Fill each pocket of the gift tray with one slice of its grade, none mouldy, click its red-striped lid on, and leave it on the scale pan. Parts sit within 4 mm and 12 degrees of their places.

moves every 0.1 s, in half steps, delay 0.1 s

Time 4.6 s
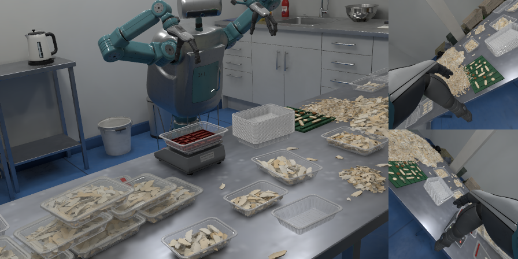C520 R484588702500600500575500434096t515488623i521606624m504606625e403576728 L570578780500600500424500565096t515512623i521394624m504394625e589549856

hold
Lm500502500
Li498500500m500519499
Li496500500m500544485
Li495500500m501554462
Lm502540457
Li498500500m502517470
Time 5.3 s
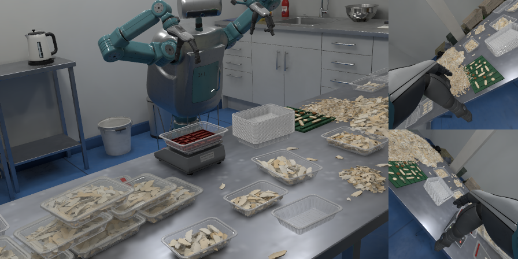C520 R484588702500600500576500434096t515488623i521606624m504606625e403576728 L570578780500600500424500565076t515512623i517395624m505448599e589549856

hold
Lm500501494
Li500501500m500500495
L511508512500506500500t500494501i500506501
L532520532500516500500t500489501i500511501
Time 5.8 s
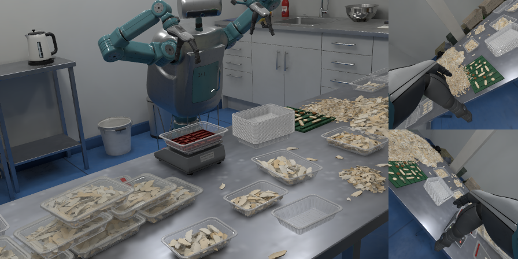C520 R484588702500600500576500434096t515488623i521606624m504606625e403576728 L570579780500600500425500566071t515512623i516396624m506457575e589549856

L552532552500524500500t500488501i500514501
L566540565500530500500t500487500i500514500
L570544570500534500500t500488500i500513500
L571546571500534500500t500487500i500512500e528570605
L571546571502534501500t500487500i500512500
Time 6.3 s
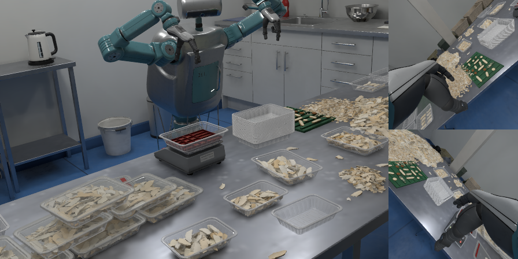C520 R484588702500600500576500434096t515488623i521606624m504606625e403577728 L585588795500600500444500583041t515493624i516417625m506456574e600562875

L570544570502534501500t500489500i500512500
L571544571500534500500t500491500i500505500
L571544571501534498500t500492500i500504500
L570546572501534498500t500498499i500505499
L566546575500536500500t501487497i502518496m500500497
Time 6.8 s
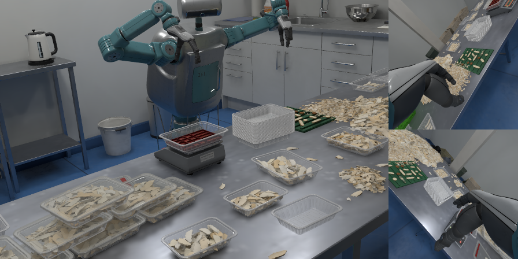C520 R484588702501600500576500434096t515488623i521606624m504606625e403576728 L604600814500600500471500596019t515477624i516430625m506457574e601581901

L561546579500536500500t500501500i499500500m500500501
L557546583501534498500t500490498i500506498m500500499
L554546583501534498500t499503501i498492502m500500502
L551546584501536498500
L551546584501536498500m500500501
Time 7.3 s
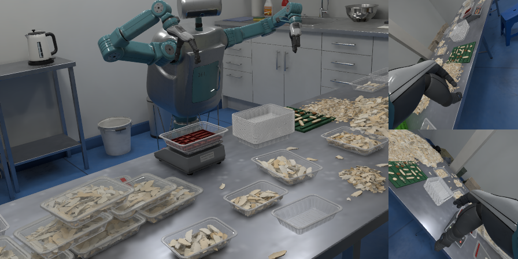C520 R484588702500600500576500434096t515488623i521606624m504606625e403576728 L619612835500600499503501600010t515471623i515435625m506457574e593591917

L551546584503534499500i500498500
L554546583503534499500
L554546583501536498500
L548542578500532500500
L538536567500528500500
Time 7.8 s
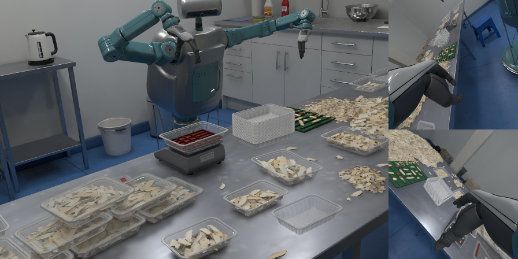C520 R484588702500600500576500434096t515488623i521606624m504606625e403576728 L633625858500600499534501594015t515474624i515432625m506457575e590594921

L527524543501520498500
L513512517
hold
L498500499
hold
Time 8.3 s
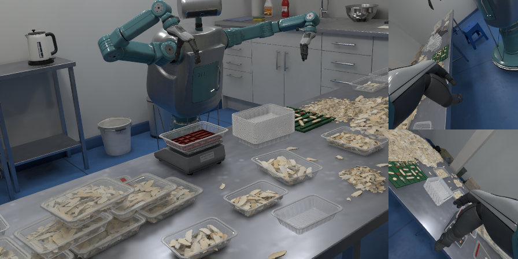C520 R484588702500600500576500434096t515488623i521606624m504606625e403576728 L637629865500600500544500590015t515474624i515432625m506457575e592594919

B502498498
B507492491
B515483482
B522474474
B528466467
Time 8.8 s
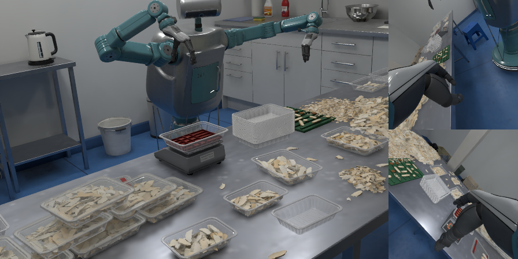C520 R479588696500600500573500432096t515488623i521606624m504606625e400576725 L638629853500600500547500588015t515474624i515432625m506457575e594594911

B533460461
B536455456
B539451452
B541449450
B541449449
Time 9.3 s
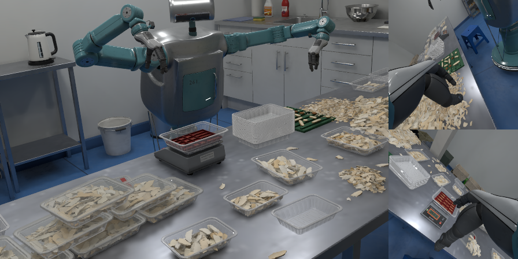C520 R452588666500600500561500421096t515488623i521606624m504606625e380576709 L634629795500600500561500579015t515474624i515432625m506457575e600594863

B540450450
B538453453
B534457457
B530463463
B525470470
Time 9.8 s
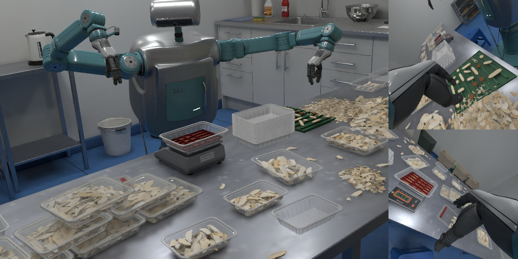C520 R417588638501600500546500411096t515488623i521606624m504606625e354576693 L620629733500600500574500567015t515474624i515432625m506457575e598594804

B519478477
B512486485
B505494493
hold
hold
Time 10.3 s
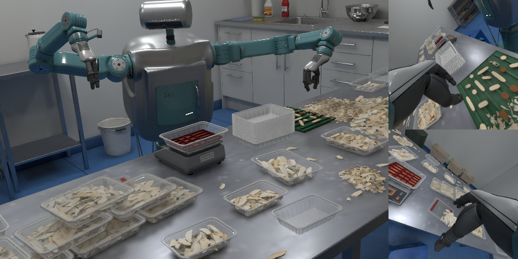C520 R404588631501600500540500408096t515488623i521606624m504606625e342576689 L612629712500600500578500562015t515474624i515432625m506457575e594594780

hold
hold
hold
hold
L479500515500506500500t501496500i500504500
L453500530500512500500
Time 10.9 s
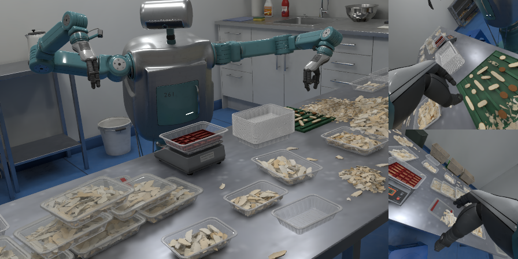C520 R404588631500600500540500408096t515488623i521606624m504606625e342576689 L612629713500600500578500562015t515474624i515432625m506457575e594594781

L431500546500518500500t500496500i500504500
L417502554500522500500t500497500i500504500
L409502558500526500500t500497500i500504500
L408504560501526503500t500501500i500501500
L410516561501526503500t500493498i501507498m500500498
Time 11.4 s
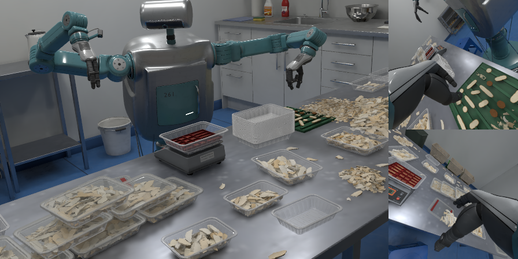C520 R404588631500600500540500408096t515488623i521606624m504606625e342576689 L594629724501600500588499548007t515469624i515438625m506457574e589594796

L414534557501526503500t500499500i500501500m499500500e468504555
L428560547502526501500t500497499i500503499m499500500e473506542
L443580535500526500500t501491498i502510497m500500498e481502526
L458582526499522502500t500501501i500498501m501500500e489500514
L472568518499518502500t500500501i500500501
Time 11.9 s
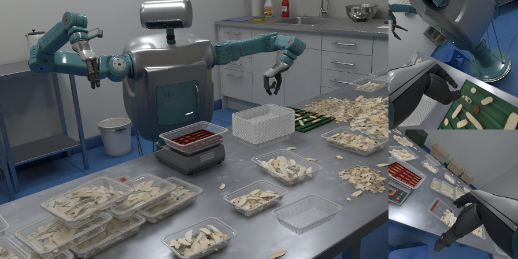C520 R404588631500600500540500408096t515488623i521606624m504606625e342576689 L574641737501600500597499526000t516464623i516444624m506457573e582595808

L486540510t499505502i498493502m500500502
hold
hold
Li500499500
hold
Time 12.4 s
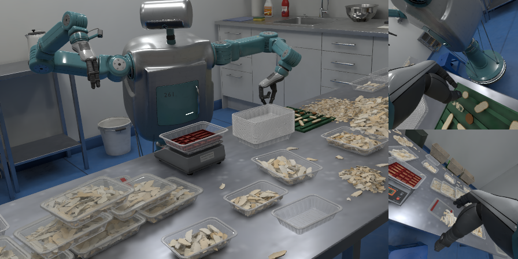C520 R404588631500600500540500408096t515488623i521606624m504606625e342576689 L570650740500600500598500518004t515467625i516440625m506456575e581595809

hold
L503526499502502501500
L504550500
L503548499501500503500
L502532501
L500516500
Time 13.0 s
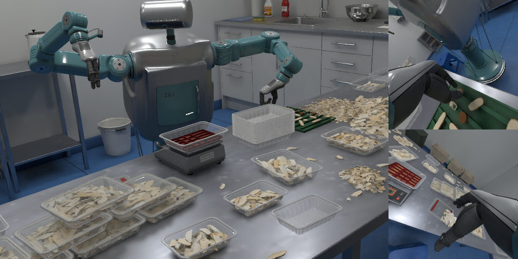C520 R404588631500600500540500408096t515488623i521606624m504606625e342576689 L570659740498600500598501518004t515467625i516440625m506456575e582595807

hold
L500500500
hold
L500500500
hold
hold
L500502500
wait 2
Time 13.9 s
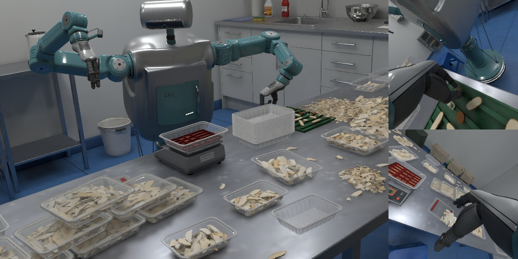C520 R404588631500600500540500408096t515488623i521606624m504606625e342576689 L570660740499600500598501518004t515467625i516440625m506456575e582595807

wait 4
L500502500
hold
L500502500
hold
hold
hold
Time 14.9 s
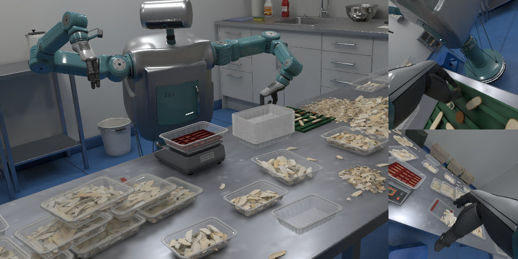C520 R404588631500600500540500408096t515488623i521606624m504606625e342576689 L570661740499600500598501518004t515467625i516440625m506456575e582595807

Lt500494500i500504500
hold
Lt500494500i500504500
Lt500494500i500499500
Lt500498499i500501499
Lt501495498i501505499m500500498
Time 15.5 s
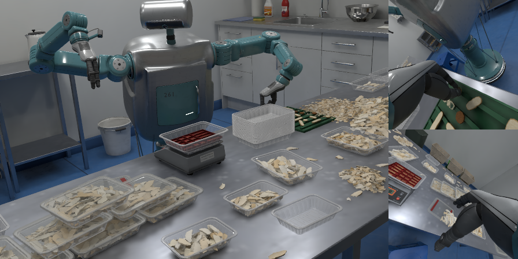C520 R404588631500600500540500408096t515488623i521606624m504606625e342576689 L570660740499600500598501518000t515461625i516442626m506457575e582595807

Lm500500497
Lm500500497
Lm500500497
Lm500500497
Lm500500497
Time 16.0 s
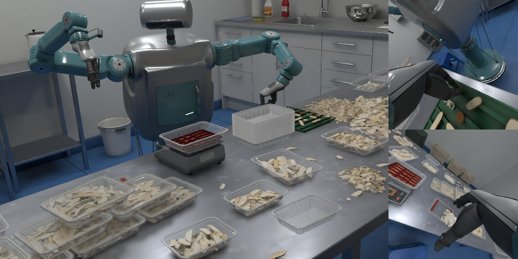C520 R404588631500600500540500408096t515488623i521606624m504606625e342576689 L570660740499600500598501518000t515460624i516443626m506456571e582595807

L500500500
L500496500
L500486500
L500474500
L498456496
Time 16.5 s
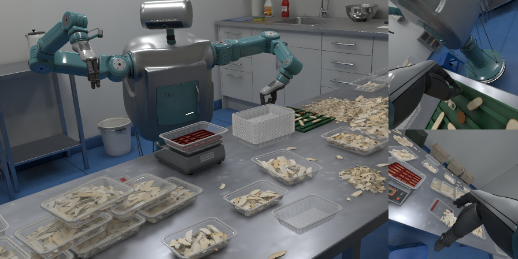C520 R404588631500600500540500408096t515488623i521606624m504606625e342576689 L570658740499600500598501518000t515460624i516443626m506456568e582594807

L494434491
L486416482500498500500e503506495
L479404473500494500500
L469408459500492500500
L455422443500490500500
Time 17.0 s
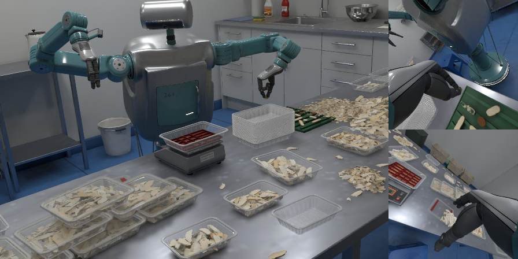C520 R404588631500600500540500408096t515488623i521606624m504606625e342576689 L567638735499600500598501521000t515460624i516444626m506456568e583595807

L445446430502490501500
L437474420502490501500
L431492414499490502500
L431498411497490501500
L431500411497490501500
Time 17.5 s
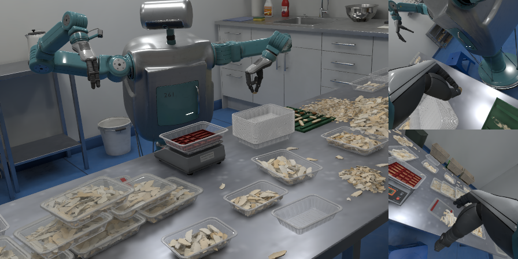C520 R404588631500600500540500408096t515488623i521606624m504606625e342576689 L551628715499600501596500530000t515460624i516444626m506456568e592594789

L432502412500490500500e519494394
L432502412500490500500e510490390
L431500411497490501500e502490392
L431502411497488501500e490492388
L432502410498488499500e483492388
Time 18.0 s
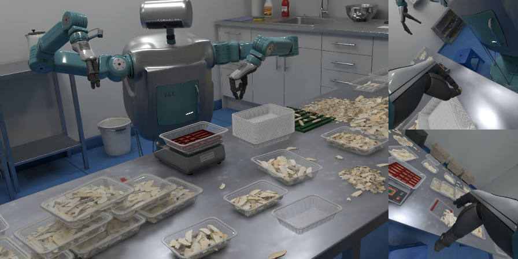C520 R404588631500600500540500408096t515488623i521606624m504606625e342576689 L533628692499600501593500538000t515460624i516444626m506456568e596593759

L432502410500490500500e476488392
L432502412499490502500
L432502412497490501500
L433502411498490499500
L432502410498490499500
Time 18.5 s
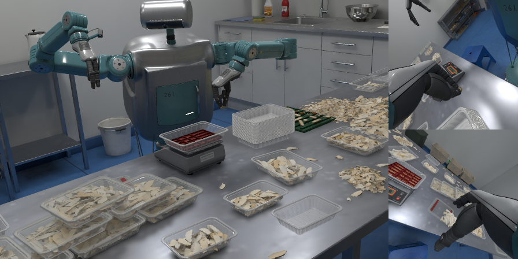C520 R404588631500600500540500408096t515488623i521606624m504606625e342576689 L515628669499600501589500546000t515460624i516444626m506456568e588590731

L432502410498490499500e441488418
L433502411497490501500e433486422
L433502411498488499500
L433504411498488499500
L433502411498490499500
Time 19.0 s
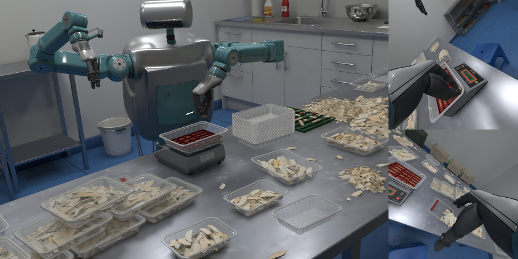C520 R404588631500600500540500408096t515488623i521606624m504606625e342576689 L496628646500600502584499555000t515460624i516444626m506456568e571587708

L439502417497490501500
L447502426497492501500
L465504447497494498500
L485504474
L500502493
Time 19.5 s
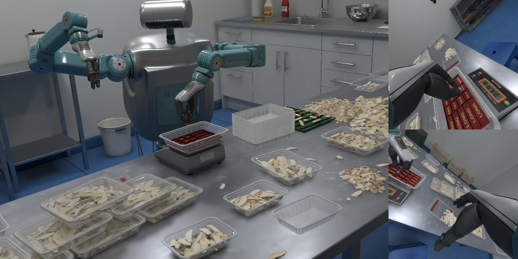C520 R404588631500600500540500408096t515488623i521606624m504606625e342576689 L483629629500600501580499560000t515460624i516444626m506456568e551588695

hold
hold
hold
L502520501499500502500e506504502
L501538503
L500546504499500502500
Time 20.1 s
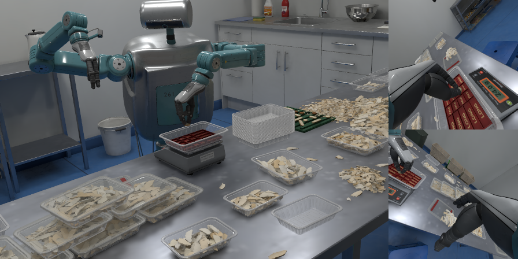C520 R404588631500600500540500408096t515488623i521606624m504606625e342576689 L483630628500600500580500560000t515460624i516444626m506456568e551588695

L499540502
L500530500
L502520501
hold
L500504500
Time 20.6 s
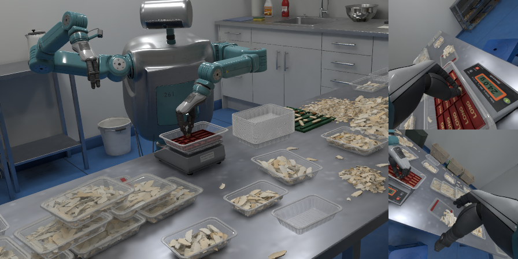C520 R404588631500600500540500408096t515488623i521606624m504606625e342576689 L483639629499600499580501560000t515460624i516444626m506456568e552593695

hold
hold
L500498500t500497499i500504498m500500499
Lt500499499i500502499m500500501
L500496500t500504500i500498500m500501503
L500492500t500506500i500496500m500500505
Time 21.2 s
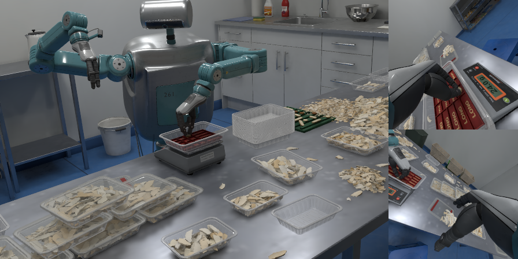C520 R404588631500600500540500408096t515488623i521606624m504606625e342576689 L483640629499600499580501560000t515461624i516444625m506456568e552593695

L505472503t500506500i500495500m500500505
L515452510500498500500i499497500m500500502
L544452532500492500500t500502500m500500501e550466529
L570464554502486501500e580468550
L589482565502480501500e593478566
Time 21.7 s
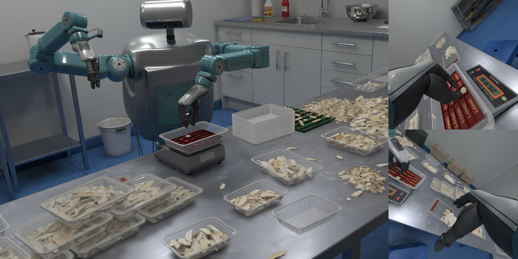C520 R404588631501600500540500408096t515488623i521606624m504606625e342576689 L487632632499600499578501562004t515467624i516440625m506457574e557588698

L592494567500480500500e591486576
L594500569501480498500
L594500569503480499500
L594504569503478499500
L594502569502478501500
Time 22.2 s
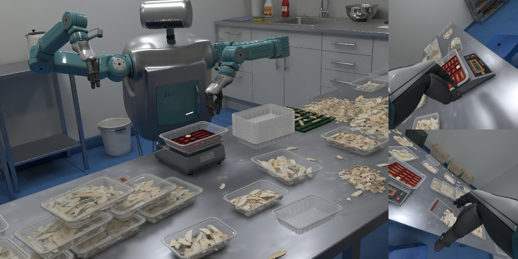C520 R404588631501600500540500408096t515488623i521606624m504606625e342576689 L511629650499600499566502575004t515467624i516440625m506457574e580585718

L592500567502480501500e554502602
L592500567503480499500e546500607
L591500569501480498500
L590502571501480498500
L589500573503480499500
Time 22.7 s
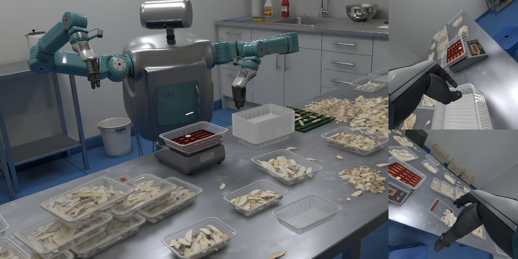C520 R404588631501600500540500408096t515488623i521606624m504606625e342577689 L536629668499600499550502587004t515467624i516440625m506457574e593587746

L587500576503480499500
L582502580503478499500
L581502582501478498500
L581500582501480498500
L581500582502480501500
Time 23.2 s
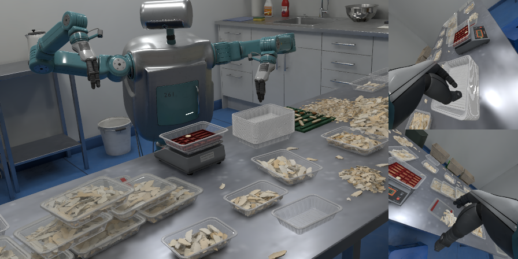C520 R404588631501600500540500408096t515488623i521606624m504606625e342576689 L558630689499600499532501595004t515467624i516440625m506457574e595593777

L581500582502480501500
L581500582501480498500e461526591
L581500582501478498500
L579500581502478501500
L581500582503480499500
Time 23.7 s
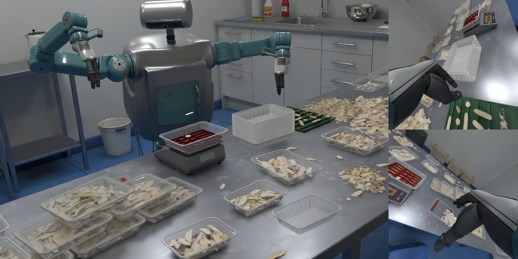C520 R404588631501600500540500408096t515488623i521606624m504606625e342576689 L580630711499600499514501599004t515467624i516440625m506457574e584599804

L579502581501480498500
L570500572501482498500e465516537
L557500560502484501500e474514526
L534500533e487508513
hold
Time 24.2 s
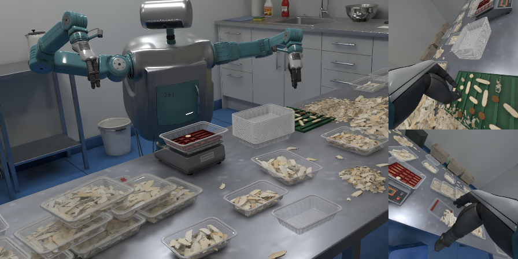C520 R404588631500600500540500408096t515488623i521606624m504606625e342576689 L599630730499600500496500600004t515467624i516440625m506457574e574603817

L500500500501500498500
hold
B500499501
B501491508
B504476519
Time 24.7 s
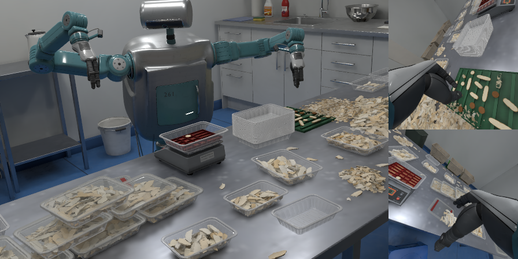C520 R404588631500600500540500408096t515488623i521606624m504606625e342576689 L600630732499600500495500600004t515467624i516440625m506457574e573603817

B507462530
B508454536
B508456535
B506465528
B503481515
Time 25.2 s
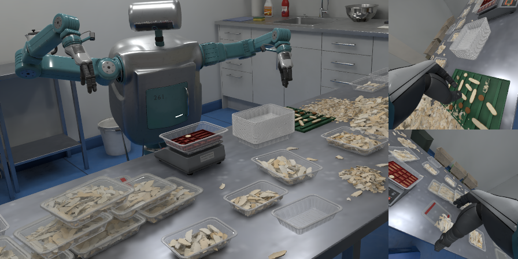C520 R403588615500600500550500413096t515488623i521606624m504606625e335576666 L587630736499600500484500599004t515467624i516440625m506457574e551603819

hold
hold
hold
hold
hold
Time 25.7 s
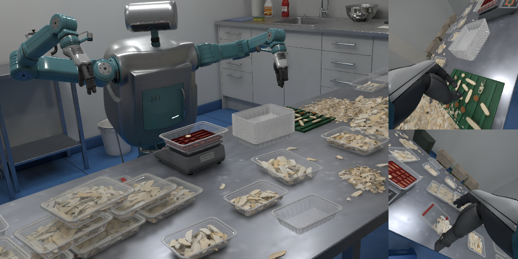C520 R403588612500600500552500415096t515488623i521606624m504606625e334576660 L584630738499600500482500598004t515467624i516440625m506457574e546603819

hold
L500522500
L499546497
L499568497498500499500
L498578496e484512511
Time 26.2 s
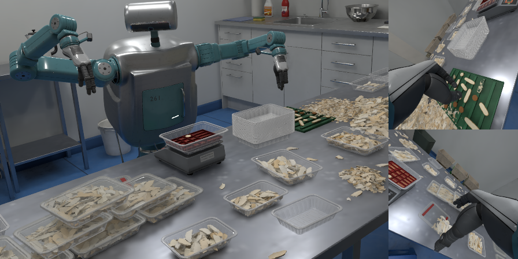C520 R403588611500600500552500415096t515488623i521606624m504606625e334576660 L584634737499600500482500598004t515467624i516440625m506457574e545604819

L497582498
L499580497
L500568500
L500554500
L500538500
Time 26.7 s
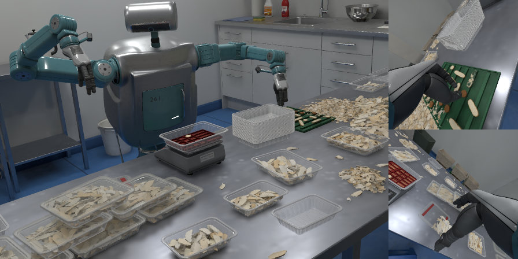C520 R403588611500600500552500415096t515488623i521606624m504606625e334576660 L583655737500600499482501598004t515467624i516440625m506457574e542605821

L500526500e500506500
L500512500e496510502
Le499502502
hold
hold
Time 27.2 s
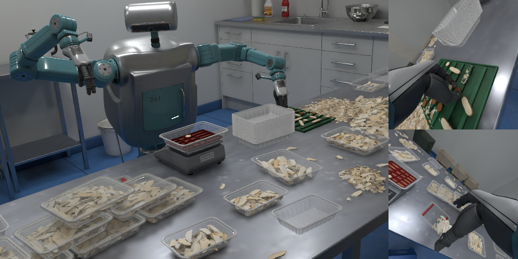C520 R403588611500600500552500415096t515488623i521606624m504606625e334576660 L583661737500600499482501598004t515467624i516440625m506457574e542606821

hold
hold
hold
hold
L500502500
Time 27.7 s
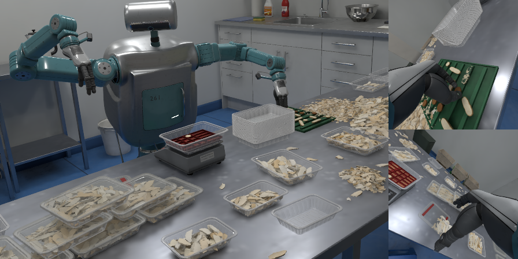C520 R403588611500600500552500415096t515488623i521606624m504606625e334576660 L583661737500600499482501598004t515467624i516440625m506457574e543605821

hold
hold
Lt500498500i500502500
Lt500496500i501504500
Lt500496500i501505500
Lt500495500i501505500
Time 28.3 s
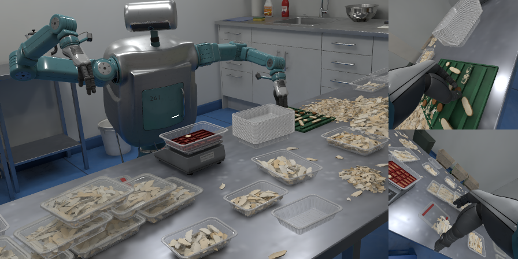C520 R403588611500600500552500415096t515488623i521606624m504606625e334576660 L583661737500600499482501598002t515466624i516441626m506457574e543605821

Lt500495500i500501500
Lt500494500
Lt500494499i500500499
Lt500498499i500503499
Lt501496498i501507498m500500499
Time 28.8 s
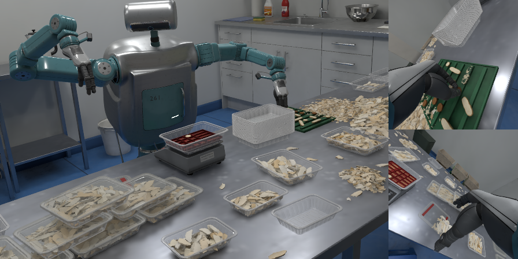C520 R403588611500600500552500415096t515488623i521606624m504606625e334576660 L583661737500600499482501598000t515461625i516442626m506457574e543605821

Lm500500497
hold
L500502500m500500497
Lt500495499m500500497
hold
hold
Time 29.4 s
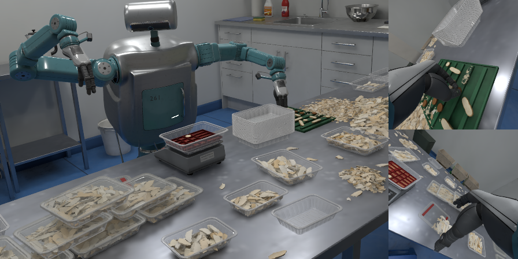C520 R403588611500600500552500415096t515488623i521606624m504606625e334576660 L583661736500600499482501598000t515462624i516444625m506456570e543605820

L500498500m500500498
L500492500
L500482500
L498468499
L494444494t501496499i501504499
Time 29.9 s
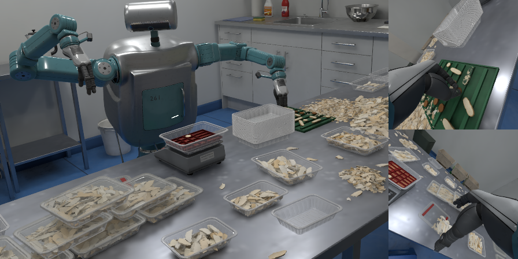C520 R403588611500600500552500415096t515488623i521606624m504606625e334576660 L583659736500600499482501598000t515461625i516444625m507456567e543605821

L489422488500502500500i500504499e504502498
L481408478500510500500m500500501
L473404469500518500500
L460416451500522500500
L448436436500522500500
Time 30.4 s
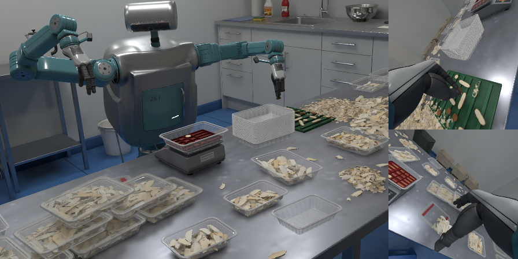C520 R403588611500600500552500415096t515488623i521606624m504606625e334576660 L579638732500600499489501599000t515461625i516445625m507456568e546604818

L440464422500522500500
L434486414500522500500
L433496411500520500500
L433500411499520502500
L434500409499522502500
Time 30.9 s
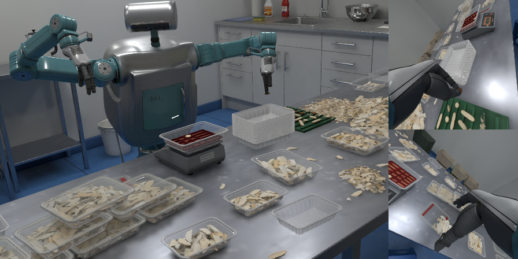C520 R403588611500600500552500415096t515488623i521606624m504606625e334576660 L564629712501600500508500600000t515461625i516445625m507456568e560597805

L434500409500522500500
L433500411500520500500
L433500411497520501500e536474397
L432500412497522501500e526474391
L432500412498522499500e518474389
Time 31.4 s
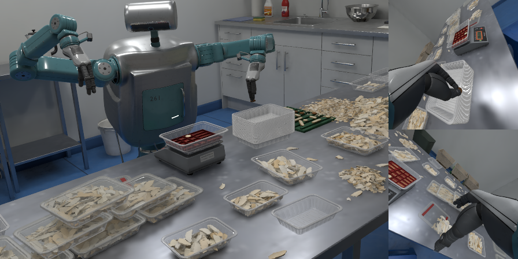C520 R403588611500600500552500415096t515488623i521606624m504606625e334576660 L546629688500600500527500596000t515461625i516445625m507456568e573591779

L428502415500522500500e509476385
L425500420500522500500
L420498424499520502500
L416500426499520502500
L414500430498522499500
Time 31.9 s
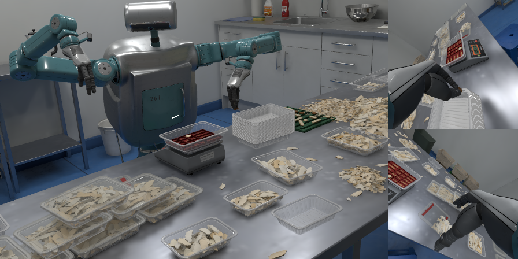C520 R403588611500600500552500415096t515488623i521606624m504606625e334576660 L526629666500600500546500589000t515461625i516445625m507456568e575585748

L414500430498522499500e464490395
L414500430499520502500e457490400
L414500430499520502500e449494401
L414500430498522499500e440500403
L414500430498522499500e434504409
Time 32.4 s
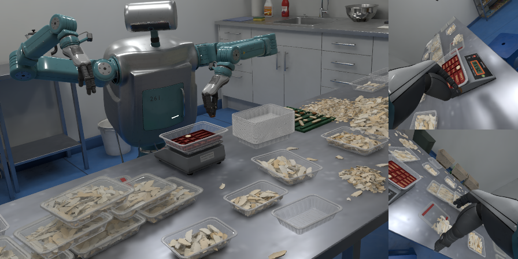C520 R403588611500600500552500415096t515488623i521606624m504606625e334576660 L504629646500600500562500578000t515461625i516445625m507456568e565583720

L414500430499520502500m500500499e428508415
L416500431499520502500e421510419
L426500437497518501500
L441500451498516499500
L468500473
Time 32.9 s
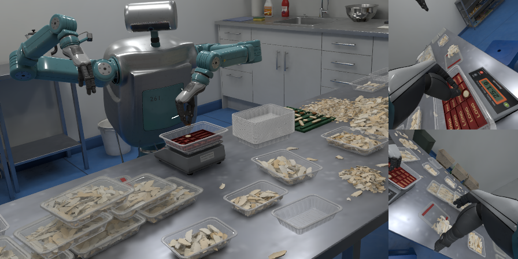C520 R403588611500600500552500415096t515488623i521606624m504606625e334576660 L481629628500600500576500565000t515461625i516445625m507456567e545585698

L489500491
hold
L500500500499500502500
hold
hold
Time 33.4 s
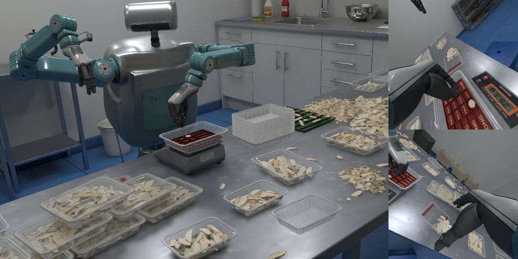C520 R403588611500600500552500415096t515488623i521606624m504606625e334576660 L477629625500600500579500562000t515461625i516445625m507456567e540586695

L501516498
L501534498497500501500
L501544498
L500540500
L500528500
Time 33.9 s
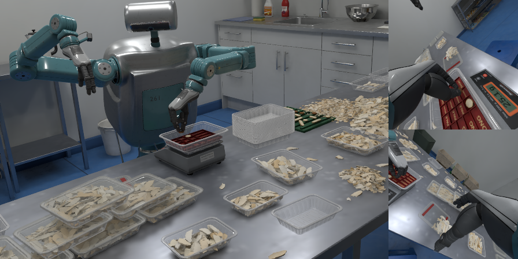C520 R403588611500600500552500415096t515488623i521606624m504606625e334576660 L477635624500600499579501562000t515461625i516445625m507456567e541590695

L500518500
hold
L500504500
hold
hold
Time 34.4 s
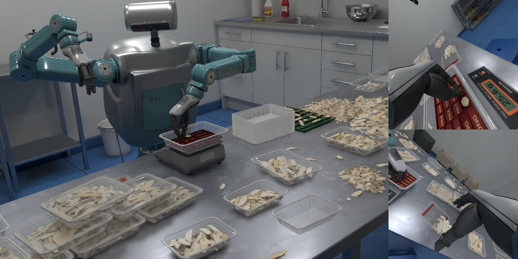C520 R403588611500600500552500415096t515488623i521606624m504606625e334576660 L477639624500600499579501562000t515461625i516445625m507456567e541592695

L500498500i500503499m500500501
Lt500503500i500497500m500500502
L500496500t500515500i499485500m500501504e500492500
L502494501t500523500i499477500m500502504e500490500
L503476502t500520500m500501504e502484504
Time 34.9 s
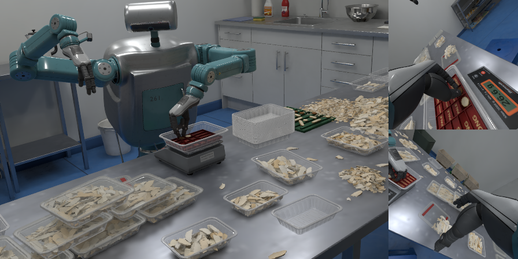C520 R403588611500600500552500415096t515488623i521606624m504606625e334576660 L477639624499600499579501562002t515465625i516441625m507457570e541592695

L512456507e509476508
L538450526i500496500m500499502e535476527
L567460544e560482547
L583478557e572492562
L588492560e571502568
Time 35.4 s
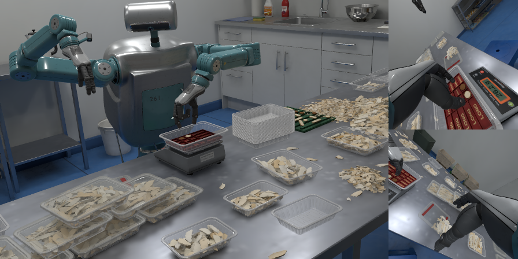C520 R403588611500600500552500415096t515488623i521606624m504606625e334576660 L485630629499600499579501562031t515485625i515421625m507457574e548587700

L589500561e566508572
L589500561e561510576
L589500561e554512576
L589502561e547510579
L589502561e542510583
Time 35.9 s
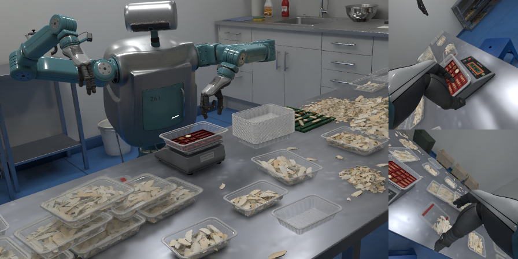C520 R403588611501600500552500415096t515488623i521606624m504606625e334576660 L508629646499600498579502562031t515485625i515421625m507457574e565589720

L589500561e534510581
L589500561503498499500e528510579
L588500563e523508580
L583500567e517506582
L578500571
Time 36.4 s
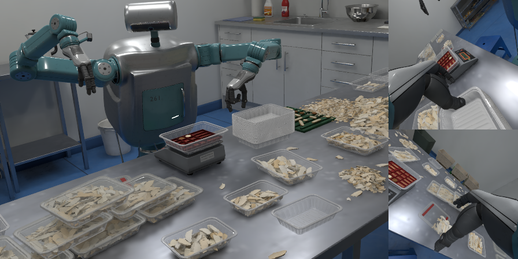C520 R403588611501600500552500415096t515488623i521606624m504606625e334576660 L532629662499600499578501563031t515485625i515421625m507457574e574591742

L574500577
L571500582
L567500585
L564500585
L564500585
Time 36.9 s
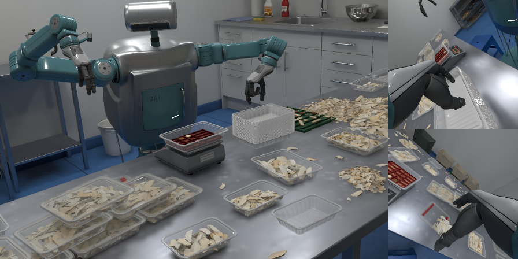C520 R403588611501600500552500415096t515488623i521606624m504606625e334576660 L552629683499600499578501563031t515485625i515421625m507457574e576594766

L564502585
L564500585
L564500585
L564500585
L564504585
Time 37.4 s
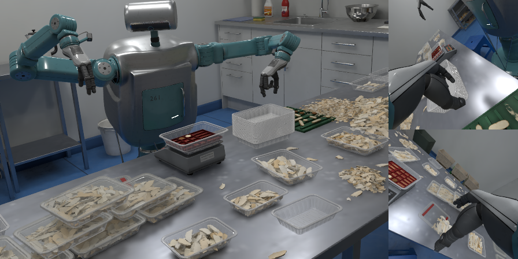C520 R403588611501600500552500415096t515488623i521606624m504606625e334576660 L569629706499600499578501563031t515485625i515421625m507457574e571594785

L564518583
L561534576
L550560562
L541578547
L532580532
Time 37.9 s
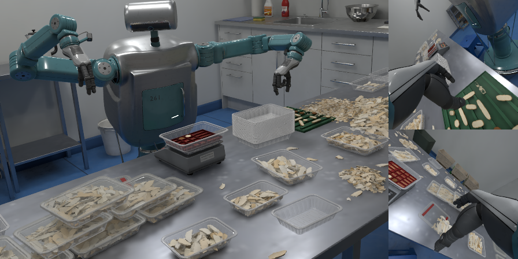C520 R403588611500600500552500415096t515488623i521606624m504606625e334576660 L585636727499600499578501563031t515485625i515421625m507457574e566594796

L524568522e501510503
L512540510e500508500
L505514503e499504502
Le499498502
L500500500501500498500
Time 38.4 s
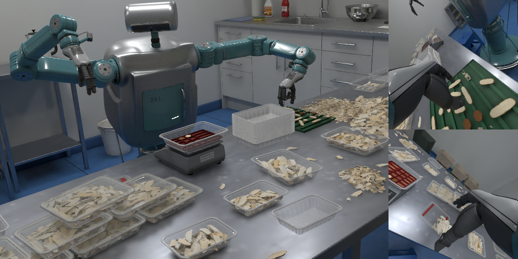C520 R403588611500600500552500415096t515488623i521606624m504606625e334576660 L590650732499600499578501562031t515485625i515421625m507457574e566596797

hold
L498500499
L498502499
L499518502499498502500
L499534502
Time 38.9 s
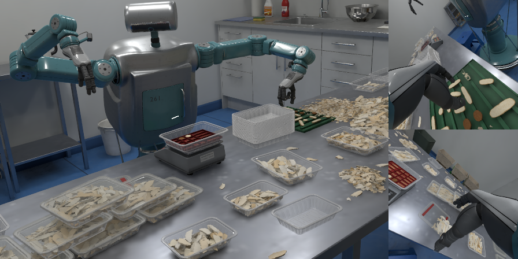C520 R403588611500600500552500415096t515488623i521606624m504606625e334576660 L590650732500600500578500562031t515485625i515421625m507457574e566595797

L499540502
L500538500
L500530500
L500520500
hold
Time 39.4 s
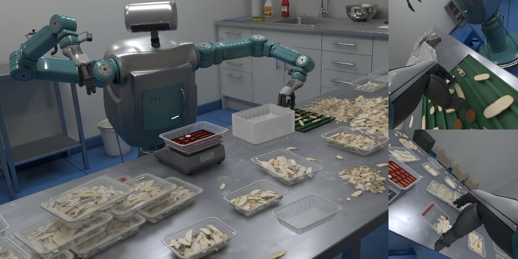C520 R403588611500600500552500415096t515488623i521606624m504606625e334576660 L590659732499600500578501563031t515485625i515421625m507457574e566596796

hold
hold
Lt500493500i500505500
hold
Li500505500
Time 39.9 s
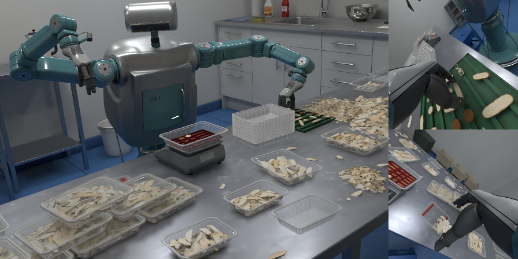C520 R403588611500600500552500415096t515488623i521606624m504606625e334576660 L590661732499600499578501563027t515482625i515423625m507457574e566596796

L500502500t500495500i500499500
Lt500496499i500504499m500500499
Lt501495499i501505499m500500497
hold
Lm500500497
Lm500500497
Lm500500497
hold
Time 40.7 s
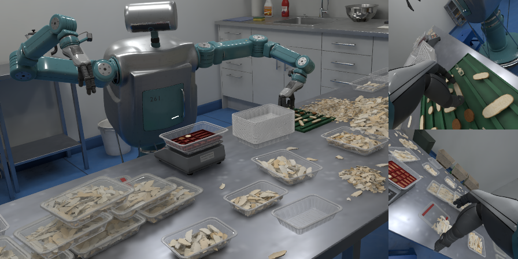C520 R403588611500600500552500415096t515488623i521606624m504606625e334576660 L590661732499600499578501563023t515479624i516425625m507457570e566596796

L500498500
L500496500
L500486500
L500474500
L497456498
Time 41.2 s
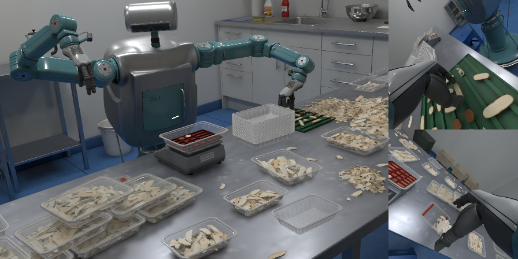C520 R403588611500600500552500415096t515488623i521606624m504606625e334576660 L590659732499600500578501563023t515479624i516426625m507457568e566596796

L491434492i500504500m500499499
L485416483
L477406476
L467410463
L457424445
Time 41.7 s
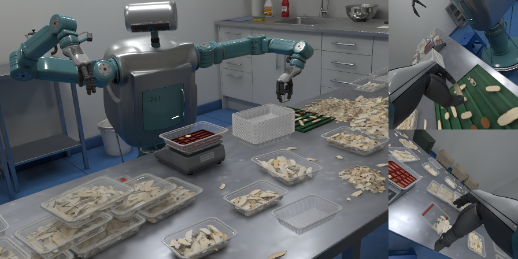C520 R403588611500600500552500415096t515488623i521606624m504606625e334576660 L586641729500600499578501563022t515479624i515426625m507456567e565595797

L450448429
L443474417
L440490411
L440498408
L440500408e524500432
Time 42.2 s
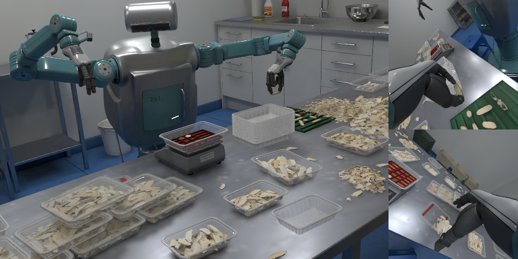C520 R403588611500600500552500415096t515488623i521606624m504606625e334576660 L573629710500600500578500563022t515478624i515427625m507456567e570595787

L442502409
L442500409
L440500408
L438500411
L433500415
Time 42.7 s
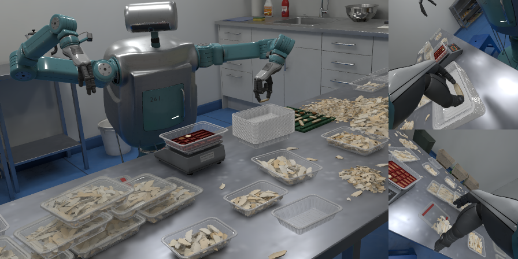C520 R403588611500600500552500415096t515488623i521606624m504606625e334576660 L557629685499600500578500563022t515478624i516427625m507456567e576596767

L427500421
L420500428e493494420
L413500436500502500500e490492423
L410498441e485492422
L410500441e481494424
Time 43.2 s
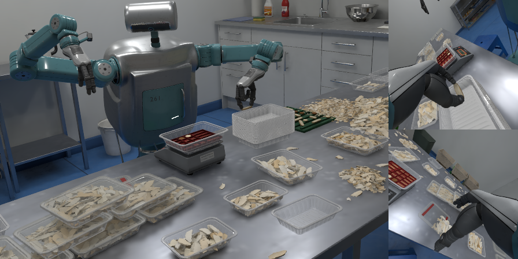C520 R403588611500600500552500415096t515488623i521606624m504606625e334576660 L537629665500600500578500563022t515478624i516427625m507456567e575596745

L409500442e475492423
L409500442e469492421
L407500441e463490420
L407500441
L409500442
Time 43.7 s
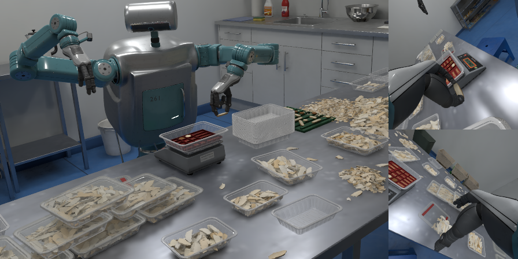C520 R403588611500600500552500415096t515488623i521606624m504606625e334576660 L512629649500600501578500562022t515478624i516427625m507456567e567593723

L415498447
L427500454
L449500468
L476500485
hold
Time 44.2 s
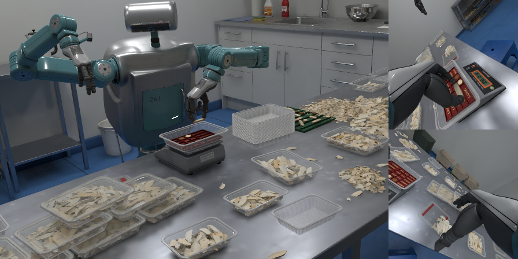C520 R403588611500600500552500415096t515488623i521606624m504606625e334576660 L492629637500600501578500562022t515478624i516427625m507456567e555592706

hold
hold
hold
L498520503e503502502
L497538505
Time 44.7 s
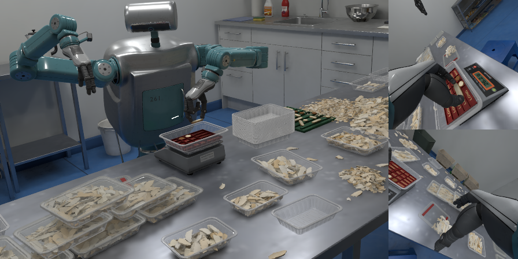C520 R403588611500600500552500415096t515488623i521606624m504606625e334576660 L491629636500600500578500562022t515478624i516427625m507456567e555592706

L498544503
L500540500497500501500
L500530500
L500520500
L500510500
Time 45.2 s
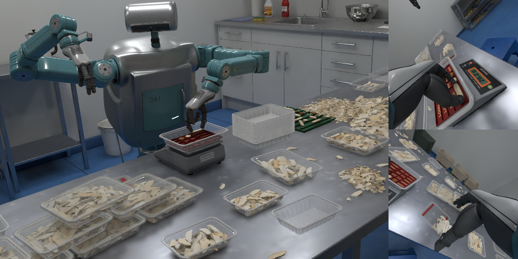C520 R403588611500600500552500415096t515488623i521606624m504606625e334576660 L491639637499600499578501562022t515478624i516427625m507456567e556596706

hold
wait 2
Lt500498500i500502500
L500498500t500502500i500499500m500501503
Lt500506500i500496500m500500506
Lt500507500i500494500m500500506
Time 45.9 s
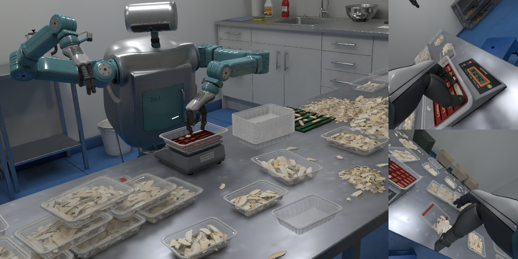C520 R403588611500600500552500415096t515488623i521606624m504606625e334576660 L491640637499600499578501562022t515478624i515427626m507456568e556597707

hold
hold
hold
hold
hold
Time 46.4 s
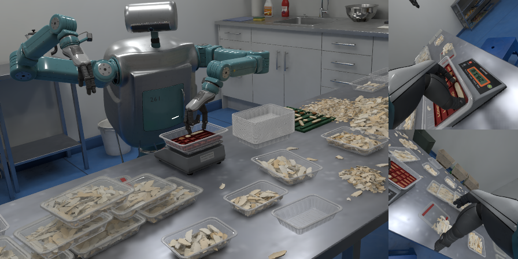C520 R403588611500600500552500415096t515488623i521606624m504606625e334576660 L491640637499600499578501562031t515485624i515421626m507456574e556597707

L500498500
L503484502
L507460504
L525450520500496500500
L553456547501488498500e541472552
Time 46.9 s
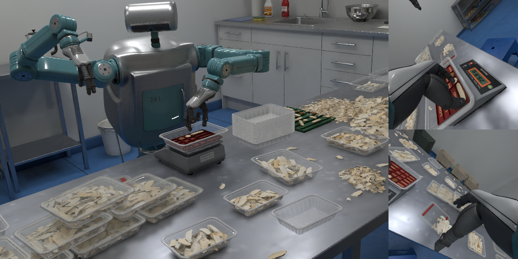C520 R403588611500600500552500415096t515488623i521606624m504606625e334576660 L492636637499600499578501562031t515485624i515421626m507456574e556595707

L575472568503482499500e558480581
L584486574502480501500e561492598
L585498575500480500500e555500603
L585500575500478500500e546502607
L587500576502478501500e537504611
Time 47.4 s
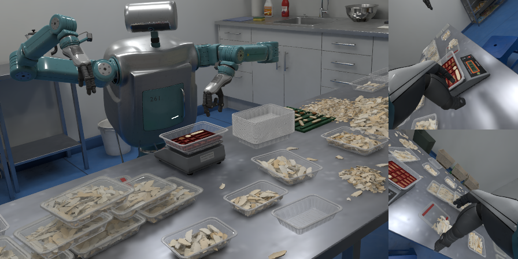C520 R403588611501600500552500415096t515488623i521606624m504606625e334577660 L510629653500600499568501573031t515485624i515421626m507456574e570592728

L587500576503478499500e527504611
L585500575503478499500e519508613
L585500575500478500500e507504613
L583502578500480500500
L577500584503480499500
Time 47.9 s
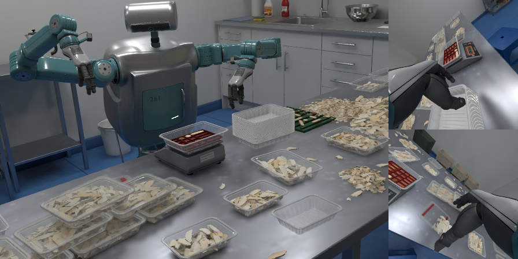C520 R403588611501600500552500415096t515488623i521606624m504606625e334576660 L533629674500600499551501586031t515485624i515421626m507456574e576593759

L569500589503478499500
L565500593503478499500
L562500596501478498500
L559500598500478500500
L556500599502478501500e441508605
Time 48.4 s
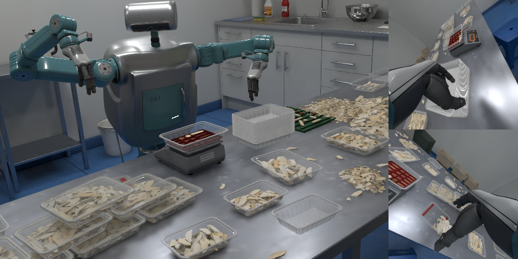C520 R403588611501600500552500415096t515488623i521606624m504606625e334576660 L552629698500600499533501594031t515485624i515421626m507456574e569594790

L556500599502478501500e435512592
L557500597503478499500
L559500598501478498500
L557506597500478500500
L556520595502478501500e434510553
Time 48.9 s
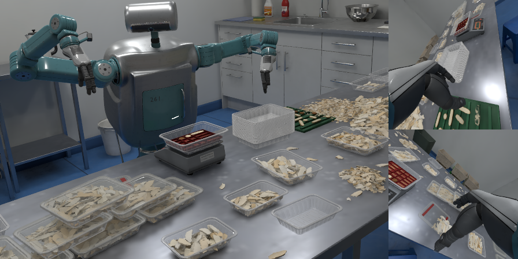C520 R403588611500600500552500415096t515488623i521606624m504606625e334577660 L567629724500600499514501599031t515485624i515421626m507456574e551596814

L551544584503478499500e441514541
L546570566503478499500e452512531
L536582548501480498500e462508523
L525580535500484500500e474508515
L518558521500488500500
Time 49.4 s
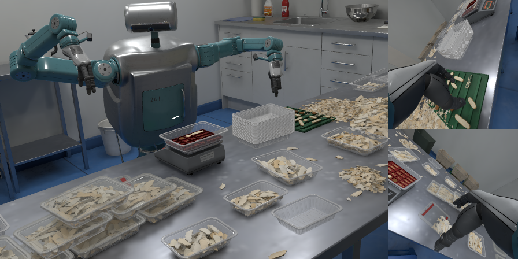C520 R403588612500600500552500415096t515488623i521606624m504606625e334576660 L579642744500600499494501600031t515485624i515421626m507456574e537599825

L508528510
hold
hold
hold
hold
L498518496t500496500i500503500
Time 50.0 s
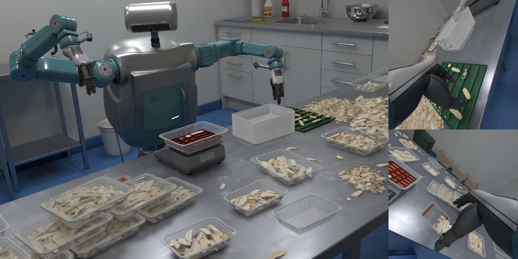C520 R403588611500600500552500415096t515488623i521606624m504606625e334576660 L581650747500600499488501599031t515485624i515421626m507456574e535600826

L496536495t500494500i500508500
L495542497t500494500i500507500
L497538498t500496500i500505500
L498528499t500496500i500504500
L500518500t500496500
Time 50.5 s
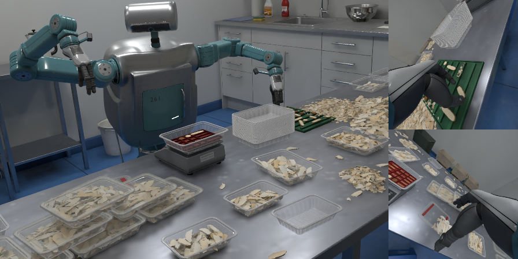C520 R403588611500600500552500415096t515488623i521606624m504606625e334576660 L580658746500600499488501599022t516479624i515428626m507456574e536600825

L500510500i500504499
Lt500490498i501511498m500500498
Lt499499500i499500500m499500500
Lt500499500i499500500
L500500500t500497499i500502499m500500498
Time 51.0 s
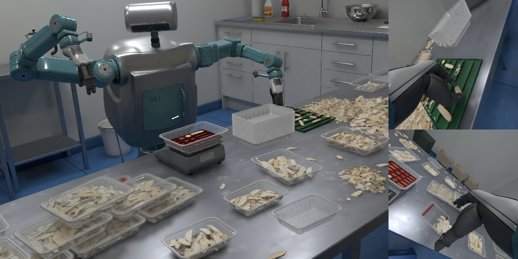C520 R403588611500600500552500415096t515488623i521606624m504606625e334576660 L580661746500600499488501599012t515472624i516435625m506456573e536600825

Lt500496499m500500497
L500498500m500500497
Lt500498500i500502500m500500497
Lt500499500i500501500m500500497
hold
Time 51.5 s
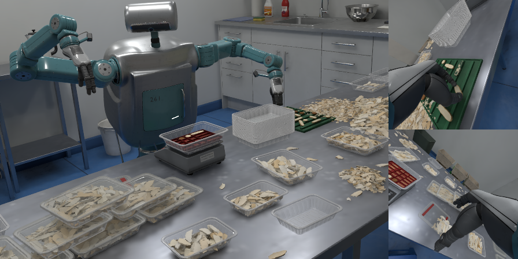C520 R403588611500600500552500415096t515488623i521606624m504606625e334576660 L580660746500600499488501599011t515472624i516435624m506456570e536600825

hold
L500496500
L500490500
L500480500
L498468499e496502502
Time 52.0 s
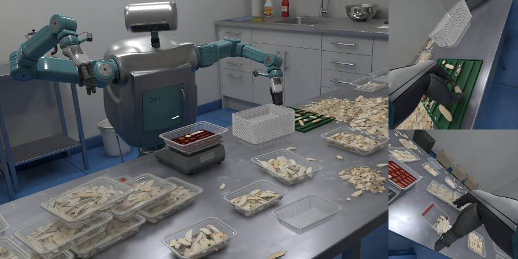C520 R403588611500600500552500415096t515488623i521606624m504606625e334576660 L580659746500600499488501599011t515471624i516436625m506456568e536600825

L494444494e496500502
L488422485e499494502
L480408476500508500500e510490495
L472404466500516500500e526490485
L459418448500518500500e542492474
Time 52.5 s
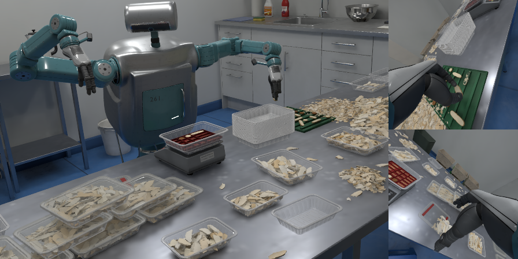C520 R403588611500600500552500415096t515488623i521606624m504606625e334576660 L578643743501600499490501600011t515471624i516436625m506456568e536599825

L449438430500518500500
L441466418500520500500
L436488410501520503500
L435498407499518502500
L435500407500518500500
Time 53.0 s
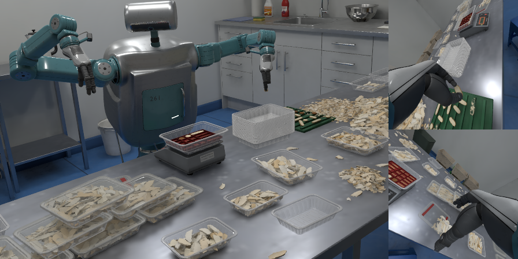C520 R403588611500600500552500415096t515488623i521606624m504606625e334576660 L564629725500600500508500600011t515471624i516436625m506456568e550596816

L435502407500520500500
L435502407499520502500
L434502409499518502500
L434500409498518499500
L435500407498518499500
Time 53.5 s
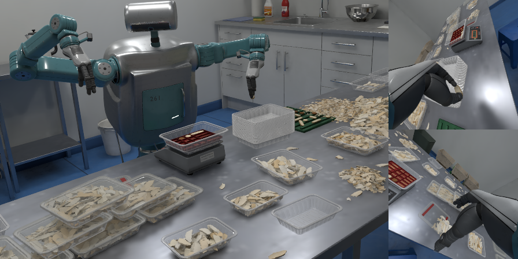C520 R403588611500600500552500415096t515488623i521606624m504606625e334576660 L547629700500600501525499597011t515471624i516436625m506456568e568594792

L435500407499520502500e534498375
L434500409499520502500e521492373
L431500411498518499500
L426500415498518499500t500499500i500501500
L422502420500518500500t500498500
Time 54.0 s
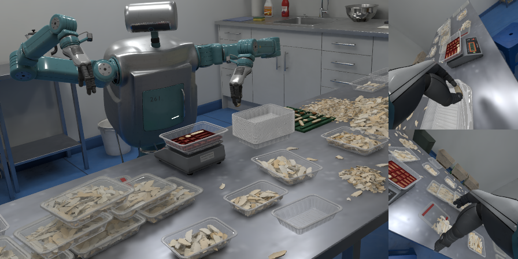C520 R403588611500600500552500415096t515488623i521606624m504606625e334576660 L529629676500600501541499591011t515471624i516436625m506456568e576593759

L420502421499518502500
L419500423497518501500
L418500424498520499500i500502500e459492392
L418500424500520500500e452490396
L419500423499518502500e445494404
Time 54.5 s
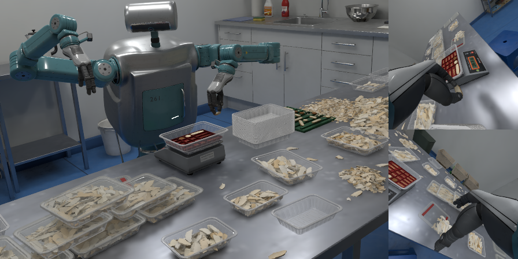C520 R403588611500600500552500415096t515488623i521606624m504606625e334576660 L508630655501600501556499583010t515471624i515435625m506456568e569593727

L419500423497518501500
L418500424497518501500
L416500423500518500500
L419500423500518500500
L419500426497518501500
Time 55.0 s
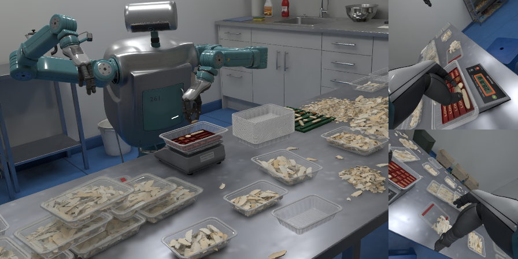C520 R403588611500600500552500415096t515488623i521606624m504606625e334576660 L486630634500600501570499572010t515471624i515436625m506456568e552592703

L428502434497516501500e415498447
L441500447499514502500e424488459
L468498468
L490500489498502499500
Lt500499500i500501500
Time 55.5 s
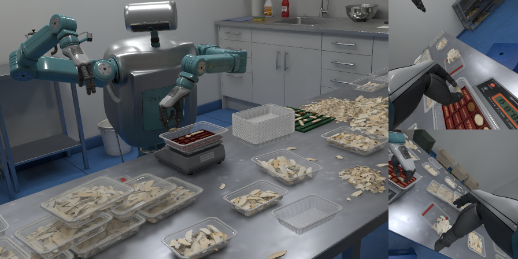C520 R403588611500600500552500415096t515488623i521606624m504606625e334576660 L470630619500600501578499562010t515471624i515436625m506456568e531591689

hold
L500502500499500502500
L500516500i500501499
L502532501498500503500
L502540501
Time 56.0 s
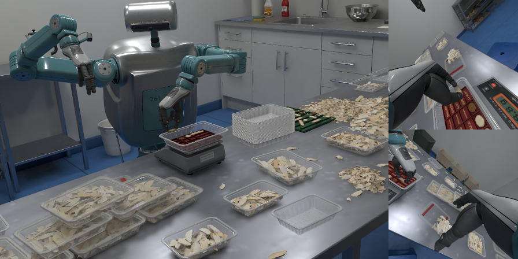C520 R403588611500600500552500415096t515488623i521606624m504606625e334576660 L470631619500600500578500562010t515471624i515436625m506456568e531592689

L500536500497500501500
L500528500
L500518500
hold
L500502500
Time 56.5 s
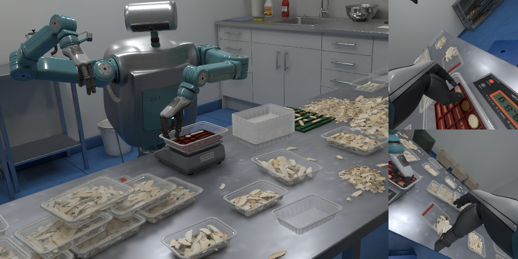C520 R403588611500600500552500415096t515488623i521606624m504606625e334576660 L470639619499600499578502562010t515471624i515436625m506456568e533597690

hold
hold
Lt500500499m500500501
L500498500t500502500i500498501m500500502
L500496500t500503500i500496501m500500505
L500492500t500504501m500500505
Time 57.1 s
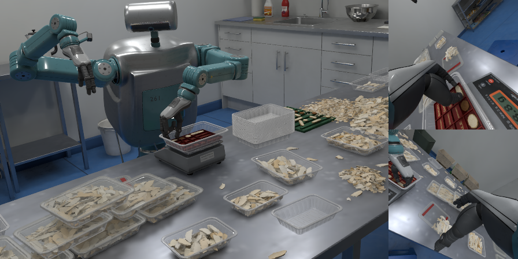C520 R403588611500600500552500415096t515488623i521606624m504606625e334576660 L470639619499600499578502562011t515472624i515434625m506456569e533598690

L503474502m500501503
L514456509m500500502
L542452524500492500500e544468523
L572462540500484500500e574470544
L590480552502480501500e588484560
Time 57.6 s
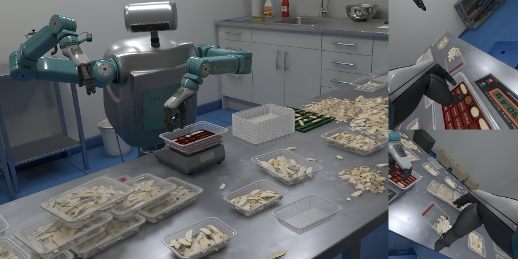C520 R403588611501600500552500415096t515488623i521606624m504606625e334576660 L476631622499600498576502565016t515475625i516432626m506457574e537593692

L594492554502478501500e585494568
L594500554502476501500e578498571
L595502555502476501500e572498576
L595502555501478498500
L595500555501478498500
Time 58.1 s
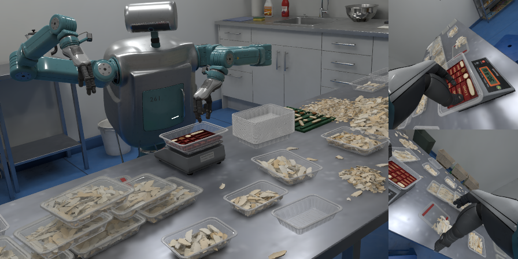C520 R403588611501600500552500415096t515488623i521606624m504606625e334577660 L501629637498600498561502579016t515475625i516432626m506457574e559591710

L595500555502478501500
L595502555502476501500
L595502555503476499500e536496586
L594500554501476498500
L592500556501478498500
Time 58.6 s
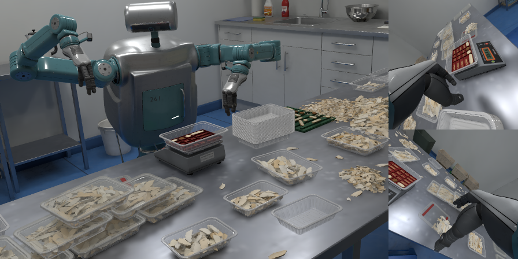C520 R403588611501600500552500415096t515488623i521606624m504606625e334577660 L526629652499600499542502591016t515475625i516432626m506457574e572592734

L592502560502478501500
L586500566502478501500
L580500572500476500500
L577500577501476498500
L574502582503476499500
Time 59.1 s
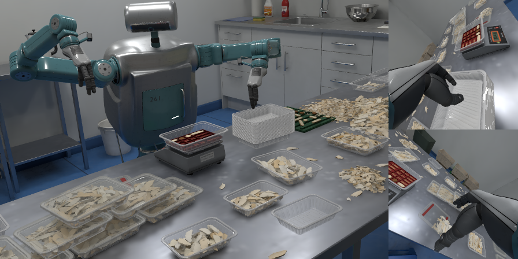C520 R403588611501600500552500415096t515488623i521606624m504606625e334577660 L549630669499600498522502598016t515475625i516432626m506457574e576594759

L573502584503478499500
L571500582500478500500
L571500582500476500500
L571500582502476501500
L571502582503478499500
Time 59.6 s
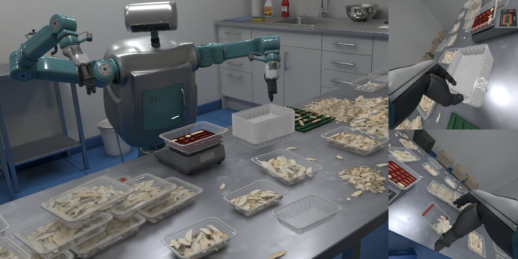C520 R403588611501600500552500415096t515488623i521606624m504606625e334576660 L568630692499600498501502600016t515475625i516432626m506457574e571595785

L571502582501478498500
L571500582500476500500e464504565
L573502584502476501500e464508553
L570516580502476501500e465508549
L566534575501476498500e466508543
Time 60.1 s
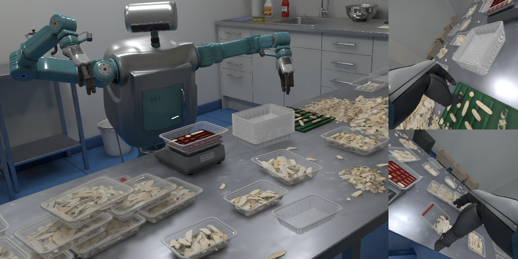C520 R403588611500600500552500415096t515488623i521606624m504606625e334576660 L587630714499600499479501598016t515475625i516432626m506457574e561595803

L557558560501476498500e471506534
L545580545500478500500e478500524
L535584531502480501500e486498515
L525570520503484499500
L512538510501490498500
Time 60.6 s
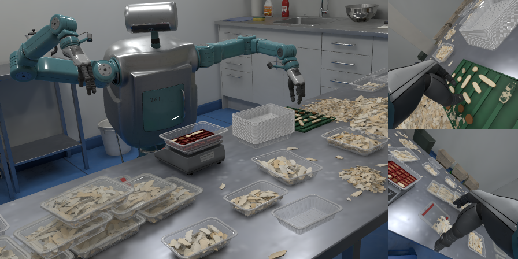C520 R403588611500600500552500415096t515488623i521606624m504606625e334577660 L600648727499600500460500592016t515475625i516432626m506457574e555596811

L504514505
L500502500
hold
hold
hold
L498524499498502499500
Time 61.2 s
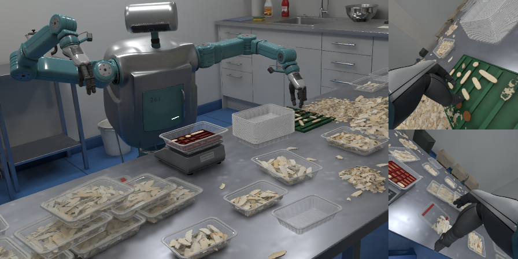C520 R403588611500600500552500415096t515488623i521606624m504606625e334577660 L601651728500600500458500591016t515475625i516432626m506457574e555596811

L497548498
L498548499498502499500
L498532499
L498516499
L500506500
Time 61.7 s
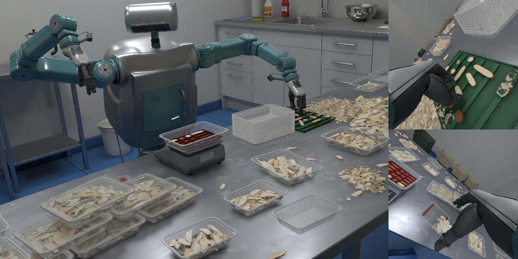C520 R403588611500600500552500415096t515488623i521606624m504606625e334577660 L600660727500600499459501591016t515475625i516432626m506457574e555596810

hold
hold
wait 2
Lt500493500i500505500
hold
Lt500493500i500506500
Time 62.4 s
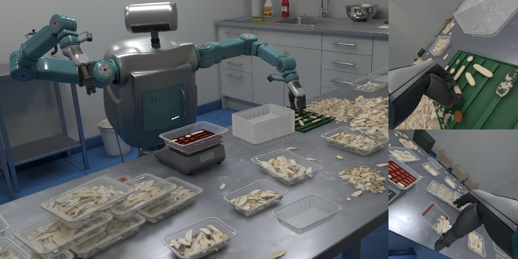C520 R403588611500600500552500415096t515488623i521606624m504606625e334577660 L600661727500600499459501591012t515473625i516434626m506457574e555596810

Lt500494500i499500500
Lt500496499i500505499
Lt501495498i501506498m500500497
hold
Lm500500497
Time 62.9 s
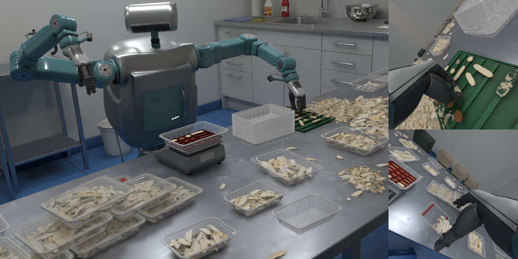C520 R403588611500600500552500415096t515488623i521606624m504606625e334577660 L600660727500600499459501591009t515470625i515435626m506456572e555596810

Lm500500497
hold
Lt500495499m500500497
L500500500
L500496500
L500486500
L501474498
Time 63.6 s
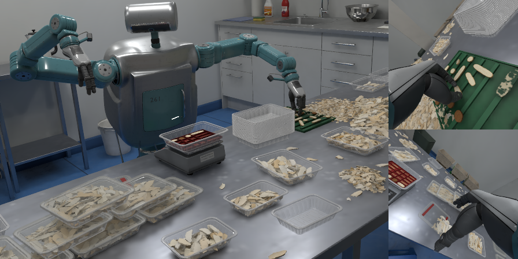C520 R403588611500600500552500415096t515488623i521606624m504606625e334577660 L600660728500600499459501591008t515469624i516436625m507456567e555596810

L496454495
L489432491
L482412484500506500500e499504502
L474402477501516498500e508504491
L462408462500524500500e520504479
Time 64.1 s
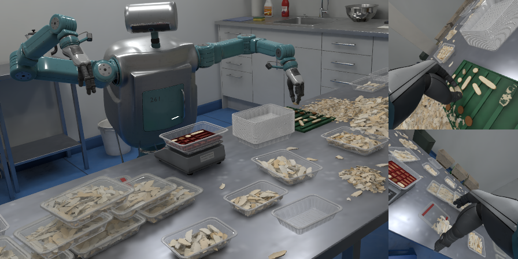C520 R403588611500600500552500415096t515488623i521606624m504606625e334576660 L597643725501600498462502592008t515469624i516437625m507456567e554596811

L447426445502526501500
L436450429500524500500
L430478420500524500500
L426494415500524500500
L426500415502524501500
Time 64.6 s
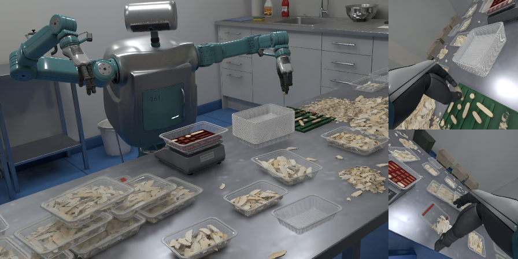C520 R403588611500600500552500415096t515488623i521606624m504606625e334576660 L582629708501600499484501599007t515469624i516437625m507456567e562595802

L427500414500524500500
L427500414499524502500
L424500414499524502500
L427500414500526500500
L427500414500526500500e523492399
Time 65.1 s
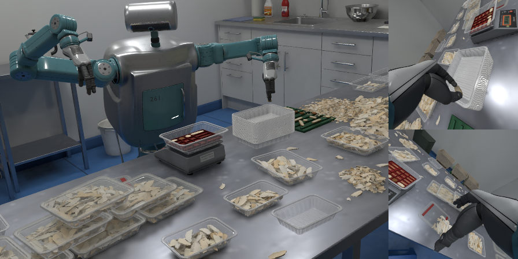C520 R403588611500600500552500415096t515488623i521606624m504606625e334576660 L562629685500600500506500600007t515469624i516437625m507456567e572594782

L427500414499524502500
L425498417497524501500
L421500419498524499500
L416500423500524500500
L413500429500524500500e486494402
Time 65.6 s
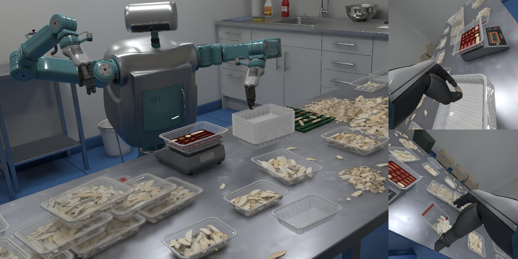C520 R403588611500600500552500415096t515488623i521606624m504606625e334576660 L542629663500600500528500596007t515469624i516437625m507456567e576593755

L409500434500524500500e478490403
L407500437497524501500e471492406
L406500436497524501500e466496408
L407502437500524500500
L406500439500524500500
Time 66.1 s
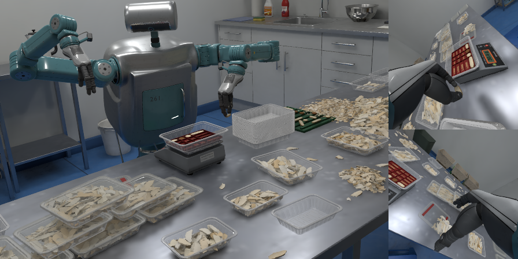C520 R403588611500600500552500415096t515488623i521606624m504606625e334576660 L517629645500600500549500587007t515469624i516437625m507456567e570591728

L405500438500524500500
L405500438499524502500
L407500437497524501500e428498419
L407500437498524499500e421496427
L406498439498524499500e411498427
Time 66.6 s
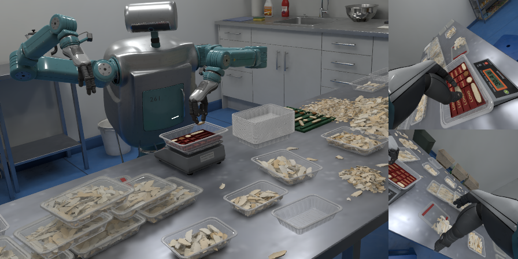C520 R403588611500600500552500415096t515488623i521606624m504606625e334576660 L492629628500600500567500574007t515469624i516437625m507456567e553592704

L411500442499522502500e409502438
L423500449499520502500e413500450
L447500464499514502500e435494468
L476500485498506499500e471494486
hold
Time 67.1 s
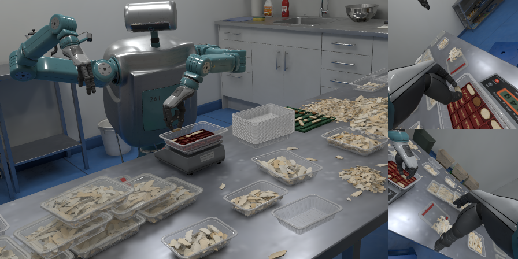C520 R403588611500600500552500415096t515488623i521606624m504606625e334576660 L473629616500600501579500561007t515469624i516437625m507456567e531591689

hold
hold
hold
L499518494499498502500e500502500
L496536491e498506499
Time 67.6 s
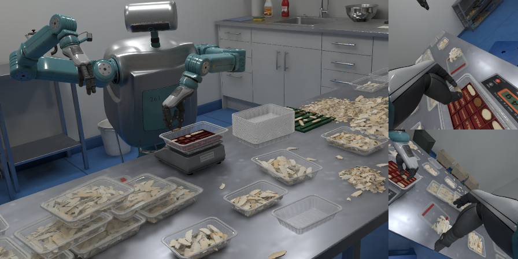C520 R403588611500600500552500415096t515488623i521606624m504606625e334576660 L473629616500600500579500562007t515469624i516437625m507456567e530590689

L495544492e498514499
L498540496499500502500e501518498
L498530499
L500520500
L500512500
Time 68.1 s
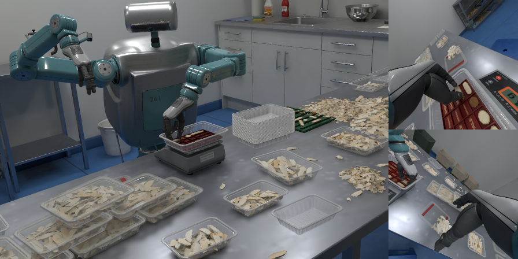C520 R403588611500600500552500415096t515488623i521606624m504606625e334576660 L472639614499600499578502562007t515469624i516437625m507456567e530594689

hold
hold
hold
L502502501
L503502502
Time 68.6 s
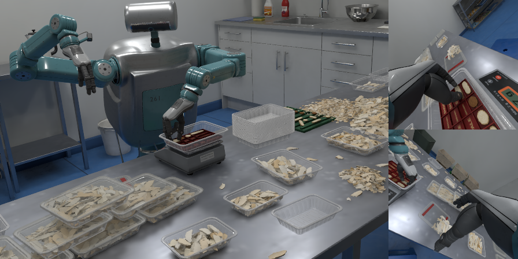C520 R403588611500600500552500415096t515488623i521606624m504606625e334576660 L472639614499600499578502562008t515469625i516437625m507456567e530594689

L503502502
L503502502
L502500501
hold
hold
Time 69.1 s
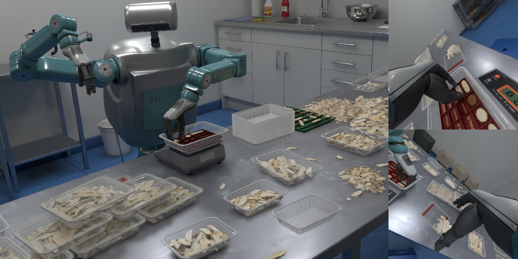C520 R403588611500600500552500415096t515488623i521606624m504606625e334576660 L473640615499600499578502562007t515469625i516437625m507456567e531595689

Lt500497499i500503499
L500498500t500501500i499500500m500500502
Lt500505500i499496500m500500505
L502492501t500506500i500494500m500500505
L505474503m500500505
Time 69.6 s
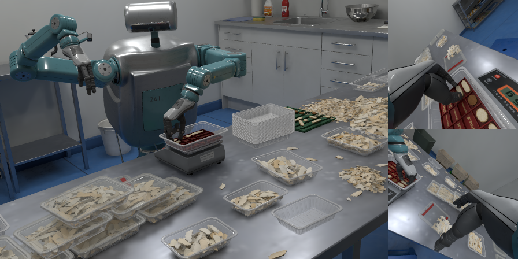C520 R403588611500600500552500415096t515488623i521606624m504606625e334576660 L473639615499600499578501562011t515472624i515435625m507457571e531594689

L512454507500498500500m500500502
L538452526500494500500m500500501
L567462544502490501500e574472544
L585478556502486501500
L589492561502484501500
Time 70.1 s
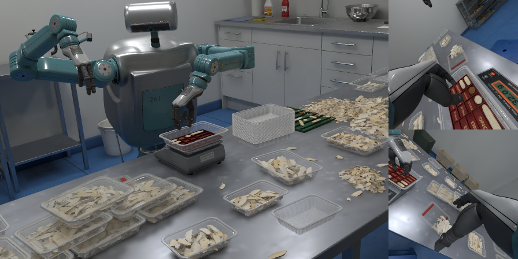C520 R403588611500600500552500415096t515488623i521606624m504606625e334576660 L483629621499600499575502566016t515475624i515431625m507457574e540589694

L591502562501484498500
L592502560501484498500e574496575
L592500560502484501500e566496579
L589500561502484501500e559500582
L589500561503484499500e553504585
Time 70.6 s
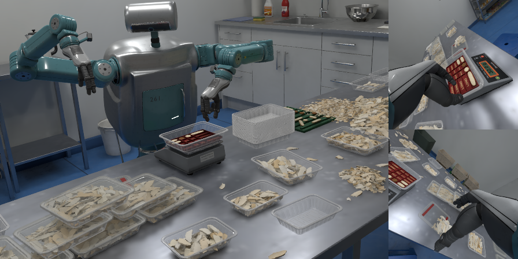C520 R403588611501600500552500415096t515488623i521606624m504606625e334577660 L507629638499600499564502577016t515475624i515431625m507457574e561588714

L589502561503484499500e546504585
L590500559500484500500e539504588
L589500561500484500500e532506588
L588500563503484499500e526508590
L586502566503484499500e519506590
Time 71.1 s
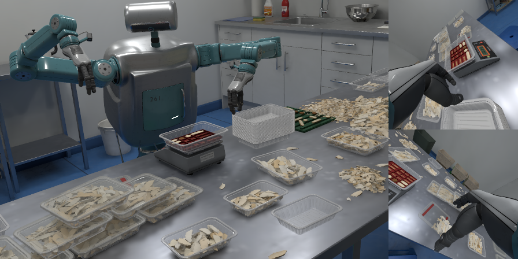C520 R403588611501600500552500415096t515488623i521606624m504606625e334576660 L531629654499600499552502586016t515475624i515431625m507457574e573589738

L584500569501484498500
L578500575500484500500
L573502579502484501500
L571502582503484499500
L570500584501484498500
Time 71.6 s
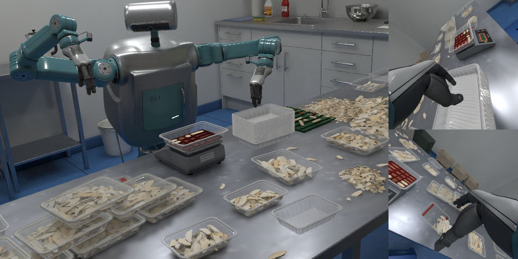C520 R403588611500600500552500415096t515488623i521606624m504606625e334576660 L552630674499600499538501592016t515475624i515431625m507457574e576592763

L570500584500484500500
L570500584502484501500
L571500582503484499500
L569500581503484499500
L568500583500484500500
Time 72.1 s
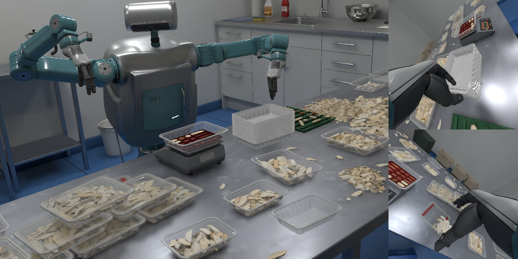C520 R403588611501600500552500415096t515488623i521606624m504606625e334576660 L571630697499600500524501597016t515475624i515431625m507457574e570594787

L570500584500484500500e469510561
L570502584503484499500e471512553
L571502582503484499500e472514544
L569498581500484500500
L560500573500486500500
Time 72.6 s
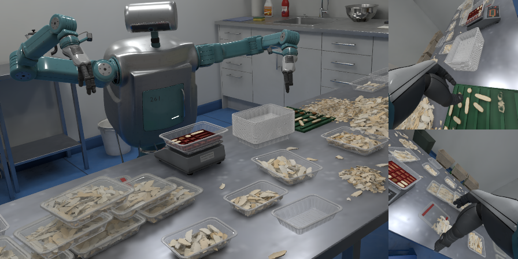C520 R403588611501600500552500415096t515488623i521606624m504606625e334576660 L589630719499600500510500600016t515475624i515431625m507457574e562597803

L548502556501490498500
L527500531501494498500
hold
L502500501
hold
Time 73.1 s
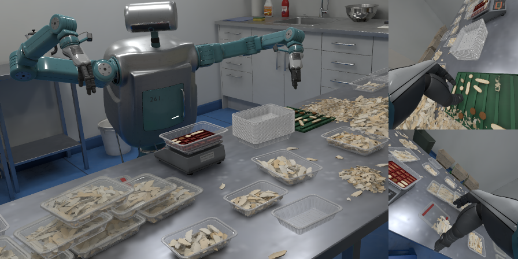C520 R403588611500600500552500415096t515488623i521606624m504606625e334576660 L598630729500600499503501600016t515475624i515431625m507457574e558597807

hold
B502492500
B504480499
B506472499
B505476499
B502488500
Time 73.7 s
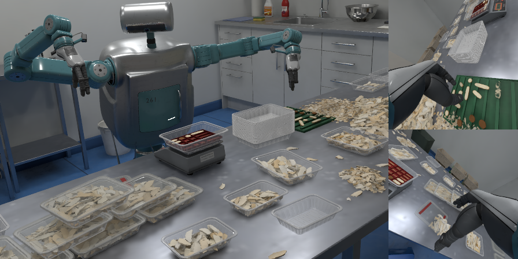C520 R397588606500600500552500414096t515488623i521606624m504606625e328576656 L592630724500600500503500600016t515475624i515431625m507457574e553597802

hold
hold
hold
hold
hold
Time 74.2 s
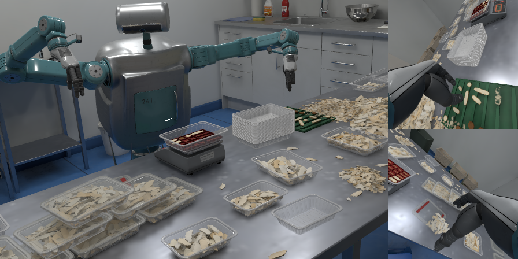C520 R395588604500600500552500415096t515488623i521606624m504606625e326576654 L590630722500600500503500600016t515475624i515431625m507457574e551597800

L500504500500498500500
L500528500500488500500
L499558502500476500500
L500578504498468499500
L500586504498466499500
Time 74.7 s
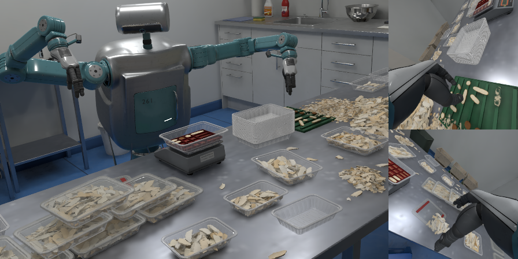C520 R395588604500600500552500415096t515488623i521606624m504606625e326576654 L590636722500600500495500600016t515475624i515431625m507457574e549598802

L498586503498476499500
L499578502500488500500
L499558502e500510500
L500538500e500510500
L501520498e501504498
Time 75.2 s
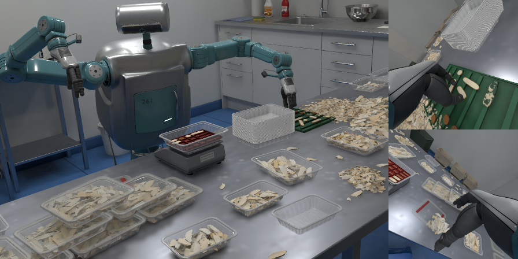C520 R395588605500600500552500415096t515488623i521606624m504606625e326576654 L590656723500600500477500597016t515475624i515431625m507457574e546598805

L501514498e505496496
L504508498e506496494
L504506498e506498494
L502508497
hold
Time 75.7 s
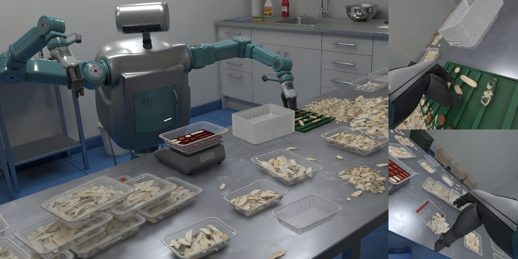C520 R395588605500600500552500415096t515488623i521606624m504606625e326576654 L590660722500600499477501597016t515475624i515431625m507457574e547598804

L501502498
hold
hold
hold
Li499500501
hold
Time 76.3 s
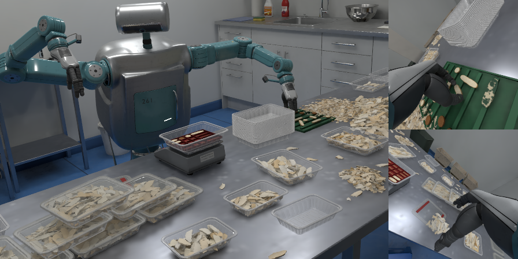C520 R395588605500600500552500415096t515488623i521606624m504606625e326576654 L591661722500600499477501597016t515475624i515431625m507457574e548598803

Lt500497500i499501500
Lt500495500i500506500
Lt500495500
Lt500495500i500504500
Lt500496500i500499500
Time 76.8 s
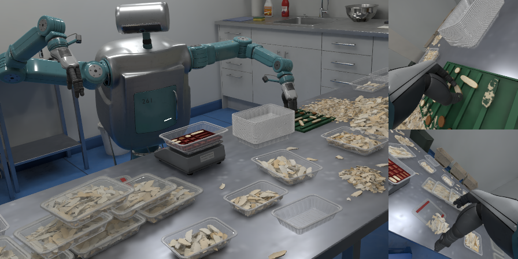C520 R395588605500600500552500415096t515488623i521606624m504606625e326576654 L591661721500600499477501597010t515471624i515435626m507457574e548598804

Lt501498499i501505499
Lt500496498i501507498m500500497
hold
Lm500500497
Lt501495499m500500497
hold
L500500500
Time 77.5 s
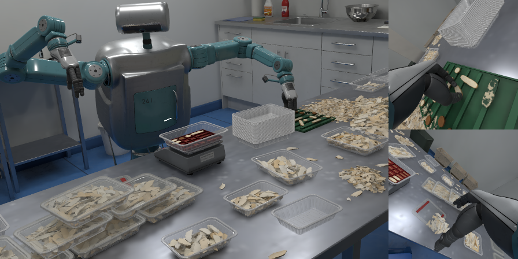C520 R395588605500600500552500415096t515488623i521606624m504606625e326576654 L591661721500600499477501597009t515471624i515437625m507456569e548598804

L500498500m500500498
L500492500
L500480500
L498466499
L494442494
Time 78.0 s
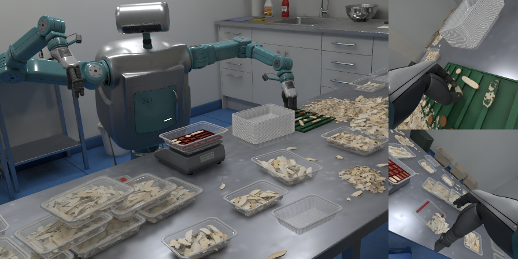C520 R395588605500600500552500415096t515488623i521606624m504606625e326576654 L590658722500600499477501597009t515471624i515438625m507456567e547598804

L487420487500502500500
L478406479500510500500
L468402468500518500500e515500484
L455416448500522500500e529504469
L444438432500524500500
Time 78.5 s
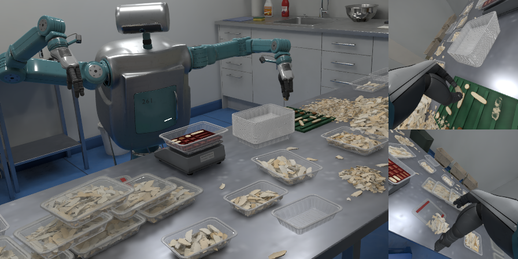C520 R395588605500600500552500415096t515488623i521606624m504606625e326576654 L585636716501600499485501599008t515470624i515438625m507456567e548597803

L437466420500524500500
L432488412501522503500
L431498407501522503500
L431500407500522500500
L430502409498522499500
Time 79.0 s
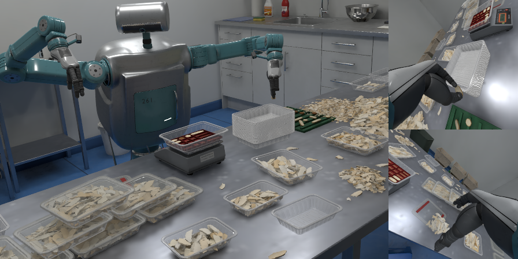C520 R395588604500600500552500415096t515488623i521606624m504606625e326576654 L568629693500600500507500600008t515470624i515438625m507456567e559595789

L430500409497522501500
L432500410499522502500
L432500410500522500500
L430500409500522500500
L428500412500522500500
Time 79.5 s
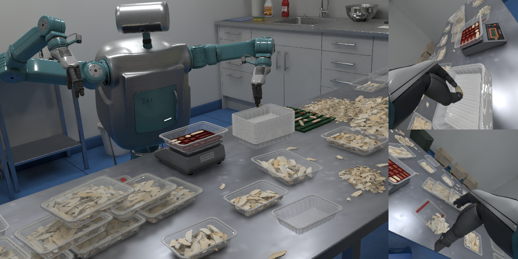C520 R395588605500600500552500414096t515488623i521606624m504606625e326576654 L549629669500600500527500596008t515470624i515438625m507456567e567593765

L423500416500522500500e502488400
L418500420498522499500e494484401
L414500427498522499500
L409498431499522502500
L408500433499522502500
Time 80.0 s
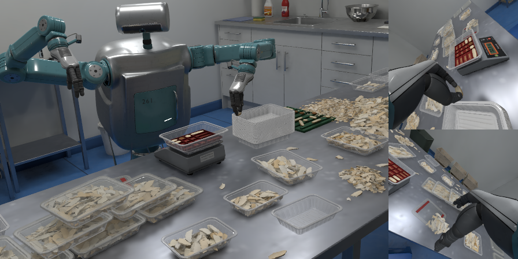C520 R395588605500600500552500414096t515488623i521606624m504606625e326576654 L528629648500600500546500589008t515470624i515438625m507456567e567590737

L408500433500522500500
L407500434498522499500e457494407
L407500434497522501500e450492410
L408500435499522502500
L409500434500522500500
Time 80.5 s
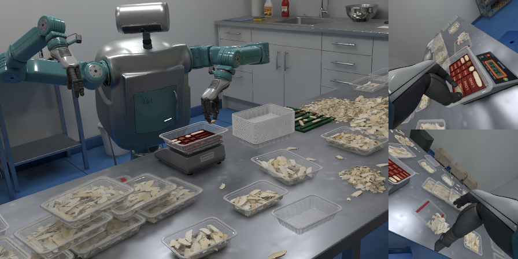C520 R395588605500600500552500414096t515488623i521606624m504606625e326576654 L503629630500600500563500578008t515470624i515438625m507456567e557589711

L408500433500522500500
L408500435498522499500
L419500442497520501500e420500436
L434500454497516501500
L462500474
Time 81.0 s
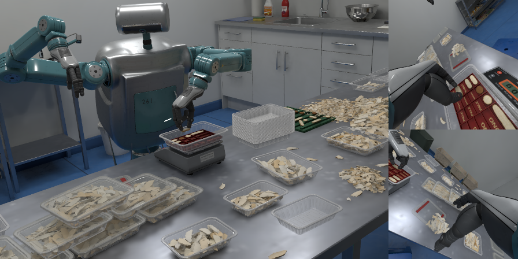C520 R395588604500600500552500414096t515488623i521606624m504606625e326576654 L480629613500600500577500564008t515470624i515438625m507456567e536590689

L486500491500502500500
L501500498
hold
L500504500
L499518497497500501500
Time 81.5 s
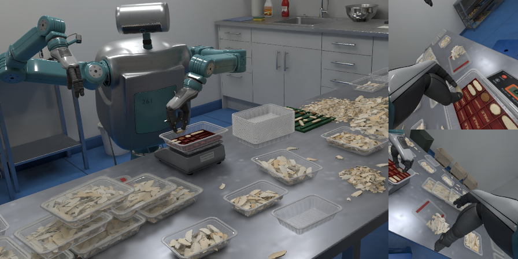C520 R395588605500600500552500415096t515488623i521606624m504606625e326576654 L477629611500600500578500562008t515470624i515438625m507456567e531590686

L498534496
L498542496499502502500
L498540496
L499530497
L500520500
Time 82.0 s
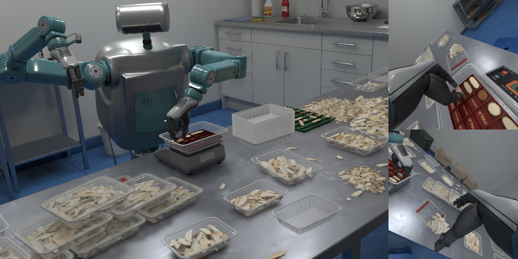C520 R395588604500600500552500415096t515488623i521606624m504606625e326576654 L476638610499600499579501561008t515470624i515438625m507456567e531595686

hold
hold
hold
Lt500498500i500502500m500500501
L500498500t500505500i500495500m499500502
Lt500512500i500486500m499499504
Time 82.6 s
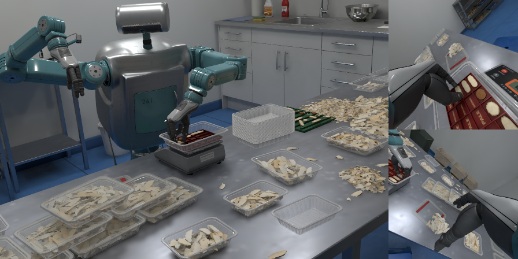C520 R395588605500600500552500415096t515488623i521606624m504606625e326576654 L476640610499600499579501561008t515470624i515438625m507456568e531597686

L500494500t500515500i500484500m500499504
L504474505m500499503
L512452510500498500500t500505500m500501503e516468512
L538450533500490500500
L565462555500480500500
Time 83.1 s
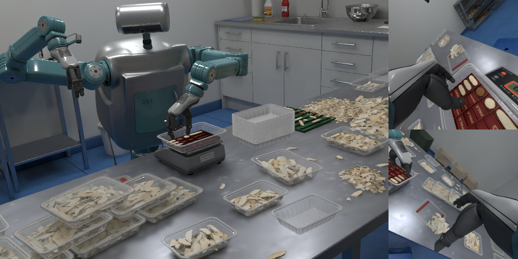C520 R395588604500600500552500415096t515488623i521606624m504606625e326576654 L478633612499600499578501563031t515485624i515422625m506456573e532594687

L581480567500474500500m500500501
L584494569502472501500e583486583
L585500572502470501500e575488587
L586500573502470501500e567492592
L586502573502472501500e557496593
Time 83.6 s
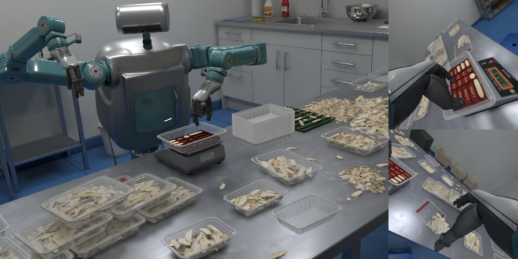C520 R395588604501600500552500415096t515488623i521606624m504606625e326577654 L499629630499600498560502580031t515485624i515422625m506457574e553589706

L586502570503472499500
L585500572501470498500
L585500572501470498500
L585500572502472501500
L584500574502472501500e518504603
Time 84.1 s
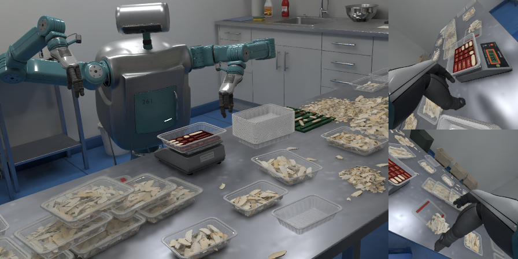C520 R395588605501600500552500415096t515488623i521606624m504606625e326577654 L522629649500600498536502593031t515485624i515422625m506457574e566589732

L580502579503472499500e509500605
L577500581501470498500
L573500584500470500500
L572502585502472501500
L571502587503472499500
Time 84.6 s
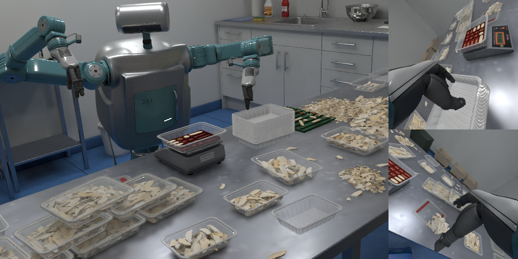C520 R395588605501600500552500415096t515488623i521606624m504606625e326576654 L543629671500600498510502599031t515485624i515422625m506457574e568591761

L569500586503470499500
L569500586502470501500
L571500587500472500500
L571500587501472498500
L569504586503470499500e458518570
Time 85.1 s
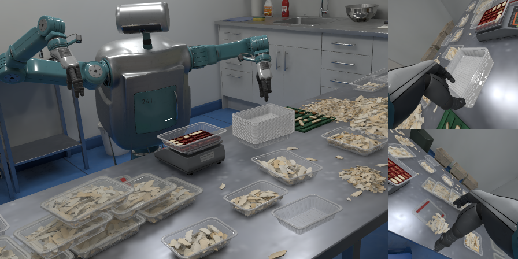C520 R395588605501600500552500415096t515488623i521606624m504606625e326576654 L561630694500600498484501599031t515485624i515422625m506457574e559595787

L568516583502470501500e454518561
L566532579500470500500e453516556
L557558567501470498500e457514549
L545578549501472498500
L533582535500476500500
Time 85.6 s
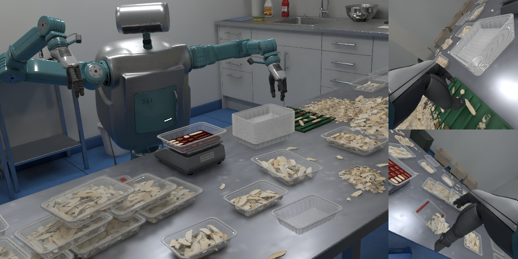C520 R395588605500600500552500415096t515488623i521606624m504606625e326576654 L578639714500600499457501590031t515485624i515422625m506457574e547599804

L523572524500480500500
L511542512500488500500
hold
hold
L500500500
L500502500
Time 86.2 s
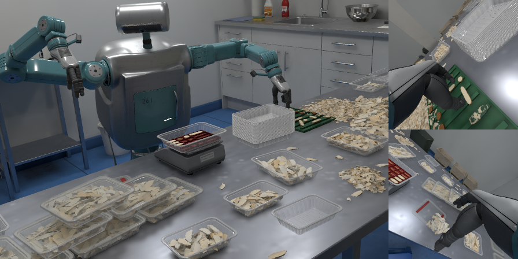C520 R395588605500600500552500415096t515488623i521606624m504606625e326576654 L582651718500600499447501585031t515485624i515422625m506457574e544599807

L500518500501500498500
L500532500
L498538499
L498536499
L500528500
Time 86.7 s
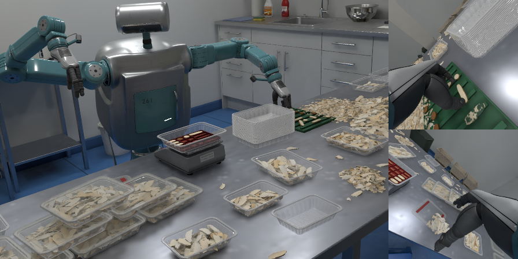C520 R395588605500600500552500415096t515488623i521606624m504606625e326576654 L582657718500600500447501585031t515485624i515422625m506457574e544599807

L500518500
hold
L500502500
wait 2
Lt500495500i500505500
hold
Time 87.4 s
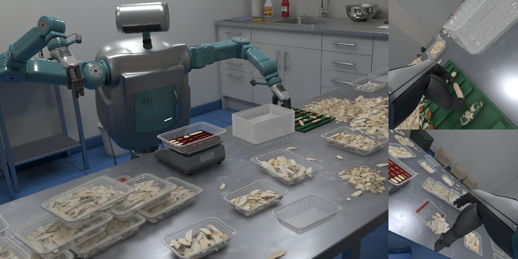C520 R395588605500600500552500415096t515488623i521606624m504606625e326576654 L582661718500600500447501585031t515485624i515422625m506457574e545599806

Lt500495500
Lt500496500i500499500
Lt500499500i500501500
Lt500496500i500504500m500500498
Lm500500497
Lm500500497
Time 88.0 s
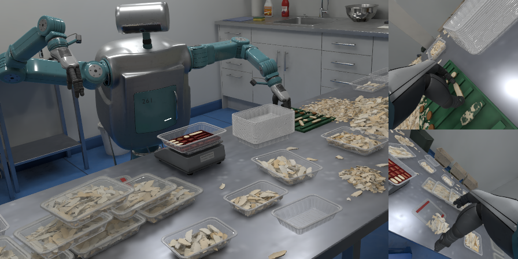C520 R395588605500600500552500415096t515488623i521606624m504606625e326576654 L582660718500600500447501585025t515481624i515425625m506456573e545599806

Lm500500497
Lm500500497
Lm500500497
L500500500
L500496500
L500486500e497508501
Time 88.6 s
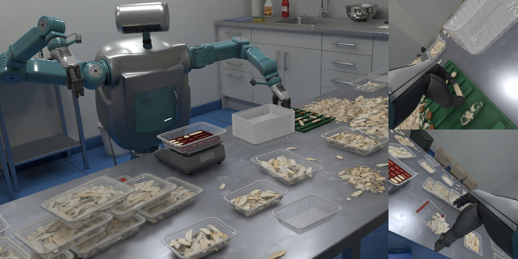C520 R395588605500600500552500415096t515488623i521606624m504606625e326576654 L582660718500600500447501585024t515480625i515426626m506456568e545599806

L500474500
L498454496
L492432490
L481412481501510498500t500498499
L473402471501524498500
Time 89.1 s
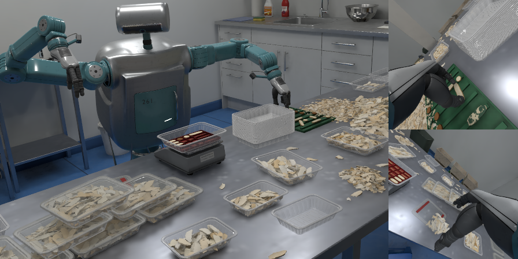C520 R395588605500600500552500415096t515488623i521606624m504606625e326576654 L581651718501600499447501585024t515480625i515426626m506456568e544599807

L463408458500534500500
L453426440501538503500
L446452421502538501500
L439478410500536500500
L436496406500536500500
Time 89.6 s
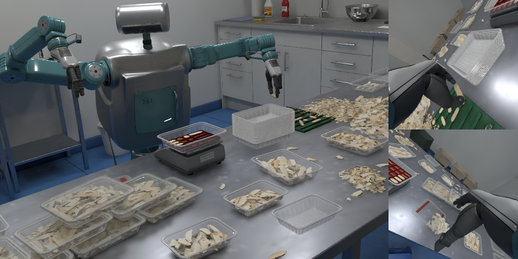C520 R395588605500600500552500414096t515488623i521606624m504606625e326576654 L570630704501600500473500596023t515480624i515427626m506456568e553597797

L438500404499536502500
L438502404499538502500
L438502404500536500500e537482403
L433502408500536500500
L428498412500536500500
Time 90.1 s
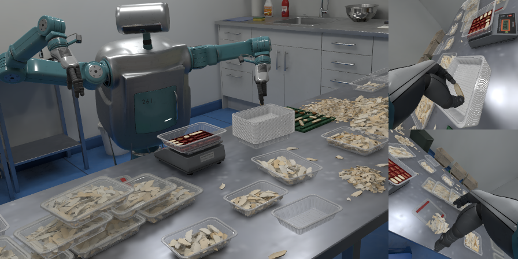C520 R395588605500600500552500414096t515488623i521606624m504606625e326576654 L554630679500600500507500600023t515480624i515427625m506456568e565593773

L422502418500536500500
L416500423499536502500e505490399
L409500431499536502500e496486401
L407500434500538500500
L406502436498538499500
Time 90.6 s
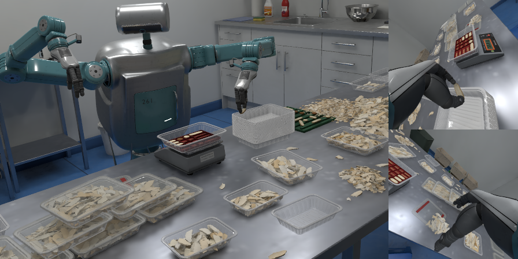C520 R395588605500600500552500415096t515488623i521606624m504606625e326576654 L532630657500600501539499592023t515480624i515427625m506456568e568589745

L406502436499536502500
L406500436499536502500
L406500436500536500500e457496400
L411502442500534500500e451496405
L423500449499528502500e453502421
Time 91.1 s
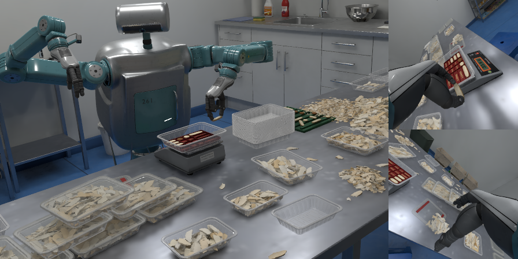C520 R395588605500600500552500414096t515488623i521606624m504606625e326576654 L507630640500600501568499573023t515480624i515427625m506456568e560589717

L447502464499520502500
L476500482
L495498497498502499500
hold
hold
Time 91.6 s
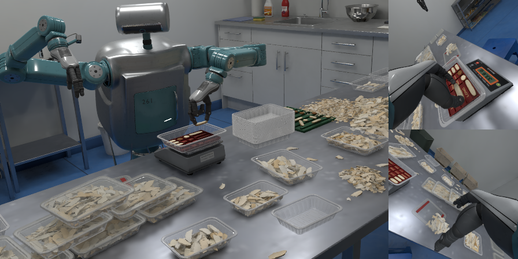C520 R395588605500600500552500415096t515488623i521606624m504606625e326576654 L495630632500600501578499562023t515480624i515427625m506456568e553590705

hold
L493516496499500502500
L488534493498502503500
L490542494
L495538497499500502500
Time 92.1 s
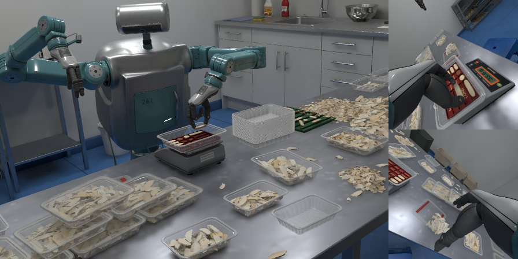C520 R395588604500600500552500415096t515488623i521606624m504606625e326576654 L494634631499600500579501562023t515480624i515427625m506456568e552592705

L497528498
L498518499
L500510500
hold
hold
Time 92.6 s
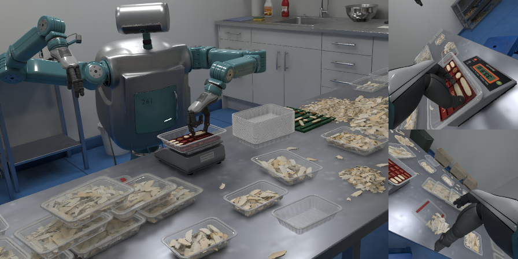C520 R395588604500600500552500415096t515488623i521606624m504606625e326576654 L493640631499600499579501562023t515480624i515427625m506456568e552596704

hold
L500498500t500499500i500501499m500500501
Lt500502500i500498500m500500503
L500496500t500504500i500495500m500500505
L500494500t500505500i500495500m500500505
L503476502
L513456506e505474508
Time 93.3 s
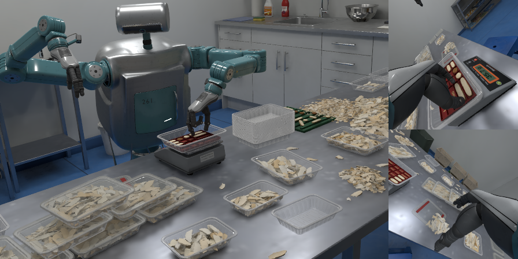C520 R395588605500600500552500415096t515488623i521606624m504606625e326576654 L493639631499600499579501562028t515483624i515423625m506457573e552595704

L538450522e520472529
L568460538e535484553
L586478547e541498566
L591494550e540506572
L592500553
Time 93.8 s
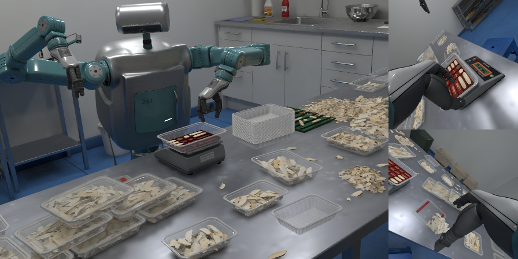C520 R395588605500600500552500415096t515488623i521606624m504606625e326576654 L506629638499600499579502562031t515485624i515422625m506457574e559591714

L595500552501498498500
L595500552
L593502551
L592502553e516504564
L590500556e513500562
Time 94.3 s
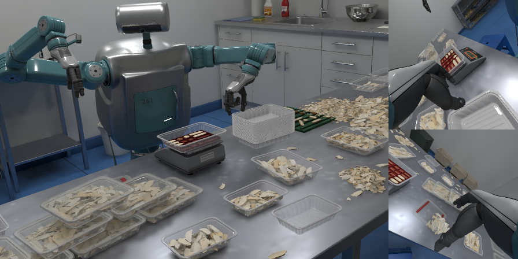C520 R395588605501600500552500415096t515488623i521606624m504606625e326576654 L531629652499600499578501563031t515485624i515422625m506457574e566594733

L587500562500498500500e510502567
L582500566e506502565
L577500572
L574502577503500499500
L571502578503498499500
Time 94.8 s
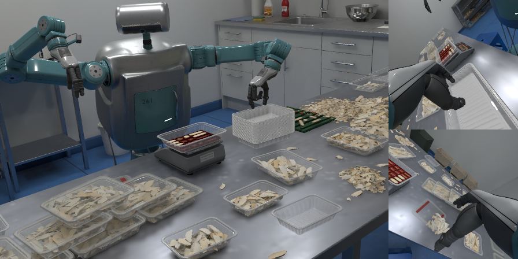C520 R395588605501600500552500415096t515488623i521606624m504606625e326577654 L553629669499600498577502563031t515485624i515422625m506457574e569595751

L570500580
L570500580
L570504580
L568518576
L565536569501498498500
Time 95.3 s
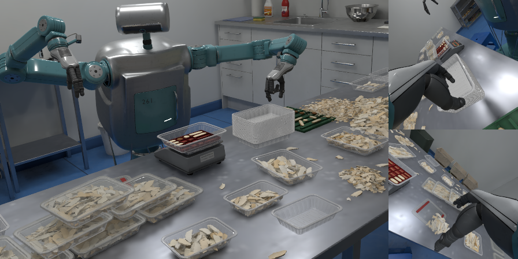C520 R395588605501600500552500415096t515488623i521606624m504606625e326577654 L572630690499600499577501564031t515485624i515422625m506457574e567596767

L556560554
L545578540
L534580529
L523568519
L512538510
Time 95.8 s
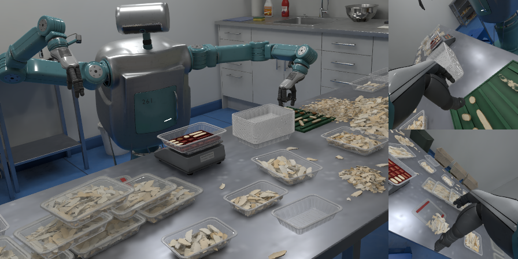C520 R395588604500600500552500415096t515488623i521606624m504606625e326577654 L586646704499600499576501565031t515485624i515422625m506457574e565599773

hold
L500502500
hold
L500504500t500497500i500502500
L500516500t500491500i500508500
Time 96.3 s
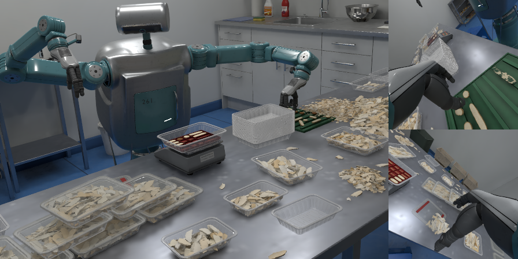C520 R395588605500600500552500415096t515488623i521606624m504606625e326576654 L587651705500600500576500565031t515485624i515422625m506457574e565600773

L499532502500498500500t500488500i500512500
L499540502t500489500i500511500e501500498
L501538503t500491500i500510500
L500526500499500502500t500498499i500504499
L500520500t501487496i502514495m500500498
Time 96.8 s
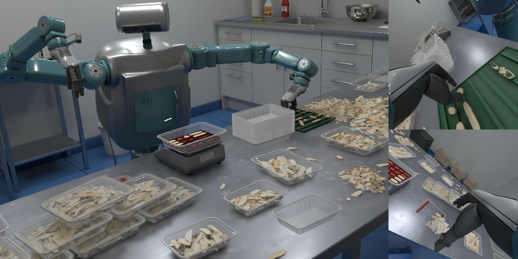C520 R395588605500600500552500414096t515488623i521606624m504606625e326576654 L587659706500600500576501565009t515470624i515436625m506457574e565600773

Lt500498500i500502500m500500501
L500502500t500501502m500500501
Lt500502501i500497501m500500501
Lt501495499i501504499m500500498
Lt501493498i501507498m500500497
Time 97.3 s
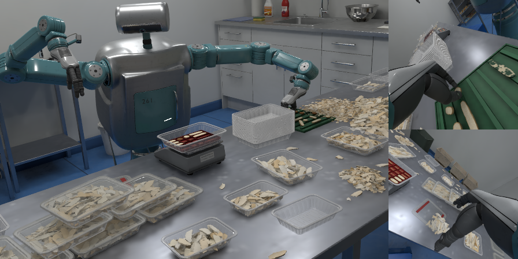C520 R395588605500600500552500415096t515488623i521606624m504606625e326576654 L587661706499600499576501565003t515467624i516441624m506457574e565601773

Lt500493498m500500497
Lt500494498i500506498m500500497
Lt500493498i501507498m500500497
Lt500498500i500502500m500500497
Lt500501500i500499500m500500497
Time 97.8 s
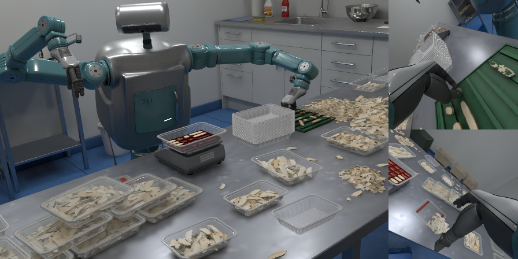C520 R395588605500600500552500415096t515488623i521606624m504606625e326576654 L587661706499600499576501565000t515464623i516444624m507456569e565601773

Li500498500
hold
Lt500500501i500500501
Lm500500501
Lt500499500i500501500
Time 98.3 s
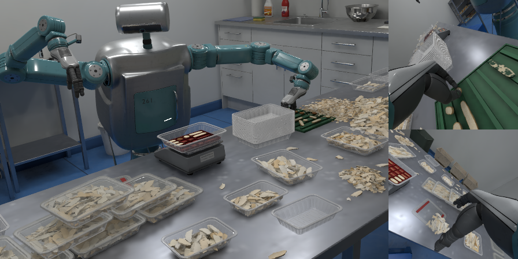C520 R395588605500600500552500415096t515488623i521606624m504606625e326576654 L587661706499600499576501565000t515464623i516442625m507456567e565601773

L500498500i500501500
L500482500m500500502
L500462500t500502501i499498501
L500450500t500504501i499496501m500500502
L499452502m500500502
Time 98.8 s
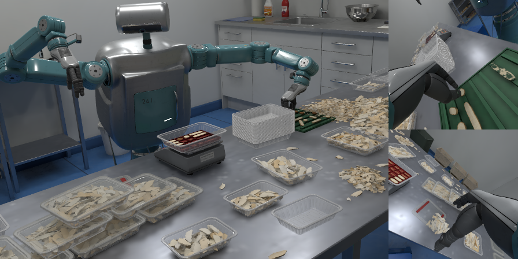C520 R395588605500600500552500415096t515488623i521606624m504606625e326576654 L587655706499600499576501565000t515465624i516442625m507456569e565600773

L500468500m500500502
Lm500500502
Lm500500502
Lm500500502
L500504500m499500502
L500520500
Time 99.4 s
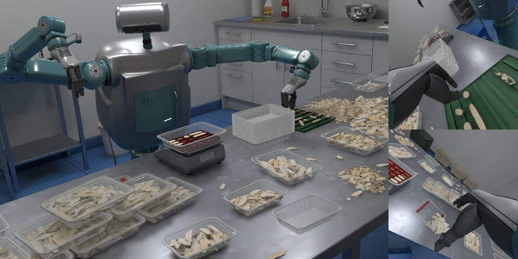C520 R395588605500600500552500415096t515488623i521606624m504606625e326576654 L587650706499600499576501565004t515467624i515439626m507457573e565599774

L500536500m500500501
L500542500
L500540500
L499530502
L499520502
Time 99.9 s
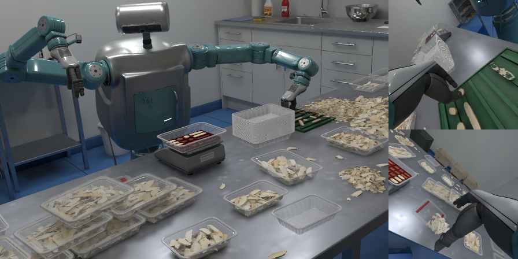C520 R395588605500600500552500415096t515488623i521606624m504606625e326576654 L587658706499600499576501565004t515467624i515439626m506457574e565600773

hold
hold
hold
Lt500496500i501506500
L500502500
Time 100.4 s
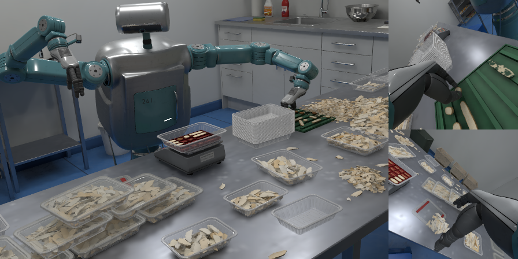C520 R395588605500600500552500415096t515488623i521606624m504606625e326576654 L587661706499600499576501565004t515467624i515439626m506457574e565601773

Lt500496500i501507499
Lt499500500i501506499
Lt500496499i501506498m500500498
Lm500500497
Lm500500497
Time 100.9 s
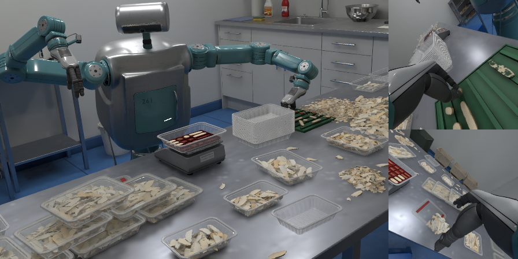C520 R395588605500600500552500415096t515488623i521606624m504606625e326576654 L587661706499600499576501565000t515465624i517446626m506457573e565601773

Lm500500497
hold
Lm500500497
hold
L502500501
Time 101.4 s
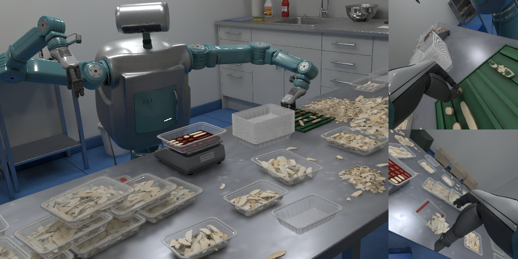C520 R395588605500600500552500415096t515488623i521606624m504606625e326576654 L587661706499600499576501565000t515464624i517447625m507456569e565601773

L502496501
L500486500
L500474500t500497499i500503499
L496454495
L489432491
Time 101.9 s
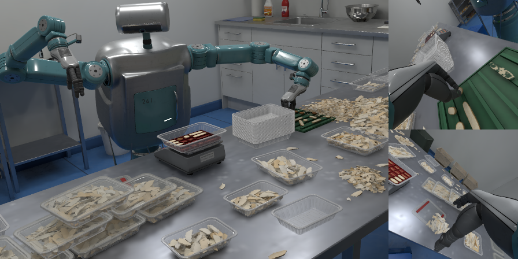C520 R395588605500600500552500415096t515488623i521606624m504606625e326576654 L587657706499600499576501565000t515464624i516447625m507456568e565600773

L482414484
L472404477500502500500
L461410464
L448426448e508482476
L436450433
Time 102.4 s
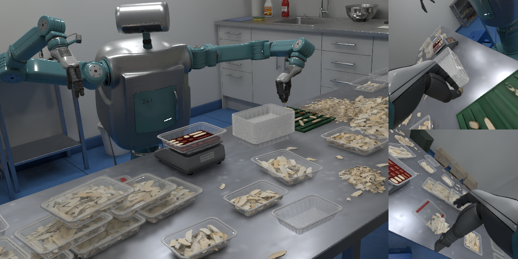C520 R395588605500600500552500414096t515488623i521606624m504606625e326576654 L580634699499600499576501565000t515464624i516447625m507456568e566597773

L428474424500500500500
L423492419500502500500
L422500418
L423502419
L423502419
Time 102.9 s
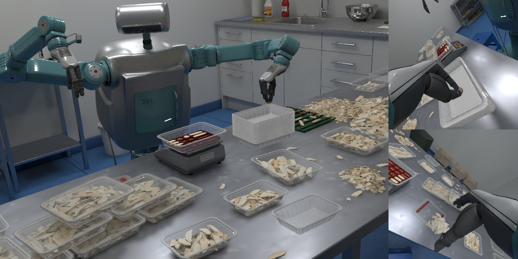C520 R395588605500600500552500414096t515488623i521606624m504606625e326576654 L560629679500600500577500564000t515464624i516447625m507456568e568595761

L423500419e501494430
L422500418e497490425
L419500423500502500500e493492425
L415500428e489494424
L412500433e485494427
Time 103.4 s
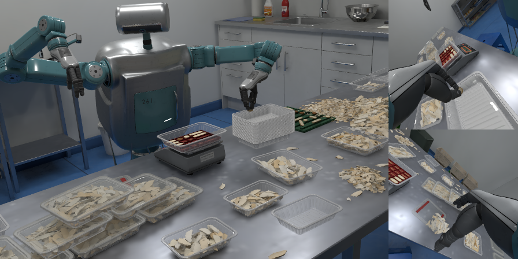C520 R395588605500600500552500414096t515488623i521606624m504606625e326576654 L539629657500600501578500563000t515464624i516447625m507456568e568594741

L409500438e480494426
L405500440e476494426
L405500440e471492425
L405500440498502499500e465490424
L405500440e457490421
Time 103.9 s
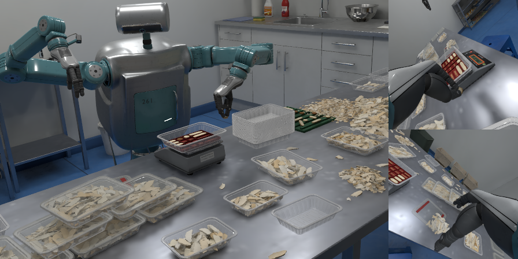C520 R395588605500600500552500415096t515488623i521606624m504606625e326576654 L515629641500600501578500563000t515464624i516447625m507456568e562592721

L405500440e450492421
L405500440e445492425
L412500445e444492432
L424500452t501496499e446494443
L448500467e461496461
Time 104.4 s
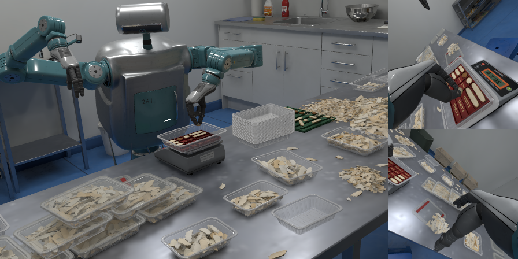C520 R395588604500600500552500414096t515488623i521606624m504606625e326576654 L490629625501600501578499562000t515464624i516447625m507456568e549589700

L476500485t500497499
hold
hold
hold
L498518499499502502500
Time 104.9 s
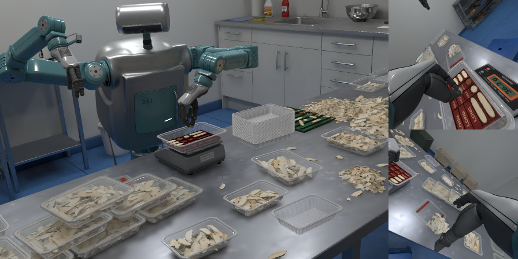C520 R395588605500600500552500415096t515488623i521606624m504606625e326576654 L486629622500600500578500562000t515463624i516447625m507456568e543589695

L497536498
L499542497499502502500
L499538497499500502500
L500528500
L500520500
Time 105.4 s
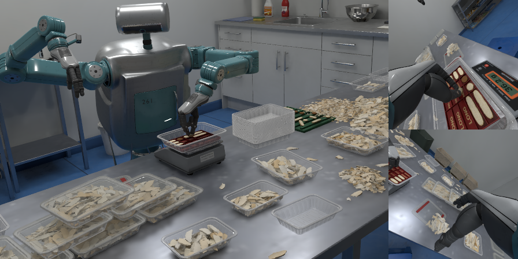C520 R395588605500600500552500415096t515488623i521606624m504606625e326576654 L485638622499600499579501562000t515463624i516447625m507456568e544594695

hold
hold
hold
Lt500499500i500500499m500500501
L500498500t500508501i499490501m500500502
Lt500518501i499478501m500500505
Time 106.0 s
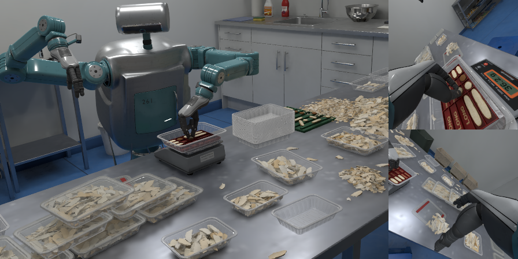C520 R395588605500600500552500415096t515488623i521606624m504606625e326576654 L485640621499600499579501562000t515464624i516447625m507456568e544595695

L500494500t500520500i499476501m500500505
L503474502
L512454507e508472510
L541452526e529472530
L569462544e548484551
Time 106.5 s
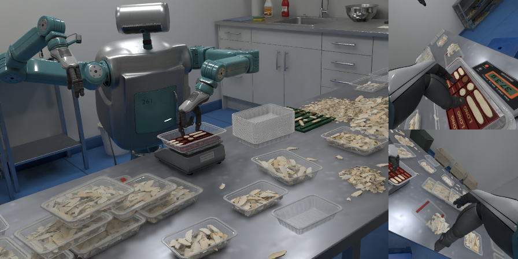C520 R395588604500600500552500415096t515488623i521606624m504606625e326576654 L486634622499600499579501562030t515484624i515422626m507457574e545592696

L586478554t500501500e555498563
L591492558e554504572
L590500559e550508574
L593502559503498499500e545510575
L593502559e538510576
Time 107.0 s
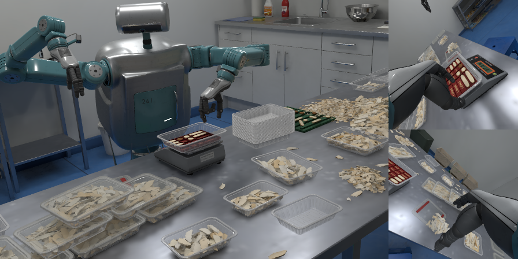C520 R395588605501600500552500415096t515488623i521606624m504606625e326577654 L507629636499600499579502562031t515485624i515421626m507457574e558591713

L591500558e531508574
L590500559500500500500e527506574
L591502558
L593500559
L591500562501498498500
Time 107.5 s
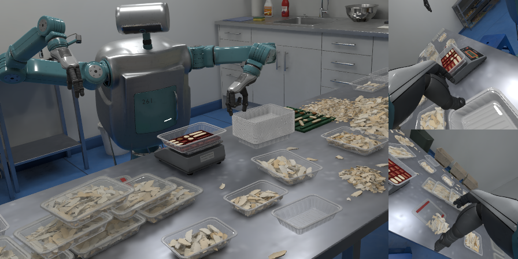C520 R395588604501600500552500415096t515488623i521606624m504606625e326577654 L532629652499600499578502563031t515485624i515421626m507457574e566594733

L587500564
L582502568e506498563
L579500573
L577500577
L577500577503498499500
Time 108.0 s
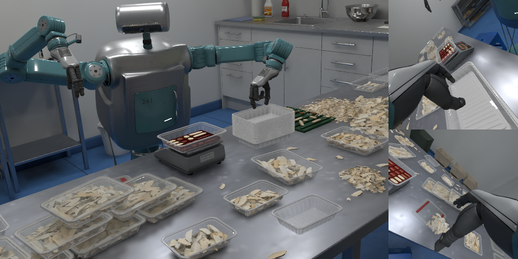C520 R395588604501600500552500415096t515488623i521606624m504606625e326576654 L555629669499600499577501563031t515485624i515421626m507457574e569595752

L577500577
L576500578
L575502580500498500500
L574502577
L574504577
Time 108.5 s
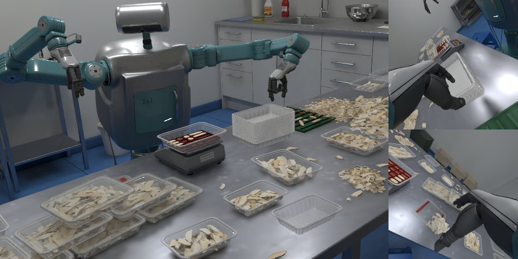C520 R395588605501600500552500415096t515488623i521606624m504606625e326576654 L575629690499600499576501565031t515485624i515421626m507457574e567596766

L574516575
L570534570
L559560556
L547578541501498498500
L536580530e500508500
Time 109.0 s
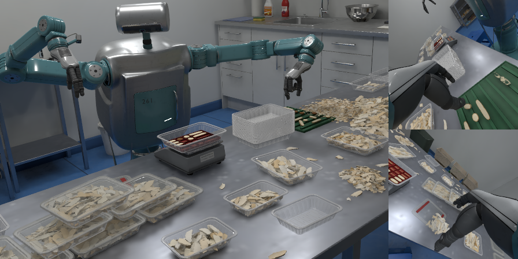C520 R395588605500600500552500415096t515488623i521606624m504606625e326576654 L593637709499600499576502565031t515485624i515421626m507457574e566597771

L525568520
L512540510501500498500
hold
hold
hold
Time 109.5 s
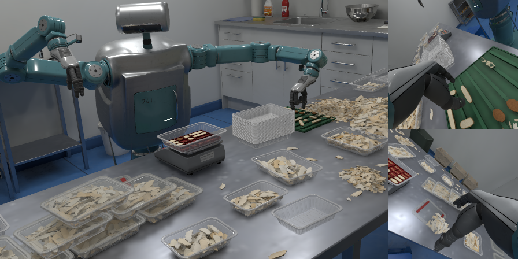C520 R395588604500600500552500415096t515488623i521606624m504606625e326576654 L599651714499600500576501565031t515485624i515421626m507457574e566599771

hold
hold
L499518502
L496534502500498500500
L496542502499498502500
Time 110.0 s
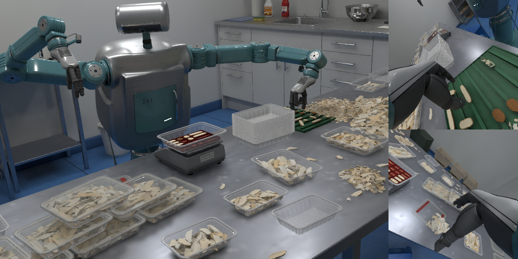C520 R395588605500600500552500415096t515488623i521606624m504606625e326576654 L599653714500600500575500566031t515485624i515421626m507457574e566599771

L497536501
L497528501
L500518500
L500510500
hold
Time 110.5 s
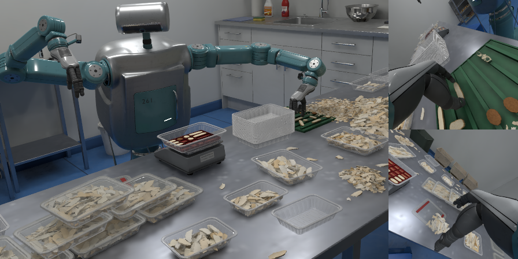C520 R395588605500600500552500415096t515488623i521606624m504606625e326576654 L598660714499600499575501566031t515485624i515421626m507457574e566601771

hold
hold
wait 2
Lt501497500i500503499
Lt500495500i500505500
Li500505500
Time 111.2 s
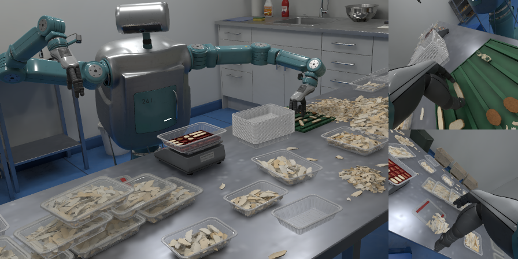C520 R395588605500600500552500415096t515488623i521606624m504606625e326576654 L598661714499600499575501566030t515484624i515423625m507457574e566601771

Lt500495500i500505500
Lt500496500i500499500
Lt500499500i500503500
Lt500496499i500506499m500500498
Lm500500497
Lm500500497
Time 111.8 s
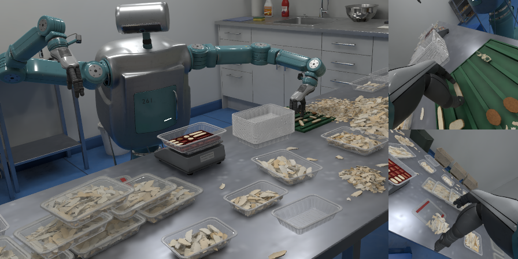C520 R395588605500600500552500415096t515488623i521606624m504606625e326576654 L598661715499600499575501566025t515481624i515425626m507456573e566601771

Lm500500497
Lm500500497
hold
hold
L500498500
L500492500
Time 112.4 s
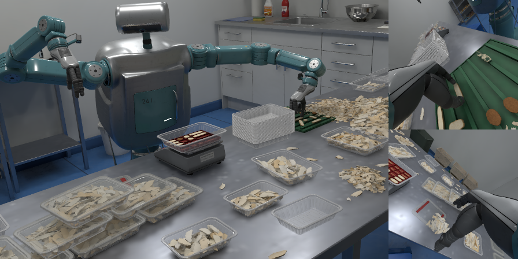C520 R395588605500600500552500415096t515488623i521606624m504606625e326576654 L598661715499600499575501566024t515481624i515427625m507456568e566601771

L500480500
L499464497
L494442494t501497500i501503500m500500499
L486422489
L477406481
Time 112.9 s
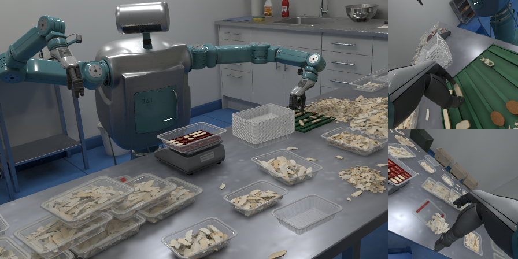C520 R395588605500600500552500415096t515488623i521606624m504606625e326576654 L598653714499600499575501566024t515481624i515428625m507456568e566600772

L467402470
L453416454500502500500
L440436438
L431464426e507490478
L426486418e508494469
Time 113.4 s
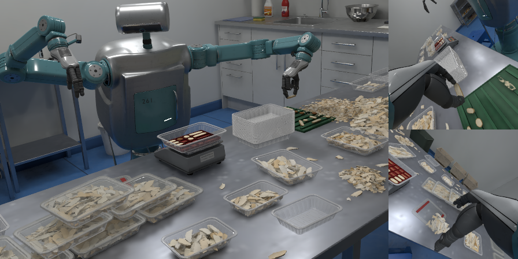C520 R395588605500600500552500414096t515488623i521606624m504606625e326576654 L587631704500600500575501566023t515480624i515428626m507456567e566596771

L423498416500502500500e508498465
L423502416e509500456
L423502416e509500449
L423500416e506498445
L422500418
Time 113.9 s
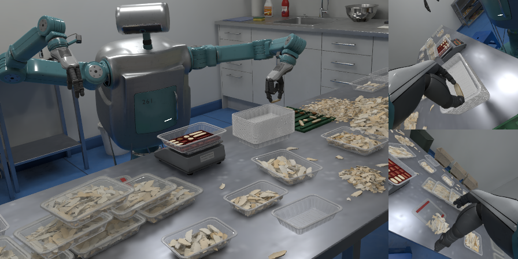C520 R395588604500600500552500415096t515488623i521606624m504606625e326576654 L567629682500600500576500565023t515480624i515428625m507456567e568595761

L421500419499502502500
L417500422i500503499
L414500427
L411500432498502499500e492492431
L409500434e487488430
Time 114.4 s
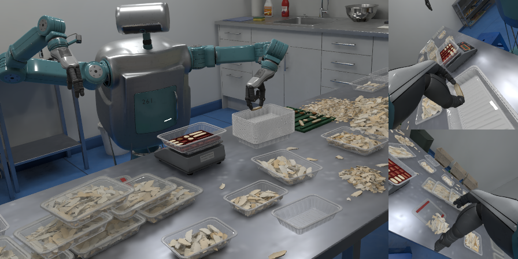C520 R395588605500600500552500414096t515488623i521606624m504606625e326576654 L545629661499600500577500564023t515480624i515428625m507456567e568595743

L407500434e483490426
L407500434e478492422
L407500434e472492421
L408498435500502500500e464492418
L408498435e458492420
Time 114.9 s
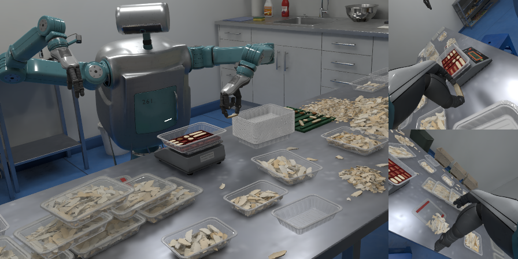C520 R395588604500600500552500414096t515488623i521606624m504606625e326576654 L521629643500600500577500563023t515480624i515428625m507456567e563592723

L408500435e453492421
L419502442e452492430
L434500454e459494448
L464500475
L488500493
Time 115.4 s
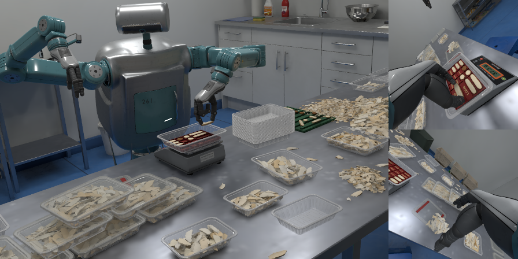C520 R395588604500600500552500414096t515488623i521606624m504606625e326576654 L499629627500600501578499563023t515480624i515428625m507456567e551590703

hold
L500500500
L500504500499502502500
L497518501
L496534500497504501500
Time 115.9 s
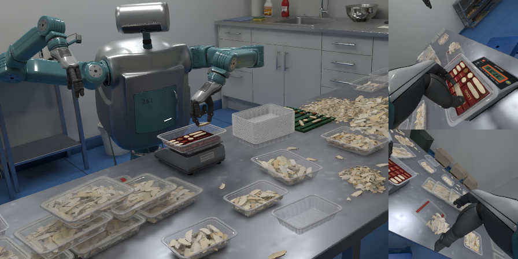C520 R395588605500600500552500415096t515488623i521606624m504606625e326576654 L497629626500600500578500562023t515480624i515428625m507456567e550590702

L496542500497504501500
L498540499
L500530500
L499520502
L500510500
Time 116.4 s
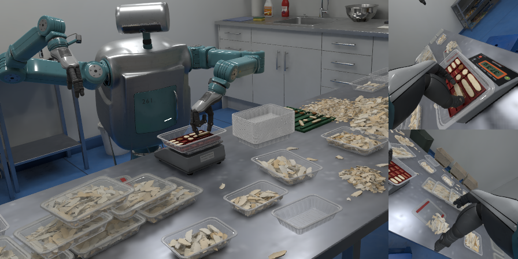C520 R395588605500600500552500415096t515488623i521606624m504606625e326576654 L496638626499600499579501561023t515480624i515428625m507456567e550596702

hold
L500500500
hold
hold
L500498500t500499500i500501500m500500501
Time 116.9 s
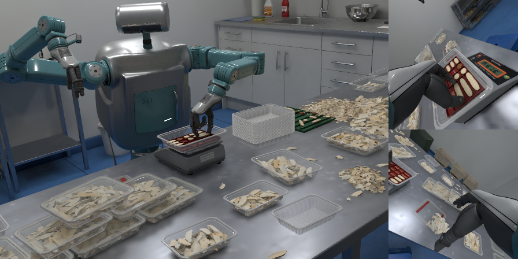C520 R395588605500600500552500415096t515488623i521606624m504606625e326576654 L496640626499600499579501561023t515480624i515428625m507456567e551597702

Lt500502500i500496500m500500504
Lt500505500i500493500m500500506
Lm500500505
hold
hold
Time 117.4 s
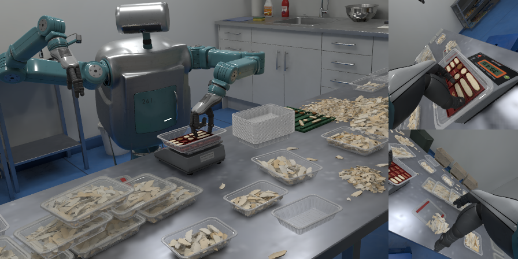C520 R395588605500600500552500415096t515488623i521606624m504606625e326576654 L496640626499600499579501561029t515484624i515423625m507457573e551597702

hold
hold
L500498500
L500494500
L503474502
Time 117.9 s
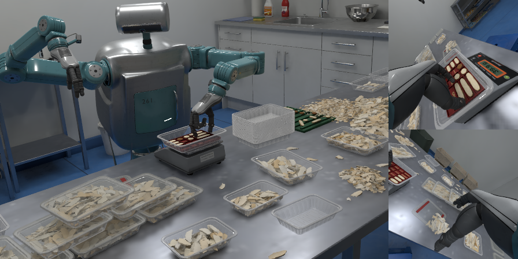C520 R395588605500600500552500415096t515488623i521606624m504606625e326576654 L496639626499600499579501561031t515485624i515422625m507457574e551597702

L512454510e508474510
L538452529500496500500e527472536
L566462549500492500500e544482561
L582478561500490500500e551494577
L586492566502488501500e548502585
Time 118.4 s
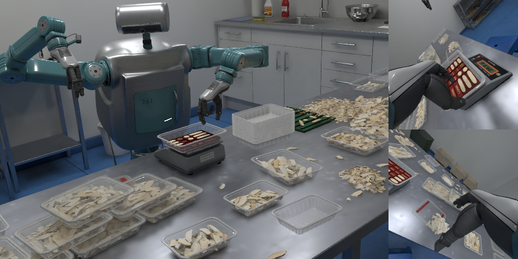C520 R395588605500600500552500415096t515488623i521606624m504606625e326576654 L506630634499600498577502564031t515485624i515422625m507457574e556592709

L588500567502488501500e542504588
L589502565502488501500e535506588
L589502565500488500500e527506588
L587502564501488498500
L586500566503488499500
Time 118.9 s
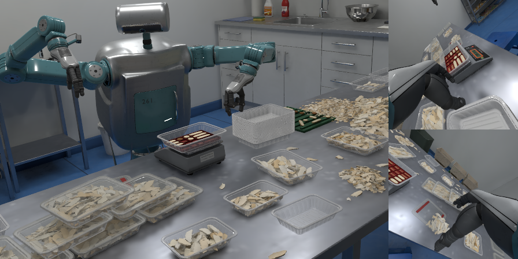C520 R395588604501600500552500415096t515488623i521606624m504606625e326576654 L530629651499600498569502572031t515485624i515422625m507457574e566593733

L586502566503488499500
L589502565500488500500
L589500565500488500500
L589500565503488499500
L587500564503488499500e495496561
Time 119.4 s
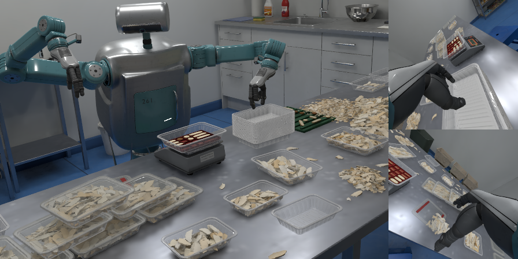C520 R395588605501600500552500415096t515488623i521606624m504606625e326576654 L553629669499600498561502579031t515485624i515422625m507457574e568595755

L587502564500488500500e493494557
L588500567500486500500
L588500567501486498500
L587502564501488498500
L587502564501488498500
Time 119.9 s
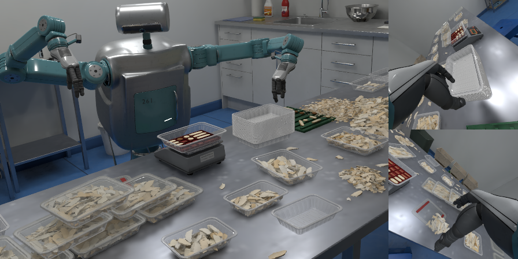C520 R395588605500600500552500415096t515488623i521606624m504606625e326576654 L576630687499600499551501586031t515485624i515422625m507457574e566595770

L587502564500488500500
L585516563502488501500
L580534560503488499500
L566560549501488498500
L552578537501488498500
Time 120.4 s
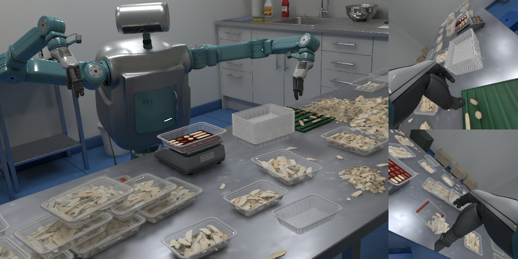C520 R395588604500600500552500415096t515488623i521606624m504606625e326576654 L598635703499600499541501591031t515485624i515422625m507457574e565596775

L537582528501488498500
L526570519501490498500
L514540511
hold
hold
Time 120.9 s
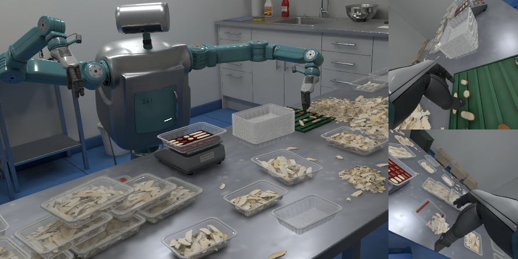C520 R395588605500600500552500415096t515488623i521606624m504606625e326576654 L606651709500600500534501594031t515485624i515422625m507457574e564599776

L498500499
L498504499t500496500i500502500
L497518501t500491500i500508500
L496532502499498502500t500487500i500512500
L496538502t500489500i500511500
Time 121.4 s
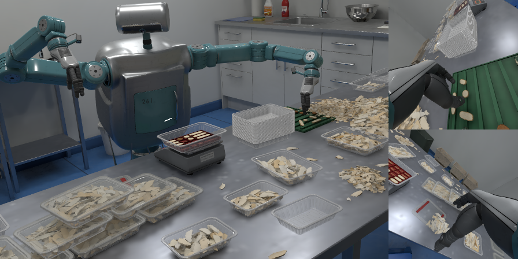C520 R395588605500600500552500415096t515488623i521606624m504606625e326576654 L605653709500600499534501594023t515479624i515427625m507457574e564599777

L496536502t500490500i500510500
L497528501t500493498i501507498
L500518500t500501500i500501500
L500508500t500501500i500500501
Lt501488497i502512497m500500499
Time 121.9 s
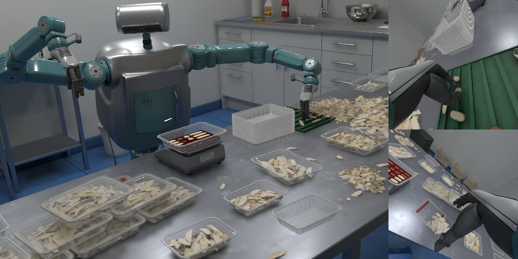C520 R395588605500600500552500415096t515488623i521606624m504606625e326576654 L605661709499600499533501594007t515469624i516437625m507457574e564600777

L500500500t500500501i499500500m500500501
Lt500497499i500503499m499500500
Lt500493498i501508498m500500497
Lt500493498i501507498
L500498500t500498500i500502500m500500497
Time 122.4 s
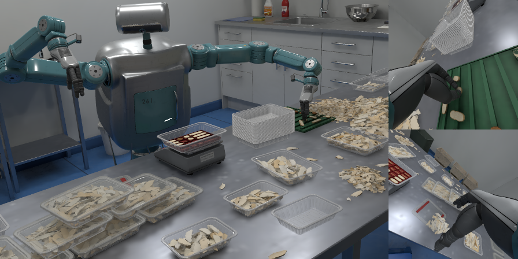C520 R395588605500600500552500415096t515488623i521606624m504606625e326576654 L605661709499600499533501594000t516464623i516444624m506457572e564600777

Lt500499500i500501500m500500497
Lm500500497
Lt500501500i500499500m500500497
Lm500500497
L500496500
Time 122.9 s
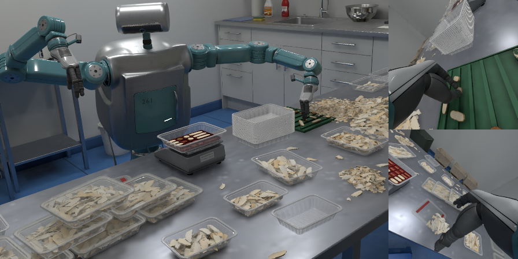C520 R395588605500600500552500415096t515488623i521606624m504606625e326576654 L605660709499600499533501594000t515464623i516444624m507456567e564600777

L500482500t500501500i500499500m500500501
L500464500t500502501i500497501m500499504
L500450500t500503501i499496501m500500504
L500450500i499497501
L500468500m500500502
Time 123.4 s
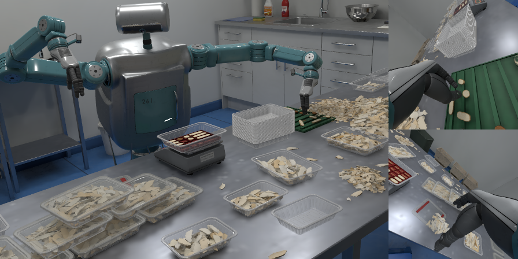C520 R395588605500600500552500415096t515488623i521606624m504606625e326576654 L605652709499600499533501594003t515467624i516440625m507456570e564599777

Lm500500502
Lm500500502
L500500500m500500502
L500502500m500500502
L497518505498500499500
L495536508
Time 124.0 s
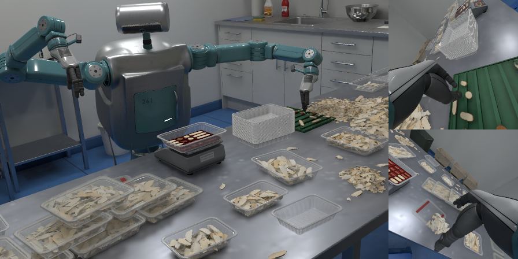C520 R395588605500600500552500415096t515488623i521606624m504606625e326576654 L605650709499600499533501594005t515467624i515439625m507456573e564598778

L494544510
L496542507
L498532503
L499520502
L500510500
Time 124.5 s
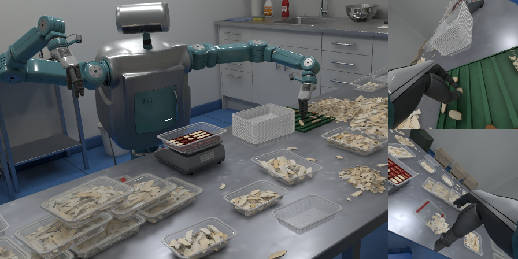C520 R395588605500600500552500415096t515488623i521606624m504606625e326576654 L604660711500600498533502594005t515467624i515439625m507456574e563599779

hold
hold
hold
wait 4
L500502500
hold
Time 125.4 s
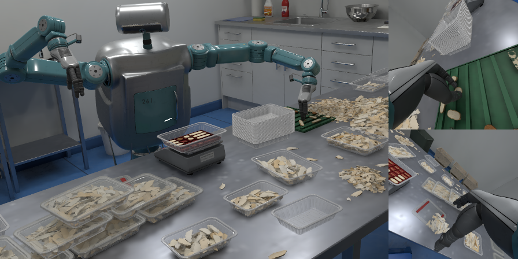C520 R395588605500600500552500415096t515488623i521606624m504606625e326576654 L604661711500600498533502594005t515467624i515439625m507456574e563600779

hold
hold
hold
Lt500495500i501505500
hold
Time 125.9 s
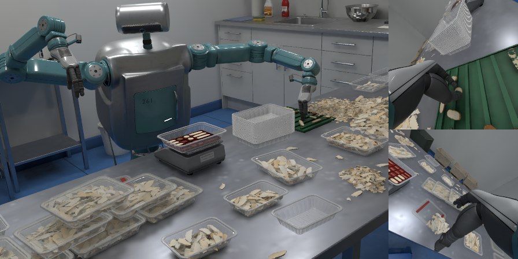C520 R395588605500600500552500415096t515488623i521606624m504606625e326576654 L604661711500600498533502594004t515467624i515439625m507456574e563600779

Lt500495500i501505500
Lt500496500i501505500
Lt499496500i500505500
Lt500496500
Lt500498499i500503499
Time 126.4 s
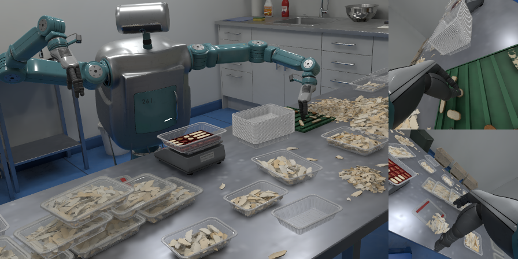C520 R395588605500600500552500415096t515488623i521606624m504606625e326576654 L604661711500600498533502594000t515460625i516447626m507456574e563600779

Lt500495498i501506498m500500498
Li501506498m500500497
Lm500500497
Lm500500497
hold
Lm500500498
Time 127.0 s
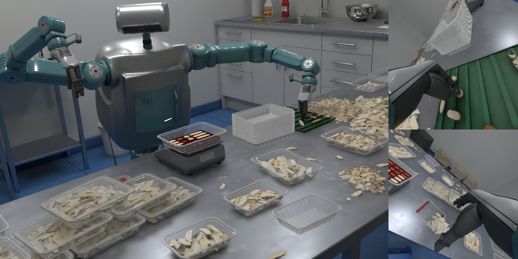C520 R395588605500600500552500415096t515488623i521606624m504606625e326576654 L604661711500600498533502594000t515459624i517448626m507456569e563600779

L500490500t501496499i501504499m500500499
L500472500t500501500i500499500m500500502
L499456502t500506500i499493500m499500505
L500448500t500507500i499490500m499500505
L500458500i499492499m500500503
L500478500
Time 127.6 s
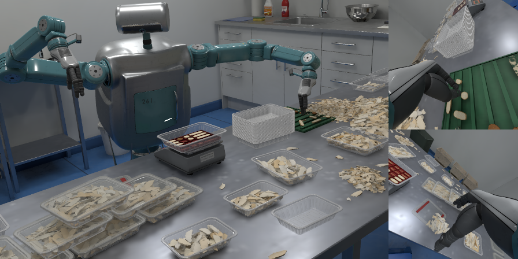C520 R395588605500600500552500415096t515488623i521606624m504606625e326576654 L604653711500600498533501594000t515464624i516444626m506456573e563598780

hold
hold
hold
L501520506
L502538508
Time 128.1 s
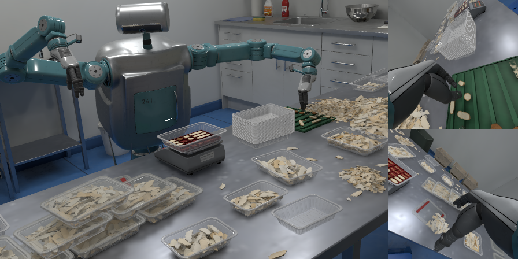C520 R395588605500600500552500415096t515488623i521606624m504606625e326576654 L604650711500600498533502594004t515467624i516440625m506456574e563598780

L504544509
L502538508
L501528503
L499520502503500499500
L500510500
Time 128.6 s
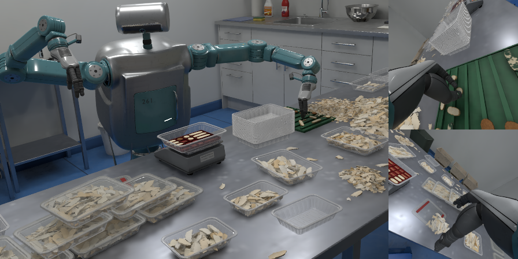C520 R395588605500600500552500415096t515488623i521606624m504606625e326576654 L604660713500600499533501594004t515467624i516439625m506456574e563599780

L500504500500500500500
hold
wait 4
L500502500
hold
hold
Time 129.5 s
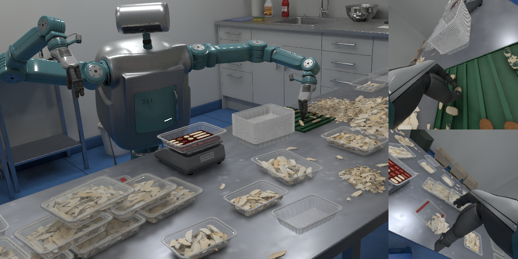C520 R395588605500600500552500415096t515488623i521606624m504606625e326576654 L604661713500600499533501594004t515467624i516439625m506456574e563600780

hold
hold
Lt500496500i500503500
hold
Lt500496500i500503500
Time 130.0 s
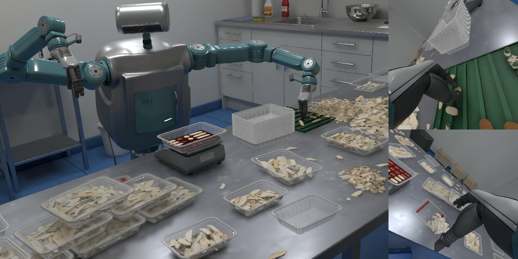C520 R395588605500600500552500415096t515488623i521606624m504606625e326576654 L604661713500600499533501594001t515465624i516441625m506456574e563600780

Lt500496500i500504500
Lt500496500
Lt500496500i501504500
Lt500496500i501504500
Li501504500
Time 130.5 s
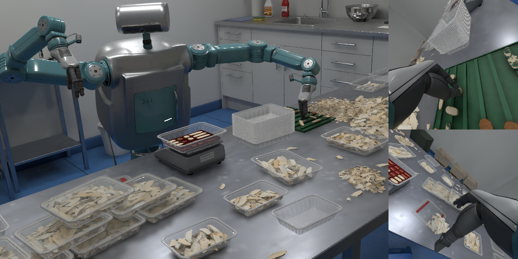C520 R395588605500600500552500415096t515488623i521606624m504606625e326576654 L604661713500600499533501594000t515459624i516446625m506456574e563600780

Lt500496499i500503499m500500499
Lt500495498i500505498m500500497
hold
Lm500500497
Lm500500497
L500490500t500497499i500503499m500500498
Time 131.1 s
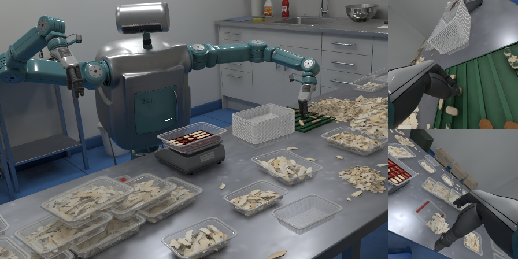C520 R395588605500600500552500415096t515488623i521606624m504606625e326576654 L604661713500600499533501594000t515458624i516447625m506456570e563600780

L500472500t500502500i500499500m500500501
L500456500t500507500i499493500m500500504
L500448500t500508500i499493500m500500505
L500458500m500500502
L500480500m500500501
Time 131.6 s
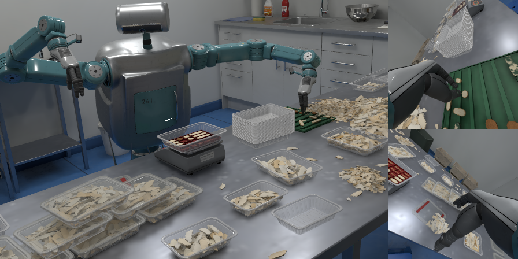C520 R395588605500600500552500415096t515488623i521606624m504606625e326576654 L604652713500600499533501594001t515465624i516441625m507456574e562598781

hold
L500500500i500499500
L500500500
L500504500500508500500
L500512500500524500500
L501518498500534500500
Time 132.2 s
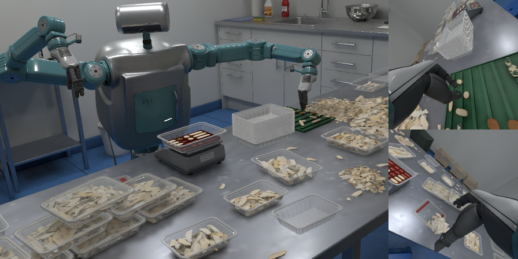C520 R395588605500600500552500415096t515488623i521606624m504606625e326576654 L604651713500600499537501593004t515467624i516439625m507456574e563598781

L501518498500538500500
L500518500500538500500
L500518500500538500500
L503520499500534500500e510508454
L503522499502532501500e509506451
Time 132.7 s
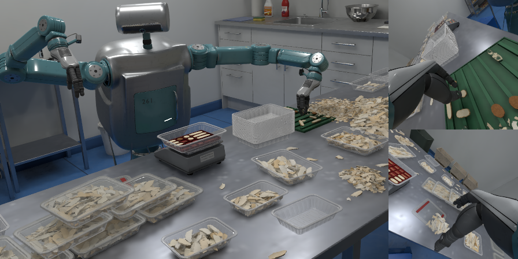C520 R395588605500600500552500415096t515488623i521606624m504606625e326576654 L604656713499600499567502575004t515467624i516439625m507456574e566602770

L500524500502524501500
L500526500
L499522502501502498500
L500510500
hold
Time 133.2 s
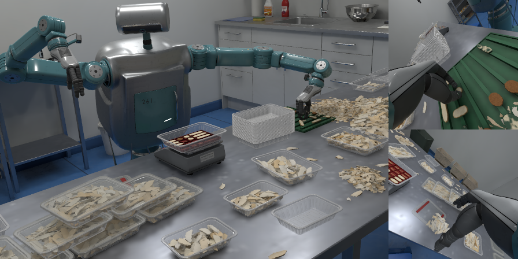C520 R395588605500600500552500415096t515488623i521606624m504606625e326576654 L604662713499600499576501565004t515467624i516439625m507456574e567604763

hold
hold
L500504500
L500506500
hold
hold
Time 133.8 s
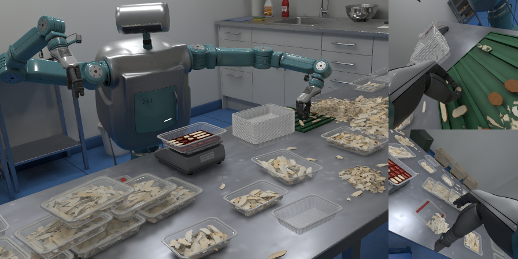C520 R395588605500600500552500415096t515488623i521606624m504606625e326576654 L604663713499600500576501565004t515467624i516439625m507456574e567604762

hold
Lt500495500i500505500
hold
Lt500495500i501505500
Lt500496500i501506500
Lt500500499i500503500
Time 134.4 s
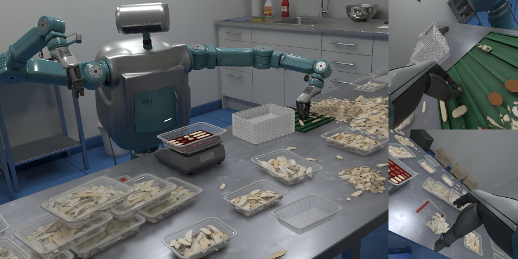C520 R395588605500600500552500415096t515488623i521606624m504606625e326576654 L604662713499600500576501565000t515463625i516444626m507456574e567604762

Lt501496499i501505498m500500499
Lm500500497
Lt501495499
L500502500m500500497
Lm500500497
Lm500500497
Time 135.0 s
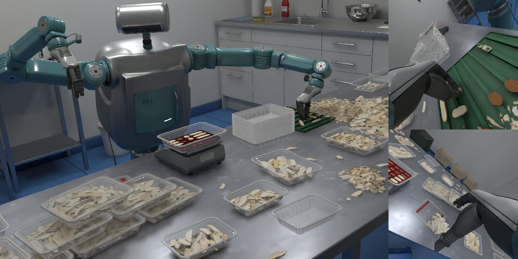C520 R395588605500600500552500415096t515488623i521606624m504606625e326576654 L604663713499600500576501565000t515463625i517445626m507456571e567604762

L500500500
L500496500
L500486500
L500474500
L497456498
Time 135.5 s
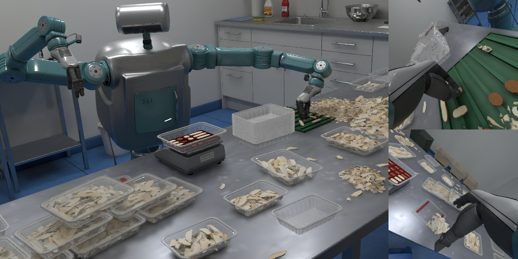C520 R395588604500600500552500415096t515488623i521606624m504606625e326576654 L604661713499600500576501565000t515462624i517446625m507456568e567604763

L493434493t500497499i500503499
L484416488
L477404481
L466406471
L452416460500502500500
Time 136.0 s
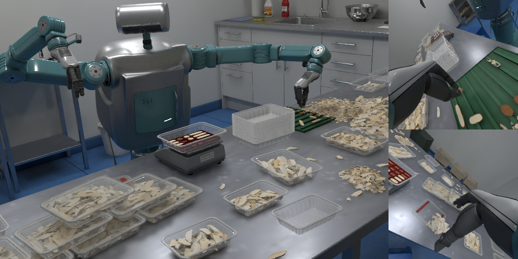C520 R395588605500600500552500415096t515488623i521606624m504606625e326576654 L601643710500600500576501565000t515462624i516446625m507456568e567599766

L438438449
L425466439e500492500
L418486432e502496494
L416496431e503498488
L417502429e505500477
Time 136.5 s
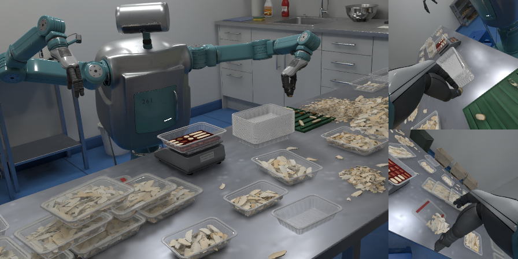C520 R395588605500600500552500414096t515488623i521606624m504606625e326576654 L584629696500600500577500564000t515462624i516446625m507456568e567596766

L417502429499502502500e505502470
L416500431e504500467
L415500432
L416502431
L417500429
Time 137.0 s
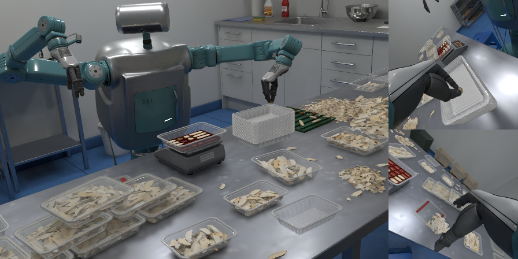C520 R395588605500600500552500415096t515488623i521606624m504606625e326576654 L562629678500600500577500563000t515462624i516446625m507456568e568596758

L416500431
L416500431e497496434
L416500431500502500500e493492429
L416498431e489494424
L416500431e484496424
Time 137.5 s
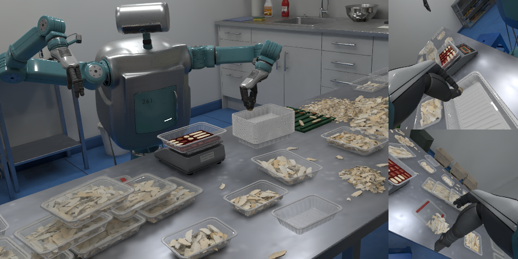C520 R395588605500600500552500414096t515488623i521606624m504606625e326576654 L540629659500600500578500563000t515462624i516446625m507456568e568595740

L416500431e478494422
L416500431e472494421
L416500431e466494419
L416502431e461494419
L419500430e454492419
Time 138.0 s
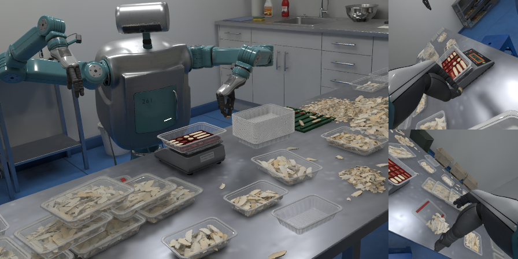C520 R395588605500600500552500414096t515488623i521606624m504606625e326576654 L517629640500600501578500563000t515462624i516446625m507456568e561594719

L418500432e447492422
L416498431498502499500e439492424
L422500437e438494430
L434502444e444494443
L453500461
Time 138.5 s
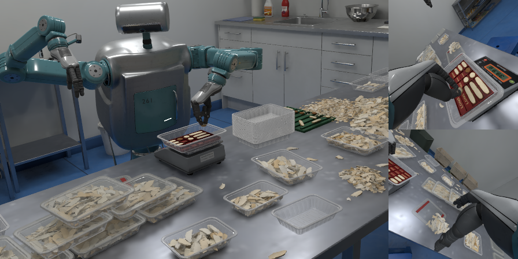C520 R395588605500600500552500414096t515488623i521606624m504606625e326576654 L495629622500600501579499562000t515462624i516446625m507456568e546592698

L478498482
L495498497
L502500501499500502500
hold
hold
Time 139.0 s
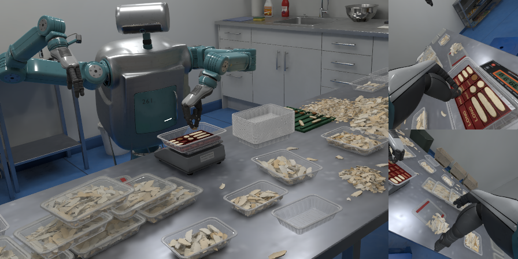C520 R395588605500600500552500415096t515488623i521606624m504606625e326576654 L489629617500600500579500562000t515462624i516446625m507456568e541591693

L501518498
L502536497499500502500
L502544497
L504540498
L500530500
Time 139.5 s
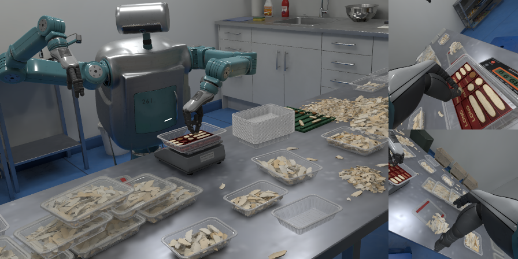C520 R395588604500600500552500415096t515488623i521606624m504606625e326576654 L490635616499600500579501562000t515462624i516446625m507456568e541595693

L500520500
hold
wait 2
Li500502499
Lt500501500i500498500m500500502
L500498500t500508500i499491500
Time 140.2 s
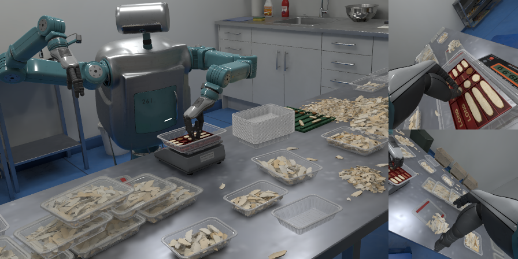C520 R395588605500600500552500415096t515488623i521606624m504606625e326576654 L490640616499600500579501562000t515462624i516446625m507456568e542598693

Lt500512500i499487500m500500502
Lt500511500i499488500m500500502
Lm500500502
Lm500500502
Lm500500502
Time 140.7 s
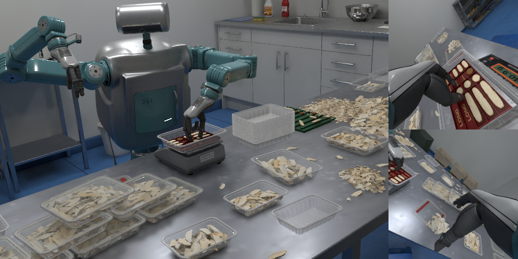C520 R395588605500600500552500415096t515488623i521606624m504606625e326576654 L490639616499600500579501562015t515474624i515432625m507456571e542598693

hold
Lm500500502
L500494500
L503474502
L512454510498498499500
L539452532500490500500e539468536
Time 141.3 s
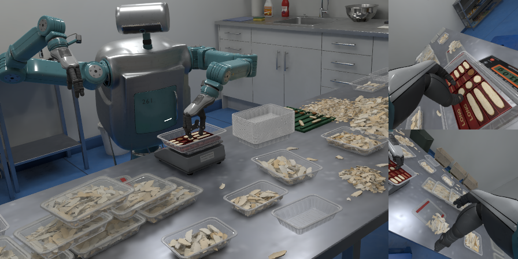C520 R395588604500600500552500415096t515488623i521606624m504606625e326576654 L490636617499600500578501562016t515475624i515431625m507456574e542597693

L565460550500480500500e560472562
L581478563500474500500e569484581
L588494567502472501500e567494589
L589500568502472501500e558496591
L588500567502472501500
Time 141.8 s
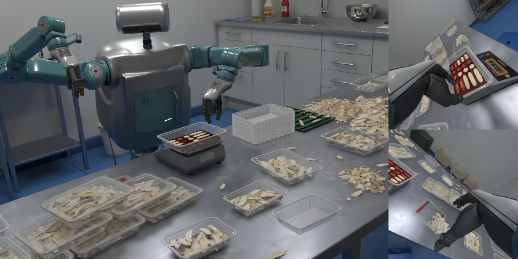C520 R395588605501600500552500415096t515488623i521606624m504606625e326576654 L509629631499600499564501577016t515475624i515431625m507456574e556591710

L588500567500470500500
L587502569500470500500
L588502567503472499500
L588500567503472499500e518496592
L588500567502472501500
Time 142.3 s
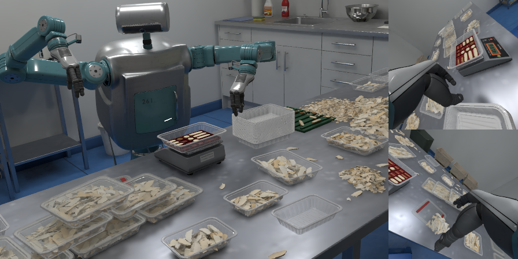C520 R395588605501600500552500415096t515488623i521606624m504606625e326577654 L532629649499600499542501591016t515475624i515431625m507456574e567592736

L588500567500472500500
L588500567501470498500
L588500567503470499500
L587500569502472501500
L588500567500472500500
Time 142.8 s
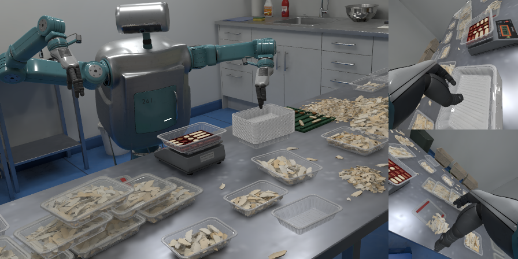C520 R395588605501600500552500415096t515488623i521606624m504606625e326576654 L556629668499600499516501599016t515475624i515431625m507456574e568593760

L588500567501472498500
L588502567503470499500
L588502567502470501500
L586502566500472500500
L584514565501472498500
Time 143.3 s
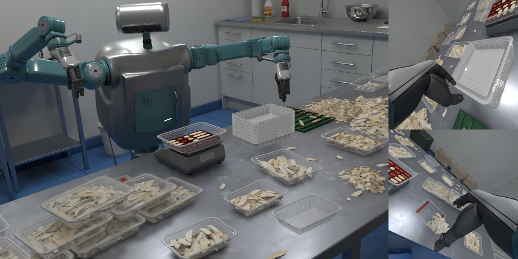C520 R395588605500600500552500415096t515488623i521606624m504606625e326576654 L579630686499600499489501599016t515475624i515431625m507456574e564594777

L581532563501470498500
L569558553501470498500
L553580540500472500500
L537582528500476500500
L525570520501480498500
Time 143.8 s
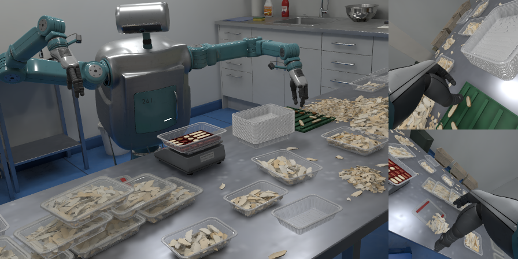C520 R395588605500600500552500415096t515488623i521606624m504606625e326576654 L597643699499600500464500593016t515475624i515431625m507456574e559595787

L514542511501488498500
hold
hold
L498500499500500500500
L498502499500502500500
L499510497500512500500
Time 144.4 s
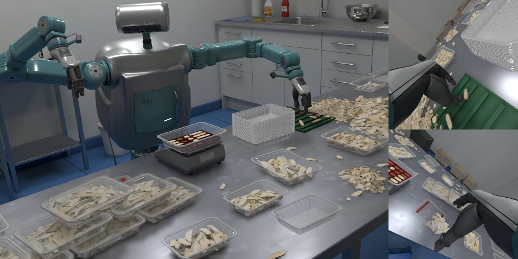C520 R395588605500600500552500415096t515488623i521606624m504606625e326576654 L599651701500600500457500590016t515475624i515431625m507456574e559596788

L500520496498522499500
L502526494498526499500
L502526497498524499500
L499524497500514500500
L498520499500506500500
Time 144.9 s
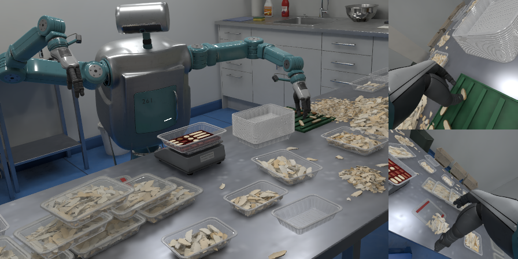C520 R395588605500600500552500415096t515488623i521606624m504606625e326576654 L600655700500600499473501596016t515475624i515431625m507456574e560597786

L499516502
L499512502
L498508503
L498508503
L498506503
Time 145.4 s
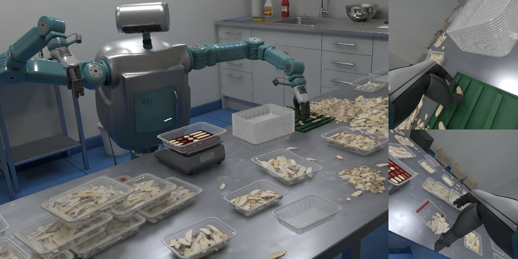C520 R395588605500600500552500415096t515488623i521606624m504606625e326576654 L599660701500600499476501597016t515475624i515431625m507456574e560597786

L498504503
L499502502
hold
hold
hold
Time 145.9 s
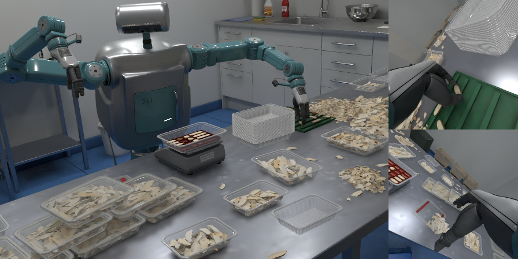C520 R395588605500600500552500415096t515488623i521606624m504606625e326576654 L599660701500600499476501597016t515475624i515431625m507456574e560597786

hold
hold
L500502500
hold
hold
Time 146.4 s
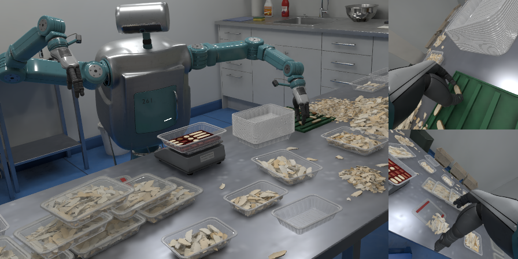C520 R395588605500600500552500415096t515488623i521606624m504606625e326576654 L599661701500600499476501597016t515475624i515431625m507456574e560597786

hold
hold
L500502500
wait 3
Li500504500
hold
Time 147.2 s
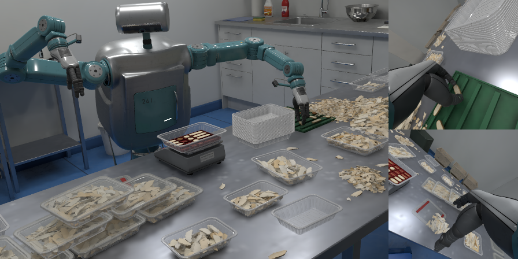C520 R395588605500600500552500415096t515488623i521606624m504606625e326576654 L599661701500600499476501597016t515475624i515431625m507456574e560597786

Li500504500
Lt500498500i500502500
Lt501495499i501504499m500500497
hold
Lt500495499i500505499m500500497
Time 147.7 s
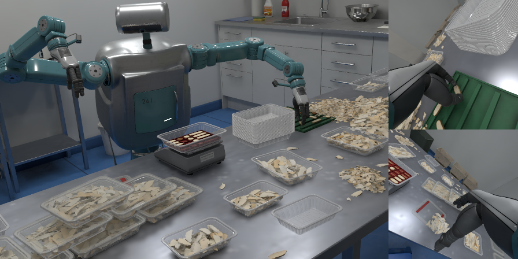C520 R395588605500600500552500415096t515488623i521606624m504606625e326576654 L599661701500600499476501597014t515474624i515433626m507456574e560597786

Lm500500497
Lm500500497
Li501503499m500500497
hold
L502500501
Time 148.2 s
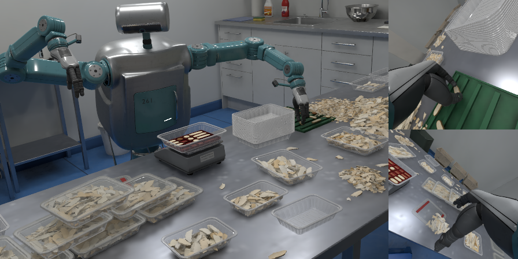C520 R395588605500600500552500415096t515488623i521606624m504606625e326576654 L599661701500600499476501597011t515472624i515435625m507456568e560597786

L500496500
L500486500
L500474500
L498454496
L491432492
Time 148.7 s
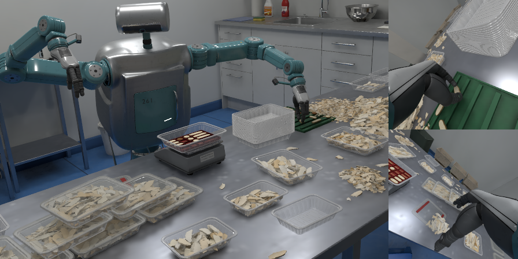C520 R395588605500600500552500415096t515488623i521606624m504606625e326576654 L599658701500600499476501597011t515471624i516436625m507456568e560597787

L481414486500506500500
L473404479500514500500
L459408467500522500500
L443424455502524501500
L429448444502522501500
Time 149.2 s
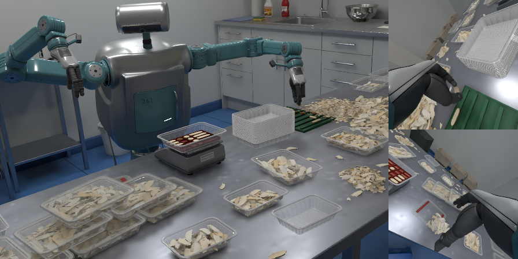C520 R395588605500600500552500415096t515488623i521606624m504606625e326576654 L593636697501600499485501599010t515471624i516436625m507456568e560595785

L420474436500522500500
L415490432500524500500
L413498431499524502500e519496448
L413500431499522502500
L413500431500522500500
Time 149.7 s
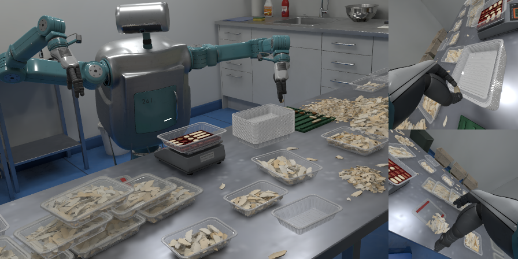C520 R395588605500600500552500414096t515488623i521606624m504606625e326576654 L572629680500600499506501600010t515471624i516436625m507456568e565595773

L413502431500524500500
L413502431500524500500
L413500431500522500500
L413500431499522502500
L413500431499522502500e496496412
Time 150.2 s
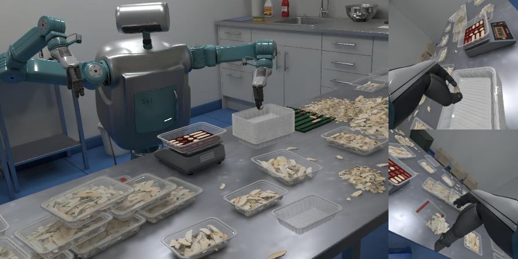C520 R395588605500600500552500414096t515488623i521606624m504606625e326576654 L549629662501600500527500596010t515471624i516436625m507456568e569595753

L413500431500524500500e489494408
L414498430500524500500e483496407
L413500431500522500500e476498407
L413502431499522502500e468498404
L413500431497522501500e463498408
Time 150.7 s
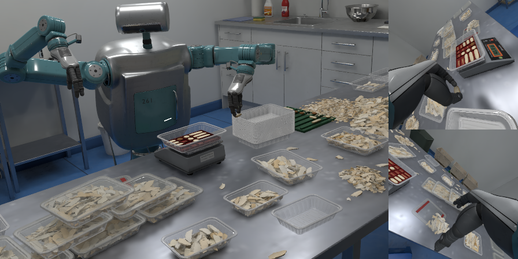C520 R395588605500600500552500414096t515488623i521606624m504606625e326576654 L526629643500600500547500589010t515471624i516436625m507456568e565594729

L413500431498522499500e454498407
L413500431500522500500e446498409
L413500431500522500500e438498414
L413500431498524499500e430500416
L413500431497524501500e422500420
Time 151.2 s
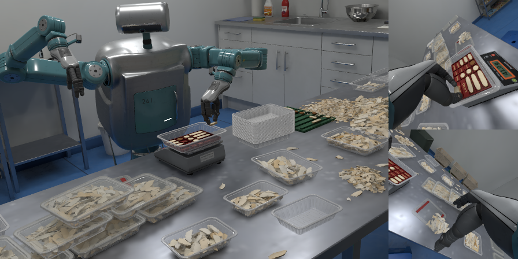C520 R395588605500600500552500414096t515488623i521606624m504606625e326576654 L503629625500600501564499577010t515471624i516436625m507456568e552594704

L413500431499522502500
L419500437500520500500
L430500446498518499500
L453500461497512501500
L480500483
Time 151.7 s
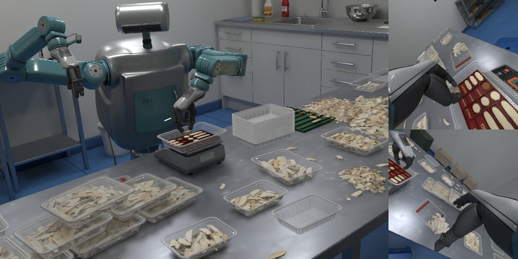C520 R395588604500600500552500414096t515488623i521606624m504606625e326576654 L481629608500600501578500563010t515471624i516436625m507456568e529593685

L496500495
hold
L500500500500500500500
L502500501
hold
hold
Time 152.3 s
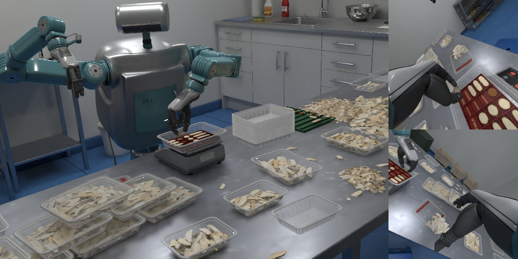C520 R395588604500600500552500415096t515488623i521606624m504606625e326576654 L478629605500600500579500561010t515471624i516436625m507456568e525593683

L500518500
L503538499
L503544499499500502500
L500538500
L500530500
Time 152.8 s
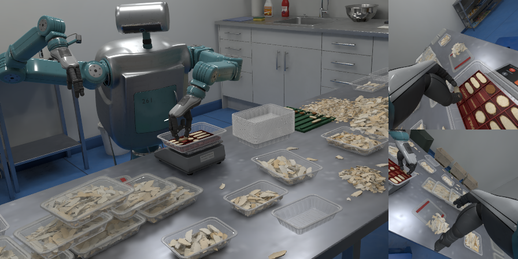C520 R395588604500600500552500415096t515488623i521606624m504606625e326576654 L479635605499600500579501561010t515471624i516436625m507456568e526597683

L500520500
L500510500
hold
hold
hold
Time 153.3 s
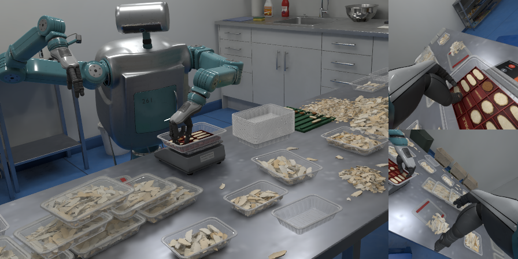C520 R395588605500600500552500415096t515488623i521606624m504606625e326576654 L479640605499600499579501561010t515471624i516436625m507456568e526600684

hold
L500498500t500501500i499499500m499500502
L500496500t500503501i499496501m499499504e501490498
L500492500t500504501
L505474503i500497500m500500502
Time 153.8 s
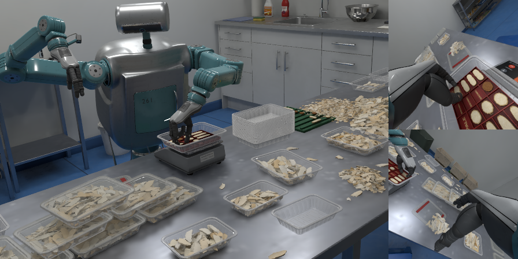C520 R395588605500600500552500415096t515488623i521606624m504606625e326576654 L479639605499600499579501561012t515472624i515435625m506456569e526599684

L512454510500498500500i500499500m500500502
L539450532500492500500m500500502
L566462553500484500500m500500502
L583480567500476500500e597488571
L586492570502474501500e592490579
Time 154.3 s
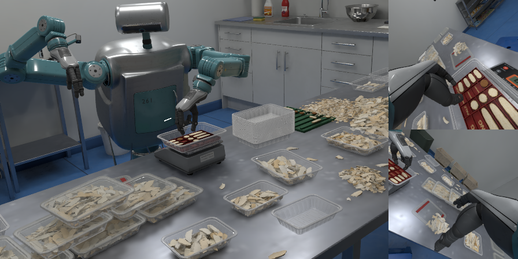C520 R395588604501600500552500415096t515488623i521606624m504606625e326576654 L486630611499600499575501566016t515475625i515431626m506456573e536595689

L585498572502476501500m500500501
L587502571503476499500
L587502571503474499500
L587500571502474501500
L586500570500474500500e548496596
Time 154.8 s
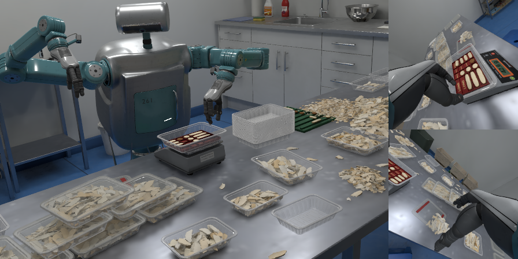C520 R395588604501600500552500415096t515488623i521606624m504606625e326576654 L509629630500600499558501582016t515475625i515431626m506456574e557594712

L587500569501474498500
L586498570503476499500
L587500571502476501500
L587500571500474500500
L587500571500474500500
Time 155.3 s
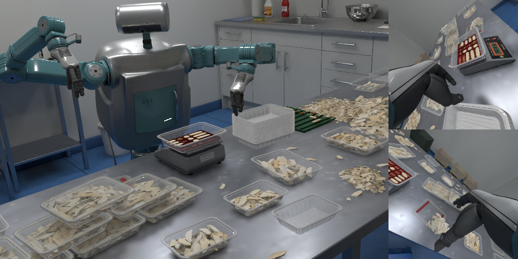C520 R395588604501600500552500415096t515488623i521606624m504606625e326576654 L532629649500600499537501593016t515475625i515431626m506456574e567595738

L586500570503474499500e504496592
L586500570503476499500e497494591
L587500569500476500500
L588500570500474500500
L587500571503474499500
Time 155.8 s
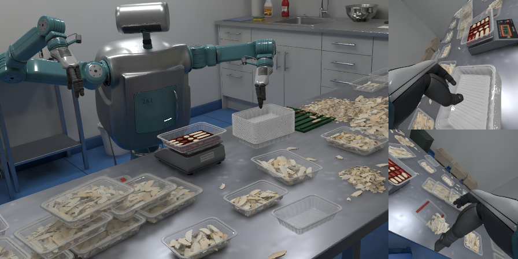C520 R395588604501600500552500415096t515488623i521606624m504606625e326576654 L556629668500600499514501599016t515475625i515431626m506456574e568595763

L587500571503474499500
L587500569500474500500
L587500569500474500500
L587500571501474498500
L587500571501474498500
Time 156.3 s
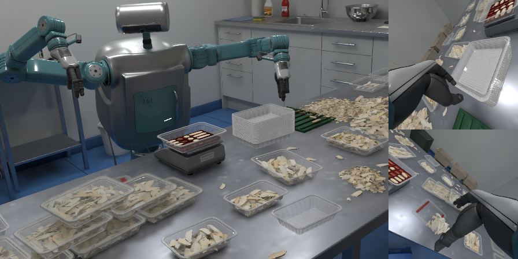C520 R395588605500600500552500415096t515488623i521606624m504606625e326576654 L579629687499600499490501600016t515475625i515431626m506456574e563595780

L587500571500474500500
L586502570500474500500
L585514568503474499500
L580530564501474498500
L567558554501474498500
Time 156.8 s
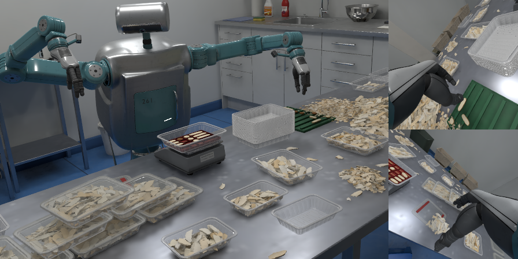C520 R395588605500600500552500415096t515488623i521606624m504606625e326576654 L602630706500600500467500594016t515475625i515431626m506456574e558594789

L553578543501476498500
L537582531500478500500e496508510
L527572521500482500500e500508504
L514542511e501506503
L505514503501496498500
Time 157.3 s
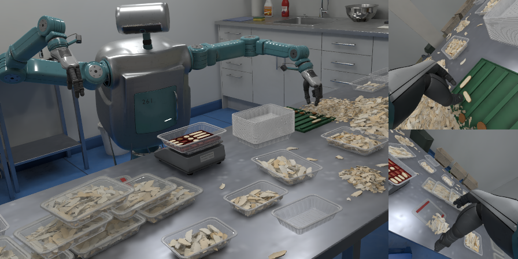C520 R395588604500600500552500415096t515488623i521606624m504606625e326576654 L615648717500600500448500585016t515475625i515431626m506456574e557595792

hold
hold
hold
hold
L497518501498500499500
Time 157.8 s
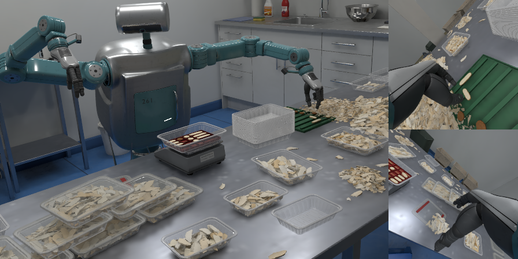C520 R395588605500600500552500415096t515488623i521606624m504606625e326576654 L615650717500600500447500584016t515475625i515431626m506456574e557595792

L496538500
L497544501
L498540499
L500530500
L500520500
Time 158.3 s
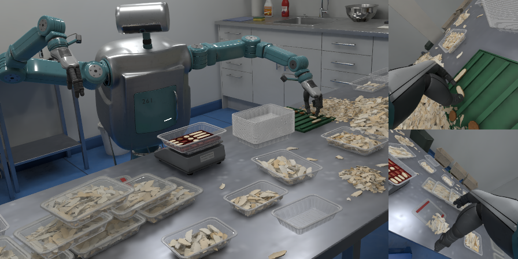C520 R395588604500600500552500415096t515488623i521606624m504606625e326576654 L615659717501600500447501585016t515475625i515431626m506456574e557596792

hold
hold
hold
L500502500t500494500i500506500
hold
Lt500494500i500506500
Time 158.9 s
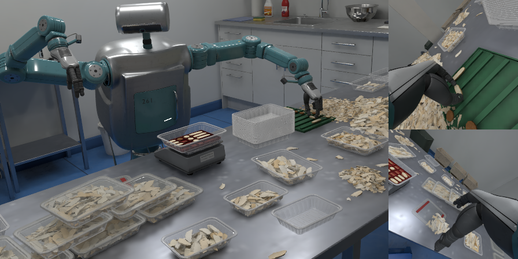C520 R395588605500600500552500415096t515488623i521606624m504606625e326576654 L615661717501600499446501584013t515473625i515433626m506456574e557596791

Lt500495500i500501500
Lt500497499i500504499
Lt501495498i501507498m500500498
L500502500m500500497
Lm500500497
Lm500500497
hold
Lm500500497
L500500500
L500496500
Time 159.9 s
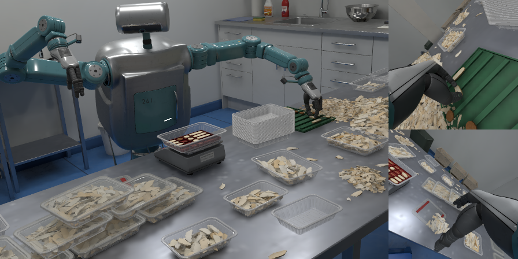C520 R395588605500600500552500415096t515488623i521606624m504606625e326576654 L615661717501600500447501584009t515470624i515436626m506456569e557596791

L500486500
L500474500498500499500
L497454498
L491434492500502500500
L482416484500508500500
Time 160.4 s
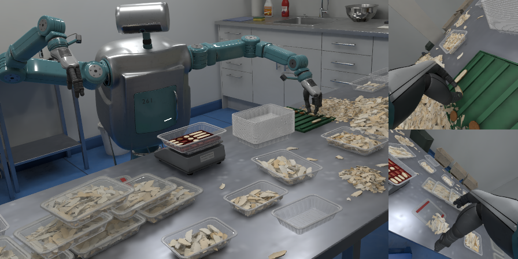C520 R395588605500600500552500415096t515488623i521606624m504606625e326576654 L614655717501600499447501584008t515470624i515438625m506456568e556595792

L474404477500516500500
L462408467500524500500
L446424454502526501500
L433448441501526503500
L424474433499526502500
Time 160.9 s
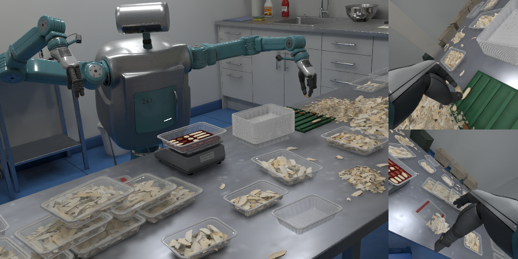C520 R395588605500600500552500414096t515488623i521606624m504606625e326576654 L606633710501600499460501592008t515470624i515438625m506456568e557594791

L417492429500526500500
L415498428500526500500
L418500427500524500500
L418502427500524500500
L417500429500526500500
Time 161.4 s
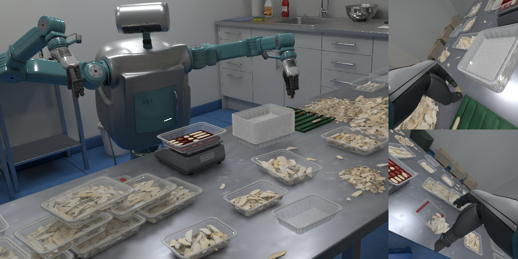C520 R395588605500600500552500415096t515488623i521606624m504606625e326576654 L585629691501600499483501598008t515470624i515438625m506456568e562595783

L415500428499526502500e521498440
L415500428499526502500e519494436
L418498427500526500500e518496431
L417502429500526500500e515502424
L418502427500526500500e511500419
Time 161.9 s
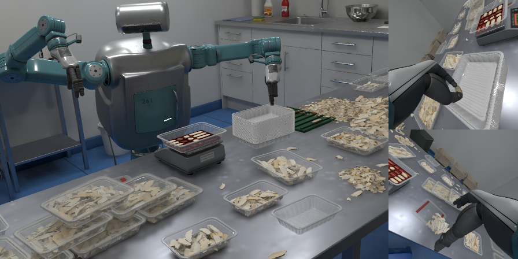C520 R395588605500600500552500414096t515488623i521606624m504606625e326576654 L562629672501600499506501600008t515470624i516438625m506456568e567595766

L417500429499524502500e506496416
L415498428499524502500
L417500429500526500500
L417500429500526500500
L418500427500524500500
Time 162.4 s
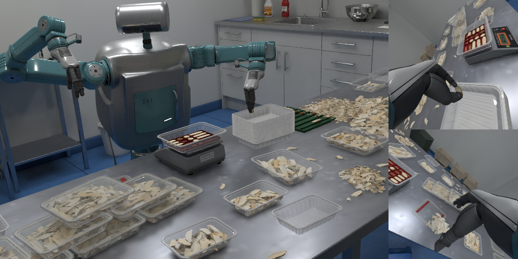C520 R395588605500600500552500414096t515488623i521606624m504606625e326576654 L540629653500600500529500596008t515470624i516438625m506456568e568594743

L418500427500524500500
L417500429499526502500e467494406
L415500428497526501500
L415498428498526499500
L417500429500526500500
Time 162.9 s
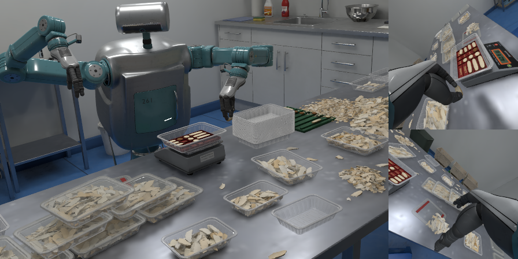C520 R395588605500600500552500414096t515488623i521606624m504606625e326576654 L518629633500600500551500586008t515470624i516438625m506456568e561594717

L417500429500524500500
L418500427497524501500e429496418
L417500429497526501500
L418500427500526500500
L422500432500522500500
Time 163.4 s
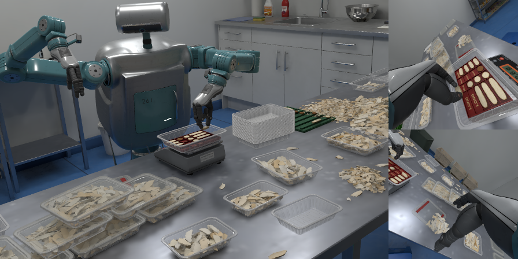C520 R395588605500600500552500414096t515488623i521606624m504606625e326576654 L496629614500600500570500572008t515470624i516438625m506456568e542594694

L433500441498518499500
L455500460498514499500e425486465
L480500483
hold
L503500499
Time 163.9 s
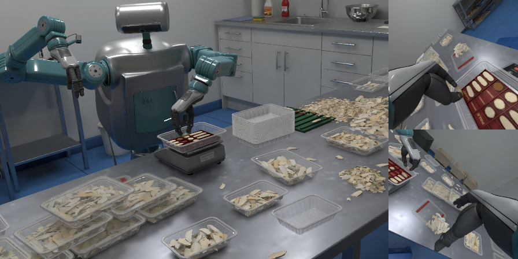C520 R395588604500600500552500414096t515488623i521606624m504606625e326576654 L481629601500600500580500560008t515470624i516438625m506456568e521592681

hold
hold
L500518500499500502500e508504503
L501538498e510510506
L502544497499498502500
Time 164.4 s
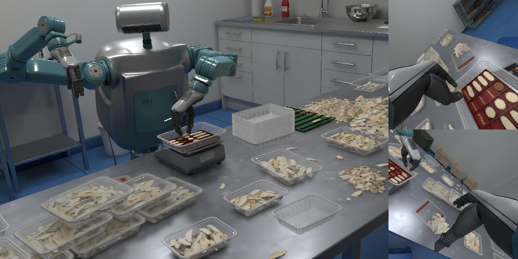C520 R395588605500600500552500415096t515488623i521606624m504606625e326576654 L482630601500600500580500560008t515470624i516438625m506456568e522592681

L499540497
L500530500
L500520500
L501510498
hold
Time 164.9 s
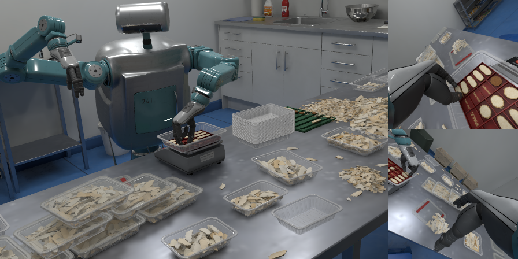C520 R395588605500600500552500415096t515488623i521606624m504606625e326576654 L482639601499600499579501561008t515470624i516438625m506456568e523596682

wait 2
Lt500496499i500503499
L500498500t500500499i500499500m500500502
Lt500504500i500495500m500501505
Lt500505500i500494500
Lt500505501m500501504
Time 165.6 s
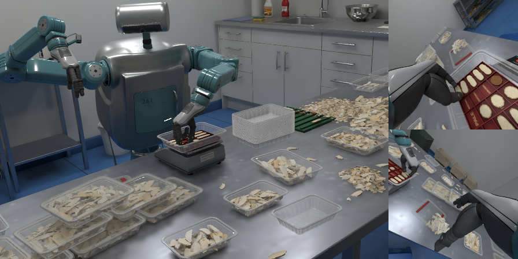C520 R395588605500600500552500415096t515488623i521606624m504606625e326576654 L482640601499600499579501561009t515470624i516436625m506456570e523596682

Lm500500502
hold
L500498500
L500494500
L500490500
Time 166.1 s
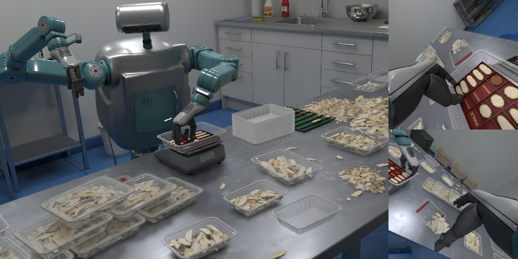C520 R395588605500600500552500415096t515488623i521606624m504606625e326576654 L482639601499600499579501561016t515475625i515432625m506457574e523596682

L499490502499502502500
hold
L500498500500500500500
hold
L500500500
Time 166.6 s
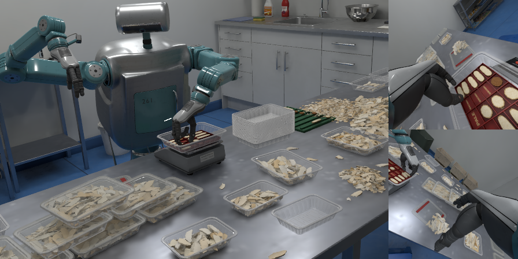C520 R395588605500600500552500415096t515488623i521606624m504606625e326576654 L482638601499600499580502560016t515475625i515432625m506457574e523596682

Lt500493500i500504500
L500498500
L502498501t500493500i500504500
L502502504i500504500
L504508505t500497499i500502499
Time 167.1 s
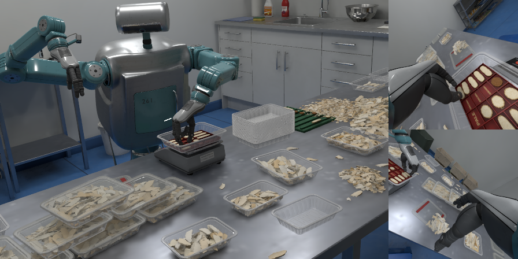C520 R395588605500600500552500415096t515488623i521606624m504606625e326576654 L482637601499600499580502561007t515468625i516436625m506457574e523596682

L503512502t501490497i501509498m500500498
L500510500t500499500i499500500m499500500
L500508500t500495499i500505499m500500499
L498504503t501491497i502509497m500500497
L497502505t500504501i500499501m500500501
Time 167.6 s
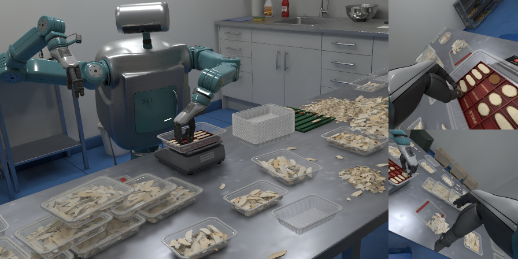C520 R395588605500600500552500415096t515488623i521606624m504606625e326576654 L482640602499600499580501561000t516462623i516442624m506457573e524597682

L494500506t499508502
L495500504t499508502
L497500505
L497500505
L497498505
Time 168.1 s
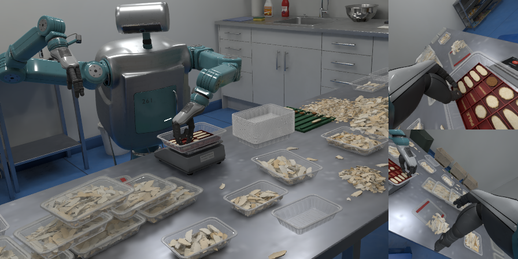C520 R395588605500600500552500415096t515488623i521606624m504606625e326576654 L481640603499600499579502561003t515467624i516440625m506457574e525597683

L499492502
L501480498
L502464497
L504456498
L508456498e497470501
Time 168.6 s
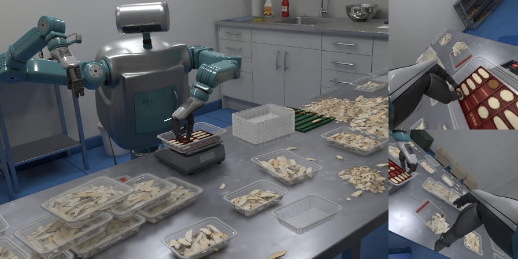C520 R395588604500600500552500415096t515488623i521606624m504606625e326576654 L481634603499600499580502561004t515467624i516440625m506457574e525595683

L510468499
hold
L503496499
hold
hold
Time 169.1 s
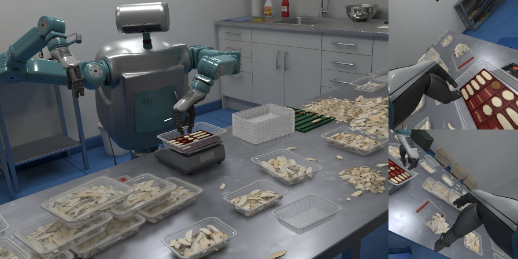C520 R395588604500600500552500415096t515488623i521606624m504606625e326576654 L483629603499600499580502561004t515467624i516440625m506457574e525591683

L518500516500494500500t500505500i499495500
L540500534500488500500t500511500i499489500
L562502556500482500500t500516500i499484500
L575502568500478500500t500514500i500486500e597494571
L581500574502476501500e593490582
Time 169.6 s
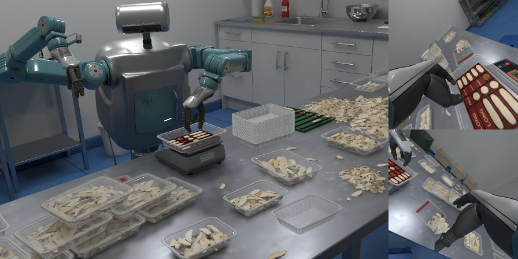C520 R395588604501600500552500415096t515488623i521606624m504606625e326576654 L492629611499600499573502568023t515479625i515427626m506457574e536591690

L582498576502474501500e582492584
L581500574502474501500e572496588
L582502573502476501500e561494588
L582500573502476501500
L581500574503476499500
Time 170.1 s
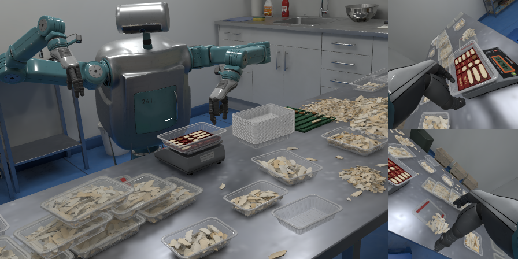C520 R395588604501600500552500415096t515488623i521606624m504606625e326577654 L514629631499600498555502583031t515485624i515421625m506457574e558589713

L582502573501476498500
L582500573501476498500
L584500574502476501500
L582500573502474501500e516502595
L581500574502474501500e509500595
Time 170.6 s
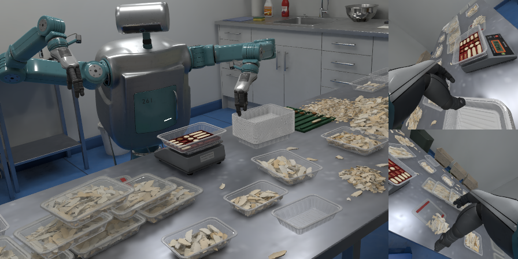C520 R395588605501600500552500415096t515488623i521606624m504606625e326576654 L536629651499600499535502594031t515485624i515421625m506457574e567590739

L576500578501476498500e502502598
L570500584501476498500
L562500589502476501500
L556500595502474501500
L551500599503474499500
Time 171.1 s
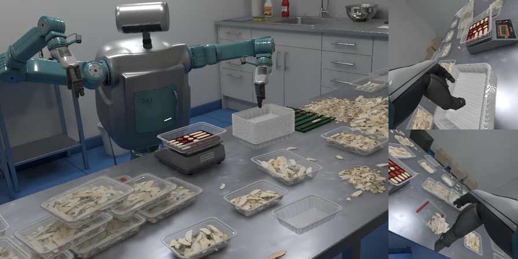C520 R395588604500600500552500415096t515488623i521606624m504606625e326576654 L554629673499600499512501599031t515485624i515421625m506457574e567592765

L549500599501476498500
L547500598500476500500
L547502598502476501500
L547500598502476501500e452520581
L549500599503474499500
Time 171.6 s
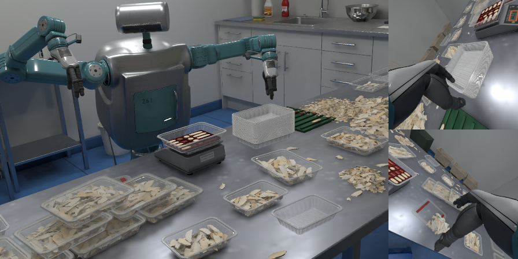C520 R395588605501600500552500415096t515488623i521606624m504606625e326576654 L567629700500600499489501599031t515485624i515421625m506457574e557595792

L549500599503474499500
L548500601503476499500
L547500598500476500500
L547500598500474500500
L549502599500474500500e452516536
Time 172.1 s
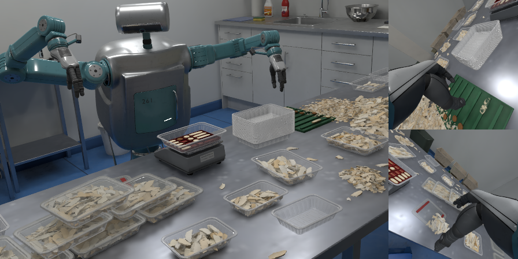C520 R395588605500600500552500415096t515488623i521606624m504606625e326576654 L580629726500600499467501594031t515485624i515421625m506457574e542600809

L548516596502476501500e455518531
L546534588503476499500e458512526
L540560572503474499500e460512522
L534576555501474498500
L527580540500478500500
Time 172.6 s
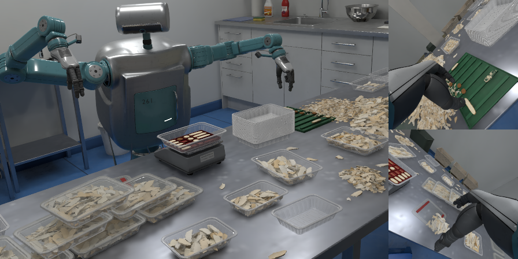C520 R395588604500600500552500415096t515488623i521606624m504606625e326577654 L591639749500600500446500584031t515485624i515421625m506457574e530603817

L518570528500482500500
L510542514
hold
hold
hold
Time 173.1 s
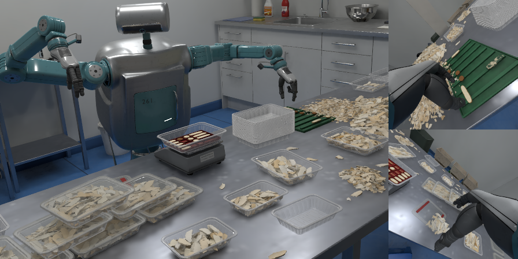C520 R395588605500600500552500415096t515488623i521606624m504606625e326576654 L595650754500600500437500578031t515485624i515421625m506457574e526605819

hold
L499518497
L499536497501500498500e497510501
L499542497499500497500e498512499
L499538497e498512499
L500530500
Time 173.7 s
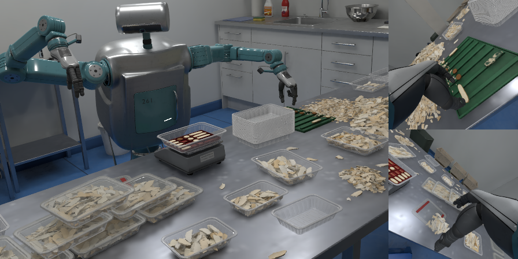C520 R395588605500600500552500414096t515488623i521606624m504606625e326576654 L595656753501600500437501578031t515485624i515421625m506457574e526606819

L500518500
L500508500
hold
hold
L500502500
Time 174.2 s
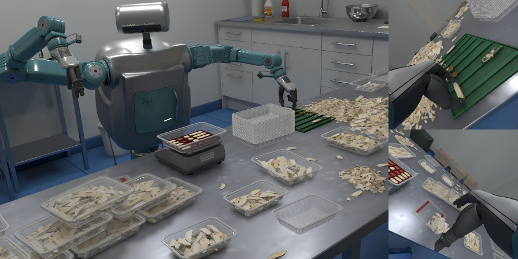C520 R395588605500600500552500415096t515488623i521606624m504606625e326576654 L595661753501600499437501578032t515485624i515421625m506457574e526607819

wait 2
Lt500496500i500503500
Lt500494500i500505500
hold
L500502500t500495500i500502500
Lt500496500i500499500
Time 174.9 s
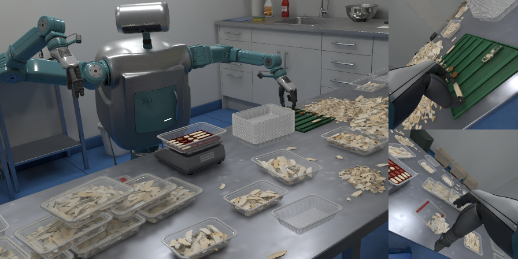C520 R395588605500600500552500415096t515488623i521606624m504606625e326576654 L595661753501600499437501578025t515481624i515424625m506457574e526607819

Lt500499500i500502500
Lt500496499i500506499m500500498
Lt501497499m500500497
Lm500500497
Lm500500497
Lm500500497
Lm500500497
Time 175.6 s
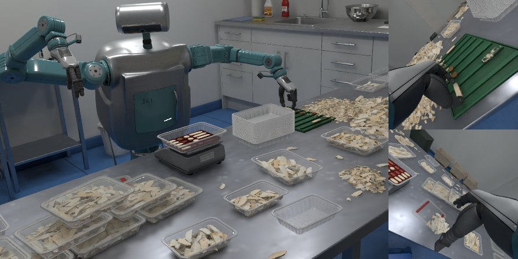C520 R395588605500600500552500415096t515488623i521606624m504606625e326576654 L595661753501600499437501578024t515480624i515425625m506457571e526607819

hold
hold
L499498502
L499494502
L500482500
L499466497
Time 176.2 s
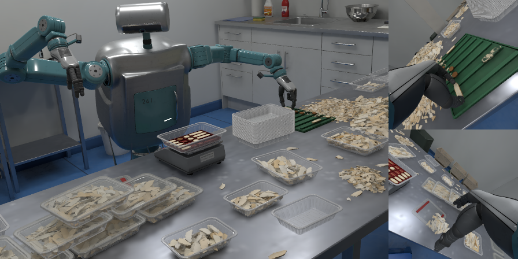C520 R395588605500600500552500415096t515488623i521606624m504606625e326576654 L595660753501600500437501578024t515480624i515426625m506457568e525607819

L495442492
L490424486500504500500e506488499
L484410476500514500500e512490496
L479404466500524500500e527488487
L471416444502528501500m500499499e538486481
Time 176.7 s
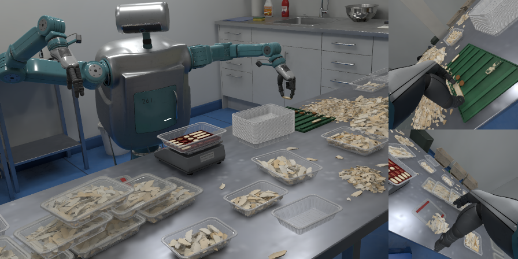C520 R395588605500600500552500414096t515488623i521606624m504606625e326576654 L593644750501600499441501581023t515480624i515427625m506457568e527604819

L466434427502528501500e548488473
L461462412500530500500
L460484402500530500500
L459496396499530502500i501502500
L461500397499528502500m500500501
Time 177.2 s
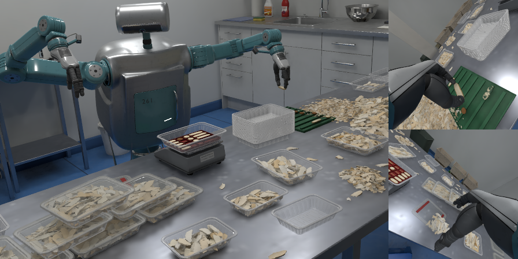C520 R395588605500600500552500415096t515488623i521606624m504606625e326576654 L584629730501600500464500593023t515480624i515427625m506456567e539600811

L461502397500528500500
L461502397500530500500i500502500
L459500396500530500500t500498500
L461500397500528500500
L461500397497528501500
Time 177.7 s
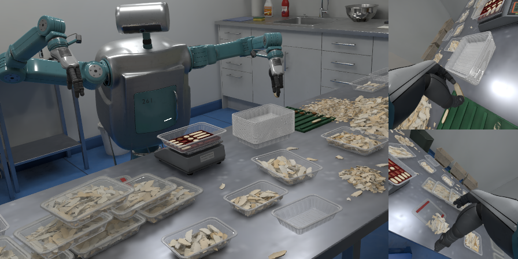C520 R395588605500600500552500414096t515488623i521606624m504606625e326576654 L573629703501600501491499600023t515479624i515427625m506456568e555596795

L460500399497530501500
L454502400500530500500
L445502404500528500500e530484403
L435500412500528500500
L428498419498528499500
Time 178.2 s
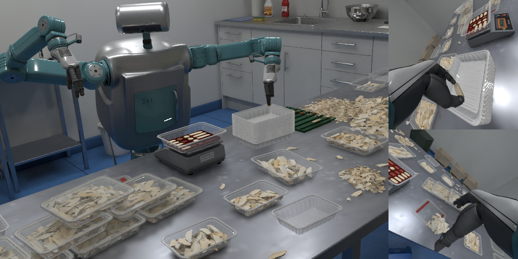C520 R395588604500600500552500414096t515488623i521606624m504606625e326576654 L561630676500600501517499599023t515479624i515427625m506456568e566593770

L423502423498530499500
L419502426499530502500
L415500428499528502500e496488408
L414500430500528500500
L417500429500528500500
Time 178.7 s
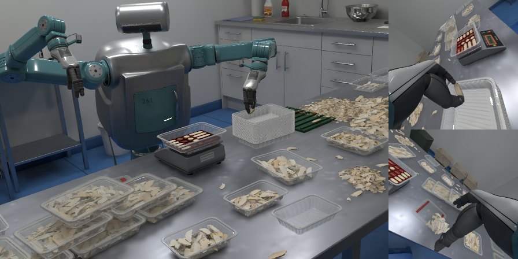C520 R395588605500600500552500414096t515488623i521606624m504606625e326576654 L540630655500600500543500590023t515479624i515427625m506456568e568590745

L417500429500530500500
L417500429499530502500e470496405
L415500428499528502500
L416500426498528499500
L419500430498528499500
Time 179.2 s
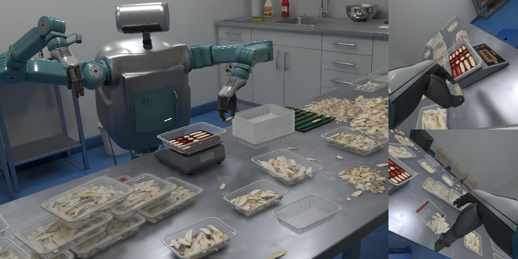C520 R395588605500600500552500415096t515488623i521606624m504606625e326576654 L518630636500600501565499576023t515479624i515427625m506456568e561589719

L427502440500526500500
L442500449499520502500e450500438
L466500471499512502500t500497500
hold
L500500500t500498500
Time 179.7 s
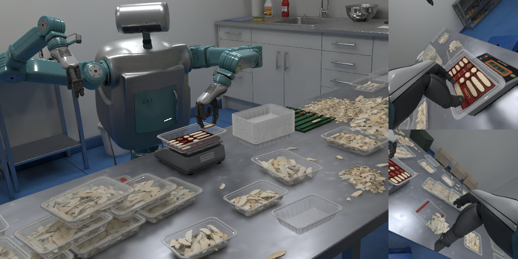C520 R395588604500600500552500414096t515488623i521606624m504606625e326576654 L501630622500600501579499561023t515479624i515427625m506456568e548590700

hold
L500504500
L499518502498498499500
L498534503497496501500
L497540501
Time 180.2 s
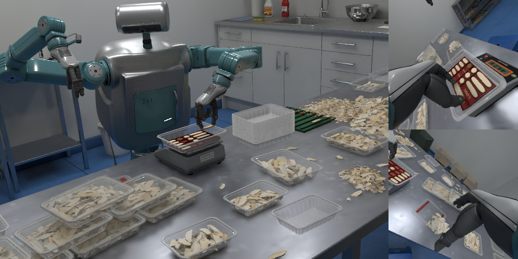C520 R395588605500600500552500415096t515488623i521606624m504606625e326576654 L501631622500600500579500561023t515479624i515427625m506456568e548591700

L497536501499498502500
L498528499
L500518500
hold
hold
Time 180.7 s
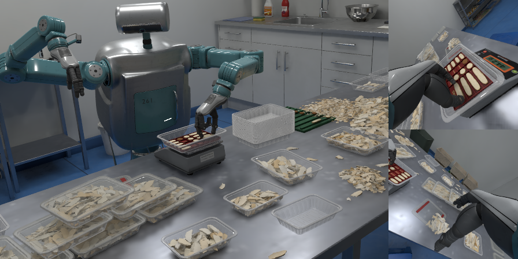C520 R395588605500600500552500415096t515488623i521606624m504606625e326576654 L500640622499600499578501563023t515479624i515427625m506456568e549595701

hold
Lt500499500i500501500m500501501
Lt500502500i500499500m500501503
Lt500505500i500495500m500500505
Lt500506500m500500505
Li500496500
hold
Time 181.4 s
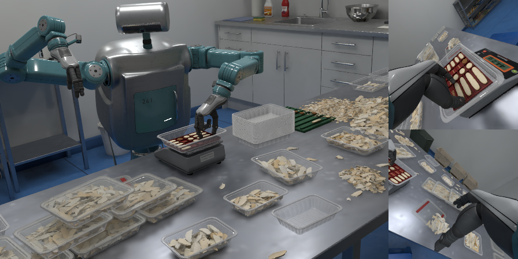C520 R395588605500600500552500415096t515488623i521606624m504606625e326576654 L500640622499600499578501563028t515483624i515423625m506456573e549596701

hold
hold
L500498500
hold
L502486501
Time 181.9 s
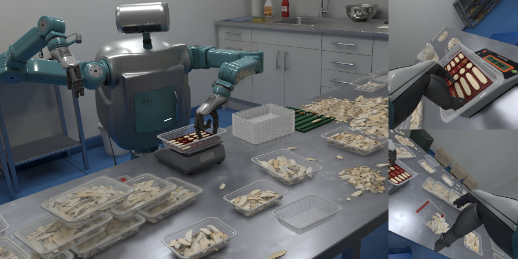C520 R395588605500600500552500415096t515488623i521606624m504606625e326576654 L500640622499600499578501563031t515485624i515422625m506457574e549595701

L504464505
L522450518500498500500
L549454543500494500500e537472547
L571468559500492500500e549480569
L581486567500490500500e551494580
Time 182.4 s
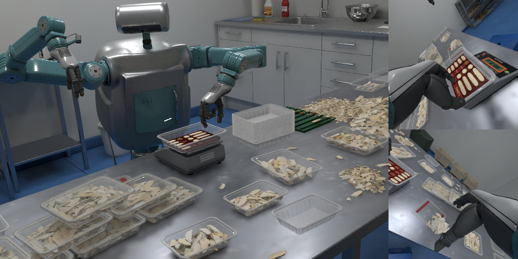C520 R395588604500600500552500415096t515488623i521606624m504606625e326576654 L507630628499600499576501565031t515485624i515422625m506457574e553591706

L581496570501490498500e547502584
L581502570503490499500e539504584
L582500568502490501500
L583500571500490500500
L583500571500490500500
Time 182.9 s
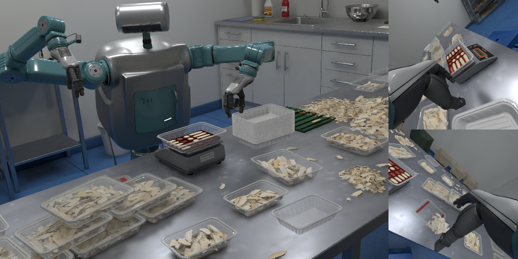C520 R395588605501600500552500415096t515488623i521606624m504606625e326576654 L529629646499600499570501572031t515485624i515422625m506457574e565591728

L582500568502490501500
L582500568503490499500e509500579
L581500570501490498500
L579500573501490498500
L575500576502490501500
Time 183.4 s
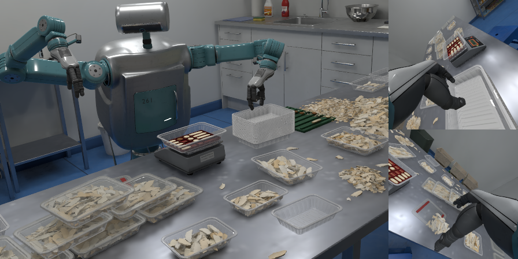C520 R395588604501600500552500415096t515488623i521606624m504606625e326576654 L551629665500600499563501578031t515485624i515422625m506457574e568593751

L572500581502490501500
L564500585500490500500
L560500589501490498500
L556502592501490498500
L553500592501490498500
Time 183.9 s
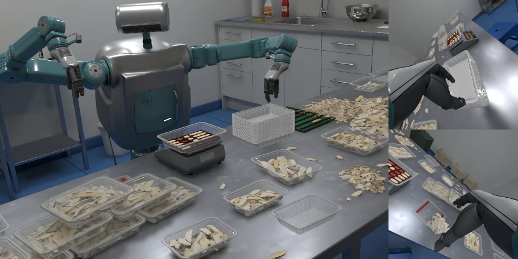C520 R395588605501600500552500415096t515488623i521606624m504606625e326576654 L568629688500600499555501583031t515485624i515422625m506457574e566594771

L552500594502490501500
L555500593502490501500
L555500593500490500500
L553500592501488498500e475504548
L553502592503488499500e477506540
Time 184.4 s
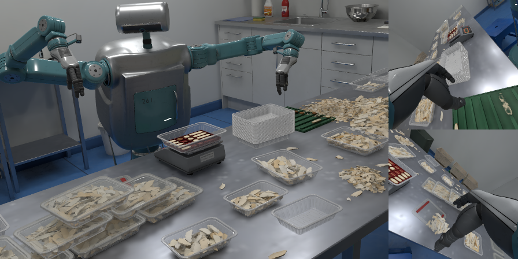C520 R395588605500600500552500415096t515488623i521606624m504606625e326576654 L583629713500600499547501588031t515485624i515422625m506457574e558594789

L554510591502490501500e480508532
L552524587500490500500
L546548576501490498500
L540572561503490499500
L533580542501490498500
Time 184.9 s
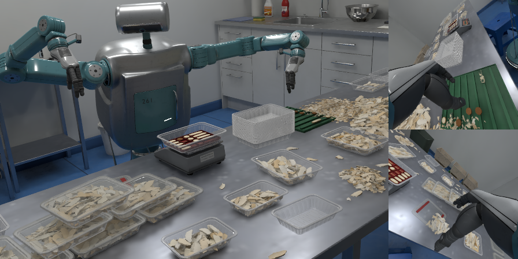C520 R395588605500600500552500415096t515488623i521606624m504606625e326576654 L596636735500600499538501592031t515485624i515422625m506457574e553596798

L524576529500492500500
L516554520500494500500
L507524507
L502506501
hold
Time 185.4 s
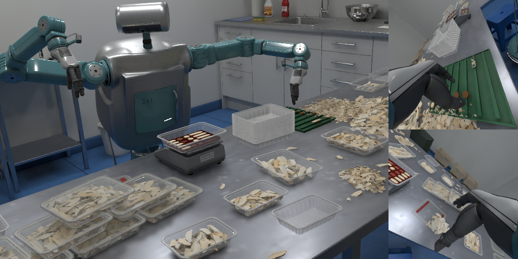C520 R395588605500600500552500415096t515488623i521606624m504606625e326576654 L600650741500600499533501594031t515485624i515422625m506457574e552596799

hold
L501518498t500493500i500506500
L501534498t500487500i500511500
L503542499t500487500i500512500
L502538501t500489500i500512500
L500530500t500496499i500505499
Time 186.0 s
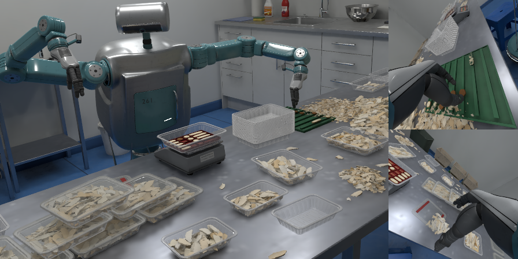C520 R395588605500600500552500415096t515488623i521606624m504606625e326576654 L601656741500600499533501594016t515474625i515431626m506457574e552596798

L500520500t501485495i502516495m500500498
Lt500498500i500502500m500500501
Lt500495499i500505499m500500499
Li500503499m500500498
Lt500494498i501507498m500500497
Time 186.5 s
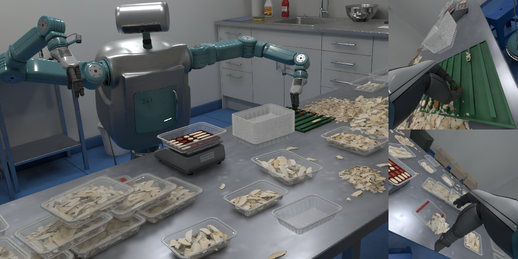C520 R395588605500600500552500415096t515488623i521606624m504606625e326576654 L601661741500600499533501594001t515465623i516442624m506457574e553597797

L500500500t501493498i501507498m500500497
Lt501496499i501504499m500500497
Lt501500500i500501500m500500497
Lt500501500i500499500m500500497
Lt500502501i500498501
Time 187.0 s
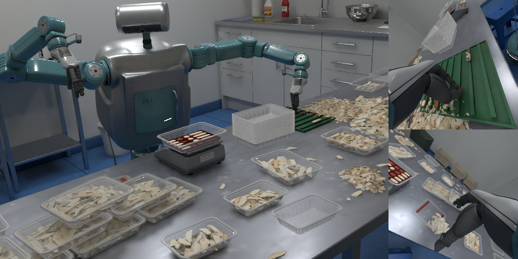C520 R395588605500600500552500415096t515488623i521606624m504606625e326576654 L601661741500600499533501594000t516464623i516444624m506456568e553597797

Lt500500501i500499501
hold
Li500501500m500500501
Lt500498500i500502500
hold
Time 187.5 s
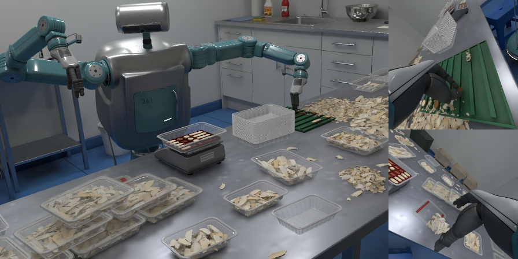C520 R395588605500600500552500415096t515488623i521606624m504606625e326576654 L601661741500600499533501594000t516464624i517443625m506456567e553597797

Lt500498499
hold
hold
L500498500
L500492500
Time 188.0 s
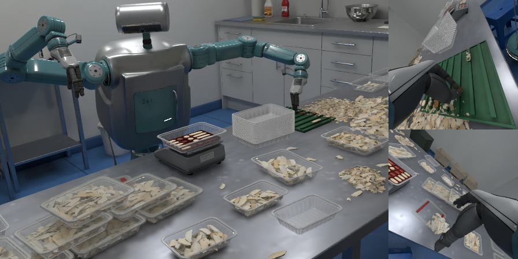C520 R395588605500600500552500415096t515488623i521606624m504606625e326576654 L601661741500600499533501594000t516464623i516444625m506456568e553597797

L500480500
L498466499
L494444494
L489424488500502500500
L479410477500506500500
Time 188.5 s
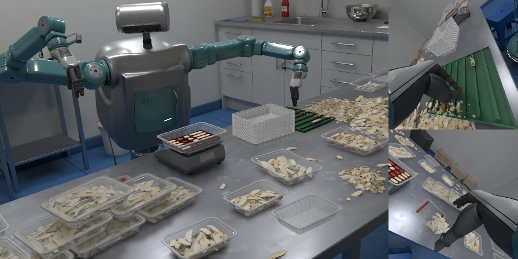C520 R395588605500600500552500415096t515488623i521606624m504606625e326576654 L600651740500600499533501594000t516463623i516444625m506456568e552596799

L473406469502508501500
L462416452502510501500
L453436435500510500500
L447462419499510502500
L445484411499510502500
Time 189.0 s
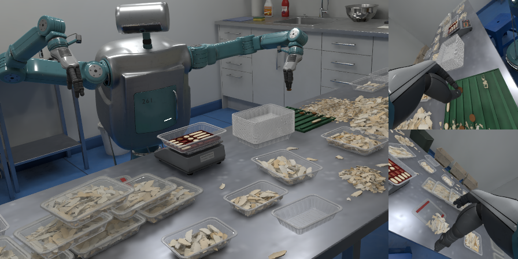C520 R395588605500600500552500414096t515488623i521606624m504606625e326576654 L590630728501600500540500591000t516463623i516444625m506456568e553594797

L443498407500510500500
L441500406500510500500
L441500406499510502500
L443502407499510502500
L443502407500510500500
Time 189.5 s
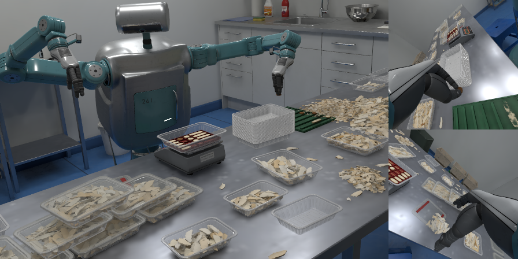C520 R395588605500600500552500414096t515488623i521606624m504606625e326576654 L575629703500600500549500587000t516463623i516444625m506456568e560594787

L443500407498510499500e529496431
L443500407497510501500
L443500407500510500500
L440502408500510500500
L439500410498510499500
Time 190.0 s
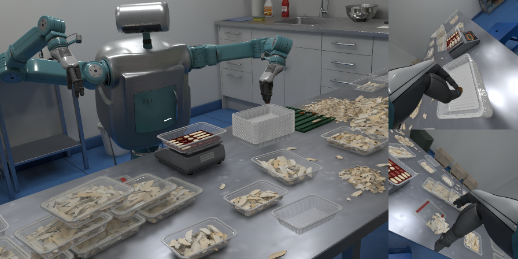C520 R395588605500600500552500414096t515488623i521606624m504606625e326576654 L560630678500600501557499582000t516463623i516444625m506456568e567594768

L432500417497510501500e506490419
L423500423499510502500
L416500431500510500500
L412502437500508500500
L408500440500508500500
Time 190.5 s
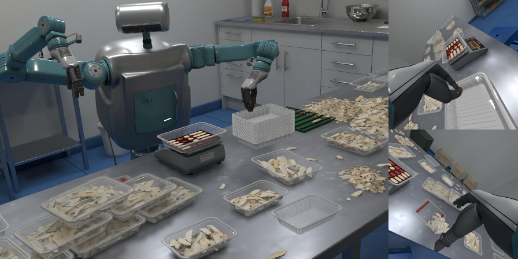C520 R395588604500600500552500414096t515488623i521606624m504606625e326576654 L540630657500600501564499577000t516463623i516444625m506456568e568593745

L408500440498510499500e483492421
L408500440497510501500e477488420
L410500441499510502500e471490418
L410500441500510500500e465494417
L408502440500510500500e459494415
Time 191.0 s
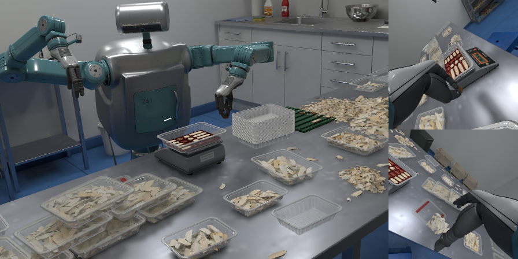C520 R395588605500600500552500414096t515488623i521606624m504606625e326576654 L516630641500600501571499571000t516463623i516444625m506456568e563590724

L408502440500510500500e452494418
L410500441499510502500e446494421
L410498441497510501500
L410500441498510499500
L420502447500508500500
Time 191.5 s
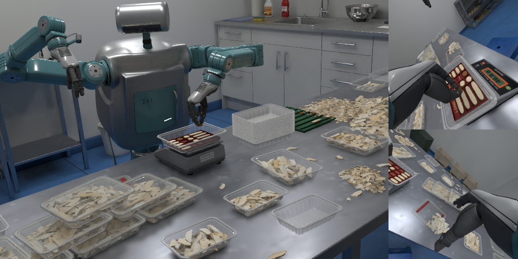C520 R395588605500600500552500414096t515488623i521606624m504606625e326576654 L491630625500600501577499564000t516463623i516444625m506456568e549589701

L437500458499506502500
L464500478
L488500493
hold
hold
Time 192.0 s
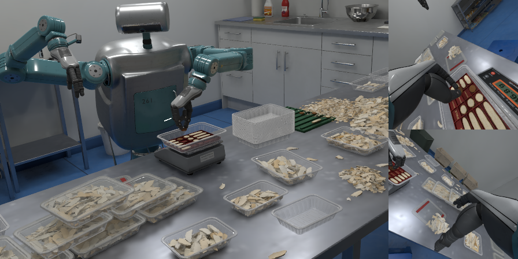C520 R395588605500600500552500415096t515488623i521606624m504606625e326576654 L480630618500600501579500561000t516463623i516444625m506456568e538590691

L501518498
L499534497497502501500
L499540497e503516502
L501536498
L500526500
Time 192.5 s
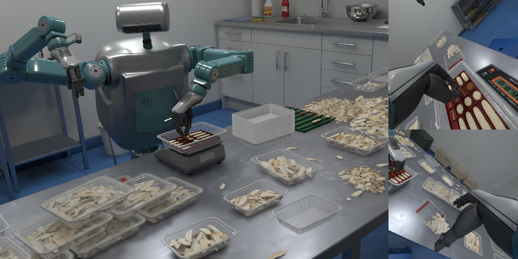C520 R395588604500600500552500415096t515488623i521606624m504606625e326576654 L480636617500600499580501560000t516463623i516444625m506456568e538592691

L500518500
L500508500
hold
hold
hold
Lt499500500i500500499m500500502
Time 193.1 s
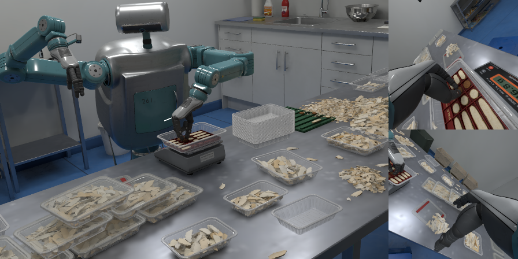C520 R395588605500600500552500415096t515488623i521606624m504606625e326576654 L480640617500600499580501560000t516463623i516444625m506456568e538594691

L500498500t499502501i499497500m500501503
Lt500504501i499495501m500501504
Lm500501503
Lm500500502
L500494500t500501500i500499500m500499502
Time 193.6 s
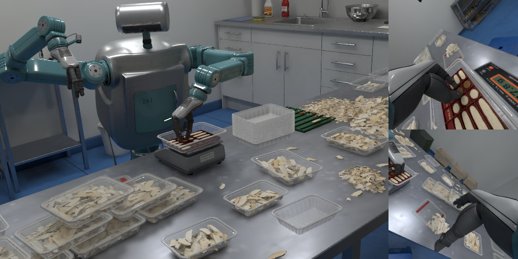C520 R395588605500600500552500415096t515488623i521606624m504606625e326576654 L480640617500600499580501560003t515467624i516440626m506457572e538594691

L503474502
L514454509500498500500
L541450526500490500500
L570462546500480500500e563472558
L587478557500474500500e574478577
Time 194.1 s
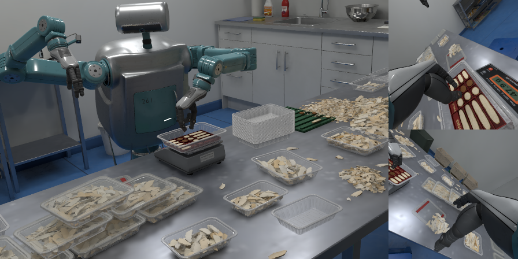C520 R395588604501600500552500415096t515488623i521606624m504606625e326576654 L486631621500600499577501564004t515467624i516439626m506456574e542591694

L592492560502474501500e570488584
L592500560502472501500
L592500560500472500500
L594500561500472500500
L594500561502472501500e540500594
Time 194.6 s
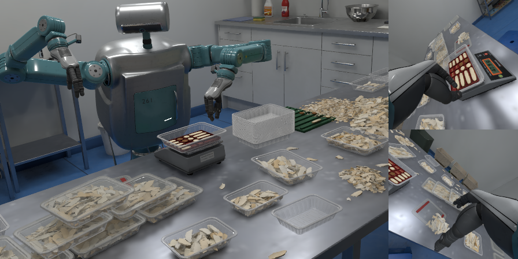C520 R395588605501600500552500415096t515488623i521606624m504606625e326576654 L510629637500600498558502581004t515467624i516439626m506456574e559588716

L592500560503472499500e533500594
L592500560501472498500e523498590
L592500560501472498500
L592498560500472500500
L591500562502472501500
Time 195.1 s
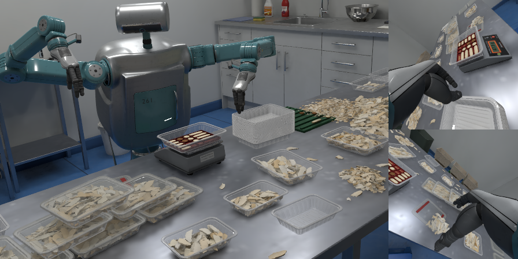C520 R395588605501600500552500415096t515488623i521606624m504606625e326576654 L535629654500600499535501594004t515467624i516439626m506456574e568588742

L590500564502472501500
L586500570501472498500
L580500576501472498500
L574500582502472501500
L570500584502472501500
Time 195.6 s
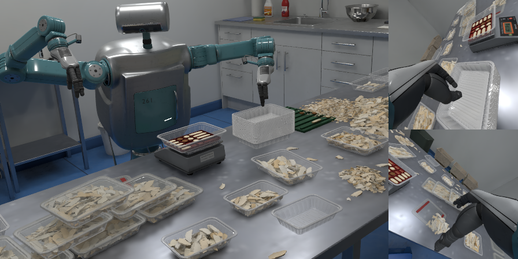C520 R395588605501600500552500415096t515488623i521606624m504606625e326576654 L557629672500600499510501600004t515467624i516439626m506456574e567592765

L569502586501472498500
L568500588501472498500
L568500588500472500500
L568500588500472500500
L568500588502472501500e467516557
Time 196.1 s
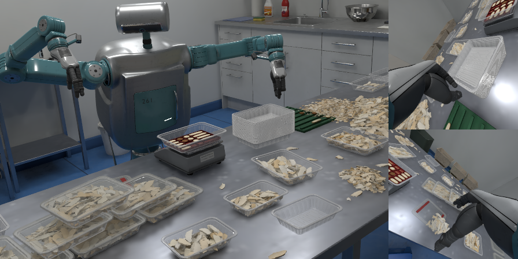C520 R395588605501600500552500415096t515488623i521606624m504606625e326576654 L576629696500600499484501599004t515467624i516439626m506456574e559595787

L568500588502472501500e468518551
L569500586501472498500e468516544
L568502588501472498500
L565516584502472501500
L563532577502472501500
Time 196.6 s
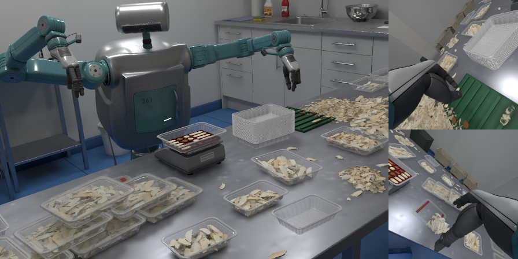C520 R395588605500600500552500415096t515488623i521606624m504606625e326576654 L594630719500600499459501591004t515467624i516439626m506456574e550598801

L555558563501472498500
L546578550501472498500e482510517
L535582534501474498500
L524570522500480500500
L511540512500488500500
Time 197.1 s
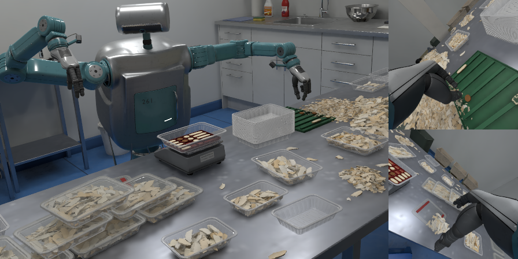C520 R395588604500600500552500415096t515488623i521606624m504606625e326577654 L606647733500600500438500578004t515467624i516439626m506456574e545600806

L502514504
hold
hold
L500518500
L499536502499500497500
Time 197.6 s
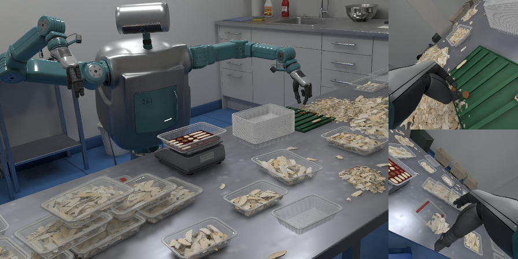C520 R395588605500600500552500415096t515488623i521606624m504606625e326576654 L607650734500600500435500576004t515467624i516439626m506456574e544600807

L497542501
L497538501498500499500
L500530500
L500520500
L500508500
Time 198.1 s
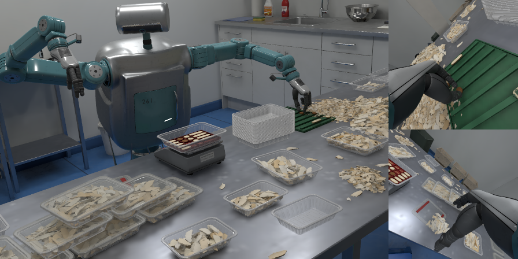C520 R395588605500600500552500415096t515488623i521606624m504606625e326576654 L607660734501600499435501576004t515467624i516439626m506456574e544600807

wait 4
L500502500
hold
hold
hold
Lt500495500i501505500
hold
Lt500495500i501506500
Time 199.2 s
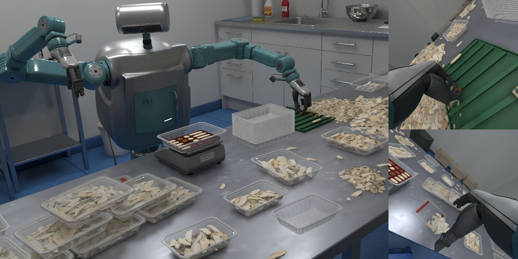C520 R395588605500600500552500415096t515488623i521606624m504606625e326576654 L606661734501600499435502576002t515466624i516441626m506456574e544600807

Lt500495500i500507500
Lt500501500i500506500
Lt500497499i500504498m500500499
Lt501496498i501504497m500500497
hold
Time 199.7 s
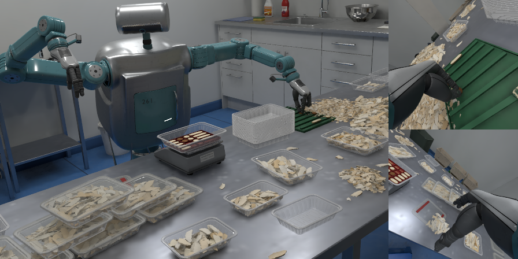C520 R395588605500600500552500415096t515488623i521606624m504606625e326576654 L606661734501600499435501576000t515464625i516448626m506456573e544600807

Lm500500497
Li500503499m500500497
Lt500496499m500500497
hold
hold
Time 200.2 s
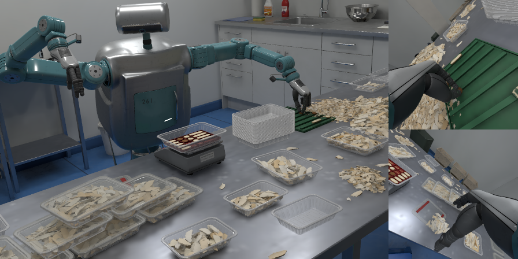C520 R395588605500600500552500415096t515488623i521606624m504606625e326576654 L606661734501600499435501576000t515463624i516446625m507456568e544600807

L500498500t501496499
L500492500
L500480500e495508504
L498466499
L494444494
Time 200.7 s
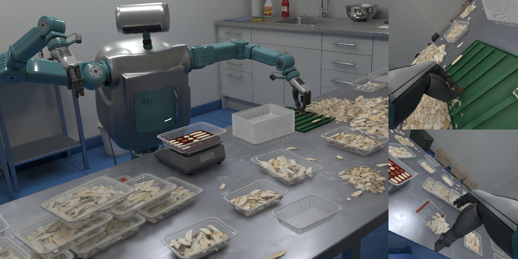C520 R395588605500600500552500415096t515488623i521606624m504606625e326576654 L606658734501600499435501576000t515463624i516446625m507456568e544600807

L489426488500504500500
L479412480500512500500
L471406470500522500500
L462414455500528500500
L450432440502528501500e530498471
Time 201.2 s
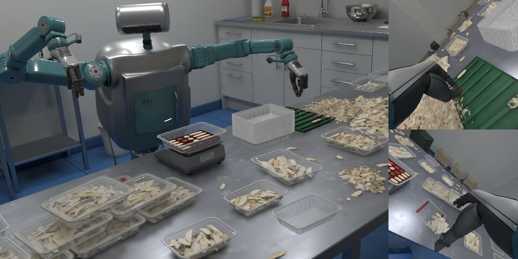C520 R395588605500600500552500414096t515488623i521606624m504606625e326576654 L601636729501600499444502583000t515463624i516446625m507456568e544599807

L440460427502528501500e528496470
L437482420500528500500e531490465
L436498415500528500500e533494462
L434498414500528500500
L431502414499528502500
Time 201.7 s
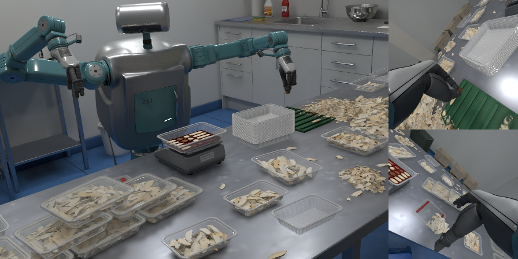C520 R395588604500600500552500414096t515488623i521606624m504606625e326576654 L585629709502600500467501594000t515463624i516446625m507456568e552598798

L432502412499528502500
L434500414500528500500
L433500415500528500500
L433500415499528502500
L436502415499528502500
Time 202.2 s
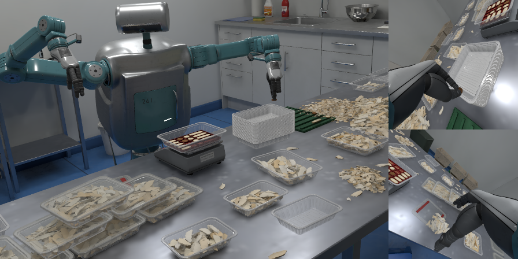C520 R395588605500600500552500415096t515488623i521606624m504606625e326576654 L567629686501600500493500600000t515463624i516446625m507456568e562594783

L433500415500528500500
L429500418500528500500e519482413
L427500421500528500500
L425500424500528500500
L420502428500528500500
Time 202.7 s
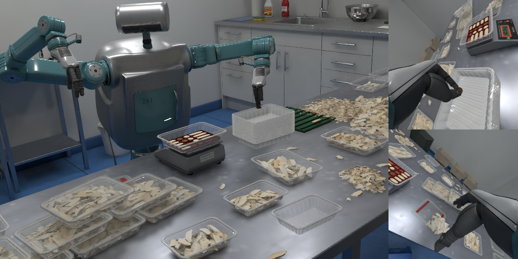C520 R395588605500600500552500414096t515488623i521606624m504606625e326576654 L549629664501600500519500598000t515463624i516446625m507456568e568590759

L415500432498528499500
L414500434497528501500e490490411
L414500434499526502500e484490409
L417500433500526500500e478494408
L414500434500528500500e470496405
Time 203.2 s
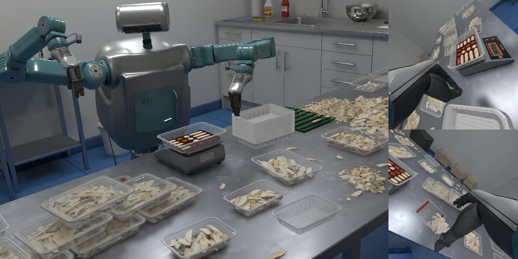C520 R395588605500600500552500415096t515488623i521606624m504606625e326576654 L526629645501600500543500590000t515463624i516446625m507456568e566588735

L414502434500528500500e463498406
L414500434500528500500e456500408
L416500435499528502500e449504411
L415500432499528502500e441506413
L415500432498528499500e431506414
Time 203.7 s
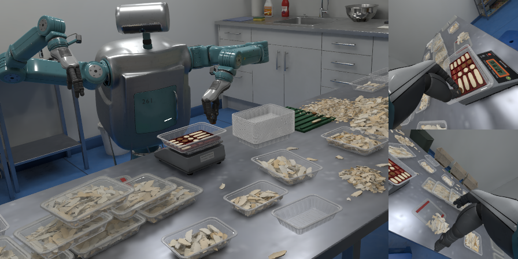C520 R395588605500600500552500414096t515488623i521606624m504606625e326576654 L504629628500600500565499576000t515463624i516446625m507456568e556588710

L416500435498526499500e425508420
L426500444500524500500e427508433
L442500454499520502500e434506447
L467500474
L488500493
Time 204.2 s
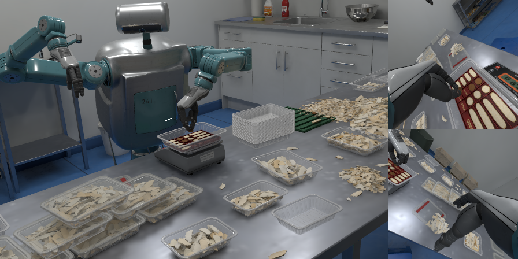C520 R395588604500600500552500414096t515488623i521606624m504606625e326576654 L485629613500600500580500561000t515463624i516446625m507456568e537590690

L500502500
hold
hold
hold
L502516497
L500534496
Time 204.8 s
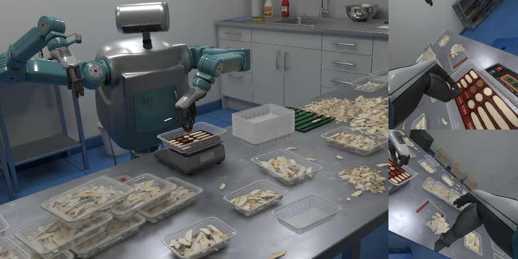C520 R395588605500600500552500415096t515488623i521606624m504606625e326576654 L484630613500600500579500561000t515463624i516446625m507456568e535590689

L499542497499500502500
L501538498
L503528499
L500518500
L500510500
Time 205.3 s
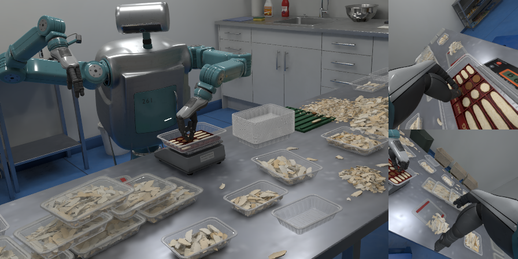C520 R395588605500600500552500415096t515488623i521606624m504606625e326576654 L484639612499600499579501561000t515463624i516446625m507456568e536595689

hold
hold
hold
Lt500499499i500500499m500500501
L500498500t500508501i499490501m500500502
Lt500519501i499479501m500501504
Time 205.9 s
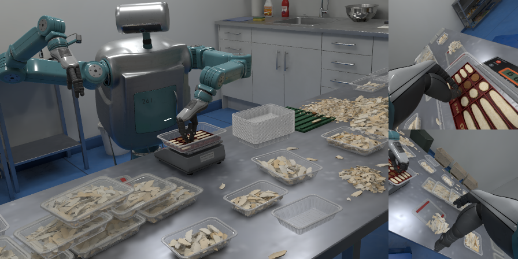C520 R395588605500600500552500415096t515488623i521606624m504606625e326576654 L484640612499600499579501561000t515463624i516446625m507456569e536596689

Lt500521500i499477500m500501504
hold
Lm500500502
Li500498500m500499502
hold
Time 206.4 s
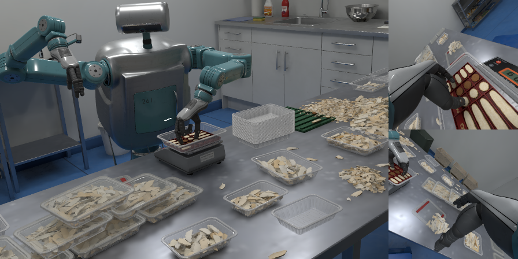C520 R395588605500600500552500415096t515488623i521606624m504606625e326576654 L484640612499600499579501561030t515484624i515421625m507457573e536596689

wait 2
L500498500
hold
L502484501
L506460506
L524448522
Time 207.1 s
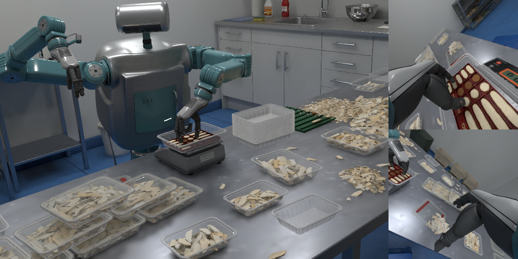C520 R395588604500600500552500415096t515488623i521606624m504606625e326576654 L485637612499600499579501561031t515485624i515421625m507456575e536595689

L551456546e553474543
L574472566e573482565
L584488574
L584496577
L586500578
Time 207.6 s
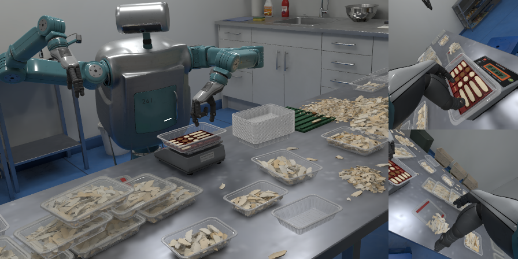C520 R395588605501600500552500415096t515488623i521606624m504606625e326576654 L501629627499600499579501561031t515485624i515421625m507456575e550591701

L586502578e554506583
L586502578e547502586
L587500576
L585500575503498499500
L585500575
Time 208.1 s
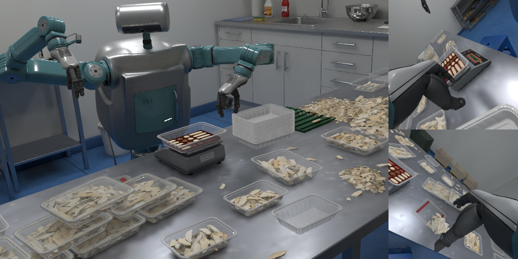C520 R395588604501600500552500415096t515488623i521606624m504606625e326577654 L523629647499600499579501561031t515485624i515421625m507456575e564593725

L584500577
L584500577e513500584
L585500575
L587500576
L587502576
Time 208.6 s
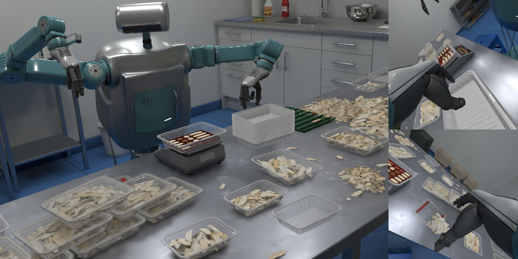C520 R395588605501600500552500415096t515488623i521606624m504606625e326576654 L546629667500600499579501562031t515485624i515421625m507456575e568594747

L585500575501498498500
L585500575
L585500575
L585500575
L584500577
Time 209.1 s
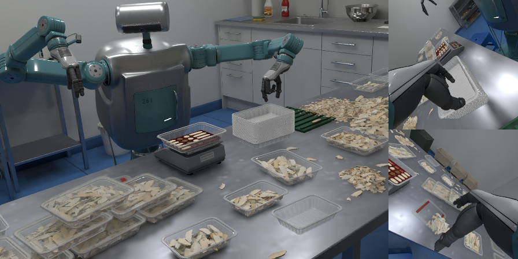C520 R395588605501600500552500415096t515488623i521606624m504606625e326576654 L569629688500600499578500562031t515485624i515421625m507456575e567596764

L584498577
L578500571
L569502560e499490509
L549500543501498498500
L523498519
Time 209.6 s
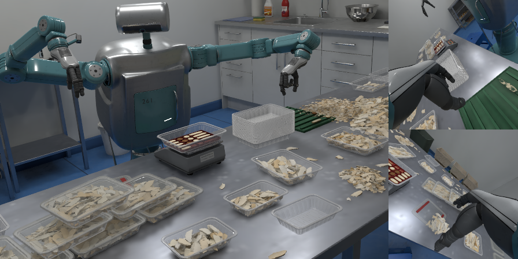C520 R395588605500600500552500415096t515488623i521606624m504606625e326576654 L589629706500600499578501563031t515485624i515421625m507456575e566595771

hold
hold
hold
hold
B501501500
B506508500
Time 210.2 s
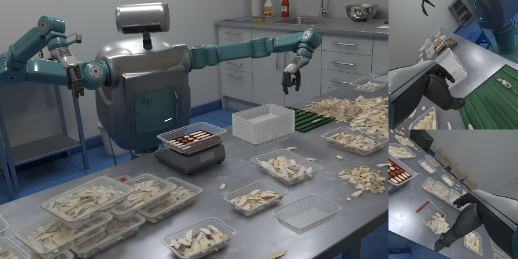C520 R395588605500600500552500415096t515488623i521606624m504606625e326576654 L590629707500600500578500563031t515485624i515421625m507456575e566594771

B514520500
B523531500
B528538500
B528538500
B523530500
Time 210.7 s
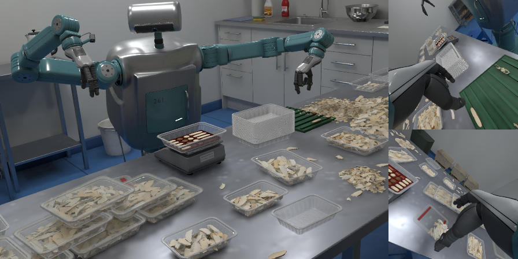C520 R410588603500600500552500415096t515488623i521606624m504606625e341577652 L605629706501600500578500563031t515485624i515421625m507456575e581594770

B514517500
hold
hold
hold
hold
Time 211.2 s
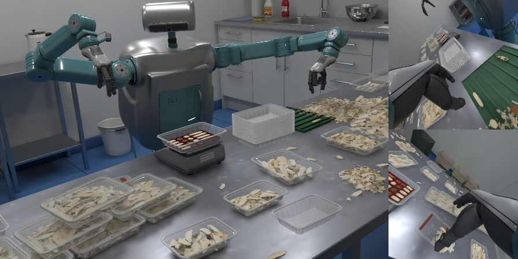C520 R421588602500600500552500414096t515488623i521606624m504606625e352576651 L616629705500600500578500563031t515485624i515421625m507456575e592594768

hold
hold
L499522502
L502548501
L503570502499500502500
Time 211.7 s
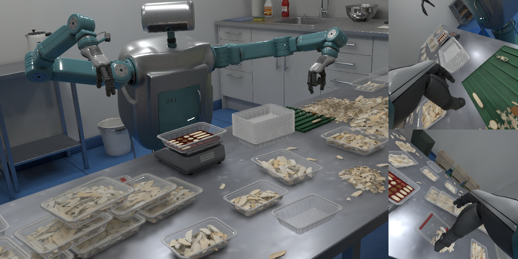C520 R420588602500600500552500415096t515488623i521606624m504606625e351576651 L616630705501600500578500563031t515485624i515421625m507456575e591595769

L502580504
L502586504
L501584503500500500500
L500572500
L500556500
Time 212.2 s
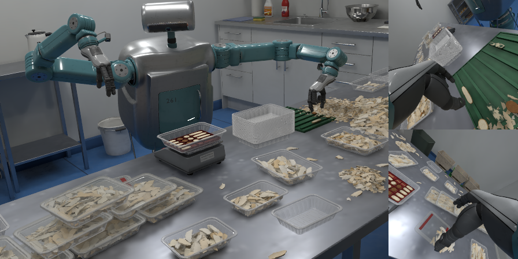C520 R421588602500600500552500415096t515488623i521606624m504606625e352576651 L616651705500600499578501563031t515485624i515421625m507456575e591599770

L500540500
L500526500
L500512500
hold
hold
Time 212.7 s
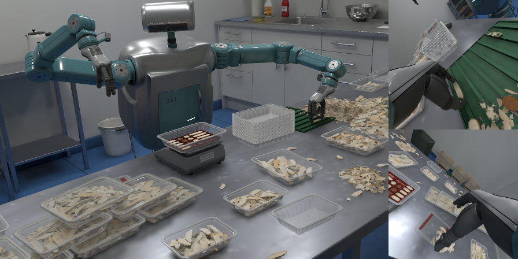C520 R421588602500600500552500415096t515488623i521606624m504606625e352576651 L616661705500600499578501563031t515485624i515421625m507456575e591601769

Lt500495500i500505500
hold
Lt500495500i500505500
Lt500496500i500505500
Lt500501500i500501500
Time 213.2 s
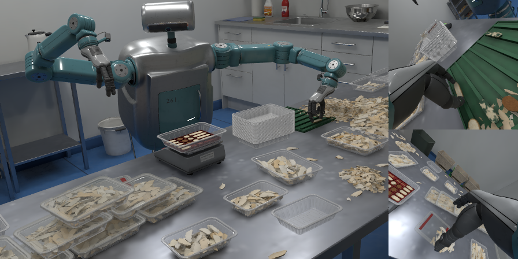C520 R421588602500600500552500415096t515488623i521606624m504606625e352576651 L616661705500600499578501563025t515481624i515425626m507456575e591601769

Lt500497499i500505499m500500498
Lm500500497
Lm500500497
Lm500500497
Li501504500m500500497
Lm500500497
L500500500
L500496500
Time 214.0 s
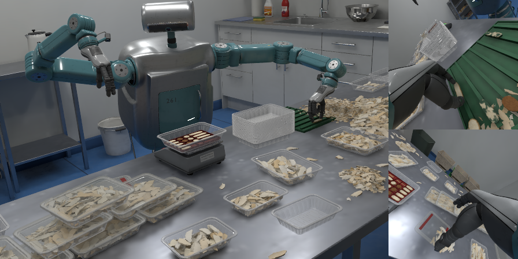C520 R421588602500600500552500415096t515488623i521606624m504606625e352576651 L616661705500600499578501563025t515481624i515426625m507456569e591601769

L500486500
L500474500
L498456496
L491432492t500497500i500502499
L481414486
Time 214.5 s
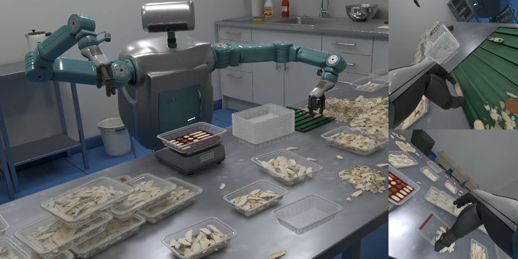C520 R421588602500600500552500415096t515488623i521606624m504606625e352576651 L616653705500600499578501563024t515481624i515427625m507456568e591600770

L472402477
L460408466e504480490
L447424450e507482478
L434448435e507486474
L426476425
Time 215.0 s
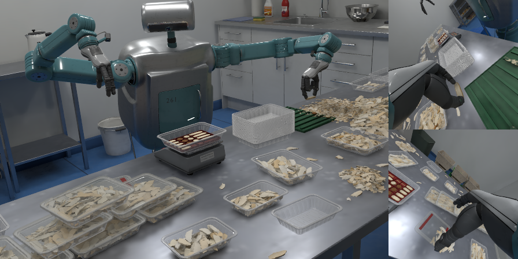C520 R421588602500600500552500414096t515488623i521606624m504606625e351576651 L605631696500600499578500563024t515480624i515427625m507456568e591595769

L424492422499502502500
L423500419i500503500
L423500419m500500499
L423500419500500500500
L423500419i501502500e503494431
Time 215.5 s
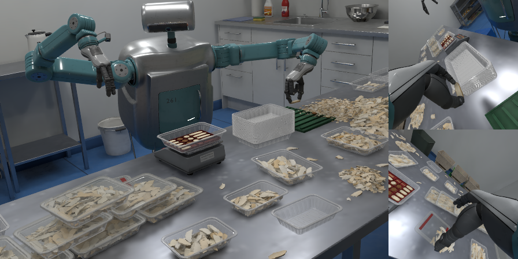C520 R421588602500600500552500415096t515488623i521606624m504606625e352576651 L585629675500600500578500562024t515480624i515428625m507456568e594595757

L423500419e500492429
L421500422m500500501e496492431
L418500424
L413500431
L408500435500502500500
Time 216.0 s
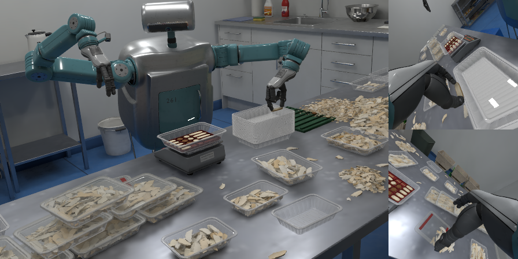C520 R421588602500600500552500414096t515488623i521606624m504606625e352576651 L564629654500600500578500562023t515480624i516428625m507456568e593593737

L405500440e481490429
L403500444e475486427
L405500445e471488430
L405500445e464490425
L405500445e458490424
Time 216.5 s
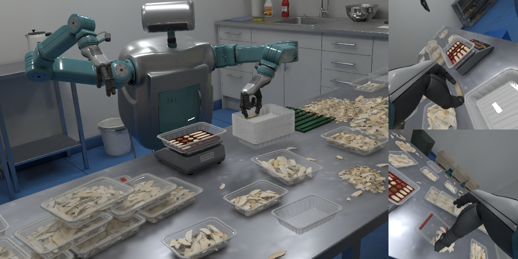C520 R421588602500600500552500414096t515488623i521606624m504606625e352576651 L539629638500600501579500562023t515480624i516428625m507456568e587591718

L403500444e453490425
L402500445497502501500e445490425
L402500445
L412498449
L423500457500500500500
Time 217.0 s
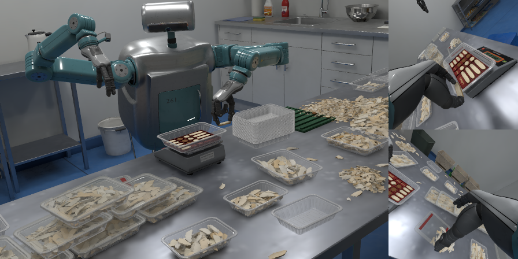C520 R421588602500600500552500414096t515488623i521606624m504606625e352576651 L513629623500600500579500561023t515480624i516428625m507456568e574588697

L446500469
L475500487
L495500497
hold
hold
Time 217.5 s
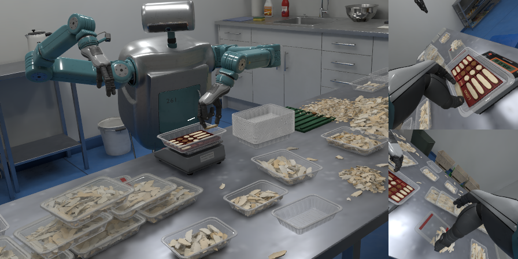C520 R421588602500600500552500415096t515488623i521606624m504606625e352576651 L504629618500600500579500561023t515480624i516428625m507456568e564588689

L498518499499492502500
L496536495499486502500e505506503
L496546495497486501500
L498540496497490501500
L498530499
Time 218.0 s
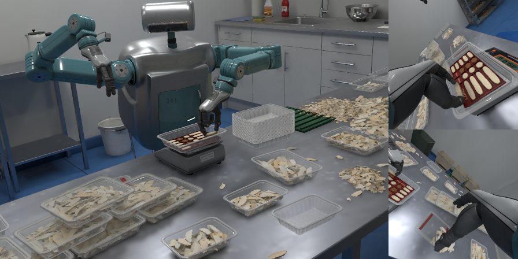C520 R421588602500600500552500415096t515488623i521606624m504606625e352576651 L503636617499600499574501567023t515480624i516428625m507456568e565589689

L500520500
L500510500
hold
hold
L502500501
hold
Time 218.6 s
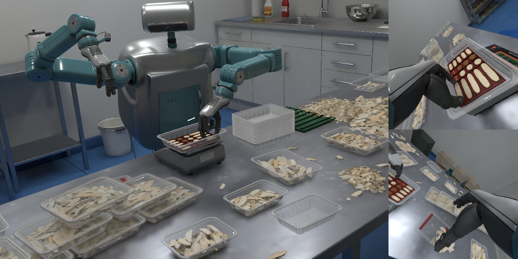C520 R421588602500600500552500415096t515488623i521606624m504606625e352576651 L503640617499600499573502568023t515480624i516428625m507456568e566592690

L502500501
hold
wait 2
L500498500t501500500i499500500m500500501
Lt500503500i499496500m500500504
L500492500t500505500i499494500m500500506
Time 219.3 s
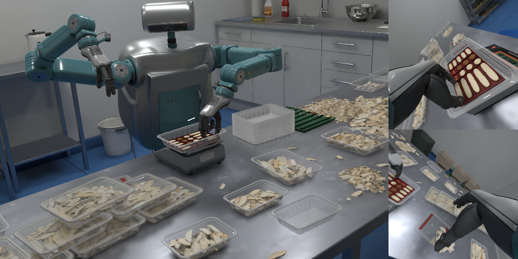C520 R421588602500600500552500415096t515488623i521606624m504606625e352576651 L503640617499600499573502568023t515480624i515427625m507456569e566592690

L505472503
L514454509i500497500
L543452525
L572462543501498498500e551478551
L590480552e562488567
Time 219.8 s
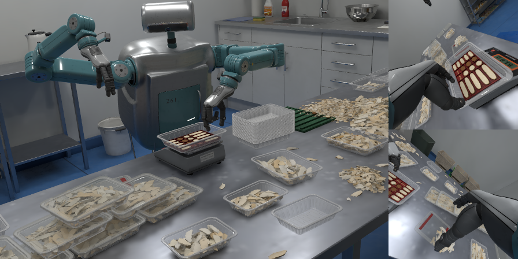C520 R420588602501600500552500415096t515488623i521606624m504606625e352576651 L509631621499600498573502568031t515485624i515422625m507456574e569589693

L595492555502498501500e562502574
L597500556502498501500e559510579
L596500558
L596500558501498498500
L597500556501496498500
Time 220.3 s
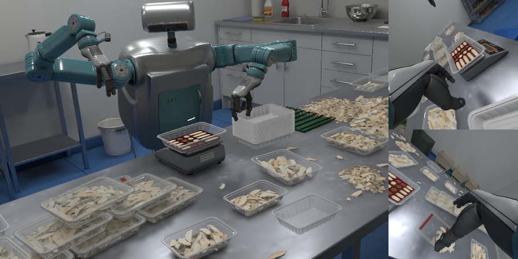C520 R421588602501600500552500415096t515488623i521606624m504606625e352577651 L535629636499600498572502570031t515485624i515421625m507456574e585589713

L597502556e531508579
L595500555502498501500e525506577
L594500557502498501500e519510571
L596500558e514508568
L595502560501498498500e510506567
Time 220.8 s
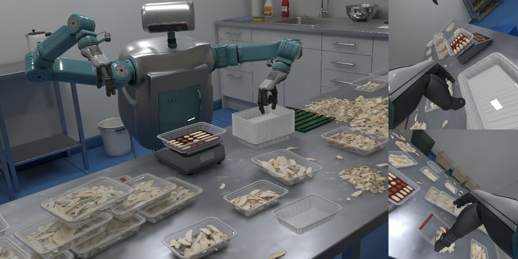C520 R421588602501600500552500415096t515488623i521606624m504606625e352577651 L560629651499600499570502571031t515485624i515421625m507456574e593592734

L591500562501496498500e506506565
L587500569e503506570
L584502574e500504568
L581500577500498500500
L579500578
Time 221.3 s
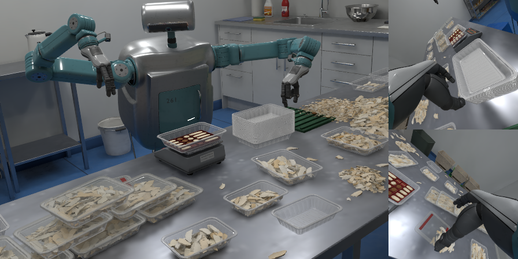C520 R421588602500600500552500415096t515488623i521606624m504606625e352576651 L584629669500600499569501573031t515485624i515421625m507456574e594593753

L578500580503498499500
L578500580503496499500
L578500580
L578502580
L578502580501498498500
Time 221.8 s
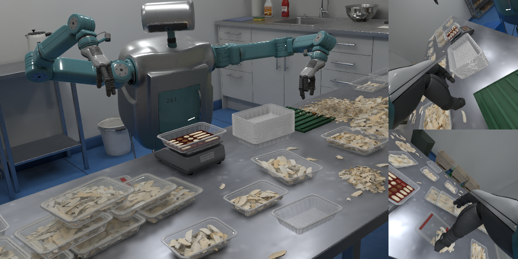C520 R421588602501600500552500415096t515488623i521606624m504606625e351576651 L604629691499600499567501575031t515485624i515421625m507456574e592595767

L579502578
L577514577503498499500
L573532572502498501500
L563558558501496498500
L551580544
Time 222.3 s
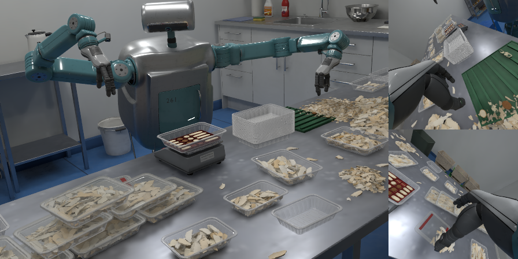C520 R421588602500600500552500415096t515488623i521606624m504606625e351576651 L624634711499600499565501576031t515485624i515421625m507456574e591595772

L537582531501498498500
L526570519
L514542509
L505516503
hold
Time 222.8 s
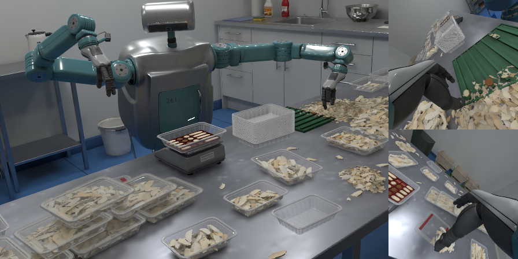C520 R421588602500600500552500415096t515488623i521606624m504606625e351576651 L632651717500600499564501577031t515485624i515421625m507456574e591599770

L500498500
hold
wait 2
L498498499
hold
hold
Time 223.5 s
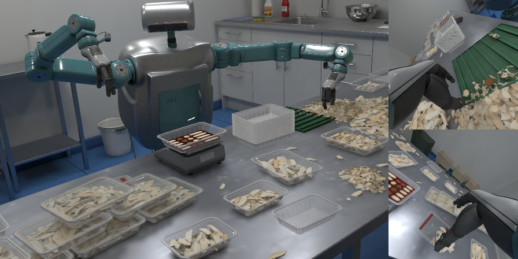C520 R421588602500600500552500415096t515488623i521606624m504606625e351576651 L632650717500600500564500577031t515485624i515421625m507456574e591599770

hold
L499518502500498500500t500494500i500506500
L496536502499498502500t500489500i500511500
L496544502t500488500i500512500
L497540501t500490500i500512500
L498530499t500492501i500506500
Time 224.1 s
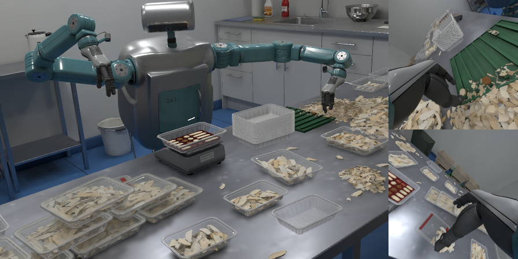C520 R421588602500600500552500415096t515488623i521606624m504606625e351576651 L631656717499600499563501577017t515476624i515431625m507456574e591600770

L498520499t500498501i500505500
L500510500t500497500i500502500
Li501504499
L500500500i500501500
Lt500498500
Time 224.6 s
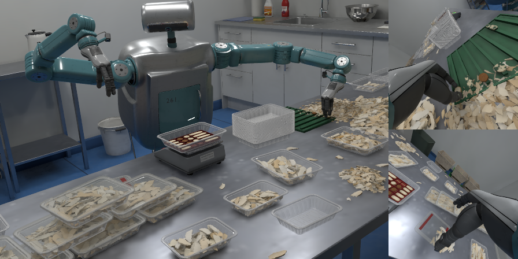C520 R421588602500600500552500415096t515488623i521606624m504606625e351576651 L631661717499600499563501577006t515469625i515439626m507456574e591602770

Lt500498500
Li500502499
Lt500495498i501506498m500500498
Li501505499m500500497
Lm500500497
Lm500500497
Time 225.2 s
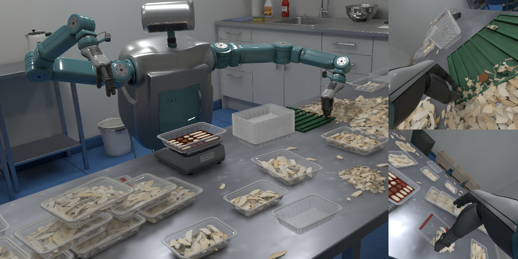C520 R421588602500600500552500415096t515488623i521606624m504606625e351576651 L631661717499600499563501577000t515464623i516443624m507456573e591602770

Lt500499500m500500497
Lm500500497
hold
hold
Lm500500499
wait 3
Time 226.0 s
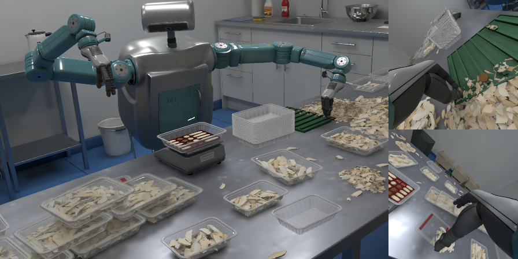C520 R421588602500600500552500415096t515488623i521606624m504606625e351576651 L631661717499600499563501577000t515464623i516444625m507456567e591602770

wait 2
L500498500
L500492500
L500480500
L498466499
L493444496
L488424490
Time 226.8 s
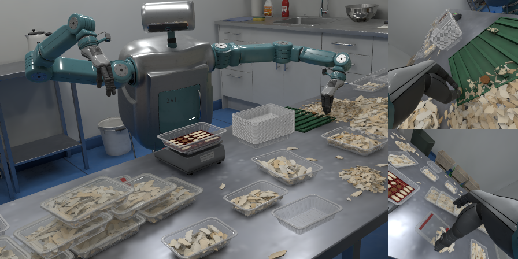C520 R421588602500600500552500415096t515488623i521606624m504606625e351576651 L631657717499600499563501577000t515464623i516444625m507456567e591601771

L478410482500502500500m500500501
L469406474
L456416461502504501500
L443434448
L433460434499504502500
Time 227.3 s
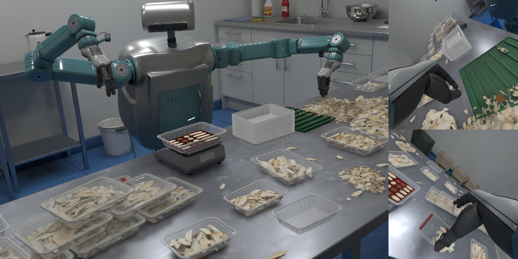C520 R421588602500600500552500415096t515488623i521606624m504606625e352576651 L624635711500600500565501576000t515464623i516444625m507456568e590596773

L425482427499504502500
L423496423500506500500e507498478
L424500422e508496472
L424500422499504502500
L424500422499504502500
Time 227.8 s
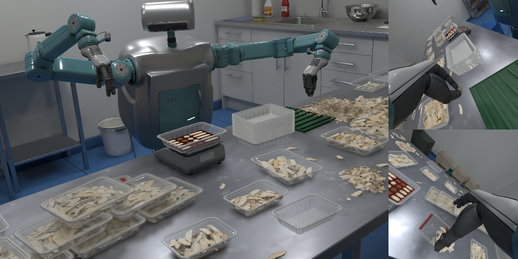C520 R421588602500600500552500414096t515488623i521606624m504606625e351576651 L605629692500600500568500574000t515464623i516444625m507456568e592596768

L424500422
L423500423497504501500
L423500423e507498440
L425500424500504500500e504496434
L423500423500504500500e501496427
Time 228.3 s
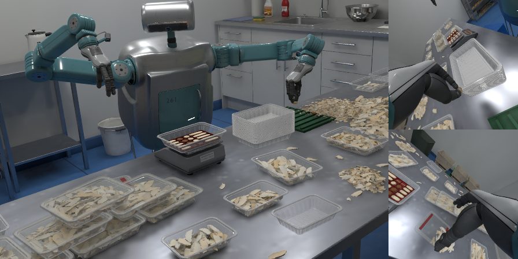C520 R421588602500600500552500414096t515488623i521606624m504606625e351576651 L584629671499600500570501571000t515464623i516444625m507456568e594596755

L421500427500504500500e497498425
L419500430500504500500e494498427
L414500434497504501500e490498430
L410500441497504501500e487496430
L408500444500504500500e483494430
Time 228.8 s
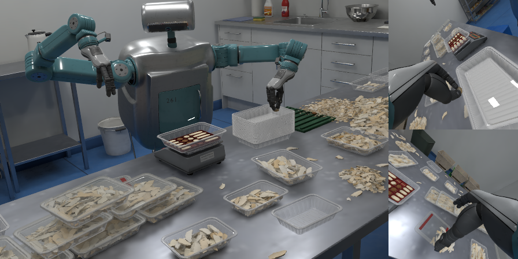C520 R421588602500600500552500414096t515488623i521606624m504606625e351576651 L563629652500600500573500569000t515464623i516444625m507456568e593595735

L408500444500504500500e478494427
L408498444499504502500e471494425
L408500444499504502500e465494424
L408500444498504499500e459492422
L406500446498504499500e455492425
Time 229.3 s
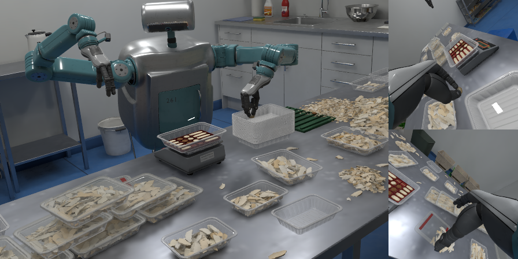C520 R421588602500600500552500414096t515488623i521606624m504606625e351576651 L538629637499600500575500566000t515464623i516444625m507456568e586594715

L406500446500504500500e448492425
L408500444500504500500e441492428
L408500444e435492431
L406500446497504501500e432494436
L408500447497504501500e427494440
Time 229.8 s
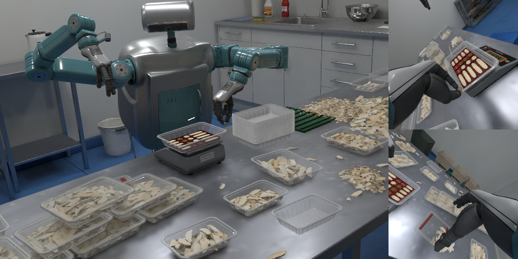C520 R421588602500600500552500414096t515488623i521606624m504606625e351576651 L513629622500600501577499563000t515464623i516444625m507456568e571591695

L419500452500504500500
L435498461
L462500478
L488500493497500501500
hold
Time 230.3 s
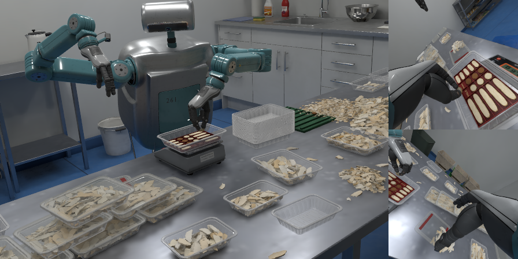C520 R420588602500600500552500414096t515488623i521606624m504606625e351576651 L495629611500600501579499561000t515464623i516444625m507456568e554590682

hold
L500500500
hold
L500510500
L497528501499500502500
L496540500499502502500
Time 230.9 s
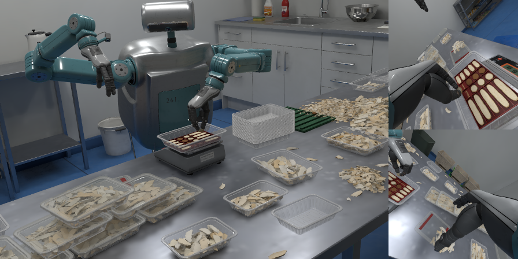C520 R421588602500600500552500415096t515488623i521606624m504606625e351576651 L495630611500600500579500561000t515464623i516444625m507456568e555591682

L496542500
L497536501
L499526502
L500514500
hold
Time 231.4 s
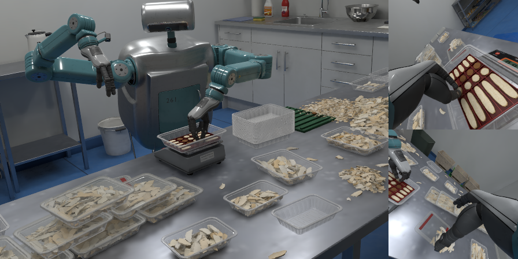C520 R421588602500600500552500415096t515488623i521606624m504606625e351576651 L494639611499600500580501560000t515464623i516444625m507456568e555597682

hold
hold
Lt501500500
L500498500t500501501i499498500m499500502
Lt500503501i499496501m499499503
L502492501i499496501m500499503
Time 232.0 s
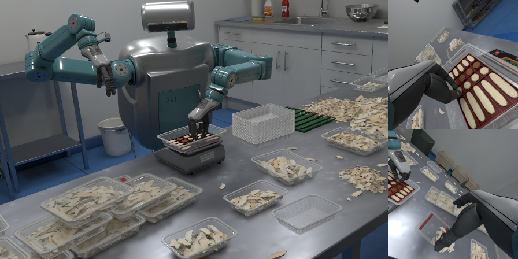C520 R421588602500600500552500415096t515488623i521606624m504606625e351576651 L494640611499600500580501560000t515464623i516444625m507456569e555597683

L505472503m500500502e505480503
L515452507i500499500m500500502e514468509
L543450525500498500500
L572462543m500500502
L594480554500496500500
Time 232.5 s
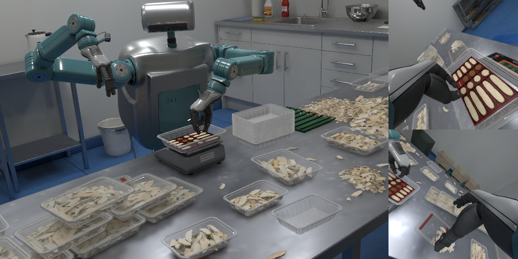C520 R420588602501600500552500415096t515488623i521606624m504606625e351576651 L498632613499600499579501561004t515467624i516440625m506455573e559592685

L597494556500496500500m500501501e578502568
L599500557500496500500e574504575
L599500557e565506577
L599502557503496499500e556508576
L596502558503496499500e549508576
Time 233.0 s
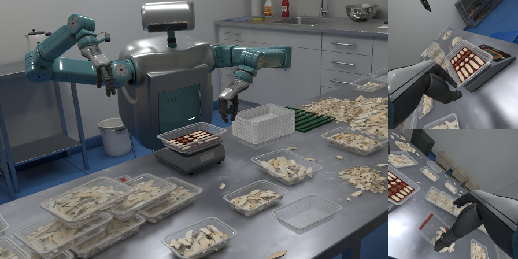C520 R421588602501600500552500415096t515488623i521606624m504606625e351576651 L523629628499600498577502563004t515467624i516439625m506456574e579593703

L596500558503496499500e544508577
L597500556500496500500e538508578
L599500557500496500500e531506579
L599500557e525506577
L595500560503496499500e520504574
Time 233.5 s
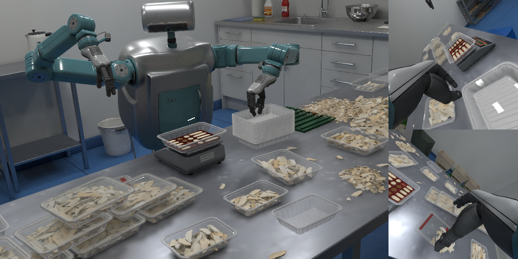C520 R421588602501600500552500415096t515488623i521606624m504606625e351576651 L549629644499600499575502566004t515467624i516439625m506456574e590595725

L592502565503496499500e516504576
L584500574501496498500
L575500583501496498500
L569500589500496500500
L565500593502496501500
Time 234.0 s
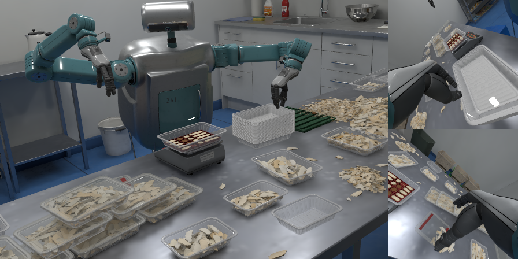C520 R421588602501600500552500415096t515488623i521606624m504606625e351576651 L572629663500600499572501569004t515467624i516439625m506456574e594596746

L564500594503496499500
L562500593501496498500
L562500593500496500500
L561500595502496501500
L561502595503496499500
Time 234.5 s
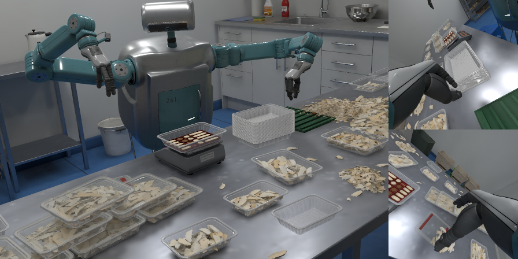C520 R421588602501600500552500415096t515488623i521606624m504606625e351576651 L589629687500600499570501572004t515467624i516439625m506456574e591596770

L562500593501496498500
L564500594500496500500
L564502594502496501500
L561514590503496499500
L558530584
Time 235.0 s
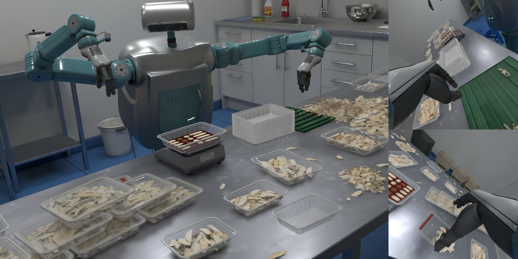C520 R421588602501600500552500415096t515488623i521606624m504606625e351576651 L606629713499600499567501574004t515467624i516439625m506456574e585594785

L552558571501496498500e490504520
L544580554e495508511
L534582536500496500500e501508503
L525570525
L513544513501498498500
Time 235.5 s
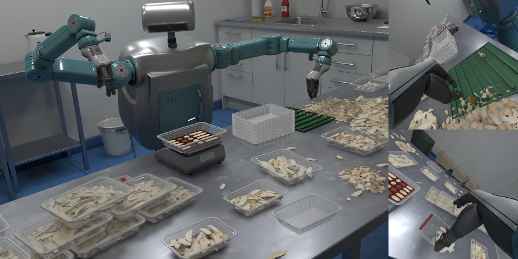C520 R421588602500600500552500415096t515488623i521606624m504606625e352576651 L619645730499600499564501576004t515467624i516439625m506456574e582595789

hold
hold
hold
L498516499
L497536501
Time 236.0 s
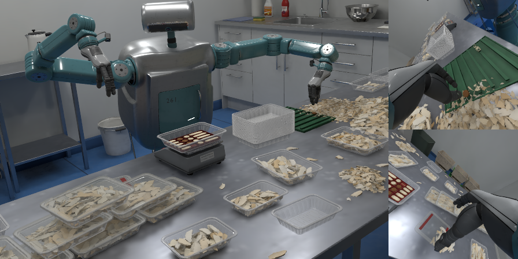C520 R421588602500600500552500415096t515488623i521606624m504606625e351576651 L620650732500600500564500577004t515467624i516439625m506456574e583595789

L497542501
L500538500
L500528500499500502500
L500518500
L500508500
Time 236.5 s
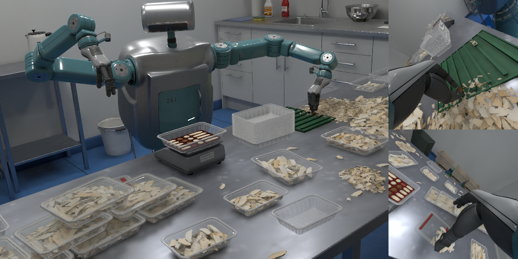C520 R421588602500600500552500415096t515488623i521606624m504606625e351576651 L620660732499600500564501577004t515467624i516439625m506456574e583596788

hold
hold
hold
hold
Lt500496500i500505500
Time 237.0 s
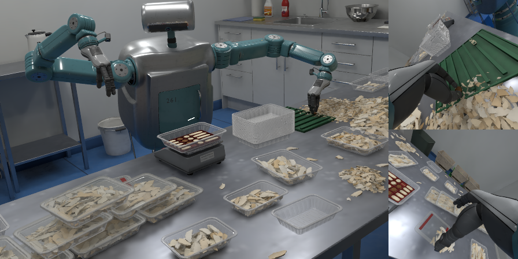C520 R421588602500600500552500415096t515488623i521606624m504606625e352576651 L620661732499600499564501577004t515467624i516440625m506456574e583596788

hold
Lt500496500i501505500
Lt500496500i501506500
Lt500496500i501505500
Lt500497499i500504498
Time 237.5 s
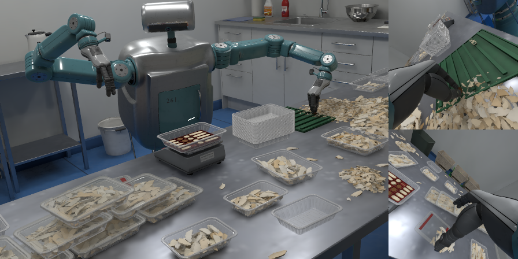C520 R421588602500600500552500415096t515488623i521606624m504606625e352576651 L620660732499600499564501577000t515463625i516445626m506456574e583596788

Lt500497498i500504497m500500497
hold
Li501503498m500500497
Lm500500497
hold
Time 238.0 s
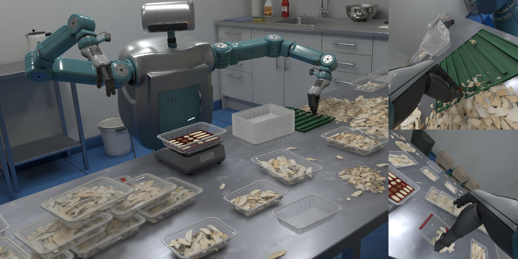C520 R421588602500600500552500415096t515488623i521606624m504606625e351576651 L620660732499600499564501577000t515463624i516446625m506456571e583596788

Lm500500497
hold
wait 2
L500502500
hold
hold
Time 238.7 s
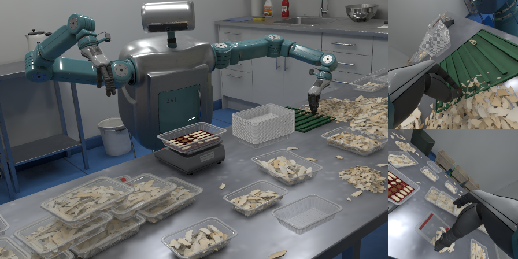C520 R421588602500600500552500415096t515488623i521606624m504606625e352576651 L620661732499600499564501577000t515463624i517446625m506456567e583596788

L500498500
L500492500
L500480500
L498466499
L494444494
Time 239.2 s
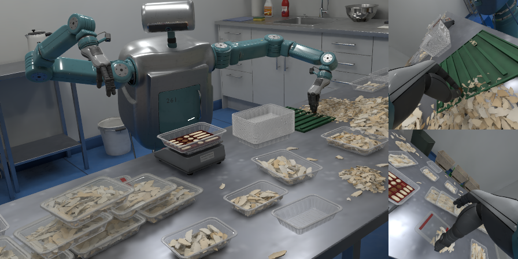C520 R421588602500600500552500415096t515488623i521606624m504606625e352576651 L620659732499600499564501577000t515463624i517446625m506456567e583596788

L487422487
L478406479500502500500
L468402468
L458416447500504500500
L448438429
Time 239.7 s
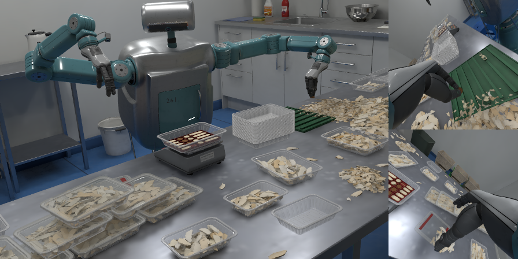C520 R421588602500600500552500415096t515488623i521606624m504606625e351576651 L615638727500600499564501576000t515463624i517446625m506456567e582594790

L440464415500504500500
L437486408500504500500
L434498406499504502500
L435502405499504502500
L436502406499504502500
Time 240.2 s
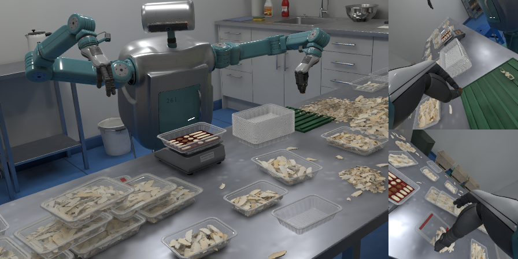C520 R421588602500600500552500414096t515488623i521606624m504606625e351576651 L600629705500600500567500574000t515463624i517446625m506456567e587595782

L436502406500504500500e524502435
L435502405500504500500
L435498405498504499500
L435500407499504502500
L436500406499504502500
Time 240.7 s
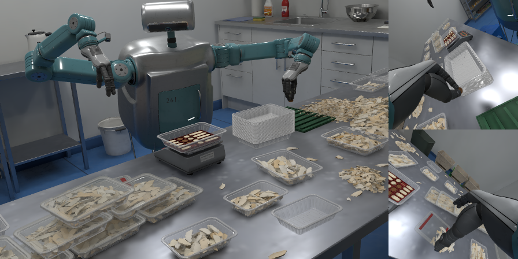C520 R421588602500600500552500414096t515488623i521606624m504606625e351576651 L582629680500600500570500572000t515463624i517446625m506456567e593596763

L434502406500504500500e505498406
L433500408498504499500e498494409
L427498414498504499500e492496408
L418500420e486496413
L410502429500504500500e481496417
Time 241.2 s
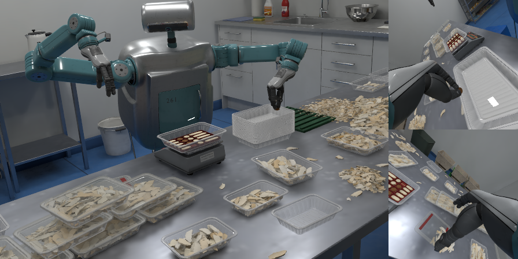C520 R421588602500600500552500414096t515488623i521606624m504606625e351576651 L564629655500600501573500569000t515463624i517446625m506456567e593596738

L407500437497504501500e478494422
L404500439497504501500e474494422
L402500441500504500500e467494420
L401500443500504500500e460492421
L401500443
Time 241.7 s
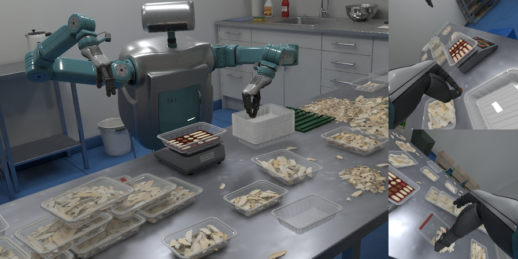C520 R421588602500600500552500415096t515488623i521606624m504606625e352576651 L540629638500600501575500566000t515463624i517446625m506456567e587594716

L401500443497504501500
L402500441498504499500
L402500441500504500500e431490426
L402500441499504502500e424488429
L401500443499504502500
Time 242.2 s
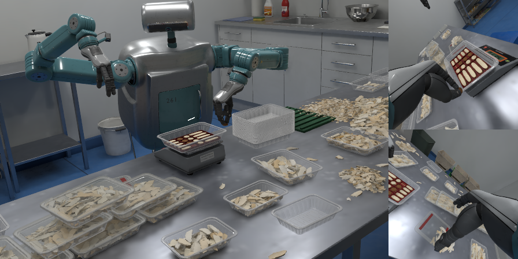C520 R421588602500600500552500414096t515488623i521606624m504606625e351576651 L513630622500600501577499563000t515463624i517446625m506456567e571592695

L404500442498504499500
L414500448498504499500
L430500458e428488464
L460500477e460488482
Le487494494
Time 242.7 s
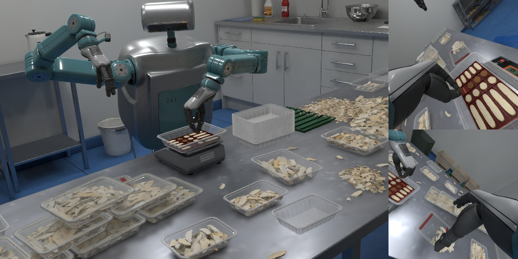C520 R420588602500600500552500414096t515488623i521606624m504606625e351576651 L490630608500600501579499561000t515463624i517446625m506456567e549590680

L501500498
hold
hold
L500518500499500502500
L499534497
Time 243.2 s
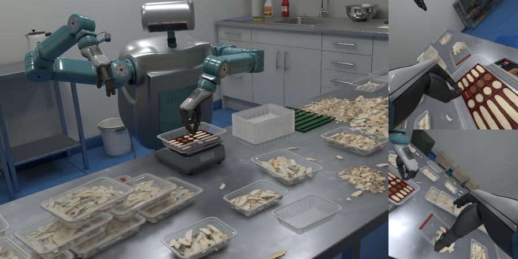C520 R421588602500600500552500414096t515488623i521606624m504606625e351576651 L488630607500600500579499561000t515463624i517446625m506456567e547590679

L499542497499502502500
L499538497499502502500
L500530500
L500518500
L500508500
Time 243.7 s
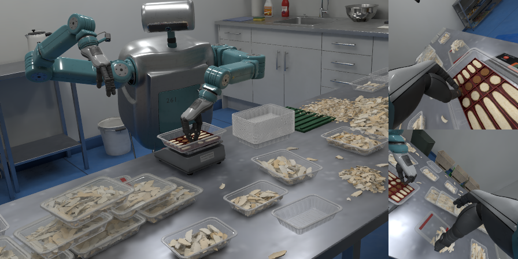C520 R421588602500600500552500415096t515488623i521606624m504606625e351576651 L488639606499600499580501560000t515463624i517446625m506456567e548596679

hold
hold
Li500503499
Lt501498499i500501499m500500501
Lt500502500i499496500m500500504
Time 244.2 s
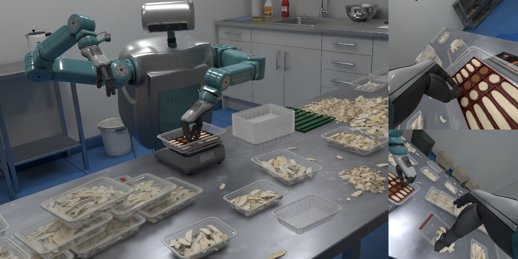C520 R421588602500600500552500415096t515488623i521606624m504606625e351576651 L488640606499600499580501560000t515463624i517446625m506456567e548596679

Lt500504500i499493500m500500505
Lt500504501m500500505
Lm500500502
Lm500500502
L500498500
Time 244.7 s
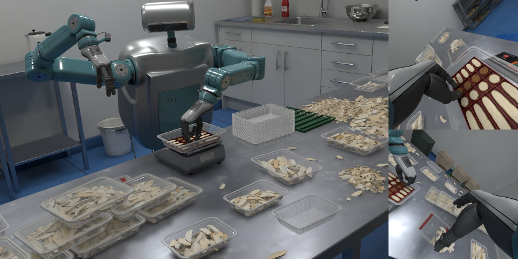C520 R421588602500600500552500415096t515488623i521606624m504606625e351576651 L488640606499600499580501560004t515467624i516440625m506456573e548596679

L500494500
L500480500
L500466500
L500454500e499468502
L499452502
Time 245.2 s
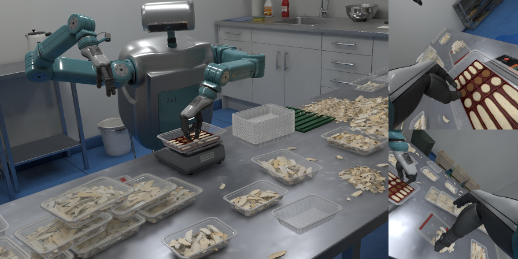C520 R421588602500600500552500415096t515488623i521606624m504606625e351576651 L488635606499600499580501560004t515467625i516439625m506456575e548594679

L500468500
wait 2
L500500500
hold
Lt499505501i499493502
Lt500518502i499479503
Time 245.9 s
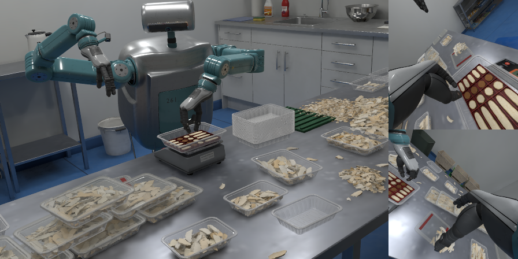C520 R421588602500600500552500415096t515488623i521606624m504606625e352576651 L488629606499600499580501560004t515467625i516439625m506456575e547590679

Lt500533501i499465500
Lt501537498i500465497
Lt500528496i501476496
hold
hold
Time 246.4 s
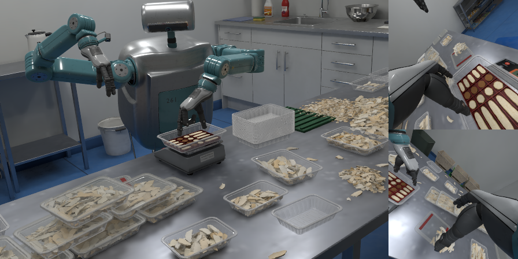C520 R421588602500600500552500415096t515488623i521606624m504606625e352576651 L488629606499600499580501560065t515507625i515397625m506456575e547590679

hold
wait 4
Ri499500500m500491500
Ri497500500m500470494
Ri495500500m501448474
Ri495500500m502450454
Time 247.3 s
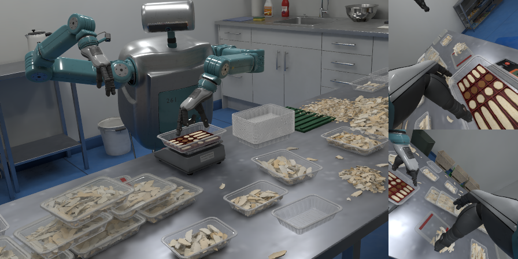C520 R421588602500600500552500415096t515488623i520606624m504593624e352576651 L488629606499600499580501560071t515512623i515396624m506456575e547590679

Rm501471458
Rm501491476
hold
hold
Rm500500499
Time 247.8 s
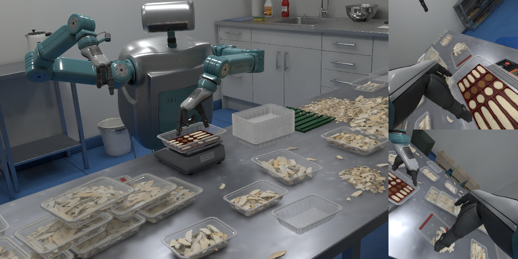C520 R421588602500600500552500415071t515488623i515605624m506543575e352576651 L488629606499600499580501560071t515512623i515396624m506456575e547590679

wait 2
L528488504500488500500t500491501i499505501
L560476510500474500500t500486501i499510501
L581466513500466500500t500486499i500512500
L588462515500464500500t500488494
L590462514500462500500t500488487i500509491e560464547
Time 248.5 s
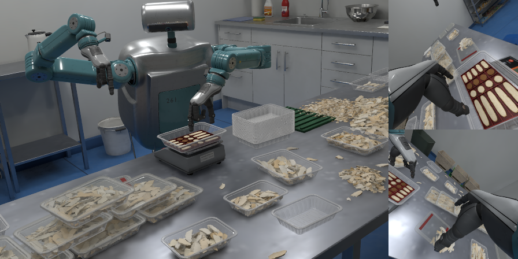C520 R421588602500600500552500415072t515488623i515605624m506544574e352576651 L499625608499600499570501572053t515499624i515407626m506456575e556587684

L592464515500462500500t501490486i501511484
L594466516501462498500t501491497i501508497m500500499
L595472515503462499500t500501500i500498499m500500499
L596482516502462501500t500500496i500501494m500501500
L599490515500462500500t500494496i501508496m500500499e538486545
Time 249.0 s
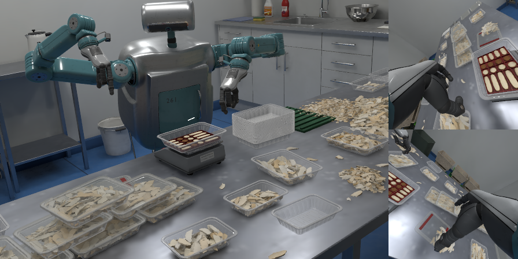C520 R421588602501600500552500415072t515488623i515605624m506544574e352576651 L523616612499600499540501591032t516484614i516419618m506456574e570579696

L599496515501462498500t501484495i502517496m500500497e533486545
L597496514501462498500t499502501i499499500m500500501e528488541
L599498515500460500500t500500501i500501498m500500499
L598496517500460500500t500503498i500498496m500500502
L598498517501462498500t500504497i500496496
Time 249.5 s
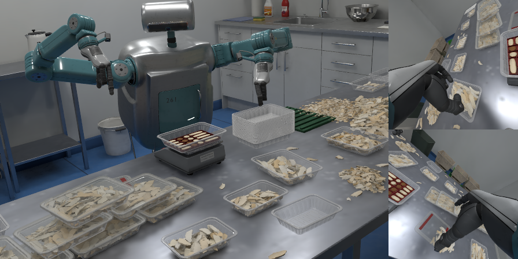C520 R421588602500600500552500415072t515488623i515605624m506544574e351576651 L549614616499600499506501600024t516480610i516426611m506457573e579577707

L599498515501462498500t500506499i499493499
L599498515500462500500e515496526
L596498516500462500500e511494524
L589496513501466498500e506494513
L575496512501470498500e504496509
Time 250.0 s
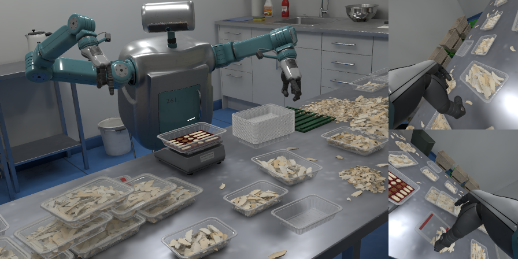C520 R421588602500600500552500415072t515488623i515605624m506544574e352577651 L576614621499600499471501596031t516485608i516421609m506457574e583576715

L543500506500482500500
L515500502
hold
hold
L500500500
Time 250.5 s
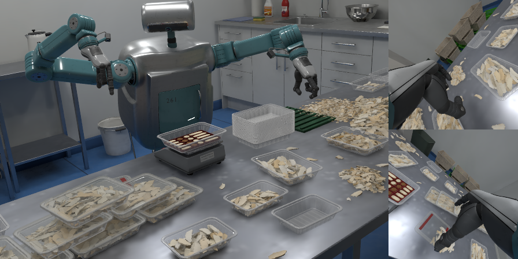C520 R421588602500600500552500415072t515488623i515605624m506544574e351576651 L586613622500600499458500591031t516485608i516421609m506457574e584576717

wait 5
R503500502502500497500
R510502504505502492500
R516504505509504486500
R524504508514506481500e499506497
R530504512519508474500e499508497
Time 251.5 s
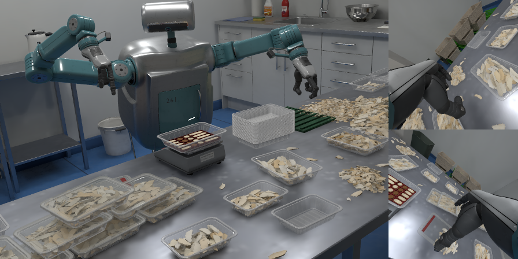C520 R423589603506600503551500414072t515488623i515605624m506544574e352578650 L586613622500600499458500591031t516485608i516421609m506457574e584576717

R537502516524510470500e499514494
R544500520530512464500e501518491
R548496521536512459500e502522489
R552488523543514454500e501528487
R555482525551516452500e502528485
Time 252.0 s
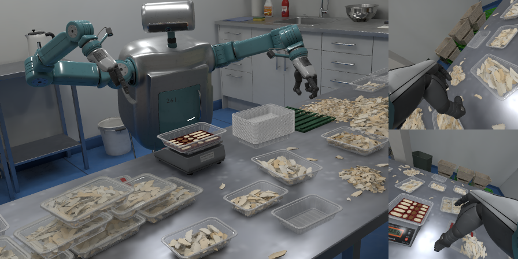C520 R434588608536590525543508410072t515488623i515605624m506544574e351581649 L586613622500600499458500591031t516485608i516421609m506457574e584576717

R558474525559518452500e506524483
R558466525565518449500e506530483
R556456523575518448500e507534481
R552446519584518449500
R546440513594516453500
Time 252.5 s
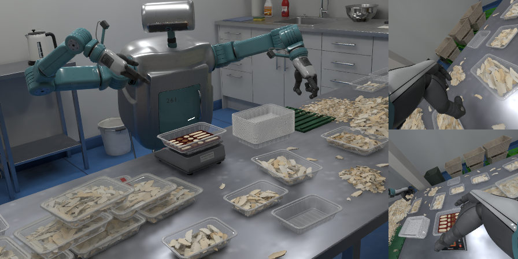C520 R450578616573541554540539417072t515488623i515605624m506544574e353589644 L586613622500600499458500591031t516485608i516421609m506457574e584576717

R540436504601512455500e517538473
R535434494611508459500e519542470
R531434481619502461500e524532470
R527438472626496466500e525530471
R525448464631490472500e528530470
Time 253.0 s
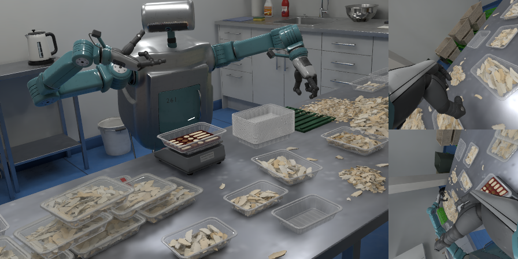C520 R461558616578456544558577474072t515488623i515605624m506544574e357597638 L586613622500600499458500591031t516485608i516421609m506457574e584576717

R526458455635484476500e526528474
R526470450639476481500e533526471
R533484448642468485500e535524470
R540498445643462486500e538522470
R546506446644458489500e540518471
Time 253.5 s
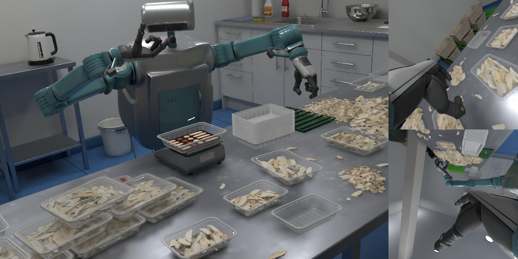C520 R468547601565429473565534568072t515488623i515605624m506544574e365605630 L586613622500600499458500591031t516485608i516421609m506457574e584576717

R553514446644456489500e542514470
R561516444647458488500
R568524444650460490500
R574530450650466495500
R577536461646472500500
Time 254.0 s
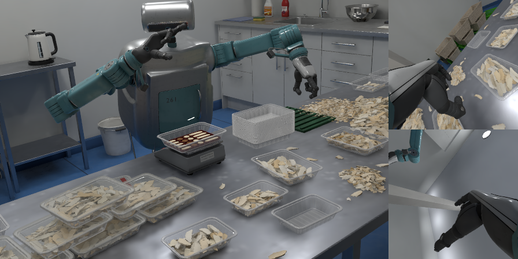C520 R484553585580490441534426558072t515488623i515605624m506544574e377607622 L586613622500600499458500591031t516485608i516421609m506457574e584576717

R579544476637478504500e554472470
R578554492625486512500e555468473
R571562507607494522500e553464476
R562568518584502532500e552462481
R551570520563510539500e552458485
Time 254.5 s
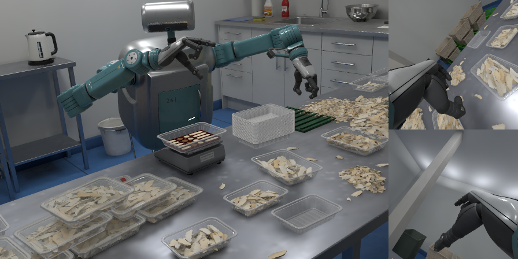C520 R504569582585549482538418457072t515488623i515605624m506544574e392600614 L586613622500600499458500591031t516485608i516421609m506457574e584576717

R540570523545514545500e550456489
R526568523531514548500e548454492
R512562519521516549500e544458494
R500552519517516548500e542458498
R491546518513516546500e539456501
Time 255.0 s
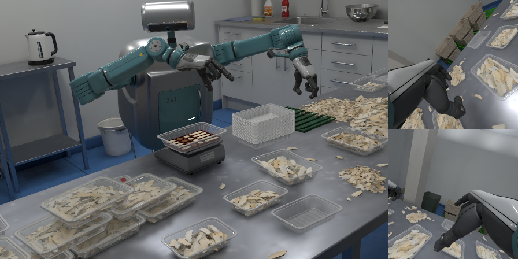C520 R513588588557582500555462426072t515488623i515605624m506544574e405589612 L586613622500600499458500591031t516485608i516421609m506457574e584576717

R485536516508518543500e537454505
R479530515505518541500e532458506
R475522513503516537500
R475516510503514533500
R478510509502514527500
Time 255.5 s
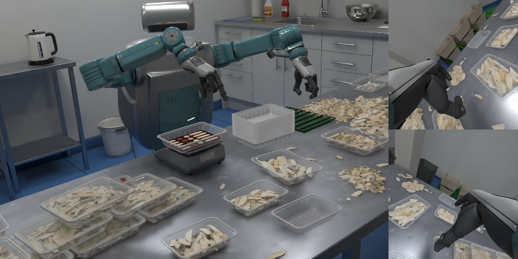C520 R507599593523597501552489415072t515488623i515605624m506544574e413578613 L586613622500600500458500591031t516485608i516421609m506457574e584576717

R478506509500512523500e519474507
R481504507500510519500e512476507
R485502505500508514500
R489502503500506512500
R493502500
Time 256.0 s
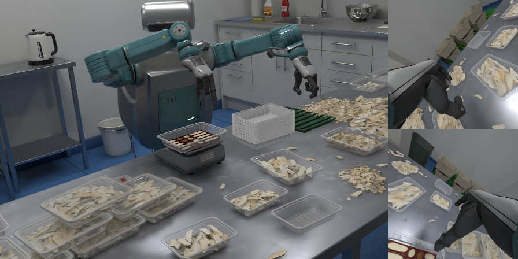C520 R501600595503600500544499410072t515488623i515605624m506544574e418573614 L586613622500600499458501591031t516485608i516421609m506457574e584576717

hold
hold
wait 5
B499499500
B494497502
B486494505
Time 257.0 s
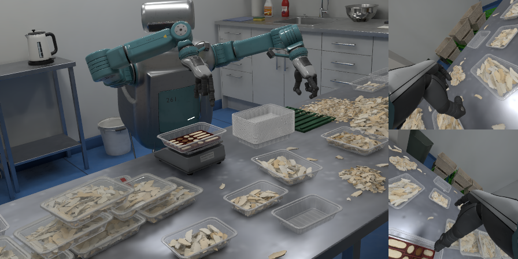C520 R500601595500600500542500409072t515488623i515605624m506544574e418572615 L586613622500600499458500591031t516485608i516421609m506457574e584576717

B476490508
B468486510
B460482513
B454479515
B448476517
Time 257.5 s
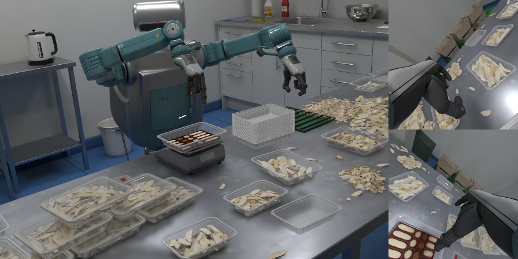C520 R492601605500600500545500411072t515488623i515605624m506544574e410572622 L577613635500600499455500589031t516485608i516421609m506457574e572576730

R499498502 B444475518
B441473519
B439472520
B439472521
B439472520
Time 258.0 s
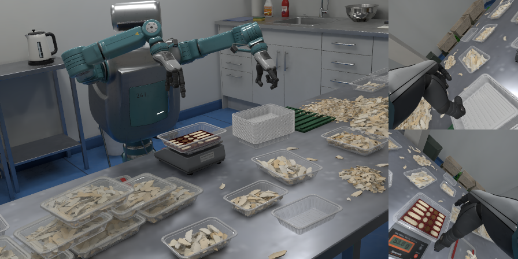C520 R473601627500600500552500414072t515488623i515605624m506544574e390572638 L556613663500600499449500586031t516485608i516421609m506457574e544576757

B441473519
B445475518
B449477517
B455480515
B462483513
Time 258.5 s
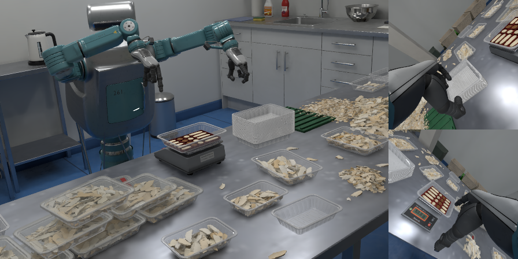C520 R452600648500600500558500418072t515488623i515605624m506544574e368572653 L532613690500600499443501582031t516485608i516421609m506457574e514576783

B469486510
B477490508
B486494505
B494497502
B496495502
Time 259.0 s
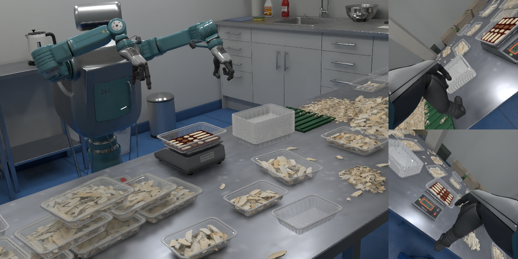C520 R441600658500600500561500420072t515488623i515605624m506544574e358572660 L520613703500600499440501580031t516485608i516421609m506457574e498576795

B493488504
R497498501500502500500 B487478507
B482469510
R497500498500500500500 B477461513
B473454515
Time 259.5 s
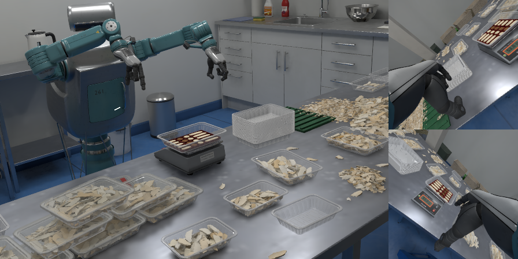C520 R435600657500600500562500421072t515488623i515605624m506544574e351572658 L512613704500600499438500578031t516485608i516421609m506457574e488576795

R497500501 B470449517
B468446519
B467444520
B467443519
B468443519
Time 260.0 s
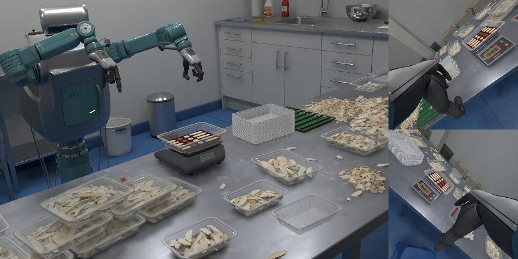C520 R412600654500600500567500426072t515488623i515605624m506544574e328572649 L486613706500600499433500574031t516485608i516421609m506457574e456576796

B469445519
B470449518
B473454515
B477460513
B481468511
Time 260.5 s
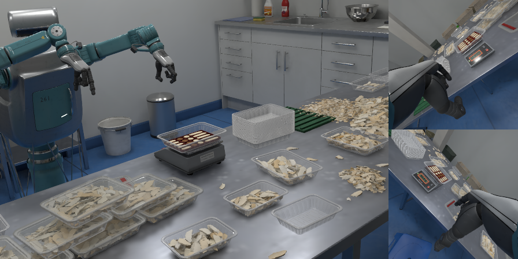C520 R388600650500600500572500430072t515488623i515605624m506544574e305572639 L459613706500600499428501569031t516485608i516421609m506457574e423576794

B486476509
R503500502 B491485505
B496493502
B499496501
B500491503
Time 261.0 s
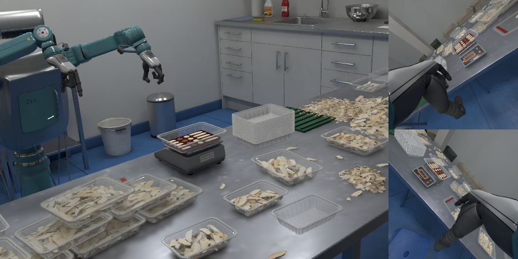C520 R379600647500600500574500432072t515488623i515605624m506544574e296572634 L448613705500600499426501567031t516485608i516421609m506457574e410576792

B499482506
B498473508
B498465510
B498459512
B498453514
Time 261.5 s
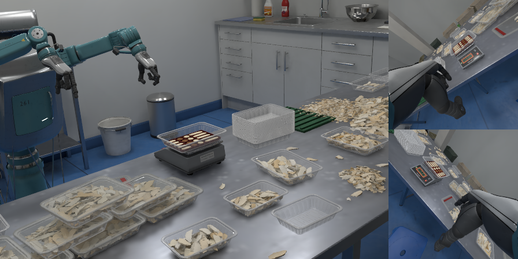C520 R375600641500600500575500434072t515488623i515605624m506544574e293572626 L442613701500600499425501566031t516485608i516421609m506457574e402576787

B497447516
B497442517
B497438518
B497435519
B497432520
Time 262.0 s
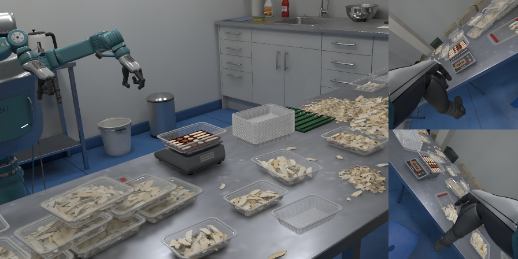C520 R364600624500600500579500439072t515488623i515605624m506544574e283572603 L428613688500600499421501561031t516485608i516421609m506457574e382576771

B498430521
B498430521
B497430521
B497431521
B497433520
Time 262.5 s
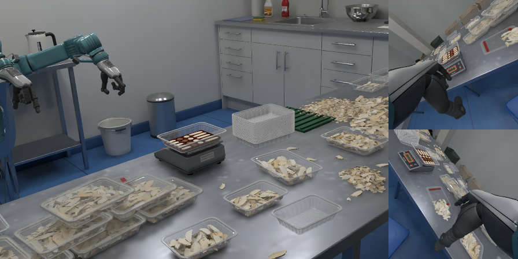C520 R352601600500600500584500445072t515488623i515605624m506544574e273572574 L410613669500600499416500554031t516485608i516421609m506457574e358576748

B497436519
B497440518
B498444517
B498449515
B498456513
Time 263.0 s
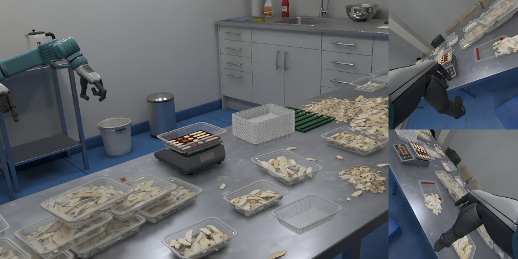C520 R343600579500600500588500452072t515488623i515605624m506544574e265572547 L396613652500600499412501548031t516485608i516421609m506457574e338576727

B498462511
B498469510
B499477507
B499484505
hold
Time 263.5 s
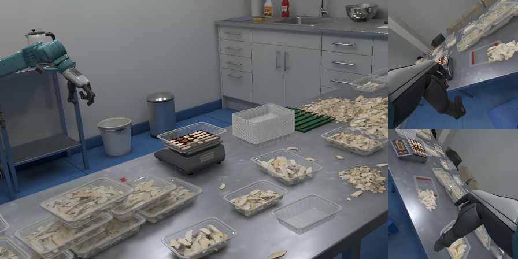C520 R338600566500600500589500455072t515488623i515605624m506544574e262572531 L388613641500600500410500544031t516485608i516421609m506457574e328576714

B502495502
B508490503
B515481507
B522472511
B528463514
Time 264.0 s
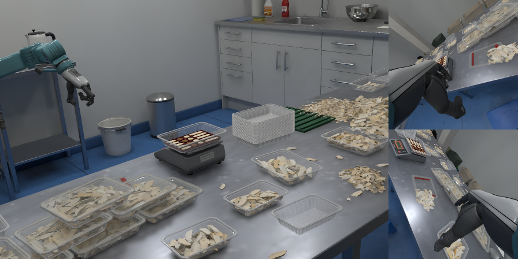C520 R340600562500600500590500457072t515488623i515605624m506544574e265572525 L389613638500600499410501543031t516485608i516421609m506457574e328576709

B533457516
B537452518
B539450519
B539449519
B538451519
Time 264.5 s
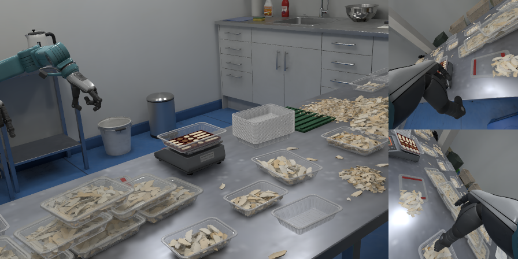C520 R355600541500600500593500462072t515488623i515605624m506544574e282572500 L399613620500600499407500537031t516485608i516421609m506457574e333576688

B536454518
B532459516
B527466513
B521473510
B514482507
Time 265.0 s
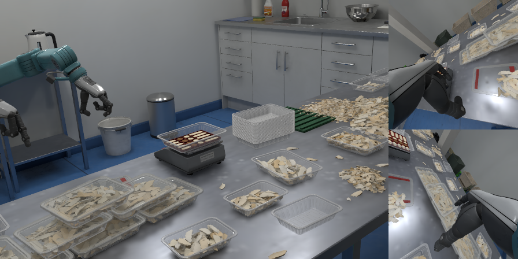C520 R372601522500600500595500468072t515488623i515605624m506544574e302572477 L411613604500600500405500531031t516485608i516421609m506457574e341576667

B506492504
hold
hold
hold
hold
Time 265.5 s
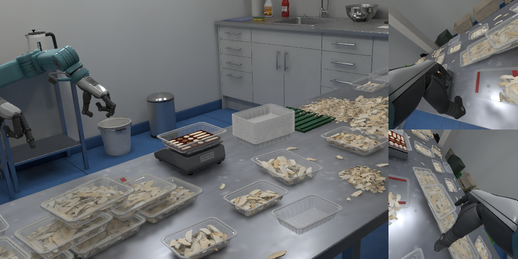C520 R375600519500600500595500470072t515488623i515605624m506544574e306572472 L413613601500600499405501530031t516485608i516421609m506457574e342576663

hold
hold
hold
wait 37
R514522516t500504501i500491502 L514528500
R529546533t500509502i500485502 L529556499
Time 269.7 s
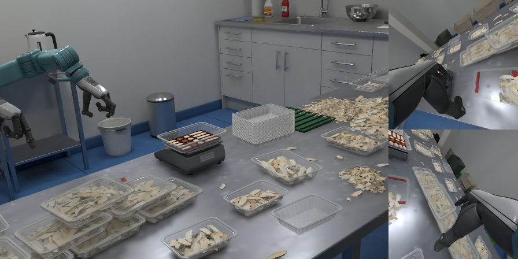C520 R375600519500600500595500470072t515488623i515605624m506544574e306572472 L413613601500600499405500530031t516485608i516421609m506457574e342576663

R543568548t500512501i500484497 L542582498
R549576554t500512499i500489492 L547592497
R549580557t500510495i500490485 L544598497
R551580558t500510489i500496492e539534555 L540602497501498498500e515546469
R551582558501498498500t500511485i500497493e535534560 L530604498e513544472
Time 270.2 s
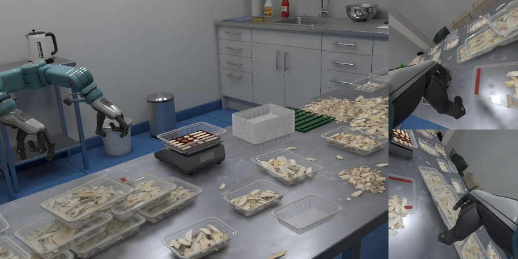C520 R386617531500600500595500470044t515504623i515583617m506544574e315580483 L423634600500600500405500530032t516485608i516421609m506457574e346587658

R549580557t500508495i500497498 L517602499e507548481
R547582553t500509502i502488494m500500497 L507588500e507544485
R543588548t500500497i500499498m501500500 L504566500e502532489
R531596536t500502496i500499500m501500500 L500536500500500500500
R521600523t500497495i499506501m500500501
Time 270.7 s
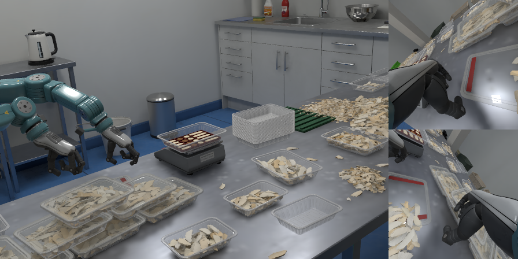C520 R398640545499600500596501471026t516517614i516573608m506544573e324590499 L428658600500600500404500529032t516485608i516421609m506457574e348598652

R510588511t500498497 L500502500
R503568502
R500538500
R500514500500498500500
hold
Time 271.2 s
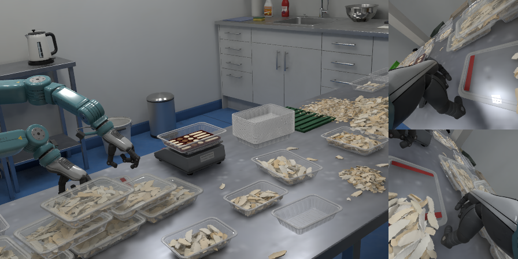C520 R401659549500600500596500470031t516515608i516579609m506544574e325602505 L428659600500600500404500529032t516485608i516421609m506457574e348599652

hold
hold
hold
hold
hold
hold
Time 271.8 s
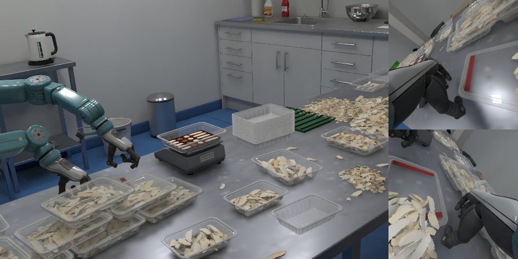C520 R401660549500600500596500471031t516515608i516579609m506544574e325602505 L428659600500600500404500529032t516485608i516421609m506457574e348598652

hold
R498524496500502500500t500504499i501495499 L499524502
R495546492t500503500i501497500 L499548502
R497550493t500509499i501492498m500500498e499520502 L500552500
R499534497t500502499i500498499m500500501 L500534500
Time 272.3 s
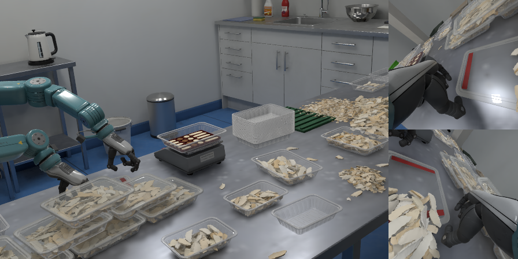C520 R401664548500600500596500470027t516517607i516576608m506544574e324604505 L427664600500600500404500529032t516485608i516421609m506457574e348601651

R499518502t501504498i501494497m500500499 L498516499
Rt501498499i500502500m500500501
Rt500498500m500500501
hold
hold
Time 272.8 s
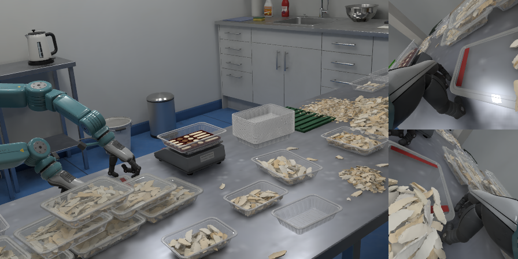C520 R401669548500600500596500470023t517520606i517573607m506543574e324606505 L427669600500600500404500529032t516485608i516421609m506457574e348604651

hold
hold
hold
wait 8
R502500501t500502500i500498500 Lt500498499i500502499
R503502502t500504500i500495500 Lt501496498i501505499
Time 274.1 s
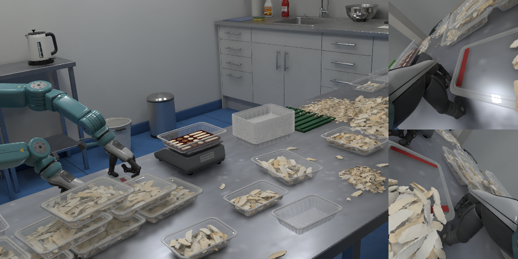C520 R401669548500600500596500470024t516519606i517574607m506543574e324606505 L427669600500600500404500529032t516485608i516421609m506457574e348604651

R502502504
Ri501495500 Lt500496499i500504499
Rt501500500i500500501 L500500500t499498499i500502499
Ri500499499m500500499 Lt500497499i500502499m500500497
Ri500499499m500500497
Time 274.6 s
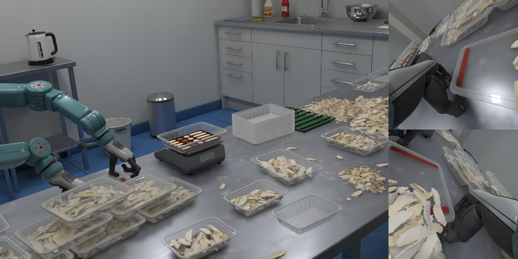C520 R401669548500600500596500470019t516522607i517570608m506543574e324606506 L427669600500600500404500529026t516482607i516425608m506457574e348604651

Rt500502499i500497499 Lt501498500i500503499m500500497
Ri500498500m500500497 Lm500500497
Rm500500497
Lm500500497
Rt501502500m500500498
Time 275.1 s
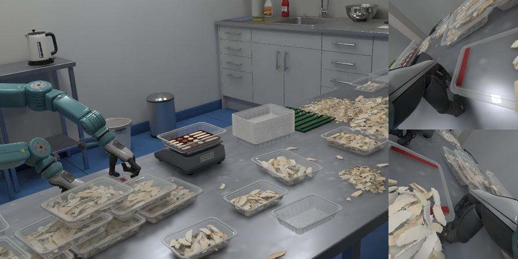C520 R401669548500600500596500470018t516523606i517569607m506544570e324606506 L427669600500600500404500529026t516481607i516425607m506456570e348604651

hold
Ri500498499m500500499
Rm500500499
hold
hold
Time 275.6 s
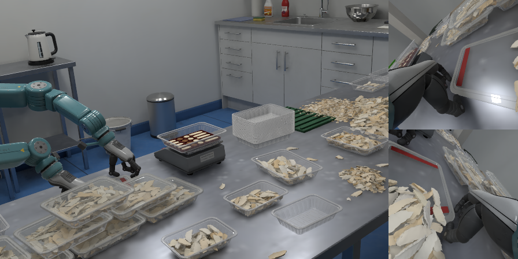C520 R401669548500600500596500471017t516524607i517569607m506544568e324606506 L427669600500600500404500529026t516481607i516425607m506456568e348604651

hold
hold
R500496500 L501496498
R500492500 L501492498
R502490501t501502499i500497499 L498488499
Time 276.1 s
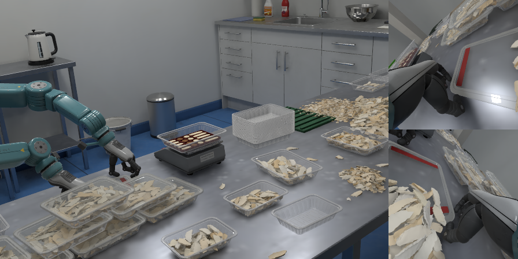C520 R401669548500600500596500471017t516524607i517569607m506544568e324606506 L427669600500600500404500529026t516481607i516425607m506456568e348604651

R502488501 L498488499
R501488503 L498490499
R499490502 L498492499
hold
hold
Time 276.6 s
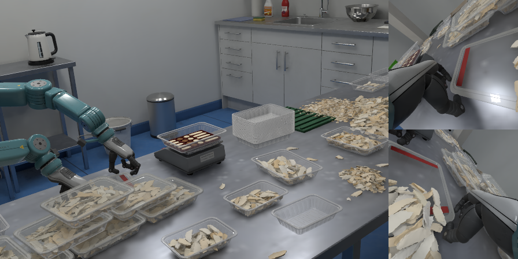C520 R401666548500600500596500470017t516524607i517569607m506544568e325605505 L427666601500600500404500529026t516481607i516425607m506456568e348602651

hold
hold
hold
hold
R500496500497500493500 L500494500499500494500t502497499i500502500
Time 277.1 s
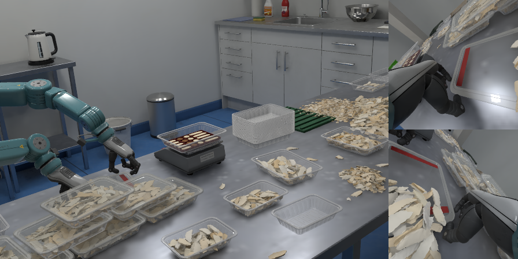C520 R401666548500600500596500470017t516524607i517569607m506544568e325605505 L427666601500600500404500529026t516481607i516425607m506456568e348602651

R499490502493500489500 L498490499496500488500
R498484503491500485500 L497484501492500483500
R497482505491500480500 L494482501490500482500
R497480505491500478500 L496480500489500479500
R499480502489500479500 L497480498489500479500e489498536
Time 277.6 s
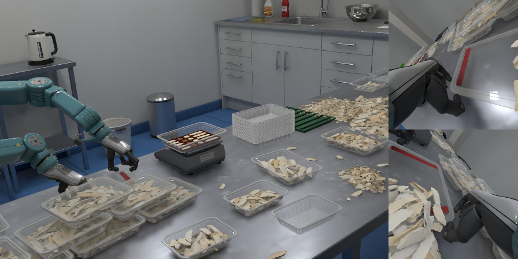C520 R401663548511599495595488471017t516524606i517568607m506544568e324604503 L427663601511599495405512529025t516481606i516425608m506456568e346601658

R503478499489500479500e503486499 L500478496488500478500e492500528
R509478496489500479500 L507476493489500479500
R511478497489500479500 L510478492491500480500
R509484496490500482500 L510482492490500482500
R508484498490500482500 L509484494490500482500
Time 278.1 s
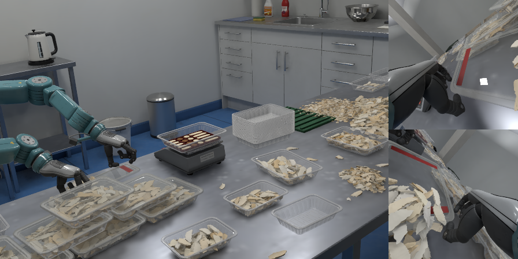C520 R403657547529595486591468472017t516524606i517568607m506544568e325601503 L429657600529595487409532527025t516480606i516425608m506456568e344602665

R508482498492500483500 L508482495492500483500
R507484500493500484500 L505484496493500484500
R507486500492498486500 L505486496492500486500
R504488500492498486500 L503490495494500487500
R504488500494500487500 L503490495494500487500
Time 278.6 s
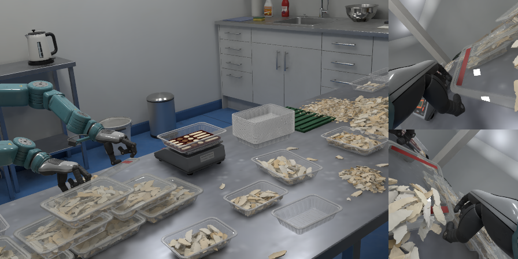C520 R405653546543588479585453475017t516524606i517568607m506544568e325601503 L432652599543588480415547524025t516480606i516425608m506456568e342607667

R504488500494500487500 L503488495494500487500
R506488502494500487500 L502490497494502487500
R504490500492500486500e502494508 L502490497494502487500
R504490500493500489500 L502490497493500489500
R503490502495500490500 L502492497493500489500
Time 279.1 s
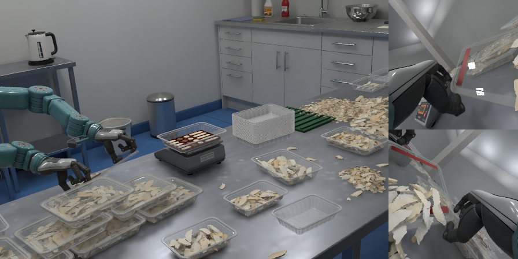C520 R407650545553581474578442478017t516524606i517568607m506544568e325601504 L433649598553581475421558521025t516480606i516425608m506456568e340612669

R503492502495500490500 L502492497495500490500
hold
hold
hold
hold
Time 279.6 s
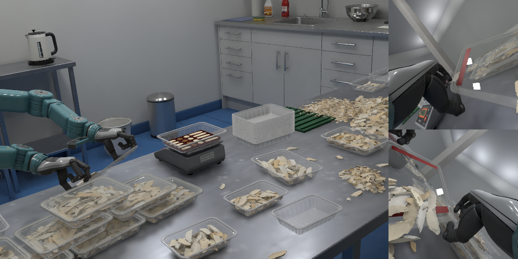C520 R408648545558576472574436480017t516524606i517568607m506544568e325601505 L434647598558577472425564519025t516480606i516425608m506456568e339616669

hold
hold
hold
hold
R495496504498500496500 L494496498499500494500
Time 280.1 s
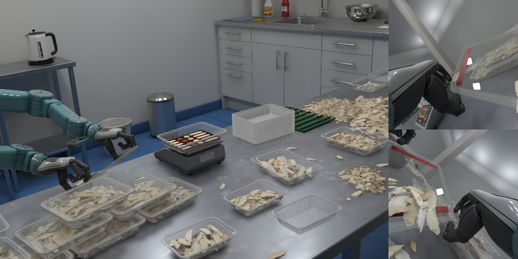C520 R408648545558576472574436480017t516524606i517568607m506544568e325601505 L434647598558577472425564519025t516480606i516425608m506456568e339616669

R491490506495500490500 L490492501495500490500
R490488508494498487500t502502500 L489490503493500489500
R490490508494498487500 L489490503494500487500
R490492505492500486500 L487492501494500487500
R490492508492500486500 L488494504494500487500e486518510
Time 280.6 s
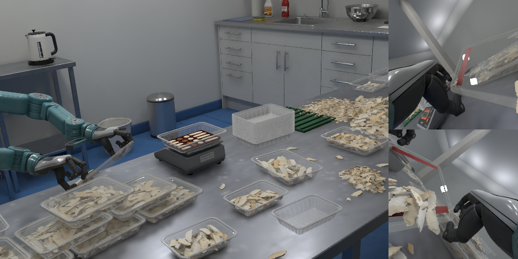C520 R406645545564570469569430483017t516524607i517568607m506544568e325601505 L432645598564570470431570516025t516480606i516425608m506456568e337620672

R489492510494500487500 L488492504494500487500
R489492510494500487500 L488492504494500487500
R489494507493500489500 L486494503494500487500
R490494508493500489500 L486494503493500489500
R490494508493500489500e500516504 L489496503493500489500
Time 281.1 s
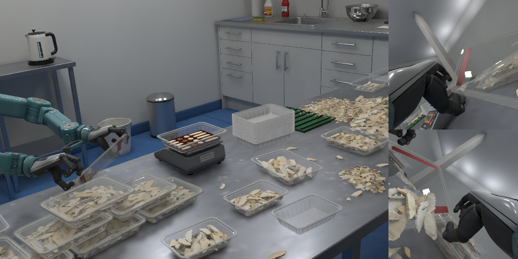C520 R403643547572560465560421487016t517524607i517568607m506544568e325602507 L429642600572560466440579512025t516480606i516425608m506456568e333625674

R491494506495500490500e497520501 L492496502495502490500
R495498504 L494500498
hold
hold
hold
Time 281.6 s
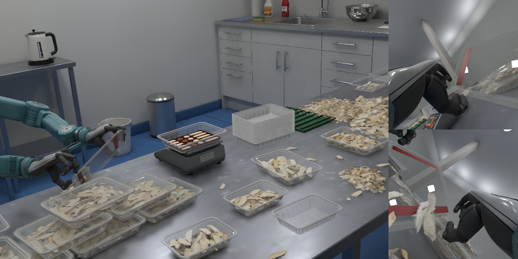C520 R402642548575554463555417490016t517524607i517568607m506544568e325605507 L428641600576554464445583510025t516480606i516425608m506456568e330628675

hold
hold
hold
hold
hold
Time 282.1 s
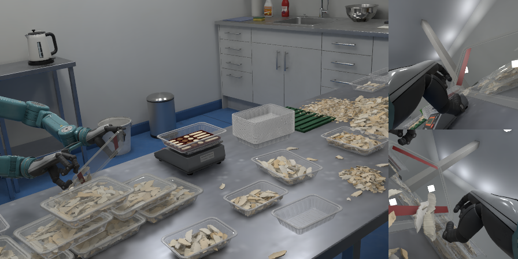C520 R402642548575554463555417490016t517524607i517568607m506544568e325605507 L428641600576554464445583510025t516480606i516425608m506456568e330628675

hold
hold
R498494503497500493500 L497496498498500496500
R497488505495500490500e499512502 L494490498495500490500
R496484507492500483500e497522501 L493484500492500483500
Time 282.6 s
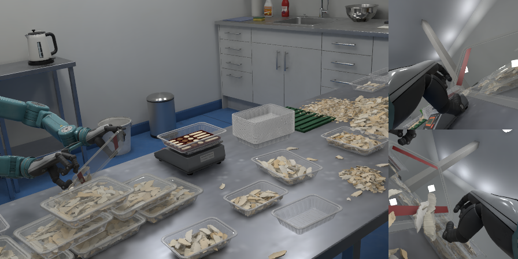C520 R402641548576553463554416491016t517524607i517568607m506544568e325605507 L428640601576553463446584509025t516480606i516425608m506456568e330629675

R494480506491500480500e496526500 L490482501491500480500
R491478506489500479500e494526501 L490480501489500479500
R491480506488500478500e494526501 L488480500489500479500
R493482507489500476500e495526504 L490484501489500479500
R493484507491498478500e495526504 L490486501489500479500
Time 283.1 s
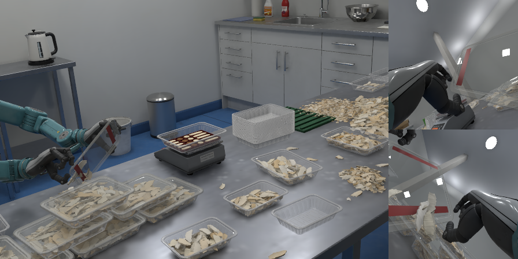C520 R400635548584536459539408498016t517524607i517568607m506544568e324611507 L426634601584536460461592502025t516480606i516425608m506456568e327635674

R493484507489498479500e495522504 L490486501489500479500
R491486506490500482500e495518504 L490488501491500480500
R493490507491500485500e496516507 L492490502493500484500
R494490506492500486500e497514505 L493494500494500487500
L495498497
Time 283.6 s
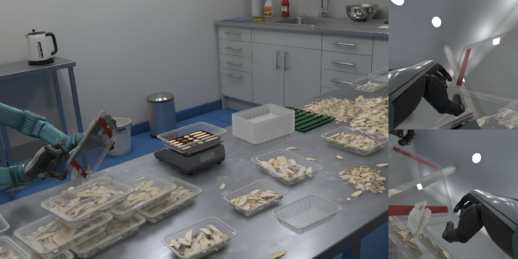C520 R398631549588518457523403506016t517524607i517568607m506544568e323616508 L424630603589518458478597494025t516480606i516425608m506456568e326637672

L498502496
hold
hold
L499502497500500500500
hold
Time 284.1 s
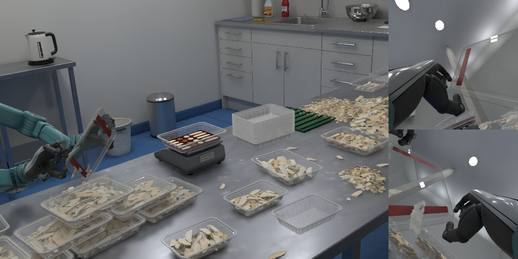C520 R398630549589514457519402508016t517524607i517568607m506544568e323617508 L423629603589514457481598492025t516480606i516425608m506456568e326638672

hold
R501488503498500496500e498506499 L499490497499500497500
R501474503495500492500e496510495 L499476497497500493500
R501466503494500487500e494510494 L497466498494500487500
R497464505493500484500e496510495 L494464498493500484500
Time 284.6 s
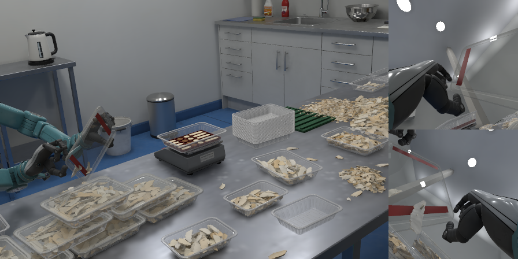C520 R398627549589511456517402509016t517524607i517568607m506544568e322618507 L424626603590511457483598491025t516480606i516425608m506456568e326638672

R496464507492500483500e496512495 L494466498492500483500
R496466507490500482500e495512497 L494468498492500483500
R494468506490498482500e495512497 L491470499492500483500
R491470506490498482500e494512498 L490472501492500483500
R491474506492500483500e497510501 L490474501492500483500
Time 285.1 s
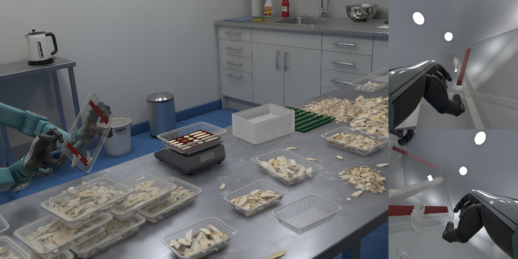C520 R397617550590495456502401516016t517524607i517568607m506544568e321621505 L422616603590495457498599484025t516480606i516425608m506456568e328637670

R493476507492500483500e498508503 L490476501492500483500t501499500i500503498
R492480509492500483500e498508503 L490482501493500484500
R493482507492500486500e498506503 L490484501494500487500
R494490506 L492492497496500491500
hold
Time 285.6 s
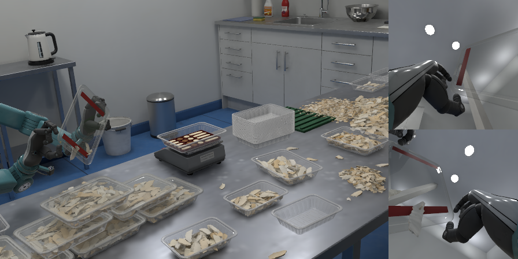C520 R394611551588479457488403523017t517524607i517568607m506544568e320623505 L420610604588479458512597477025t516480606i516425607m506456568e329637668

R500500504 L498502496
L499502497
hold
L499502497502500501500
R501506506501500506500 L499506497503500507500
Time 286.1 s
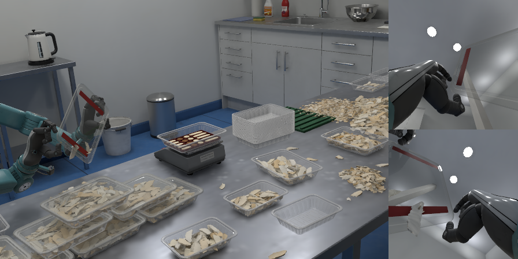C520 R394610551587478457487404523017t517524607i517568607m506544568e320623505 L419609604588477458514596477025t516480606i516425607m506456568e329637668

R501510506505500510500e494514498 L499510497505500510500
R500512504508498517500e490522494 L499512497508498517500
R500512504511498524500e491518492 L500514496511498524500
R501510503512500529500 L499512497515500528500
R501510503514500530500 L499512497516500531500
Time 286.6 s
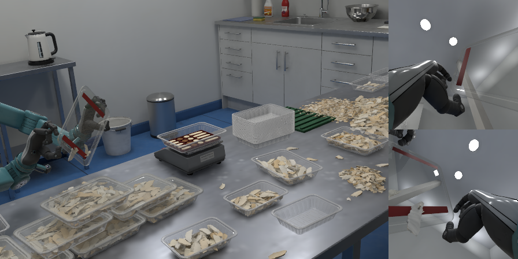C520 R394613551590491457498402517017t517524607i517568607m506544568e319626504 L420612604590490458502598482025t516480606i516425607m506456568e327637672

R501512503516500534500t501503498i500498500 L499514497516500534500
R499512502516500534500 L500512496518500535500
R500510504516500534500 L499510497518500535500
R501510503515500536500e501496503 L499510497518500535500
R501512503517500537500e502494504 L500514496518502535500
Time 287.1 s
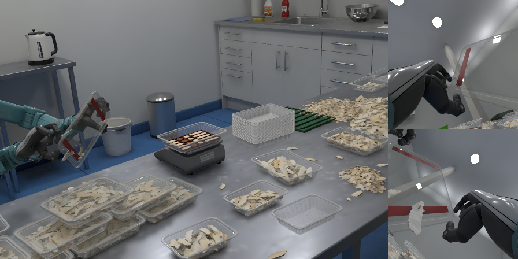C520 R394617551587523457527404504016t516525607i517568608m506544568e318627502 L420615604588523459473596496025t516480606i516425607m506456568e325633679

R501512503518500535500e504496505 L500512496518502535500
R500512504518500535500 L499514497518500535500
R501510503515500536500 L499514497518500535500
R501510503515498536500 L499514494518500535500
R500512500518500535500e507484504 L500512493518500535500
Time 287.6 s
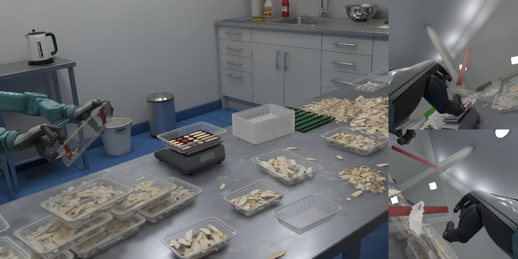C520 R394621551575555463555417490016t516525607i517568608m506544568e318626503 L420620604576555464445583510025t516480606i516425607m506456568e328619684

R499512494518500535500e507482500 L499512487517502537500
R500510488518500535500e504488498 L497512482517502537500
R500510481517500537500 L497514475518500535500
R499510476515500536500 L496514469518500535500
R495510471516500534500 L495514464518500535500
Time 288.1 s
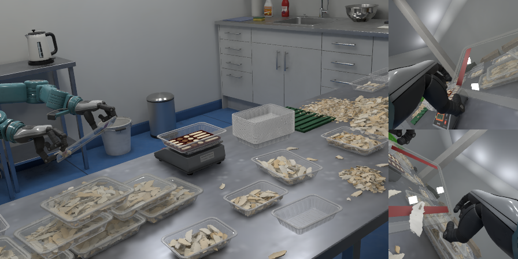C520 R393625549553580474578441478016t516525606i517568608m506544568e319624503 L419624602554580474422559520025t516480606i516425607m506456568e335606681

R495512466518498535500 L494512461518500535500e535460449
R498512461516496534500 L489512458516498534500e533462443
R499512457515492533500e497482467 L484512457515494533500
R499512452513488532500e495482459 L477514455513490532500
R502512447512484529500e492488460 L469514455512486529500
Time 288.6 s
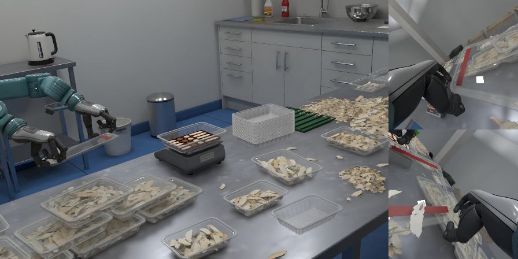C520 R391628540527596487592471475016t516525606i517568608m506544568e318622497 L416627593527595488408529524025t516480606i516425607m506456568e343597668

R505512447509480527500 L462512455512480526500
R506510445508476524500 L457512456508476524500t502498500i500503500
R508512446506472520500 L451512455506472520500
R507512448505468515500 L445514456504470517500
R506510449503466511500 L439512454503468511500
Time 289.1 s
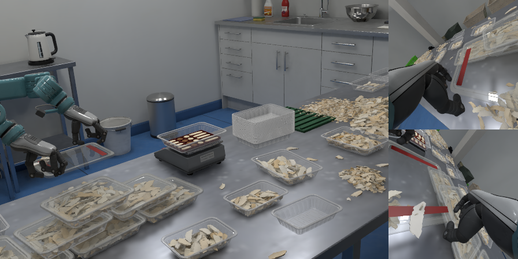C520 R391631525505600498599494492016t516525606i517568608m506544568e315620487 L406631583506600499400506507025t516480606i516425608m506456568e348594652

R505508454501466506500 L434508454500466507500e506492442
R505504458501466503500 L434504454501466503500e504490441
R505502463501466503500 L434500454502466501500
R506502468500464500500 L434502454502466501500e499492433
R505502473500464500500 L436500455499466502500e496478436
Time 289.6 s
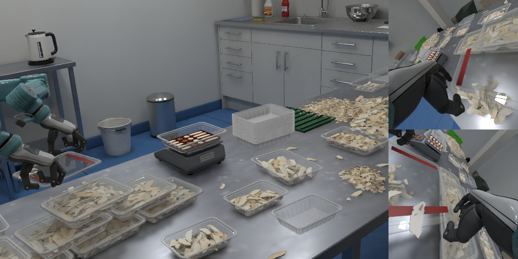C520 R393633513500600500598500522016t516525606i517568608m506544568e312618480 L389633572501600500403501477025t516480606i516425608m506456568e350593638

R506500480500466500500 L438500459500466500500e491464435
R507500485500468500500 L445500460500468500500e488460436
R505500492500470500500 L451500465502472501500e486464444
R503502495500476500500 L462500471502478501500e486472451
R503500499500482500500 L473498479500484500500e488482462
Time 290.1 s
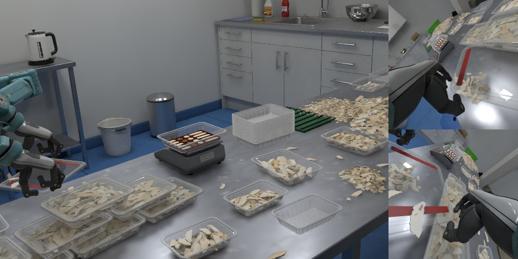C520 R394633507500600500587500549016t516525606i517568608m506544568e312615478 L374633562501600500413501450025t516480606i516425608m506456568e348585622

R503500502500488500500 L482498484499488502500e492488476
Le494488487
L499500494500498500500
R498500503502498501500
hold
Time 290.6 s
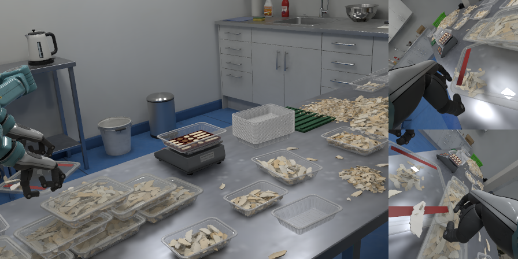C520 R395633506501600500583500556016t516525606i517568608m506544568e313614479 L370633559500600500418500442025t516480606i516425608m506456568e346581617

R500502504
R498502506 B499501500
B496506498
B490514495
B483524491
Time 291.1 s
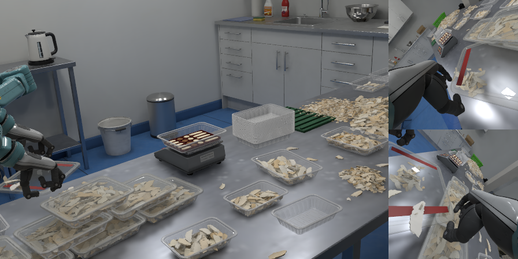C520 R395633506500600500582499557016t516525606i517568608m506544568e312614480 L370633560500600500418501442025t516480606i516425608m506456568e345581618

B477534488
B472542485
B468547483
B465551481
B464552481
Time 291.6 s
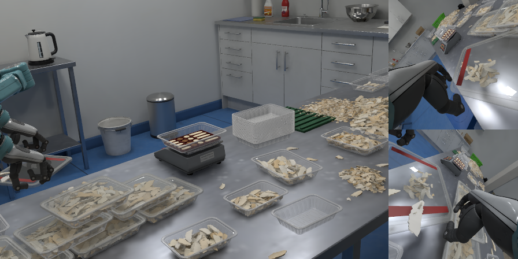C520 R382633520500600500585499553016t516525606i517568608m506544568e298614497 L360633575500600500416501446025t516480606i516424608m506456568e338581633

Rt502501500 B465552481
B467549482
B469545484
B473538486
B479530489
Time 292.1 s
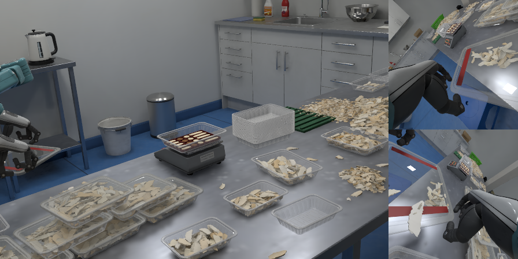C520 R364633541500600500588499547016t516525607i517568608m506544568e279614524 L346633597501600500412501452025t516480606i516425608m506456568e329581657

B486521492
B493511496
B498505498
B501506498
B501514496
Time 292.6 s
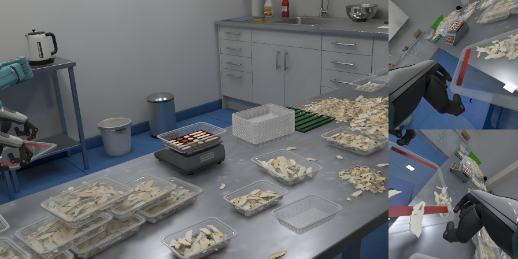C520 R358633549500600500590500544016t516525607i517568608m506544568e273614534 L341633605501600500411501455025t516480606i516425608m506456568e326581666

B501523493
B501531491
B502538489
B503545487
B503550485
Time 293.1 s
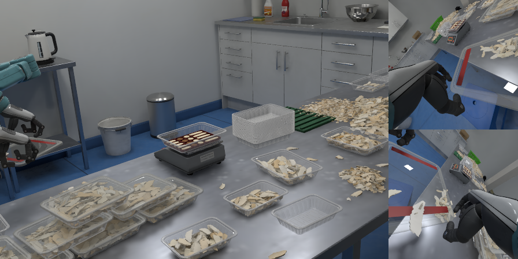C520 R361633557500600500591499542016t516525607i517568608m506544568e275614545 L345633614501600500410501457025t516480606i516425608m506456568e332581675

B503555484
B504560483
B505564481
B505566480
B504568480
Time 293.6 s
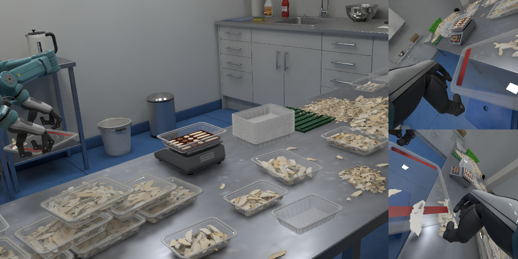C520 R368633576500600500593499536016t516525607i517568608m506544568e281614569 L356633634501600500407501463025t516480606i516425608m506456568e346581696

B504570479
B505571479
B505570479
B505568480
B505566481
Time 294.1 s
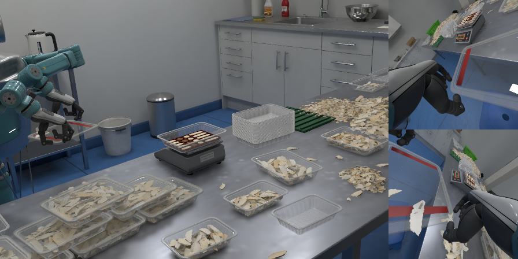C520 R377633599500600500596500528016t516525607i517568608m506544568e291614599 L370633657501600500404501471025t516480606i516425608m506456568e365581720

B504563482
B504559482
B504554484
B503548486
B502542487
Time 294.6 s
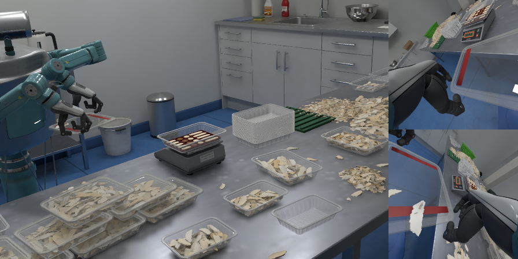C520 R388633618500600500598500522016t516525607i517568608m506544568e301614624 L385633677501600500403501477025t516480606i516425608m506456568e384581739

B502536489
B502529491
B501522494
B501514496
B501507498
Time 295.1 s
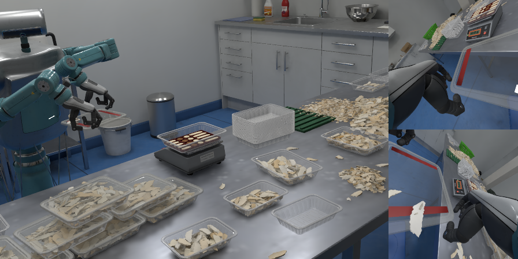C520 R394633628500600500598500518016t516525607i517568608m506544568e307614638 L393633687500600500402500481025t516480606i516425608m506456568e395581750

B502505498
B506511496
B512521492
B518532489
B523540486
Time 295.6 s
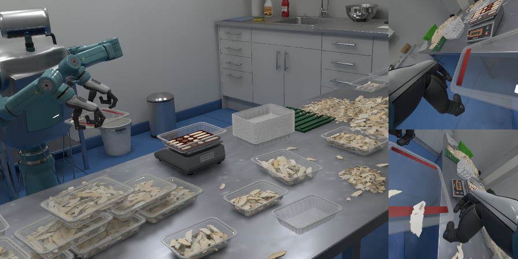C520 R397632630501600500599499516016t516525607i517568608m506544568e311614641 L397633689501600500402501483025t516480606i516425608m506456568e400581751

L501500498 B527546483
B530551481
B532555480
B533556480
B533556480
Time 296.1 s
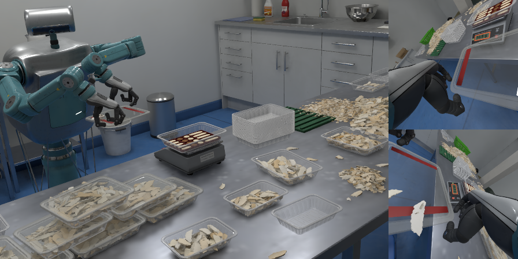C520 R415633634501600500600499510016t516525607i517568608m506544568e330614651 L420633693501600500401501489025t516480606i516425608m506456568e426581755

B532554480
B529550481
B526545483
B522538486
B518530489
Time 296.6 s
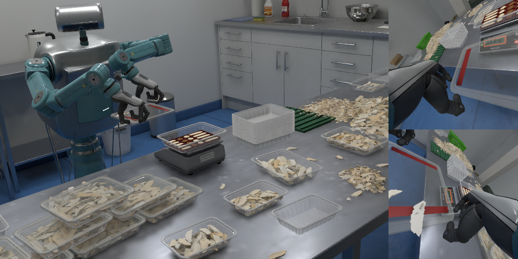C520 R436633638500600500600500503016t516525607i517568608m506544568e353614660 L445633696501600500400501496025t516480606i516425608m506456568e456581757

B512521492
B507512496
B504504498
B510502497
B521506493
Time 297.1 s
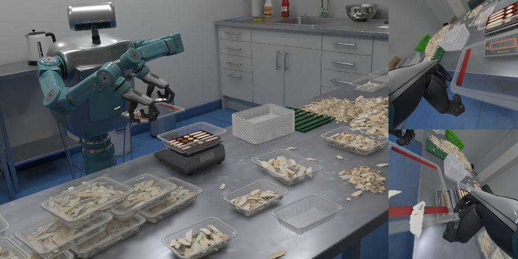C520 R444633638500600500600500500016t516525607i517568608m506544568e361614663 L454633696501600500400501499025t516480606i516425608m506456568e467581757

B534511489
B545514486
B553516484
B558517482
B560518480
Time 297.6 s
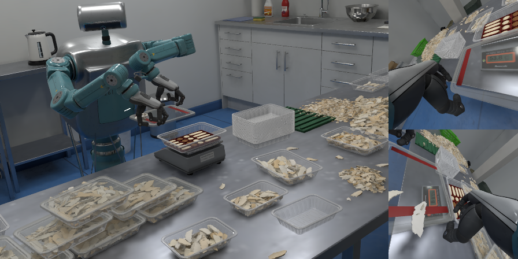C520 R454633624501600500600499496016t516525607i517568608m506544568e373614652 L467633682501600500400501503025t516480606i516425608m506456568e482581742

B560518480
B557517481
B552516483
B545513486
B536510489
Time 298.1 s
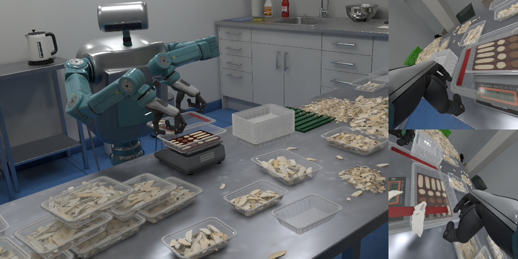C520 R471633600500600500599500488016t516525607i517568608m506544568e391614635 L487633657501600500401501511025t516480606i516425608m506456568e507581716

B524507492
B512504496
hold
hold
hold
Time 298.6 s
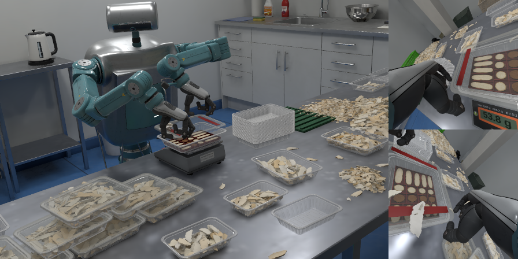C520 R476633591500600500599500486016t516525607i517568608m506544568e398614628 L494633647501600500401501513025t516480606i516425608m506456568e516581706

hold
hold
hold
R507512500499498497500 L500510493499498497500
R510522495499496494500 L502520489499498494500e486500491
R511524493499496494500 L503522488499498494500e485494493
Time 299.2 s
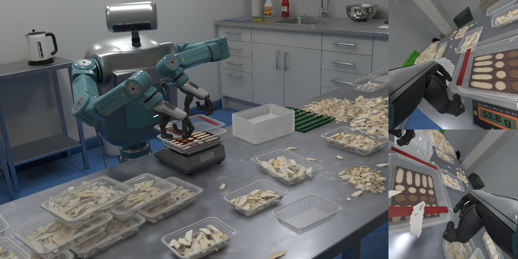C520 R476633591501600500599499486016t516525607i517568608m506544568e397614628 L494633647501600500401501512025t516480606i516425608m506456568e515582706

R510520495 L502516489e487492494
R507512500499498497500 L502508494499498497500
hold
hold
L499500497
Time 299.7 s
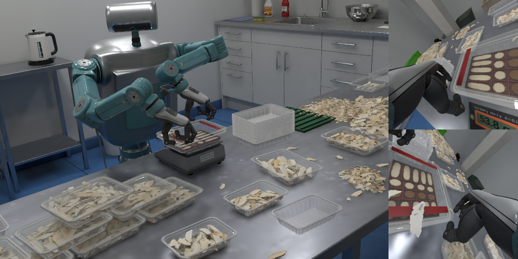C520 R478637589504600499599496488016t516525607i517568608m506544568e398616629 L495637646505600499401505511025t516480606i516425608m506456568e513581705

L499500497
R501502506500500500500
Le496490500
L498500499
R502504504 Le494484501
R502504504 L499502497
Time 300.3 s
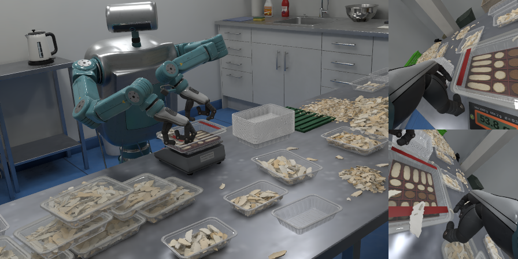C520 R478637590505600499599495488016t516525607i517568608m506544568e398616629 L495637646505600499401505511025t516480606i516425608m506456568e512580705

R502506504 L499504497
R502508504 L499506497
R502508504 L499506497
hold
hold
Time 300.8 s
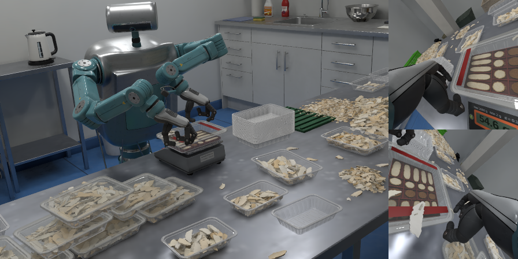C520 R478638590505600499599495488016t516525607i517568608m506544568e398617629 L495639646505600499401505511025t516480606i516425608m506456568e512579705

hold
Rt501501499i500498499 Lt501499500i500502499
Rt501500500i500499500 Lt499500500i500501500
Rt500499500i500501500 Lt499501500i500499500
Rt500498500i500502500 Lt499502501i500498500
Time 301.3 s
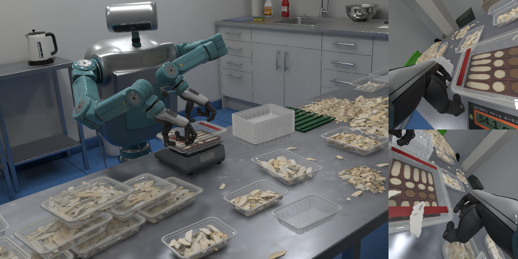C520 R478638590505600499599495488016t516525607i517568608m506544568e398617629 L495639646505600499401505511025t515480606i516424608m506456568e512579705

Rt500497500i500503500 Lt500503501i500497500
R501502503t500497500i499504500 Lt500503501i499498501
Rt499491501i499508500m500500503 Li499498501
Rt500492502i499508501m500500504
Rt500495501m500500505
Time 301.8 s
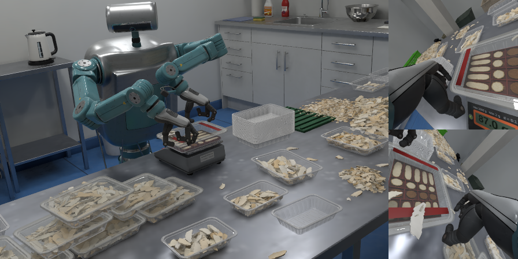C520 R478639590505600499599495488027t515517608i516575608m506543569e398617629 L495638646505600499401505511030t515484608i515421609m506456568e512579705

Rt501499500i500502500 Lm500500501
Rm500500502 Lt500501500m500500504
Li500501499m500500505
R500498500m500500501 L500498500m500500504
R500494500 L500494500t500501500m500500503
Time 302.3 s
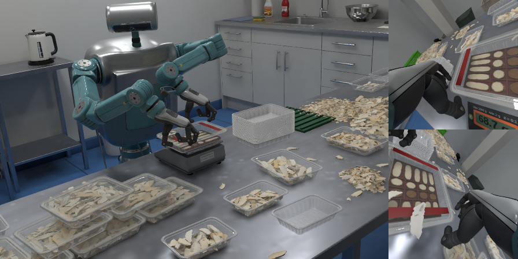C520 R478639590504600499599495488031t516514608i516579608m506543573e398617629 L495639646505600499401505511031t515484608i516421609m506457572e512579705

R500488500 L500488500
R500484500 L500484500
R503488521501502503500 L500486481501502503500
R506496558502504508500 L500492451502506508500e482520487
R505504567502504508500 L499502445501506510500e478528482
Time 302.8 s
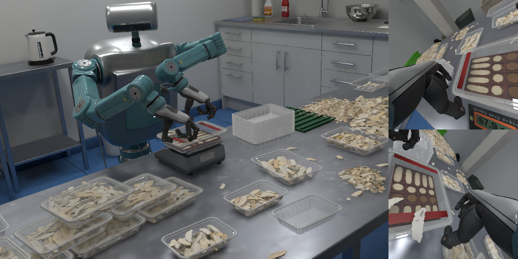C520 R479636593503600499599497487031t516515608i516579608m506543574e398616629 L495635643503600499401503512031t515485608i516421608m506457574e511578705

R503508537502502504500 L500508469501504506500
R501508510 L498506492
hold
R500500500 L500502500
hold
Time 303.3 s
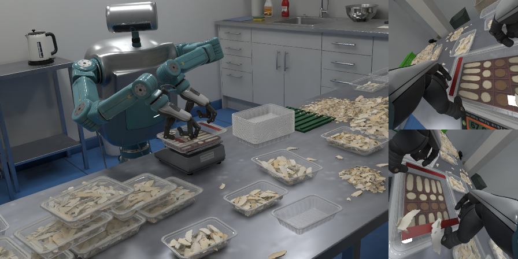C520 R479637601500600500599500486031t516515608i516579608m506543574e397619629 L494636637500600500401500514031t515485608i516421608m506457574e508582702

hold
R500502500 L500502500
R500508500 L500508500
R500514500 L500514500
R500518500 L500516500
R500520500 L500516500i500500501
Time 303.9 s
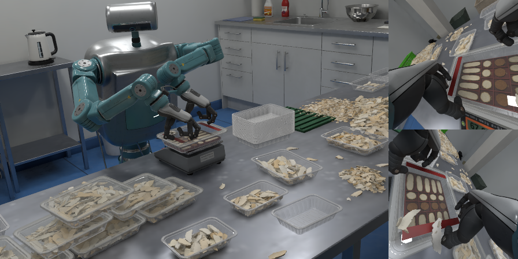C520 R479637601500600500599500486031t516515607i516579608m506543574e397619629 L494637637500600500401500514031t515485607i516421608m506457574e508582702

R501520498 L500518500
R501520498 Li500500501
R501522498 L500518500
R501524498i499500501 Lt501501501
L500520500
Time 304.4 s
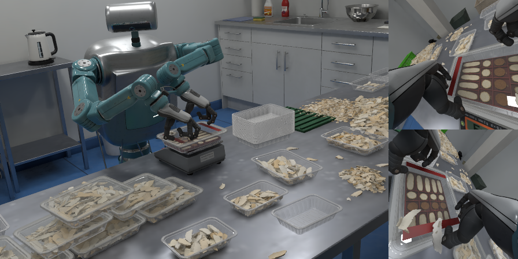C520 R479638601501600500599499486031t515515607i516579608m506543574e396620629 L494638637500600499401500514031t515485607i516421608m506457574e508583702

Rt501499501 Li500500502
Ri500499501
Lt500501502
Li499500502
Rt501499502
R498512499 L501508498
R498488499 L500488500
R496472500502506501500 L507464504502504501500
R492466505500520500500 L516442512500510500500
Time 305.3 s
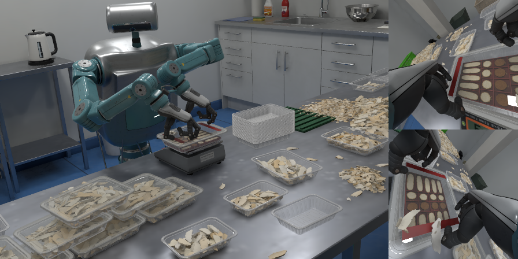C520 R479636600500600500599500485031t516514609i516579609m506543574e397619629 L495636637500600500401499515032t516486609i515421610m506457574e508582702

R490472508500532500500t500500499 L526440523500518500500t500500499i500500499
R489482507500536500500i500501500 L537458531500528500500
R486490508500536500500 L548472537500532500500
R484494511500536500500 L552482542500534500500
R482496510500536500500 L551486544502534501500
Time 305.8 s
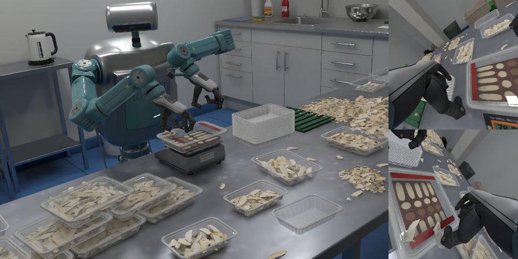C520 R476630602500600500591500458032t516514608i516579609m506543574e394618628 L504624645500600500407500536032t516486608i516421609m506457574e521575712

R482500510500536500500 L552490542502532501500
R484502511500536500500 L552490542502532501500
R484504511501536503500 L552488542500534500500
R482504510501536503500 L548488540500532500500
R482504510500536500500 L545490538502528501500
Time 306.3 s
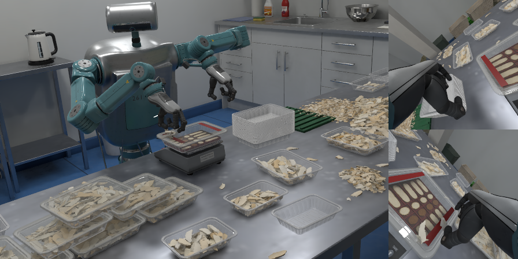C520 R471630605499600500571501430032t516514608i516579609m506543574e392620629 L517621656500600500422500563032t516486608i516421609m506457574e538575731

R482506510500536500500 L532494527502520501500
R484506511502536501500 L516498512500510500500
R487506509502528501500
hold
R497500501
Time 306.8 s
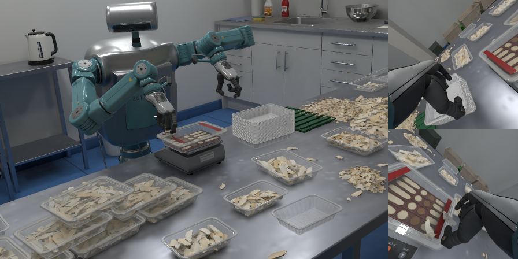C520 R467632608500600501548501412032t516514608i516579609m506543574e393622630 L523620661500600501431499572032t516486608i516421609m506457574e544577741

hold
R500500500
R500508500t500505498i501495498
R502518501
R501524503497500501500
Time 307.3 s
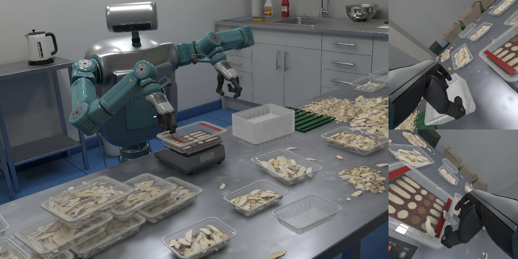C520 R467632608499600501548501412028t516517607i516577608m506543574e393623630 L523620661500600501430499572032t516486608i516421609m506457574e544577741

R501524503t500502500i500499500
R501520503t500504499i500496499m500500499e490506501
Rt500501500i500498501m500500501
Rt500501500i500498500m500500501
Rt501507499i501492498m500500498
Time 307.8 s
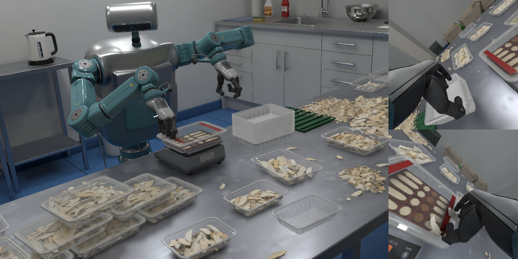C520 R467637608499600500548500412022t516521606i517572607m506543574e392625630 L523620661500600501430499572032t516486608i516421609m506457574e544577741

Rt501500500i500499500m500500499
Rt501500500i500499500m500500499
Rt500502501i500498502m500500501
hold
Rt500504500i500496500m500500501
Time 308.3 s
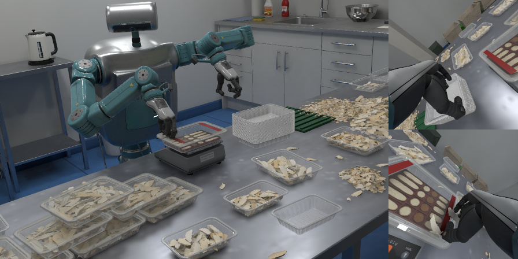C520 R467637608499600500548500412016t517525607i517568608m506543573e392625630 L523620661500600501430499572032t516486608i516421609m506457574e544577741

Rt501504500i501495500
Rt501504500i501495500
Ri501495500
Rt500503500i500495500
Rt500503500i500495500
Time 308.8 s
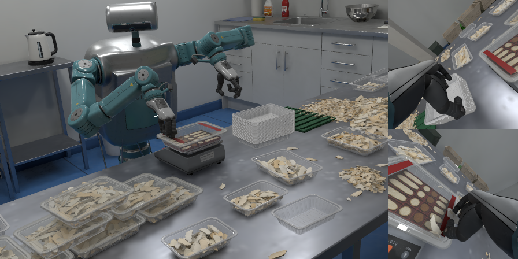C520 R467637608499600500548500412007t518530607i518561608m506543574e392625630 L523620661500600501430499572032t516486608i516421609m506457574e544577741

Rt500503500i500495500
Rt500504500i501494500
Rt500504499i501494499
Rt500504499i501494499
Rt500504499i501495499
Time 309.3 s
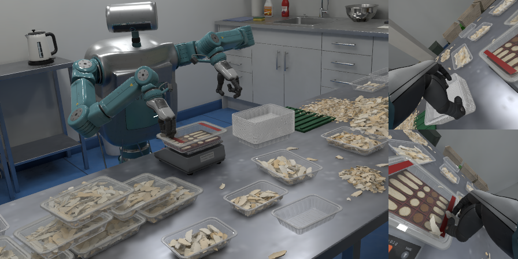C520 R467637608499600500548500412000t518535607i519553608m506543574e392625630 L523620661500600501430499572032t516486608i516421609m506457574e544577741

Rt500504500i501495499
hold
Rt500501499i500499499
Rt501503498i500497498m500500499
Rm500500497
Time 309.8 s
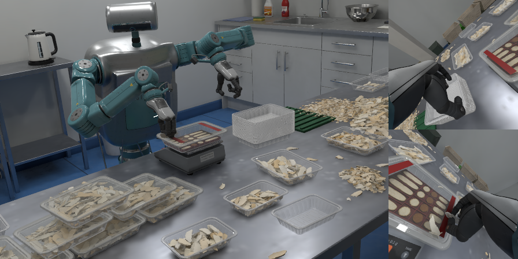C520 R467637608499600500548500412000t517535608i520551608m506543574e392625630 L523620661500600501430499572032t516486608i516421609m506457574e544577741

hold
Rm500500497
hold
hold
Rm500500499
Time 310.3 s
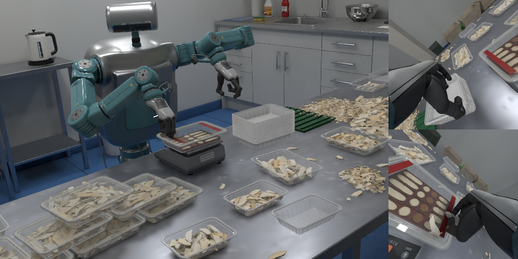C520 R467637608499600500548500412000t518536607i519551608m506544570e392625630 L523620661500600501430499572032t516486608i516421609m506457574e544577741

hold
hold
hold
hold
hold
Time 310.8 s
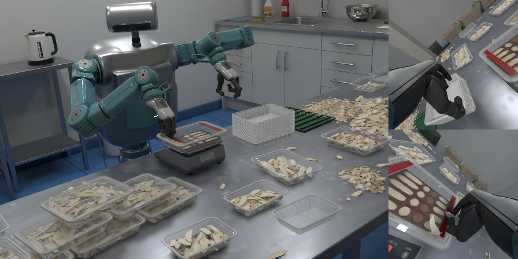C520 R467637608499600500548500412000t518536607i519551608m506544569e392625630 L523620661500600501430499572032t516486608i516421609m506457574e544577741

hold
hold
hold
hold
hold
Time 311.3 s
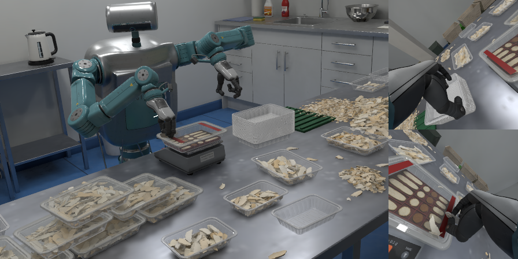C520 R467637608499600500548500412000t518536607i519551608m506544569e392625630 L523620661500600501430499572032t516486608i516421609m506457574e544577741

hold
hold
hold
hold
hold
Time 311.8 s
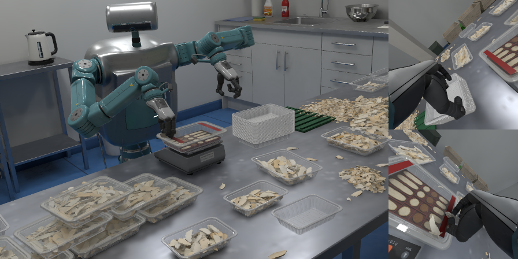C520 R467637608499600500548500412000t518536607i519551608m506544569e392625630 L523620661500600501430499572032t516486608i516421609m506457574e544577741

hold
hold
R500498500
R500496500
R500494500
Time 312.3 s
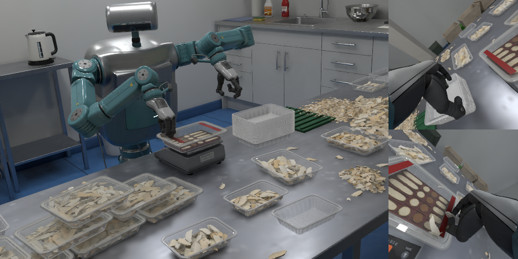C520 R467637608499600500548500412000t518536607i519551608m506544569e392625630 L523620661500600501430499572032t516486608i516421609m506457574e544577741

hold
hold
hold
hold
hold
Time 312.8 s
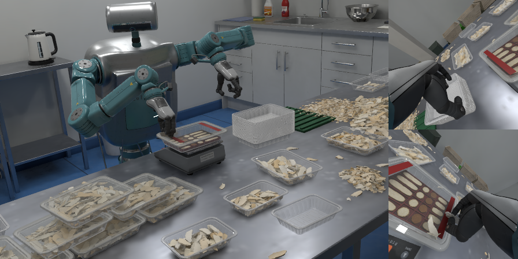C520 R467636608499600500548500412000t518536607i519551608m506544569e392624630 L523620661500600501430499572032t516486608i516421609m506457574e544577741

hold
hold
hold
hold
hold
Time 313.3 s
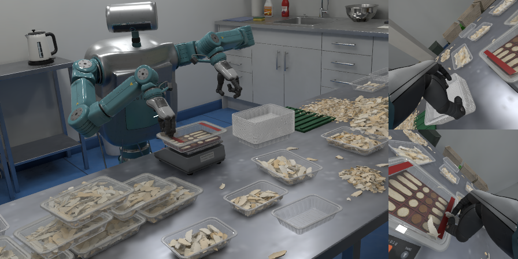C520 R467636608499600500548500412000t518536607i519551608m506544569e392624630 L523620661500600501430499572032t516486608i516421609m506457574e544577741

hold
hold
hold
hold
hold
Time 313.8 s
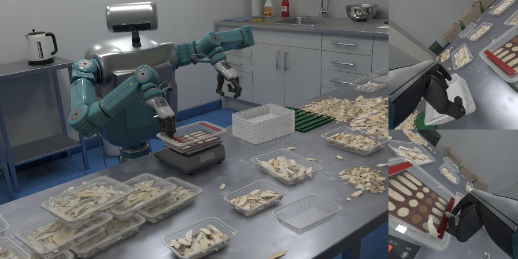C520 R467636608499600500548500412000t518536607i519550608m506544569e392624630 L523620661500600501430499572032t516486608i516421609m506457574e544577741

hold
hold
hold
hold
hold
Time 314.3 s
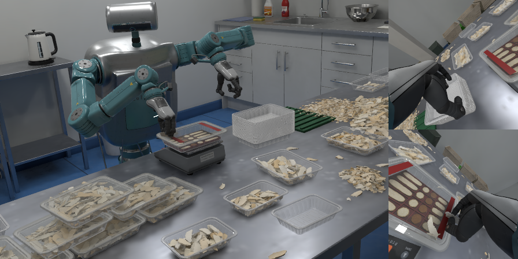C520 R467636608499600500548500412000t518536607i519550608m506544569e392624630 L523620661500600501430499572032t516486608i516421609m506457574e544577741

hold
hold
hold
hold
hold
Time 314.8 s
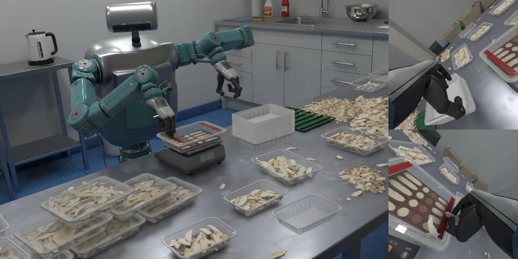C520 R467636608499600500548500412000t518536607i519550608m506544569e392624630 L523620661500600501430499572032t516486608i516421609m506457574e544577741

hold
hold
hold
hold
hold
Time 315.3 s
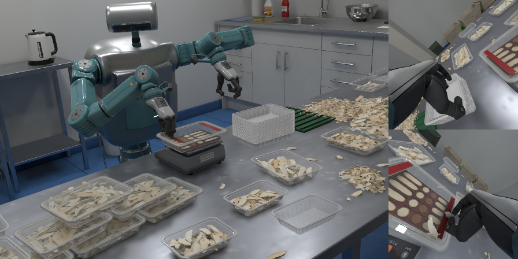C520 R467636608499600500548500412000t518536607i519550608m506544569e392624630 L523620661500600501430499572032t516486608i516421609m506457574e544577741

hold
hold
hold
hold
hold
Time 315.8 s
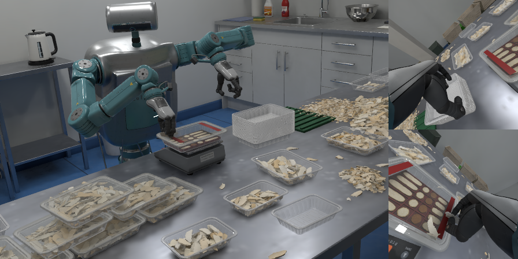C520 R467636608499600500548500412000t518536607i519550608m506544569e392624630 L523620661500600501430499572032t516486608i516421609m506457574e544577741

hold
hold
hold
hold
hold
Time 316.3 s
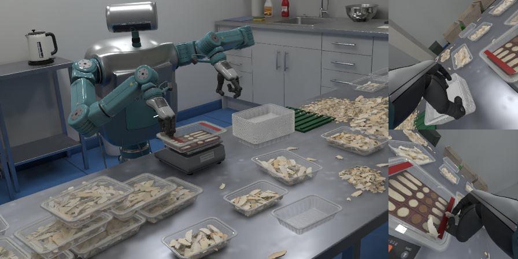C520 R467636608499600500548500412000t518536607i519550608m506544569e392624630 L523620661500600501430499572032t516486608i516421609m506457574e544577741

hold
hold
hold
hold
hold
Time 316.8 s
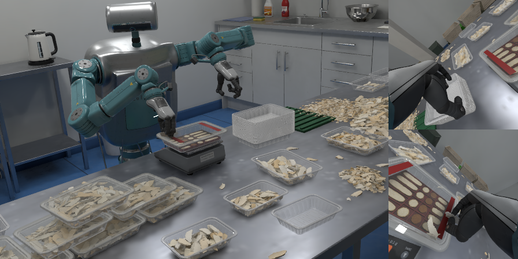C520 R467636608499600500548500412000t518536607i519550608m506544569e392624630 L523620661500600501430499572032t516486608i516421609m506457574e544577741

hold
hold
hold
hold
hold
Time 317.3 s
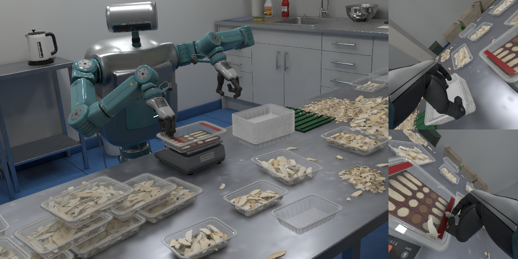C520 R467636608499600500548500412000t518536607i519550608m506544569e392624630 L523620661500600501430499572032t516486608i516421609m506457574e544577741

hold
hold
hold
hold
hold
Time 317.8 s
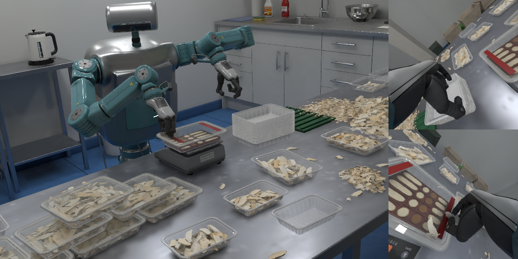C520 R467636608499600500548500412000t518536607i519550608m506544569e392624630 L523620661500600501430499572032t516486608i516421609m506457574e544577741

hold
hold
hold
hold
hold
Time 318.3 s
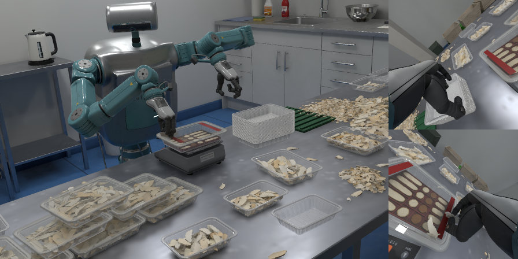C520 R467636608499600500548500412000t518536607i519550608m506544569e392624630 L523620661500600501430499572032t516486608i516421609m506457574e544577741

hold
hold
hold
hold
hold
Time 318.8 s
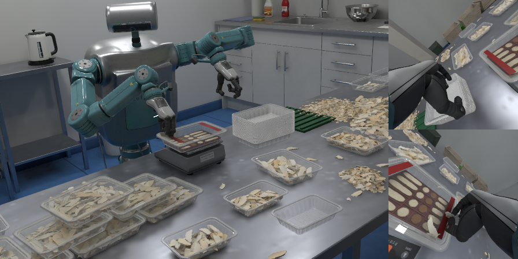C520 R467636608499600500548500412000t518536607i519550608m506544569e392624630 L523620661500600501430499572032t516486608i516421609m506457574e544577741

hold
hold
hold
hold
hold
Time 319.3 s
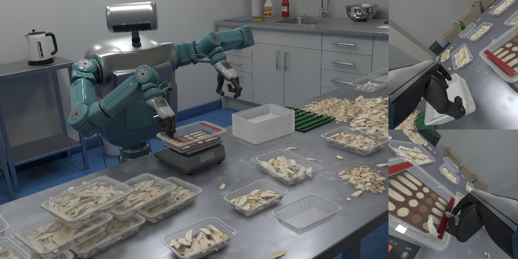C520 R467636608499600500548500412000t518536607i519550608m506544569e392624630 L523620661500600501430499572032t516486608i516421609m506457574e544577741

hold
hold
hold
hold
hold
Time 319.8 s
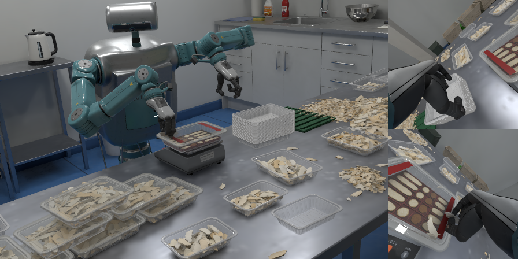C520 R467636608499600500548500412000t518536607i519550608m506544569e392624630 L523620661500600501430499572032t516486608i516421609m506457574e544577741

hold
hold
hold
hold
hold
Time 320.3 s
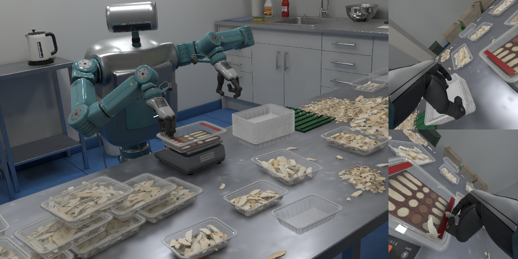C520 R467636608499600500548500412000t518536607i519550608m506544569e392624630 L523620661500600501430499572032t516486608i516421609m506457574e544577741

hold
hold
hold
hold
hold
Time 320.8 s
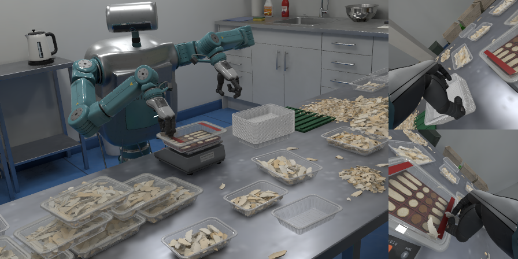C520 R467636608499600500548500412000t518536607i519550608m506544569e392624630 L523620661500600501430499572032t516486608i516421609m506457574e544577741

hold
hold
hold
hold
hold
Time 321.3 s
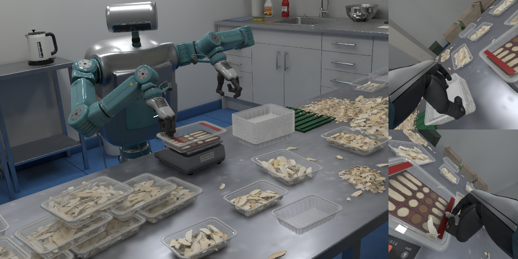C520 R467636608499600500548500412000t518536607i519550608m506544569e392624630 L523620661500600501430499572032t516486608i516421609m506457574e544577741

hold
hold
hold
hold
hold
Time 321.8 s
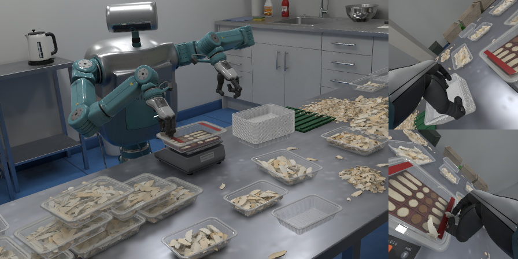C520 R467636608499600500548500412000t518536607i519550608m506544569e392624630 L523620661500600501430499572032t516486608i516421609m506457574e544577741

hold
hold
hold
hold
hold
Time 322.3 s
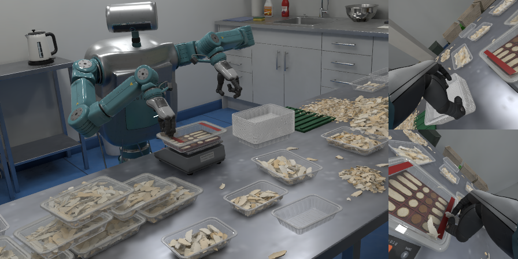C520 R467636608499600500548500412000t518536607i519550608m506544569e392624630 L523620661500600501430499572032t516486608i516421609m506457574e544577741

hold
R500502500 L488502485500514500500
L476506471500528500500
R500504500 L471508463500536500500
R500504500 L471508463500536500500
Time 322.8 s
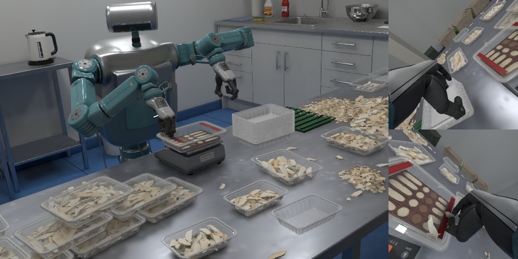C520 R467636608499600500548500412000t518536607i519550608m506544569e392624630 L519621657500600501440499580032t516486608i516421609m506457574e543578739

L470508465500536500500
L470508465500536500500
L471506463499536502500
L473508464499536502500
L472508466497536501500
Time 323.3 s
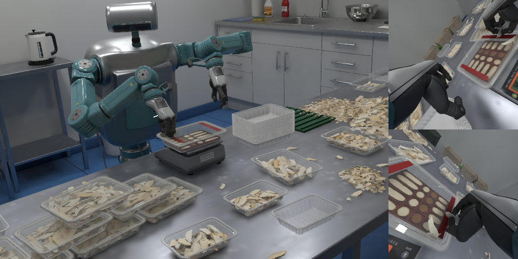C520 R467637608499600500548500412000t518536607i519550608m506544569e392625630 L512623647500600501470499595032t516486608i516421609m506457574e541581734

L470508465498534499500
L470508465500534500500
L470508465500536500500e484508476
L471510463499536502500
L471514463499532502500
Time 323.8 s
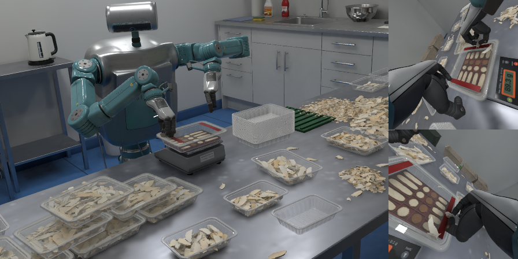C520 R467637608499600500548500412000t518536607i519550608m506544569e392624630 L504625638500600501503499600032t516486608i516421609m506457574e538584727

L468530456500520500500
L467544451
L475548461
L486544477
L496528491
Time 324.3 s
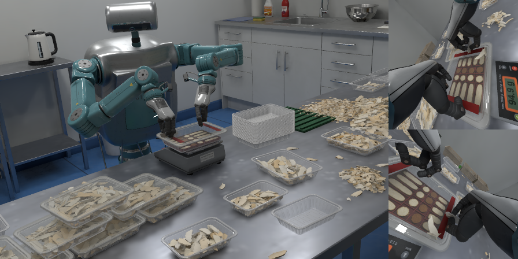C520 R467637608499600500548500412000t518536607i519550608m506544569e392624630 L497634627500600501515499599032t516486608i516421609m506457574e530590717

hold
hold
hold
hold
hold
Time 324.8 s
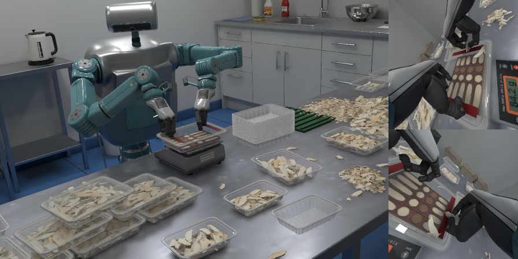C520 R467637608499600500548500412000t518536607i519550608m506544569e392624630 L496636626500600501514499599032t516486608i516421609m506457574e530592716

hold
hold
hold
hold
hold
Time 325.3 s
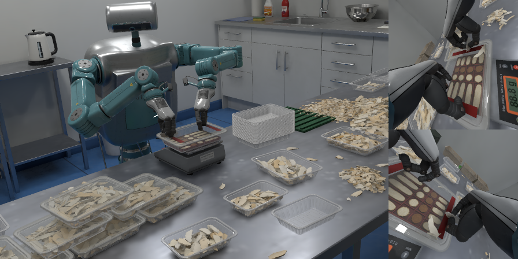C520 R467637608499600500548500412000t518536607i519550608m506544569e392624630 L496636626500600501514499599032t516486608i516421609m506457574e530592716

hold
hold
hold
hold
hold
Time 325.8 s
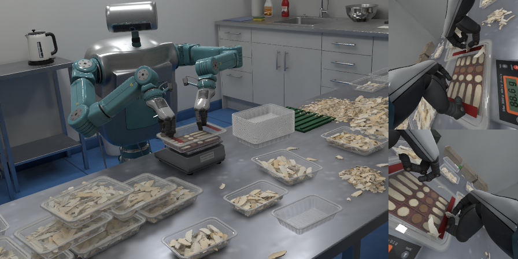C520 R467637608499600500548500412000t518536607i519550608m506544569e392624630 L496636626500600501514499599032t516486608i516421609m506457574e530592716

hold
hold
hold
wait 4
L500504500
L500508500497500501500
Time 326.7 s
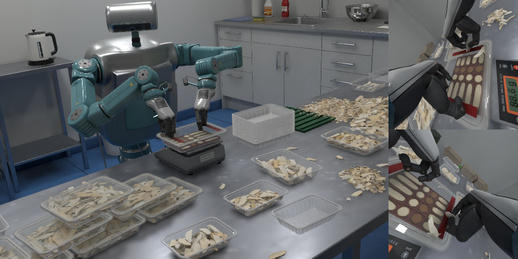C520 R467637608499600500548500412000t518536607i519550608m506544569e392624630 L496636626500600501514499599032t516486608i516421609m506457574e530592716

hold
hold
L500502500
hold
hold
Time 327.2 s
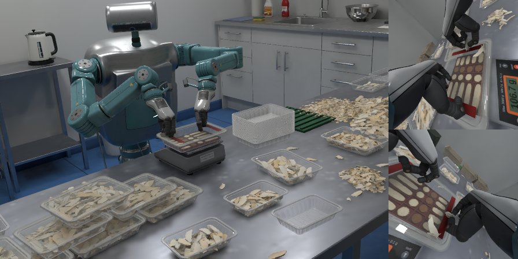C520 R467637608499600500548500412000t518536607i519550608m506544569e392624630 L496637626500600499514501599032t516486608i516421609m506457574e530593717

L500504500
hold
Lt500499500
hold
hold
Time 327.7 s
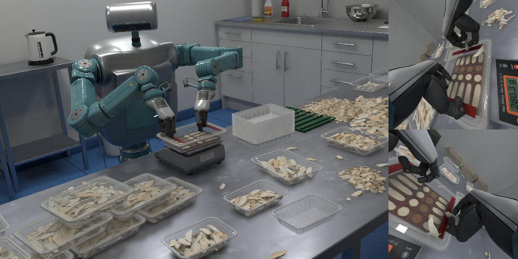C520 R467637608499600500548500412000t518536607i519550608m506544569e392624630 L496638626500600499514501599032t516485608i516421609m506457574e530593717

hold
hold
L500504500i500500499
Lt500501500
hold
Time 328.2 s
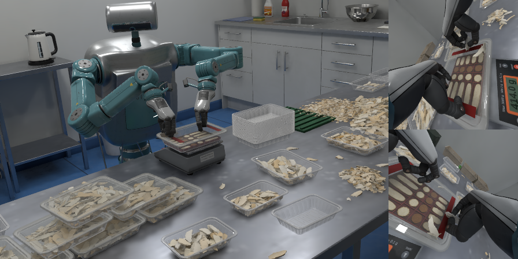C520 R467637608499600500548500412000t518536607i519550608m506544569e392624630 L496638626500600499514501599031t516485608i516421608m506457574e530593717

Li500500501
L500504500
hold
Lt500501501
hold
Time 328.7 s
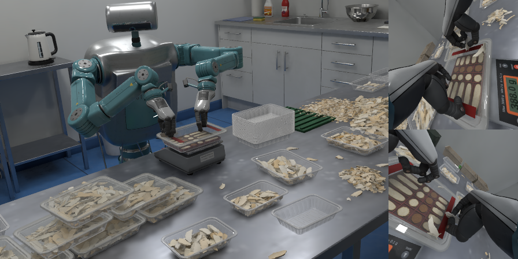C520 R467637608499600500548500412000t518536607i519550608m506544569e392624630 L496638626500600499514501599031t515485607i516421608m506457574e530593716

hold
R499498497
R498496496 Lt501501501
R498494496
R497494498
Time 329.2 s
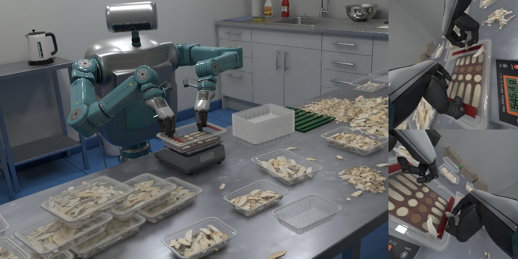C520 R466636608499600500548500412000t518536607i519550608m506544569e391624630 L496638626500600499514501599031t516485608i516421609m506457574e530593716

R497492498
R497492498 L500504500
R498492496
R498492496
hold
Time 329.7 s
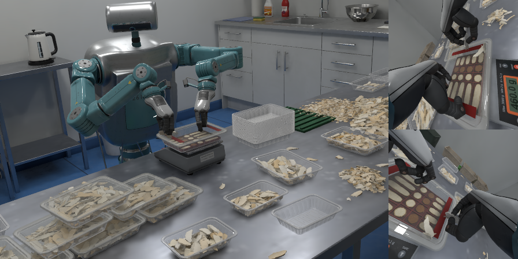C520 R466634607499600500548500412000t518536607i519550608m506544569e391623630 L496638626500600499514501599031t516485608i516421609m506457574e530593716

R498500499500502500500
hold
hold
R500500500
hold
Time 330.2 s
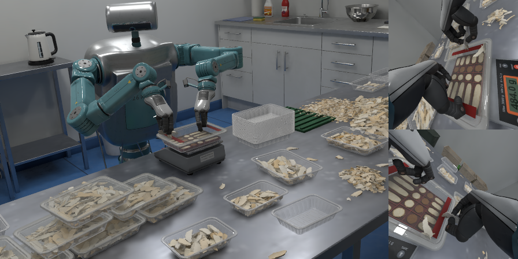C520 R465634607499600500548500412000t518536607i519550608m506544569e391623630 L496638626500600499514500599031t516485608i516421609m506457574e530593716

hold
hold
hold
hold
Li499499500
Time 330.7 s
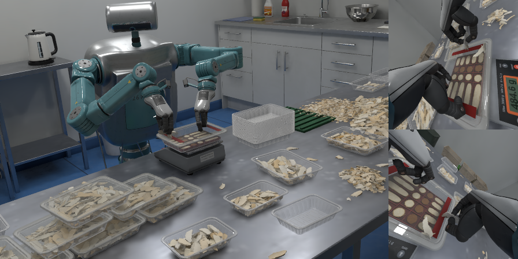C520 R465634607499600500548500412000t518536607i519550608m506544569e391623630 L496638626500600499514500599031t516485608i516421609m506457574e530593716

hold
hold
hold
hold
hold
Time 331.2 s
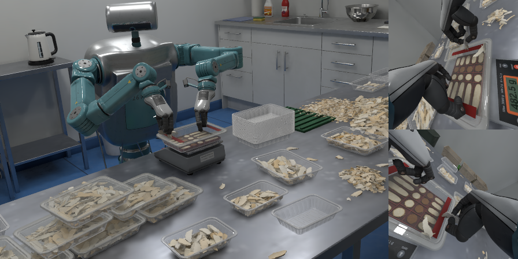C520 R465634607499600500548500412000t518536607i519550608m506544569e391623630 L496638626500600500514500599032t516485608i516421609m506457574e530593716

hold
hold
hold
R498498499
R497494498
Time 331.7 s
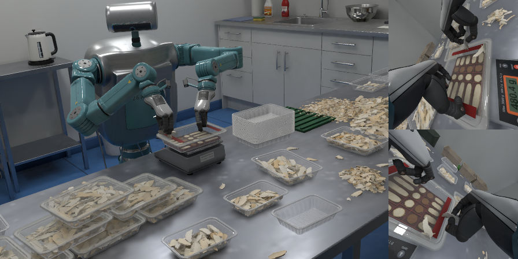C520 R465634607499600500548500412000t518536607i519550608m506544569e391623630 L496638626500600500514500599032t516485608i516421609m506457574e530593716

R496490495
R496490495 Li500500499
R496490495 Lt500501500
R495488497
R493486496 Li500500501
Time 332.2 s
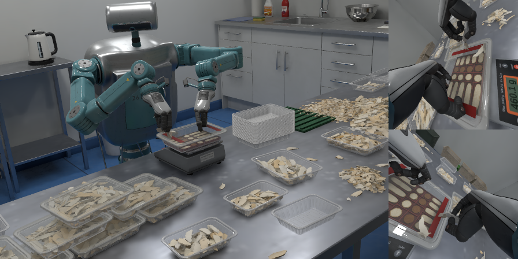C520 R464631606499600500548500412000t518536607i519550608m506544569e391622629 L496638626500600500514500599032t516485608i516421608m506457574e530593716

R493486496 Lt500501501
R494486494
R494486494
hold
R498498499
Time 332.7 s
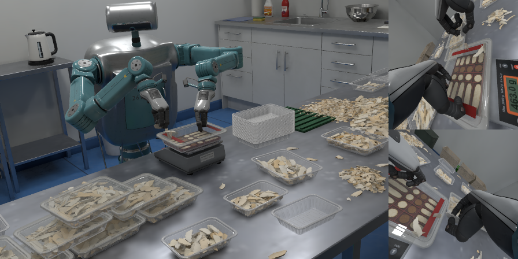C520 R462627605499600500548500412000t518536607i519550608m506544569e391620628 L496638626500600499514501599032t516485608i516421609m506457574e530593716

hold
hold
hold
hold
hold
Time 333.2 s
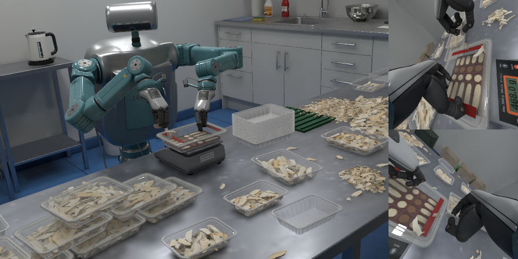C520 R462627605499600500548500412000t518536607i519550608m506544569e390620628 L496638626500600499514501599032t516485608i516421609m506457574e530593716

hold
hold
hold
hold
Li500501500
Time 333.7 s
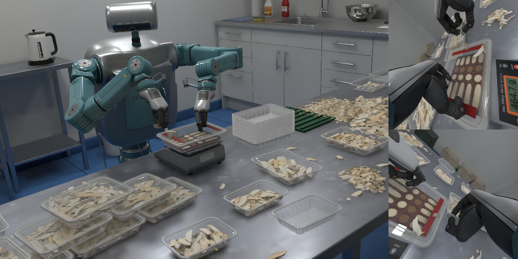C520 R462627605499600500548500412000t518536607i519550608m506544569e390620628 L496638626500600499514501599032t516485608i516421609m506457574e530593716

hold
hold
hold
hold
hold
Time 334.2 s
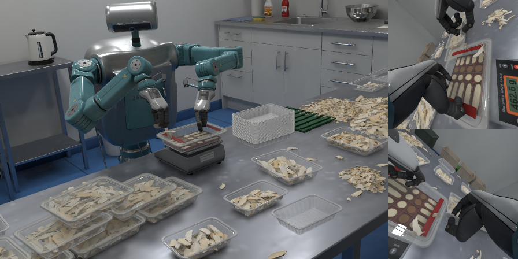C520 R462627605499600500548500412000t518536607i519550608m506544569e390620628 L496638626500600499514500599032t516485608i516421609m506457574e530593716

hold
Li500499500
hold
hold
hold
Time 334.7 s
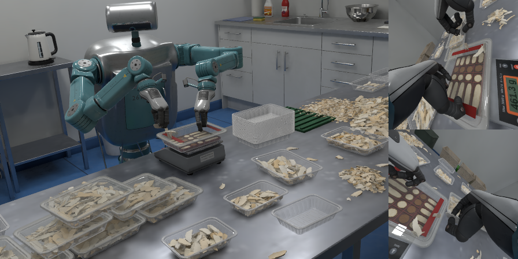C520 R462627605499600500548500412000t518536607i519550608m506544569e390620628 L496638626500600500514500599032t516485608i516421609m506457574e530593716

Lt500500501
hold
hold
hold
hold
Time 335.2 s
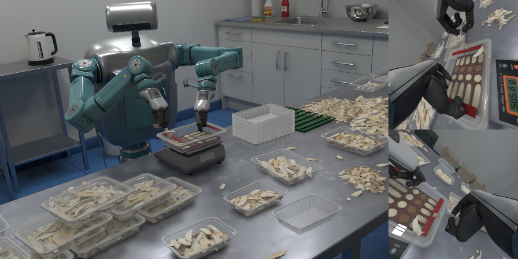C520 R462627605499600500548500412000t518536607i519550608m506544569e390620628 L496638626500600500514500599032t516485608i516421609m506457574e530593716

hold
hold
hold
Lt500501500
hold
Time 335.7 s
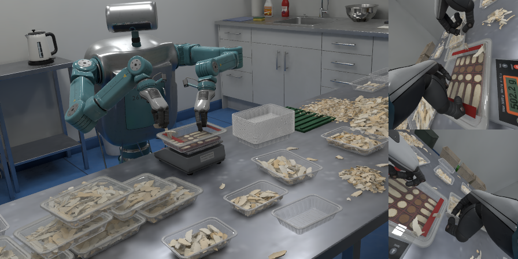C520 R462627605499600500548500412000t518536607i519550608m506544569e390620628 L496638626500600500514500599032t516485608i516421609m506457574e530593716

hold
hold
hold
Li500501500
hold
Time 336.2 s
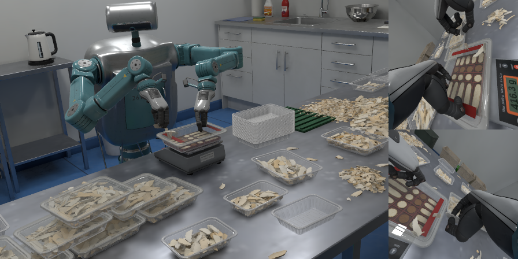C520 R462627605499600500548500412000t518536607i519550608m506544569e390620628 L496638626500600499514501599032t516485608i516421608m506457574e530593716

hold
hold
hold
hold
Lt501500501
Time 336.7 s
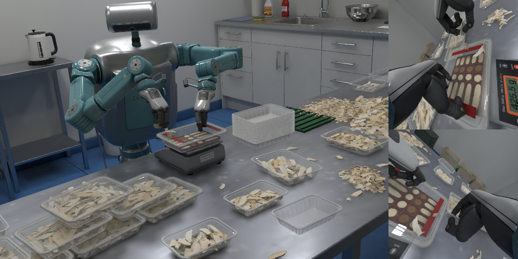C520 R462627605499600500548500412000t518536607i519550608m506544569e390620628 L496638626500600499514501599032t516485608i516421608m506457574e530593716

hold
hold
hold
Li500499500
hold
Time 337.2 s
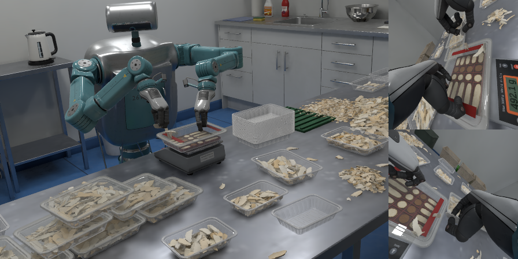C520 R462627605499600500548500412000t518536607i519550608m506544569e390620628 L496638626500600500514500599031t516485608i516422608m506457574e530593716

Lt500501501
hold
hold
hold
hold
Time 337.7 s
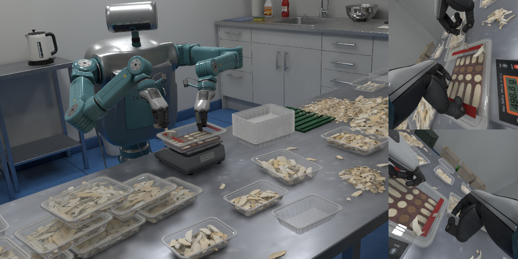C520 R462627605499600500548500412000t518536607i519550608m506544569e390620628 L496638626500600500514500599032t516485608i516421608m506457574e530593716

L500506500
hold
L500504500
Lt500501500
hold
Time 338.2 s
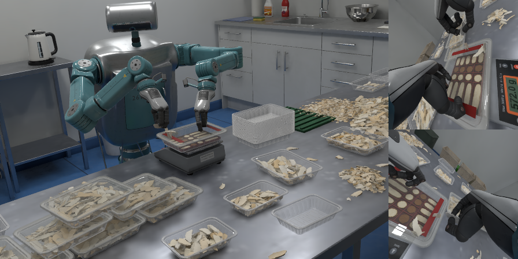C520 R462627605499600500548500412000t518536607i519550608m506544569e390620628 L496638626500600500514500599032t516485608i516421608m506457574e530593716

hold
hold
hold
L500504500
hold
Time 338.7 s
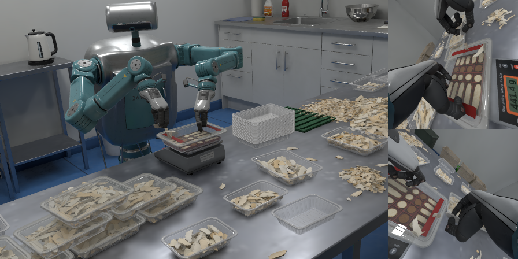C520 R462627605499600500548500412000t518536607i519550608m506544569e390620628 L496638626500600500514500599032t516485608i516421608m506457574e530593716

hold
hold
Lt500500501
hold
Li500501500
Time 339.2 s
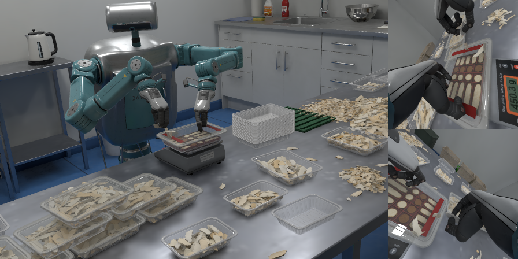C520 R462627605499600500548500412000t518536607i519550608m506544569e390620628 L496638626500600500514500599032t516485608i516421608m506457574e530593716

hold
Li500500501
Lt500501501i500499500
hold
hold
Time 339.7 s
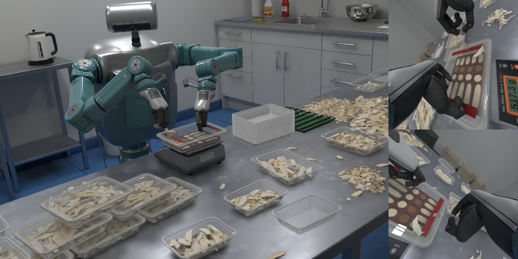C520 R462627605499600500548500412000t518536607i519550608m506544569e390620628 L496638626500600500514500599031t515485608i516421609m506457574e530593716

hold
hold
hold
Li500501500
hold
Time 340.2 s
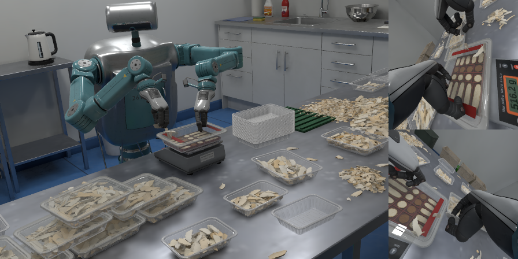C520 R462627605499600500548500412000t518536607i519550608m506544569e390620628 L496638626500600500514500599032t515485608i516420608m506457574e530593716

R483504489500502500500
R456510477500506500500
R426518463500510500500 Lt499501501
R408522454500512500500
R398524448500514500500
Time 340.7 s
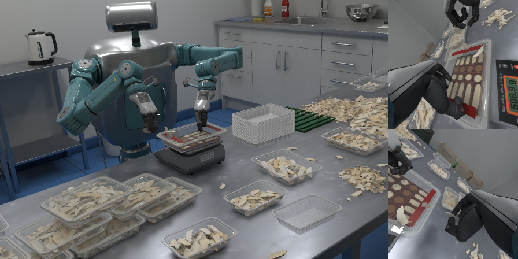C520 R451630599499600500543500410000t518536607i519550608m506544569e383621628 L496638626500600500514500599031t515485608i516421608m506457574e530593716

R396524447500514500500
R398524448500514500500e406498514
R398526448500514500500
R398528448500516500500
R400534449500516500500
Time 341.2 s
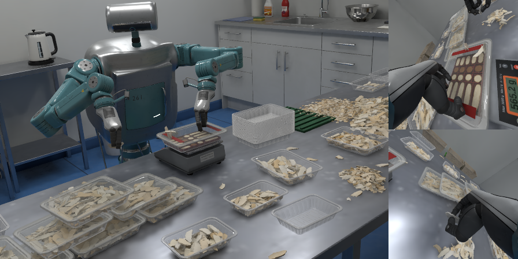C520 R424636585500600500531500405000t518536607i519550608m506544569e358622631 L496638626500600500514500599031t515485608i516421608m506457574e530593716

R403542451500514500500
R407550453500514500500
R411558454500514500500
R414566456499514502500
R426564463499514502500
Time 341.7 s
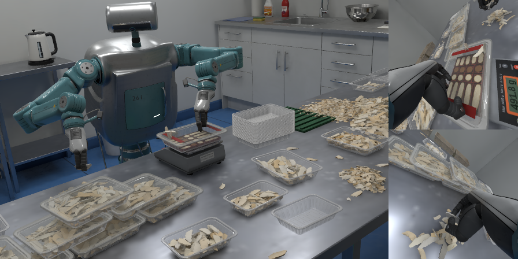C520 R399649573500600500518500402000t518536607i519550608m506544569e340620639 L496638626500600500514500599031t515485608i516421608m506457574e530593716

R444554472500512500500
R467536481
R485516493
hold
hold
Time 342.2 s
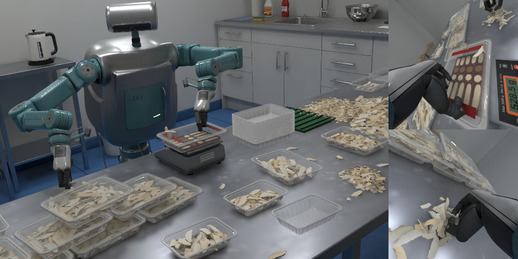C520 R388659568500600500512500401000t518536607i519550608m506544569e334620643 L496638626500600500514500599031t515485608i516421608m506457574e530593716

R501500498
Lt501500500
hold
hold
hold
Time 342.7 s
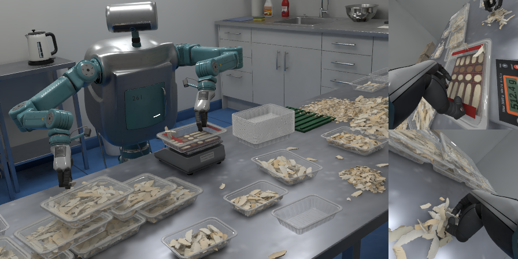C520 R389659567500600500512500401000t518536607i519550608m506544569e334620643 L496638626500600500514500599031t515485608i516421608m506457574e530593716

hold
hold
Li500499500
Rt500500499i500502499m500500501
Rt500494501i499511500m500500502
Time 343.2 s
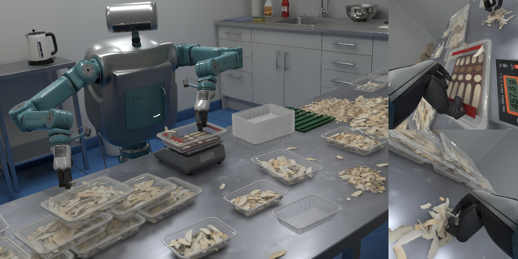C520 R389659567500600500512500401000t518536607i519550608m506544569e334620643 L496638626500600500514500599031t515485608i516421608m506457574e530593716

Rt500490500i498517500m500500502
Ri498515500m500500502 Lt500501501
Rt500494500m500500502
Rt499498500m500500503
hold
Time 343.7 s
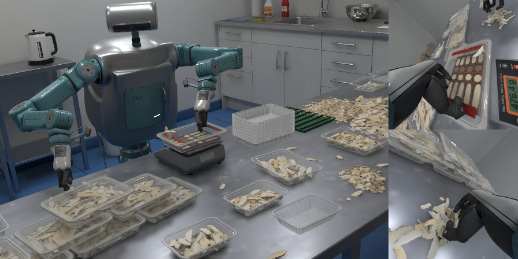C520 R389659567500600500512500401015t518526607i517568607m506543573e334620643 L496638626500600500514500599032t515485608i516421608m506457574e530593716

hold
Li500501500
hold
hold
R517478511t500496499i500503500
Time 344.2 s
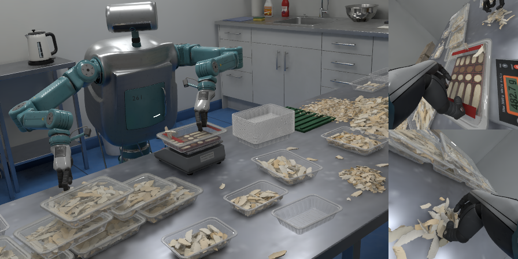C520 R389659567500600500512500401015t517526607i517569607m506543574e334620643 L496638626500600500514500599031t515485608i516421608m506457574e530593716

R534454524
R550436534500494500500t500497500
R556430538500486500500
R563432542500478500500
R570440546500476500500e531494477
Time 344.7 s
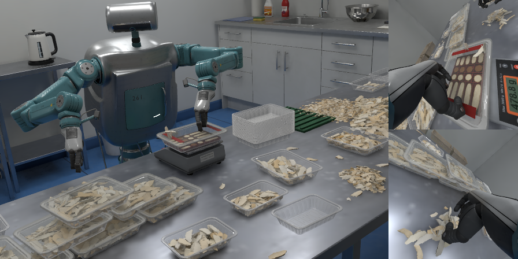C520 R399645575500600499518499402020t517522606i517572607m506543574e337619640 L496638626500600500514500599031t515485608i516421608m506457574e530593716

R574450551502476501500
R579460555502476501500
R584470555500476500500
R585476556500476500500
R585478556500476500500
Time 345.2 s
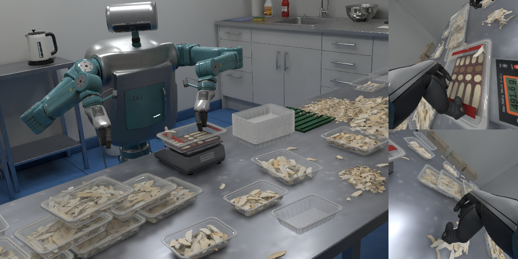C520 R420633589499600499540499408020t517522607i517572607m506543574e349620634 L496638626500600500514500599031t515485608i516421608m506457574e530593716

R585478556501476498500
R585480556503476499500
R584484558502476501500
R584490558500476500500
R586498559500476500500
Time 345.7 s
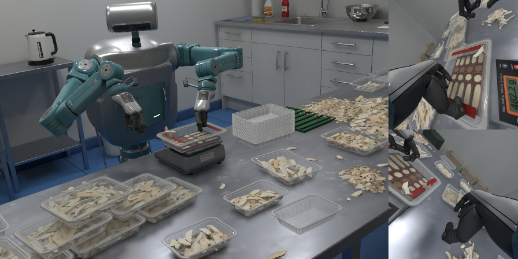C520 R443628604499600499559500419020t517522607i517572607m506543574e367622629 L496638626500600500514500599031t515485608i516421608m506457574e530593716

R586506559501478498500
R581512558501482498500
R570516551
R554516539
R531510522
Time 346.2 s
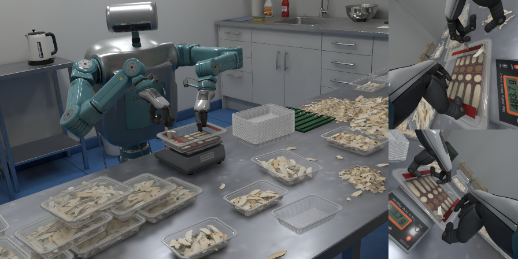C520 R463631619499600500570500429020t517522607i517572607m506543574e385624629 L496638626500600500514500599031t515485608i516421608m506457574e530593716

hold
hold
hold
hold
R500508500
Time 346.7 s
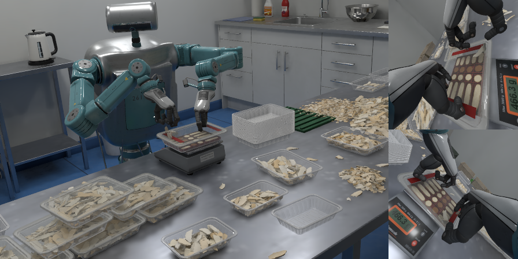C520 R466631621500600500570500429020t517522607i517572607m506543574e389624630 L496638626500600500514500599031t515485608i516421608m506457574e530593716

R501516498
R501520498
R501520498
R500520500e490504501
R500518500
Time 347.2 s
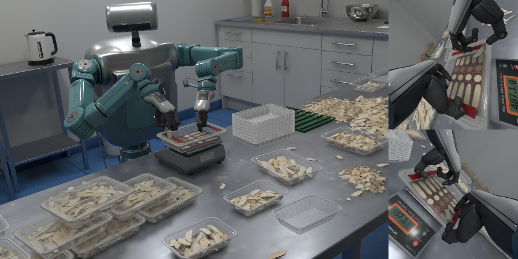C520 R466636621500600500570500429020t517522607i517572607m506543574e388626630 L496638626500600500514500599031t515485608i516421608m506457574e530593716

hold
R502504501
hold
hold
Rt500503500i500497500
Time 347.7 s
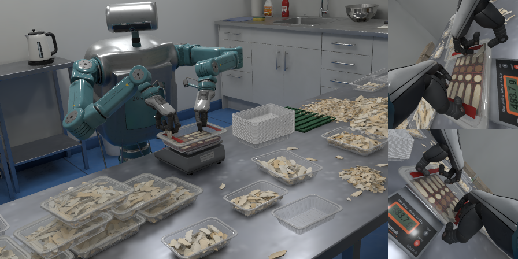C520 R466637621500600500570500429020t517522607i517572607m506543574e387627630 L496638626500600500514500599031t515485608i516421608m506457574e530593716

R501500498t500505500i500495500
hold
Ri500495500
Rt500502500i500495500
Ri501495500
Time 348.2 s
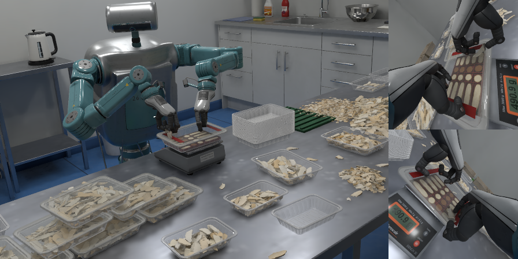C520 R466637621500600500570500429012t517527607i517566608m506543574e387627630 L496638626500600500514500599031t515485608i516421608m506457574e530593716

Rt501502500i501495500
Rt501503500i501495500
Rt500504500i500495500
Rt500504500i500495500
Rt500504500i500495500
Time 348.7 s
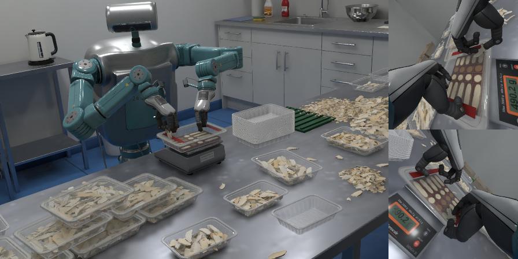C520 R466637621500600500570500429005t517531607i518558608m506543574e387627630 L496638626500600500514500599031t515485608i516421608m506457574e530593716

Rt500504500i501495500
Rt500504499i501495499
Rt500504499i501494499
Rt500501498i500497498m500500499
Rt500500499i500498499m499500500
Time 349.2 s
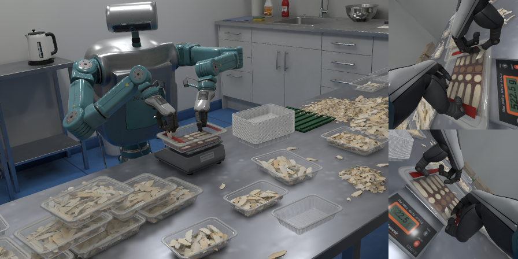C520 R466637621500600500570500429000t517534607i519554609m506543574e387627630 L496638626500600500514500599031t515485608i516421608m506457574e530593716

Rt501503498i501496497m500500499
Rt501505498i501495497m500500497
Rt501505498
Rt500502500i500498499m500500501
Rt500503499i500497499m499500500
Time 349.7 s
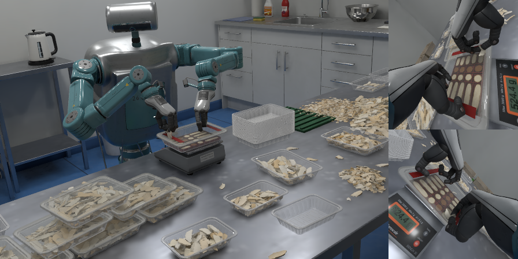C520 R466637621500600500570500429000t518536606i519551607m506543571e387627630 L496638626500600500514500599031t515485608i516421608m506457574e530593716

Rt500504498m500500497
Ri501496498m500500497
Rm500500497
Rm500500497
Rt501504499m500500497
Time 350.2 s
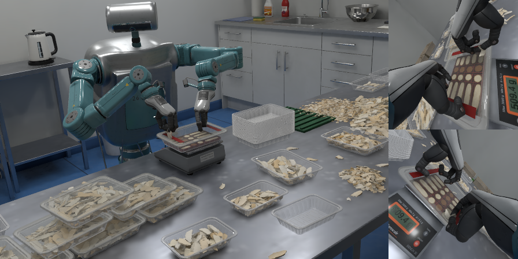C520 R466637621500600500570500429000t518537605i520551608m506543569e387627630 L496638626500600500514500599031t515485608i516421608m506457574e530593716

Rm500500497
Rm500500497
Ri500496498
Rm500501498
R500498500
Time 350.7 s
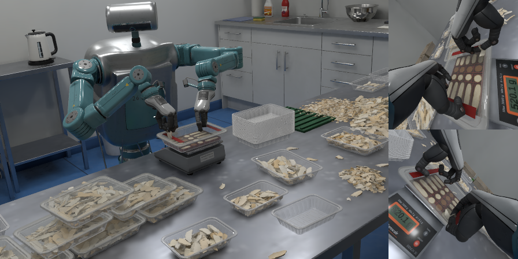C520 R466637621500600500570500429000t518537606i519551608m506544564e387627630 L496638626500600500514500599031t515485608i516421608m506457574e530593716

R498496499m500501499
R498494499m500501499
R499490497t500505498i501495497
R499490497
R498490496
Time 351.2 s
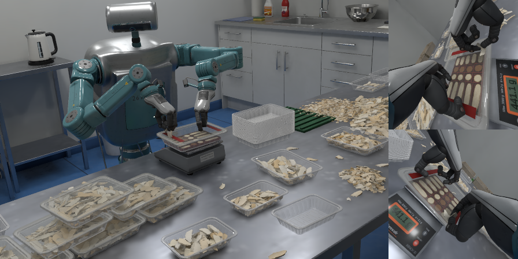C520 R466636621500600500570500429000t518537606i519550608m506545563e387626630 L496638626500600500514500599031t515485608i516421608m506457574e530593716

R497490498
R497488498 Lt501500500
R497486498
R497482498
R498480496 Lt501500501
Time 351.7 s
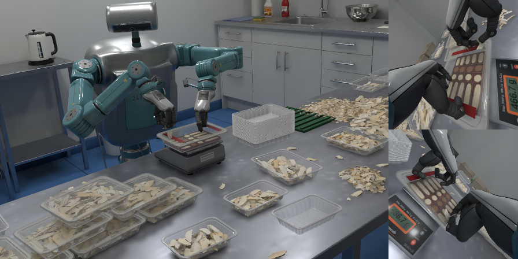C520 R465632620500600500570500429000t517537606i519550608m506545563e387625629 L496638626500600500514500599031t515485608i516421608m506457574e530593716

R498480496e497478493
R497488498e494482494
hold
hold
hold
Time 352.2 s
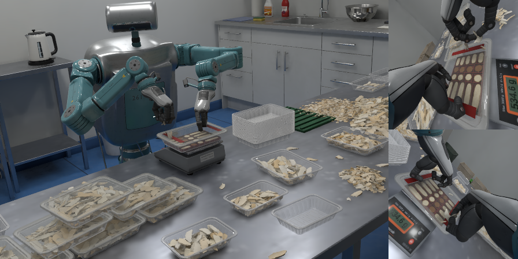C520 R464629620500600500570500429000t517537606i519550608m506545563e387621628 L496638626500600500514500599031t515485608i516421608m506457574e530593716

hold
hold
hold
hold
Lt500501500
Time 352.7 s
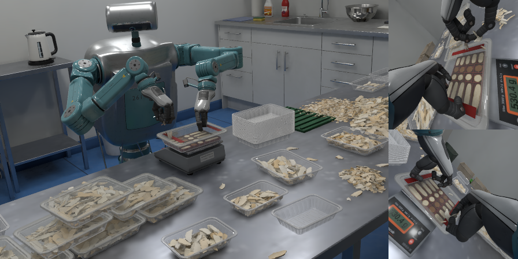C520 R464629620500600500570500429000t517537606i519550608m506545563e387621628 L496638626500600500514500599031t515485608i516421608m506457574e530593716

hold
hold
L500504500
Lt500500501i500499500
hold
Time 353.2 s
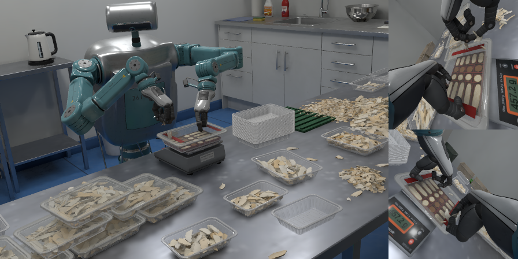C520 R464629620500600500570500429000t517537606i519550608m506545563e387621628 L496638626500600500514500599031t515485608i516422608m506457574e530593716

hold
hold
hold
hold
hold
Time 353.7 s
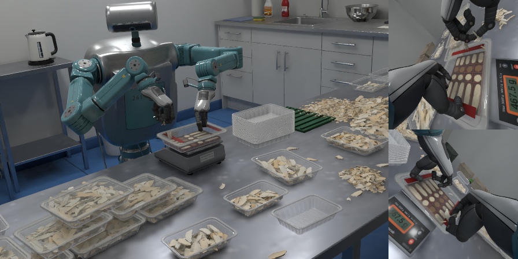C520 R464629620500600500570500429000t517537606i519550608m506545563e387621628 L496638626500600500514500599031t515485608i516421608m506457574e530593716

R478498482500504500500 L500486500
R453498466500508500500 L500468500t500501501
R434498454500510500500 L500448500
R426502449500512500500 L502442501t500500499
R423508447500514500500 L507442507
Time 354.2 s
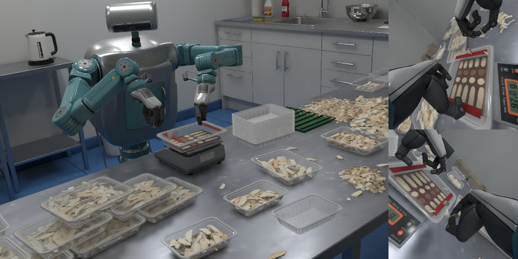C520 R454628612500600500566500425000t517537606i519550608m506545563e379621628 L497630626500600499514501599032t515486609i516421608m506457574e530590716

R421512448500516500500 L515444514
R421516448499516502500 L525448520
R421520448499514502500 L531456526e519474526
R420524450500514500500 L531462529
R421526453500514500500 L529468525
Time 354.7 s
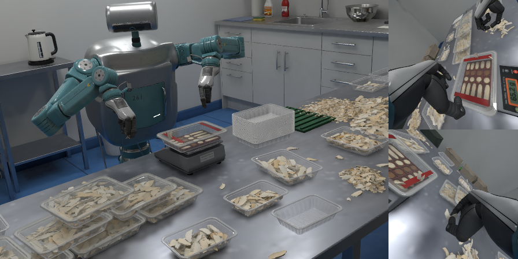C520 R433633598500600500555500416000t517537606i519550608m506545563e360621630 L502617631500600499514501599032t515485608i516421608m506457574e532584720

R423528454500514500500e430486525 L516482515
R424530452500514500500e434482527 L507494504
R424536452500514500500
R427540454500514500500 L500500500
R429548455500514500500
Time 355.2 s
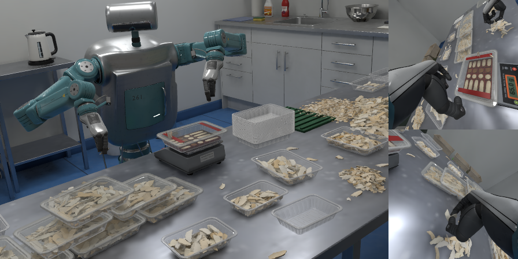C520 R412641586500600500544500410000t517537606i519550608m506545563e341618637 L505613634500600499515501599032t515485608i516421608m506457574e535581724

R433552456499516502500
R435556457499516502500
R440556460500514500500
R449550468500512500500
R461540476500508500500
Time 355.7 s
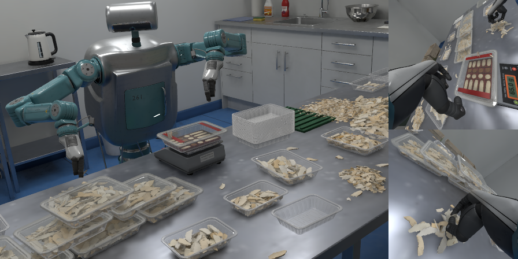C520 R395655574500600500532500405000t517537606i519550608m506545563e332615643 L505613634500600499514501599032t515485608i516421608m506457574e535581724

R478522486
R492508495497502501500
hold
hold
hold
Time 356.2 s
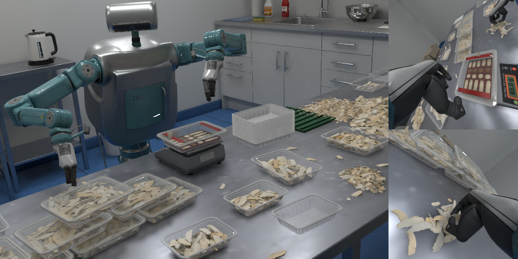C520 R391659572499600499529499404000t517537606i519550608m506545563e330615645 L505613634500600499514501599032t515485608i516421608m506457574e535581724

hold
hold
hold
hold
hold
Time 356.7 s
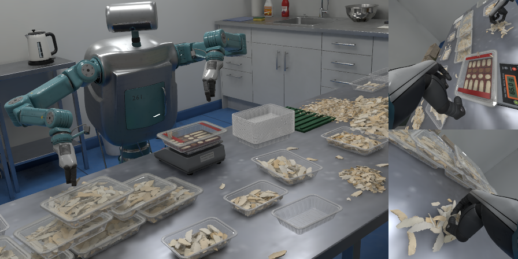C520 R391659572499600499529499404000t517537606i519550608m506545563e330615645 L505613634500600500514500599032t515485608i516421608m506457574e535581724

hold
Ri501496498
Rt500500499i500503499m500500502
Rt500493501i498513500m500499505
Rt500489500i498517500m500498511
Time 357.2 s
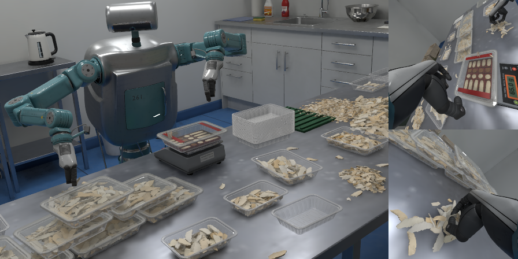C520 R391659572499600499529499404000t517537606i519552607m506545564e330615645 L505613634500600500514500599032t515485608i516421608m506457574e535581724

hold
Rt500494500i499507500
hold
hold
hold
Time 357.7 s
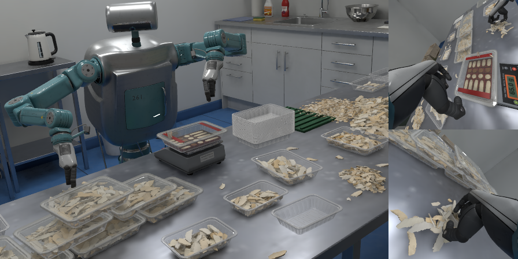C520 R391659572499600499529499404015t517526607i517569607m506543574e330615645 L505613634500600500514500599032t515485608i516421608m506457574e535581724

hold
R500470500
R502438501
R503416507
R504414512
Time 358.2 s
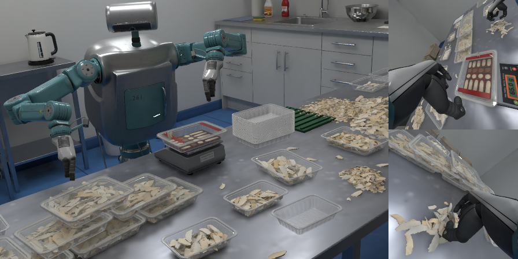C520 R392650572500600499529499404015t518525607i517569607m506543574e330613644 L505613634500600500514500599032t515485608i516421608m506457574e535581724

R506412520
R511416531
R514428535
R511442531
R507466519
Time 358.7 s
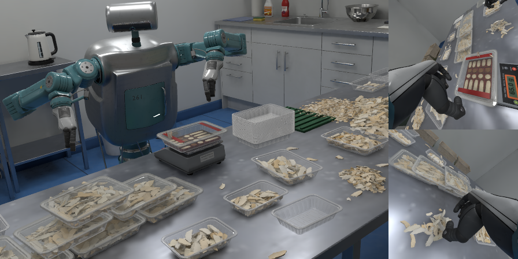C520 R394629579499600499529499404015t518525607i517569607m506543574e331609642 L505613634500600500514500599032t515485608i516421608m506457574e535581724

hold
hold
hold
hold
hold
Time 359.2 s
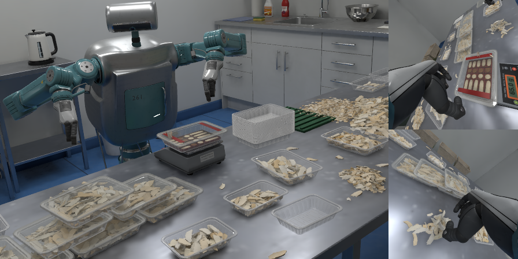C520 R395626581499600499529499404015t518525607i517569607m506543574e332608641 L505613634500600500514500599032t515485608i516421608m506457574e535581724

hold
hold
hold
hold
hold
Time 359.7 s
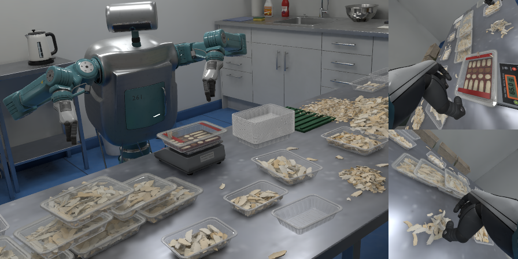C520 R395626581499600499529499404015t518525607i517569607m506543574e332608641 L505613634500600500514500599032t515485608i516421608m506457574e535581724

done
